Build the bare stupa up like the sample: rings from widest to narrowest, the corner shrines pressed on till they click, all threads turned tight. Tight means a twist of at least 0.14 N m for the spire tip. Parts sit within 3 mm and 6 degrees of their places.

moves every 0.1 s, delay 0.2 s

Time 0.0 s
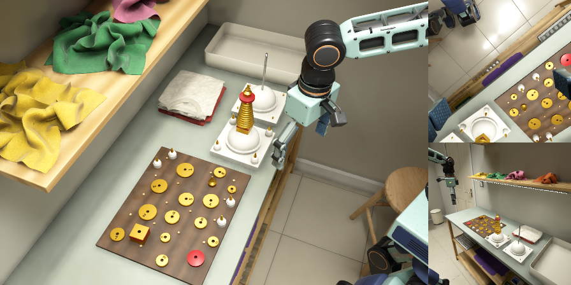C548 R550681408500600500425500434138e636593400

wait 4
Re500500506
hold
hold
Re500500505
hold
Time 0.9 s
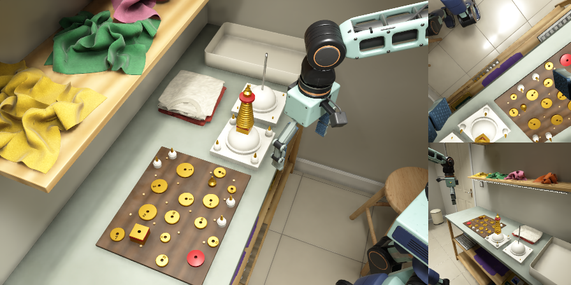C548 R550681408500600500425500434138e636593402

hold
hold
hold
B505504500
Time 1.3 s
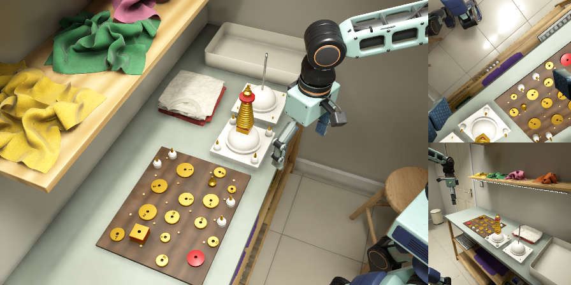C548 R550681408500600500425500434138e636593403

B513510500
B522518500
B530524500
B537529500
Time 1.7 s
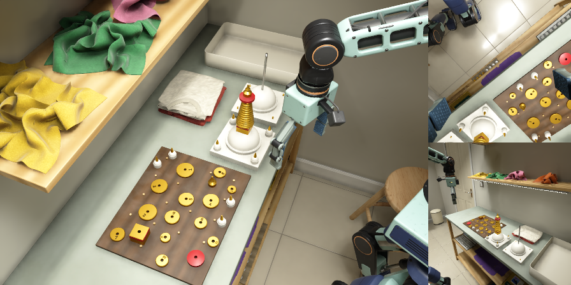C548 R546681409500600500425500434138e630593404

B541532500
B543534500
B542533500
B540532500
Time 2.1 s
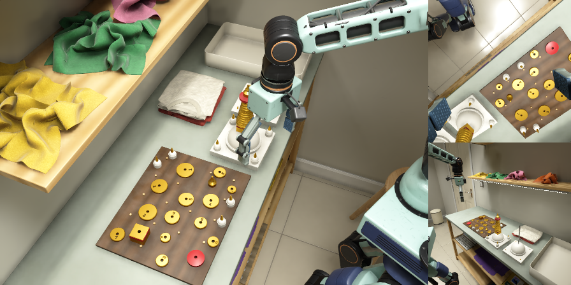C548 R526681412500600500425500434138e609593408

B535528500
B529523500
B521516500
B512509500
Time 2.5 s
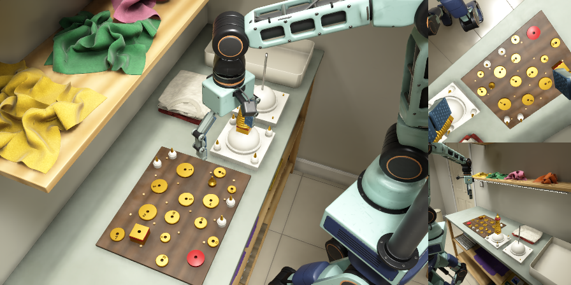C548 R504681416500600500425500434138e589593411

hold
hold
hold
hold
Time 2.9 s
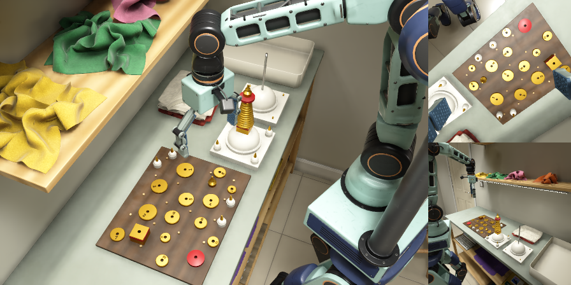C548 R499681417500600500425500434138e585593412

hold
hold
hold
R500504500e500503500
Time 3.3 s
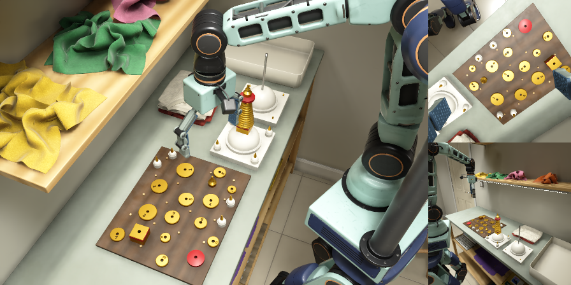C548 R499681417500600500425500434138e586593412

R500511500e500511500
R500519500e500519500
R500524500e500522500
R500527500e499522500
R500524500e499521500
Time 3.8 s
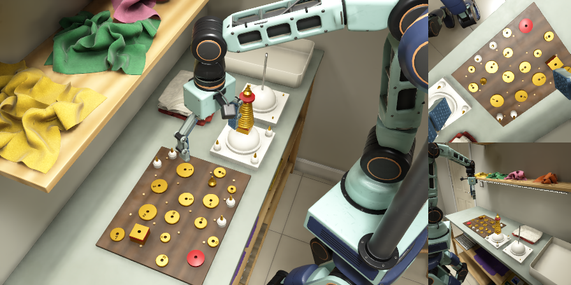C548 R499687417500600500425500434138e585600412

R500522500e500521500
R500520500e500521500
R500517500e501521500
R500509500e502516500
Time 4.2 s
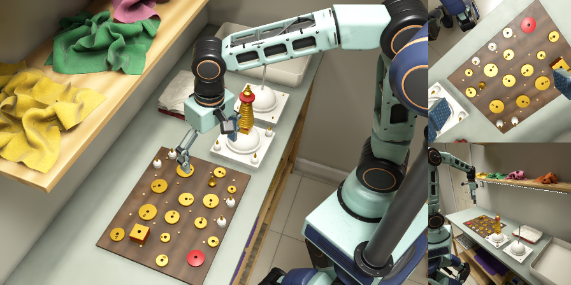C548 R499698417500600500425500434138e585609412

hold
hold
hold
hold
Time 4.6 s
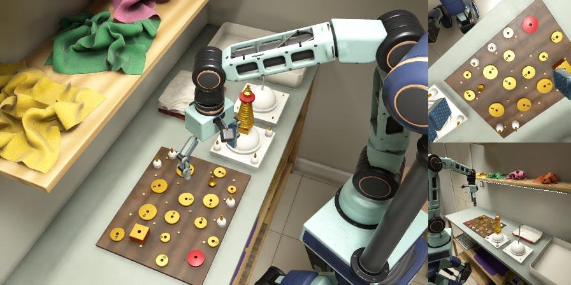C548 R499701417500600500425500434138e586613412

R499501500500500500460
R495505498500499500460
R489511496500498500460
R479521494500496500460
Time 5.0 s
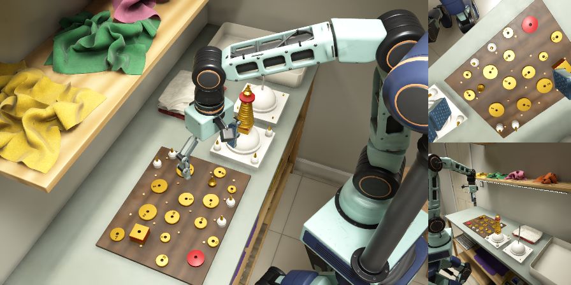C548 R499702417500600500426500433133e585613412

R470529491500492500460
R466534489500490500460
R465535488500489500460
R464535488500489501500
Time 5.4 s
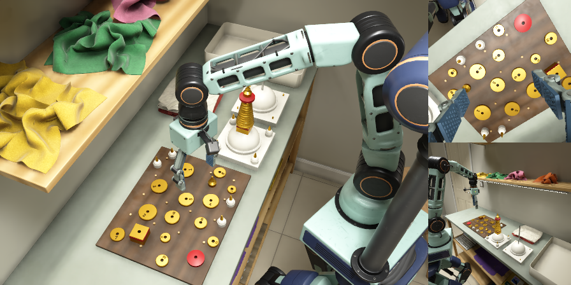C548 R487713413501600500433500426079e571618417

R463535488500488501500
R463535489500488501500
R464535489500488501500
R464535489500489501500
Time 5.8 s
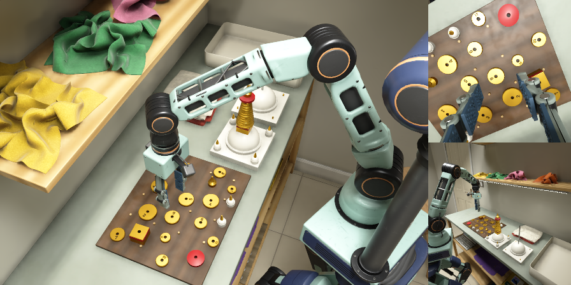C548 R471728409501600500447501415054e552627420

R464534489500489501500
R468531490500490501500
R474526492500493501500
R482517494500496501500
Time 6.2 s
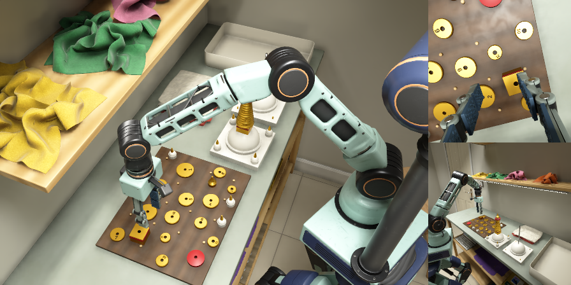C548 R456743404501600500461501408054e536641419

R489510497
R495504499
R498501500
hold
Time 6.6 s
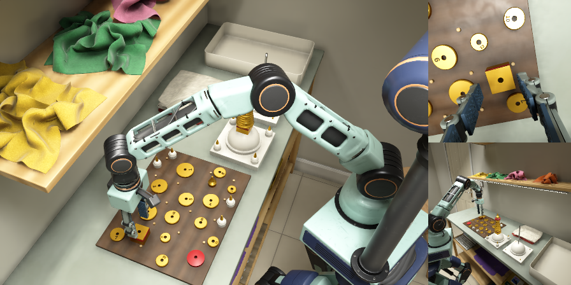C548 R451748403501600500464501407054e531647418

hold
R500510500
R500520500500499500500
R499523500
R499516500
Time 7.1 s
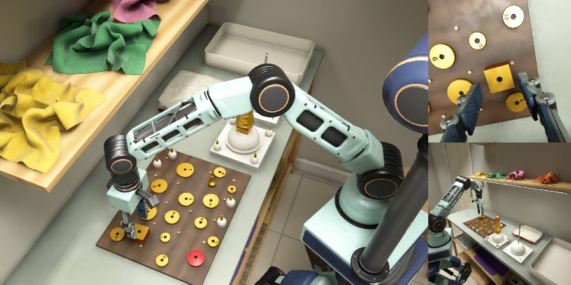C548 R451751403501600500464501407054e530649418

R500509500
hold
hold
hold
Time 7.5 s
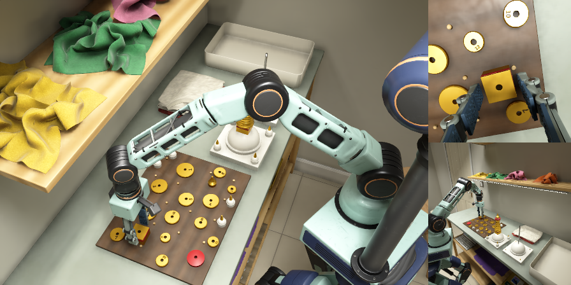C548 R450757403501600500465501406054e528650418

R500500500500500500460
R500500500500500500460
R500500500500500500460
R500500500500500500460
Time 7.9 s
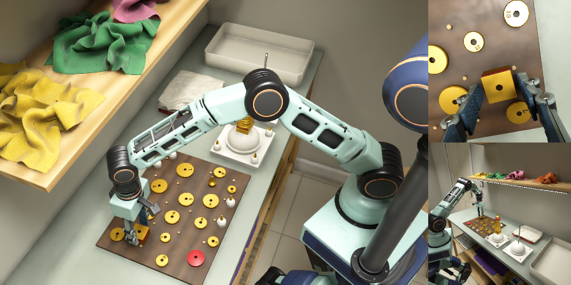C548 R450757403501600500465501406045e528650418

R500500500500500500490
R500500500500500500490
R500496500500500500490
R500488500
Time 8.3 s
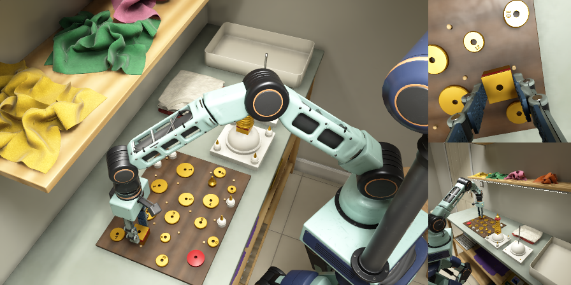C548 R450757403500600500465500406041e528650418

R502475502
R506462505
R516459512
R529468522
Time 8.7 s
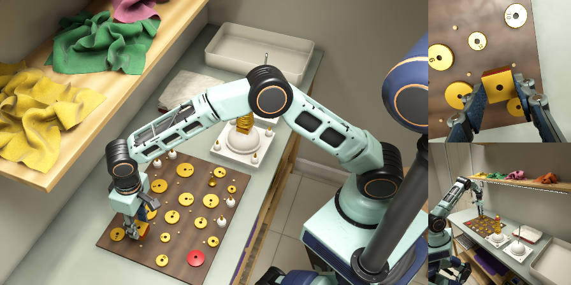C548 R451747404500600500465500406041e532645419

R537477529
R540481531
R542482532
R542482531
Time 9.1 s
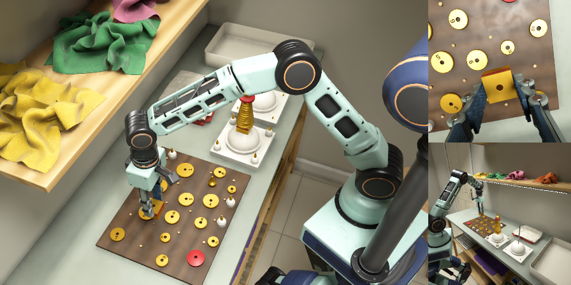C548 R466736414500600500465500406041e547632423

R541482531
R540483531
R540482532500501499500
R541482532
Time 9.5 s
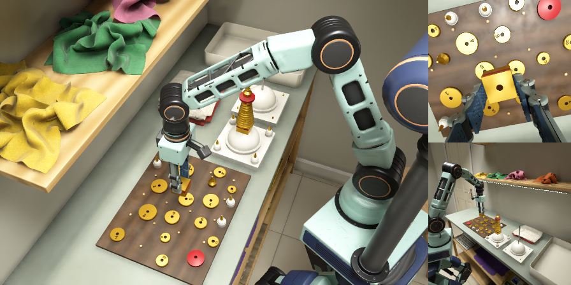C548 R484728427500600500465500406041e565621425

R541482532
R540482530500501498500
R540482531
R540483531
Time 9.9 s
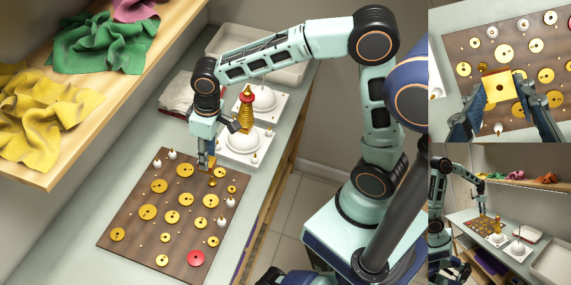C548 R502720441500600500464500407041e581615421

R541482532500500499500
R541482532
R539481532500501499500
R538481532500501498500
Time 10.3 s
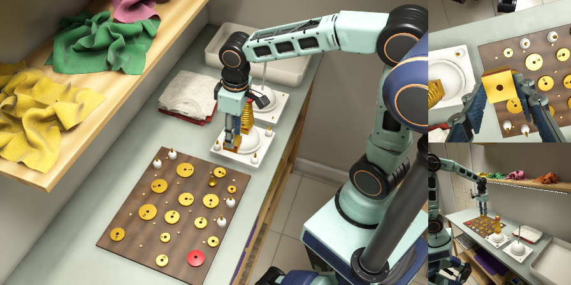C548 R520713454500600500463500407041e592612414

R535478534500501498500
R532476537
R528475539500501499500
R524474540
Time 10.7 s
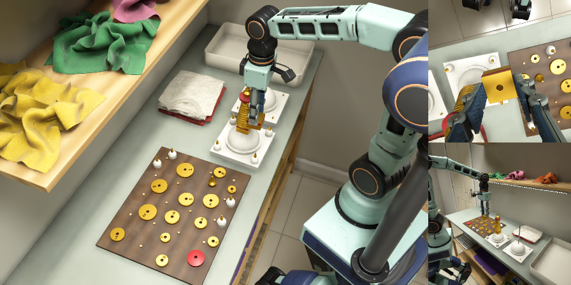C548 R536703468502600499462500407041e597612411

R518475543
R511478546500501499500
R502485551
R492493551
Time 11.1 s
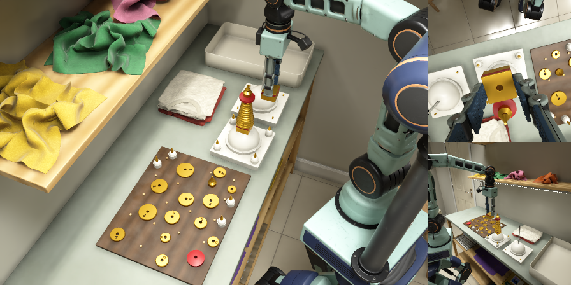C548 R545693487502600498461499408041e595612417

R484499552501500499500
R479503549
R477505549501501500500e478521546
R478506549
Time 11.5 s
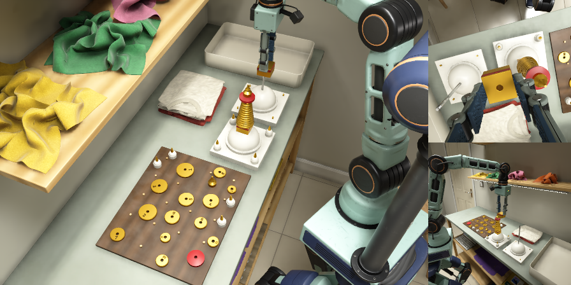C548 R540691509504600498461499408041e585618436

R485506551
R495504552
R506501549
R514500543
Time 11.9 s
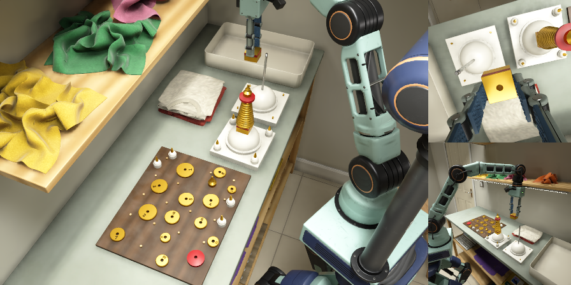C548 R534694530504600498460499408041e576630457

R514501531
R508505517
R503506507
hold
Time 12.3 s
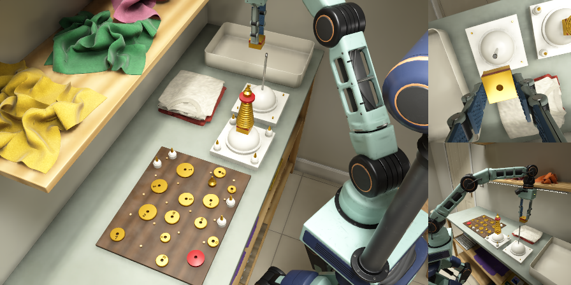C548 R540695544504600498460499408041e575639467

hold
hold
hold
R504500497
R509500493
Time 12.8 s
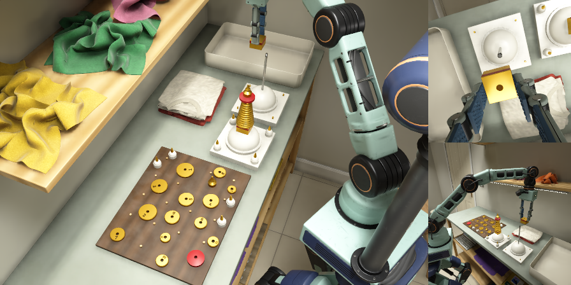C548 R540696545504600499460500408041e575640467

R516499488
R519500486
R514503489
R507506495
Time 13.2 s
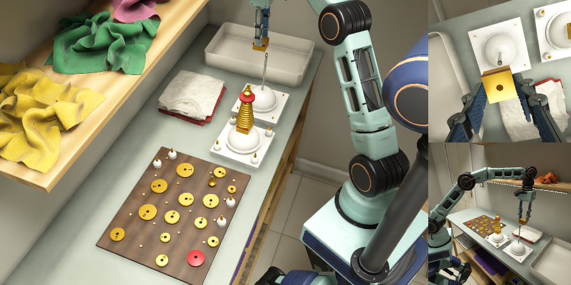C548 R545696541504600499460500408041e580633461

R502505499
hold
hold
R500500500500501500500
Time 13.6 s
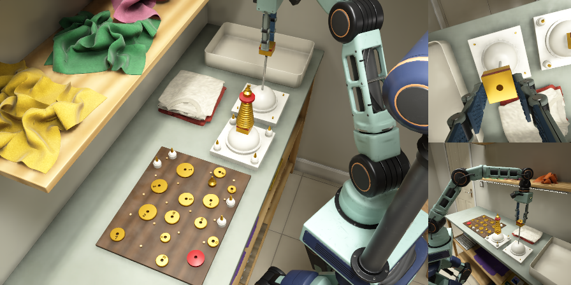C548 R548698539504600498460500408041e581631460

R500501500
R500502500500501500500
R499503500
R499505500
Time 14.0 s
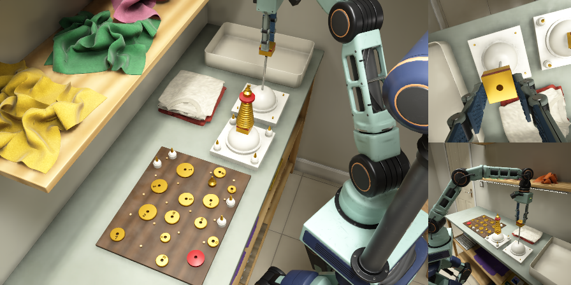C548 R548699539504600498459500409041e581631460

R499507500
R500511500
R500516500
R501523500501500502500
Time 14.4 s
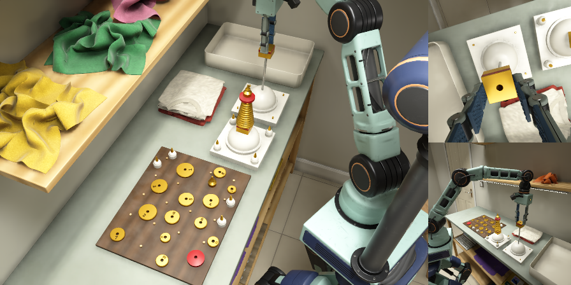C548 R548702539504600498459500409041e581631460

R502529500502500504500
R501532499
R500534500
R500536500
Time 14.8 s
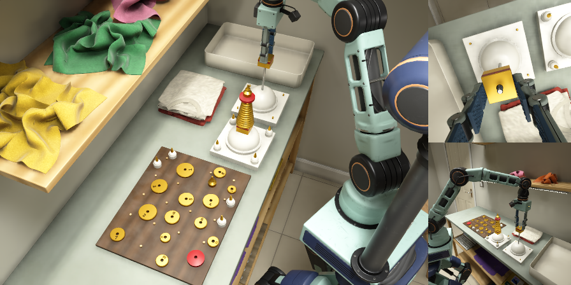C548 R548714539500600500459500409041e583630459

R500535500
R500533500
R500530500
R500524500
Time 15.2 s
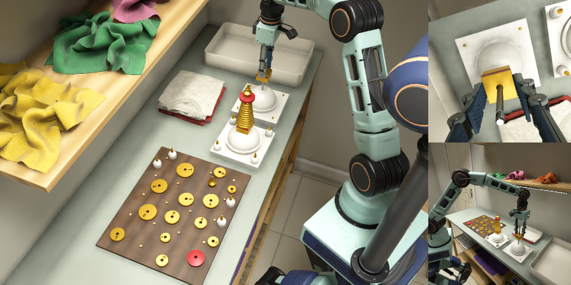C548 R548729539500600500459500409041e582633462

R501519500
R500512500
R500504500
hold
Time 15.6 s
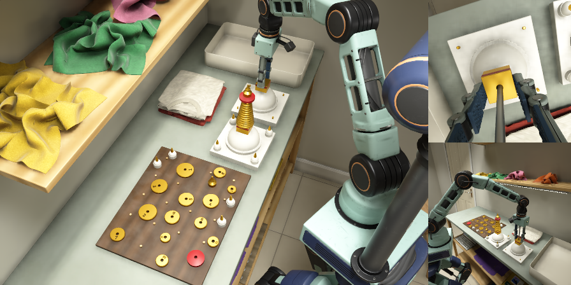C548 R548738539500600500459500409041e581635464

hold
hold
hold
R501499500
hold
hold
hold
R500500500500500500528
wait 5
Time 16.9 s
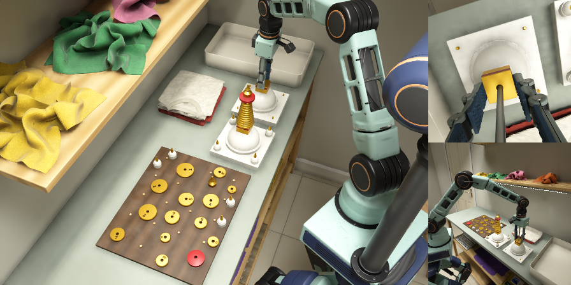C548 R548738539500600500459500409042e581634464

hold
hold
R500495500
R500487500
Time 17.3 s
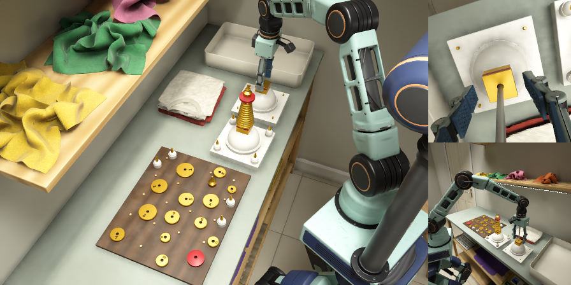C548 R548738539500600500459500409070e581634464

R500473500
R500458500
R500448500
R500443500
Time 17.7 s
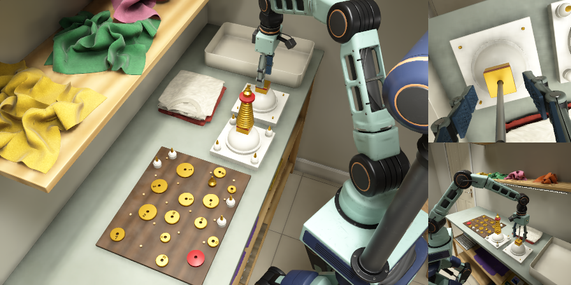C548 R548730539500600500459500409070e582632461

R496447495500501500500
R489452487500503500500
R479467476499504500500
R470489466499505500500
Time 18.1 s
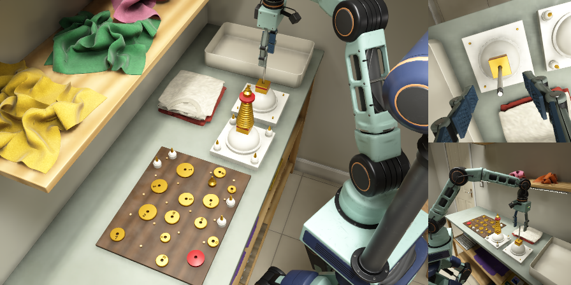C548 R547706537500600501458501409070e583628456

R465510462500506499500
R465525463500507499500
R467534468499507500500
R470537472499506501500
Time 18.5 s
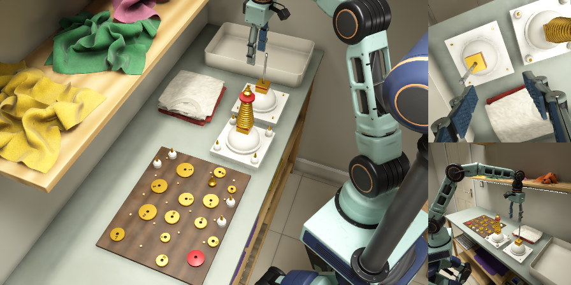C548 R534704523500600501450501413070e579624448

R469538471500506501500
R469535469500507500500
R469532466500507500500
R469529463500506501500
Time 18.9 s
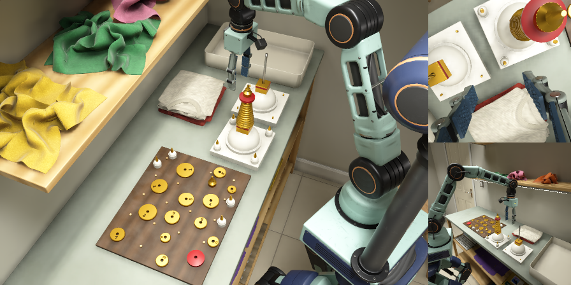C548 R520720511500600500442500419070e573625446

R468526459500506501500
R468522459500506500500
R469520459500505500500
R469521456499504500500
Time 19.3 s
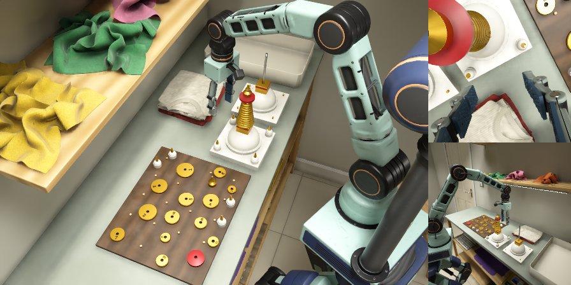C548 R506732495500600500434501425070e566626442

R470520457
R469520457500501501500
R471521460
R474521465
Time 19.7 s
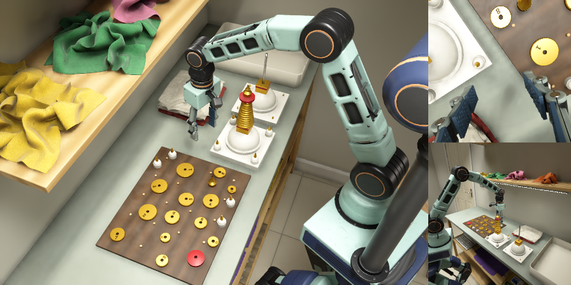C548 R492741477501600500431501428070e558629438

R480518474
R486512483
R492506491
R497502497
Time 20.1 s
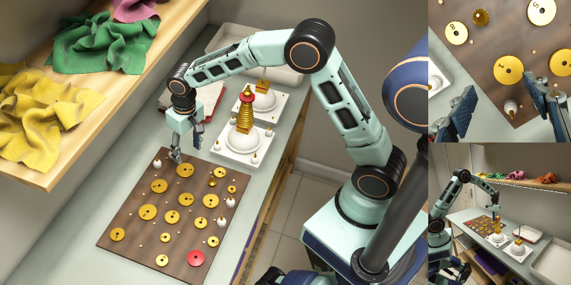C548 R481749463501600500430501428070e550633435

hold
hold
R501507500
R502516500
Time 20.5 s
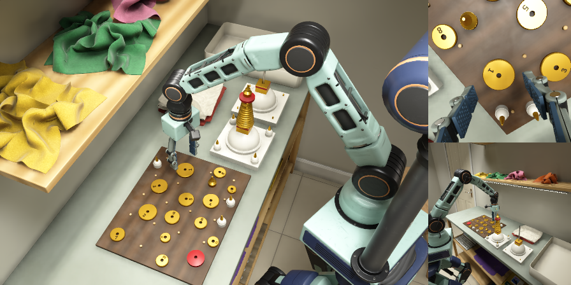C548 R480750462500600500430500428070e550633435

R502524501
R500527501
R500522500
R500513500
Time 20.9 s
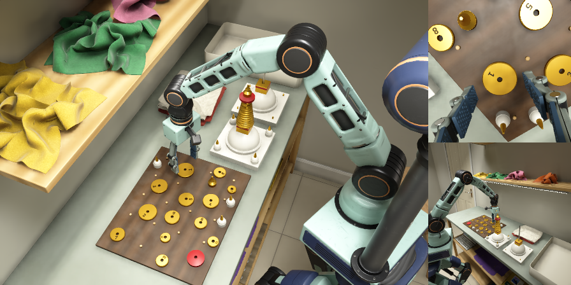C548 R481757462500600500430500428070e547637437

R501506500
hold
hold
hold
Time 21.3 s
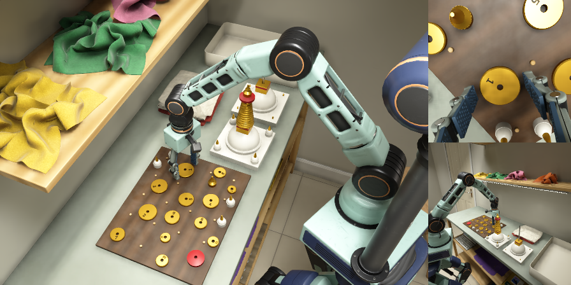C548 R481763462500600500430500428070e545638438

R499499500500500500460
R499499500500500500460
R500500500500500500460
R501500500500500500460
R501500500500500500490
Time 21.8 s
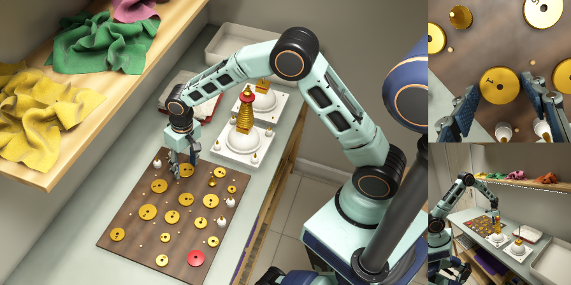C548 R480763462500600500430500428056e545638437

R500500500500500500490
R500496500500500500490
R500488500
R500474500
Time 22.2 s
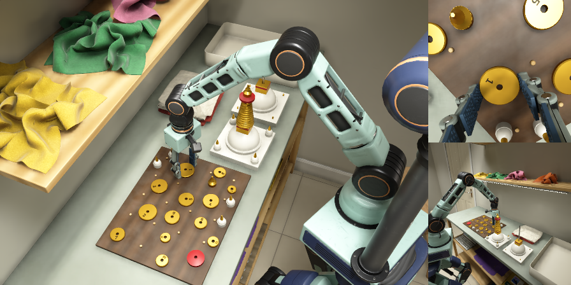C548 R481762462500600500430500428056e546638437

R500459501
R506454509
R517461522
R525471534
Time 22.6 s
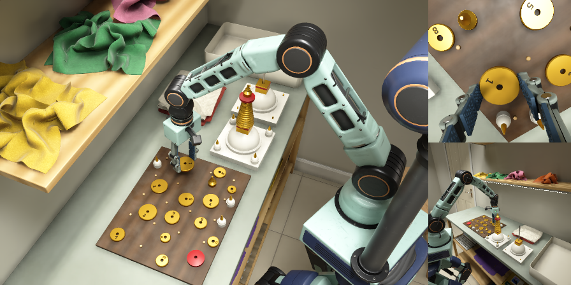C548 R481749462500600500430500428056e552632435

R530479541
R532485543
R531487543
R531485542500498499500
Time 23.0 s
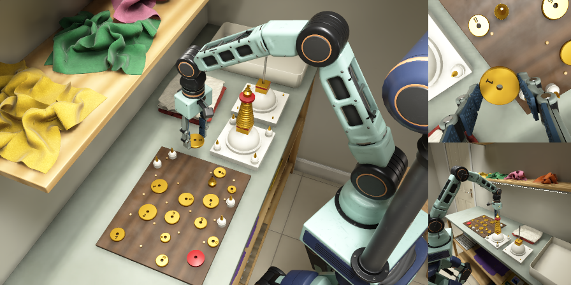C548 R492738477499600500430500428055e561627438

R532483542500496499500
R532481541500495499500
R531478539500493499500
R530474536499492499500
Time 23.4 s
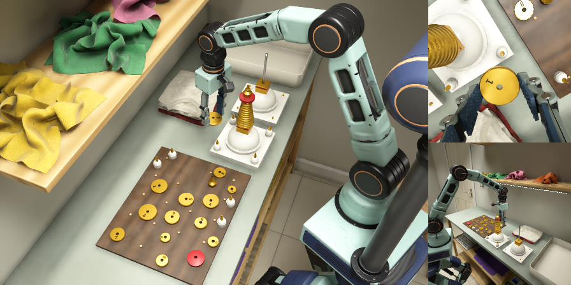C548 R507731495500600499433500426055e568626443

R530470534499491498500
R529466532500491498500
R528464529500491498500
R528461529500491498500
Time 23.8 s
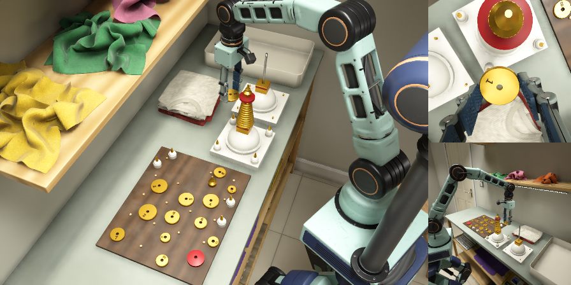C548 R520719510502600498443499418055e574625447

R529462529499491499500
R530469532499492499500
R533478536500493498500
R532490537500495498500
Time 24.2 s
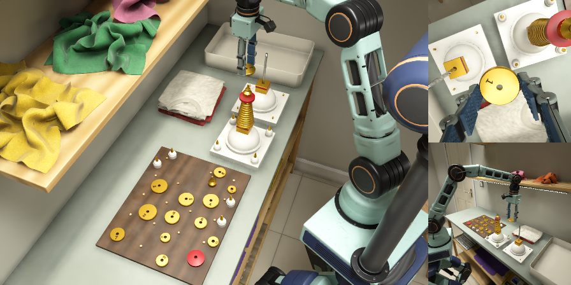C548 R533703523504600497455499411055e578627451

R529500534
R520508525
R510511512
R503509503501499500500
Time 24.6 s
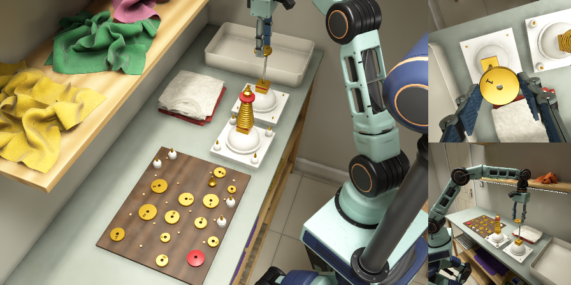C548 R547700537506600497460499408055e580632460

R500504500
hold
hold
hold
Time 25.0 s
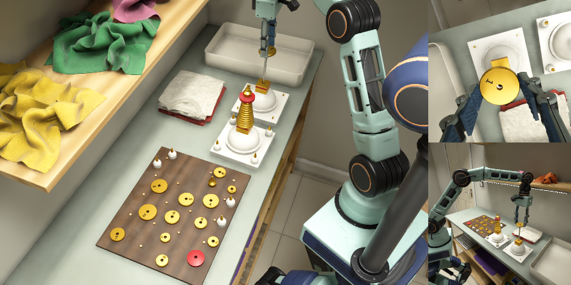C548 R548703539506600498461500408055e580632460

R499500499
hold
R499502500
R499503500
R499505500
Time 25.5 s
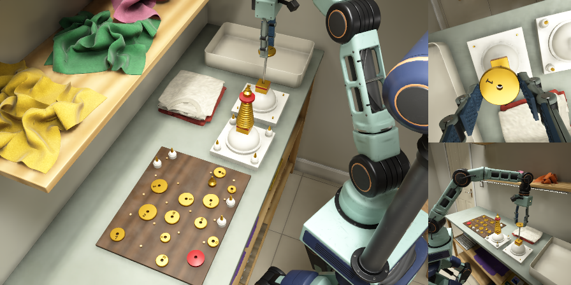C548 R548704539506600498461500408055e580632460

R499506500
R500511500
R500517500
R501524500501500503500
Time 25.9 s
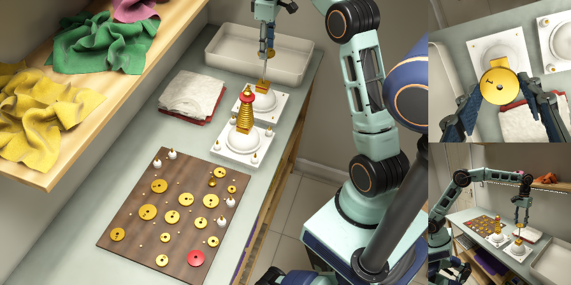C548 R547706539506600498461500408055e580632460

R501528500502500506500
R501531499502500505500e510497500
R501533500
R500533500
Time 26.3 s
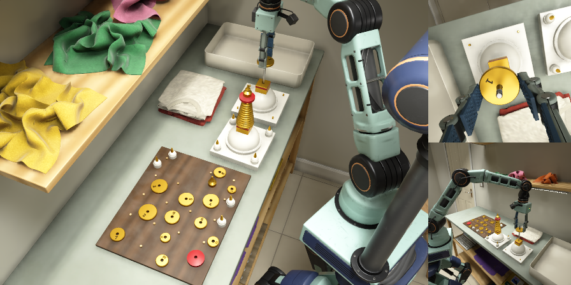C548 R548717539501600500461500408055e583631460

R500530500
R501525500
R501519500
R500511500
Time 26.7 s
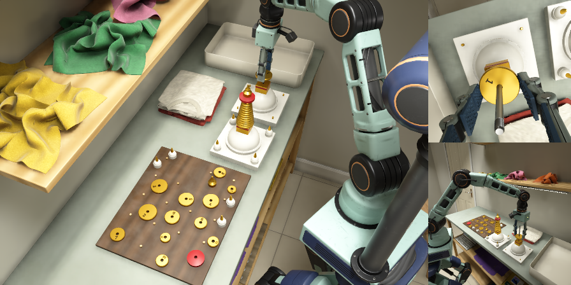C548 R548731539500600500461500408055e582633463

R500504500
hold
hold
R500500500500500500511
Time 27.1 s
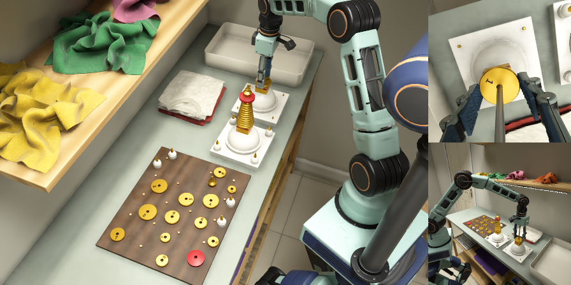C548 R548736539500600500461500408055e582634464

hold
hold
hold
R500499500
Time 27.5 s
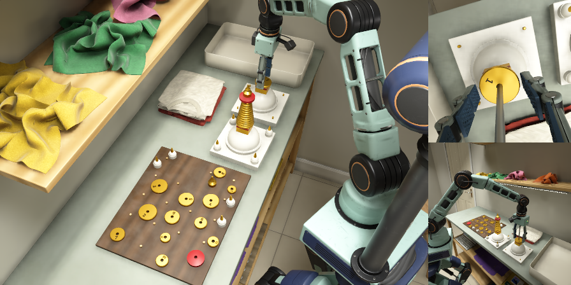C548 R548736539500600500461500408067e582634464

R500492500
R500481500
R500466499
R500454499
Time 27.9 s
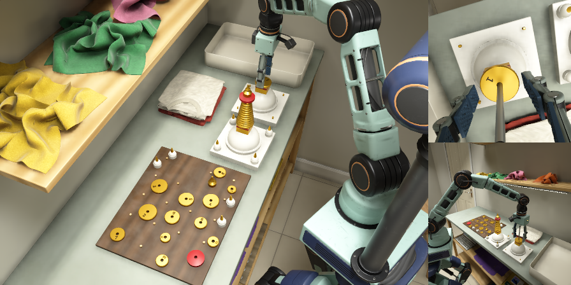C548 R548732539500600500461500408067e582633463

R500447500
R499446498
R492453490
R485463478
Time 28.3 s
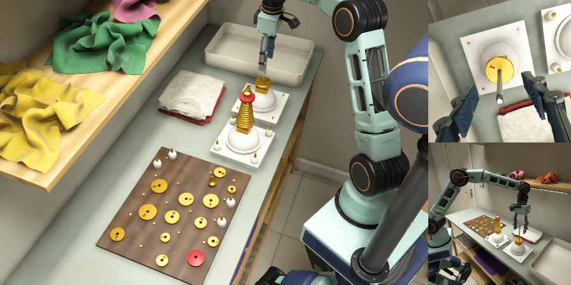C548 R548710538500600500461500408067e584629458

R480479465
R483494455
R501502452
R520503453
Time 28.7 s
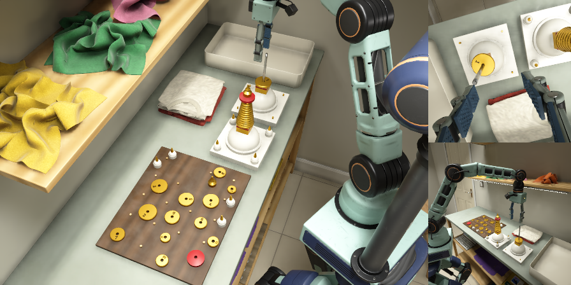C548 R541700525500600500461500408067e584623448

R532504455
R531506455
R522508452
R510510449
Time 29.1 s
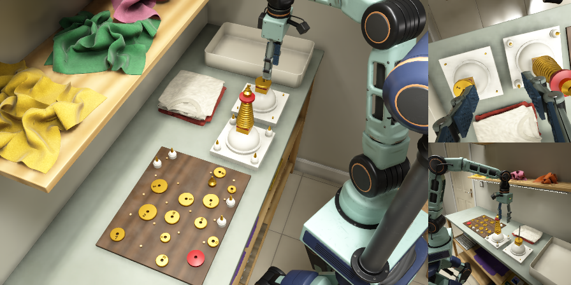C548 R551702505500600501461501408067e592615429

R495513449
R483515451
R474516456
R469516457
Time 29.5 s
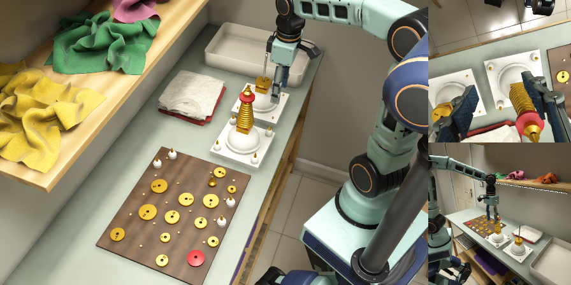C548 R549707483500600501461501408067e597612413

R467516460
R465517461
R463518463
R461518466
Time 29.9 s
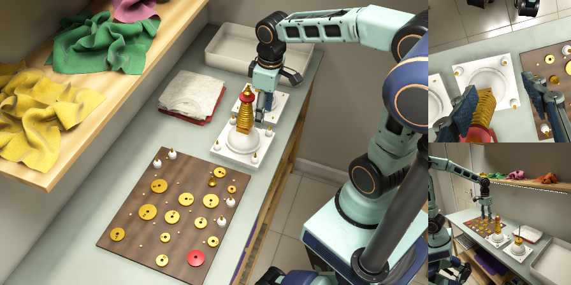C548 R535715466501600501461501408067e596612412

R458519469
R457519471
R457519474
R455519475
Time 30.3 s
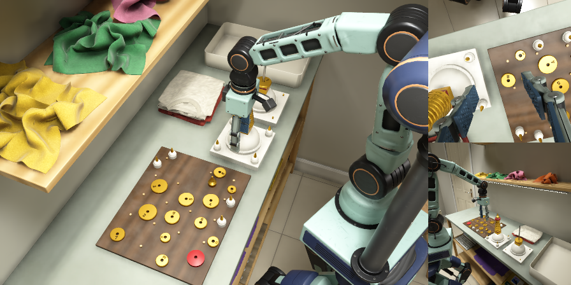C548 R517723452501600500461501408067e588614419

R454520476
R454520477
R454520478
R453520478
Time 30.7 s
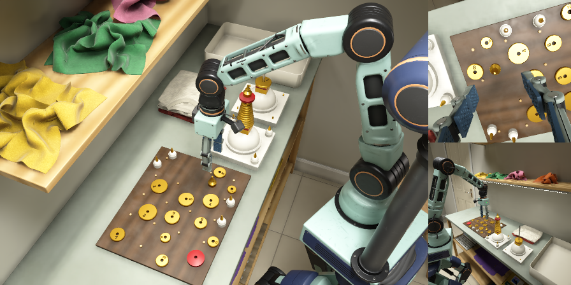C548 R497731442501600500461500408067e572619428

R453520478
R454520477
R455520478
R455520478e461530499
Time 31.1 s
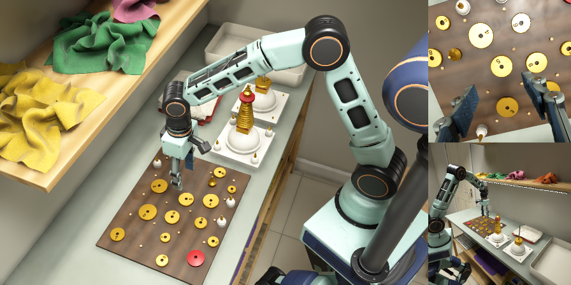C548 R476740433501600500461500408067e554629431

R459518481e466529497
R464515483e471526494
R474510488e480518494
R485507494e489511497
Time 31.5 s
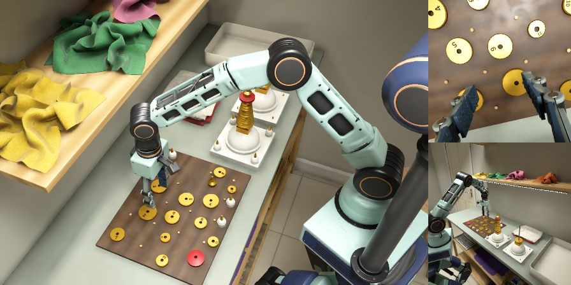C548 R458748424501600500461500408067e538642429

R493503498
hold
hold
hold
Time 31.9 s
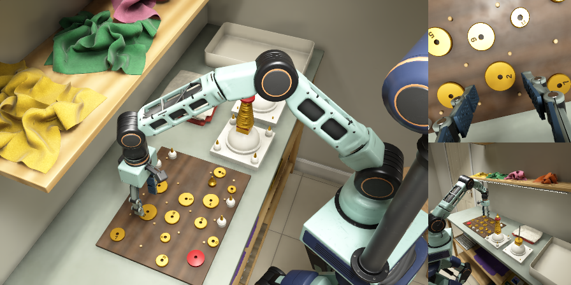C548 R454750423500600500461500408067e535645428

R500507500
R499515500
R499524500
R499527500
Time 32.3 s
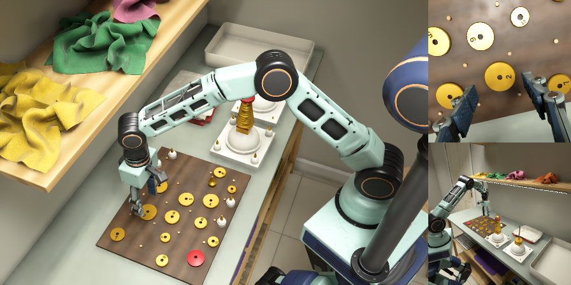C548 R454753423500600500461500408067e534646429

R500522500
R500513500
R501506500
hold
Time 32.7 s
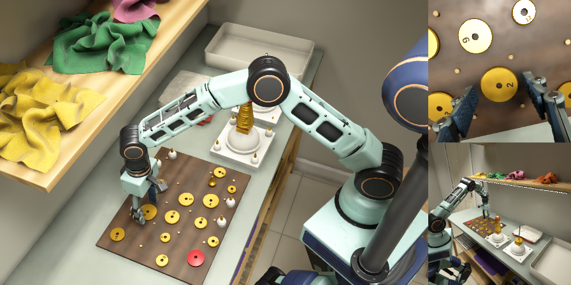C548 R454762423500600500461500408067e531650429

hold
hold
R500500501500500500460
R500500501500500500460
R500500500500500500460
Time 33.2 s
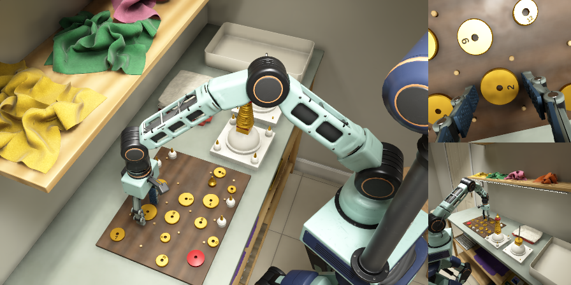C548 R454763423500600500461500408066e531650429

R500500500500500500460
R500500500500500500490
R500500500500500500490
R500495500500500500490
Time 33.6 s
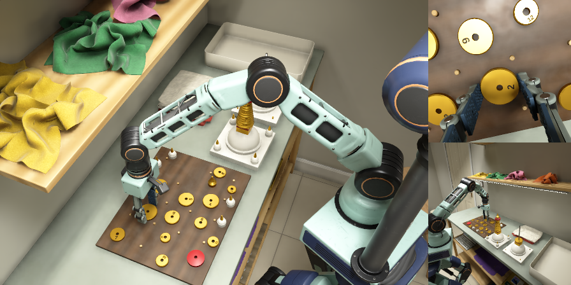C548 R454763423500600500461500408054e531650429

R500486500
R503473501
R509460503
R521458508
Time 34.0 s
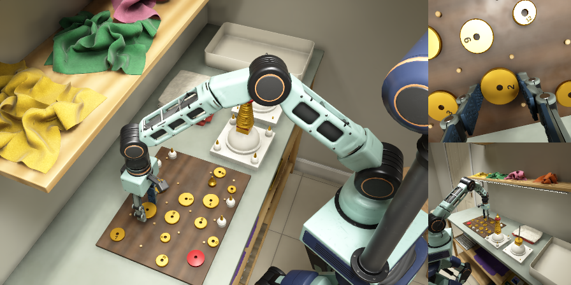C548 R455757423500600500461500408054e533647429

R535464515
R545473520
R549477521
R549479521
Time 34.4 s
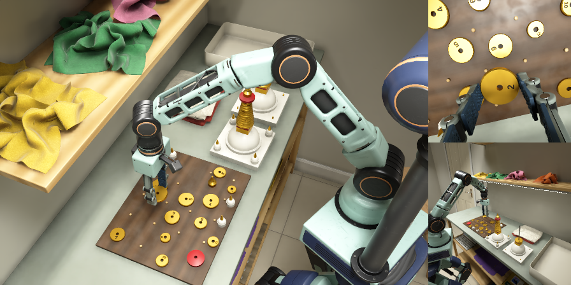C548 R468742428499600500461500408054e548633430

R549479521
R548479520500500498500
R548478521
R548478523499501498500
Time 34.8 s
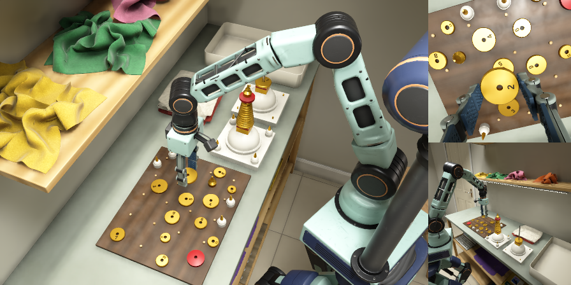C548 R489733437499600500461500408054e567621428

R548479524499500497500
R546480526
R544481529500500498500
R544481532
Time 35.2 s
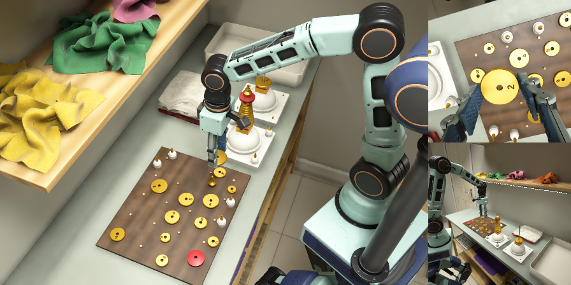C548 R510723446502600499461500408054e584615421

R542483534500500498500
R541483537
R539484539499500498500
R537485541499500498500
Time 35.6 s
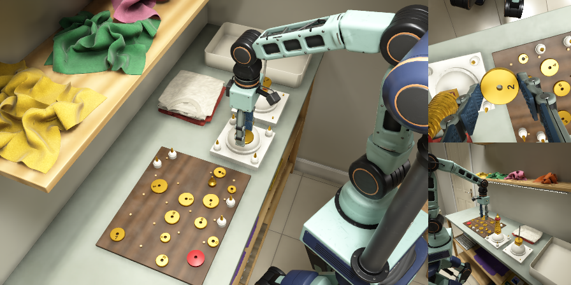C548 R529716460503600499461500408054e593612414

R535486542500500498500
R533486544
R531486546
R523487548500500499500
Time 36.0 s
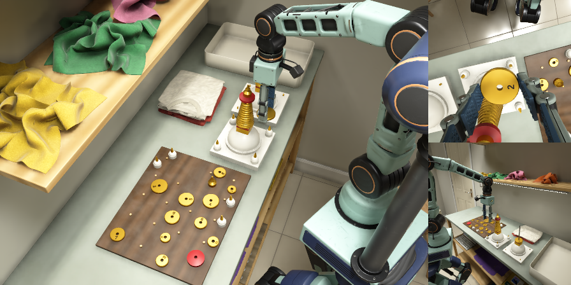C548 R545710478505600497460499408054e595612416

R511487551
R496487552
R484488552
R475490549e482516545
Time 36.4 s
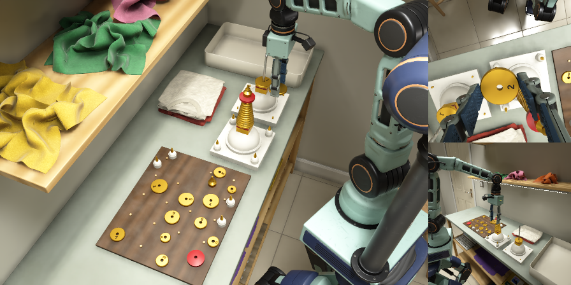C548 R551704500505600496460499408054e591615428

R470491546e481520545
R477492548
R492494550
R509497548
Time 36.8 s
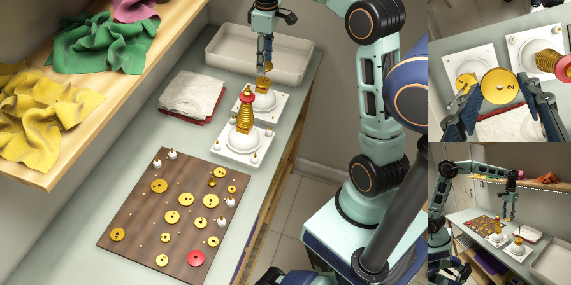C548 R541700521506600496461499408054e583624448

R520501542
R519506528
R511511514
R503510504
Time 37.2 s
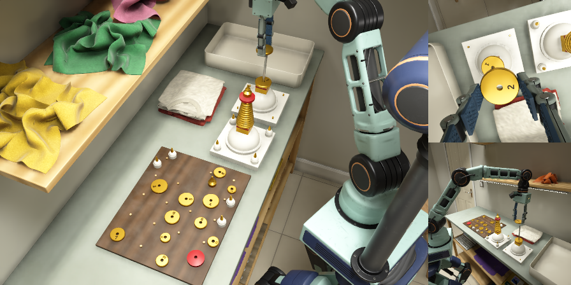C548 R547701538505600497460499408054e582632461

hold
hold
hold
hold
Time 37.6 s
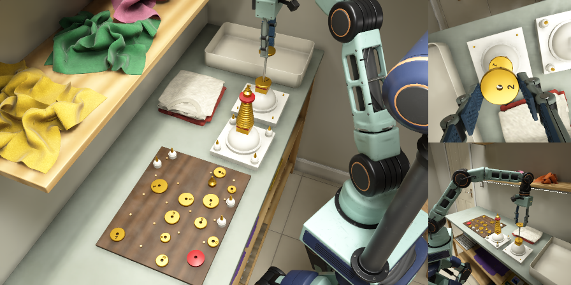C548 R548703539506600497460500408054e582632461

R499501499
hold
R499502500
R499503500
R499505500
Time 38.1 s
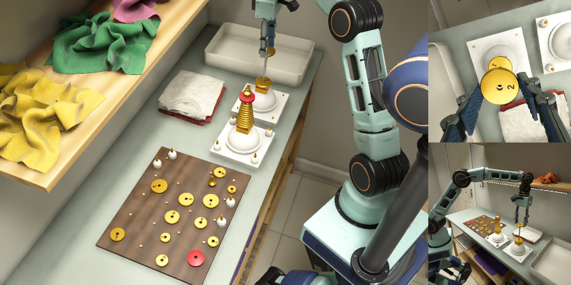C548 R548704539505600497460500408054e582632461

R500506500
R500511500
R500516500
R500522500502500503500
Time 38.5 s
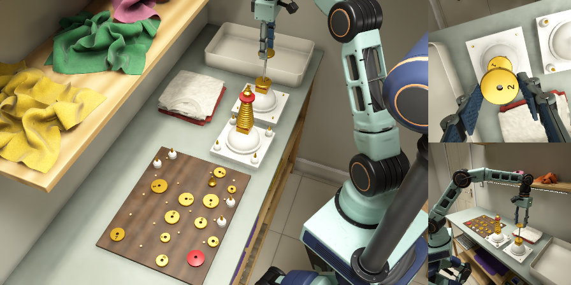C548 R548707539506600497460500408054e582632461

R501526500503500506500
R502529499
R501530499
R500531500
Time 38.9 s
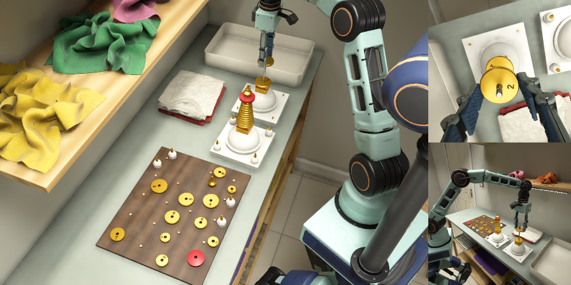C548 R548717539500600500460500408053e584631460

R500529500
R501524500
R501518500
R501511500
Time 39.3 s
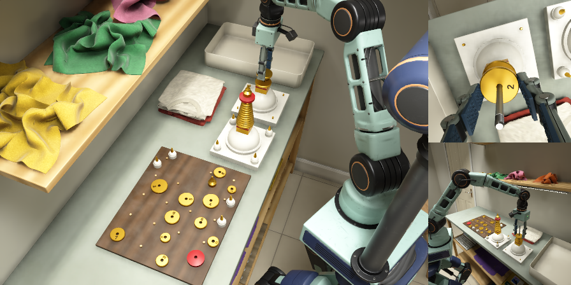C548 R548730539500600500461500408053e583633463

hold
R501500500
hold
hold
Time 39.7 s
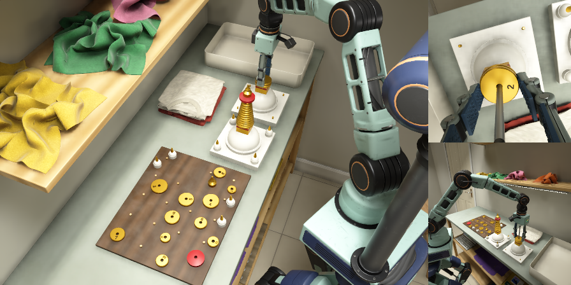C548 R548734539500600500460500408053e583634464

R501500500500500500511
hold
hold
hold
R499495499
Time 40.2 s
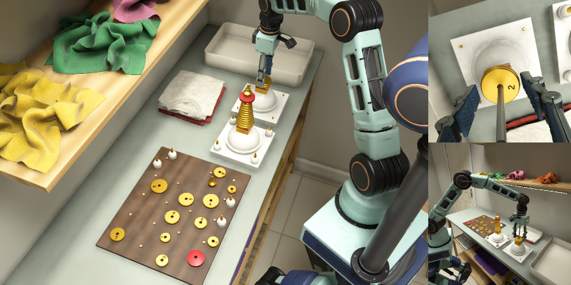C548 R548734539500600500460500408064e583634464

R499487499
R499474500
R500460500
R500450500
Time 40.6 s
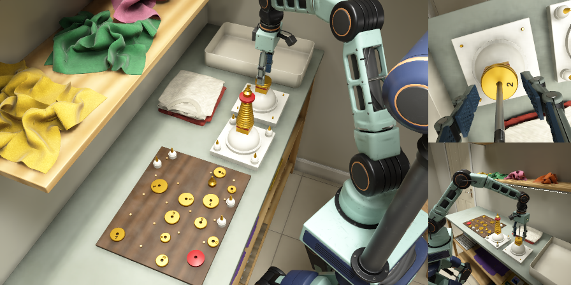C548 R548728539500600500460500408064e583632462

R500446499
R494451493
R484461482
R478477469
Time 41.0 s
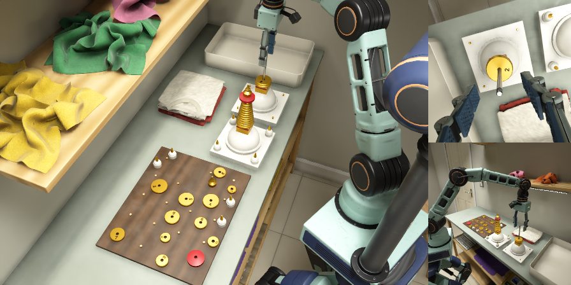C548 R547706538500600500460500408064e584629458

R480493458
R495505454
R515511455
R529514458
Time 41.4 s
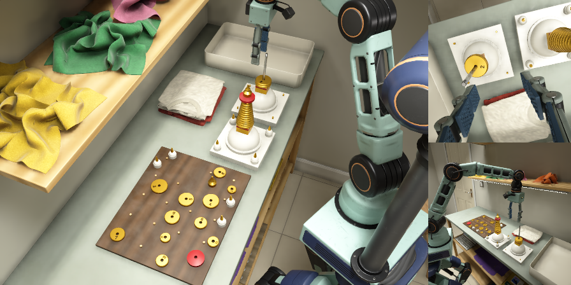C548 R540702521500600501461501408064e585622446

R534515459
R531516456
R522518454
R510521453
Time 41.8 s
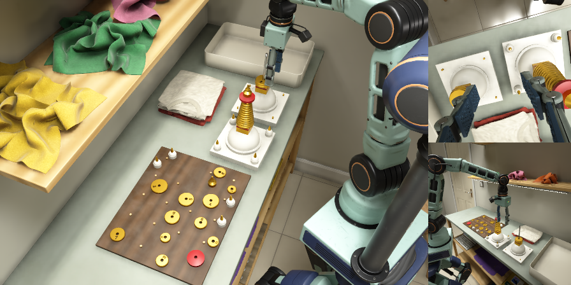C548 R552708503500600501460501408064e593614428

R496523453
R483523456
R472523458
R466522462
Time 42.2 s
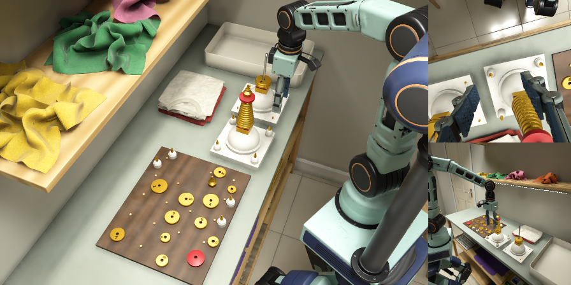C548 R551717483500600501460501408064e597612415

R464521464
R464521466
R462521466
R459521467
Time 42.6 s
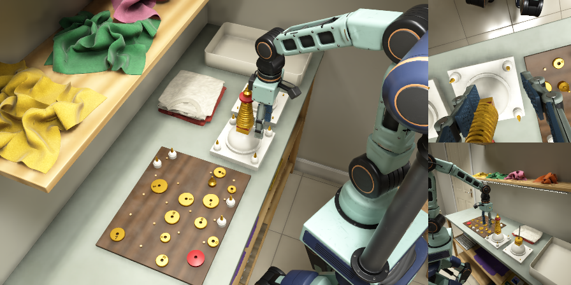C548 R536727467501600501460501408064e593613417

R457519471
R455519474
R454518478
R452516481
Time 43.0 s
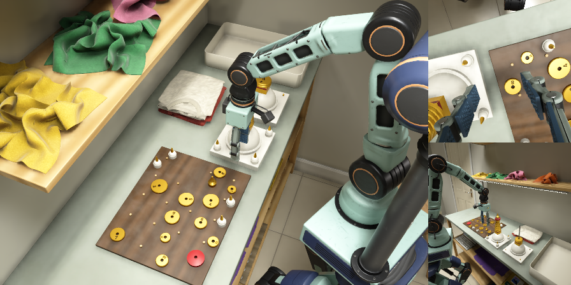C548 R517736455501600500460501408064e582615425

R449515484e463518521
R448514488
R447513492
R446512494
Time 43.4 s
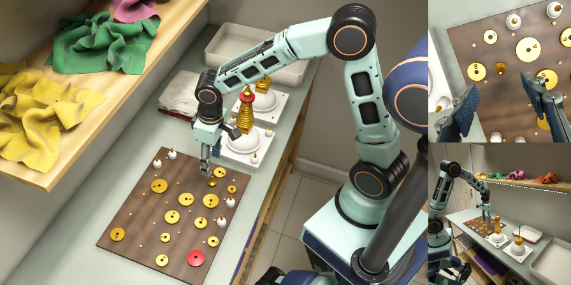C548 R495742448501600500460500408064e566623434

R446512496
R449511498
R455509498
R465507499
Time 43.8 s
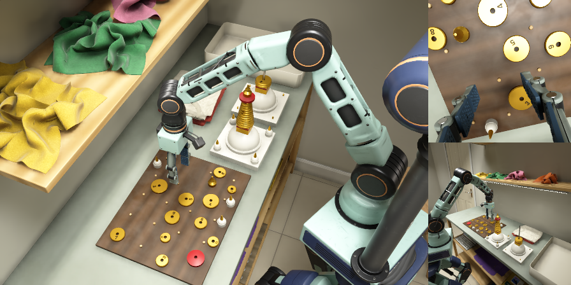C548 R472748446501600500460500408064e548636438

R476504499
R487502500
hold
hold
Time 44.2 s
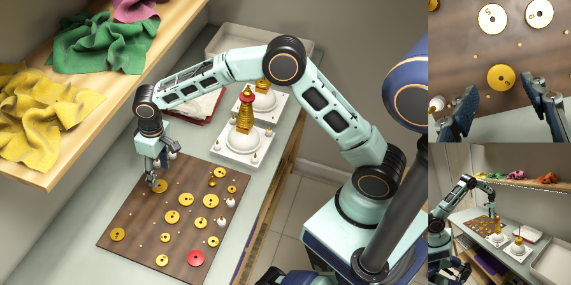C548 R461750446501600500460500408064e540643438

hold
R500507500
R500516500
R500525500
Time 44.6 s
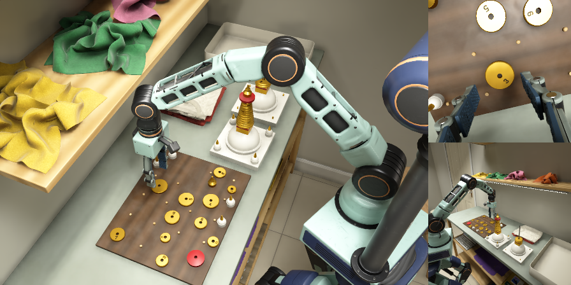C548 R461751446500600500460500408064e540644438

R500527500
R500522500
R500513500
hold
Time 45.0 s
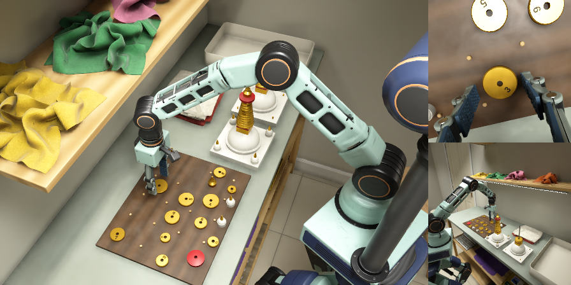C548 R461761446500600500461500408064e537648439

R500501500
hold
hold
R500500500500500500460
R500500500500500500460
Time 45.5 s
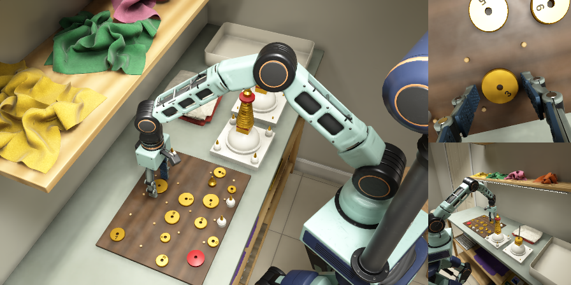C548 R461763446500600500460500408064e536648439

R500500500500500500460
R500500500500500500460
R500500500500500500490
R500500500500500500490
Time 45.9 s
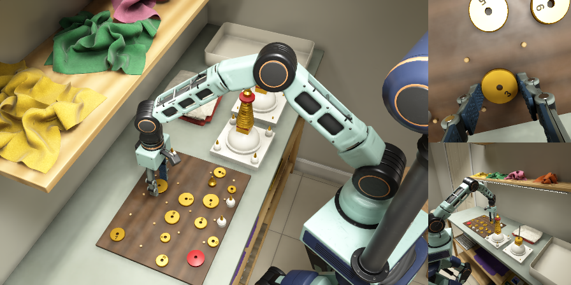C548 R461763446500600500461500408052e536648439

R500495500500500500490
R500487500
R503473500
R509460501
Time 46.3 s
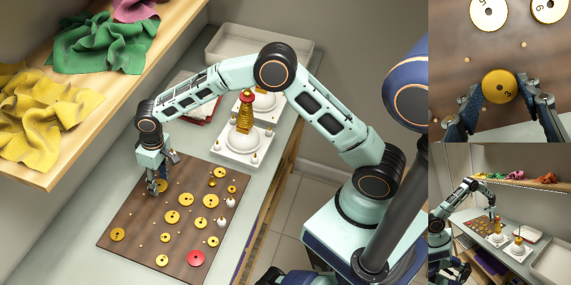C548 R461760446500600500460500408052e537647439

R521457504
R538465507
R548474509
R551476510
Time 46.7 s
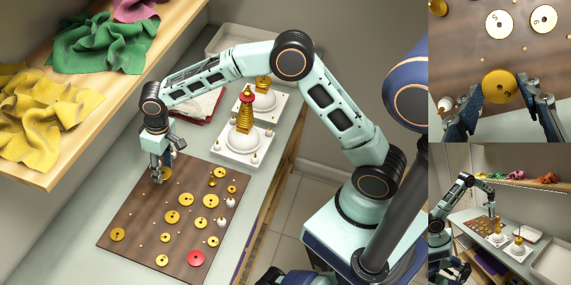C548 R470744448500600500461500408052e548635437

R551478509
R551478510499500498500
R552477510
R551478510
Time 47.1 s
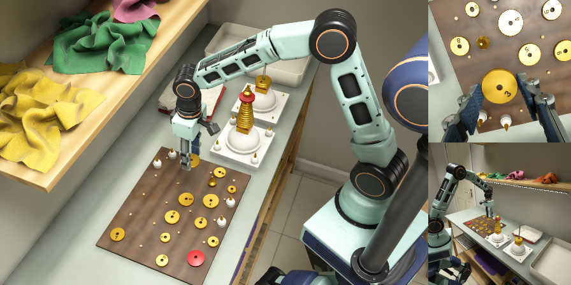C548 R492734451499600500461500408052e568622433

R551478510500500498500
R551478513
R549478517499500498500
R548478522499500498500
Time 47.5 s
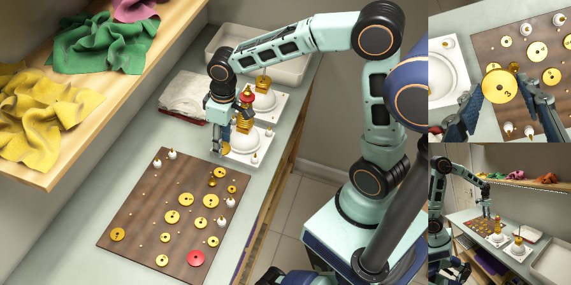C548 R514725455501600500460500408052e585615423

R545480528
R541481533500500498500
R538482537
R535484541500500498500
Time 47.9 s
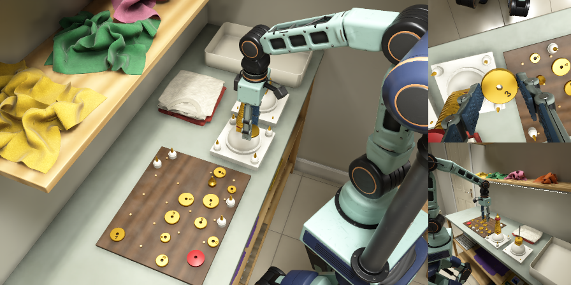C548 R534716466502600499460500408052e594612414

R532484545
R527485547500500498500
R519485549
R508485552
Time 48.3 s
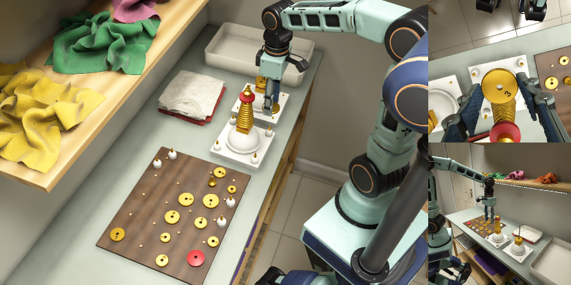C548 R548709484504600498461500408052e595612418

R495486552
R483487551500500499500
R474488547e482518546
R469489545
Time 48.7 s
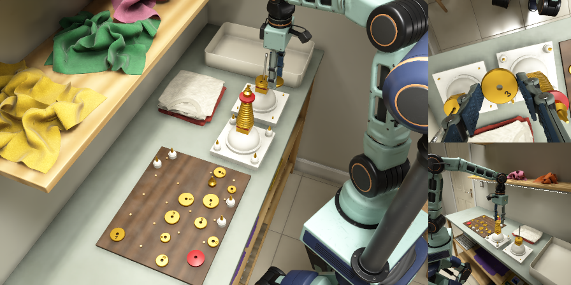C548 R548703507505600497460499408052e589617435

R477490547
R493493550
R511497546
R522502539
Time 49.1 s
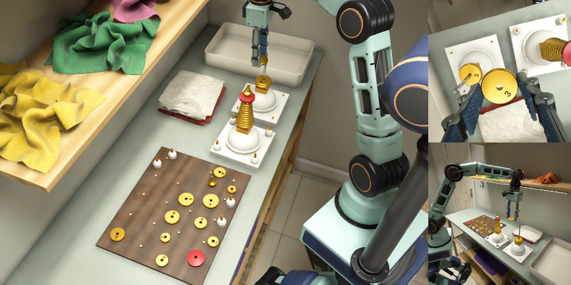C548 R540699527506600497461499408052e581627454

R521506526501500500500
R511510512
R503510503
hold
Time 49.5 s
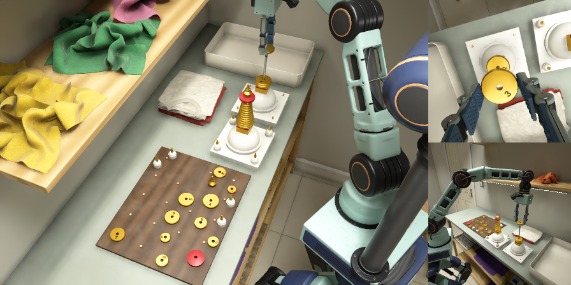C548 R548702539505600497460499408052e582632462

hold
hold
hold
R500500500
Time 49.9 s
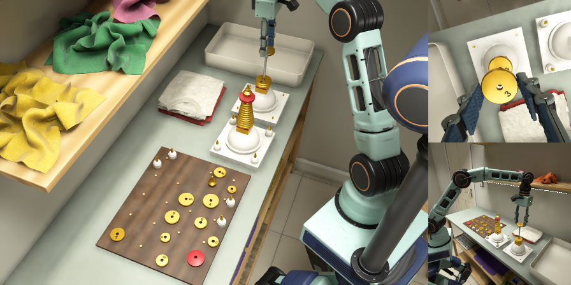C548 R548703539506600497460500408052e582632462

R500502500
R500503500
R500503500
R499504500
R499507500
R499514500
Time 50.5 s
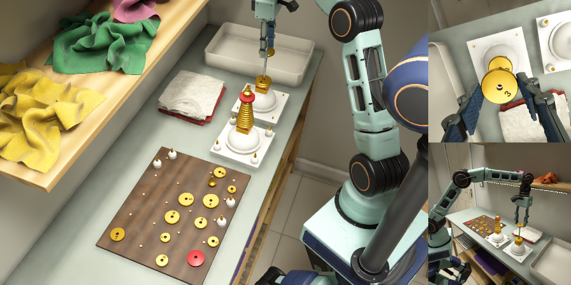C548 R548705539506600497460500408052e582632462

R500520500
R500528500502500503500
R501533499503500506500
R501534499
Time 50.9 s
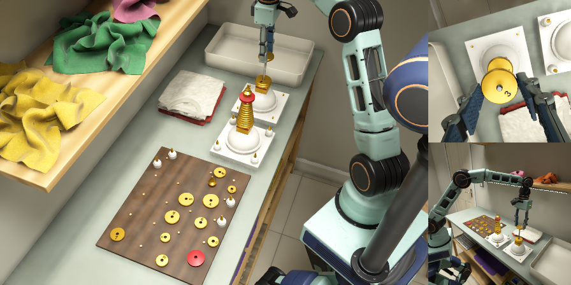C548 R548712539505600498461500408052e583632461

R501534500
R500530500
R500523500
R500513500
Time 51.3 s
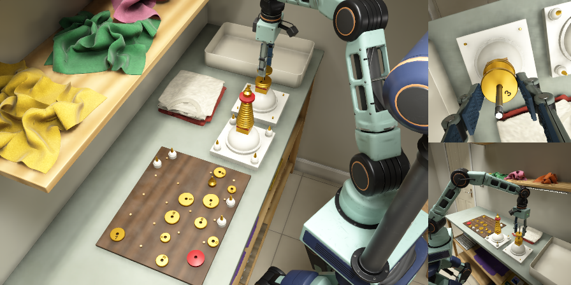C548 R548727539500600500461500408052e584633463

R500505500
hold
hold
R500500500
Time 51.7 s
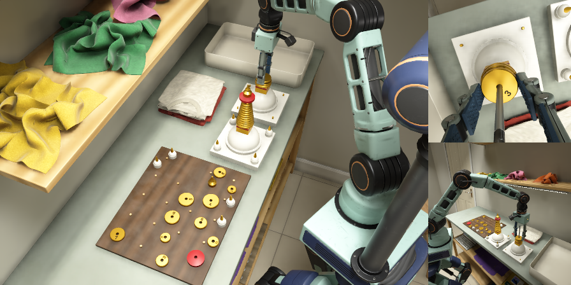C548 R548732539500600500461500408052e584633464

hold
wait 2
R500500500500500500510
hold
hold
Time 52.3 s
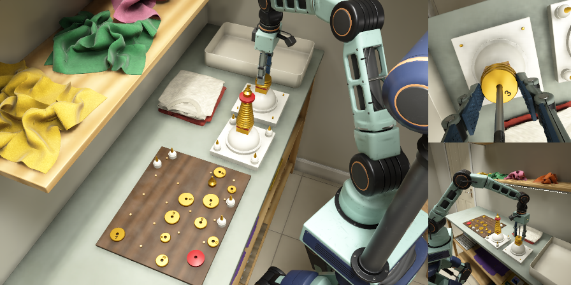C548 R548732539500600500461500408054e584633464

hold
hold
Re493499496
Re487498493
Re485499493
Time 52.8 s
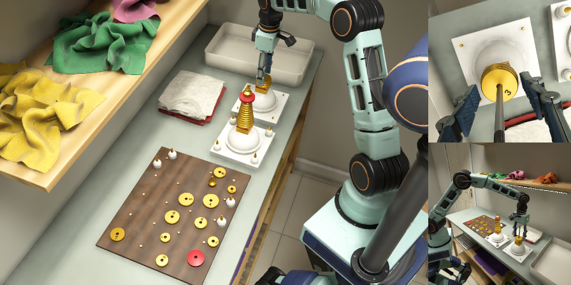C548 R548732539500600500460500408062e583633463

Re485500493
Re484501493
R500497500e486500493
R500490500e494498494
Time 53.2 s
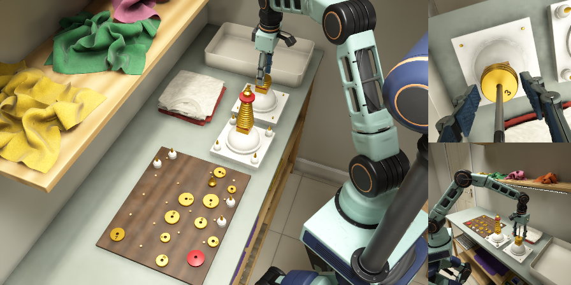C548 R548732539500600500461500408062e576633460

R500479500e500496494
R500464499
R500452499
R501446499
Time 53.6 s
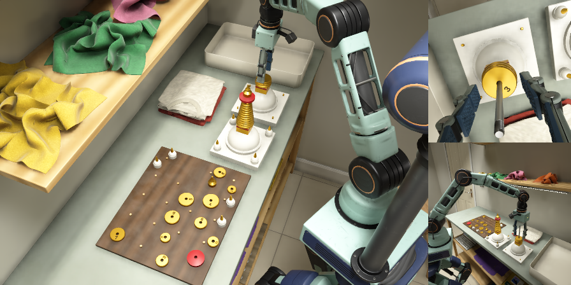C548 R548726539500600500461500408062e575631457

R498450494
R491462479
R487478462
R490494452500501500500
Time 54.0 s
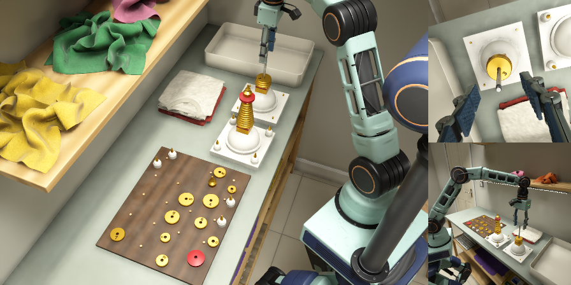C548 R547704537500600501460501408062e577627452

R499508450
R511517452499501500500
R522521454
R527523457499501500500
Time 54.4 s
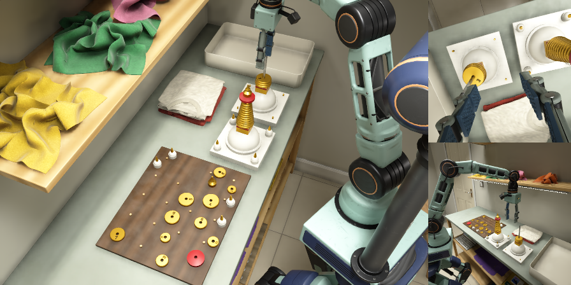C548 R544703517500600501460501409062e583618436

R527523457
R526523458499501500500
R525524457499501500500
R519524455499501500500
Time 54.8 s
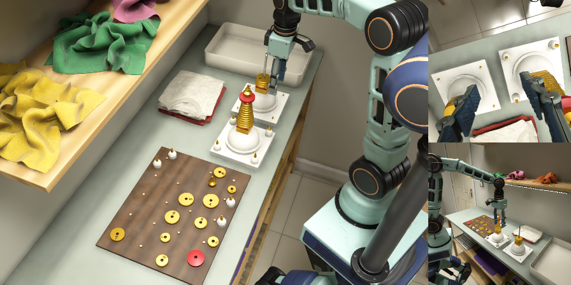C548 R555713498500600501458501409062e593613421

R510525454499501499500
R497525454499502499500
R484524456
R472522461
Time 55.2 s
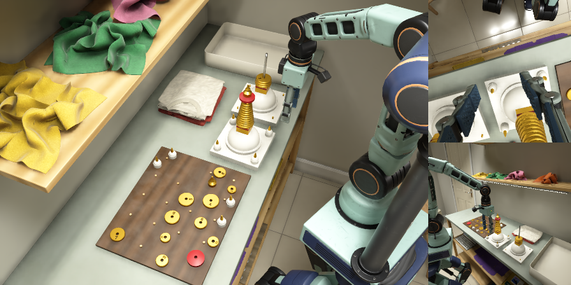C548 R560724478500600501457500410062e601612410

R464519465500501500500
R459517469
R457516469499501500500
R456516471
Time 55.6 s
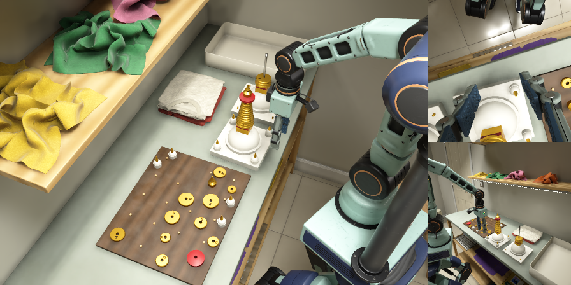C548 R547733462501600501455501411062e597612412

R455516471499501501500
R456516471
R456516471500501501500
R456516471500501501500
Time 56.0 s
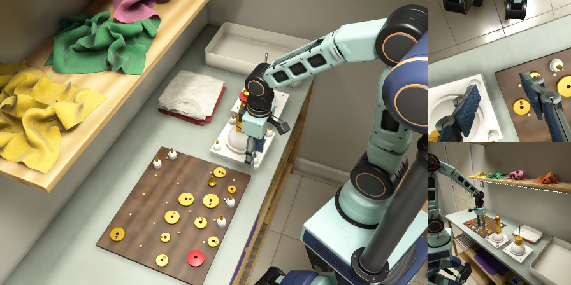C548 R528740449501600500454501411062e585614418

R457516471
R461515474499501501500
R467512478
R478507486
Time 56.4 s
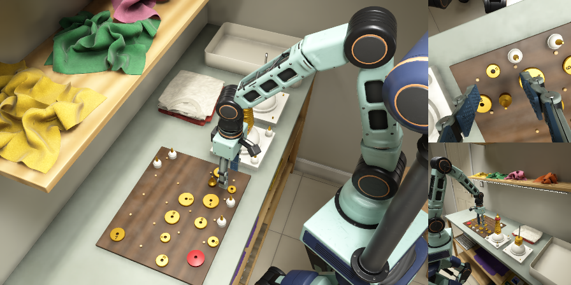C548 R509747437501600501453501412062e570618421

R488504492
R495502497
R498501499500500501500
hold
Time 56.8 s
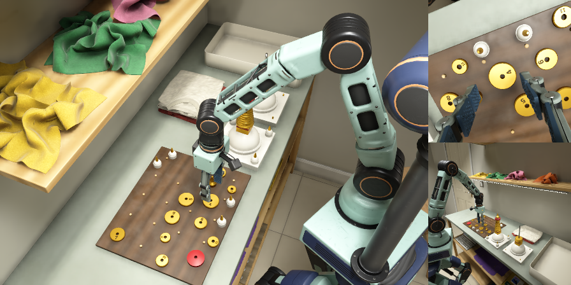C548 R501750432501600500452500412062e565621422

hold
R501507500
R500515500
R500523500
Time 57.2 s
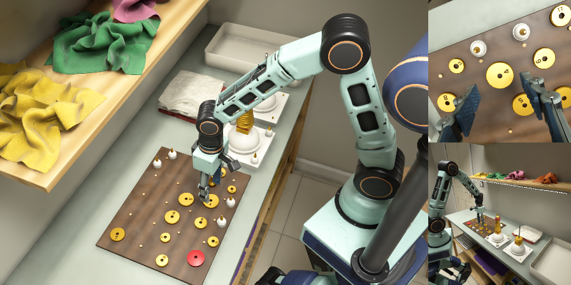C548 R500750432500600500452500412062e564621422

R500526500
R500522500
R500513500
R500506500
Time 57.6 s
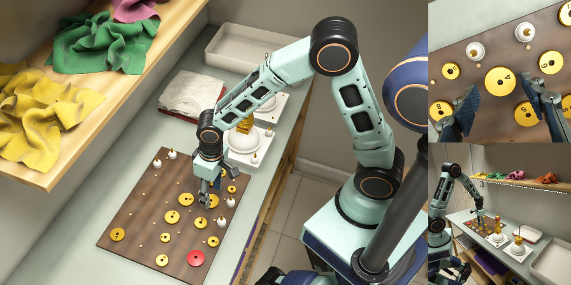C548 R501760432500600500452500412062e558625424

hold
hold
hold
R500500500500500500460
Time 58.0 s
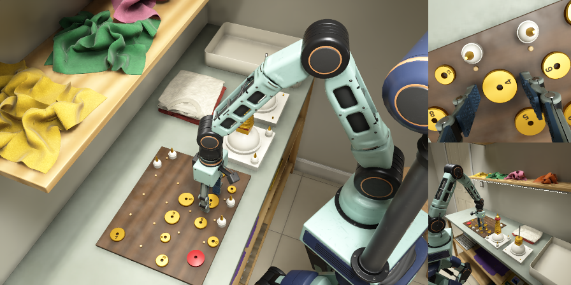C548 R500763432500600500452500412062e557625424

R500500500500500500460
R500500500500500500460
R500500500500500500460
R500500500500500500490
R500500500500500500490
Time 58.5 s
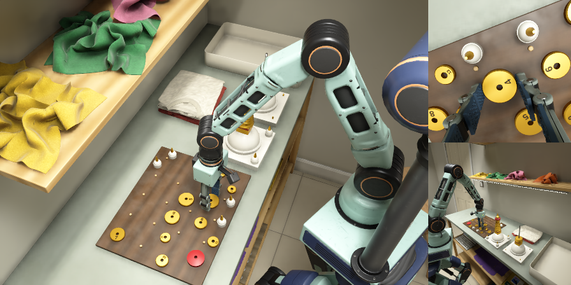C548 R500763432500600500452500412049e557625424

R500495500500500500490
R500488500
R503475502
R508462505
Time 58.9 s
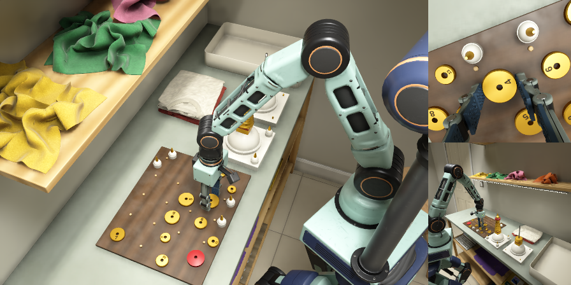C548 R500761432500600500452500412049e558624424

R518460512
R531470520
R539479527499499499500
R543483529
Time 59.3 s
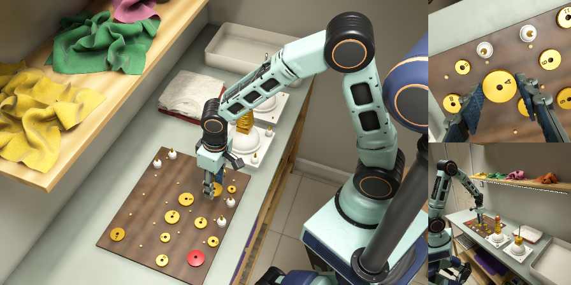C548 R506747435499600500452500412049e573617421

R543484530500499498500
R543484529
R543484529500499499500
R543484529500499499500
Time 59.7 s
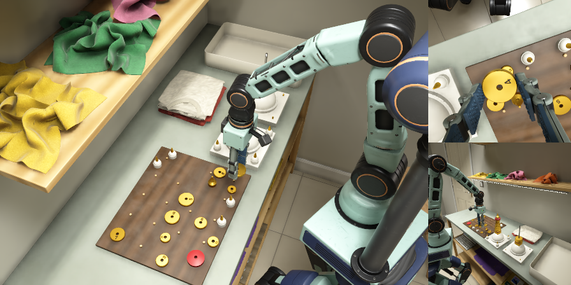C548 R525739448501600499454500411049e588613417

R543484530500499498500
R543484530500499498500
R541484532500499498500
R539482534
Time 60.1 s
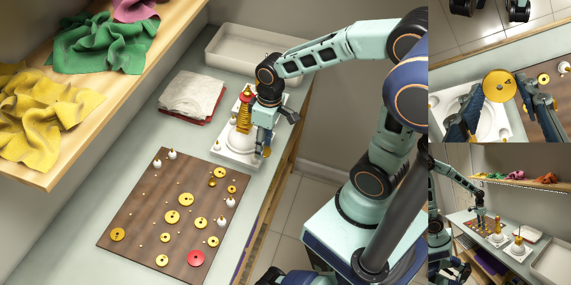C548 R544732460501600499455499411049e598612411

R531480538500499498500
R521477543
R508475547501498498500
R495475548
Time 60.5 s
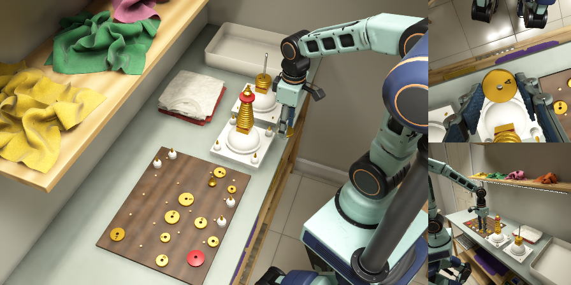C548 R559724474502600498456499410049e599612412

R484476546500499499500
R477477544500499499500
R473477543
R472477541501499500500
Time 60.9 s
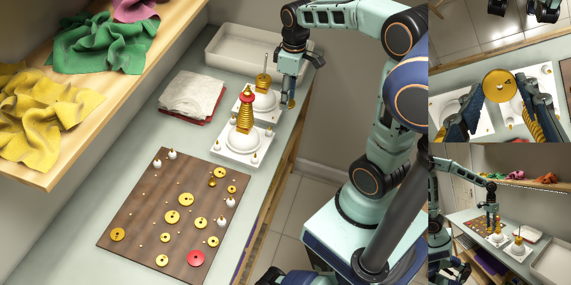C548 R557713494504600497458499409049e591614424

R474478542501499500500
R476479543500499500500
R483482547500499500500
R495487551
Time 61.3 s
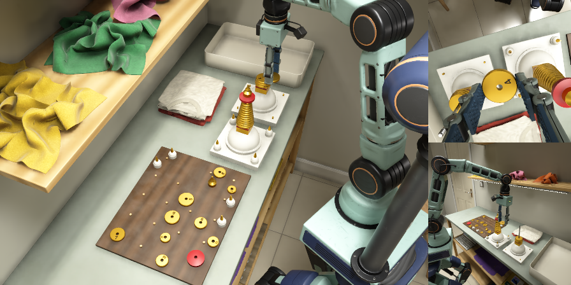C548 R546704513506600497459500409049e581620440

R506494549
R512501542
R511507530
R505511514
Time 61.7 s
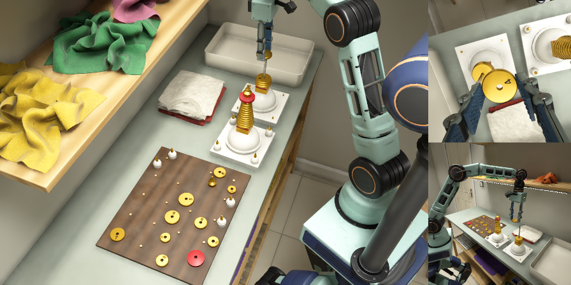C548 R545700533506600497460499408049e576630456

R501509504
hold
R500500500
hold
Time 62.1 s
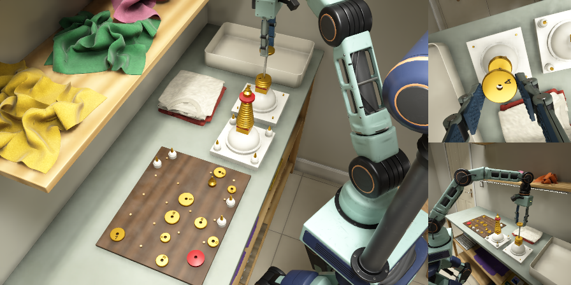C548 R548703539505600497460500408049e575632458

hold
R500500499
R499501499
R499502500
R499504500
R500505500
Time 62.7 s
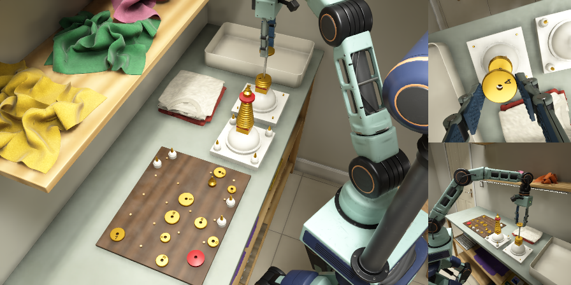C548 R548704539505600498460500408049e575632458

R500507500
R499512500
R499519500
R500525500502500503500
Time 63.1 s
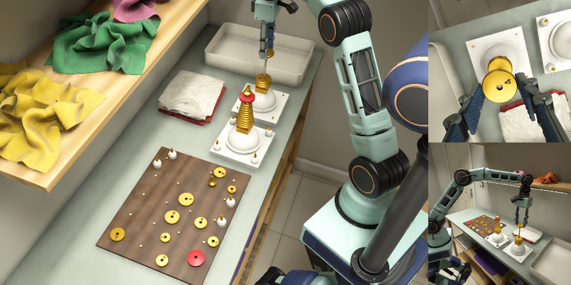C548 R548707539505600497460500408049e575632459

R501530499503500506500
R502531499e502497497
R502531500e496503502
R501528500
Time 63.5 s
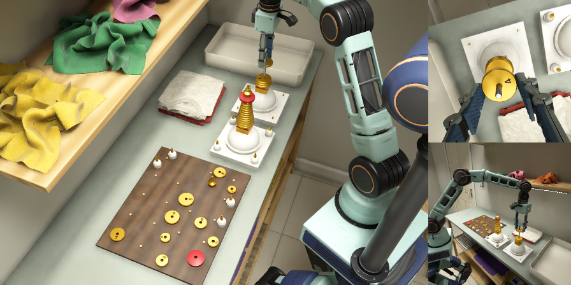C548 R548718539500600500460501408048e576631457

R501522500
R500513500
hold
R501500500
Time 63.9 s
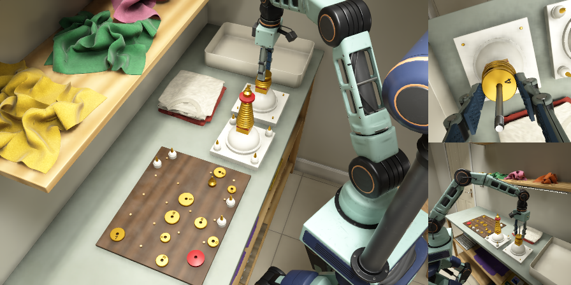C548 R548729539500600500460500408048e575633459

hold
hold
R501500500500500500511
hold
hold
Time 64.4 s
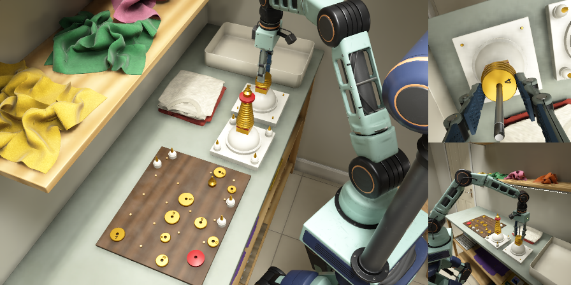C548 R548730539500600500460500408049e575633459

R499500499
R499496499
R499488500
R500475500
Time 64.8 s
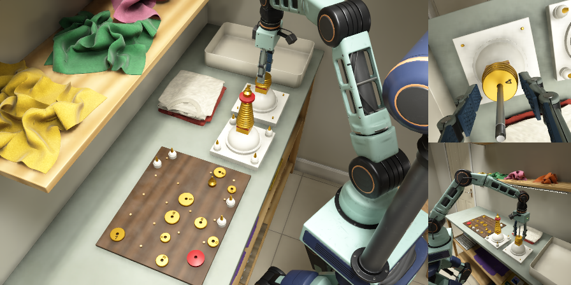C548 R548730539500600500460500408059e575633459

R500461500
R500452499
R499448498
R494456489
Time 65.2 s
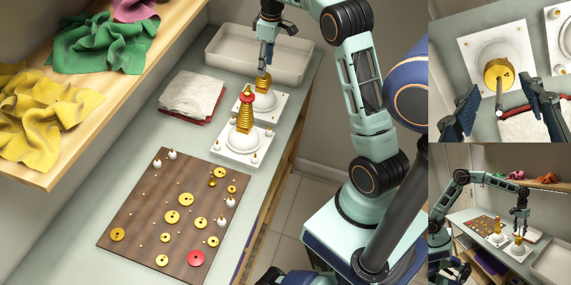C548 R548717539500600500460500408059e577630456

R484470474
R475482462
R469487459
R465487462
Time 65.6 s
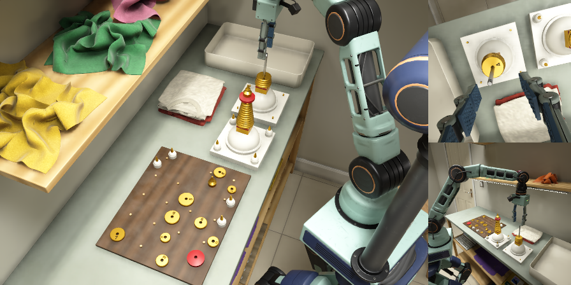C548 R543700531500600501460501408059e577625448

R462483466
R464482467
R467485463
R471491457
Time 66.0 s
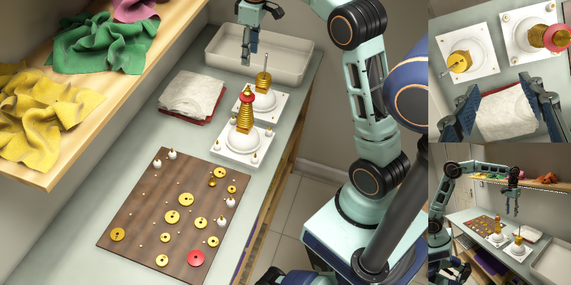C548 R527694516500600501460501408059e575622440

R474497453
R477503452
R479509452
R480517455
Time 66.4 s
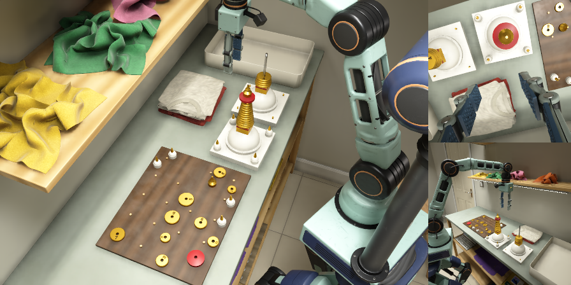C548 R515691497500600501460501408059e575619432

R481524458
R482531461
R483535464
R483537467
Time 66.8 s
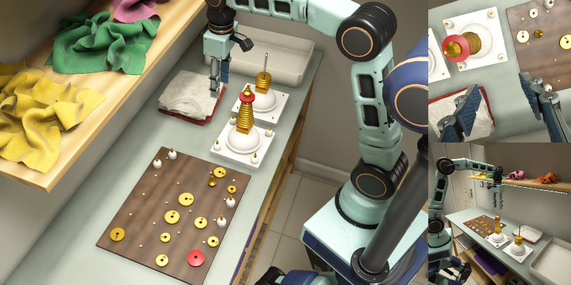C548 R505699478500600501460501408059e575617426

R483538467
R483538466
R484538466
R484538466
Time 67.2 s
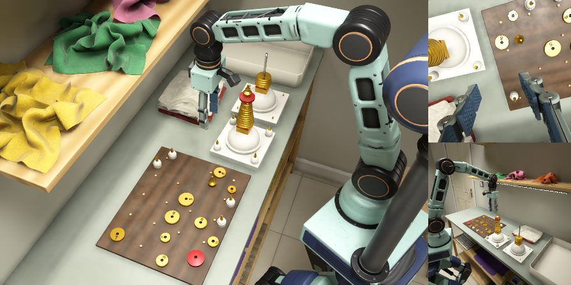C548 R498715464501600500460501408059e571619424

R483538466
R484538466
R484538466
R485536469
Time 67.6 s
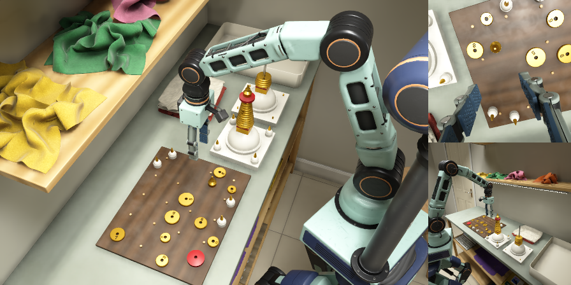C548 R490732449501600500460501408059e562622423

R486532472
R489524478
R493516485
R496508493
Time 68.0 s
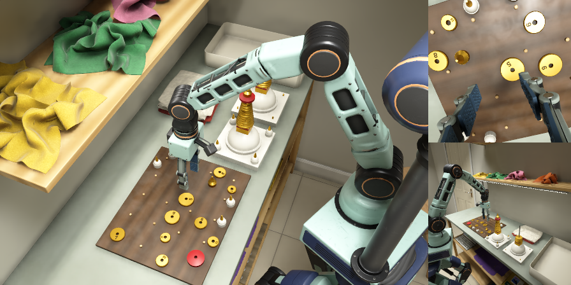C548 R483747436501600500460501408059e553627421

hold
hold
hold
R500508500
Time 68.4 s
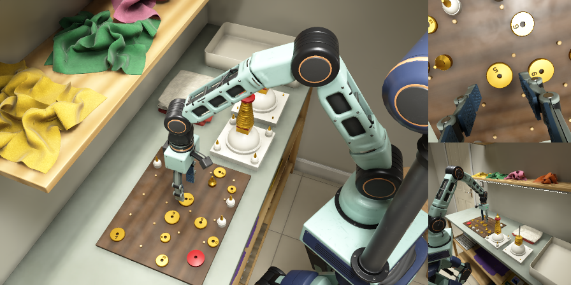C548 R482750433500600500460500408059e552628421

R500516500
R500524501
R500526501
R500522500
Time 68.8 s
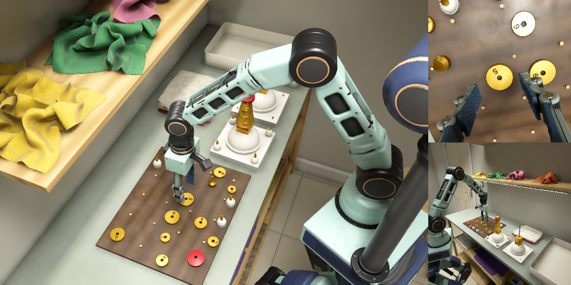C548 R482754434500600500460500408059e549630422

R500513500
R500506500
hold
hold
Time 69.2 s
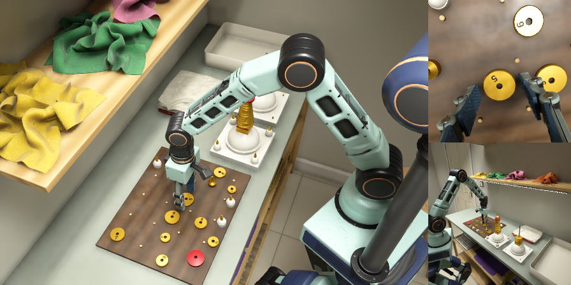C548 R482762434500600500460500408059e546633422

hold
R500499500500500500460
R500500500500500500460
R500500500500500500460
R500500500500500500460
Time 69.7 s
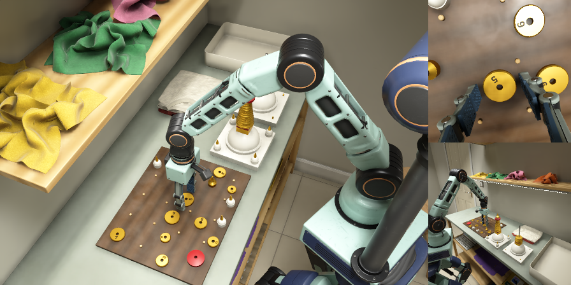C548 R482762434500600500460500408052e546633422

R500500500500500500490
R500500500500500500490
R500496500500500500490
R500488500
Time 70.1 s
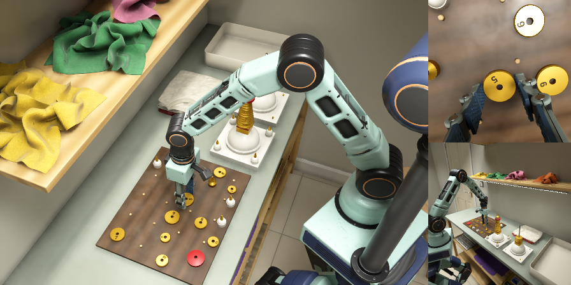C548 R482763434500600500460500408046e546633422

R501475502
R503461504
R506453511
R512453520
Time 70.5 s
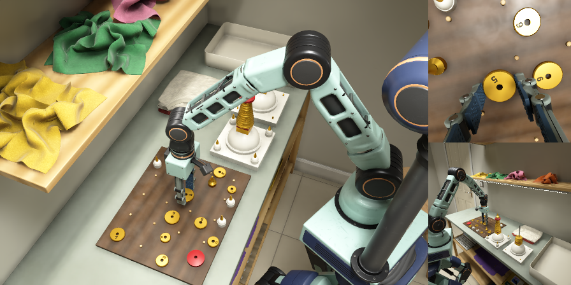C548 R482753435500600500460500408046e551629422

R516457527
R517459530499500499500
R517459532
R518459532500500498500
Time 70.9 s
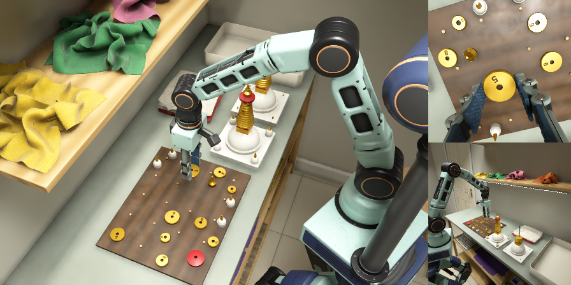C548 R489733445500600500460500408046e563622422

R518460531
R517460531
R517460531500500499500
R518460532
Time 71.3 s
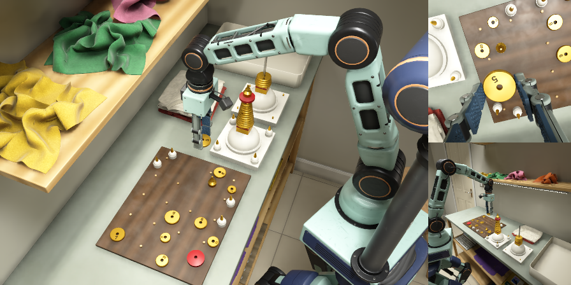C548 R497716458501600499460500408046e572618423

R518461533500500499500
R519463534
R521467536500500499500
R523472539500500499500
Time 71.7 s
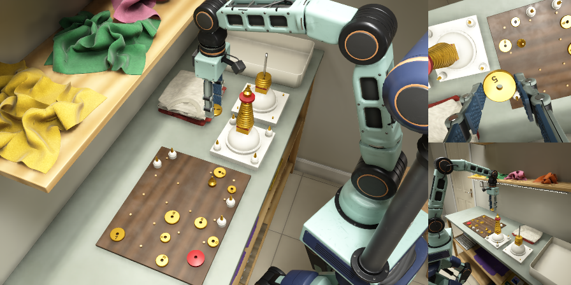C548 R505699472502600499460500408046e576617425

R525480542500500499500
R527488544500500498500
R528494546
R528498547500500499500
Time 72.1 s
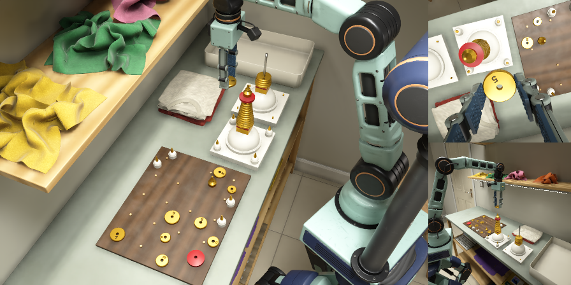C548 R516689490504600498460500408046e577618430

R528503545
R528507545
R527513543500500499500
R524520542e493511522
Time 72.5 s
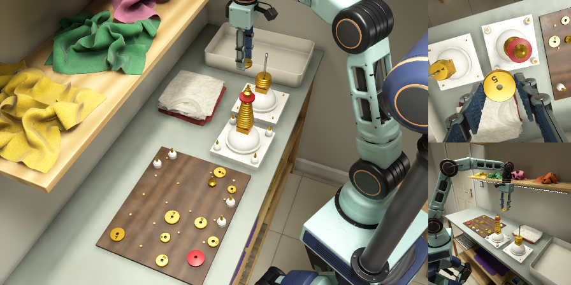C548 R529690509504600498460499408046e576621439

R524521543
R525515544
R526509543
R522508537
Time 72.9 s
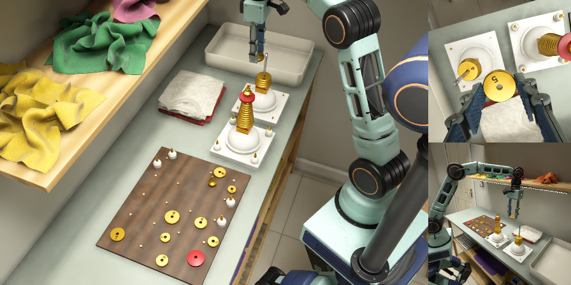C548 R540698528505600497460499408046e574627450

R515509526501500499500
R507510512
R502508503
R500504500
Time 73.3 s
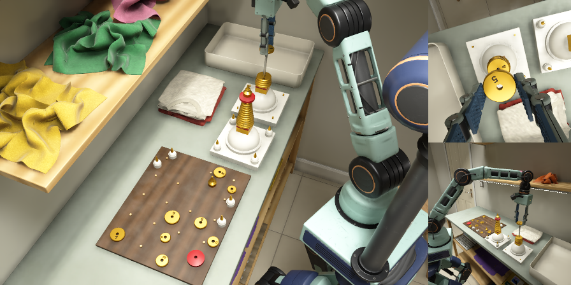C548 R548702539506600497460500408046e575632458

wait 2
R500500499
R499501499
R499502500
R499503500
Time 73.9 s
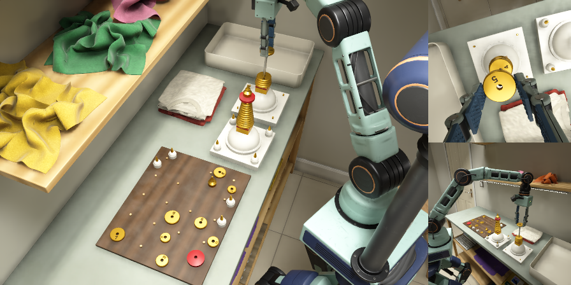C548 R548704539506600498460500408046e575632458

R500505500
R500507500
R499512500
R500517500500500501500
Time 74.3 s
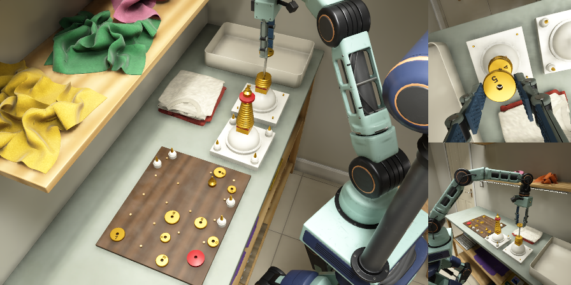C548 R548706539506600498460500408046e574632458

R500523500501500503500
R501527500502500505500
R501529500502500504500
R501529500
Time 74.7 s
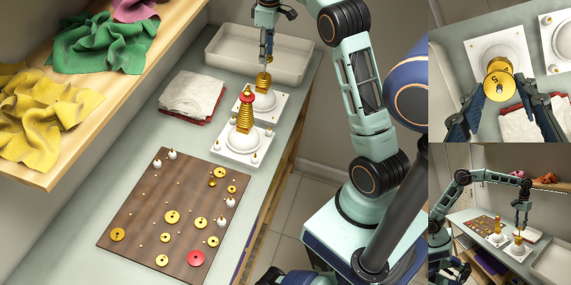C548 R548714539503600499460500408046e576631457

R500525500
R500519500
R500511500
R500505500
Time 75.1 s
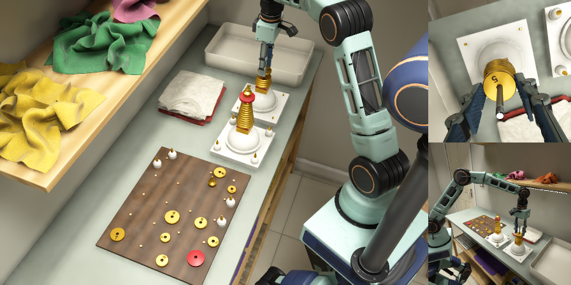C548 R548726539501600500460500408046e575632459

hold
hold
hold
R500499500500500501511
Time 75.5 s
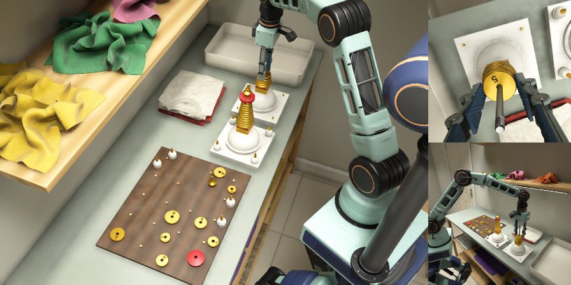C548 R548728539501600500460500408046e575632459

hold
R500500500500500500500
hold
R500496500
R500488500
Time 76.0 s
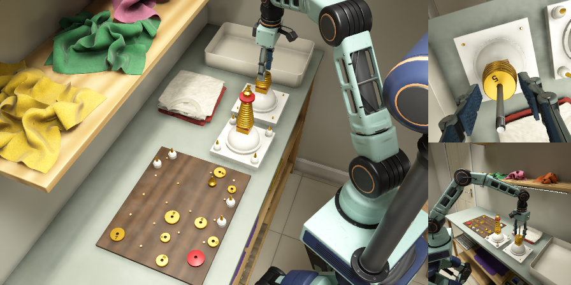C548 R548728539500600500460500408057e575632459

R500475499
R500461499
R499451498
R497448495
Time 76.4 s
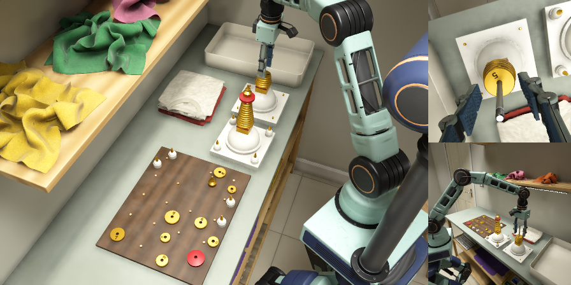C548 R548720539500600500460500408057e576630457

R490458484
R481476468
R474487458
R471487456
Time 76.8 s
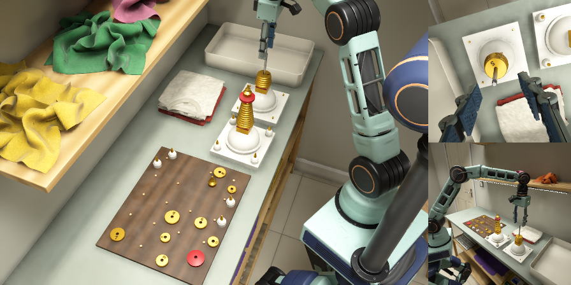C548 R545701534500600500460500408057e577626450

R472483459
R472478461
R472478460
R472482457
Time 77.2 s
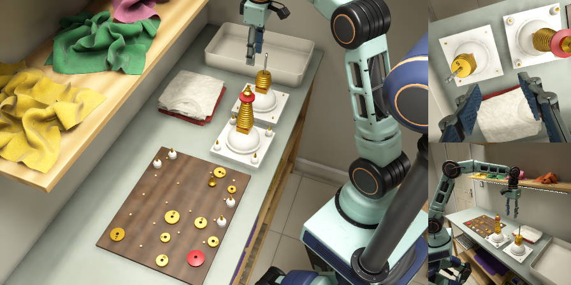C548 R532694516500600501460501408057e578621439

R474491455
R476499452
R477506451
R478510452
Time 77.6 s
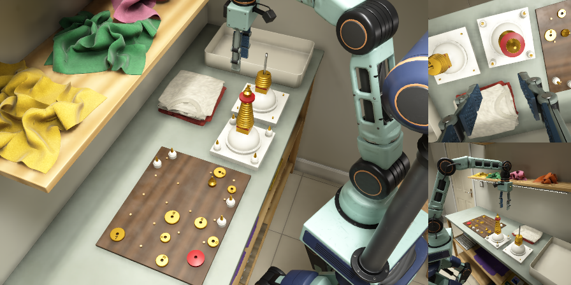C548 R520688498500600501460501408057e579617430

R477515454
R477520456
R478525459
R479529461
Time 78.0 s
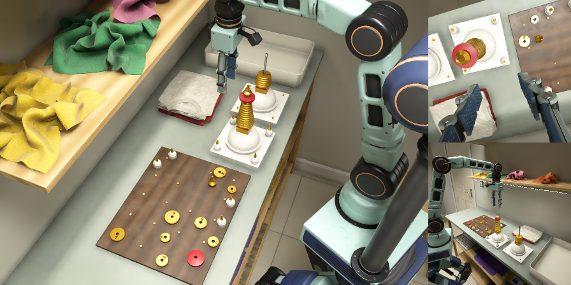C548 R509693477500600501460501408057e579616423

R479533463
R478534465
R479535465
R479535465
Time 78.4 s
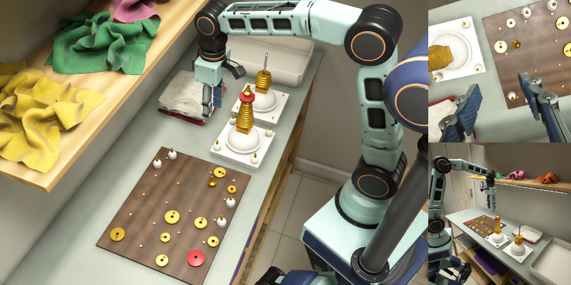C548 R500706461500600500460500408057e575617422

R479535465
R478536464
R478535464
R479534466
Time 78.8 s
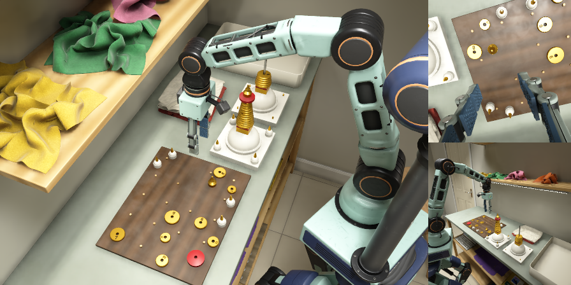C548 R490722446501600500460500408057e566620421

R479535465
R479535465e472515490
R480533466
R482528471
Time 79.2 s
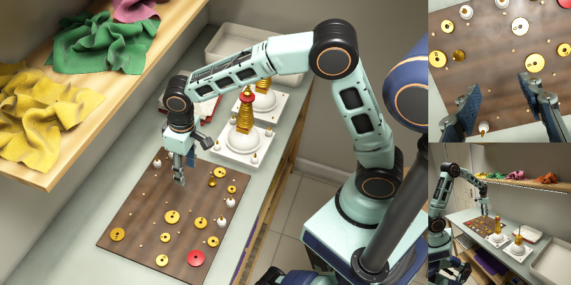C548 R480737431501600500460500408057e555626419

R486522477
R491515485
R496508492
R499503498
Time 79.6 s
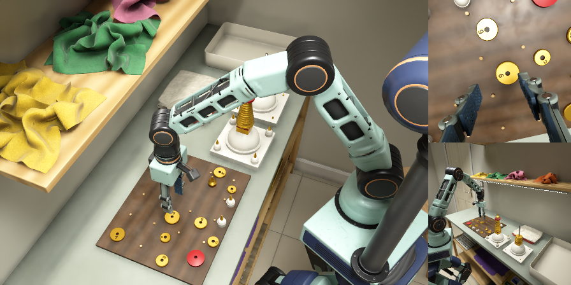C548 R473749419501600500460500408057e546631416

hold
hold
hold
R500507500
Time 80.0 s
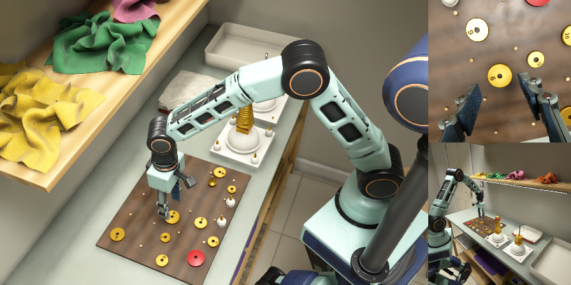C548 R472750418500600500460500408057e546631415

R500516500
R500524500
R499526500
R500521500
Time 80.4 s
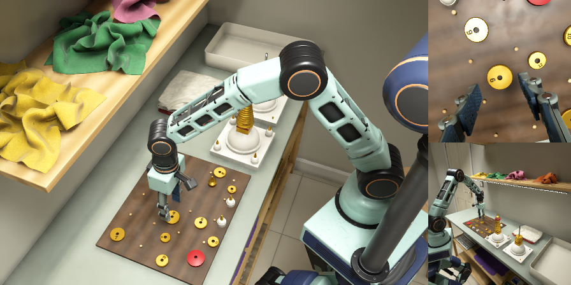C548 R472755418500600500460500408057e543634416

R500514500
hold
hold
R500500500
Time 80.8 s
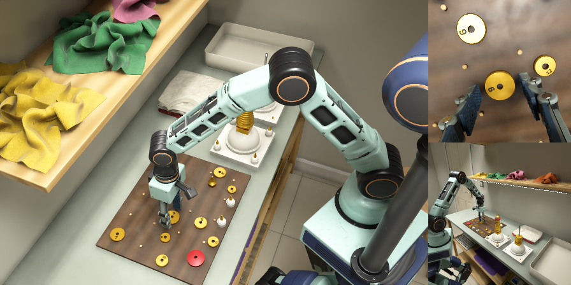C548 R472763418500600500460500408057e540636416

hold
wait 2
R500500500500500500460
R500500500500500500460
R500500500500500500460
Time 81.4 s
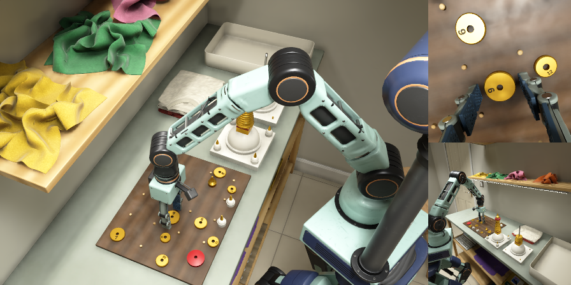C548 R472763418500600500460500408054e540636416

R500500500500500500460
R500500500500500500490
R500500500500500500490
R500495500500500500490
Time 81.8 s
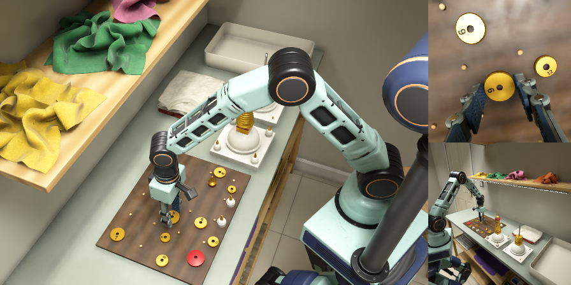C548 R472763418500600500460500408044e540636416

R500487500
R503474502
R508460505
R518457511
R532466519
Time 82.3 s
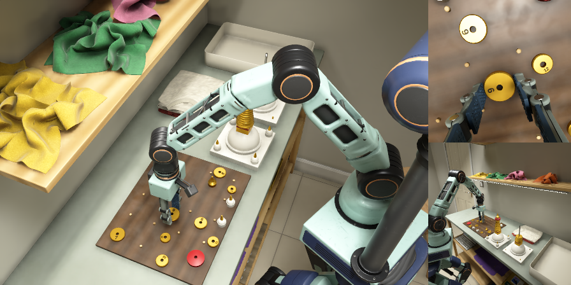C548 R473755419500600500460500408044e546631416

R541474525
R544476527500500499500
R545477527500500498500
R545478527
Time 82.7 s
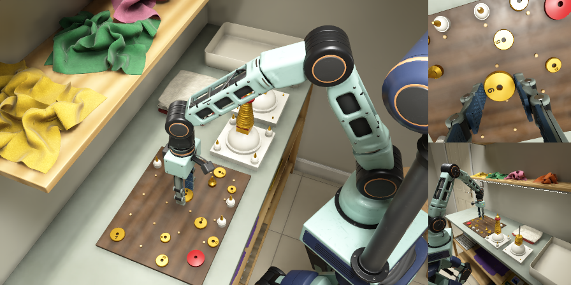C548 R487741427499600500460499408044e563621417

R544478527
R543478527500500498500
R542479530
R541480533500500498500
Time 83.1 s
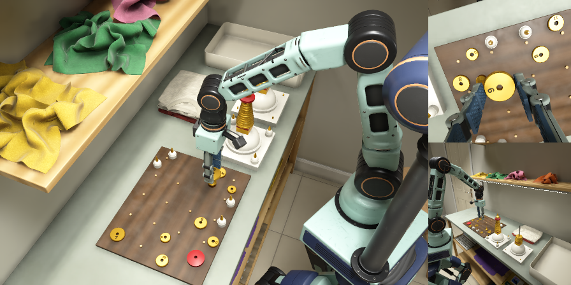C548 R507731438500600500460500408044e581614416

R539480536
R537481538500500498500
R534482540
R532482543500500498500
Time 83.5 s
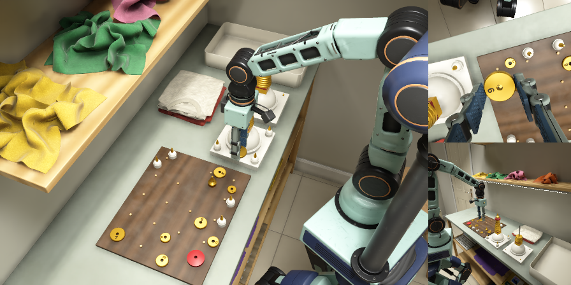C548 R524722452501600499460500408044e593612413

R530484545
R528485547500500499500
R526486547500500499500
R525487548
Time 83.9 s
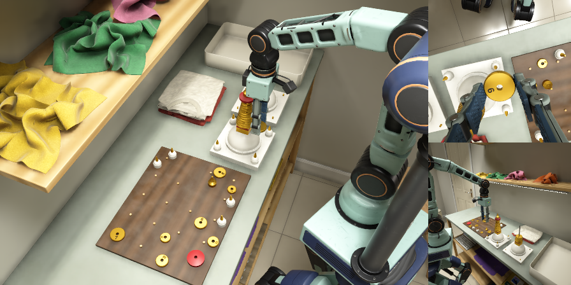C548 R539715470503600498461500408044e595612414

R520487549500500498500
R513485552
R502485553
R491485551
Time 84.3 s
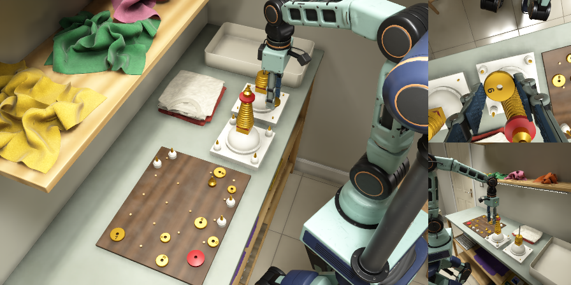C548 R549709491505600497461499408044e590614423

R482485549501500499500
R475486547
R480488547
R494490550
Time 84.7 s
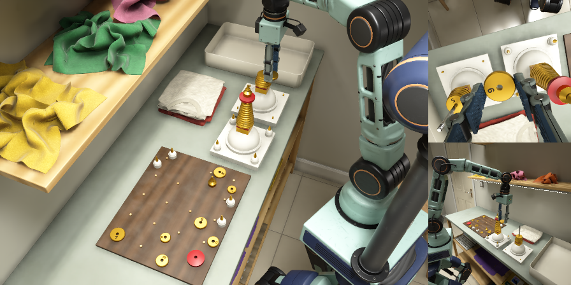C548 R545702513506600497460499408044e578621439

R507495549
R516502542
R515508530
R508511514
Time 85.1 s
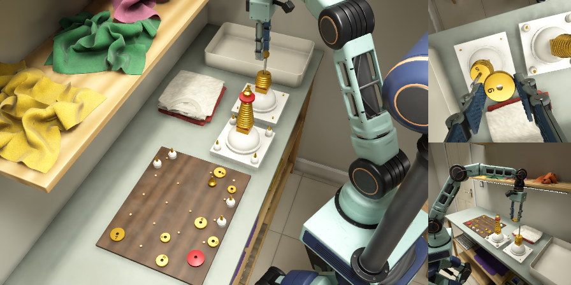C548 R544699533506600497460499408044e573631455

R502509504
hold
R500500500
hold
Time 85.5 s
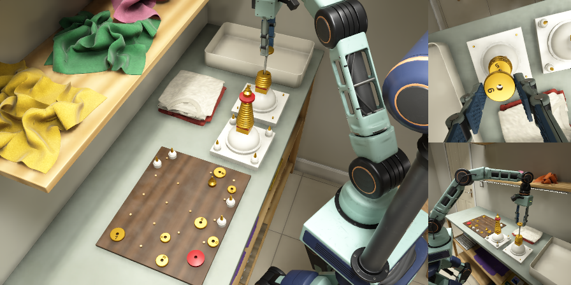C548 R548703539506600497461500408044e573632457

hold
R500501499
R500502499
R500502500
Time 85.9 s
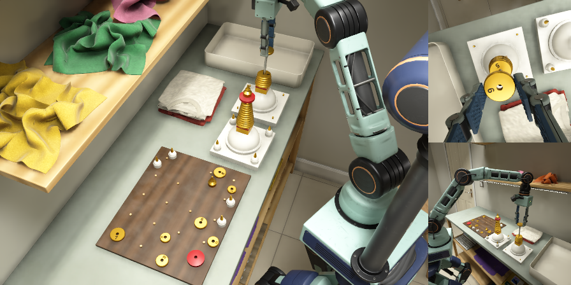C548 R548704539506600498460500408044e573632457

R500503500
R499505500
R499507500
R499511500
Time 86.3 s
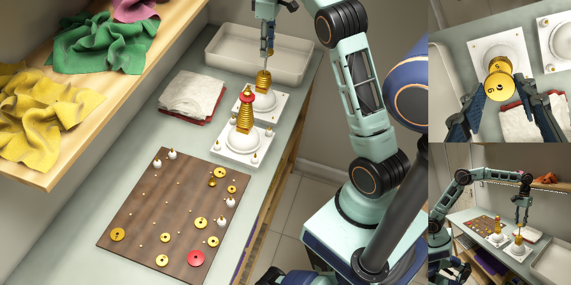C548 R548705539506600498460500408044e573632457

R500515500
R500521500501500503500
R501525499502500506500
R501526500502500505500
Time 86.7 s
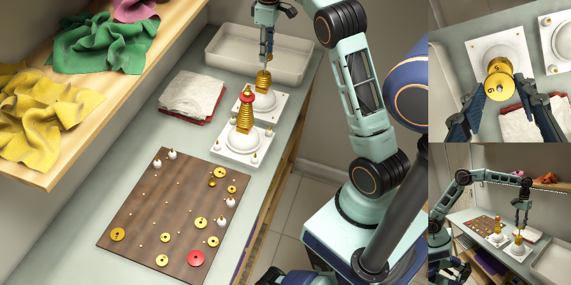C548 R548712539504600498460500408044e573632457

R501525500
R500523500
R500519500
R500511500
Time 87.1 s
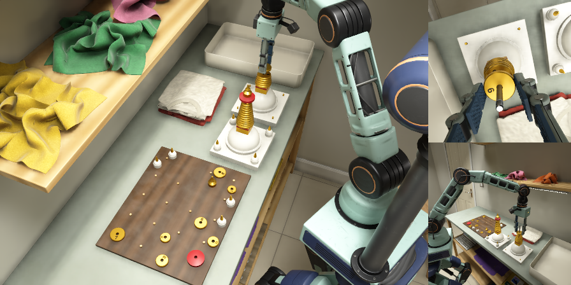C548 R548723539500600500460500408044e574632457

R500504500
hold
hold
hold
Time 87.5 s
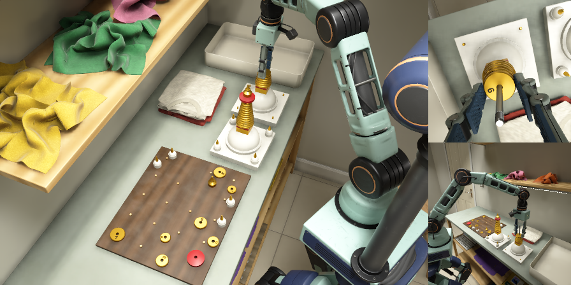C548 R548726539500600500460500408044e574632458

R501500500500500500510
hold
hold
hold
R500495500
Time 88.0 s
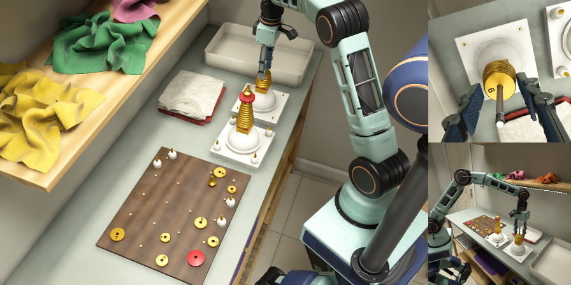C548 R548726539500600500460500408055e574632458

R500487500e497499496
R500474500e499497494
R499460499
R497452496
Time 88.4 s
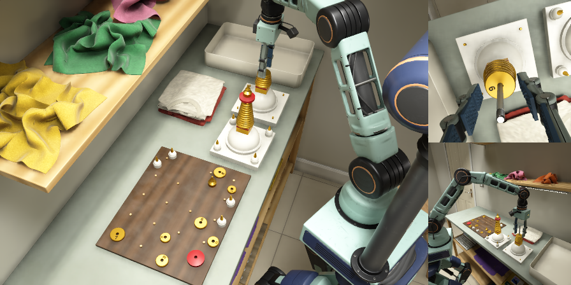C548 R548722539500600500460500408055e573631456

R492452490
R484464477
R478482463
R488496455
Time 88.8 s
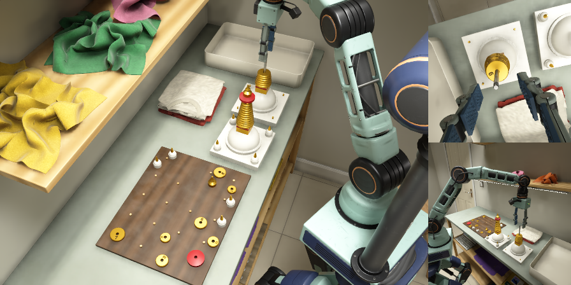C548 R546702536500600500460500408055e575627451

R511501456
R528502456
R530504455
R519508451
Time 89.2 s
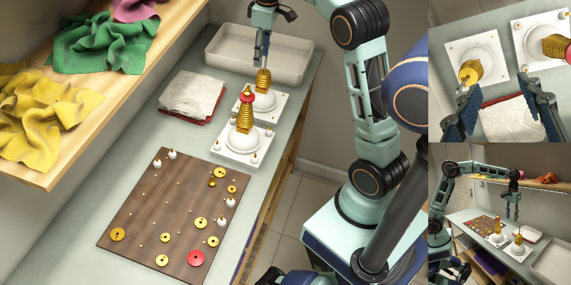C548 R544700517500600501460501408055e582618435

R504512449
R493515448
R486517449
R483517450
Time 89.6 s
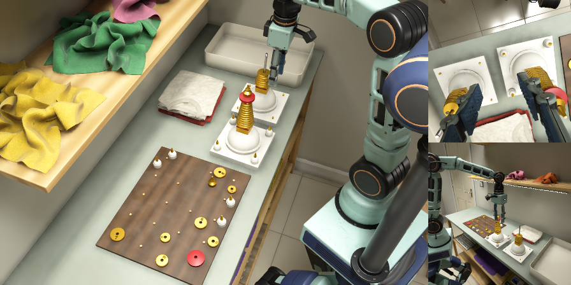C548 R550704496500600501460501408055e593613419

R480516451
R477516453
R473517455
R469517458
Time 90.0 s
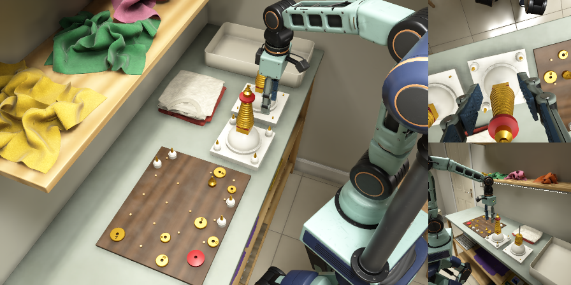C548 R541711475500600501460501408055e597612412

R466516460
R463516464
R459517467
R456516470
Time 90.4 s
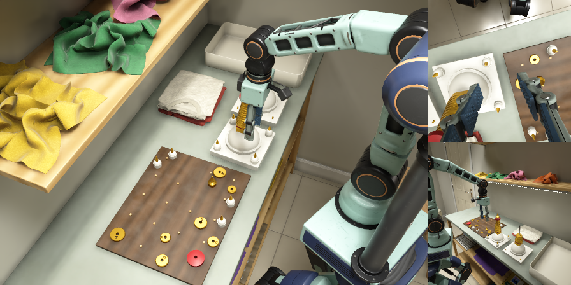C548 R527719457500600501460501408055e593612413

R454515471
R453515473
R454515474
R454515474
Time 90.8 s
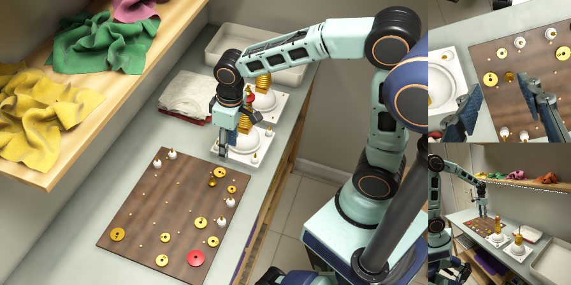C548 R507726444501600500460501408055e578615418

R454515474
R454516473
R454516473
R453515473
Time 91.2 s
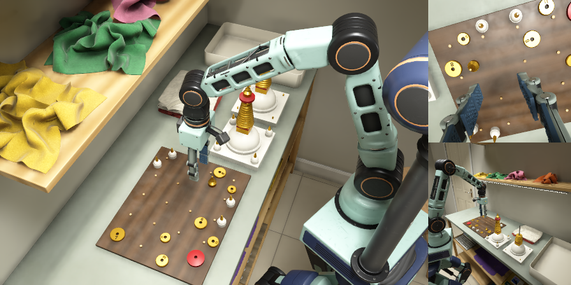C548 R487732433501600500460500408055e561622420

R453515474
R454515474
R455515474
R454515473500500501500
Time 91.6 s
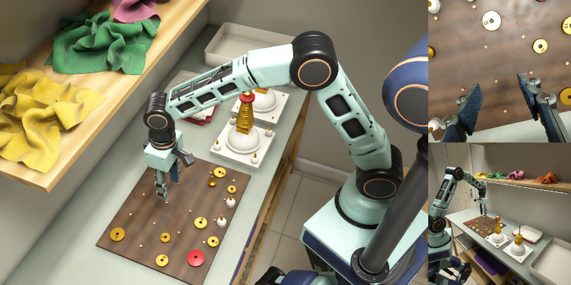C548 R467739422501600500460500408055e544633418

R453516473
R455515474
R460513477
R469510483
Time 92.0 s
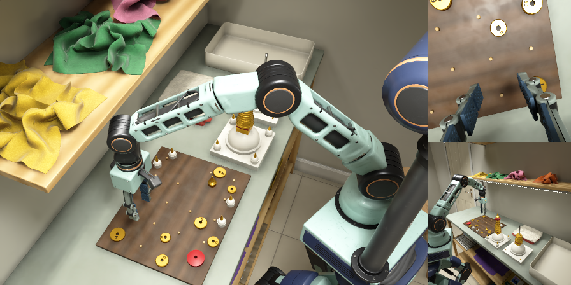C548 R447746411501600500460500408055e528650413

R479507489
R489503494
R496501498
R499500500
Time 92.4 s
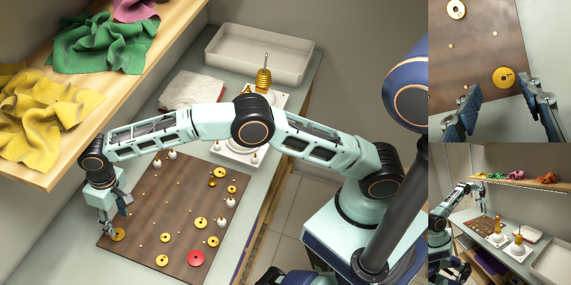C548 R435750404501600500460500408055e520663409

hold
hold
R500507501
R500516501
R500525501
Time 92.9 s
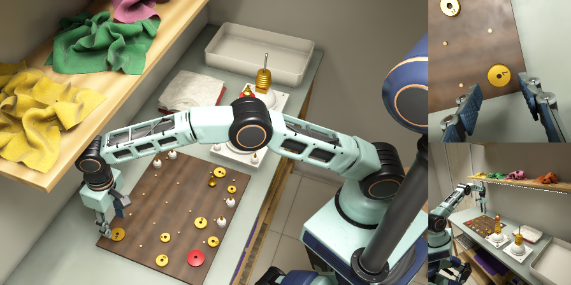C548 R434750404500600500460500408055e520663409

R500527501
R500522500
R500513500
R500506500
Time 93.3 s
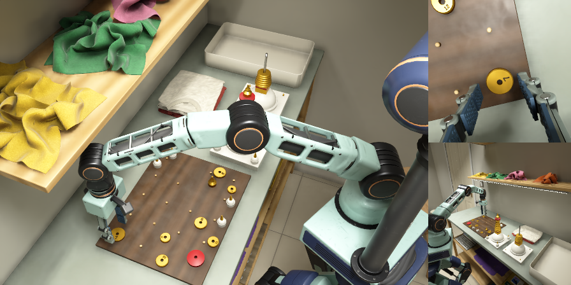C548 R434760405500600500460500408055e519667409

hold
R500500500
hold
R500499500500500500460
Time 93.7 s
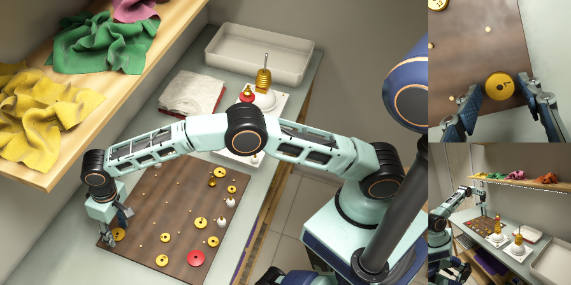C548 R434763405500600500460500408055e518667409

R500500500500500500460
R500500500500500500460
R500500500500500500460
R500500500500500500490
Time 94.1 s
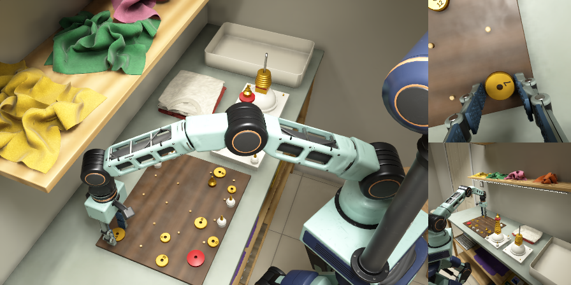C548 R434763405500600500460500408042e518667409

R500500500500500500490
R500499500500500500490
R500491500
R501481501
R507467504
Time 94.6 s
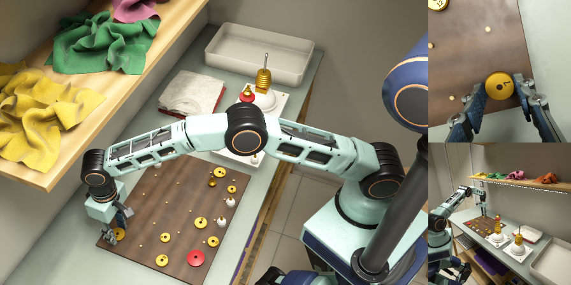C548 R434762405500600500460500408041e519666409

R515460508
R530466516
R543480524
R549488527
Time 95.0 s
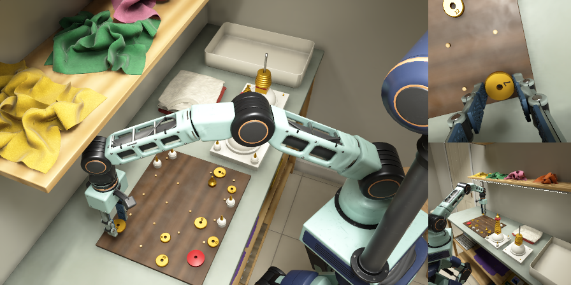C548 R439748407499600500460500408041e526653412

R549490527
R549491526
R550490527
R549490527500500498500
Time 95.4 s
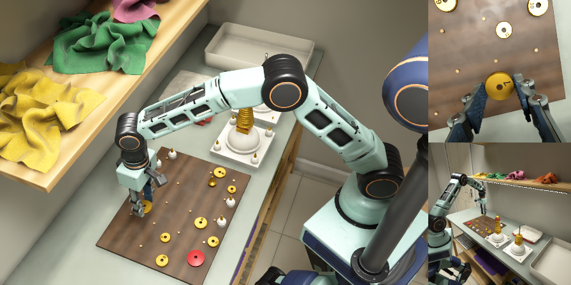C548 R460743418499600500460500408041e543634417

R549490527
R548490526
R549490527500500498500
R549490527
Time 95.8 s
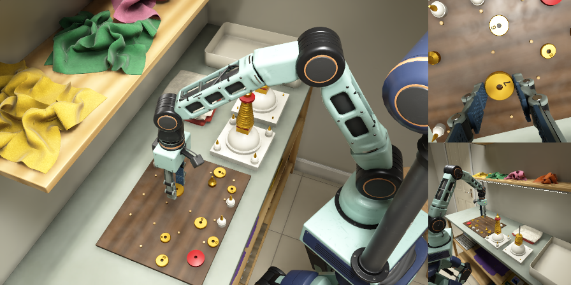C548 R481739429500600500460500408041e560623420

R548490527
R549490527500500498500
R549490527
R547489529
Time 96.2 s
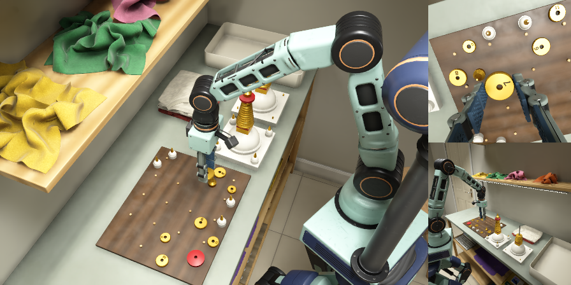C548 R503735440500600499460500408041e576616419

R546488531499500498500
R542487534
R540486538
R536484541
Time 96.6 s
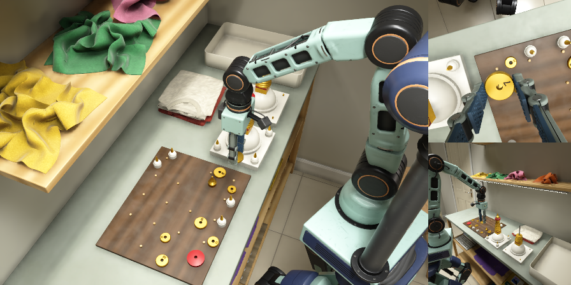C548 R524730452502600498460499408041e589613416

R532483543500500498500
R526482545
R523481549
R521480550
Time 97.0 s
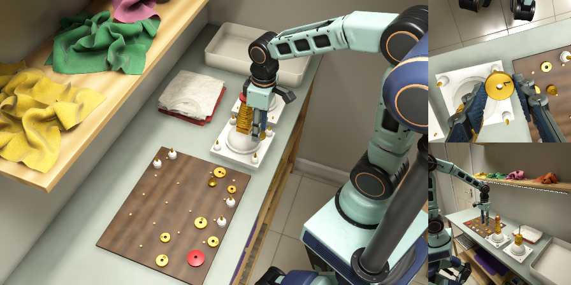C548 R539723469503600498460499408041e593613416

R519480551501500499500
R514479551501500498500
R508479551
R497479550500500499500
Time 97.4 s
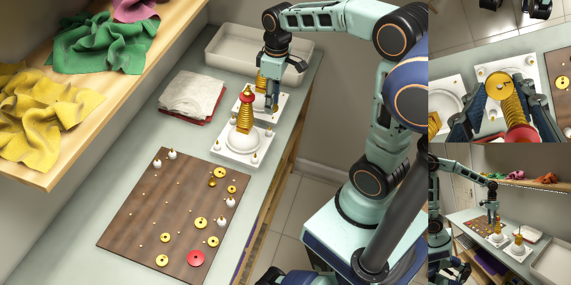C548 R549714491504600498460500408041e589614424

R485479548
R474479546
R471481542
R483485544
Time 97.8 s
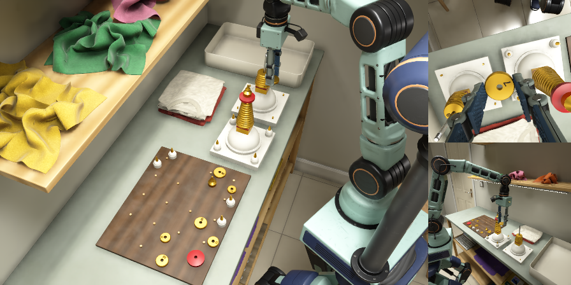C548 R546705512506600497460499408041e580620439

R499490548
R514497545e492520530
R521504534
R515508519
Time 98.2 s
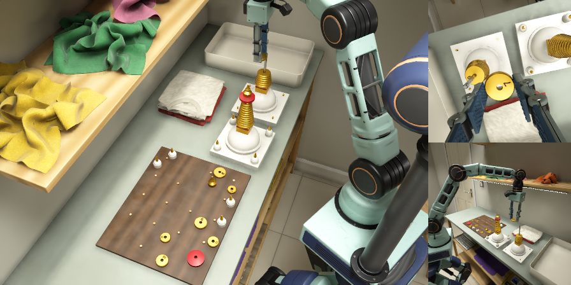C548 R542699532506600497460499408041e573630455

R506511508
R501508502
hold
hold
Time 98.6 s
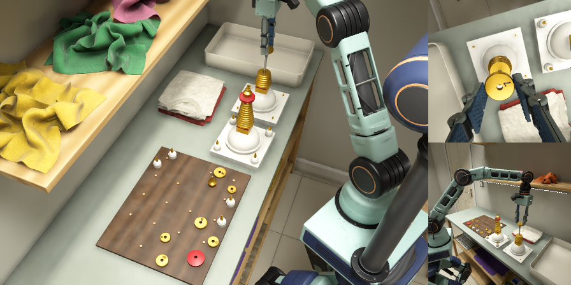C548 R548703539506600497460500408041e574632458

hold
R500500499
R499501499
R499502500
R500504500
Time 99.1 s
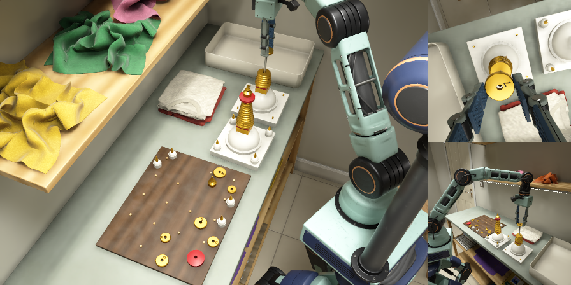C548 R548704539506600498460500408041e574632458

R500505500
R499506500
R499510500
R500515500
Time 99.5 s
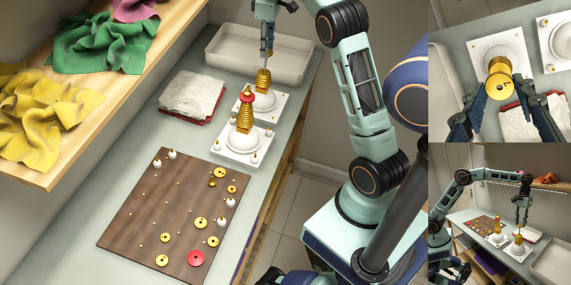C548 R548706539506600497460500408041e573632458

R500519500502500503500
R501522500503500506500
R501523500
R500523500
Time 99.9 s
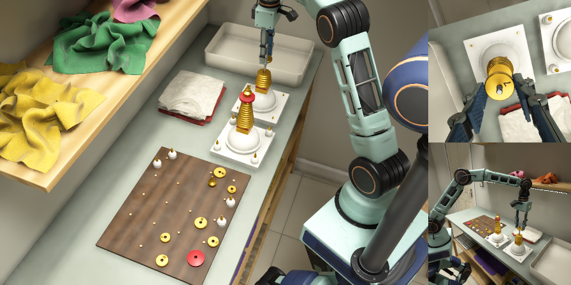C548 R548714539501600500460501408041e575631456

R500521500
R500516500
R500510500
R500505500
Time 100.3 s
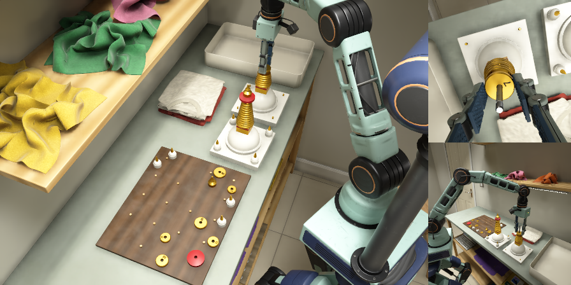C548 R548723539500600500460500408041e575631457

hold
hold
R500499500500500500511
hold
hold
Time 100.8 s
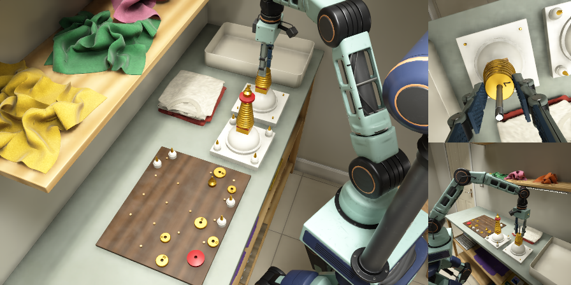C548 R548724539500600500460500408041e574632458

hold
R500499500
R500492500
R500483500
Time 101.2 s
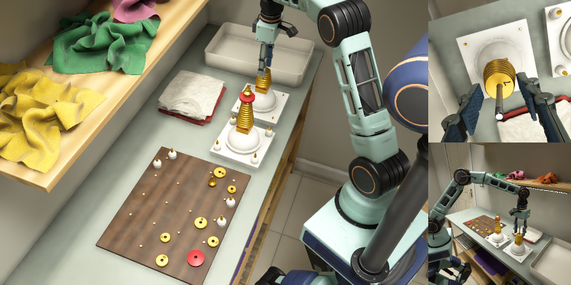C548 R548724539500600500460500408052e574632457

R500468500
R500456498
R496453489
R491460478
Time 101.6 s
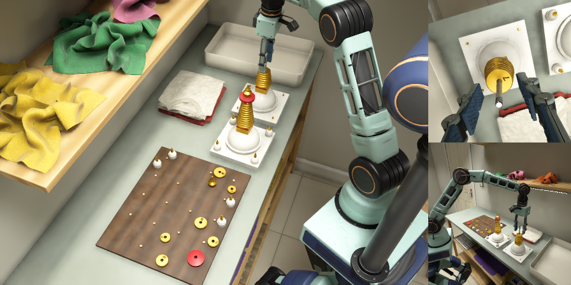C548 R548714539500600500460500408052e576630455

R486478464500496500500
R486495454499492500500
R497505449499488500500
R509509449500484500500
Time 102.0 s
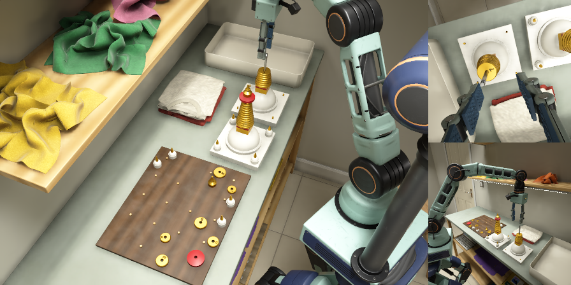C548 R543700527500600501464501407052e578623444

R519510450500483500500
R522511451499482500500
R521513451499482500500
R519515451499482500500
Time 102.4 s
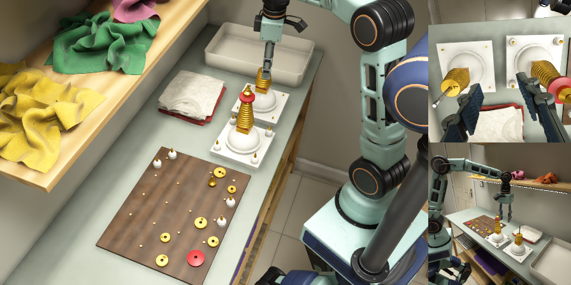C548 R547704505500600501486501401052e589614426

R511518451499482499500
R502521451499481499500
R490524455499481499500
R479527460499482500500
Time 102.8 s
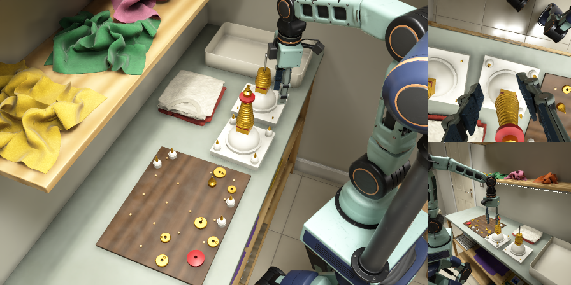C548 R553711484500600501514501401052e599612412

R469529466499481500500
R464528473499482500500
R461527477499482500500
R458528478499482500500
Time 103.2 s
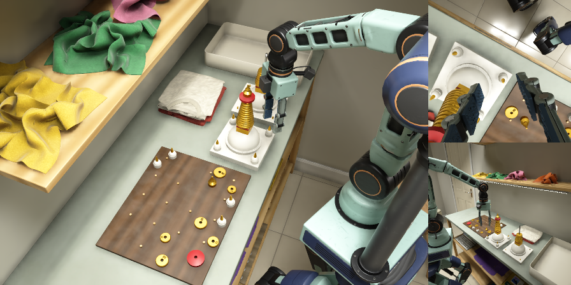C548 R542723468500600501541501409052e596612413

R458527479500483501500
R458527479500483501500
R458527479500483501500
R459528482500485501500
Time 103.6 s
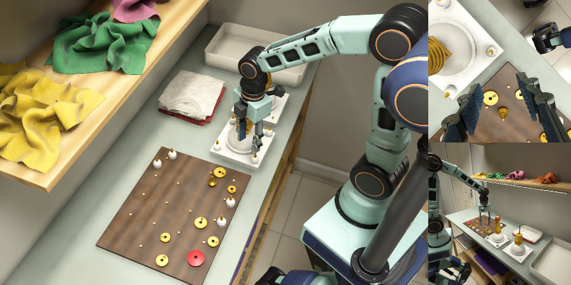C548 R524735459501600500564500423052e583615421

R468527496500490501500
R478524510500494501500
R490516517
R499508515
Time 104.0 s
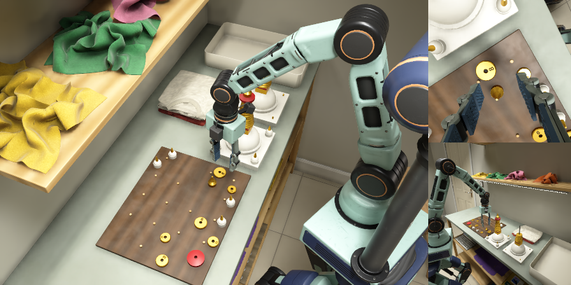C548 R509747454501600500577499437052e569620429

R502502508
hold
R500500500
hold
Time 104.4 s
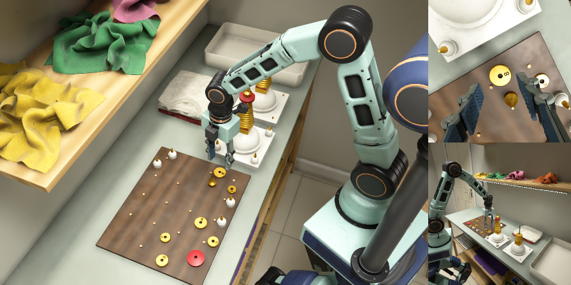C548 R508750459500600500578500437052e568622431

R500501500
R500507499
R501515499
R501523499
R500527500
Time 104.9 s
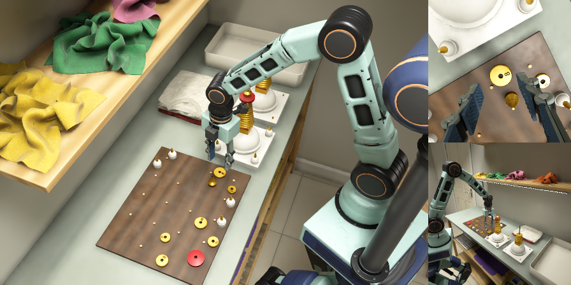C548 R508752459500600500578500437052e566623432

R500521500
R500513500
R500505500
R500502500
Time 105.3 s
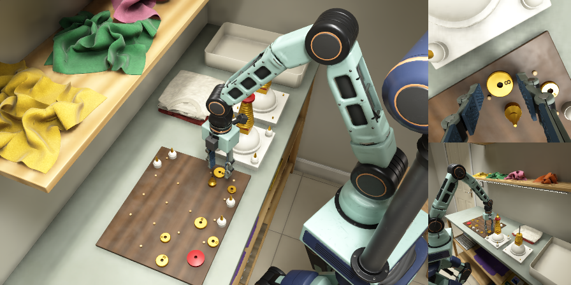C548 R508762459500600500578500437052e561626435

hold
hold
R500500500500500500460
R500500500500500500460
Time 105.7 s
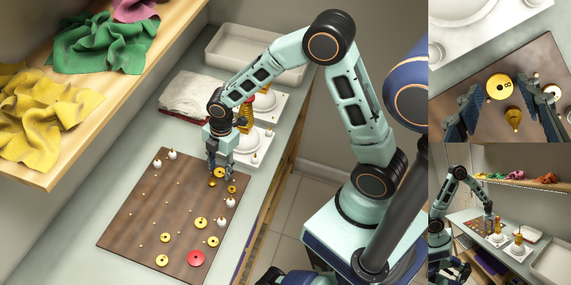C548 R508763459500600500578500437052e561626435

R500500500500500500460
R500500500500500500460
R500500500500500500490
R500500500500500500490
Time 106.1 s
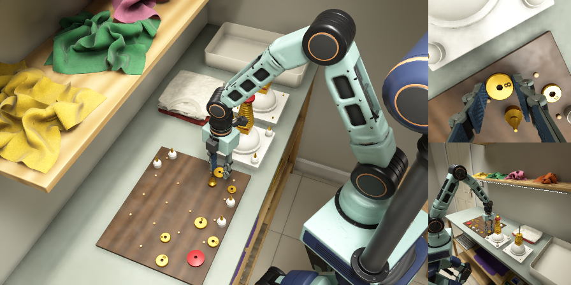C548 R508763459500600500578500437039e561626435

R500498500500500500490
R500491500
R500481500
R500465500
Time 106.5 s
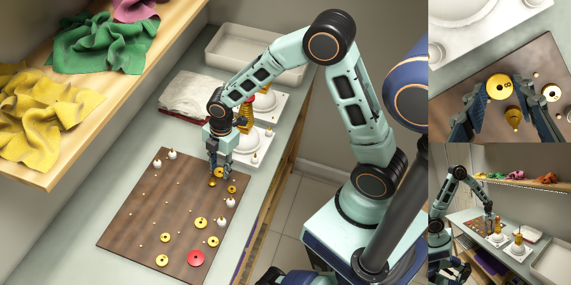C548 R508761459500600500578500437039e562626435

R500451500500502500500
R501444502500508500500
R502444504500514499500
R504445508500517499500
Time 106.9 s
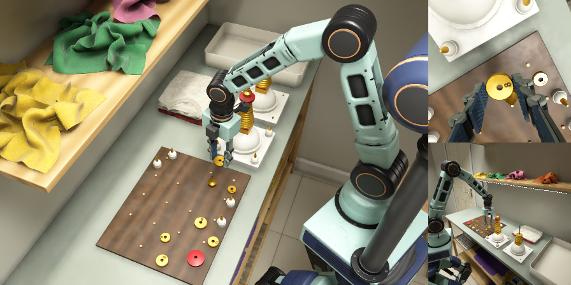C548 R508742459499600501575501433039e572619428

R505445510500518499500
R506445512500519499500
R507445513500519498500
R508448516500519498500
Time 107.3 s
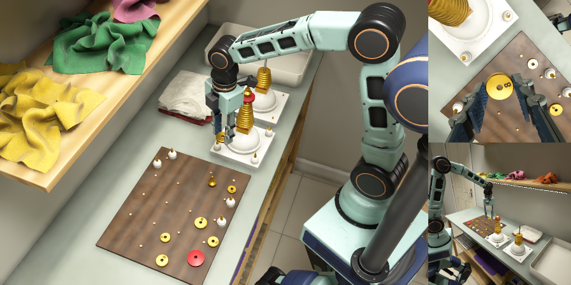C548 R510718463501600501554501416039e581615422

R509449520501520499500
R513455528501520499500
R518463535500520499500
R521475543500520499500
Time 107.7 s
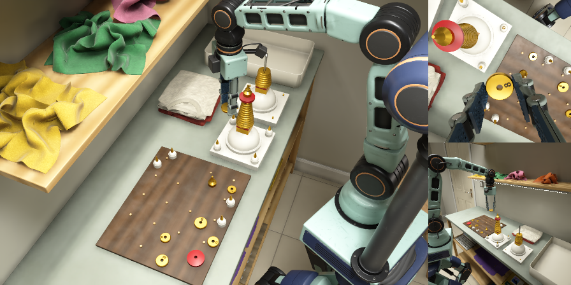C548 R515696471502600501528501404039e585614421

R523486548500519499500
R525495551500519498500
R525502550500519499500
R525505551501519499500
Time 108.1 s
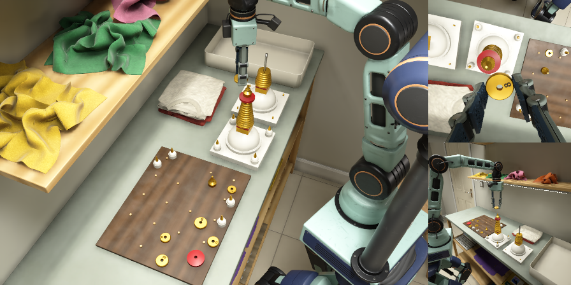C548 R525689491504600499499499400039e583616427

R524507551501518499500
R521514549501518499500e486513526
R518521548501516499500
R517520548501511499500
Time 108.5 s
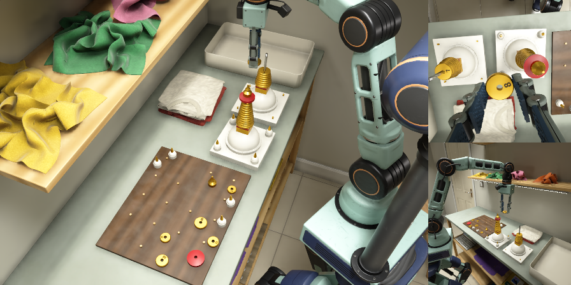C548 R536692513505600498471499404039e578621439

R519515549501507500500
R519510545
R517507538
R510509523
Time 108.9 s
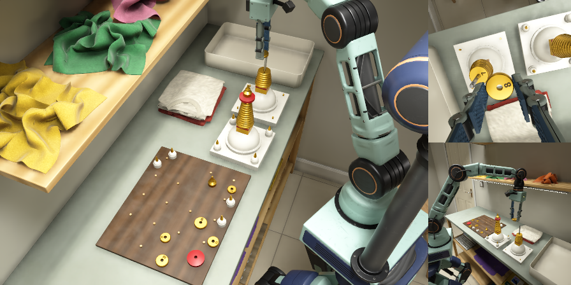C548 R545699533505600497460499408039e574629453

R504511509
R501508501
hold
hold
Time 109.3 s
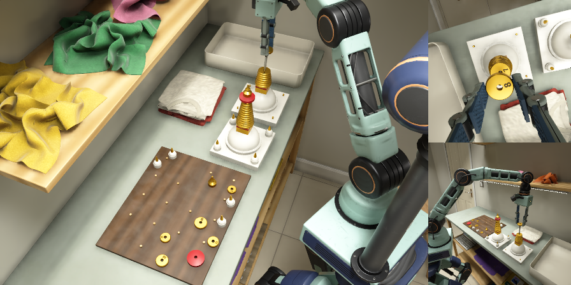C548 R548703539505600498460500408039e574632458

hold
R499501500
hold
R500502500
R500503499
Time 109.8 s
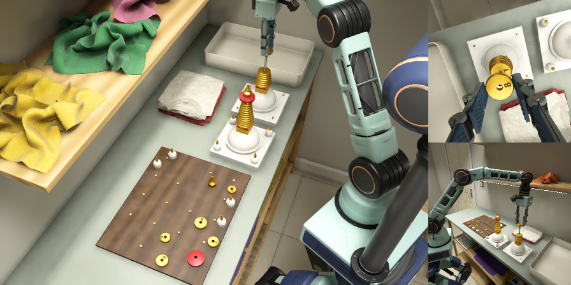C548 R548704539505600498460500408039e574632458

R499505500
R499507500
R499513500
R499518500
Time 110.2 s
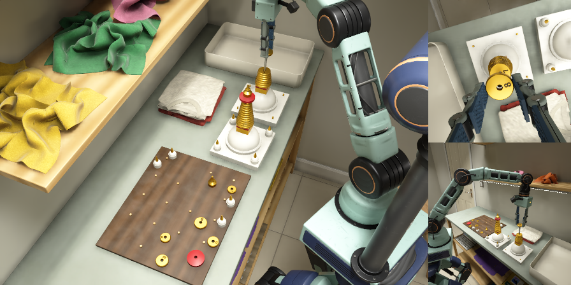C548 R548705539505600498460500408039e574632458

R500524500501500503500
R501527500502500505500
R501525500502500504500
R500521500
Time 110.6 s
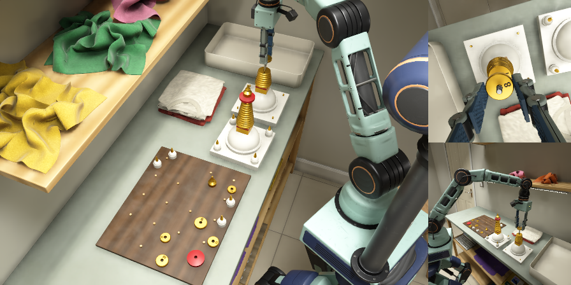C548 R548714539502600499460500408039e575631457

R500513500
R500505500
hold
hold
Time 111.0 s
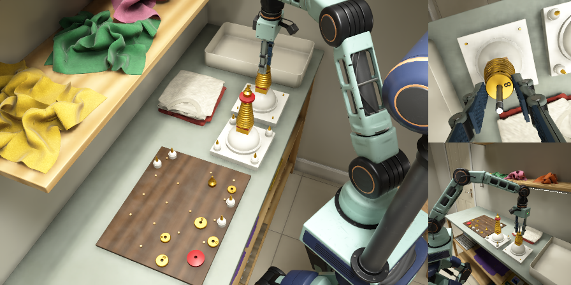C548 R548722539500600500460500408039e575631457

hold
R500500500500500500510
hold
hold
hold
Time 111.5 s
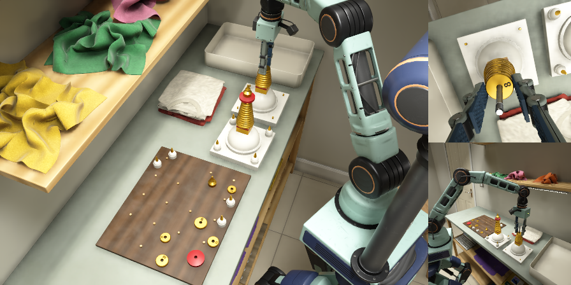C548 R548722539500600500460500408042e575631457

R500495500
R500487500
R500473500
R500458500
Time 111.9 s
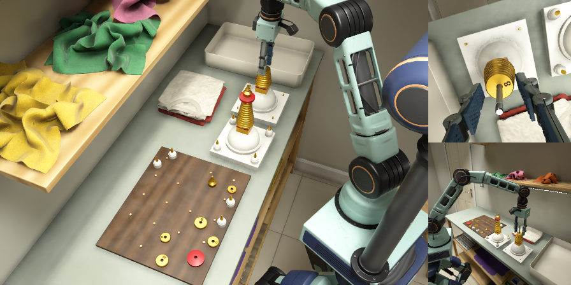C548 R548721539500600500460500408049e576631457

R497454490
R491464475
R487479460
R491495450
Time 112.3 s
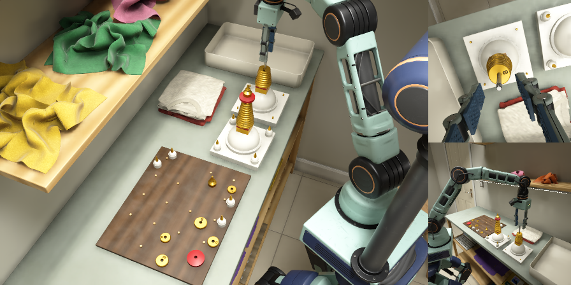C548 R547704536500600500460501408049e577627452

R502509448
R514518451
R522523455
R526524457
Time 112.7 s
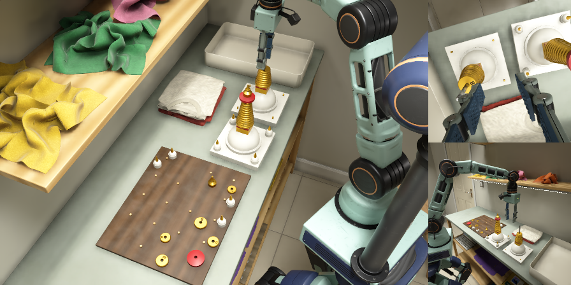C548 R544704515500600501460501408049e584618434

R526524456
R526525455
R522525454
R515525453
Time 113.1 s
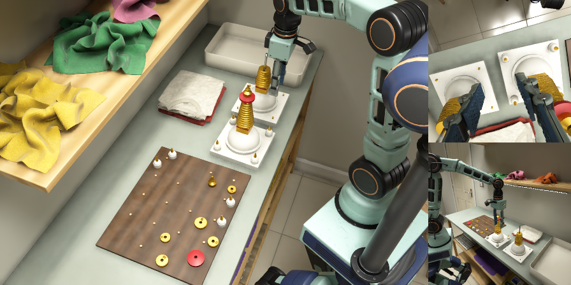C548 R555714496500600501460501408049e594613420

R504524451
R491523451
R480520455
R470518458
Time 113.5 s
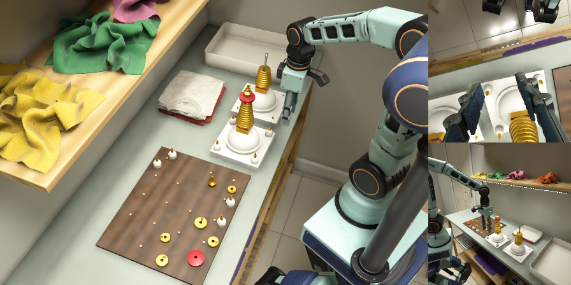C548 R559725475500600501460501408049e601612409

R464516460
R460515462
R460514463
R459513464
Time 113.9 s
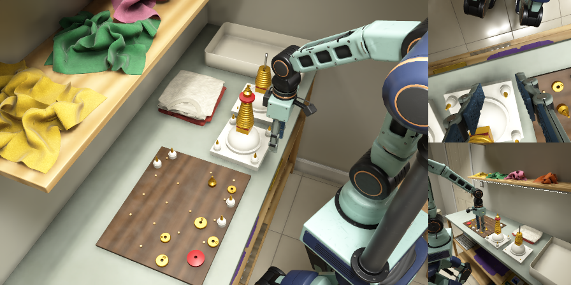C548 R545732457501600501460501408049e598612410

R459514463
R458514463
R458514464
R457514464
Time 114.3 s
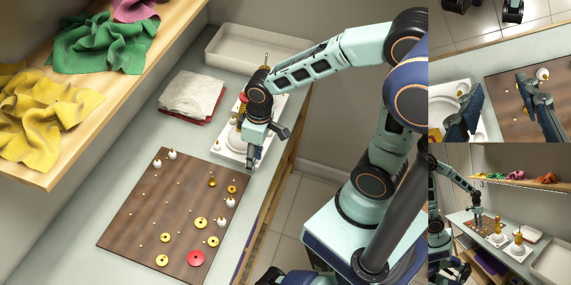C548 R527739442501600501460501408049e588613415

R458514463
R460513463
R461513465
R465512469
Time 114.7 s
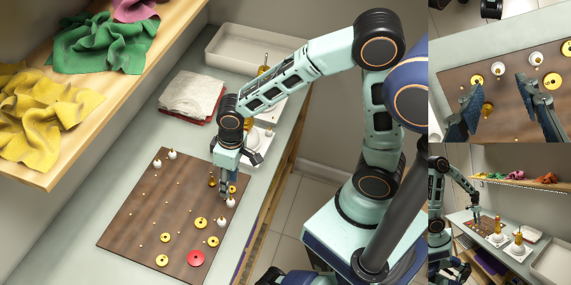C548 R509745426501600501460501408049e572617418

R472510475
R481506484
R490503492
hold
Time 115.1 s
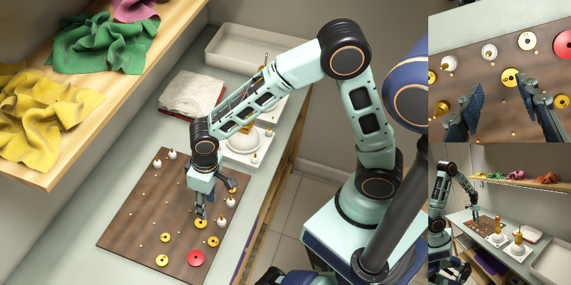C548 R495750414501600500460501408049e560622417

hold
hold
R499507500
R499515500
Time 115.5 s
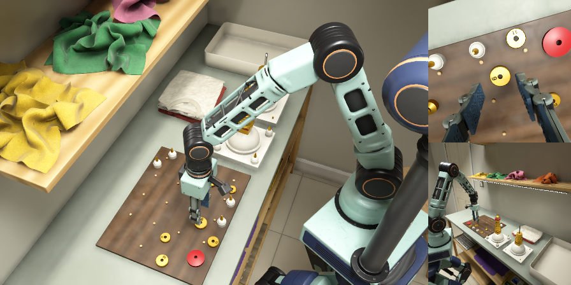C548 R493750413500600500460500408049e560623417

R499524500
R500527500
R500522500
R500513501
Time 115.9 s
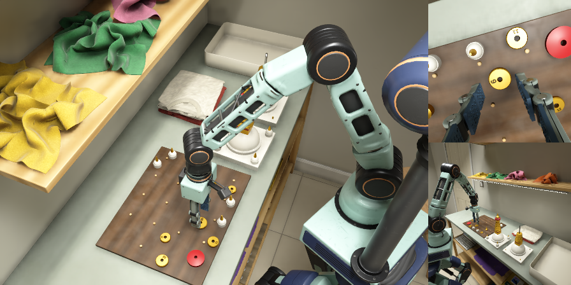C548 R493757413500600500460500408049e554626418

hold
R500501500
hold
hold
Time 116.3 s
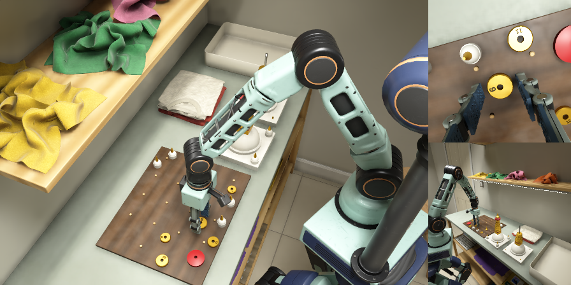C548 R493762413500600500460500408049e552627418

R500500500500500500460
R500500500500500500460
R500500500500500500460
R500500500500500500462
hold
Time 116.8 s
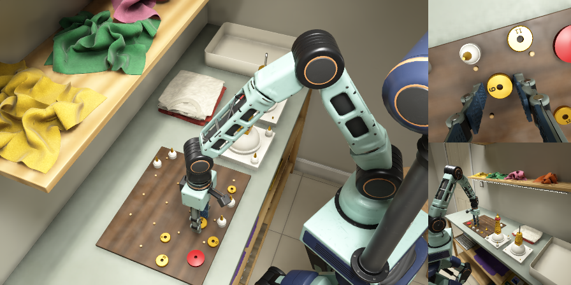C548 R493762413500600500460500408037e552627418

hold
R500496500
R500488500
R503475502
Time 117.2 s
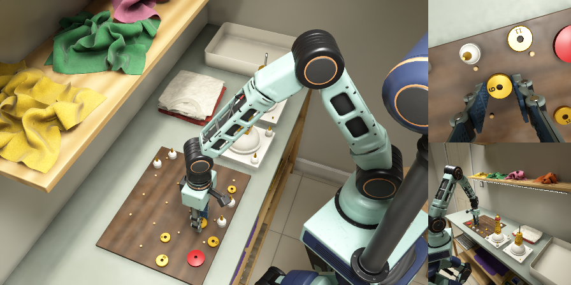C548 R493762413500600500460500408037e552627418

R507462507
R517461516
R529471526
R537481533
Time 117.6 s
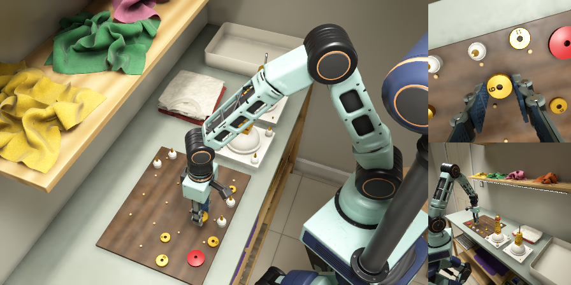C548 R495750415500600500460500408037e564621418

R540485537
R540487537500500498500
R541487536
R540487536500500498500
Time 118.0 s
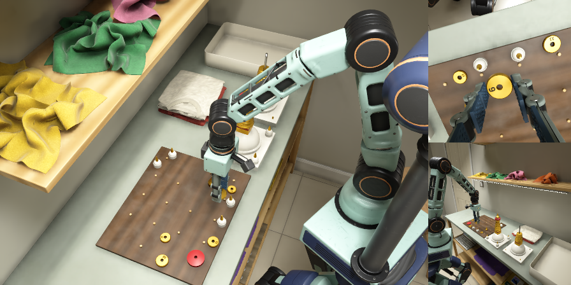C548 R511742429499600500460500408037e580615417

R540486536
R539486536
R539486536500500498500
R540487536
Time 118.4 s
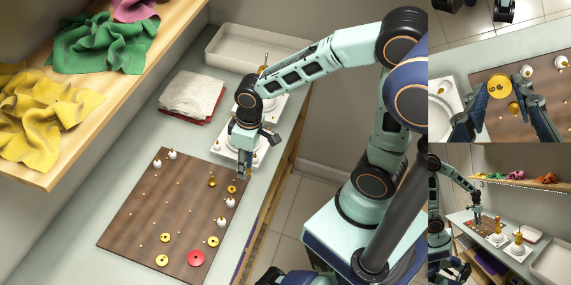C548 R529736444501600499460499408037e593612413

R540487537
R538486537
R536485539500500498500
R531483543
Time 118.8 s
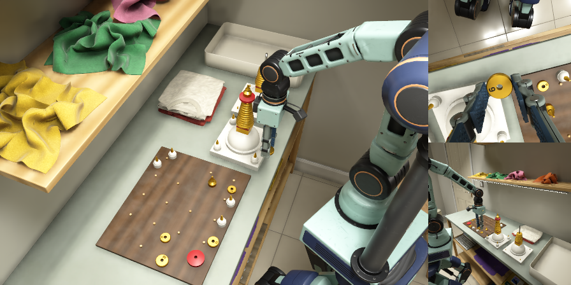C548 R547730459502600498460499408037e600612409

R522480546
R511478548
R499477549501500498500
R488476549
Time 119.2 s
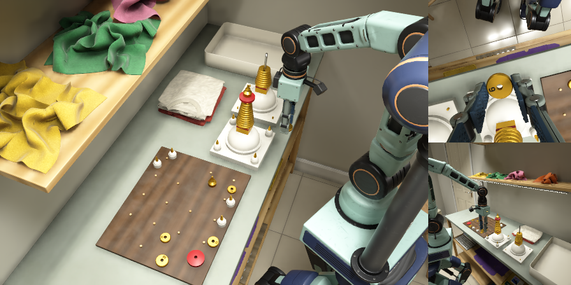C548 R559722477503600498460499408037e598612414

R479476546
R475477543
R474477543500500499500
R474477544
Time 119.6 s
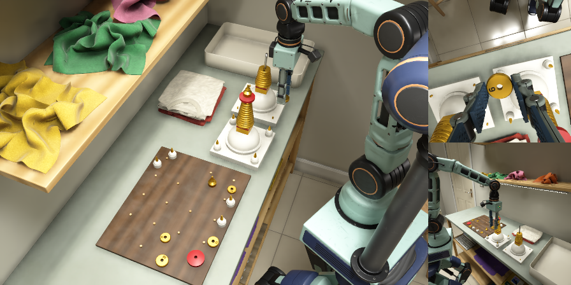C548 R554711498505600498460500408037e589615427

R474477545
R482480547
R494486550
R505494550
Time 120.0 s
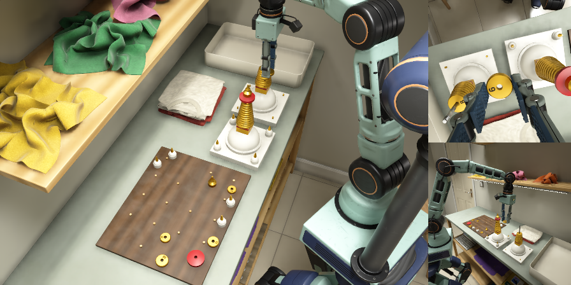C548 R544702517506600497460499408037e579623444

R512501545501500500500
R512507532
R506511515
R502510504
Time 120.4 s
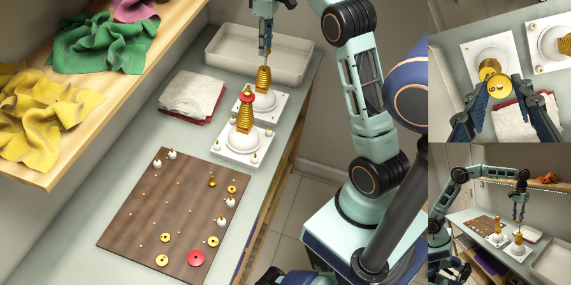C548 R547700537506600497460499408037e575632458

hold
hold
hold
hold
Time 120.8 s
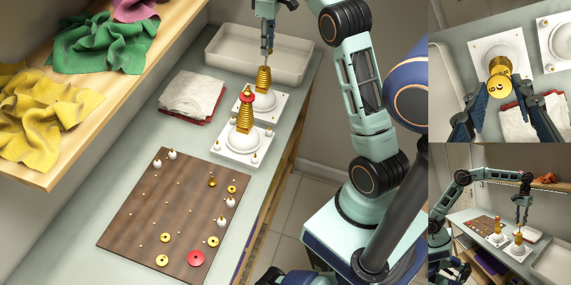C548 R548703539506600498460500408037e575632458

R499501500
R499502500
R499503500
R500504500
R500505500
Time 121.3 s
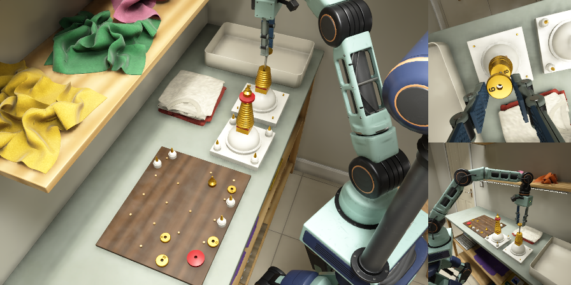C548 R548704539506600498460500408037e575632459

R500507500
R499511500
R499516500500500501500
R500521500501500503500
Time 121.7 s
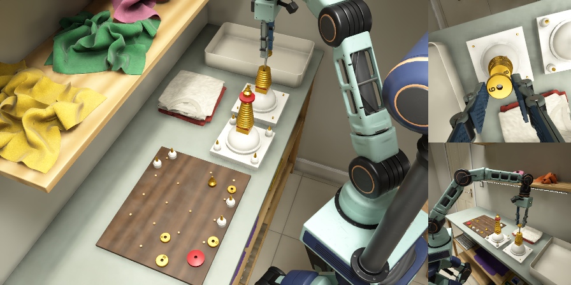C548 R548707539506600498460500408037e575632459

R501523500502500505500
R501521500502500504500
R500518500
R499512500
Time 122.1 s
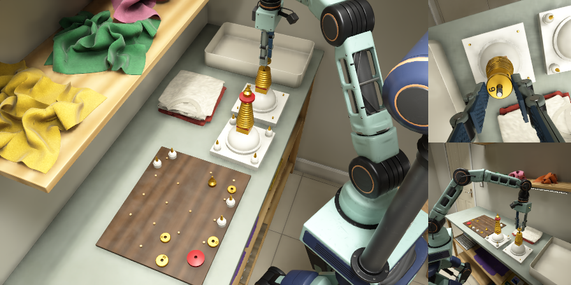C548 R548716539501600500460500408037e577631457

R500505500
R500501500
hold
hold
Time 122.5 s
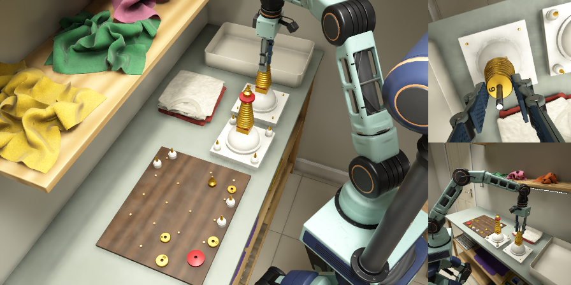C548 R548720539501600500460500408037e577631458

R500500500500500500510
hold
hold
hold
R500495500
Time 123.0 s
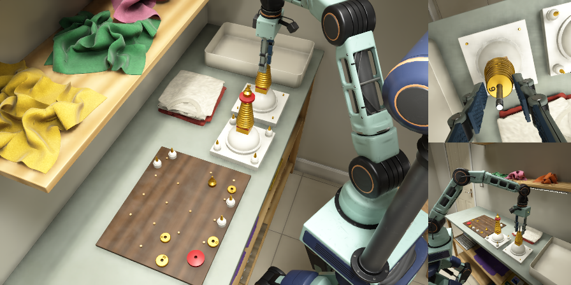C548 R548720539501600500460500408047e577631458

R500487500
R500473499
R500459498
R495457489
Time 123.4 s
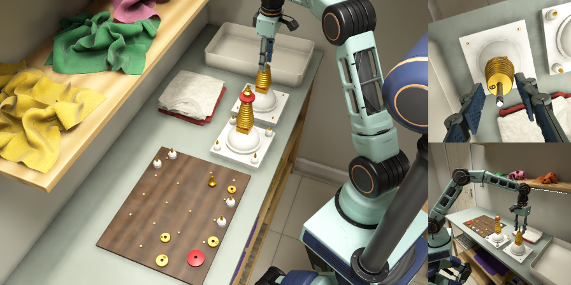C548 R548716539501600500460500408047e577630457

R486469472
R479480459500500500500
R476484454
R476483455
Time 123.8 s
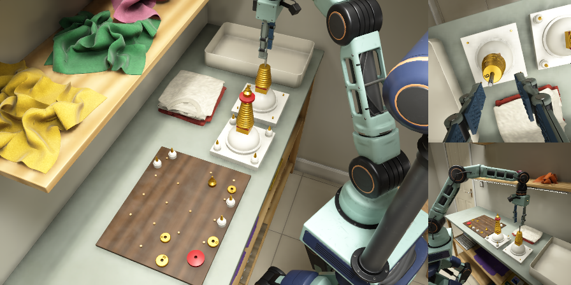C548 R543701531500600500460500408047e579625448

R475478456
R474478456
R474484455
R473492453
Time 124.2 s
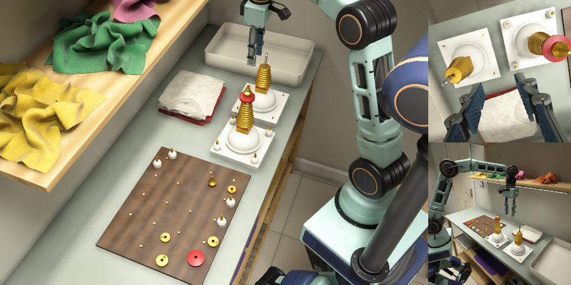C548 R532692512500600501460501408047e580619436

R473498451
R474503451
R475506452
R475509452
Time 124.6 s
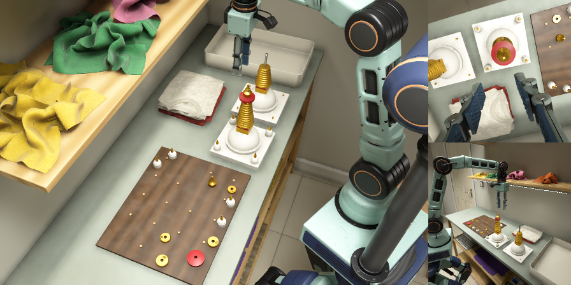C548 R520689492500600501460501408047e581616427

R476513451
R478518453
R479522455
R479525455
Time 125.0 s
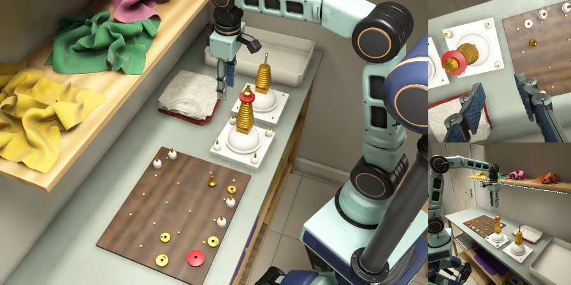C548 R509694471501600501460501408047e582615421

R480527456
R480528457
R480528457
R481529456
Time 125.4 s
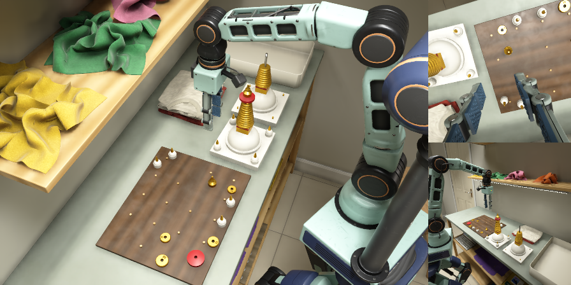C548 R500705451501600501460501408047e578616419

R481529456
R481528456e480506492
R480528457
R481528457
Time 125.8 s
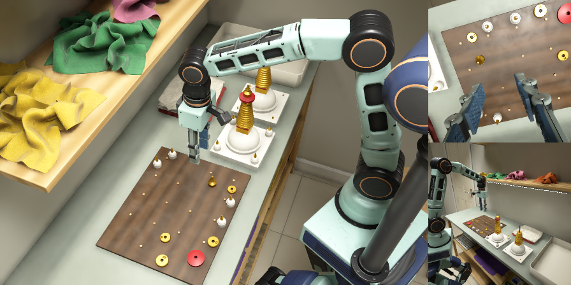C548 R490718433501600501460501408047e570618417

R480528456
R480528457
R480529456
R481529456
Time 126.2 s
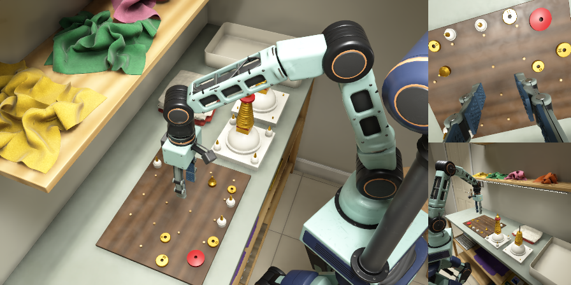C548 R481730414501600500460501408047e559623413

R481528456
R482526459
R483524463
R487519471
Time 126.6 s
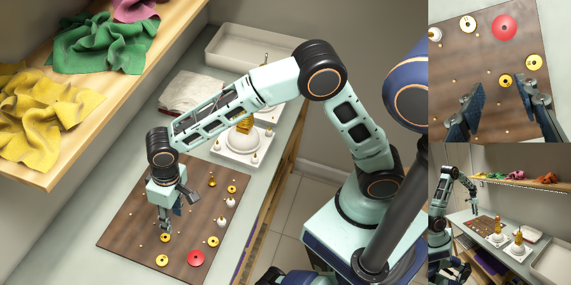C548 R473743395501600500460501408047e546631407

R491512481
R496506491
R499502496
hold
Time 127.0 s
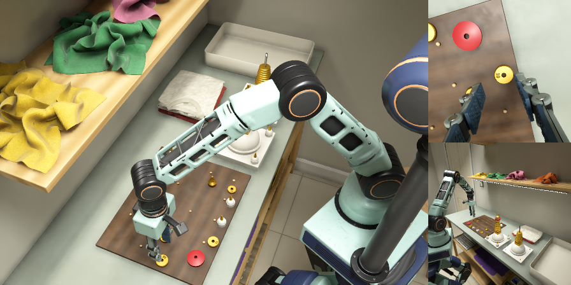C548 R467750384501600500460501408047e541636403

hold
hold
R499508501
R499516501
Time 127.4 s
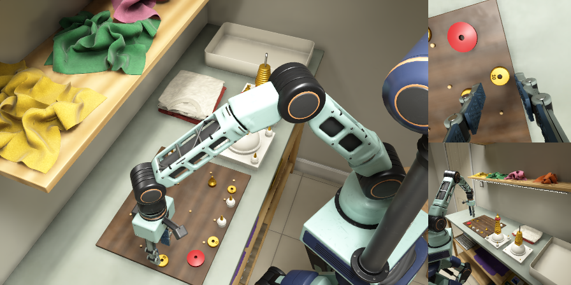C548 R467750384500600500460500408047e541636403

R499524500
R500526500
R500522500
R500514500
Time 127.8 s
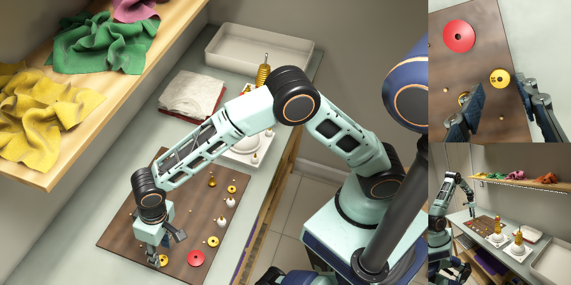C548 R467757384500600500460500408047e537639403

R500505500
hold
hold
R500500500500500500460
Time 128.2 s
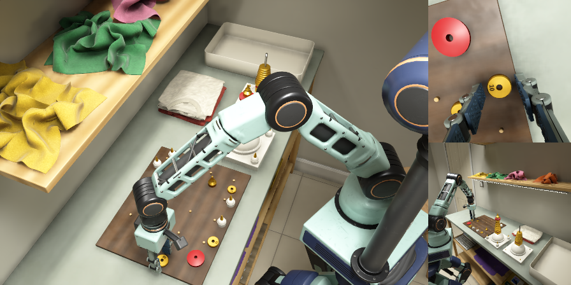C548 R467763384500600500460500408047e535641403

R500500500500500500460
R500500500500500500460
R500500500500500500464
hold
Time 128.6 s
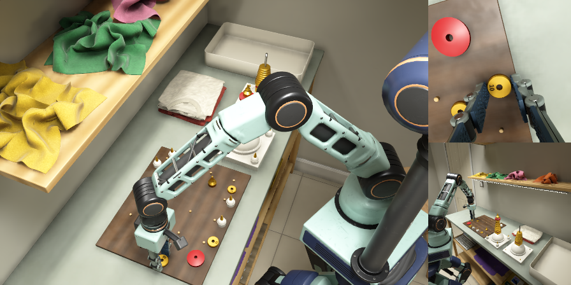C548 R467763384500600500460500408034e535641403

hold
R500496500
R500488500
R501474503
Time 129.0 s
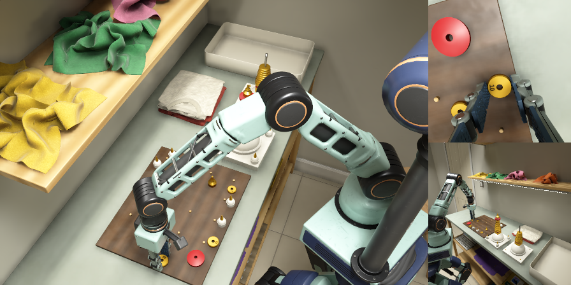C548 R467762384500600500460500408034e536641403

R503460507
R508456517
R514462530
R517469540
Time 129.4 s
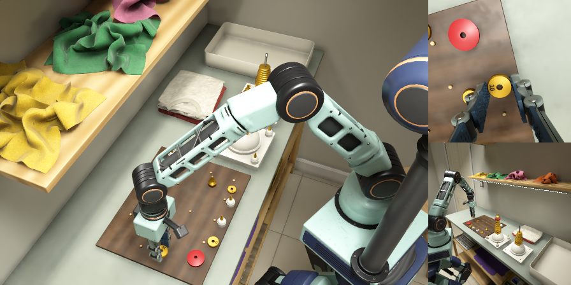C548 R468747388500600500460500408034e543633405

R518471544
R519472545500500498500
R519472545
R518473544
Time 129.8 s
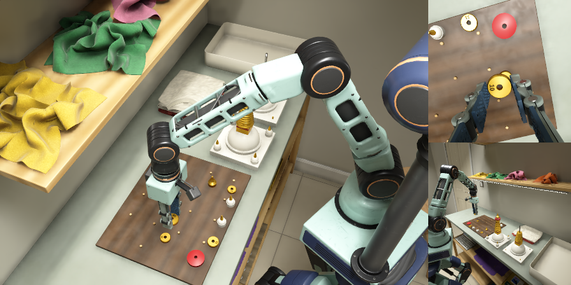C548 R477734406500600500461500408034e555625412

R519472543
R519472544500500499500
R519472544
R519472545
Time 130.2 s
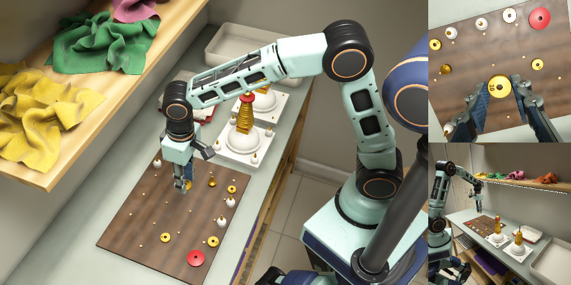C548 R485722424501600499461500408034e566620416

R518472545500500499500
R518472544500500498500
R518473544
R519472544
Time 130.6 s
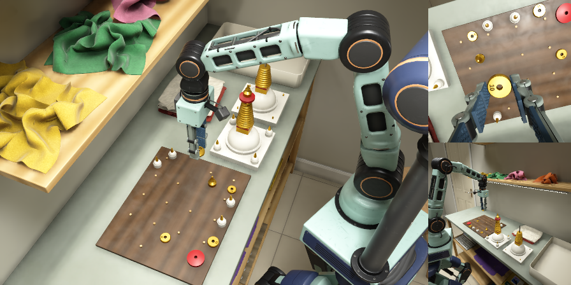C548 R494710443502600499461500408034e574617419

R519473544
R519474545500500499500
R520476546
R520480547
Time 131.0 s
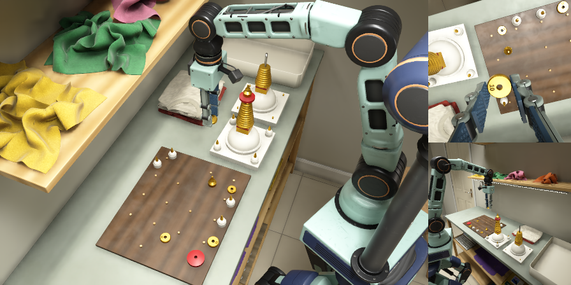C548 R503698462503600498461500408034e578616422

R521484548
R522489548500500499500
R524492550
R524495549500500499500
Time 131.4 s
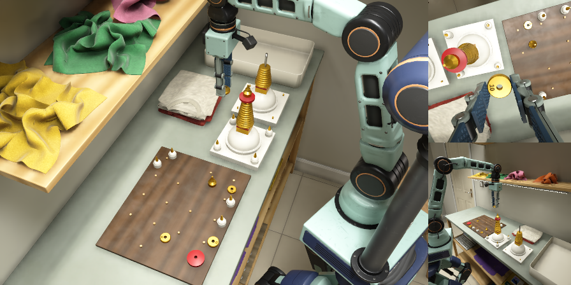C548 R513691483504600498461499408034e578617428

R524498550
R525502549501500499500
R527506547
R529511544
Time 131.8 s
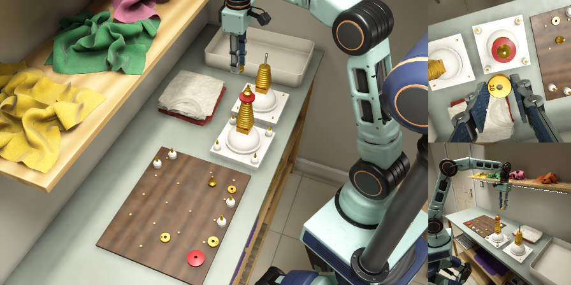C548 R524690504505600497461499408034e576621437

R530518541500500499500
R531520541
R529515543
R526509543
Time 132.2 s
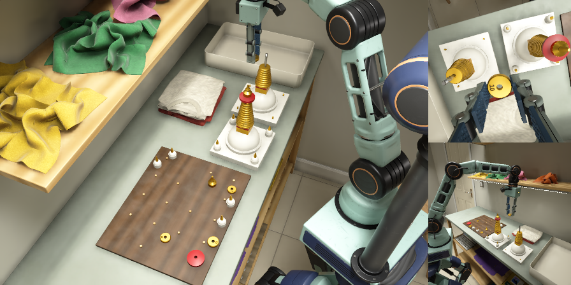C548 R537697522506600497461499408034e576625447

R522508540
R514509529
R507511514
R502509503
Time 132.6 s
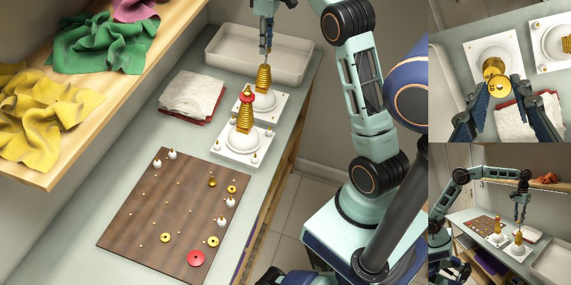C548 R547701538506600497461499408034e576632458

R500504500
R499500500
hold
hold
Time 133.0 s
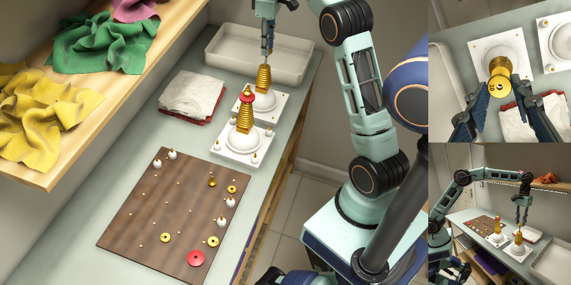C548 R548703539506600497461500408034e576632459

R500501500
R499502500
R499503500
R500503499
R500504500
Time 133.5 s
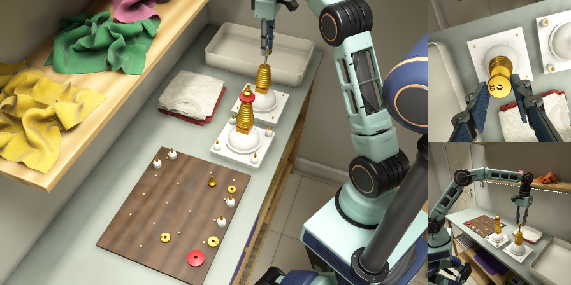C548 R547704539506600497461500408034e576632459

R499506500
R499511500
R500515500501500501500
R500517500502500504500
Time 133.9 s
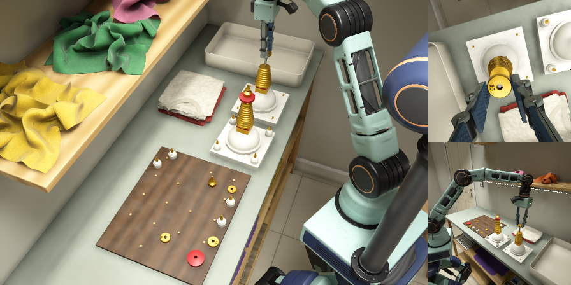C548 R547707539506600497461500408034e576632459

R501519499502500506500
R501518500
R501516500
R500510500
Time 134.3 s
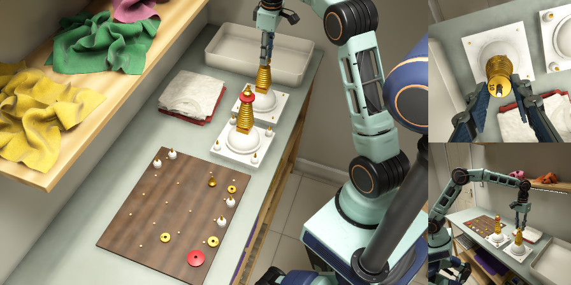C548 R548715539500600500461500408034e578630457

R500504500
hold
hold
hold
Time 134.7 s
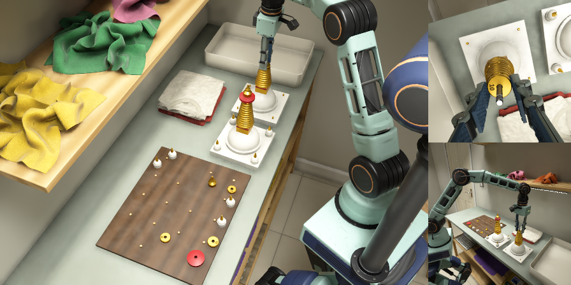C548 R548718539500600500461500408034e578631458

R500500500500500500511
hold
hold
hold
R500495500
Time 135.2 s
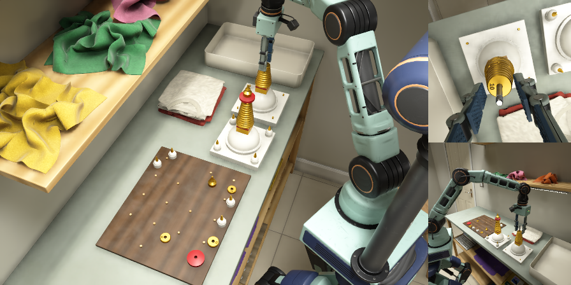C548 R548718539500600500461500408045e578631458

R500487500
R500474499
R500460497
R496460485
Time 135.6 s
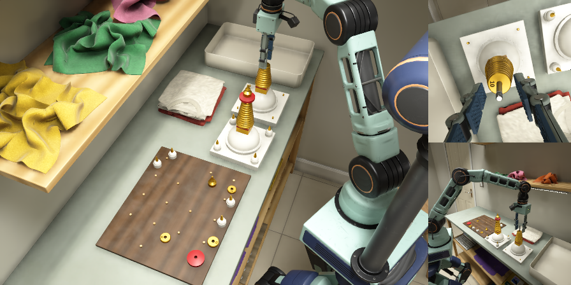C548 R548712539500600500461500408045e578630457

R490475466
R490491452500500500500
R495504448
R503514448
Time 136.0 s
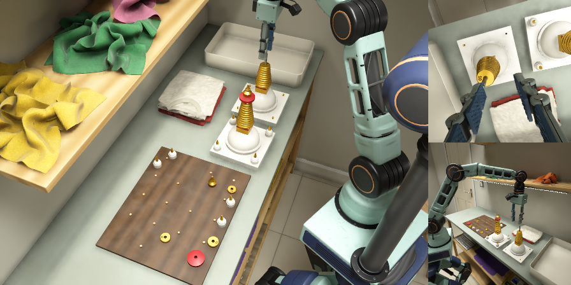C548 R544701526500600500461500408045e581623446

R511521451
R517524454
R518525455
R516525454
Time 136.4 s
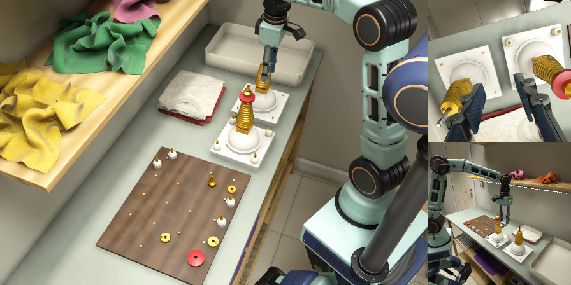C548 R548709505500600501461501408045e588615429

R515525453
R511524451
R504523451
R496522451
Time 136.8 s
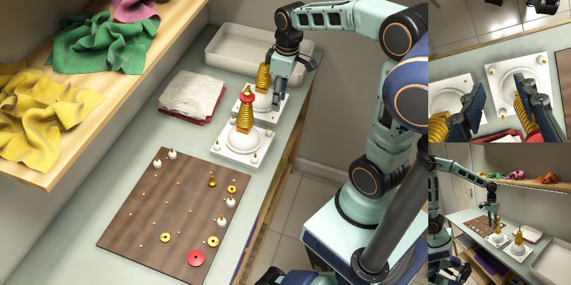C548 R553720484500600501461501408045e596612416

R489521451
R500500500500500500500
hold
hold
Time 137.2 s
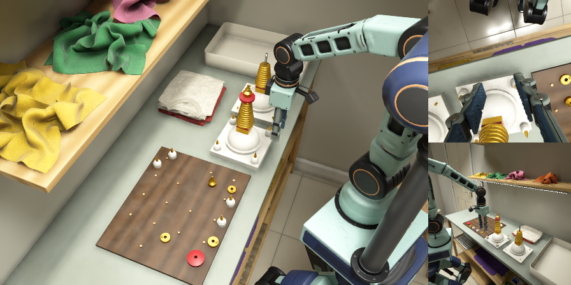C548 R551726470500600502461502408045e599612410

hold
hold
R500501500
R496504495
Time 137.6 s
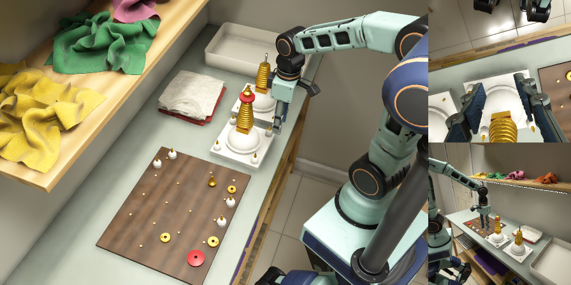C548 R552725473500600501461501408045e599612411

R492510488
R486519478
R480526469
R477528464
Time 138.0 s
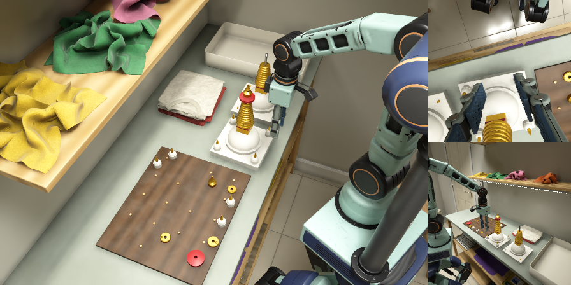C548 R549729468500600501461501408045e598612412

R476529463
R476527462
R475524460
R474519458
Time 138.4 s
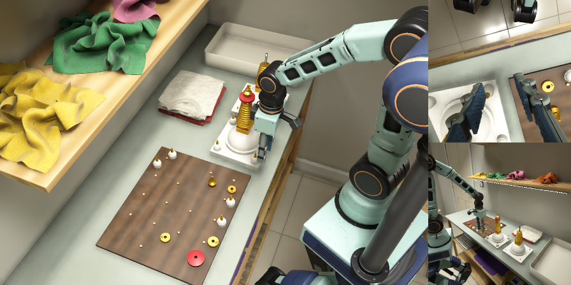C548 R538742452501600501461501408045e592613415

R472516457
R471511456
R471507456
R471504455
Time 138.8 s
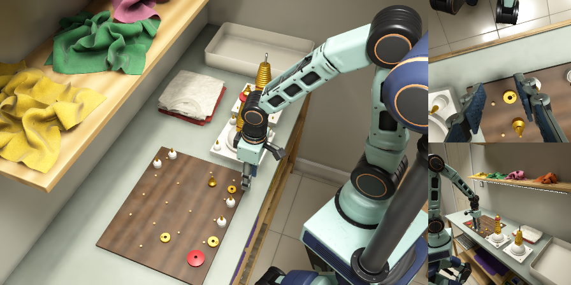C548 R525749434501600501461501408045e583614417

R471501455
R471500454
R471500454
R474500460
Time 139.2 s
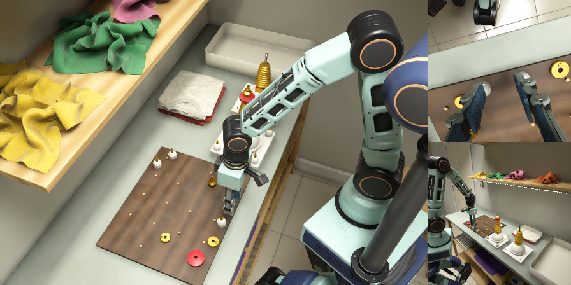C548 R512750414500600501461501408045e573617416

R478500466
R484500476
R491500485
R496500494
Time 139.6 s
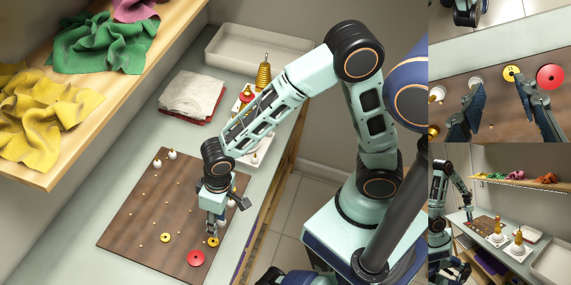C548 R502750400500600501461501408045e565620413

R498500498499500500500
hold
hold
hold
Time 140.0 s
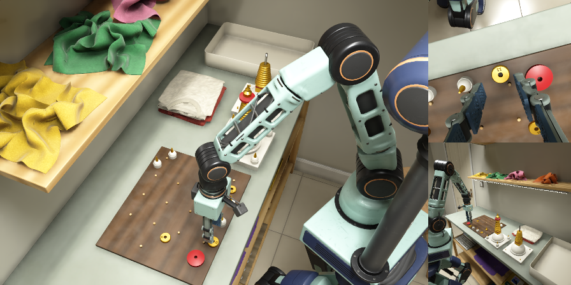C548 R501750398501600500461500408045e564620413

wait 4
R500507500
R501516499
R501524498
R501527499
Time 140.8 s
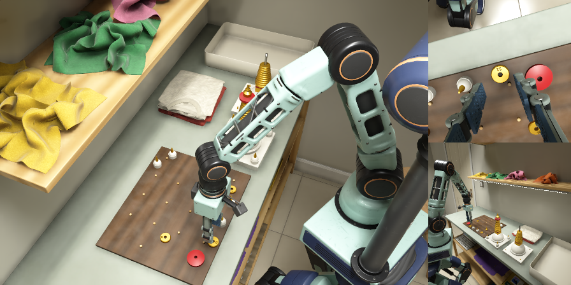C548 R501752398500600500461500408045e562621413

R501522500
R500514500
R500505500
R500501500
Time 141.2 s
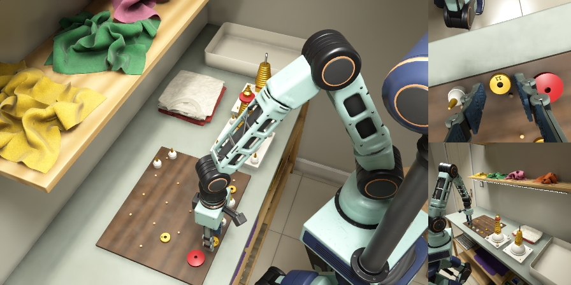C548 R501762398501600500461500408045e555625413

hold
hold
R500500500500500500460
R500500500500500500460
R500500500500500500460
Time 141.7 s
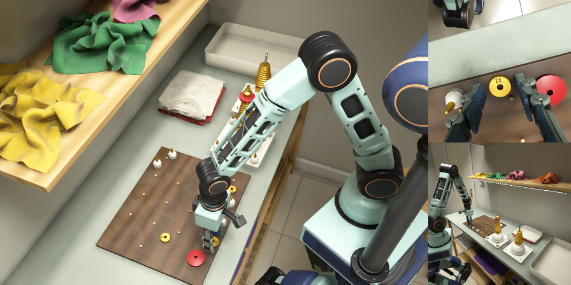C548 R501763398500600500461500408045e555625413

R500500500500500500466
hold
hold
R500495500
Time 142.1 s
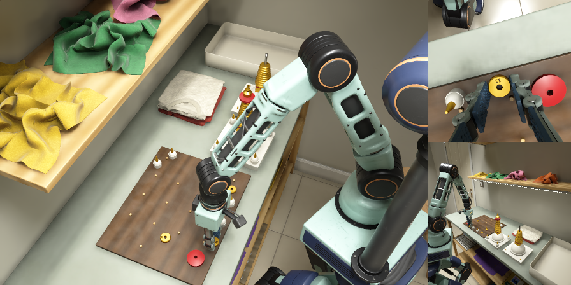C548 R501763398500600500461500408032e555625413

R500487500
R500474502
R501459507
R504454517
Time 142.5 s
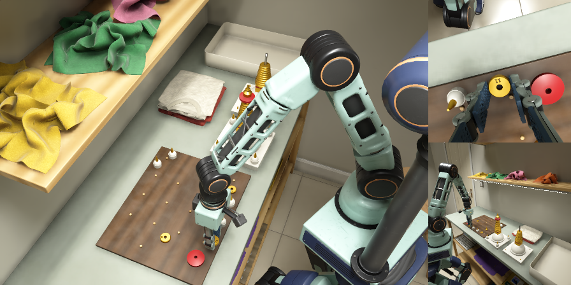C548 R502759398500600500461500408032e560622413

R507457530
R508462539
R508463543
R509464543500500499500
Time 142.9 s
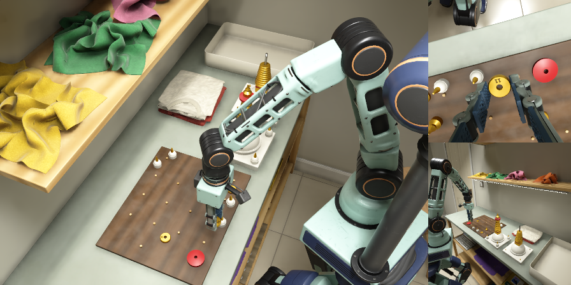C548 R504740407500600500461500408032e575616414

R509465543
R509465543500500498500
R509465543
R509464543
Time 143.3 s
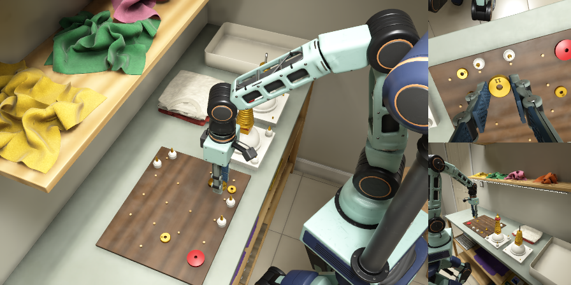C548 R508725426500600499461499408032e585613414

R509464543500500499500
R508466543500501498500
R509466544
R510468544500500499500
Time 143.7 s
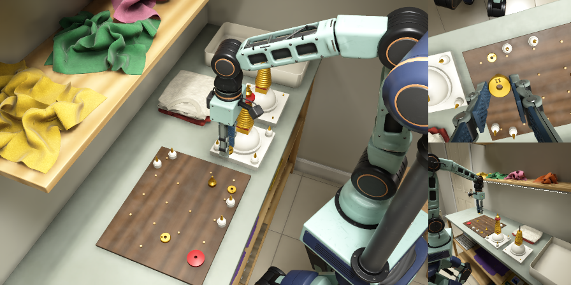C548 R512709444502600498461499408032e589613414

R512470546
R514475548500500499500
R516479548500500498500
R517482549
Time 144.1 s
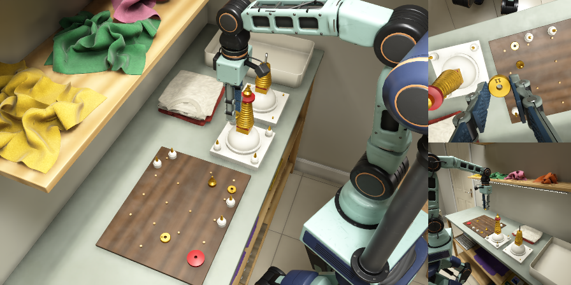C548 R518695464503600498460499408032e588613418

R519484551
R520489552501500499500
R521495552
R520504551500500499500
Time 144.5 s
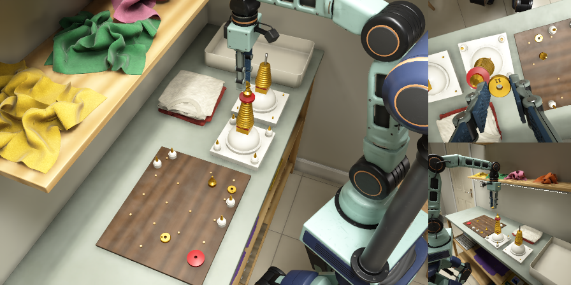C548 R526688485505600497460499408032e585615426

R519512549
R519519549
R518523547
R518522548
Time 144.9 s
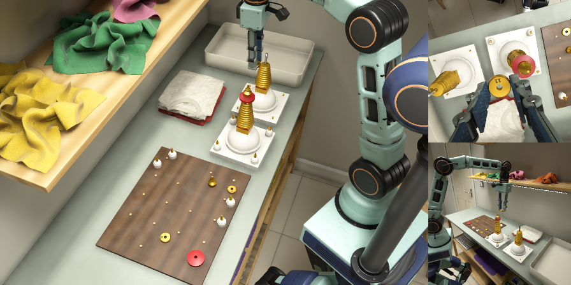C548 R536690507506600497460499408032e581620438

R517517551
R516511550
R514508544
R509508531
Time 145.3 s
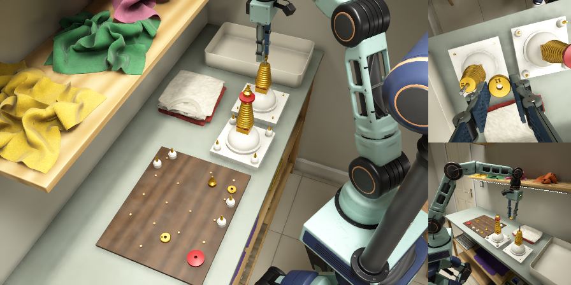C548 R544699528506600497460499408032e578628453

R504511516
R501510505
hold
hold
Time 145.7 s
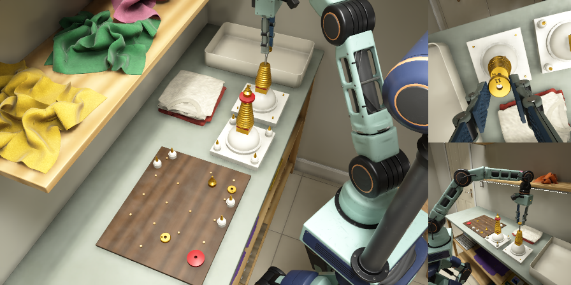C548 R548703539506600497460499408032e577632460

hold
hold
R499501499
R499502499
R499503500
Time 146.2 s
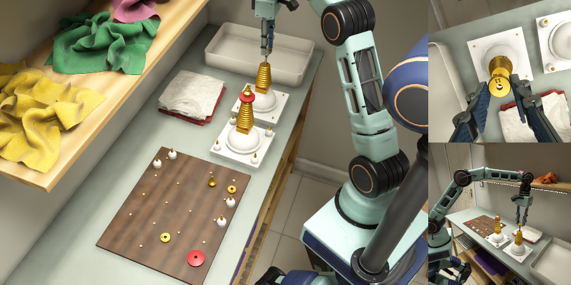C548 R548704539506600497460500408032e577632459

R500503500
R500505500
R499507500
R499509500
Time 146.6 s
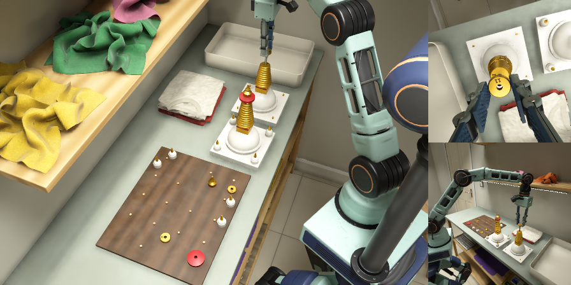C548 R547705539506600497460500408032e577632459

R499512500
R500515500502500503500
R501516500503500506500
R500514500502500505500
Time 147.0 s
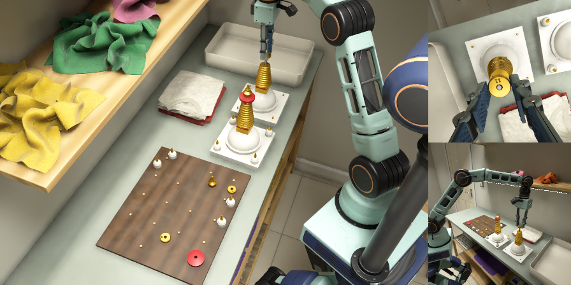C548 R547709539506600498460500408032e577632459

R500513500
R500509500
R500504500
R500501500
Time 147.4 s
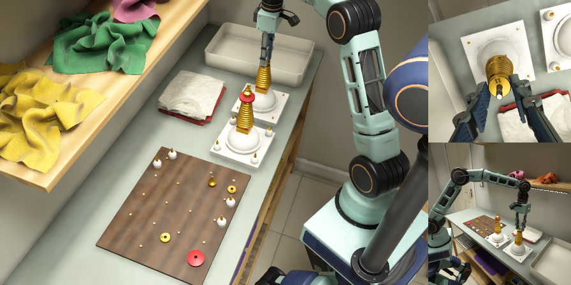C548 R548716539500600500460500408032e579630458

hold
hold
hold
R500500500500500500510
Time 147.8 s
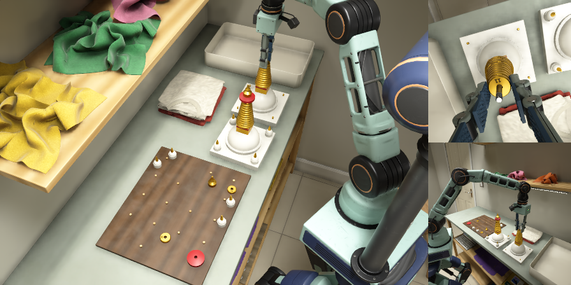C548 R548716539500600500460500408032e579631458

hold
hold
hold
R500496500
R500488500
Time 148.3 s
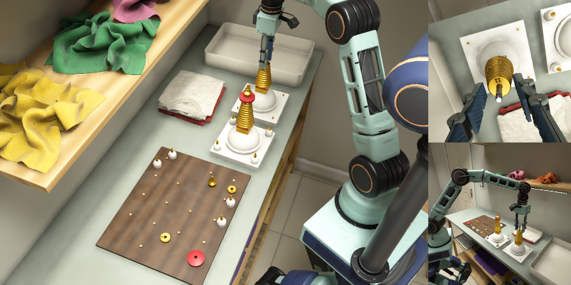C548 R548716539500600500460500408042e579631458

R499475498
R497462495
R491463483
R482476467
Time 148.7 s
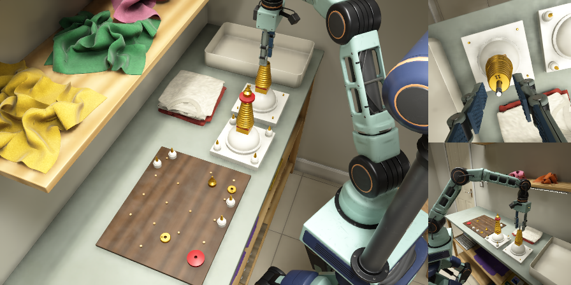C548 R547709538500600500460500408042e580629456

R476486456
R474485455
R474481457
R473478459
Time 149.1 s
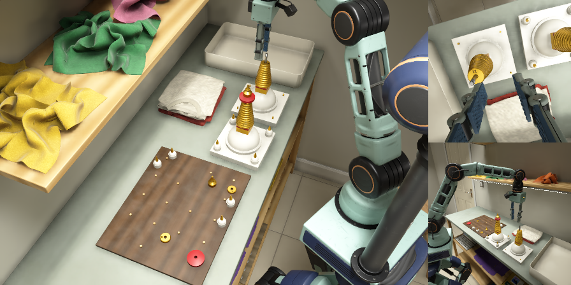C548 R539698524500600501460501408042e580622444

R471481460
R469488458
R468496457
R468501456
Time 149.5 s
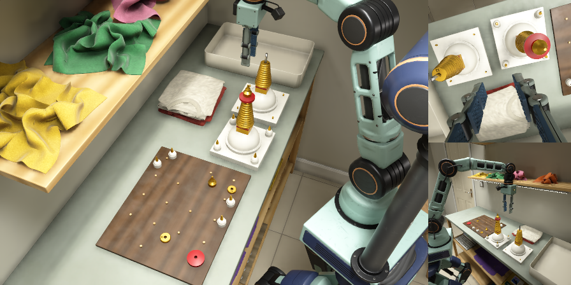C548 R526690507500600501460501408042e580619435

R469506456
R471511455
R474517456
R477523457
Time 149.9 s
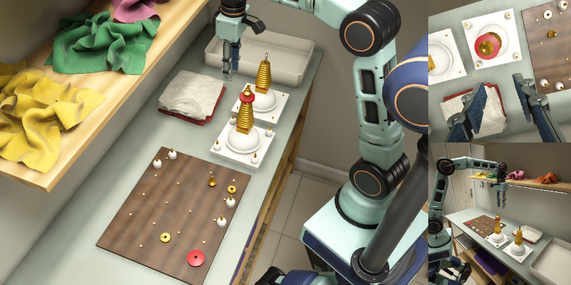C548 R512691488501600501460501408042e578618429

R480526459
R481528459
R481529458
R481529458
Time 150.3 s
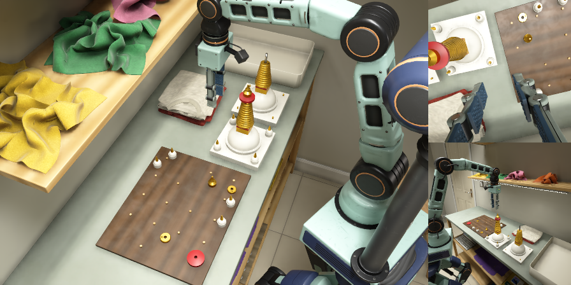C548 R502701470501600500460501408042e576617425

R481529459
R480530458
R480529459
R481528459
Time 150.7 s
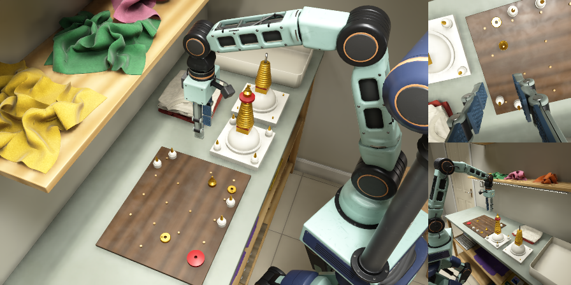C548 R493714452501600500460501408042e571619423

R481529459
R481529458
R481529458
R481528459
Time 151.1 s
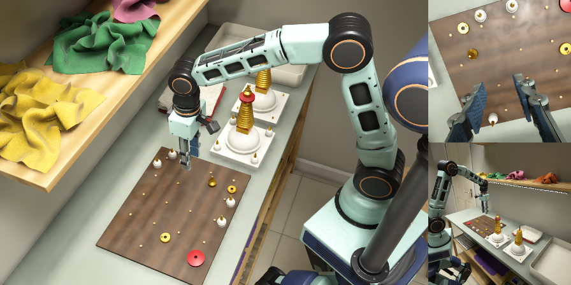C548 R484727434501600500460501408042e562622421

R480529458
R480530458
R482527462
R484524466
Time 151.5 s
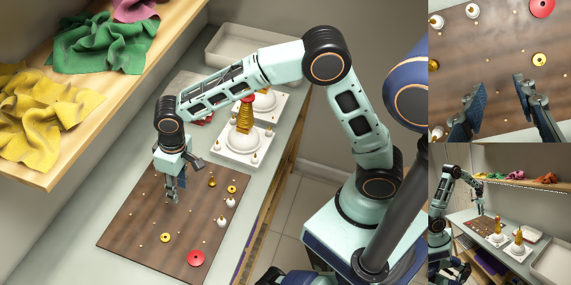C548 R475739416501600500460501408042e550628417

R488518473
R492512482
R495506490
hold
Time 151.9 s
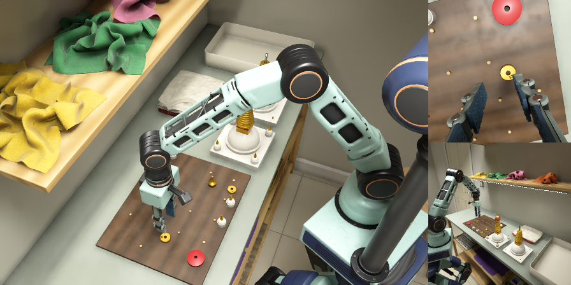C548 R469749403501600500460501408042e543634413

R500500500
hold
hold
R500508501
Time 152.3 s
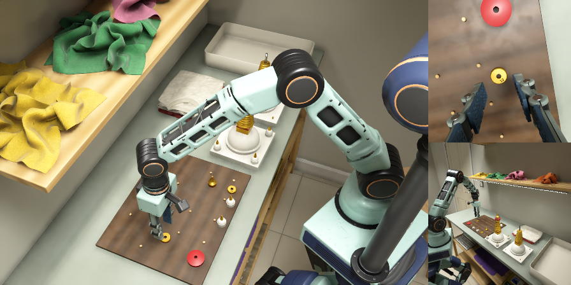C548 R468750401500600500460500408042e542634412

R500516501
R500524501
R501527500
R500522500
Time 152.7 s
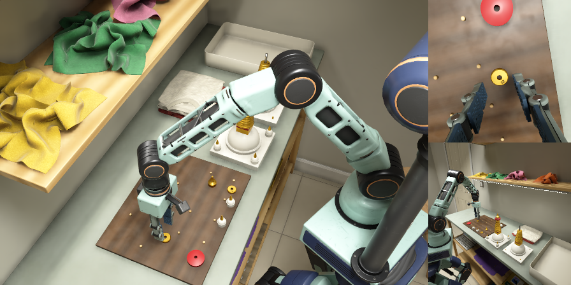C548 R468755401500600500460500408042e540637413

R500513500
R500505500
hold
hold
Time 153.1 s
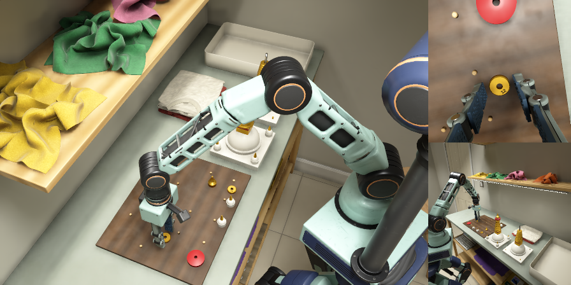C548 R468763401500600500460500408042e537639412

hold
R500500500500500500460
R500500500500500500460
R500500500500500500460
hold
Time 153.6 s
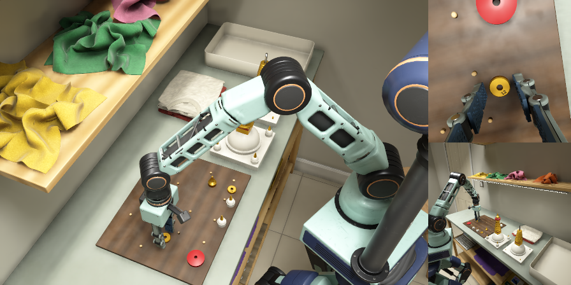C548 R468763401500600500460500408036e537639412

hold
hold
R500495500
R500488500
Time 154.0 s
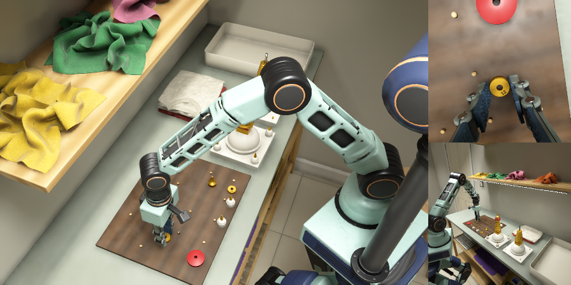C548 R468763401500600500460500408029e537639412

R501475503
R503461507
R508456516
R514462528
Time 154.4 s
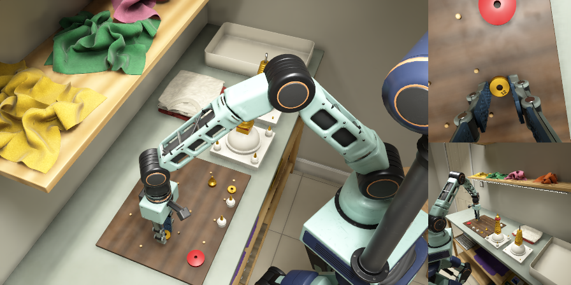C548 R468755402500600500460500408029e542634413

R518468538
R520471541
R521472542
R520472542500500499500
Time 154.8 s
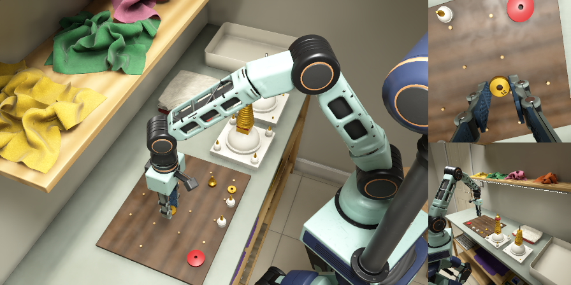C548 R475739415500600500460499408029e554626418

R520472542500500498500
R520471543
R520471542
R520472542500500499500
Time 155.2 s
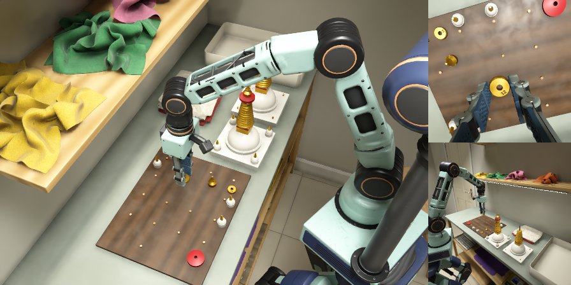C548 R484727433501600499460500408029e565621421

R520473541
R521472542
R521471542500500499500
R520471542
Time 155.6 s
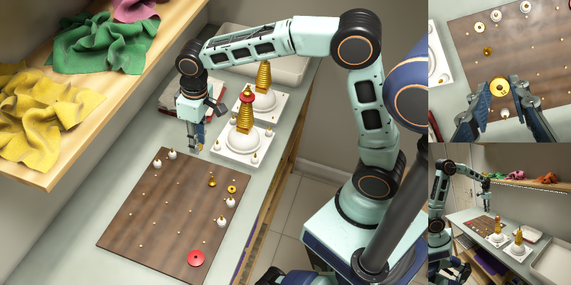C548 R494714451501600499460500408029e573618423

R520472543500500498500
R520472542
R520473543
R520473543500500499500
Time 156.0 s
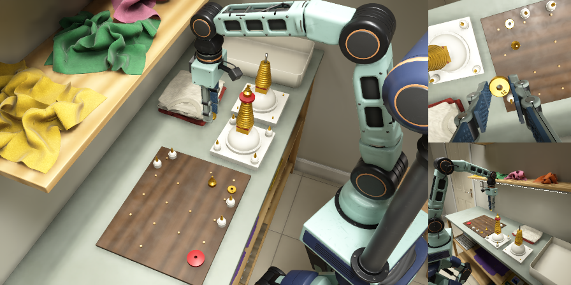C548 R503702469503600498461500408029e576617426

R522477544
R523483545
R525490546500500499500
R525498547
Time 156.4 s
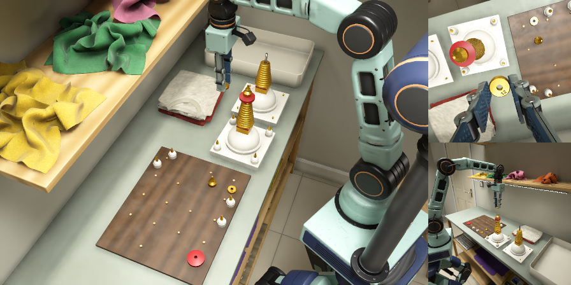C548 R513691488504600498461500408029e577619432

R526505547
R528509546
R530514543501500499500
R532519540
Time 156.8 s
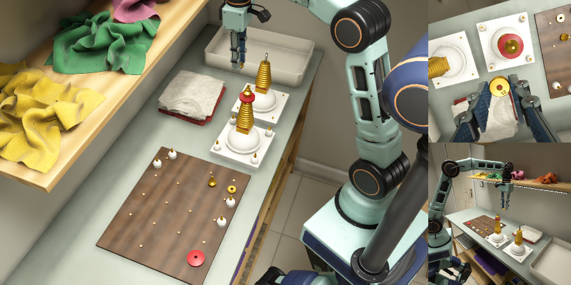C548 R525691507505600497461499408029e576622441

R531518539
R530513542
R527509543
R523508538
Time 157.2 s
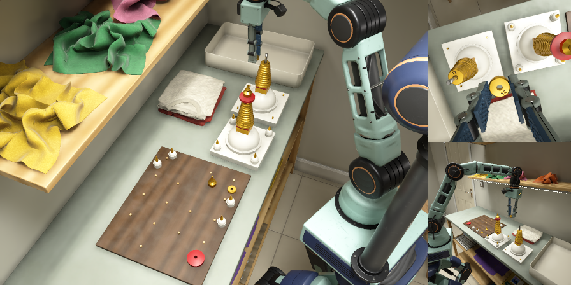C548 R539698525505600498461500408029e578626451

R515508527
R507510514
R501509504500500499500
R500505500
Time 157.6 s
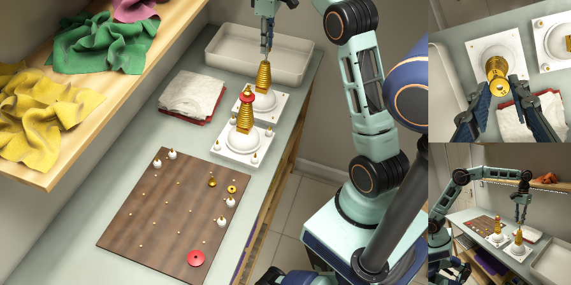C548 R548702539505600497461500408029e578632459

hold
hold
hold
hold
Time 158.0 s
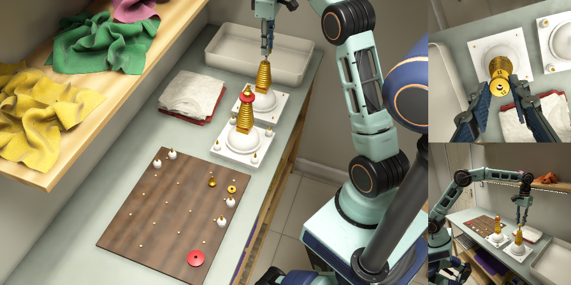C548 R548704539506600497461500408029e578632460

R499502500
R499503500
R500504500
R500504500
R499506500
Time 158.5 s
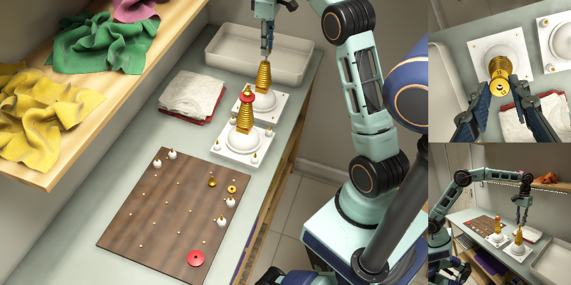C548 R547705539506600497461500408029e577632460

R499511500
R499516500501500501500
R500517500502500504500
R501516499502500506500
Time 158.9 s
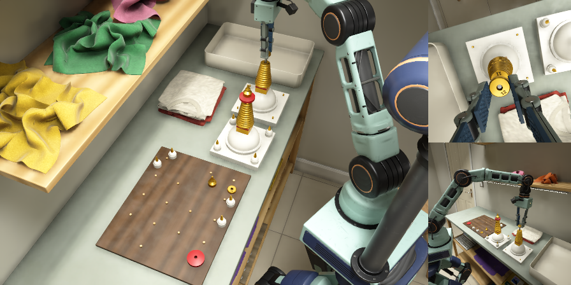C548 R548708539506600497461500408029e577632460

R501510499
R501505500
R500501500500500500500
hold
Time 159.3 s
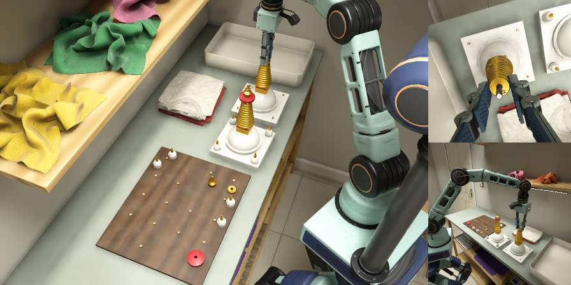C548 R548714539500600500460500408029e580630458

hold
R500500500500500500510
hold
hold
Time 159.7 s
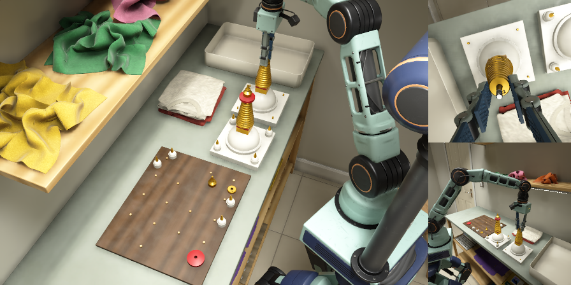C548 R548714539500600500460500408029e580630458

hold
R500496500
R500488500
R499476496
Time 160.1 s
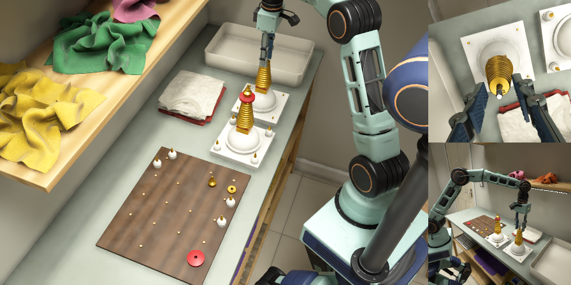C548 R548714539500600500460500408039e580630458

R497465489
R494468475
R490484460
R493503452500501500500
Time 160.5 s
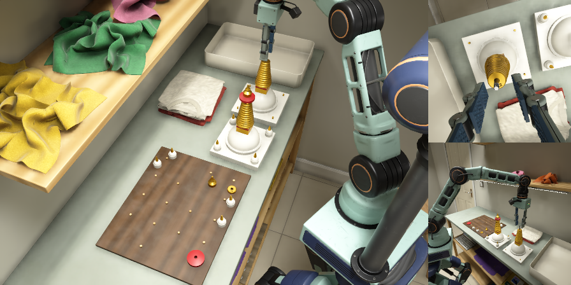C548 R547703536500600500460500408039e581627453

R501518451500503500500
R510527455499506500500
R516532460499507500500
R518535462499507500500
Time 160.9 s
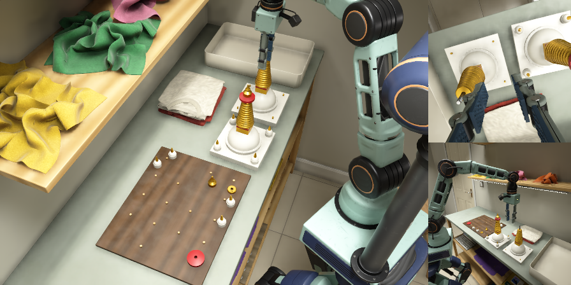C548 R545706516500600501458501409039e586618437

R519535462499507500500
R518535462500507500500
R517535463500507500500
R512533461499507500500
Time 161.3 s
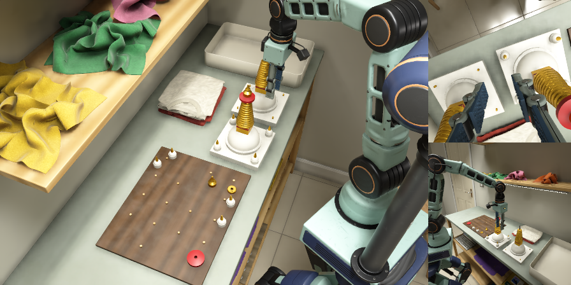C548 R552721499500600500448500415039e591614426

R504531458499507500500
R493527456499507499500
R481520457500508499500
R470514459500508500500
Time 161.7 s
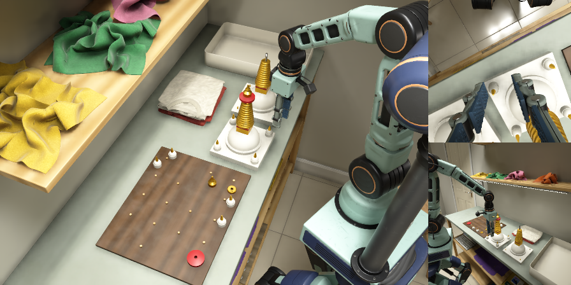C548 R555735481500600500439500421039e593613420

R462507463499507500500
R457502466499507500500
R456500469499507500500
R456501469499507501500
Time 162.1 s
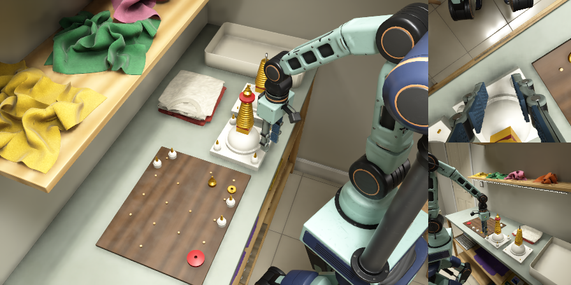C548 R541740464501600500431501428039e590613419

R457504468499507501500
R464511469500506501500
R476521472500505501500
R487523478
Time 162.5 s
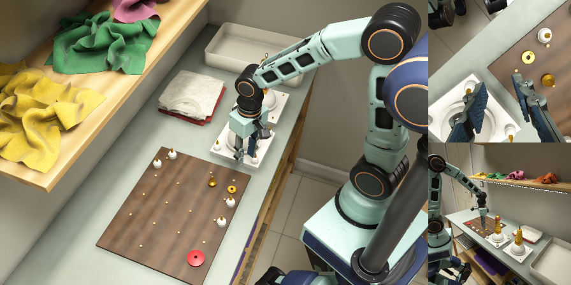C548 R522741451501600500424501436039e581615421

R494517486499501501500
R498509493
R499504497
R500501500500500500500
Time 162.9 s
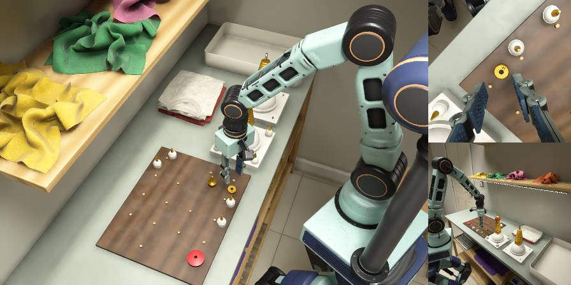C548 R516749443500600500421500438039e575617423

hold
hold
R501507500
R501515499
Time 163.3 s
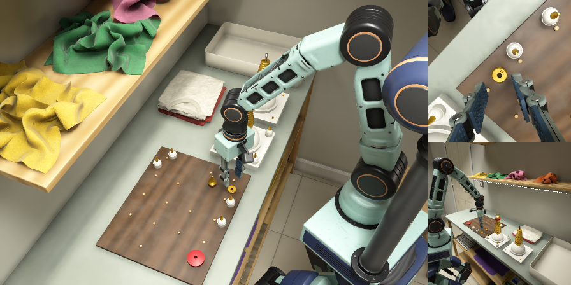C548 R516750443500600500421500438039e575617423

R500523499
R500527500
R501522501
R501513500
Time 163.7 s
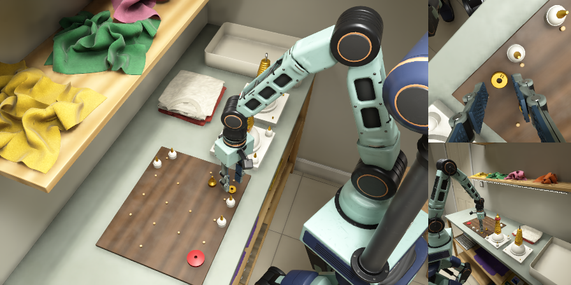C548 R517759442500600500421500438039e569620426

R500505499
hold
hold
hold
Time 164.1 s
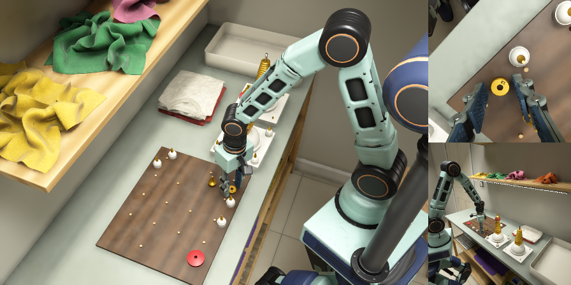C548 R517763442500600500421500438039e566621428

R500500500500500500461
hold
hold
hold
hold
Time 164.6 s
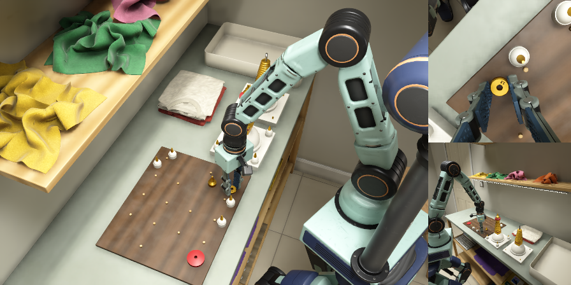C548 R517763442500600500421500438027e566621428

hold
R500495500
R500487500
R501473501
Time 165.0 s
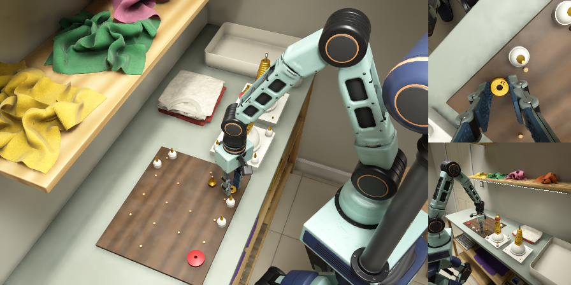C548 R517762442500600500421500438026e567621427

R502458502
R511457509500499500500
R526471521499496499500
R538486531499494499500
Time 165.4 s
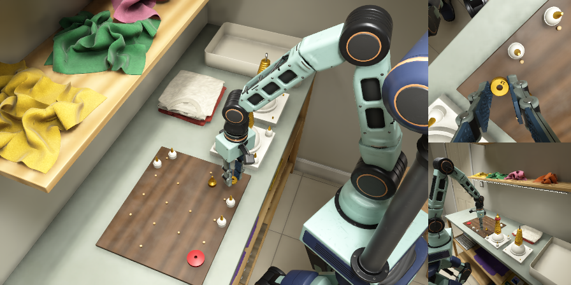C548 R519747444500600500422500438026e579616422

R543495535499494499500
R545499536500494499500
R544500536500493498500
R542498538500493498500
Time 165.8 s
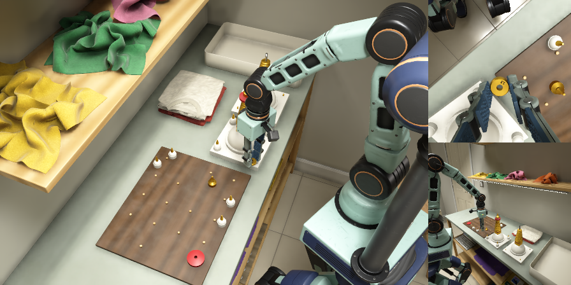C548 R536743458500600499427499431026e588614419

R539494541500493499500
R531488543500493499500
R522480546500492498500
R510473546500492498500
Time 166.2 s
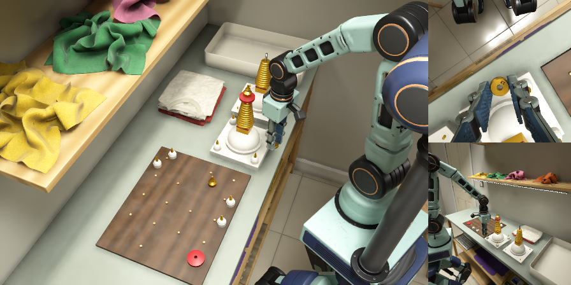C548 R554740474501600498435499424026e592613421

R498467544500493499500
R489464541501493499500
R483463539501493499500
R481462538500493499500
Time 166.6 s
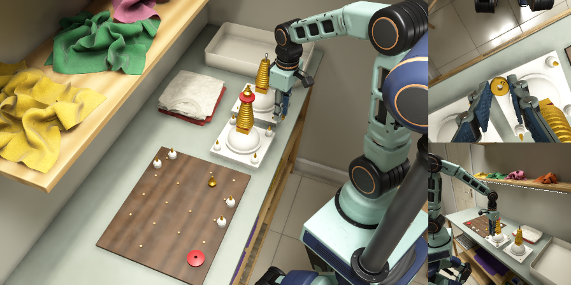C548 R555726494503600497444499417026e590615428

R481462538500493499500
R481463538500493499500
R481464538500494500500
R486468542500494500500
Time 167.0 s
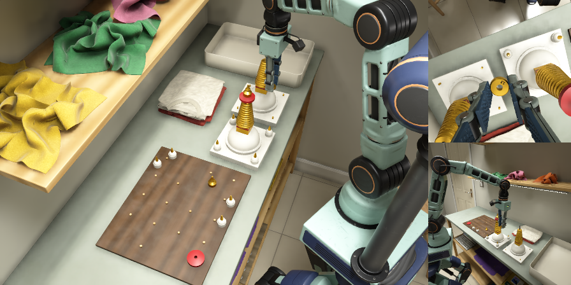C548 R547710510505600497453500412026e585618437

R494476548500494500500
R502488550
R508499547501499500500
R508508534
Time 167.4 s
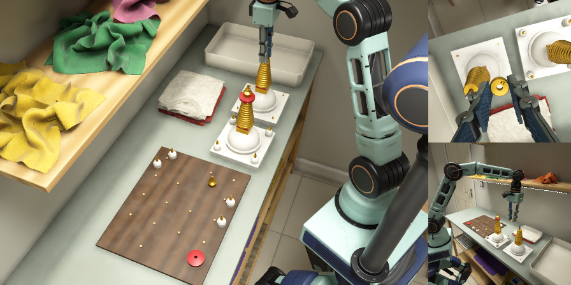C548 R545699530506600497460499408026e579627453

R504512517
R501511505
hold
hold
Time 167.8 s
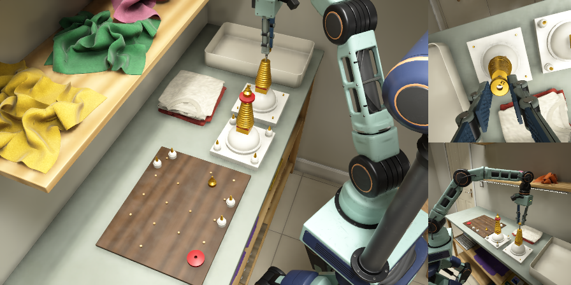C548 R548703539506600497460500408026e578632460

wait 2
R499501500
R499502500
R500503500
R500504500
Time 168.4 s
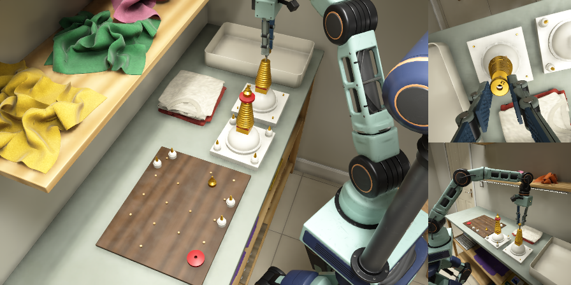C548 R548704539506600498460500408026e578632459

R500505501
R499506501
R499509500
R499511500
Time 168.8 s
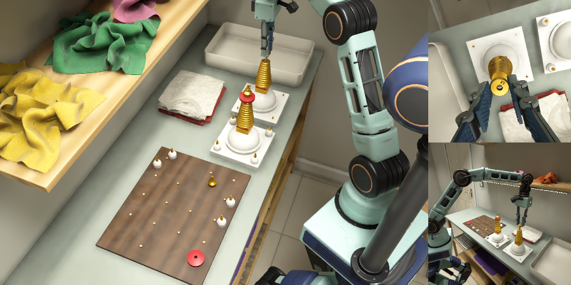C548 R548706539506600498460500408026e578632460

R500513500501499503500
R501512500502499506500
R500507500502500505500
R500503500
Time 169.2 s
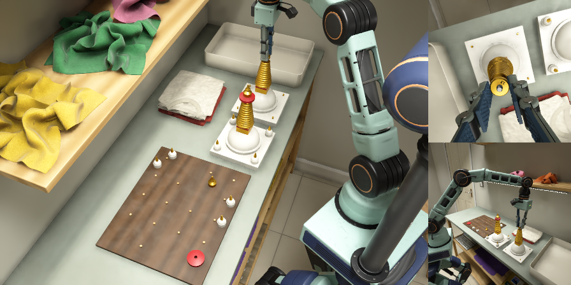C548 R548711539503600499461500408026e580630458

hold
hold
hold
R500500500500500500533
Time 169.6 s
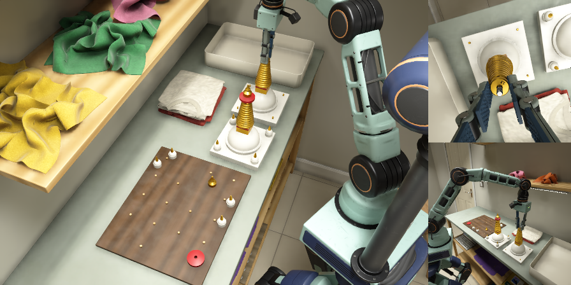C548 R548712539500600500460500408026e581630458

hold
hold
hold
hold
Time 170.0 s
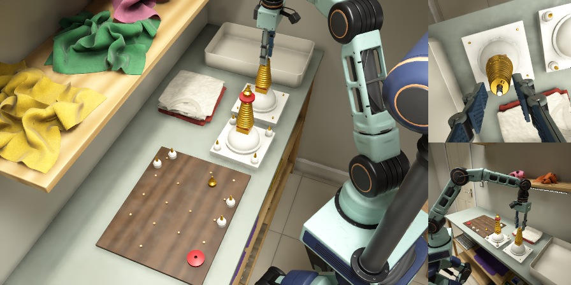C548 R548712539500600500460500408053e581630458

hold
R500499500
R500492500
R499483498
R496473488
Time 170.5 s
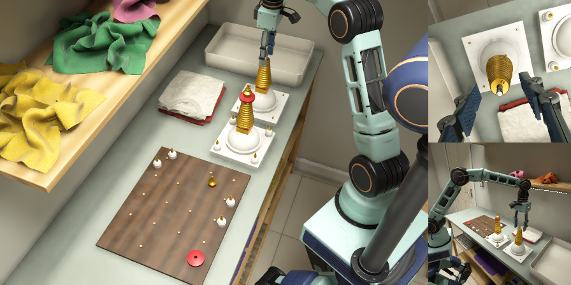C548 R548711539500600500460500408059e581630458

R492470475
R489482461
R491502453
R500519453
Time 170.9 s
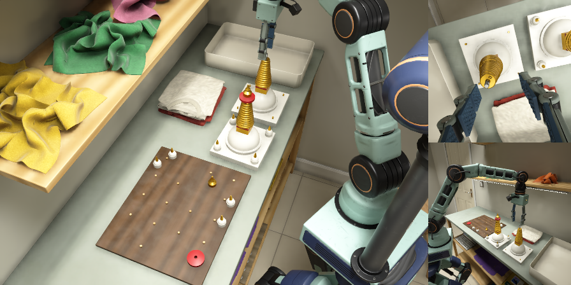C548 R545701529500600500460500408059e582624449

R510530457
R516536462
R519538464
R520538466
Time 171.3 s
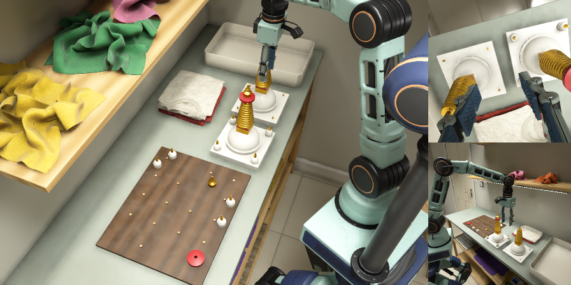C548 R547712510500600501460501408059e587617435

R520539466
R519539465
R518538465
R516537462
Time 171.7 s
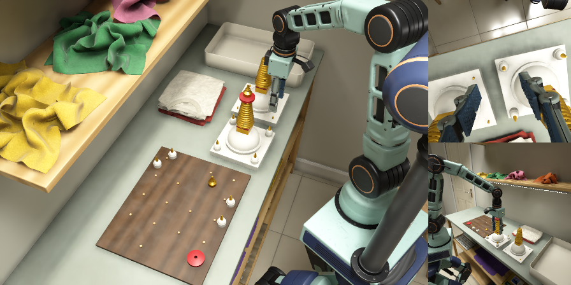C548 R555729495500600500460500408059e591615428

R512535460
R504531456
R495526453
R484517452
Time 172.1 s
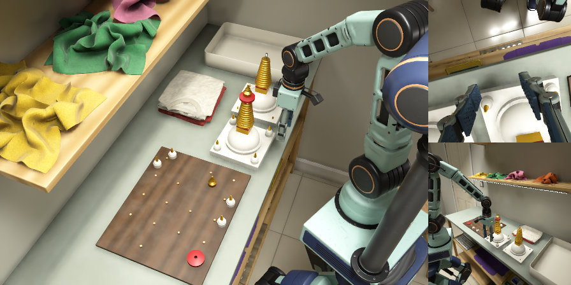C548 R559744477500600500460500408059e593614423

R476511452
R470505454
R467502456
R465500456
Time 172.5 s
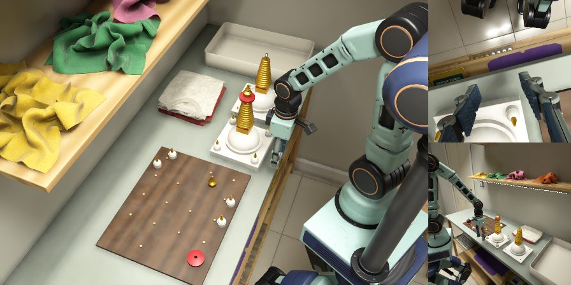C548 R549750457501600501461501408059e591613418

R465499456
R465499456
R465500457
R464500456
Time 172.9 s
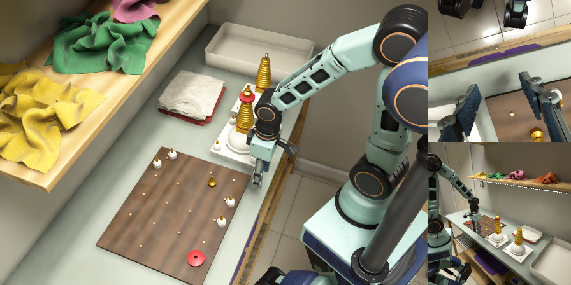C548 R534750438501600501460501408059e587613416

R465500456
R465500456
R465500456
R466500457
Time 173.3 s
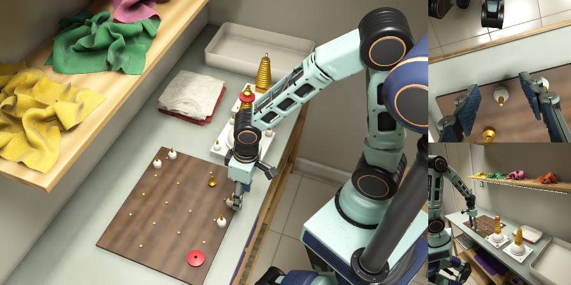C548 R518750420501600501460501408059e578615417

R466500457
R466500457
R466500457
R469500460
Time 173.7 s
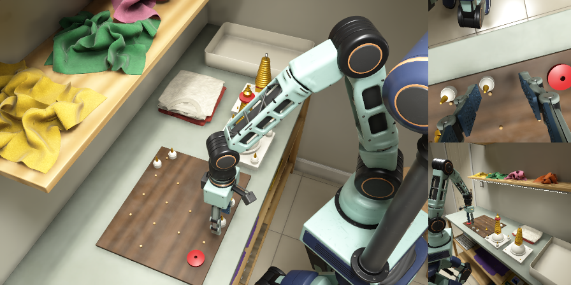C548 R503750401501600500460501408059e565620415

R474500466
R481500476
R488500486
R495500494
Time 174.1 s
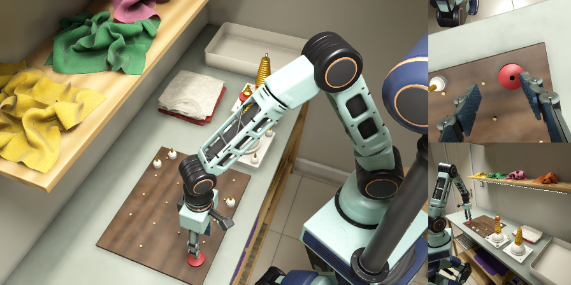C548 R491750387501600500460501408059e555625411

hold
hold
hold
R499507500
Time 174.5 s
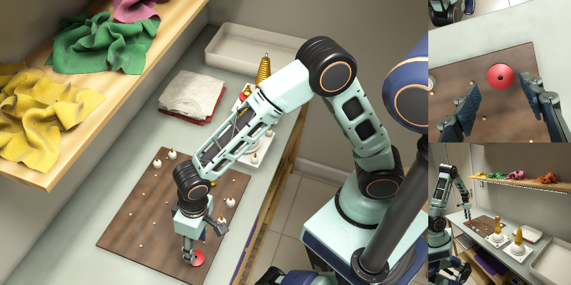C548 R490750385500600500460500408059e554625410

R498516500
R499524500
R500527500
R500522500
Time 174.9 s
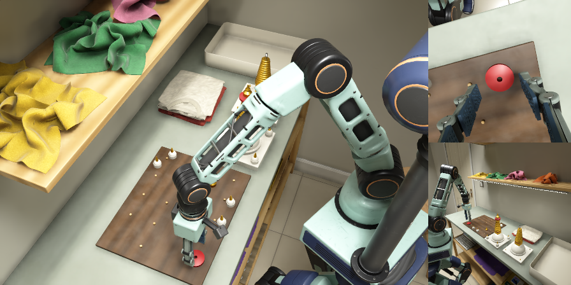C548 R489756385500600500460500408059e551628410

R499513500
R500505501
hold
R500500500
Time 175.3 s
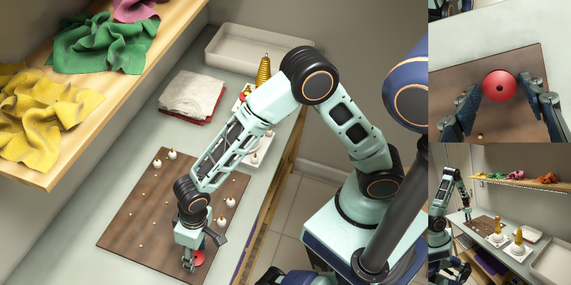C548 R489763385500600500460500408059e547630410

hold
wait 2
R500500500500500500460
R500500500500500500460
R500500500500500500460
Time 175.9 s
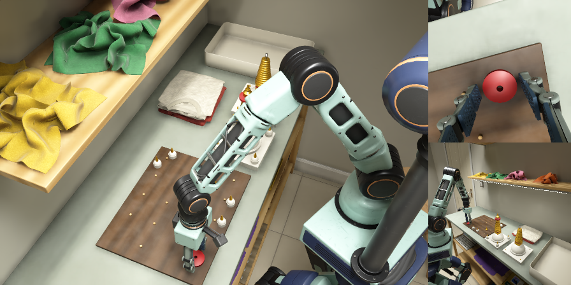C548 R489763385500600500460500408058e547630410

R500500500500500500460
R500500500500500500490
R500500500500500500490
R500495500500500500490
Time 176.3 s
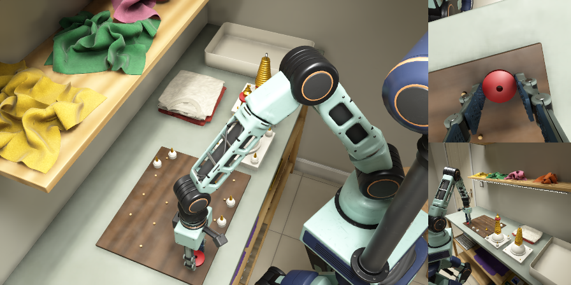C548 R489763385500600500460500408046e547630410

R500488500
R502476503
R506465508
R515466519
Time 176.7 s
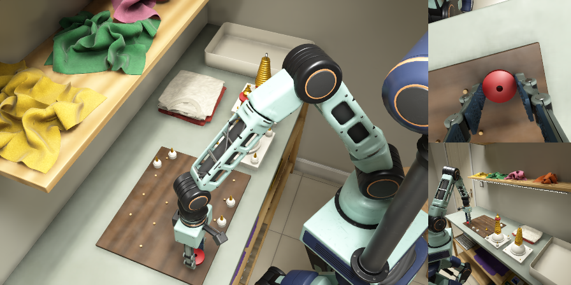C548 R490758386500600500461500408046e550628410

R525481531
R532495540
R534499543
R533500542
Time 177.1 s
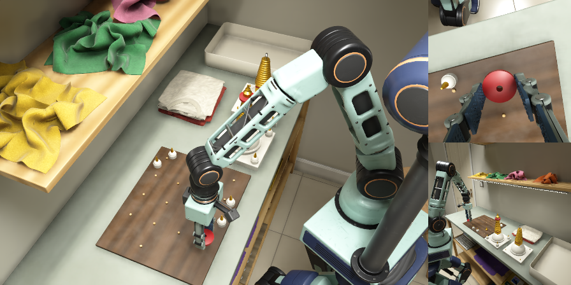C548 R500748398500600499460499408046e564620414

R533500543
R533500542
R533500542
R534500543500500498500
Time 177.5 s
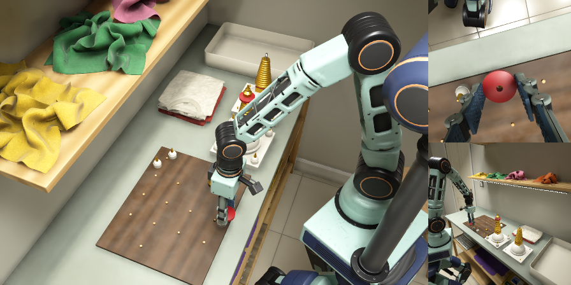C548 R514748416500600499460499408046e577616416

R533500543
R533500543
R533500542
R533500542
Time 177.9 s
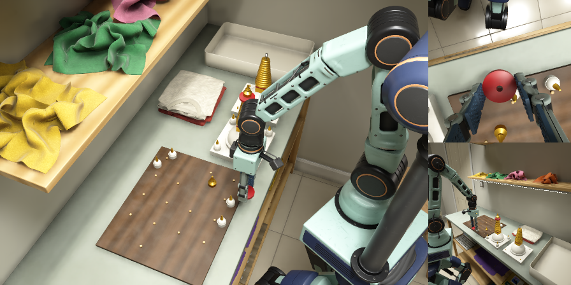C548 R530748434501600498460499408046e586614416

R533500542501500499500
R534500542
R533499542
R531497544
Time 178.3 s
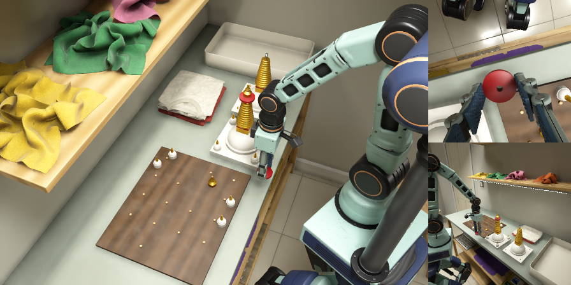C548 R545748452501600498460499408046e591613417

R528494546
R522489547501500498500
R515482547
R505475546
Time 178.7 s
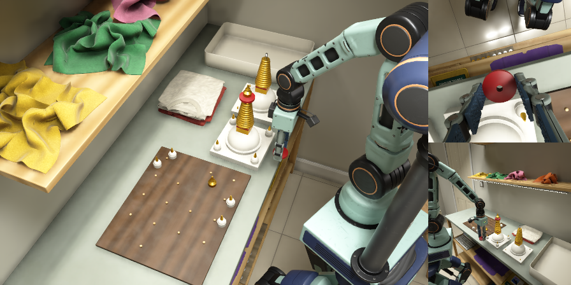C548 R557746471501600499460499408046e593613421

R496469544500500499500
R489466540
R484464537
R481463535
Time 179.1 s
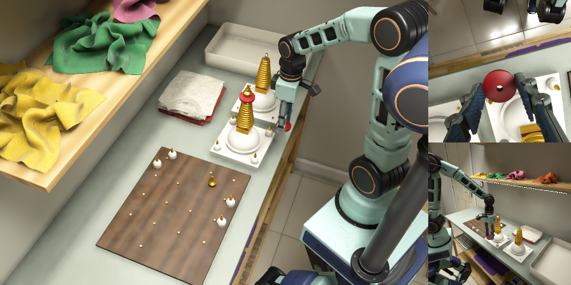C548 R557733490503600498460499408046e591614426

R480463534
R481463533
R481463534
R482464535
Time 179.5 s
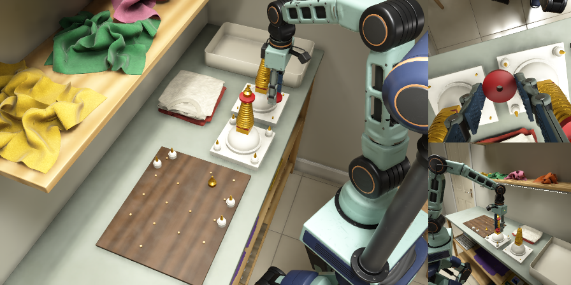C548 R550717505503600498460500408046e587617433

R482465536500500499500
R488470540
R498480546e491519536
R507491547
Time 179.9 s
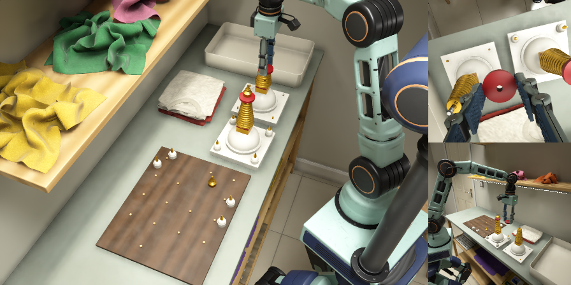C548 R543702521504600498460500408046e581622445

R511501543
R508508530
R505512514
R502510504
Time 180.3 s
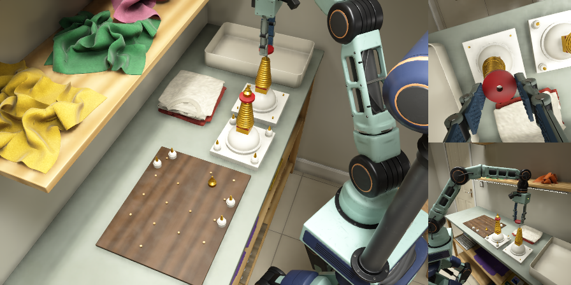C548 R547701538504600497460499408046e580631459

hold
R500501500
hold
hold
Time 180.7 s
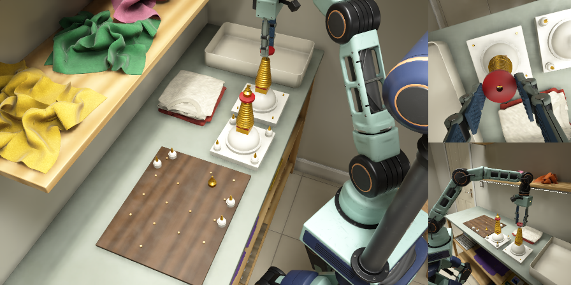C548 R548703539504600498460500408046e580631459

R499501500
R499502500
R499503500
R500503500
R500505500
R499506500
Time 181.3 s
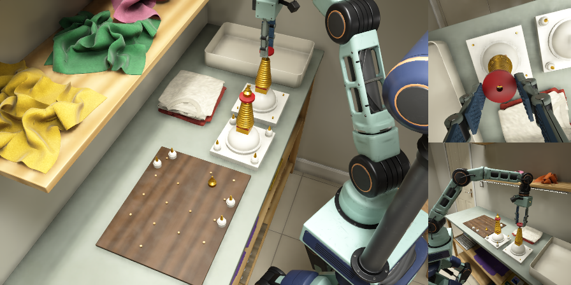C548 R548704539504600498460500408046e579631459

R499508500
R500510500500500501500
R500509500501500503500
R501505499502500504500
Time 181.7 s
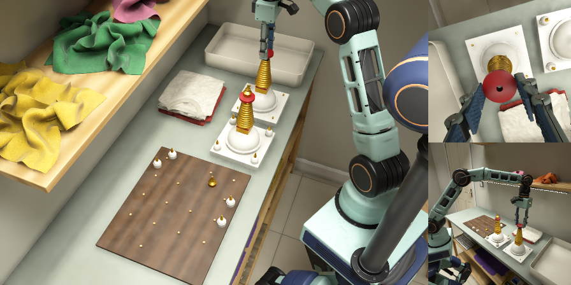C548 R548707539504600498460500408046e580631459

R501503499
R500502500
hold
hold
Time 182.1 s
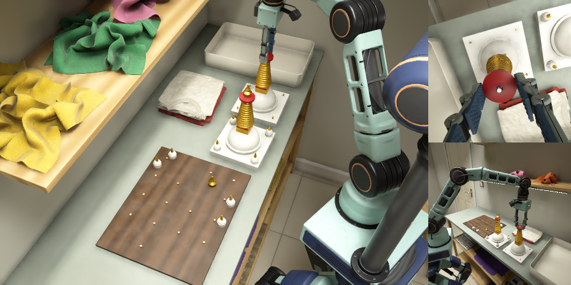C548 R548710539500600500460500408046e581630458

R500500500
hold
R500500500500500500510
hold
hold
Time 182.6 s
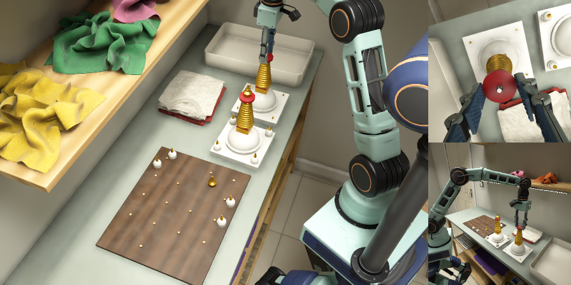C548 R548710539500600500460500408046e581630458

hold
R500499500
R500492500
R500484497
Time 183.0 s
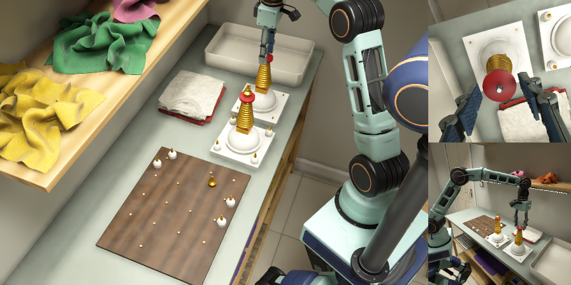C548 R548710539500600500460500408057e581630458

R497478485
R493477472
R493489459
R497507455
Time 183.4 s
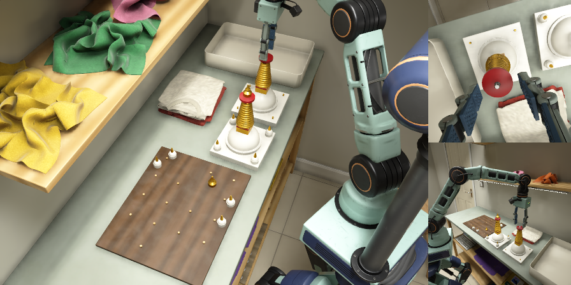C548 R547703535500600500460500408057e582626452

R507525462
R518537473499499500500
R525544479499498500500
R525544481500497500500
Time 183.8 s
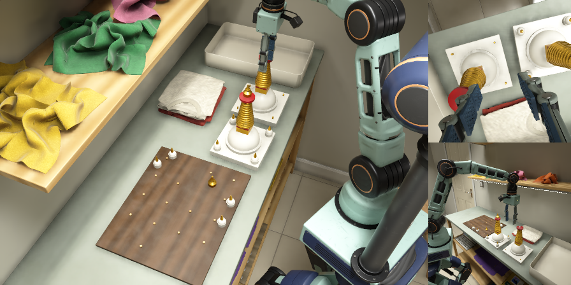C548 R547708518500600501460501408057e586619440

R523542478500496500500
R519540473500496500500
R511534465500496500500
R503528457500496500500
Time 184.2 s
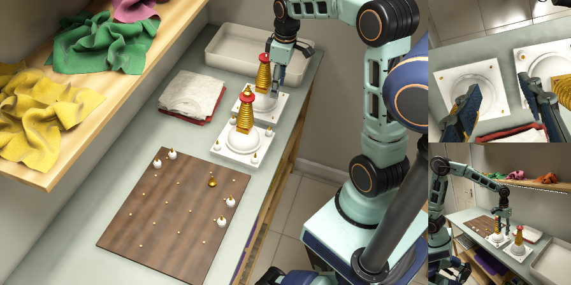C548 R557727508500600500465500406057e590617436

R494519453499496500500
R487512451499496500500
R481506450500496499500
R477502450500496499500
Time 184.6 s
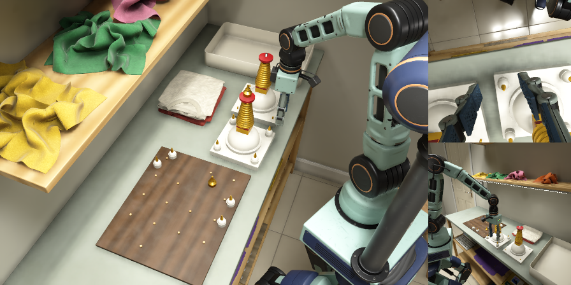C548 R557738490500600500471500404057e591614427

R476502453499496500500
R475504453499496501500
R473506454499496500500
R471507455499496500500
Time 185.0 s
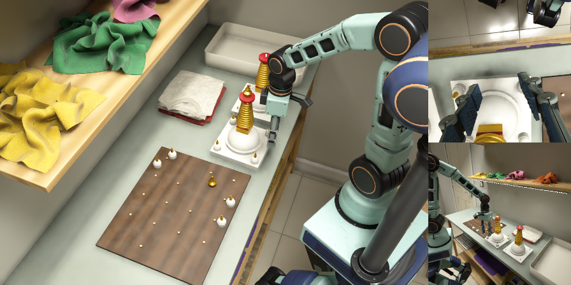C548 R546739469500600501477501403057e592613418

R469509458499496500500
R468511458499496501500
R467513459
R467514461499499501500
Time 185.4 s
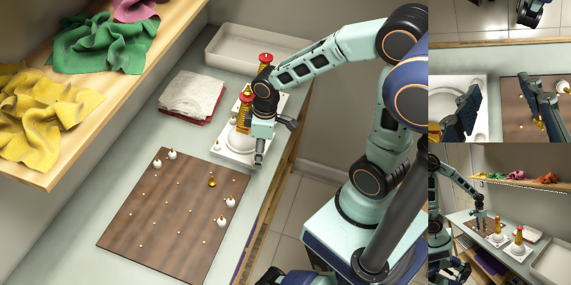C548 R533743450501600501483501402057e588613418

R469514465
R474512471
R482508480
R489504488
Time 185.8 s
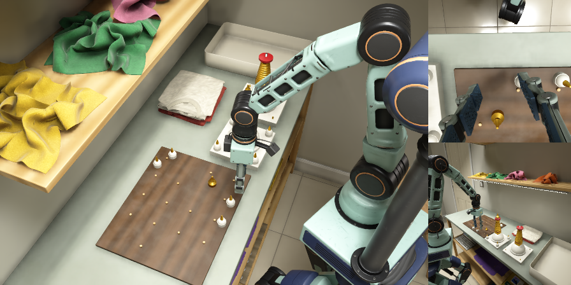C548 R519749434500600501484501401057e578616421

R495502495
hold
hold
hold
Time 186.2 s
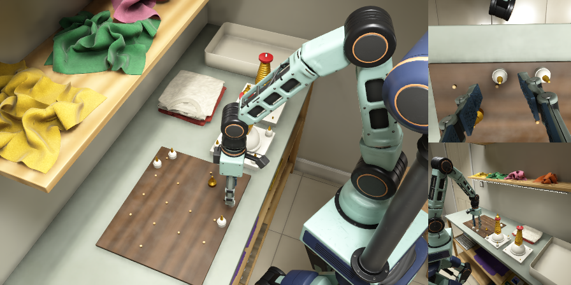C548 R515750430500600500484500401057e575617422

R500508500500500500468
R501516500
R501518500
R501514500
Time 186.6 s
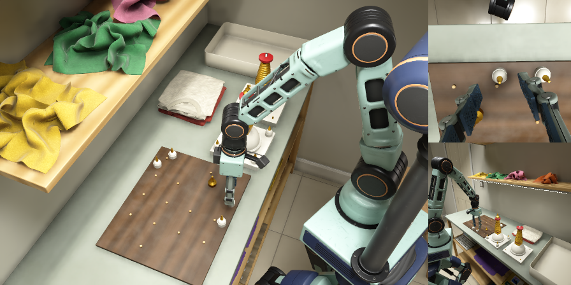C548 R515753430500600500484500401054e573618423

hold
R500502500
R500500500
hold
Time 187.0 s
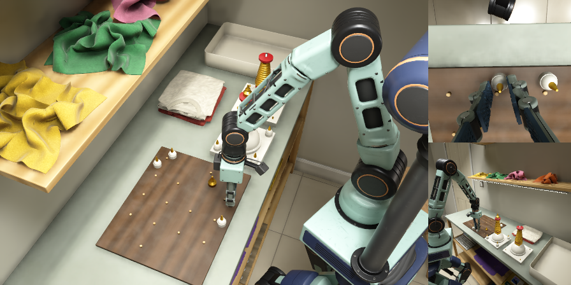C548 R515757430500600500484500401025e570619424

R500500500500500500475
hold
hold
hold
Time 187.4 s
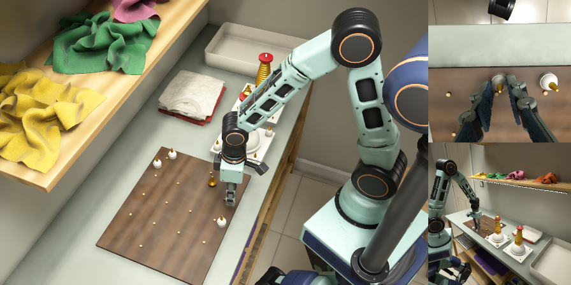C548 R515758430500600500484500401012e570619424

hold
hold
R500498500
R500491500
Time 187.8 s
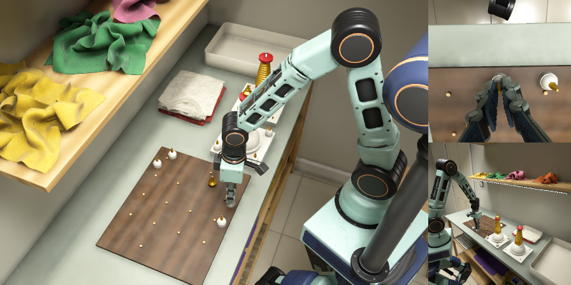C548 R515758430500600500484500401009e570619424

R501481501
R505469506
R511462514
R521470527
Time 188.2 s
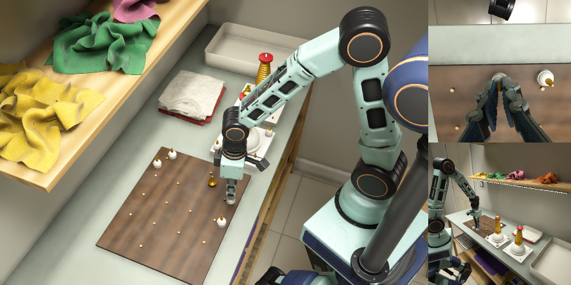C548 R516750431500600500484500401009e577616421

R529484539
R534492545
R535494546
R534494545
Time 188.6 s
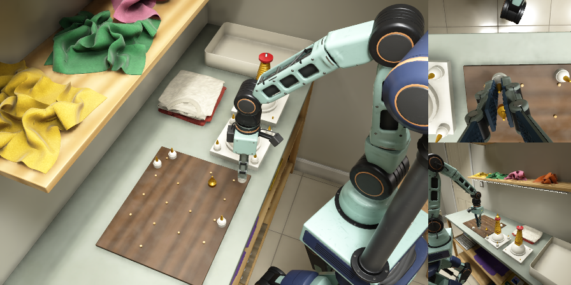C548 R528741445499600499484499401009e588613417

R534494545
R534494545
R534494545
R533494545
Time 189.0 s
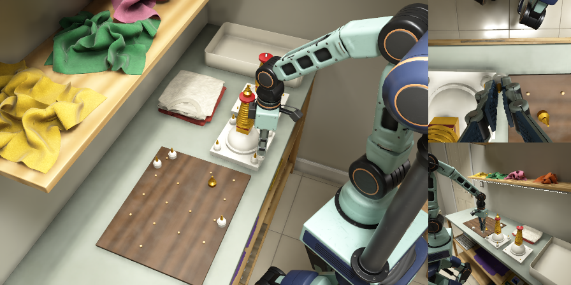C548 R543738465499600499484499401009e593613417

R533494546
R532494546
R530495548
R523497550
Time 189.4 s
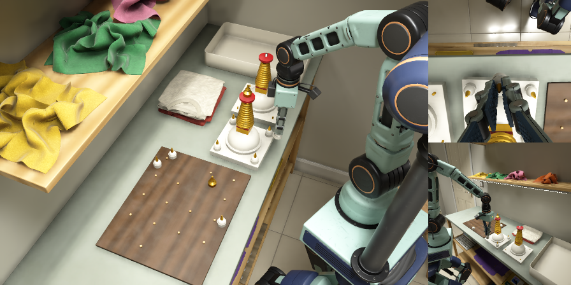C548 R558735484499600500484499401009e594613422

R516498553
R510500555
R506502556
R506502555
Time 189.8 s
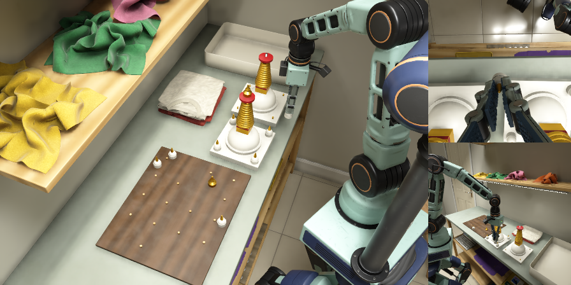C548 R566734506500600499484499401009e591617436

R508500555
R514498555
R516497552
R508499546
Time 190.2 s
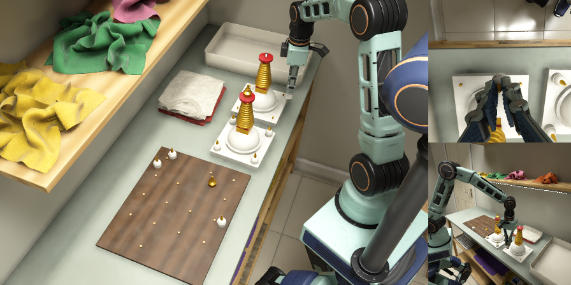C548 R571734530500600499484499401009e589625453

R496502538
R488504524
R488504512
R492502504
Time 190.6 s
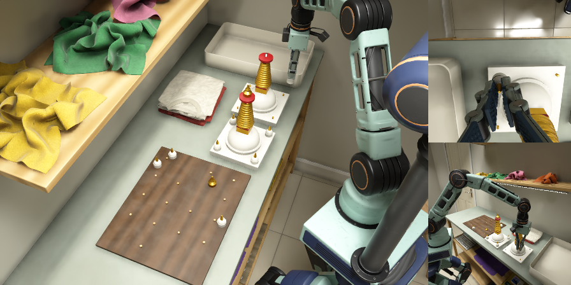C548 R572735546500600499484499401009e587634465

hold
hold
hold
R500511500
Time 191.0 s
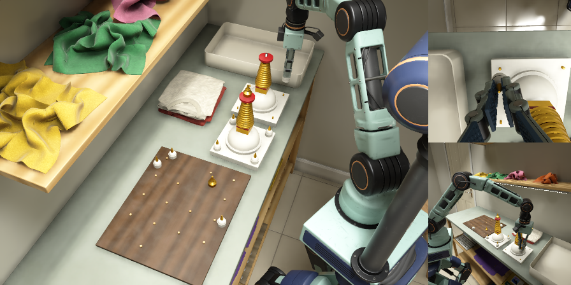C548 R570736547500600500484500401009e587635466

R500523499501500500500
R500533499502500500500
R500533500
R500526500
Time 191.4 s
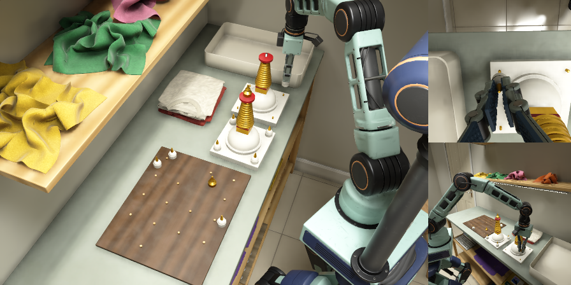C548 R570744547500600501484501401009e586636468

R500516500
R500509500
R500507500
R500505500
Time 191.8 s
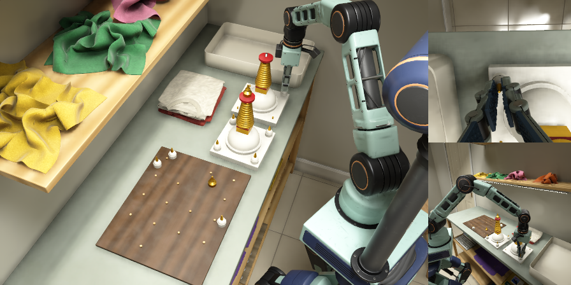C548 R570752547500600502484502401009e585639470

hold
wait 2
R500504500
R500508500
R500511500
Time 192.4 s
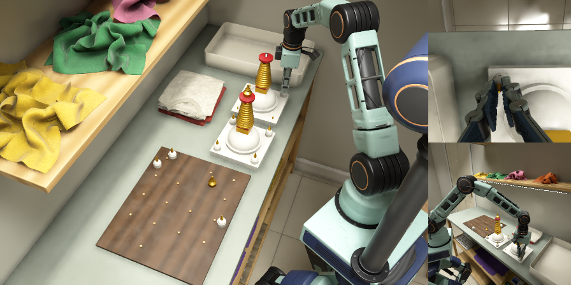C548 R570754547500600502484502401009e585640471

R500514500
hold
hold
R500510500
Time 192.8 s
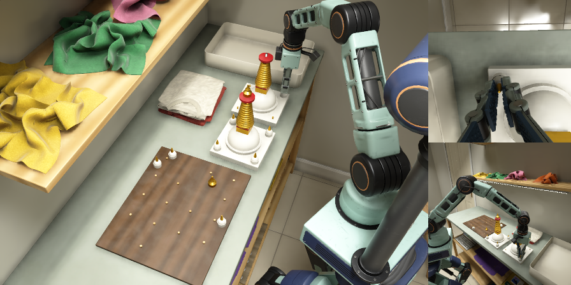C548 R570754547500600503484503401009e585640471

R500506500
R500502500
R500498500
hold
hold
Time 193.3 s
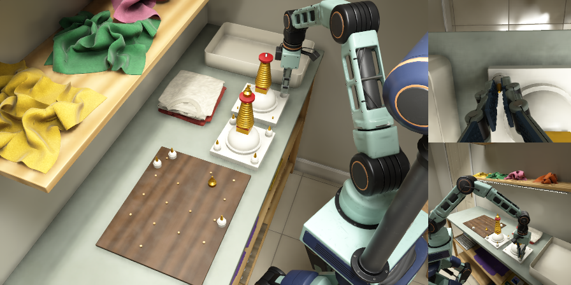C548 R570754547500600502484502401009e585640471

R500498500500500499515
hold
R500498500
hold
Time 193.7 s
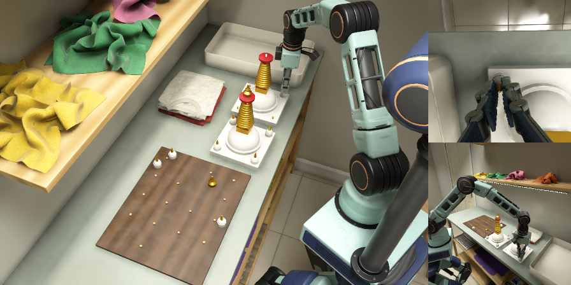C548 R570754547501600502484502401014e585640471

R500499500
R500492500
R502483498
R512477490
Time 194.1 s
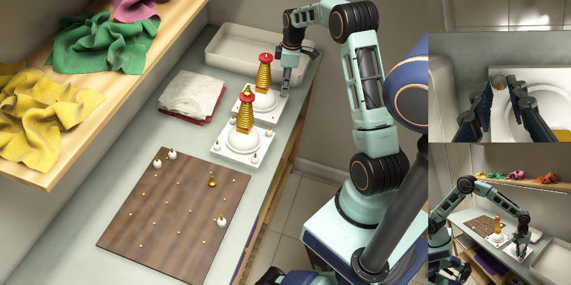C548 R570753547501600502484502401024e585639470

R520476479
R510483464
R491493453
R479498448500502500500
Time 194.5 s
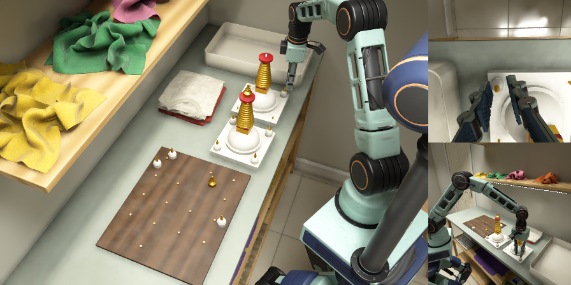C548 R575743541501600502484502401024e589630461

R478498447500505500500
R481497447499507500500
R482496447498509500500
R483494447498511500500
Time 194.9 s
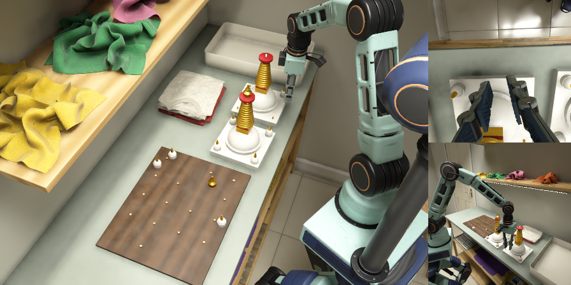C548 R566742519501600503479503402024e587621445

R483493446499512500500
R482495446499512500500
R480498448498512501500
R477501449498512501500
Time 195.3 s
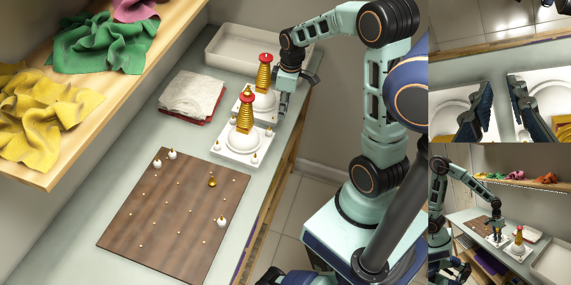C548 R558740495501600503464503407024e589615430

R475503450498511500500
R473505451498511500500
R472507452499511500500
R471508452499510501500
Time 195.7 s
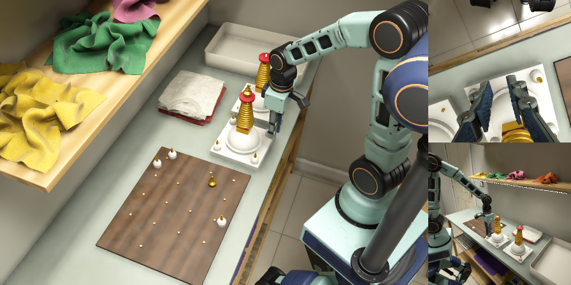C548 R547740474501600501448501414024e590613421

R470508452499508501500
R470508452
R470508453
R471508453
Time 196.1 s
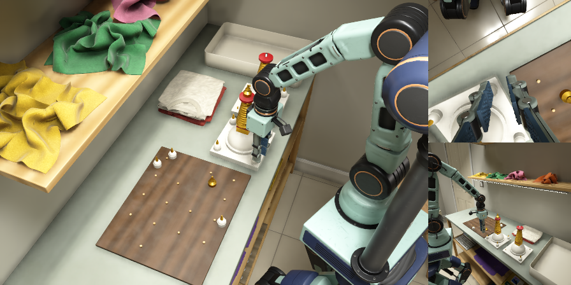C548 R534743453501600501437501422024e587613418

R471508453
R470508453
R471508454
R473508456
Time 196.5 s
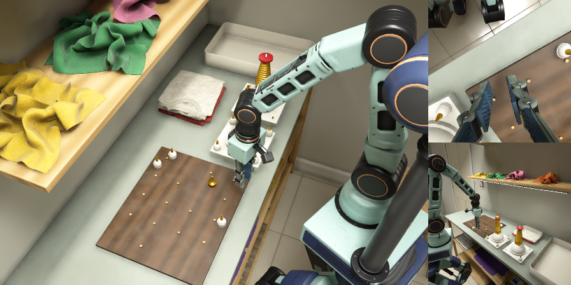C548 R521747433501600501437501422024e580615417

R477506463
R484504473
R490502483
R496501493
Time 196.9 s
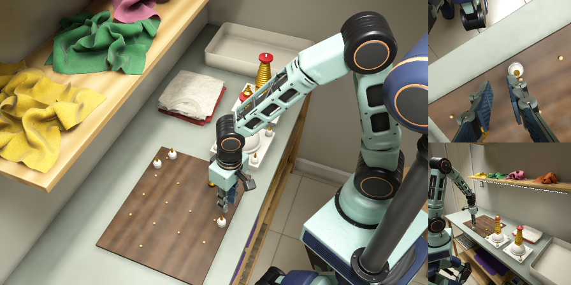C548 R510750416501600501437501422024e571617416

hold
hold
R500509500
R499517500
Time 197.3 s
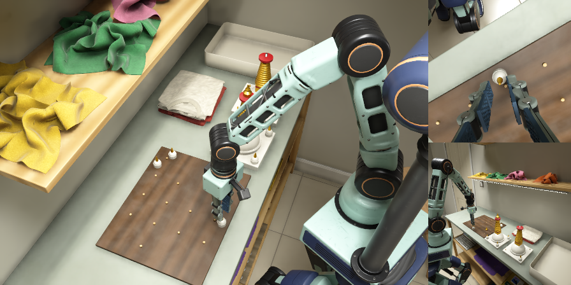C548 R508750413500600500437500422024e570618416

R499518501
R501513500
R501507500
R500502500
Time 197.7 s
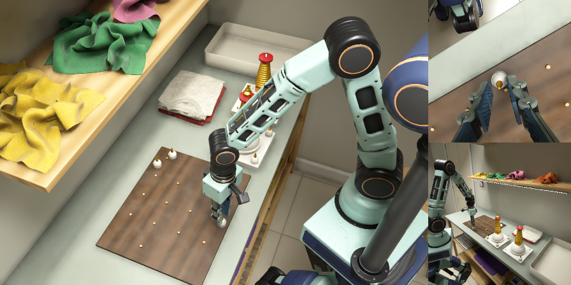C548 R508756413500600500437500422024e565620417

hold
hold
R500500500500500500476
hold
hold
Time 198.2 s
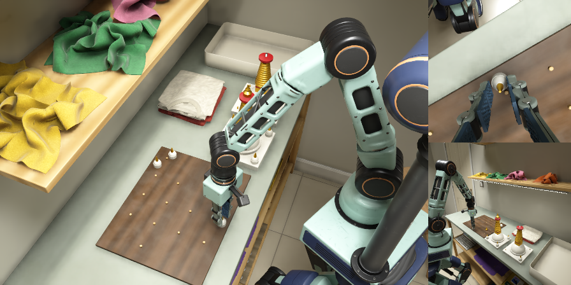C548 R508758413500600500437500422024e564620417

hold
hold
hold
R500495500
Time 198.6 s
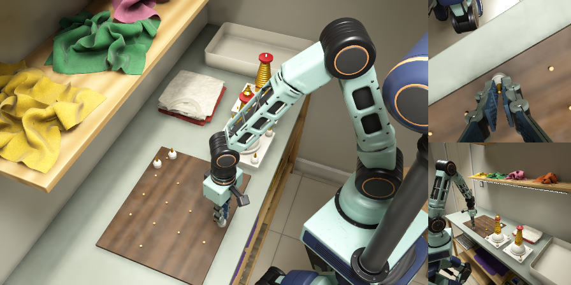C548 R508758413500600500437500422009e564620417

R500487500
R502476503
R507465509
R515467520
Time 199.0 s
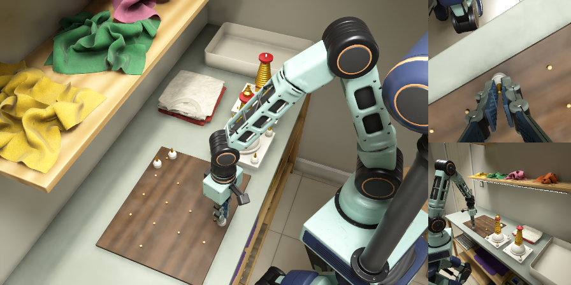C548 R508754413500600500437500422009e569618416

R524482533
R530495542
R532500544
R533500545
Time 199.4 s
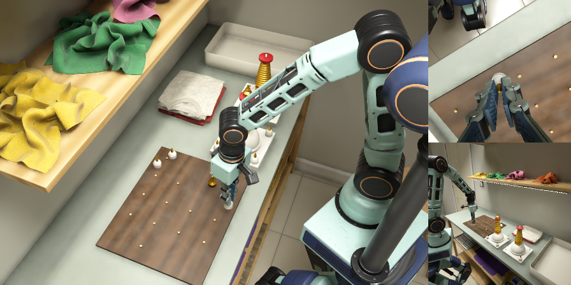C548 R516743423500600500437499422009e582614415

R532500545
R532500545
R532501545
R532500544
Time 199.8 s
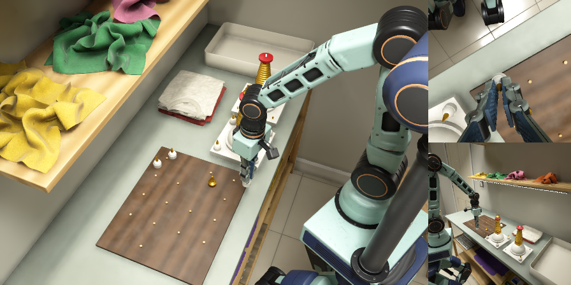C548 R530743443500600499437499422009e589613415

R533500544
R532500544
R531500545
R527498546
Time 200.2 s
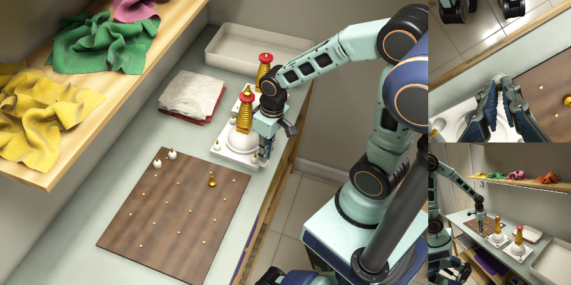C548 R545743461500600499437499422009e592613418

R522494549
R512489551
R502484551
R496483551
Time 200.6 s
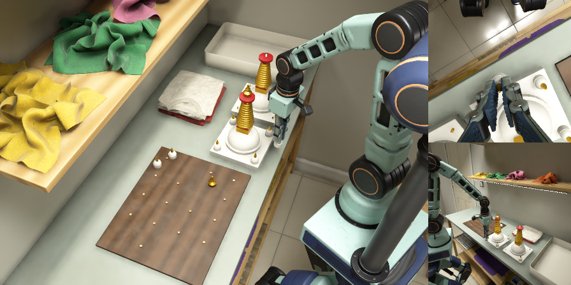C548 R556741481500600499437499422009e590614426

R497484552
R498490550
R499498544
R499504533
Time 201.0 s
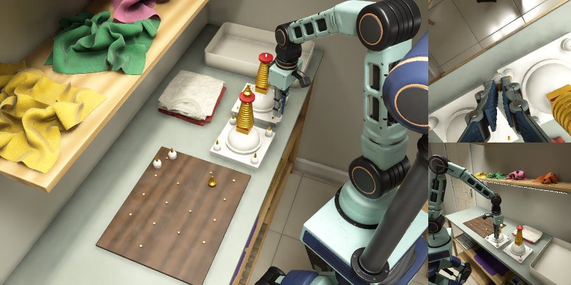C548 R556734504501600499437500422009e585618437

R499505522
R499503512
hold
hold
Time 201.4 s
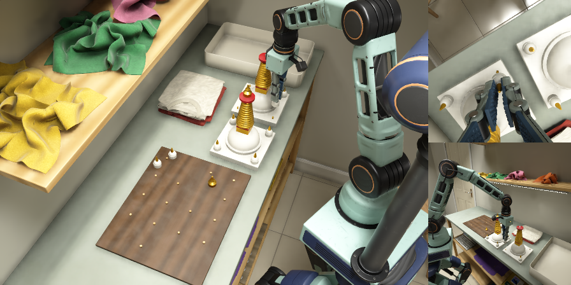C548 R556736516500600500437500422009e583622445

hold
R500500500
R500502500
R500511500
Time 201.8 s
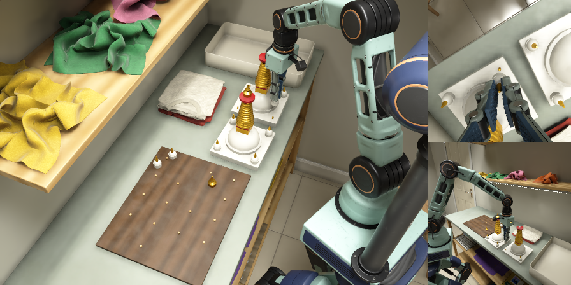C548 R556736517500600500437500422009e583622445

R500521500
R500530500
R500533500
R501525500
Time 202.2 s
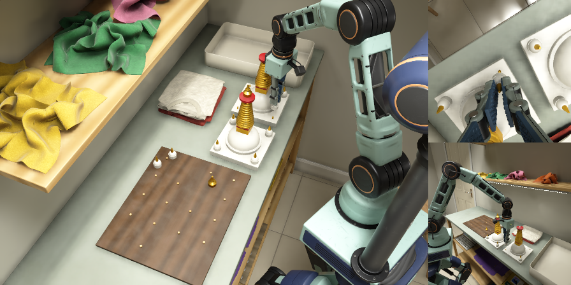C548 R556744517500600500437500422009e581624449

R500515500
R500509500
R500508500
R500504500
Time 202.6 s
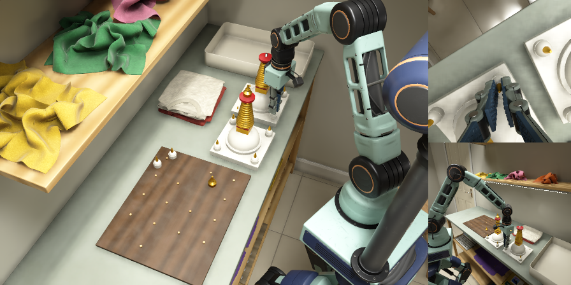C548 R557752517500600500437500422009e579627452

hold
hold
R500504500
R500508500
R500510500
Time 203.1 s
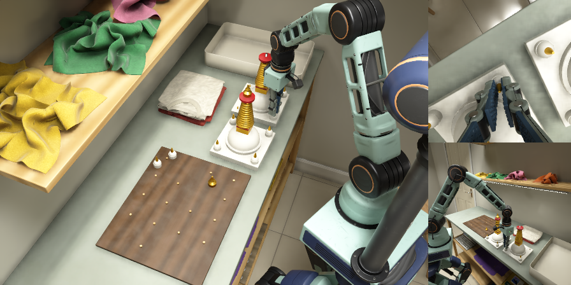C548 R556753517500600500437500422009e579627453

R500512500
R500513500
R500512500
R500509500
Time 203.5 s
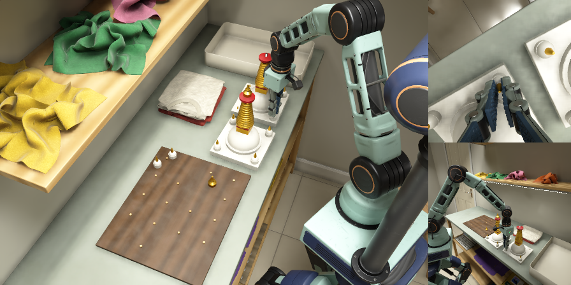C548 R556754517500600501437500422009e579627454

R500505500
R500501500
R500498500
R500497500
hold
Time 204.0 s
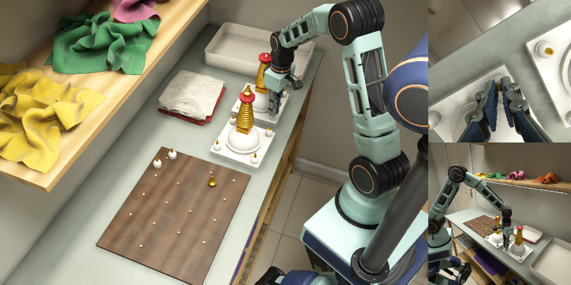C548 R556754517500600500437500422009e579627453

hold
R500497500500500500515
hold
hold
hold
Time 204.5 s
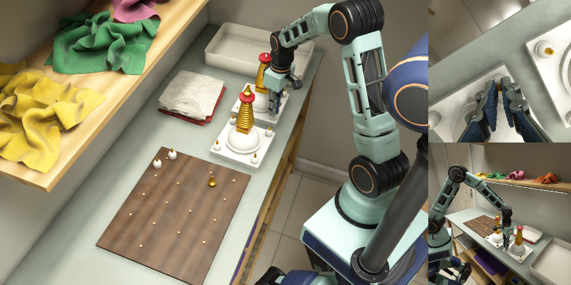C548 R556754517500600500437500422011e579627453

hold
hold
R500496500
R500488500
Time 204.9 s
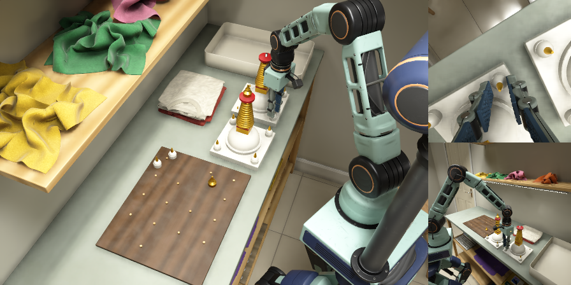C548 R556753517500600500437500422024e579627453

R493480497
R481476491
R467479495500497500500
R457488507500493500500
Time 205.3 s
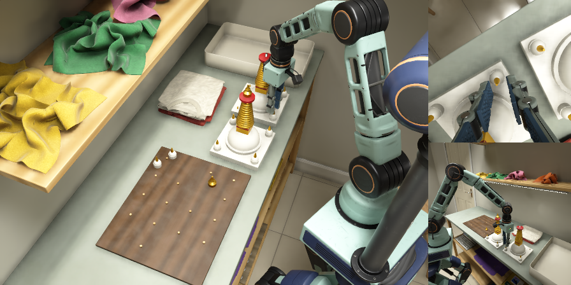C548 R553746515500600500437500422024e580624449

R452496515499489500500
R449498514499486500500
R447497510500483500500
R446497508501482500500
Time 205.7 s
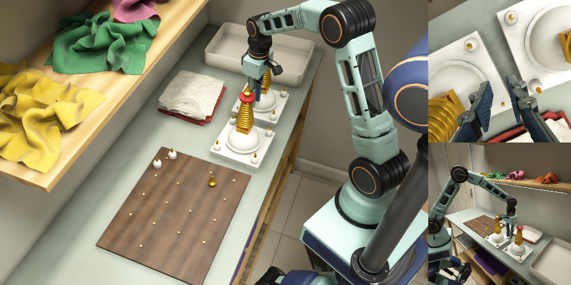C548 R533742520500600499450499414024e572630454

R447499504501483501500
R448502496500483501500
R451506485500483501500
R453509476501482501500
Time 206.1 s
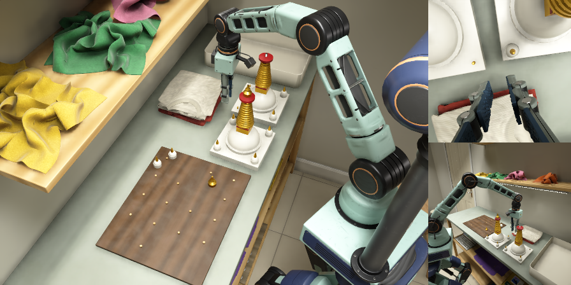C548 R510742522501600499474500404024e561639459

R458510468501484501500
R463509463500486501500
R466508459500490500500
R470507457500495500500
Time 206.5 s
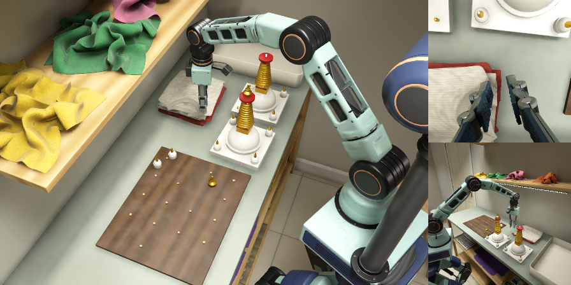C548 R491745510500600500498500400024e553643456

R472507454
R473506454
R474506457
R477505463
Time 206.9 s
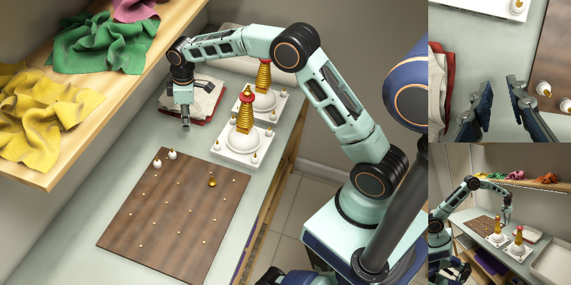C548 R478748491500600500502500400024e546643448

R483504471
R489503481
R494501491
R497500497
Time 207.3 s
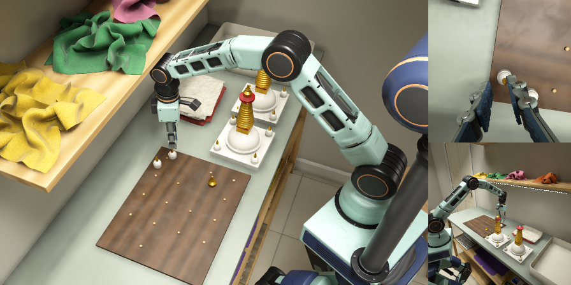C548 R470750478501600500502500400024e542644443

hold
hold
R502509501
R502517501
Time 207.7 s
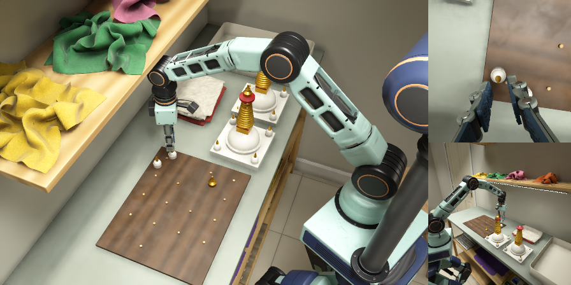C548 R469750477500600500502500400024e542644443

R501518502
R501513501
R501507500
hold
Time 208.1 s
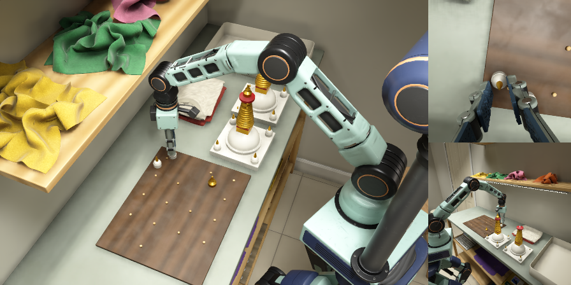C548 R470757478500600500502500400024e540647444

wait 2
R499500500500500500476
hold
R500500500
hold
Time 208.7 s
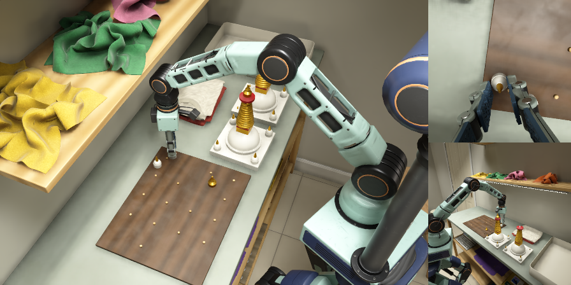C548 R470758478500600500502500400021e540647444

hold
hold
R500496500
R500487500
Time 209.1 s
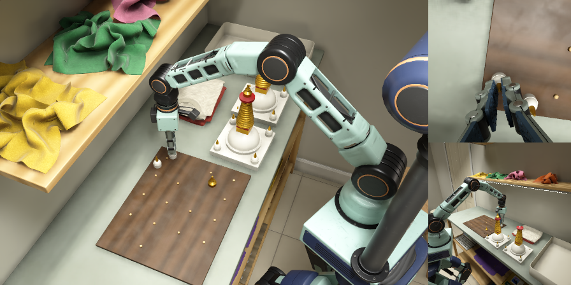C548 R470758478500600500502500400009e540647444

R502475504
R506464510
R514468521
R523482535
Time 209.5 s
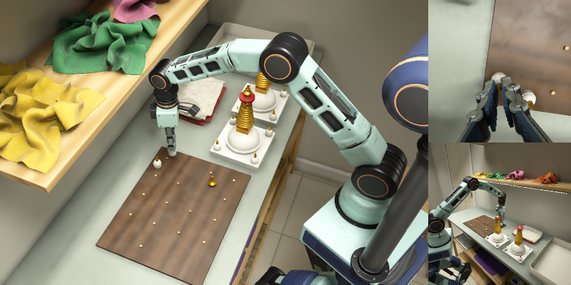C548 R470750479500600500502500400008e543643444

R529496545
R531501548
R531500547
R531499545501500500500
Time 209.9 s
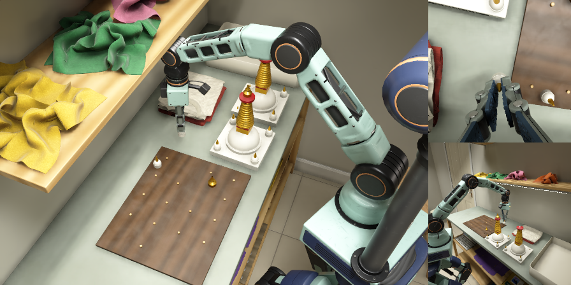C548 R481743494500600499502499400008e550641450

R533498544
R534496543
R535494543
R535493542
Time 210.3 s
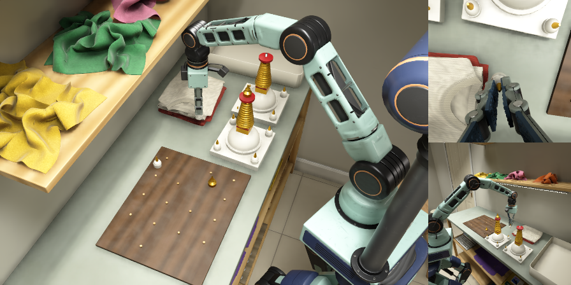C548 R495743513500600500502500400008e557642458

R534493543
R533492544
R531492545
R530490546
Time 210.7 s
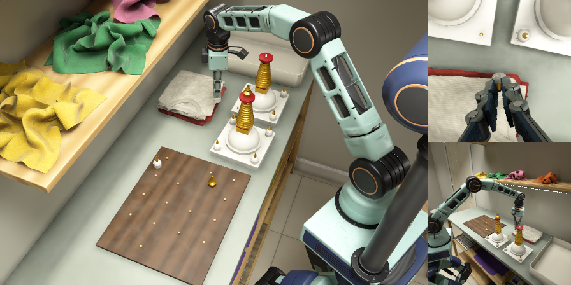C548 R511740531500600500502500400008e564645466

R529491545
R529491545
R530494539
R532499527
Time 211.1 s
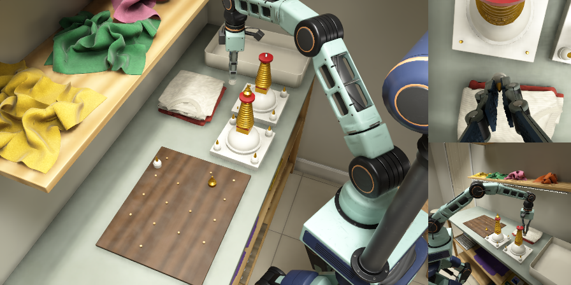C548 R525735551500600500502500400008e568654476

R529502515
R522504506
R512503501
hold
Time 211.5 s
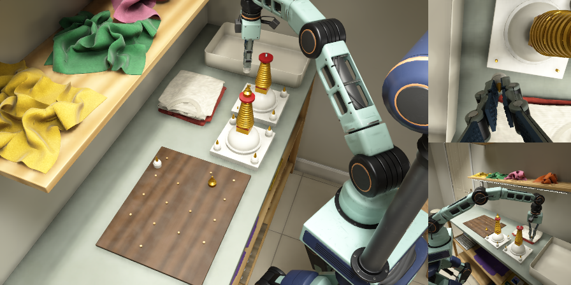C548 R538735561500600500502500400008e573656480

hold
hold
hold
R500511500
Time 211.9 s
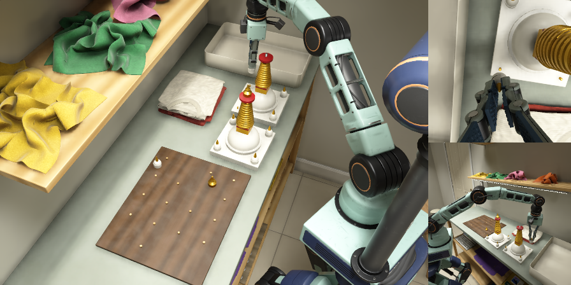C548 R540736561500600500502500400008e574655480

R499523500
R499533500
R499534500
R500526499
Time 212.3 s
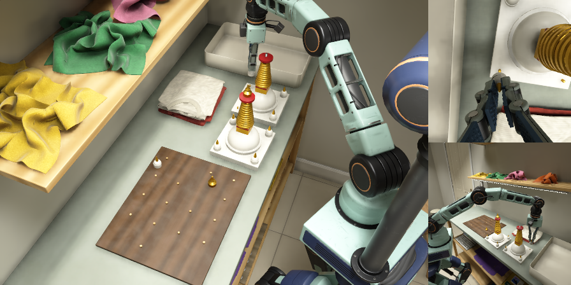C548 R539742561500600500502500400008e573658481

R500515500
R500508500
R500508500
hold
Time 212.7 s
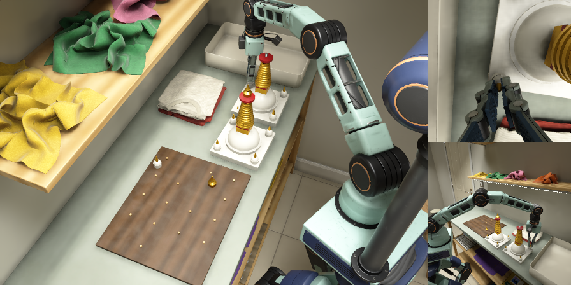C548 R539752560500600500502500400008e573660482

hold
hold
hold
R500504500
R500508500
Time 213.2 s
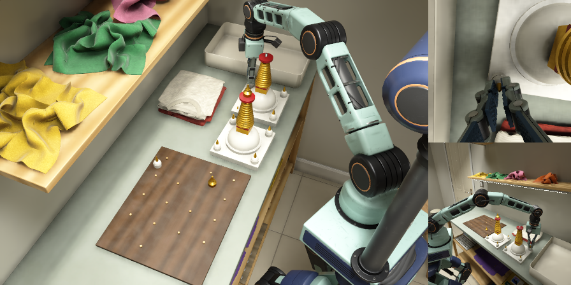C548 R539754560500600500502500400008e573660482

R500511500
R500514500
hold
hold
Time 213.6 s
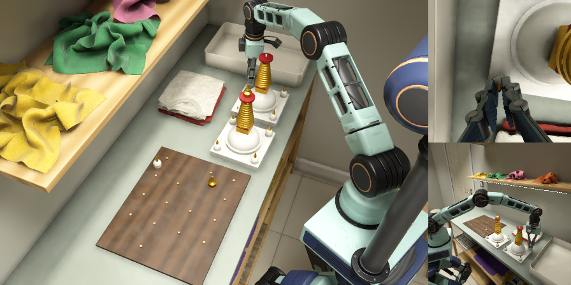C548 R539754560500600501502501400009e573660483

R500509500
R500506500
R500502500
R500498500
R500497500
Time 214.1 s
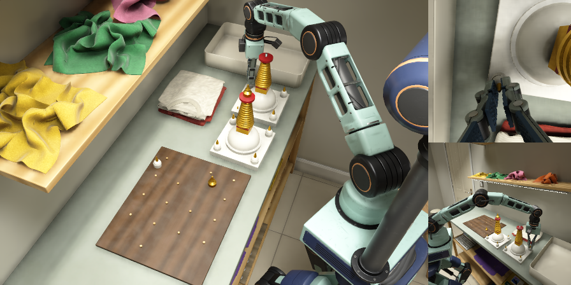C548 R539754560500600501502501400008e573660482

hold
hold
R500497500500500500516
hold
hold
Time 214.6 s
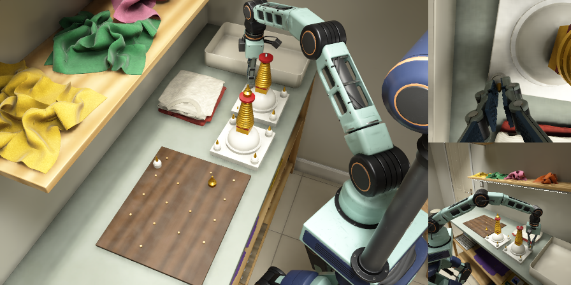C548 R539754560500600500502500400009e573660482

hold
hold
hold
R500496500
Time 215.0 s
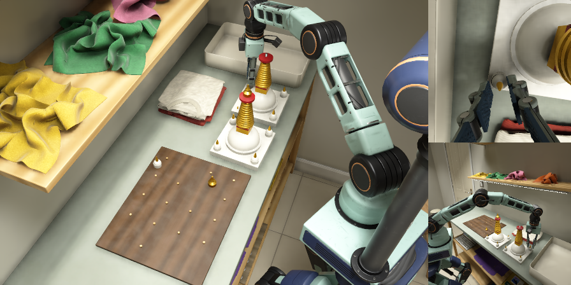C548 R539753560500600500502500400025e573660482

R500488500
R492479502
R478475505500501500500
R467480496500503500500
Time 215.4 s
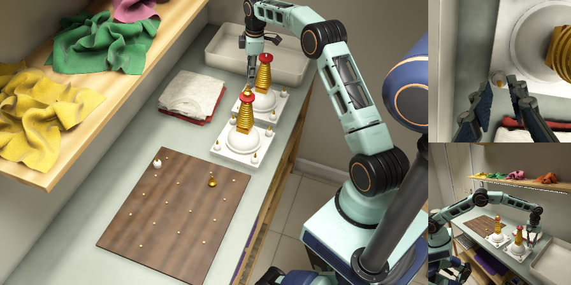C548 R538748561500600500502500400025e573659482

R463490477500507500500
R465496462500509500500
R467498456500510500500
R468499455500510500500
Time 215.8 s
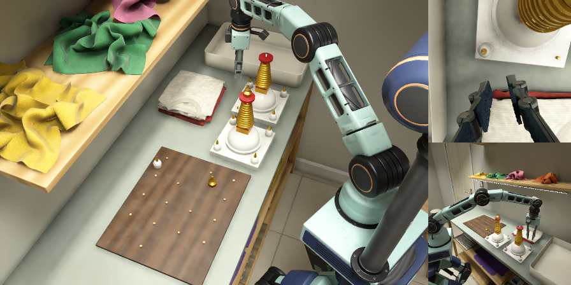C548 R523743553500600500493500400025e566657477

R467500455500510500500
R467501455499510500500
R468503455499511500500
R468504455499511500500
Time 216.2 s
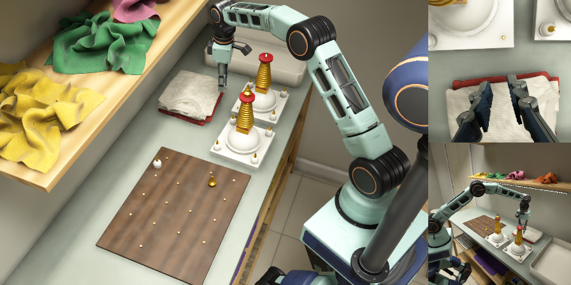C548 R509743534500600500478501402025e559648466

R468505455500511500500
R468506455500511500500
R467505455500510501500
R468505456499510501500
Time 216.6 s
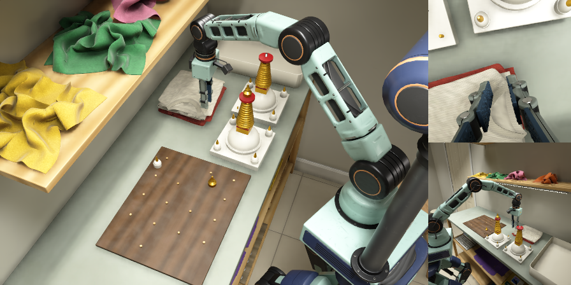C548 R494745515501600501462501408025e553644457

R468505456499511500500
R468506457500510500500
R467506455500509500500
R467505454499509500500
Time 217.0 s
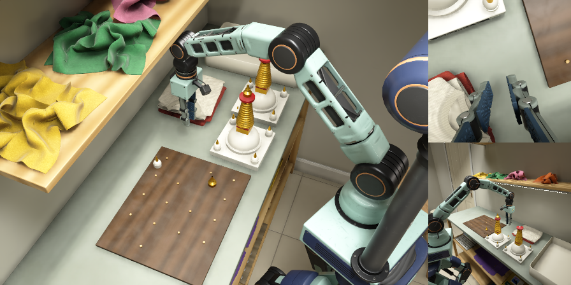C548 R480747496500600500448500415025e545644448

R468505456499508500500
R470505459500505500500
R472505462
R478503470
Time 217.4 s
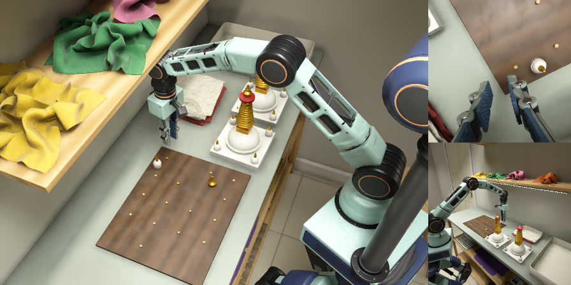C548 R465749477501600500439500421025e537647439

R486502480
R493501490
hold
hold
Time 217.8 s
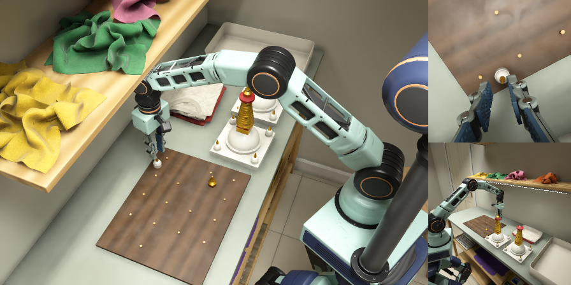C548 R458750468501600500439501421025e534649435

hold
R500508501
R500517501
R500519500
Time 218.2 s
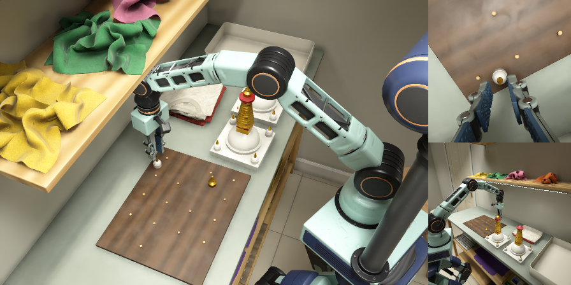C548 R458751468500600500439500421025e533650435

R500514500
R500506500
R500502500
hold
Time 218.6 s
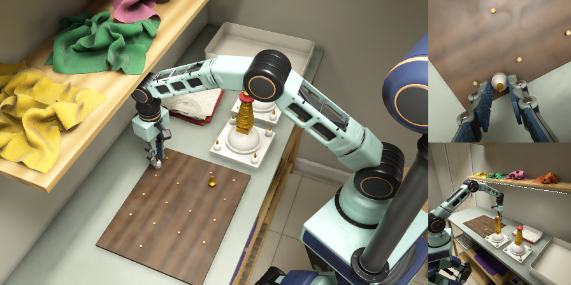C548 R458758468500600500439500421025e532652436

hold
R500500500500500500475
hold
hold
hold
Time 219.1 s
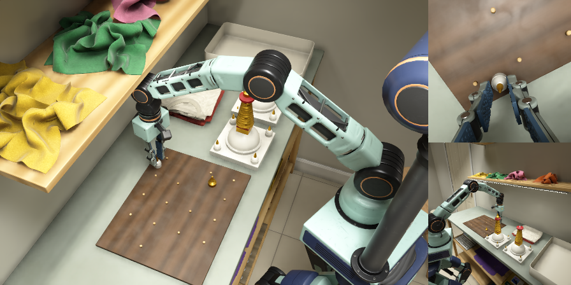C548 R458758468500600500439500421016e532652436

hold
hold
R500496500
R500488500
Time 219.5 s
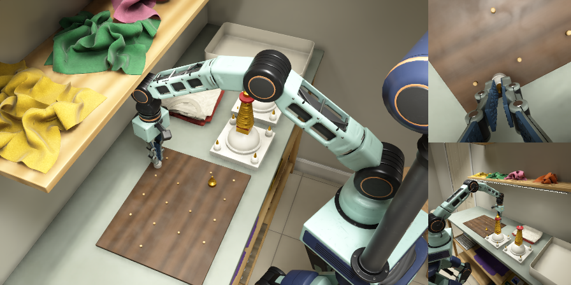C548 R458758468500600500439500421009e532652436

R501476503
R505465508
R513466518
R522481531
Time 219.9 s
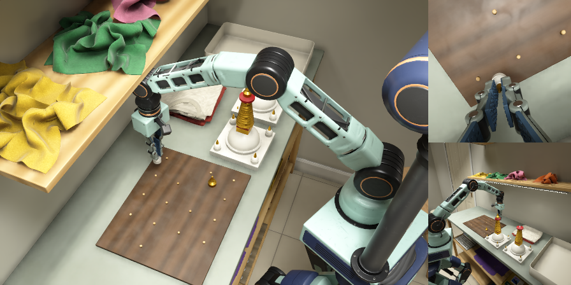C548 R459748470500600500439500421008e535648436

R527494541
R530499544
R530500544500501500500
R529500543500502500500
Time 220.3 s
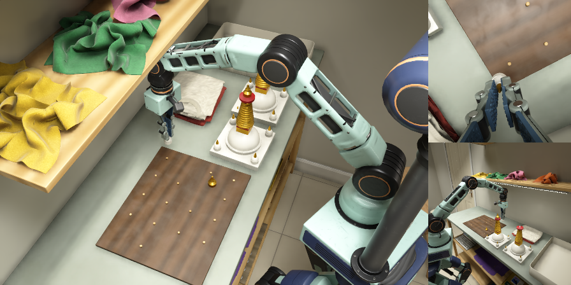C548 R470743485500600500439500421008e542644442

R529500543500503500500
R530500544501504500500
R531500545501504500500
R530501543500504499500
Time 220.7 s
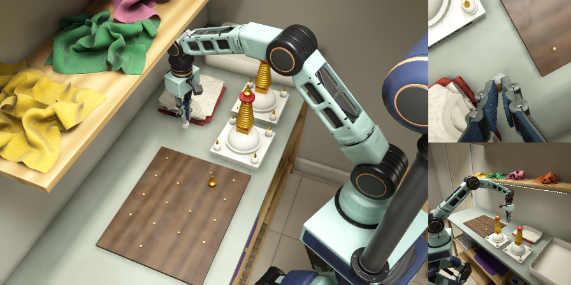C548 R484743504500600500435500424008e547644450

R530501543500505499500
R529500544501505500500
R531499542501505500500
R533498539500505500500
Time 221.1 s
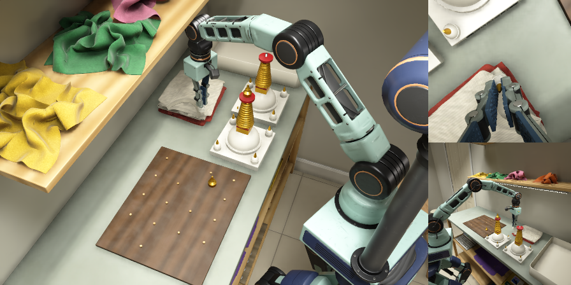C548 R497743522500600500430500428008e552646459

R535490525500504500500
R536480502500504500500
R536477489501503500500
R537485491
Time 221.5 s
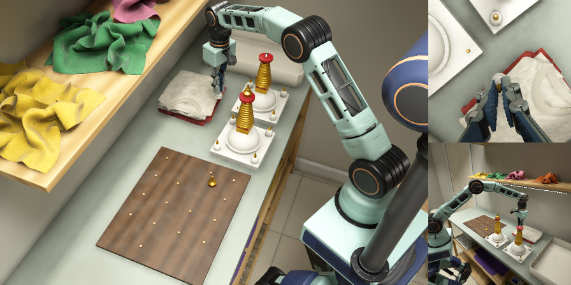C548 R512739532500600500426500433009e560643462

R531496499
R520501504499501499500
R510502503
hold
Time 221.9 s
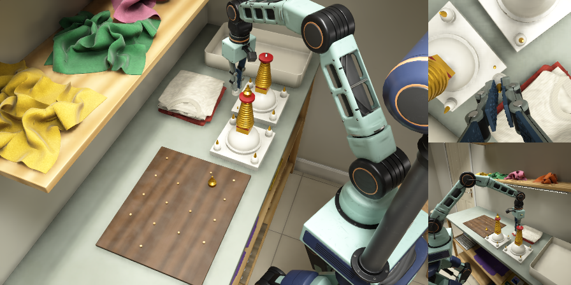C548 R525735530500600500425500434008e567636458

hold
R500500500
hold
R500506500
R500516500
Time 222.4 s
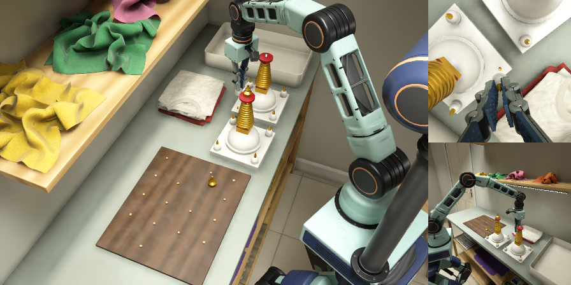C548 R526736530501600500424500435008e567636458

R500527499
R500533500
R500530500e493509505
R500520500e494507503
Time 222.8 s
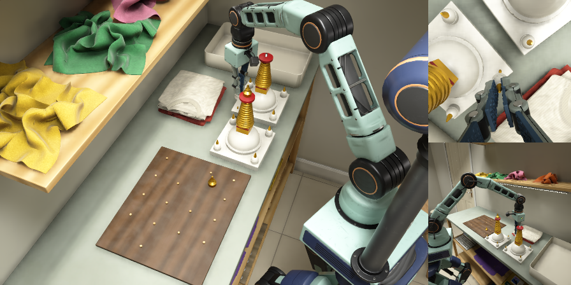C548 R526744530501600500424500435008e565639461

R500511500e497504502
R500508500
R500506500
hold
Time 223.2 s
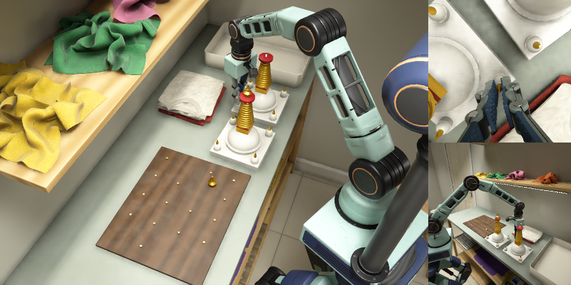C548 R526752530501600500424500435009e563641462

R500500500
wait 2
R500504500
R500508500
R500511500
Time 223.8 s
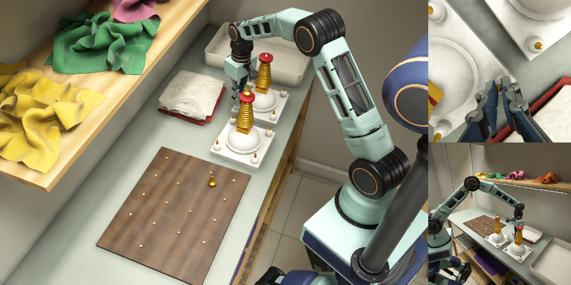C548 R526754530500600500424500435009e563641462

R500513500
R500513501
hold
R500509500
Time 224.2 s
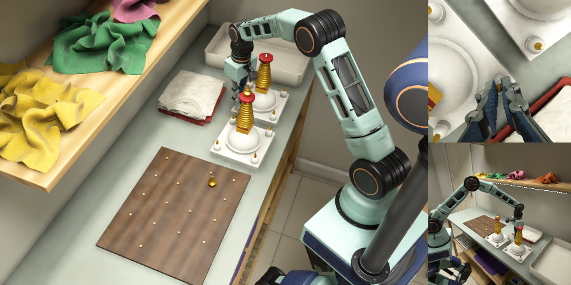C548 R526754530500600501424500435009e563642463

R500505500
R500501500
R500497500
hold
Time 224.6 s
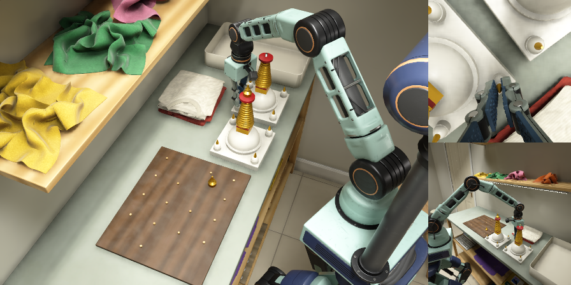C548 R526754530500600500424500435009e563641462

hold
R500497501500500501529
hold
hold
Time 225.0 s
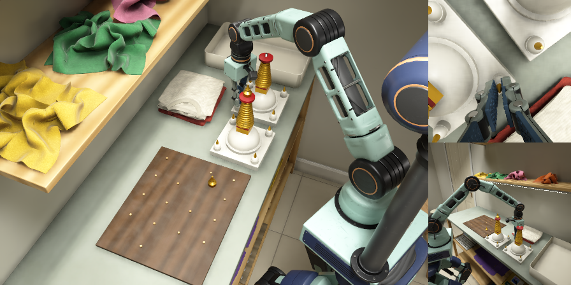C548 R526754530500600500424500435009e563641462

R500500499
hold
hold
R501499500
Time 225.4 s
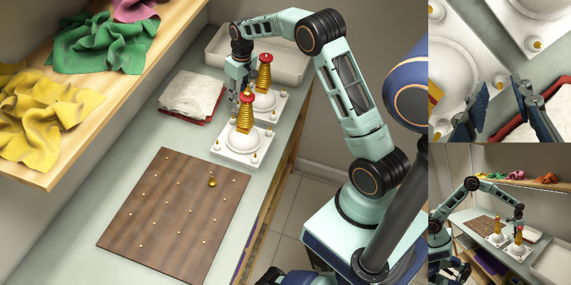C548 R526753530500600500424500435038e564641462

R501492500
R498483500
R483477499
R466477497
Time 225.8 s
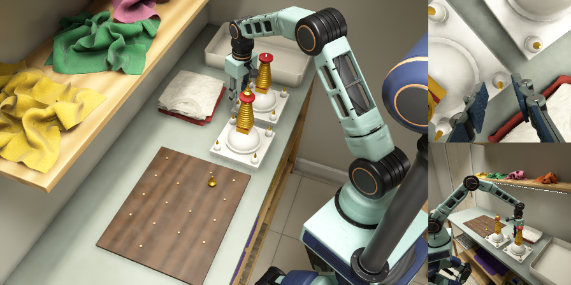C548 R526749530500600500424500435038e564640461

R452486497
R448495497
R455500483500501500500
R468499465500502500500
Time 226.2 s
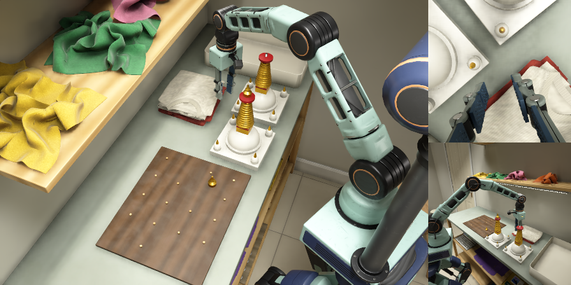C548 R508743530500600500424500435038e556645461

R482496451500502500500
R494497445500502500500
R499497443500503501500
R500497443500503501500
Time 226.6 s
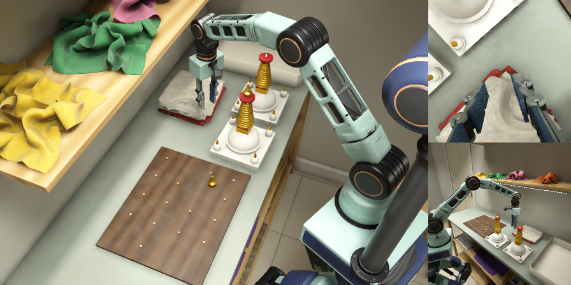C548 R498742511501600500422500437038e553639451

R500498444
R500499444499501499500
R502502444
R504506444
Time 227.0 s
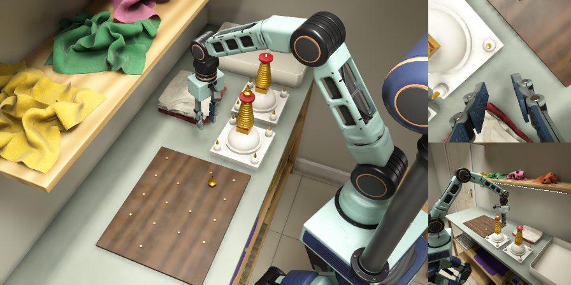C548 R497741487500600501421500439038e558629437

R507509445
R508512446
R509514451
R509514459
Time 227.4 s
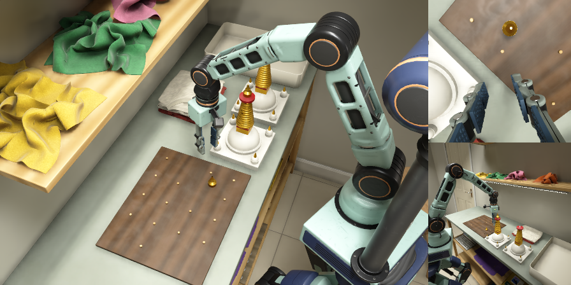C548 R499745462500600500420500439038e562623427

R507511471
R504508483
R502504493
hold
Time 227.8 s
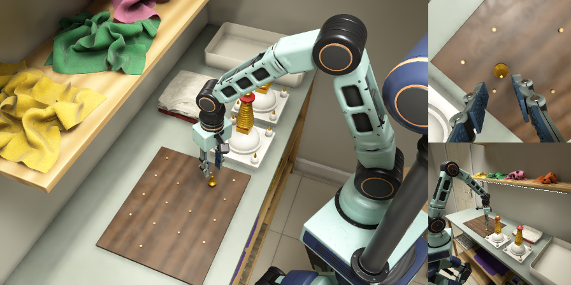C548 R502750449500600500420500439038e563622422

hold
hold
R499508500
R499516500
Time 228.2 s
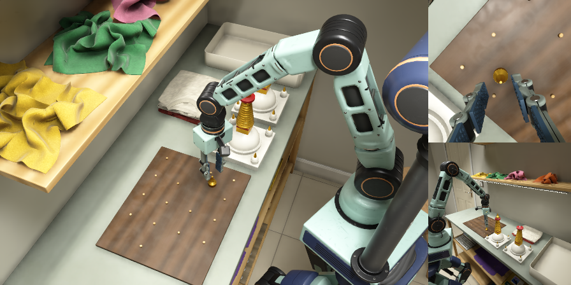C548 R502750449500600500420500439038e563622422

R500523500
R500525500
R500522499
R500513500
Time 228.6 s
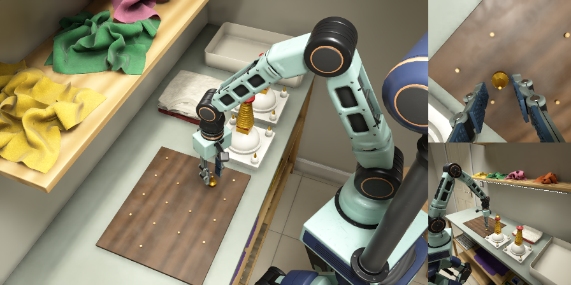C548 R502759449500600500420500439038e557625424

R500505500
hold
hold
R500500500500500500462
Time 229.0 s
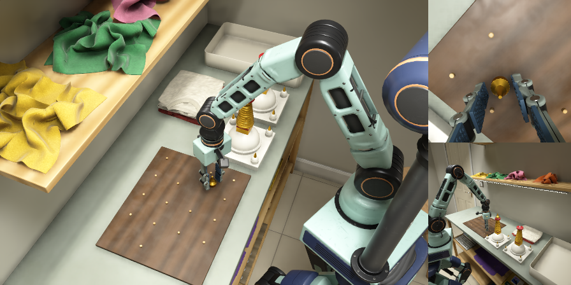C548 R502762449500600500420500439038e555627425

hold
hold
hold
hold
hold
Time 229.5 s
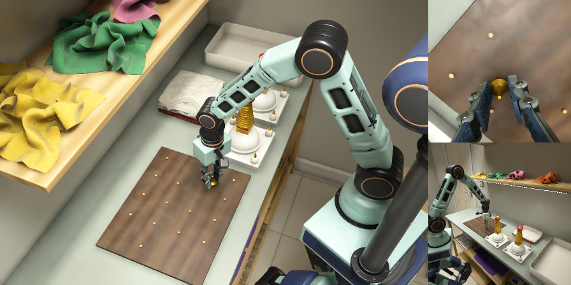C548 R502762449500600500420500439025e555627425

R500499500
R500492500
R500481500
R500466500
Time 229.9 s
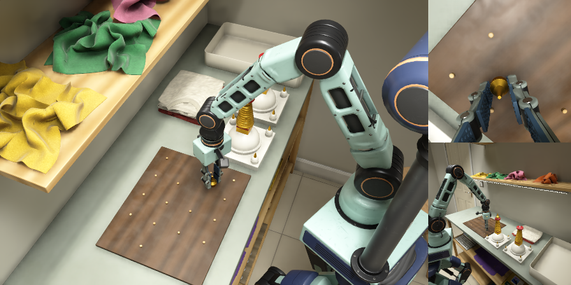C548 R502761449500600500420500439025e556626425

R500453502
R502447509
R503448517
R504450524
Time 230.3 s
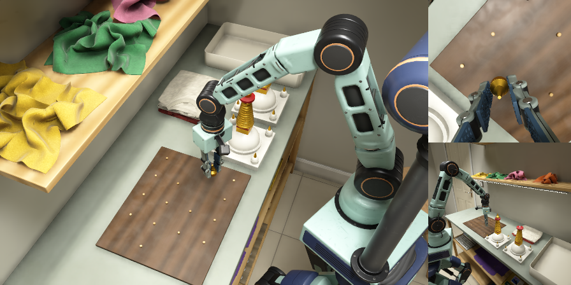C548 R502743450500600500420500439025e567620421

R504452527
R505453528
R505453529
R504454528
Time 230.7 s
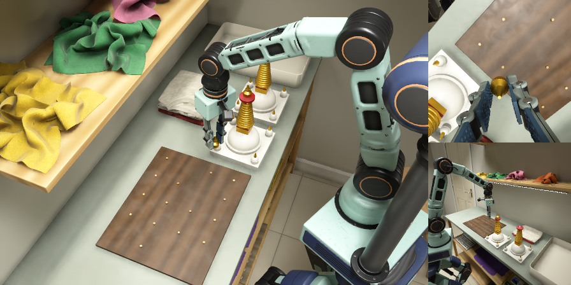C548 R504722461500600500420500439025e575617421

R504453529
R505455529
R507456533
R510465538
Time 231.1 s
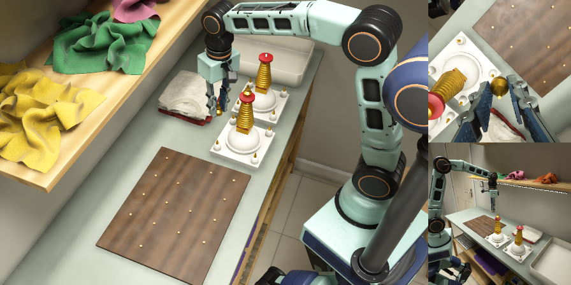C548 R507701473500600500420500439025e577616423

R514476544
R518488548
R522498550
R525506549
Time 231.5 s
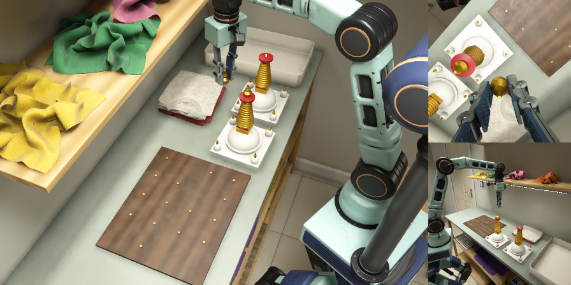C548 R513690492500600499420500439025e575619429

R528509547
R531512546
R532514542
R532514541
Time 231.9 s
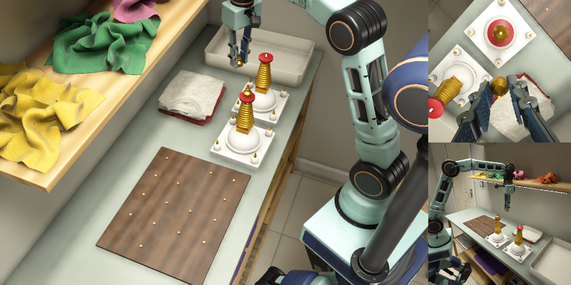C548 R526693512500600499420500439025e574622439

R530512539
R526510537
R521507534
R517505533
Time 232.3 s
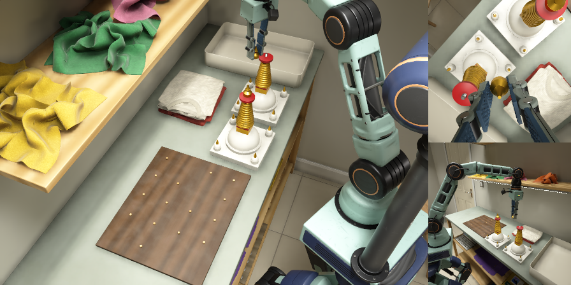C548 R539699528500600499420500439025e575626448

R514504530
R510503524
R506502515
R503500506
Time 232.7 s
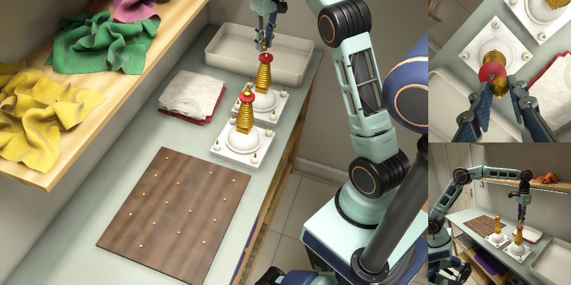C548 R546701541500600499420500439025e574632458

R501500502
hold
R500500500
R500500498
R503503493e500494491
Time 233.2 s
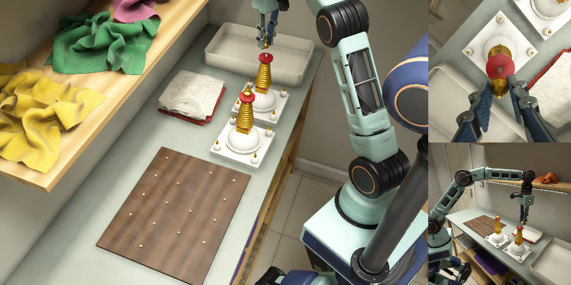C548 R546701543500600500420500439025e574633459

R505507488e501490486
R503509490
R502509495500500500500
R500508500
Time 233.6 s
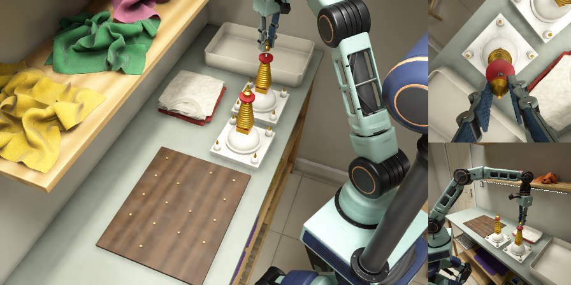C548 R548703539500600500420500439025e575630455

R500506500
hold
R500501500
hold
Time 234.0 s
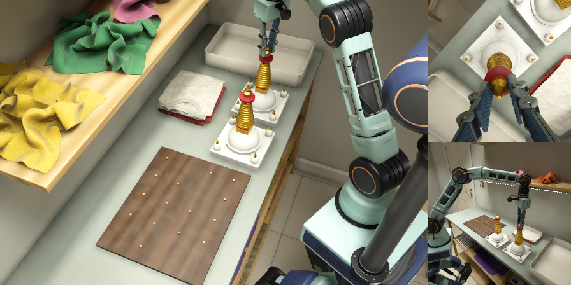C548 R548706539500600500420500440025e575630455

hold
R500501500500522500500
R500501500500545500500
R500501500500554500500
R500501501500554500500
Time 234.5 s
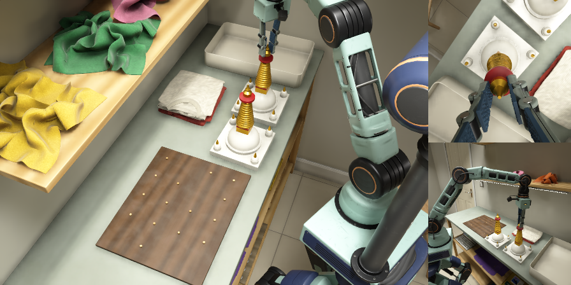C548 R548706539500600500405500468025e573630455

R500501501500555500500
R500501501500554500500
R500501500500555500500
R500501500500555500500
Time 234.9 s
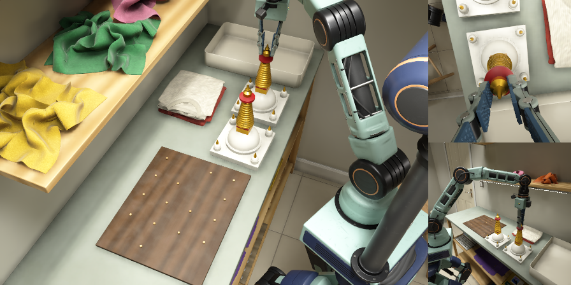C548 R548706539500600500411500546025e570631454

R500501501500555500500
R500501501500554500500
R500501501500554500500
R500501501500554499500
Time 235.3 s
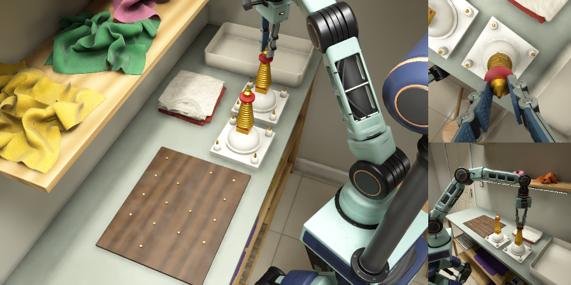C548 R548706539500600500473500596025e566632452

R500501501500555499500e486506497
R500501501500554500500
R500501501500554500500
R500500501500550500500
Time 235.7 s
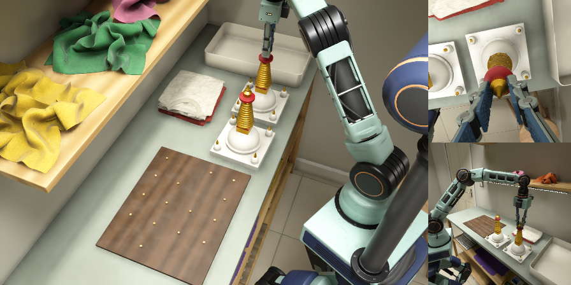C548 R548706539500600500551500586025e561634451

R500500501500532500500
R500500501500512500500
hold
hold
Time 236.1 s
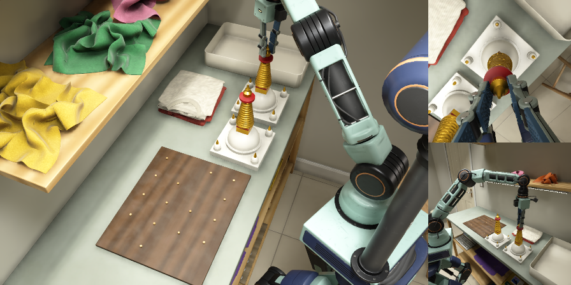C548 R548706539500600500586500552025e558635451

R500501501500499500510
R500501501500499500509
hold
hold
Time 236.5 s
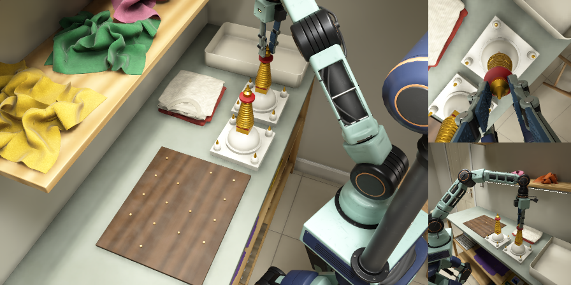C548 R548706539500600500586500552035e558636451

R501499500500496500500
R501500500500475500500
R500500500500453500500
R499500500500441500500
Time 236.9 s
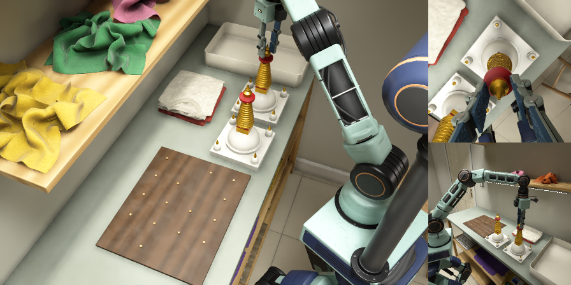C548 R548706539500600500577500564034e559635451

R500499500500441500500
R500500500500440500500
R500500500500440501500
R500500500500440501500
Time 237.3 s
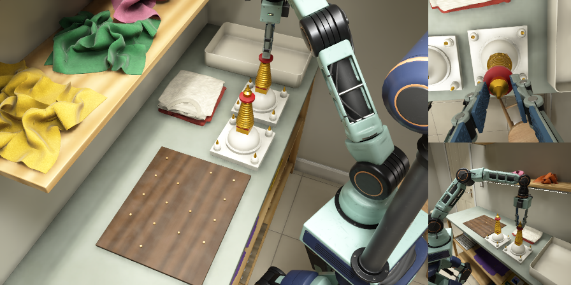C548 R548706539500600500499500600034e564633452

R500500500500440500500
R500500500500440500500
R500500500500440500500
R500500500500440500500e507498501
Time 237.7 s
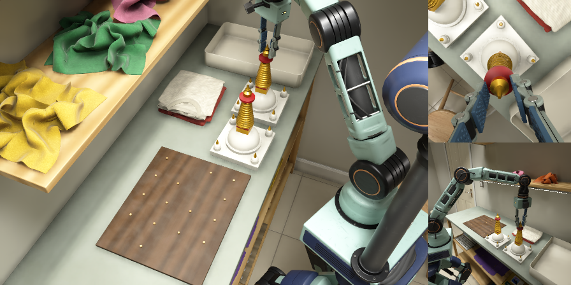C548 R548706539500600500421500562034e569631453

R500500500500440500500
R500500500500440500500
R500500500500440500500
R500500500500439500500
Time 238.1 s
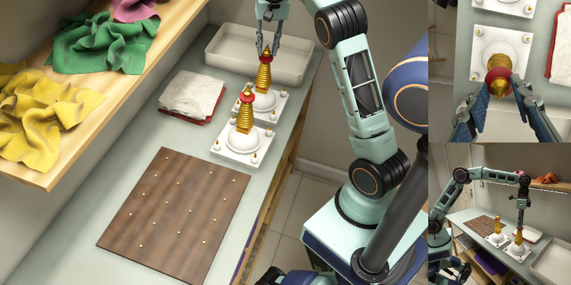C548 R548706539500600500402500478034e573630454

R500500500500440500500
R500500500500441500500
R500500500500440500500
R500500500500439500500
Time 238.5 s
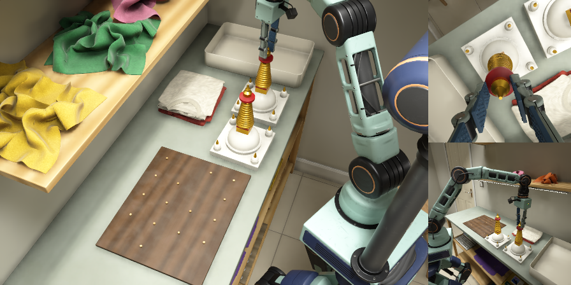C548 R548706539500600500456500410034e577630456

R500500500500440500500
R500500500500441500500
R500500500500440500500
R500500500500440500500
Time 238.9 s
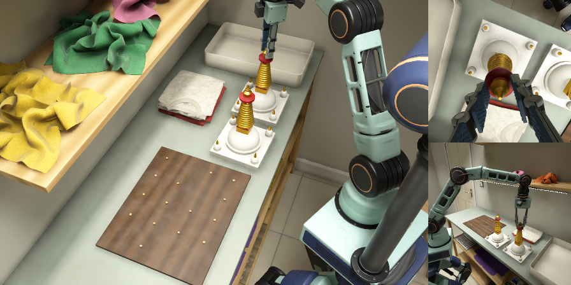C548 R548706539500600500544500410034e581629457

R500500500500439500500
R500500500500440500500
R500500500500444500500
R500500500500464500500
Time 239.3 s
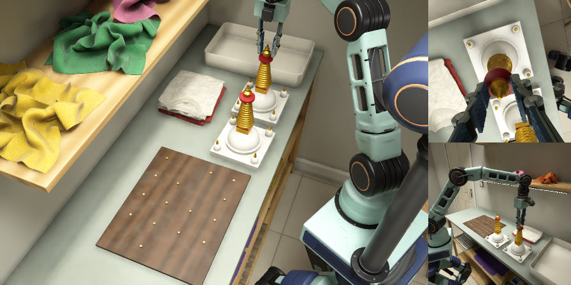C548 R548706539500600500597500478034e585630459

hold
hold
hold
R500500500500500500466
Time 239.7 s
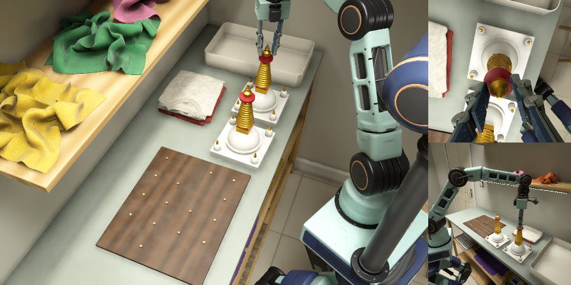C548 R548706539500600500600500509034e587630460

hold
hold
hold
hold
hold
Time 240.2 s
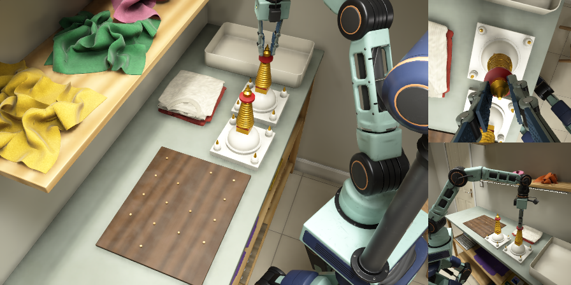C548 R548706539500600500600500509025e587630460

R500500500500514500500
R500500500500537500500
R500500500500554500500
R500500500500560500500
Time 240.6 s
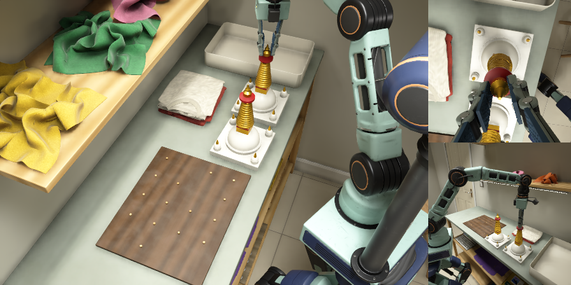C548 R548706539500600500599500484025e586630459

R500500500500561500500
R500500500500560500500e488500495
R500500500500559500500
R500500500500560500500
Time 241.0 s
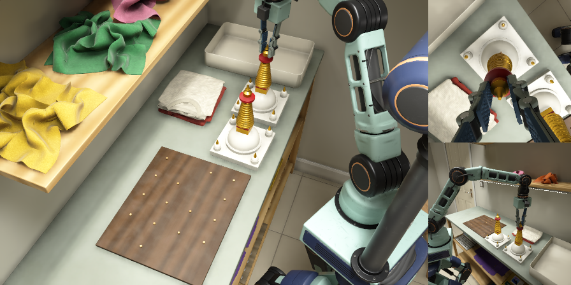C548 R548706539500600500550500413025e581629457

R500500500500560500500
R500500500500560500500
R500500501500561500500
R500500501500561500500
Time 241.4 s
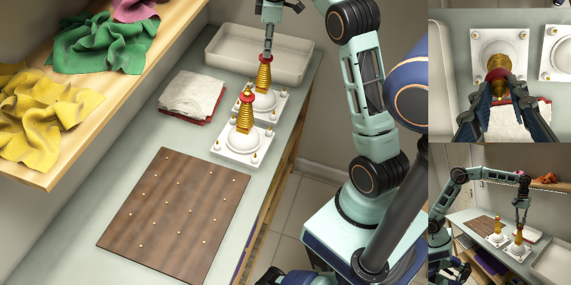C548 R548706539500600500464500407025e577629456

R500500501500561500500
R500500501500560500500
R500500501500560500500
R500500501500560500500
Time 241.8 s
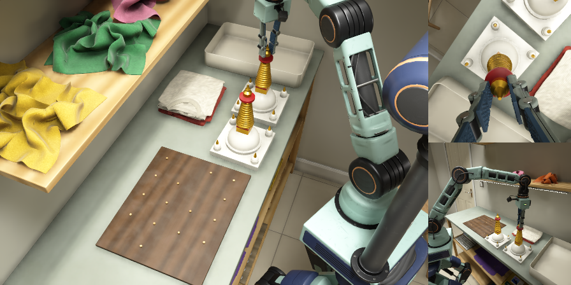C548 R548706539500600500404500471025e573630454

R500500501500560500500
R500500501500559500500
R500500501500560500500
R501500501500560500500e487504496
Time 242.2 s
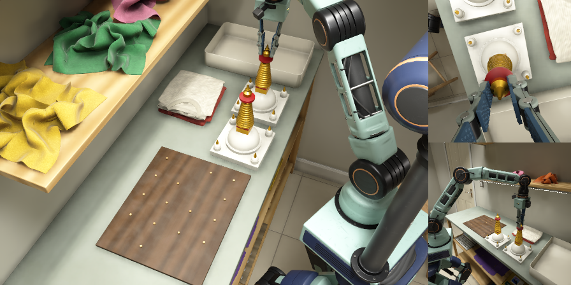C548 R548706539500600500417500556025e570631453

R501500501500560500500
R501500501500560499500
R501501501500561499500
R501501501500560499500
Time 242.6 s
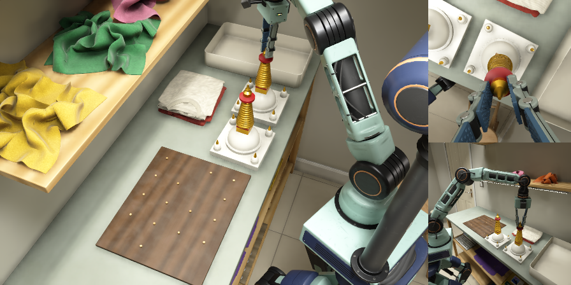C548 R548706539499600500492500600025e564633452

R501501500500561499500
R501501500500561500500
R501500500500547500500
R500500500499522499500
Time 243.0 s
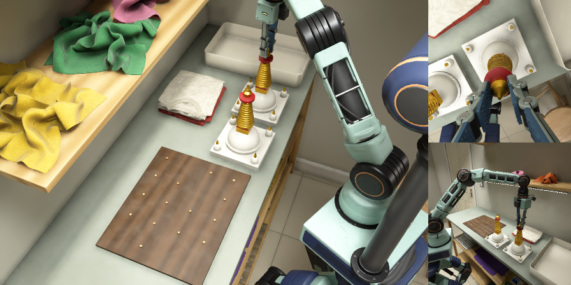C548 R548706539499600501574500568025e560635451

hold
R501500500500500500500
hold
hold
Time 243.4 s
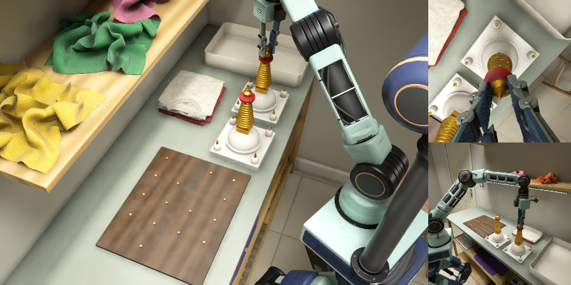C548 R548706539500600500585500552025e558636451

R500500500500500500510
R500500500500500500509
hold
hold
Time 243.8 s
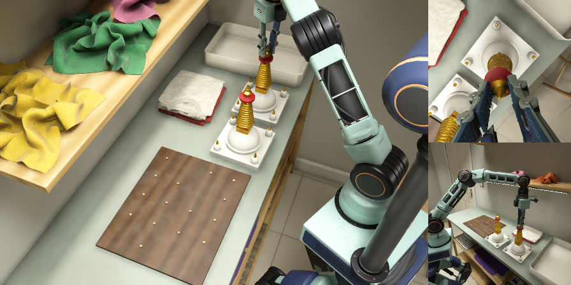C548 R548706539500600500585500552034e558636451

R500501500500487500500
R500500500500463500500
R500500500500446500500
R500500500500441500500
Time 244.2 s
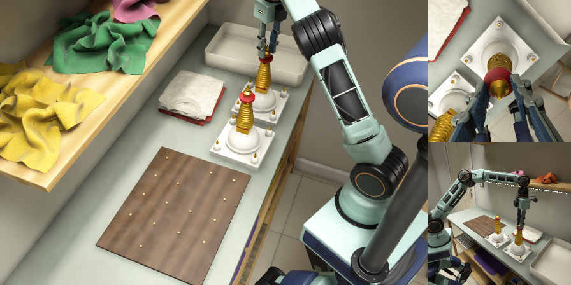C548 R548706539500600500570500572034e560635451

R500500500500439500500
R500500500500440500500
R500499500500441500500
R500499500500440500500
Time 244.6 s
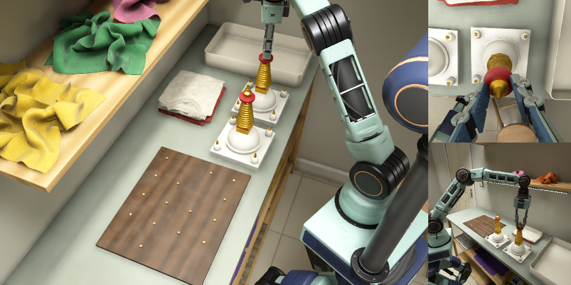C548 R548707539500600500488500599034e565633452

R500500500500441501500e508497502
R500500500500439501500
R500500500500440500500
R500500500500440500500
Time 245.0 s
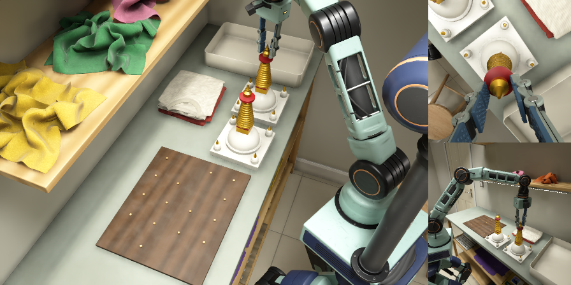C548 R548706539500600500415500553034e569631453

R500500500500440500500
R500500500500440500500
R500500500500440500500
R500500500500440500500
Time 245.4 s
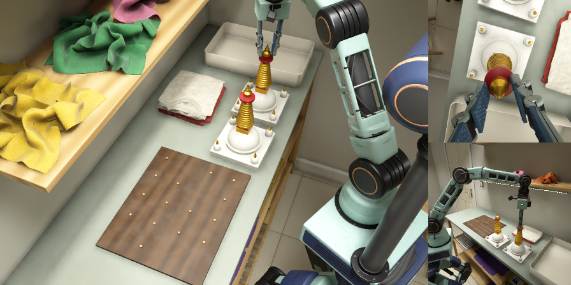C548 R548706539500600500406500467034e573630455

R500500500500439500500
R500500500500440500500
R500500500500441500500
R501500500500440500500
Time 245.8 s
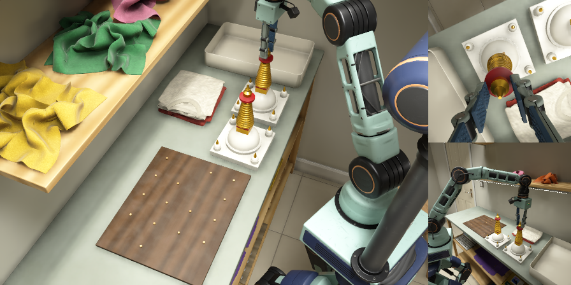C548 R548706539500600500467500406034e578630456

R501500500500440500500
R500500500500440500500
R499500500500440500500
R500501500500440500500
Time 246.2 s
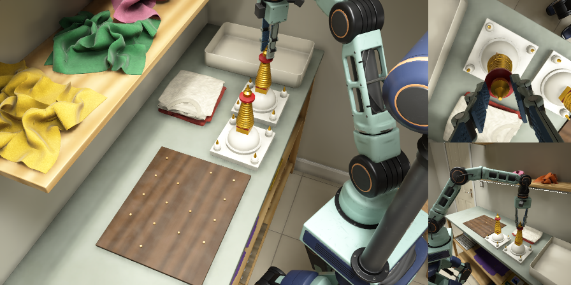C548 R548706539500600500553500415034e582629458

R500501500500440500500
R500500500500440500500
R500500500500453500500
R500500500500477500500
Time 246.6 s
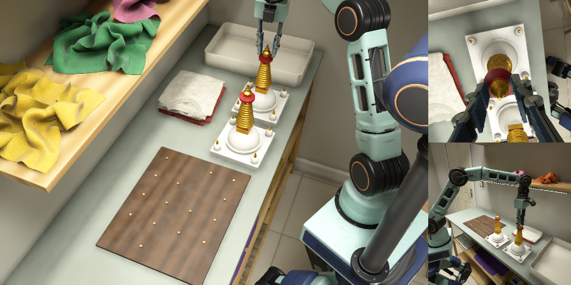C548 R548706539500600500599500489034e586630459

hold
hold
hold
R500500500500501500466
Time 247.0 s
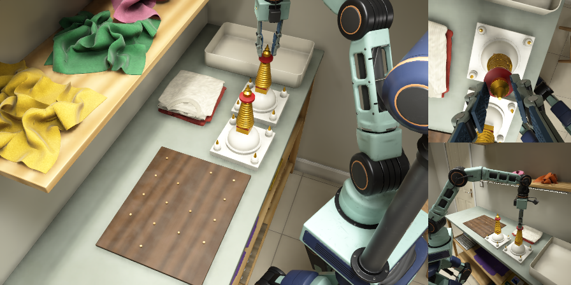C548 R548706539500600500600500510034e587630460

hold
hold
hold
hold
hold
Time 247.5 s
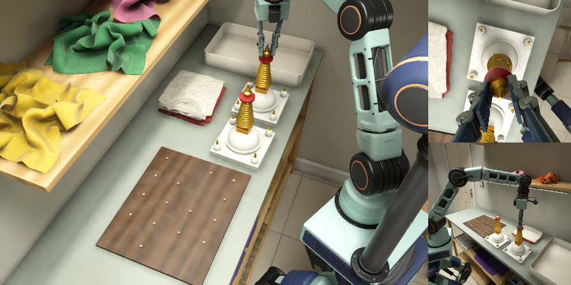C548 R548706539500600500600500509025e586630460

R500500500500513500500
R500500500500537500500
R500500500500554500500
R500500500500560500500
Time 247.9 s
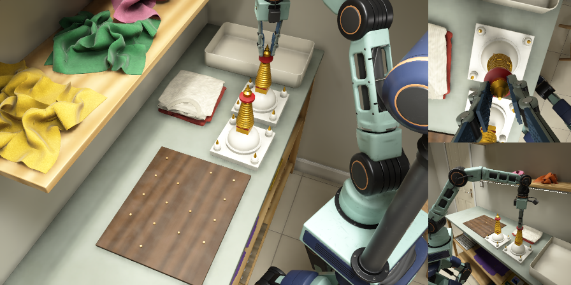C548 R548706539500600500600500494025e585630459

R500500500500560500500
R500500500500560500500e488500494
R500500500500559500500
R500500500500560500500
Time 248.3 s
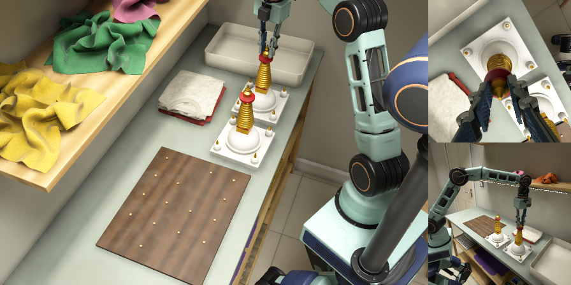C548 R548706539500600500559500419025e581630458

R500500500500561500500
R500500500500560500500
R500500500500561500500
R500500501500560500500
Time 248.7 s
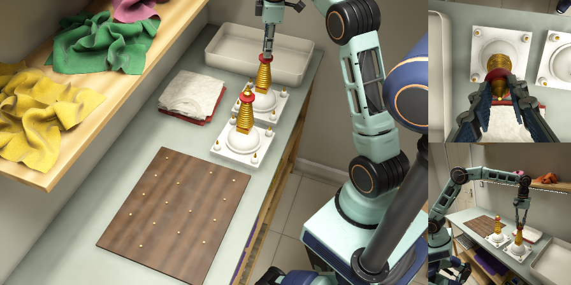C548 R548707539500600500474500403025e577630456

R500500501500560500500
R500500501500561500500
R500500501500560500500
R500500501500560500500
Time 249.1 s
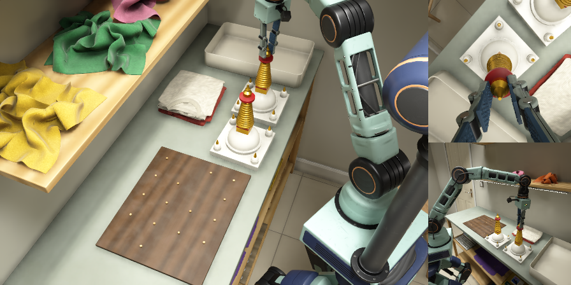C548 R548707539500600500408500460025e574630454

R500500501500561500500
R500500501500560500500
R500500501500560500500
R501500501500560500500
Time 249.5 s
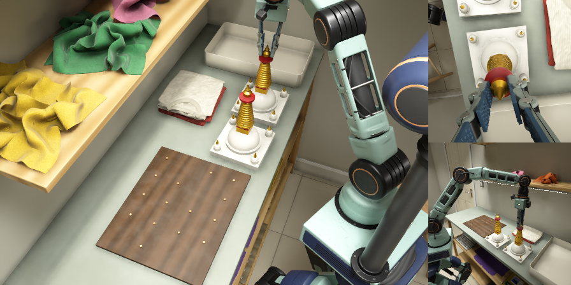C548 R548707539500600500412500547025e569631453

R501500501500560500500
R501500501500560499500e485506497
R501500501500560499500
R501500501500559499500
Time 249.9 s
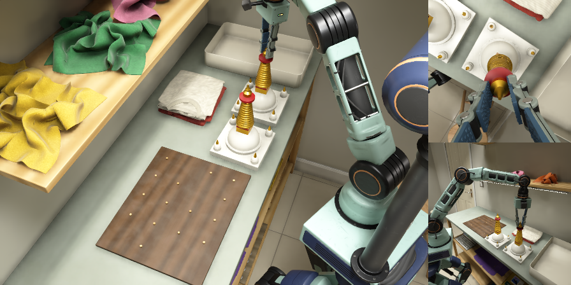C548 R548707539499600500482500598025e565633452

R501500500500559500500
R501500500499561500500
R501500500499547500500
R500500500500524500500
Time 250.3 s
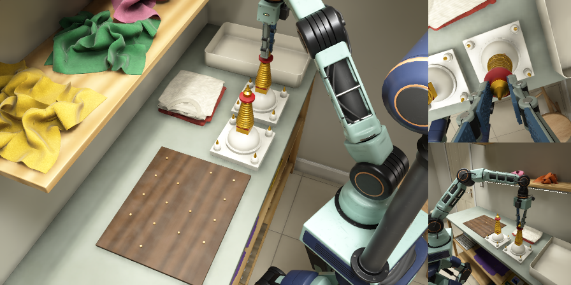C548 R548707539500600501564500577025e559635451

hold
hold
R500500500500500500510
R500500500500500500509
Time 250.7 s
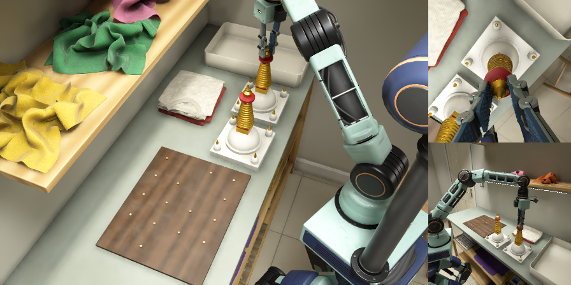C548 R548707539500600500586500552025e558636451

hold
hold
R500500500500495500500
R500500500500475500500
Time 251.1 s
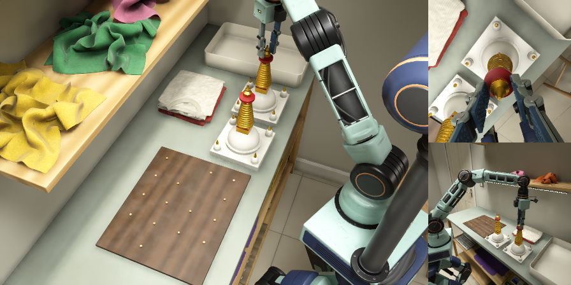C548 R548707539500600500586500552034e558636451

R501500500500453500500
R500500500500442500500
R500499500500440500500
R500500500500439500500
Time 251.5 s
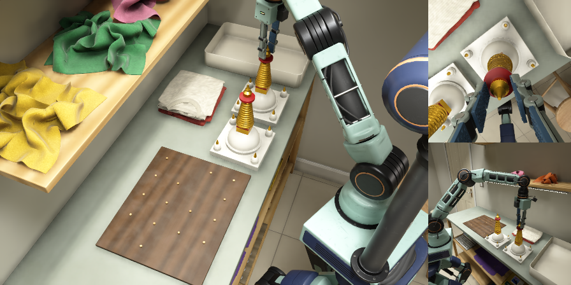C548 R548707539500600500553500585034e562634452

R500500500500439500500
R500500500500441500500
R500500500500439500500
R500500500500440500500
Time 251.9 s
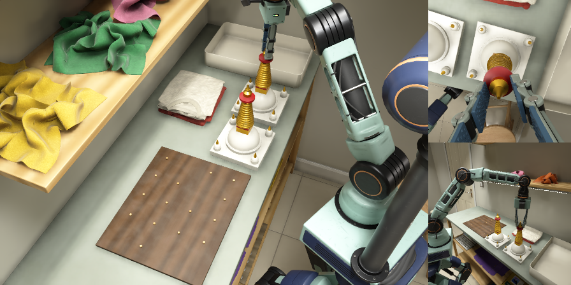C548 R548707539500600500467500594034e567632453

R500500500500440501500
R500500500500440501500e507498502
R500500500500440500500
R500500500500441500500
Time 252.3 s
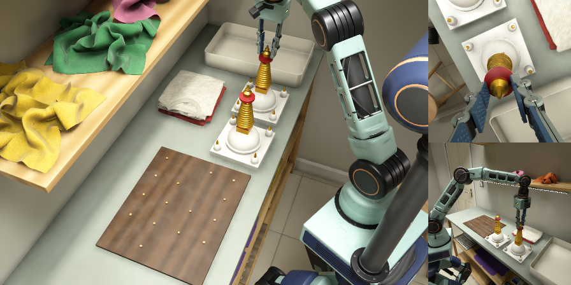C548 R548707539500600500405500532034e571631454

R500500500500441500500
R500500500500440500500
R500500500500439500500
R500500500500439500500
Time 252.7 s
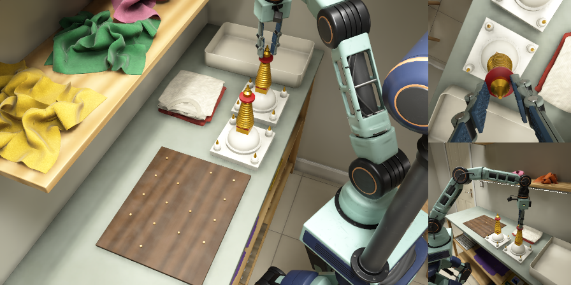C548 R548707539500600500415500447034e575630455

R500500500500439500500
R500500500500441500500
R500500500500440500500
R500500500500439500500
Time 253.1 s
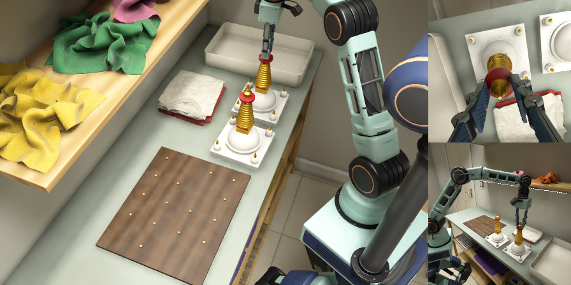C548 R548707539500600500489500401034e579630457

R500500500500440500500
R500500500500439500500
R500500500500439500500
R500500500500440500500
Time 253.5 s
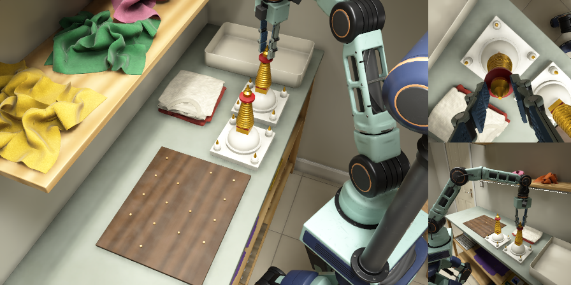C548 R548707539500600500571500429034e583630458

R500500500500444500500
R500501500500466500500
R500501500500487500500
R500500500
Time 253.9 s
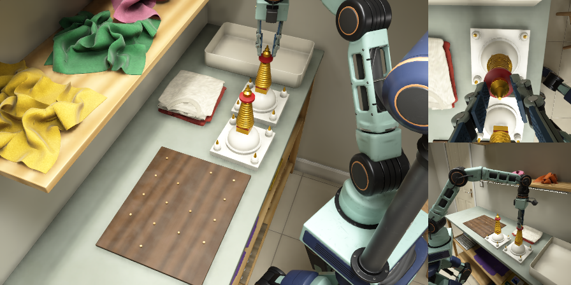C548 R548707539500600500600500504034e586630460

hold
R500499500500500500466
R500500500
hold
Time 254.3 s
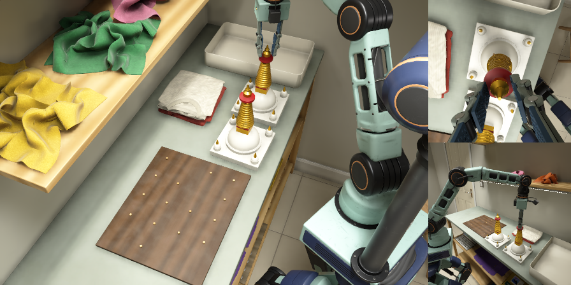C548 R548707539500600500600500509034e586630460

hold
hold
hold
R500500500500505500500
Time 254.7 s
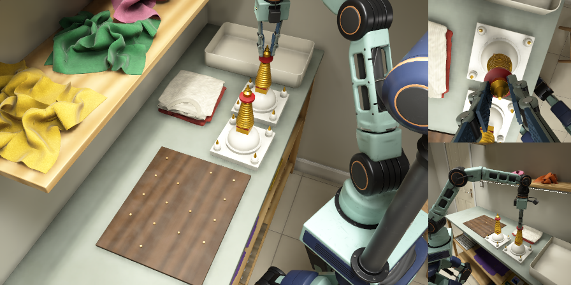C548 R548707539500600500600500510025e586630460

R500500500500525500500
R500500500500547500500
R500500500500558500500
R500500500500560500500
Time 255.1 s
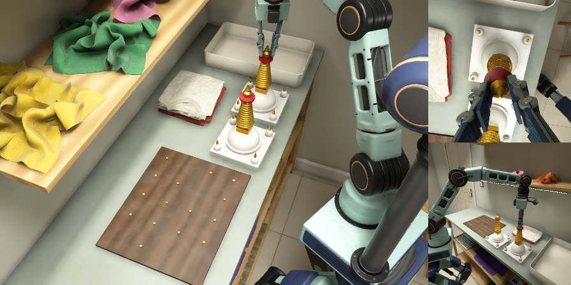C548 R548707539500600500599500484025e585630459

R500500500500561500500
R500500500500561500500
R500500500500560500500
R500500500500560500500
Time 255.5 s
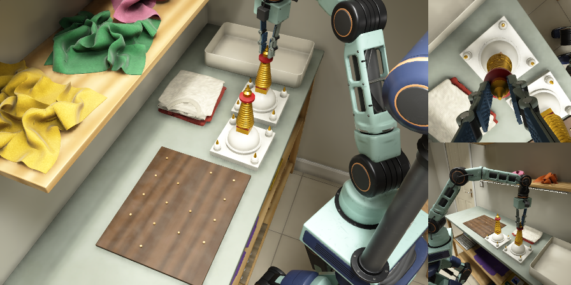C548 R548707539500600500550500413025e581630458

R500500500500560500500
R500500500500560500500
R500500501500561500500e487501495
R500500501500560500500
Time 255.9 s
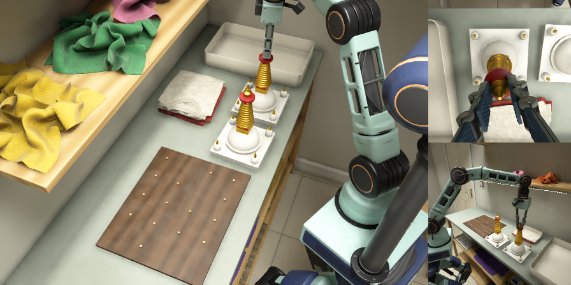C548 R548707539500600500463500407025e578630456

R500500501500560500500
R500500501500560500500
R500500501500560500500
R500500501500561500500
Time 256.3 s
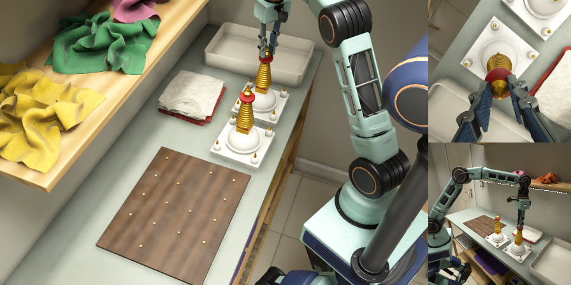C548 R548707539500600500404500470025e573630454

R500500501500560499500
R500500501500560499500
R500500501500560500500
R501500501500560500500
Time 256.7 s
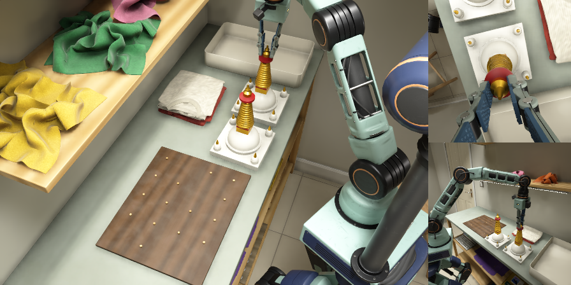C548 R548707539500600500418500557025e568631453

R501500501500561499500
R501500501500560499500
R501500501500560500500
R501500501500560500500
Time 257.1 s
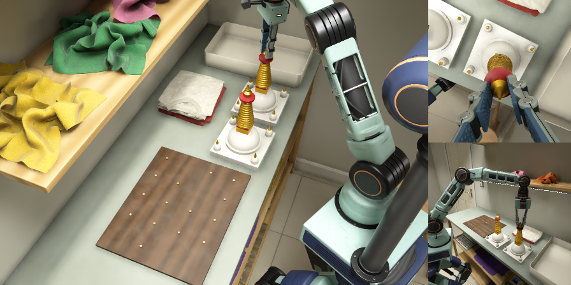C548 R548707539500600500493500600025e564633452

R501500500500560500500
R501500500499556500500e486509498
R500500500499536500500
R500500500500513499500
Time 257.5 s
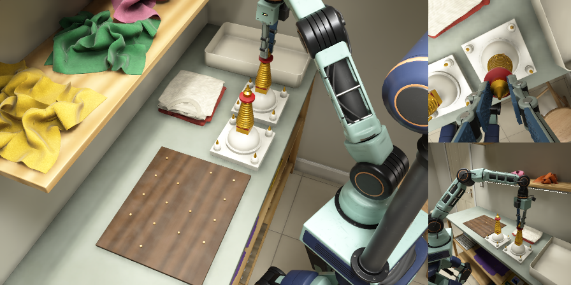C548 R548707539499600501573500569025e559635451

hold
hold
R500500500500499500510
R500500500500499500509
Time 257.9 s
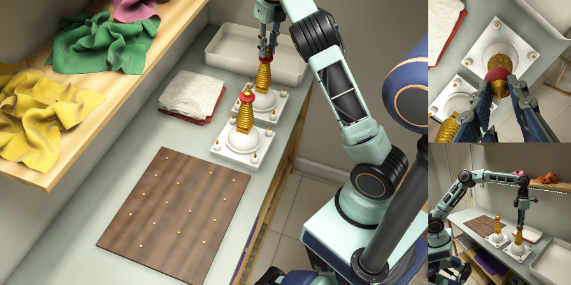C548 R548707539500600500586500552025e558636451

hold
hold
R500500500500496500500
R500500500500476500500
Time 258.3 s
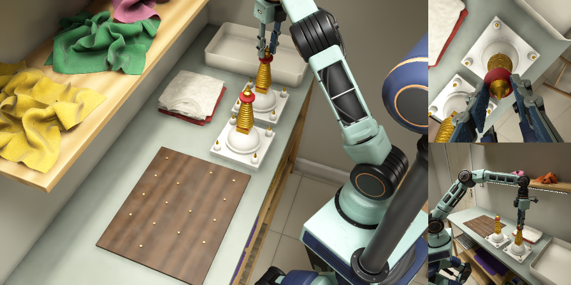C548 R548707539500600500585500552034e558636451

R501500500500453500500
R501500500500442500500
R500500500500440500500
R500500500501440500500
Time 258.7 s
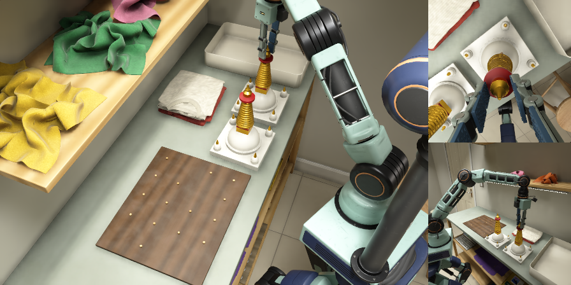C548 R548707539500600500553500585034e561634452

R500500500501439500500
R500500500500440500500
R500500500500440500500
R500500500500441500500
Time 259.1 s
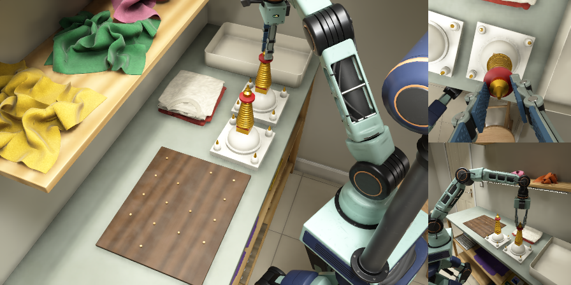C548 R548707539500600500466500594034e567632453

R500499500500441500500
R500500500500440500500
R500501500500440500500
R500500500500440500500
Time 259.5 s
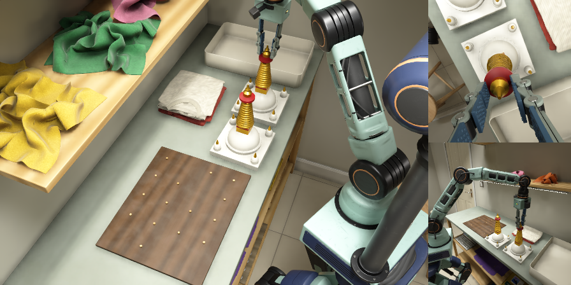C548 R548707539500600500406500533034e571631454

R500500500500441500500
R500500500500440500500
R500500500500440500500
R500500500500439500500
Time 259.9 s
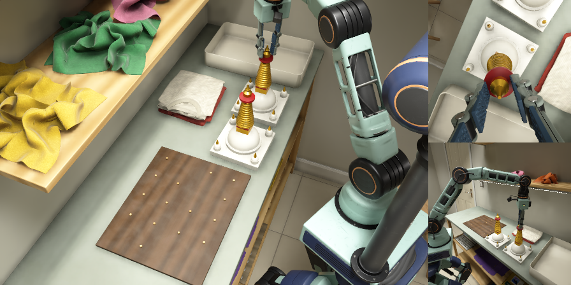C548 R548707539500600500415500447034e576630455

R501500500500440500500
R500500500500440500500
R500500500500440500500
R500500500500441500500
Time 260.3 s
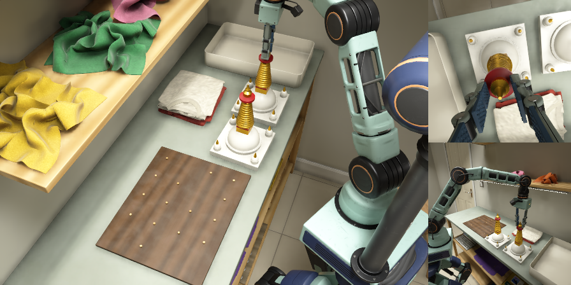C548 R548707539500600500490500401034e580630457

R500500500500440500500e505499502
R500500500500440500500
R500501500500440500500
R501501500500440500500
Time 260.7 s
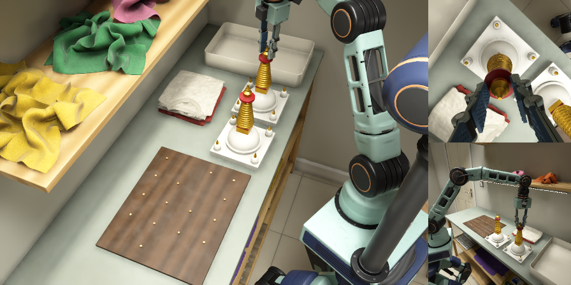C548 R548707539500600500571500430034e583630458

R500500500500445500500
R499499500500465500500
hold
R500500500
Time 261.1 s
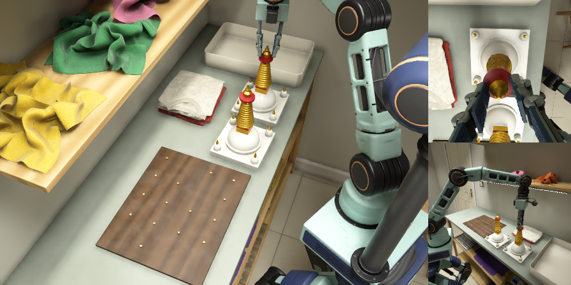C548 R548707539500600500600500505034e586630460

hold
R500500500500500500466
hold
hold
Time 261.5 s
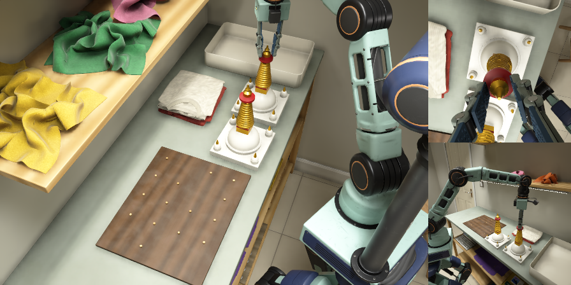C548 R548707539500600500600500509034e586630460

hold
hold
hold
R500500500500504500500
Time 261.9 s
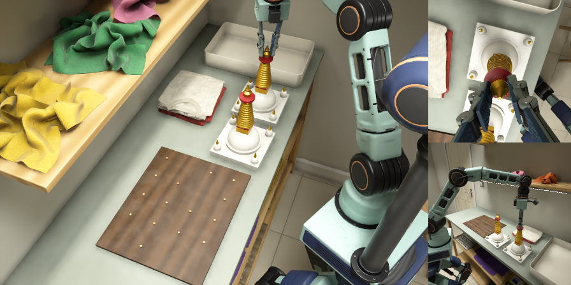C548 R548707539500600500600500509025e586630460

R500500500500525500500
R500500500500548500500
R500500500500558500500
R500500500500560500500
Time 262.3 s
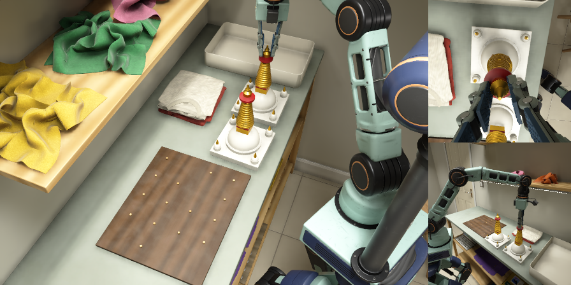C548 R548707539500600500597500474025e584630459

R500500500500559500500
R500500500500560500500
R500500500500561500500
R500500500500560500500
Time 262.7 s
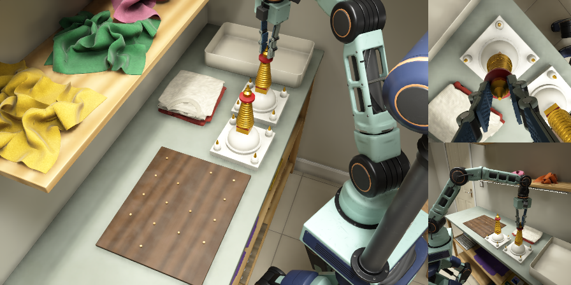C548 R548707539500600500540500408025e581630457

R500500500500559500500
R500500500500561500500
R500500501500560500500
R500500501500560500500
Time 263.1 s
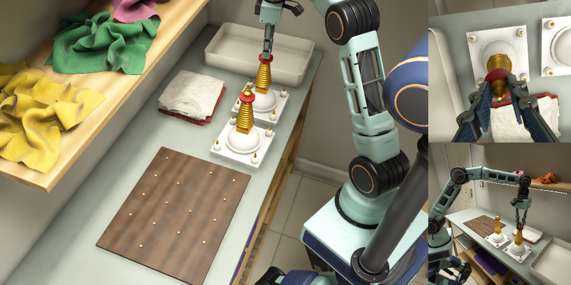C548 R548707539500600500453500412025e577630456

R500500501500560500500
R500500501500560500500
R500500501500561500500
R500500501500560500500
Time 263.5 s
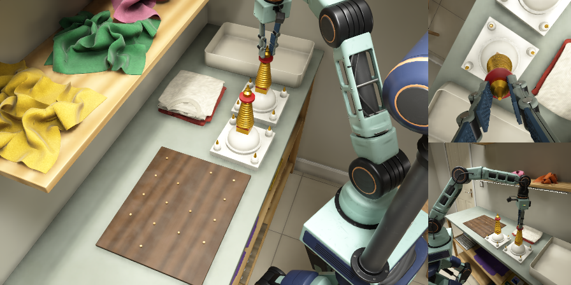C548 R548707539500600500402500482025e573630454

R500500501500560500500e487504496
R500500501500560500500
R500500501500560500500
R501500501500560500500
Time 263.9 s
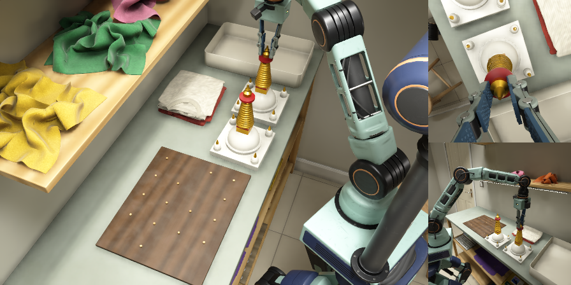C548 R548707539500600500424500565025e568632453

R501500501500560499500
R501500501500561499500
R499500500500561500500
R499500501500560500500
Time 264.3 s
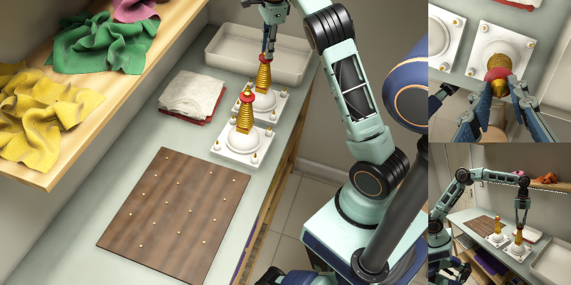C548 R548707539500600500504500600025e564633452

R500501501500561500500
R500501500500557500500
R501501500500535500500
R501501500500514500500
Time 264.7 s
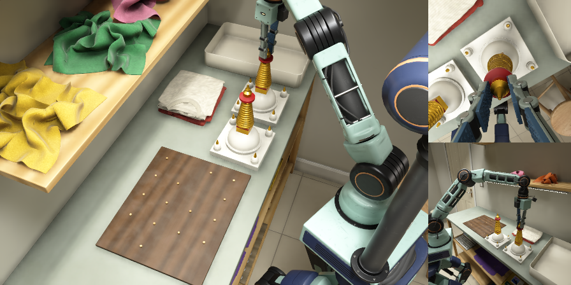C548 R548707539500600500578500562026e559635451

hold
hold
R500500500500500500540
R500500500500500500540
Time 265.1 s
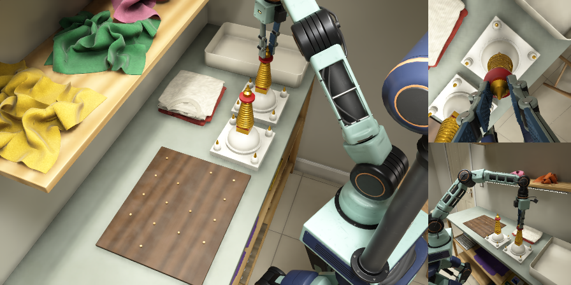C548 R548707539500600500586500552025e559636451

R500500500500500500540
R500500500500500500533
hold
hold
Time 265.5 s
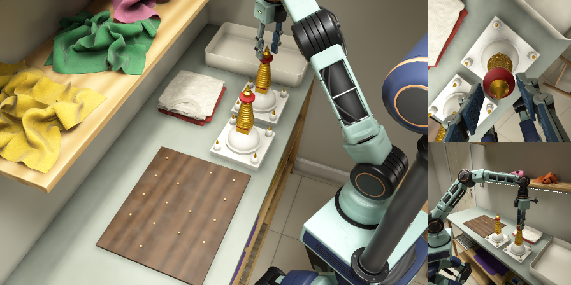C548 R548707539500600500586500552064e559635451

hold
hold
R500499500
R500491500
R500481499
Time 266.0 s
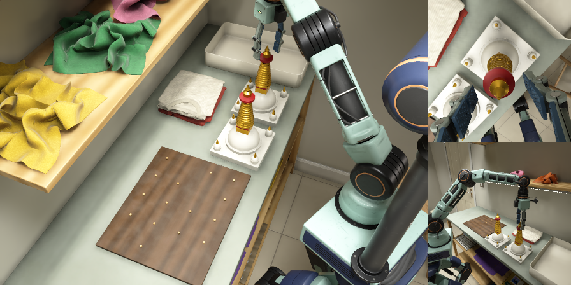C548 R548707539500600500586500552070e559635451

R502466497
R504456491
R511461476
R517474461e513473462
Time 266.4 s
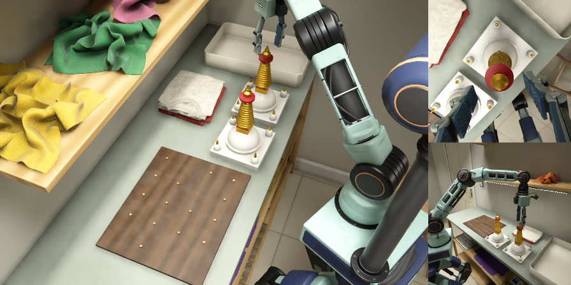C548 R548696538500600500586500552070e562633450

R520484452
R522490449
R522494453
R519495459
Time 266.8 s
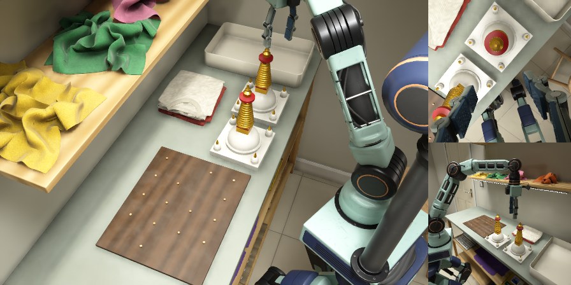C548 R555686521499600501586500552070e571620430

R512496471
R507498482
R503500493
R501500498499500499500
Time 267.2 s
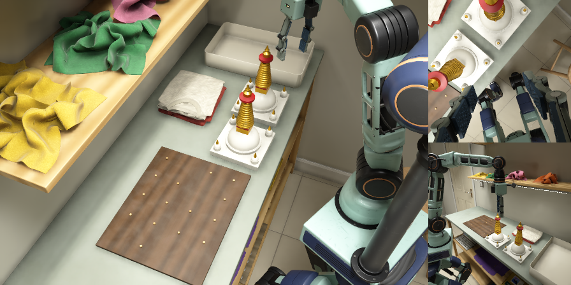C548 R562683505499600501586500552070e586614419

hold
R500500500
hold
hold
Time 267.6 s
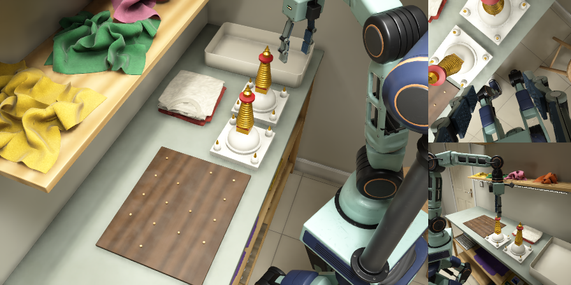C548 R562683504500600500586500552070e586614419

hold
hold
hold
hold
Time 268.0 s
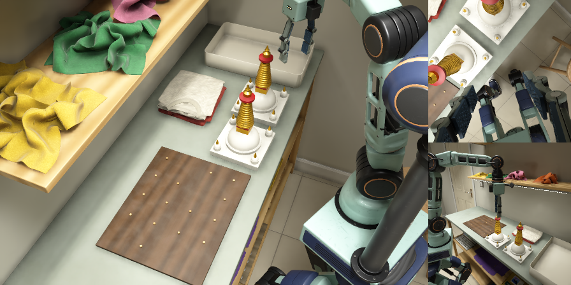C548 R562683504500600500586500552070e586614419

hold
hold
hold
hold
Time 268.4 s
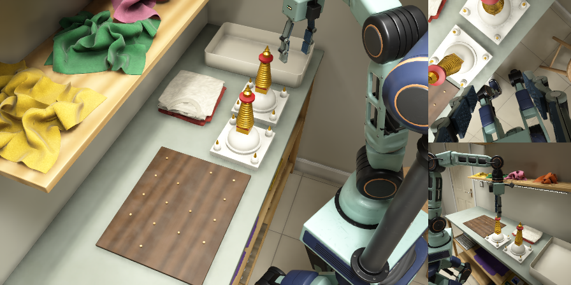C548 R562683504500600500586500552070e586614419

done
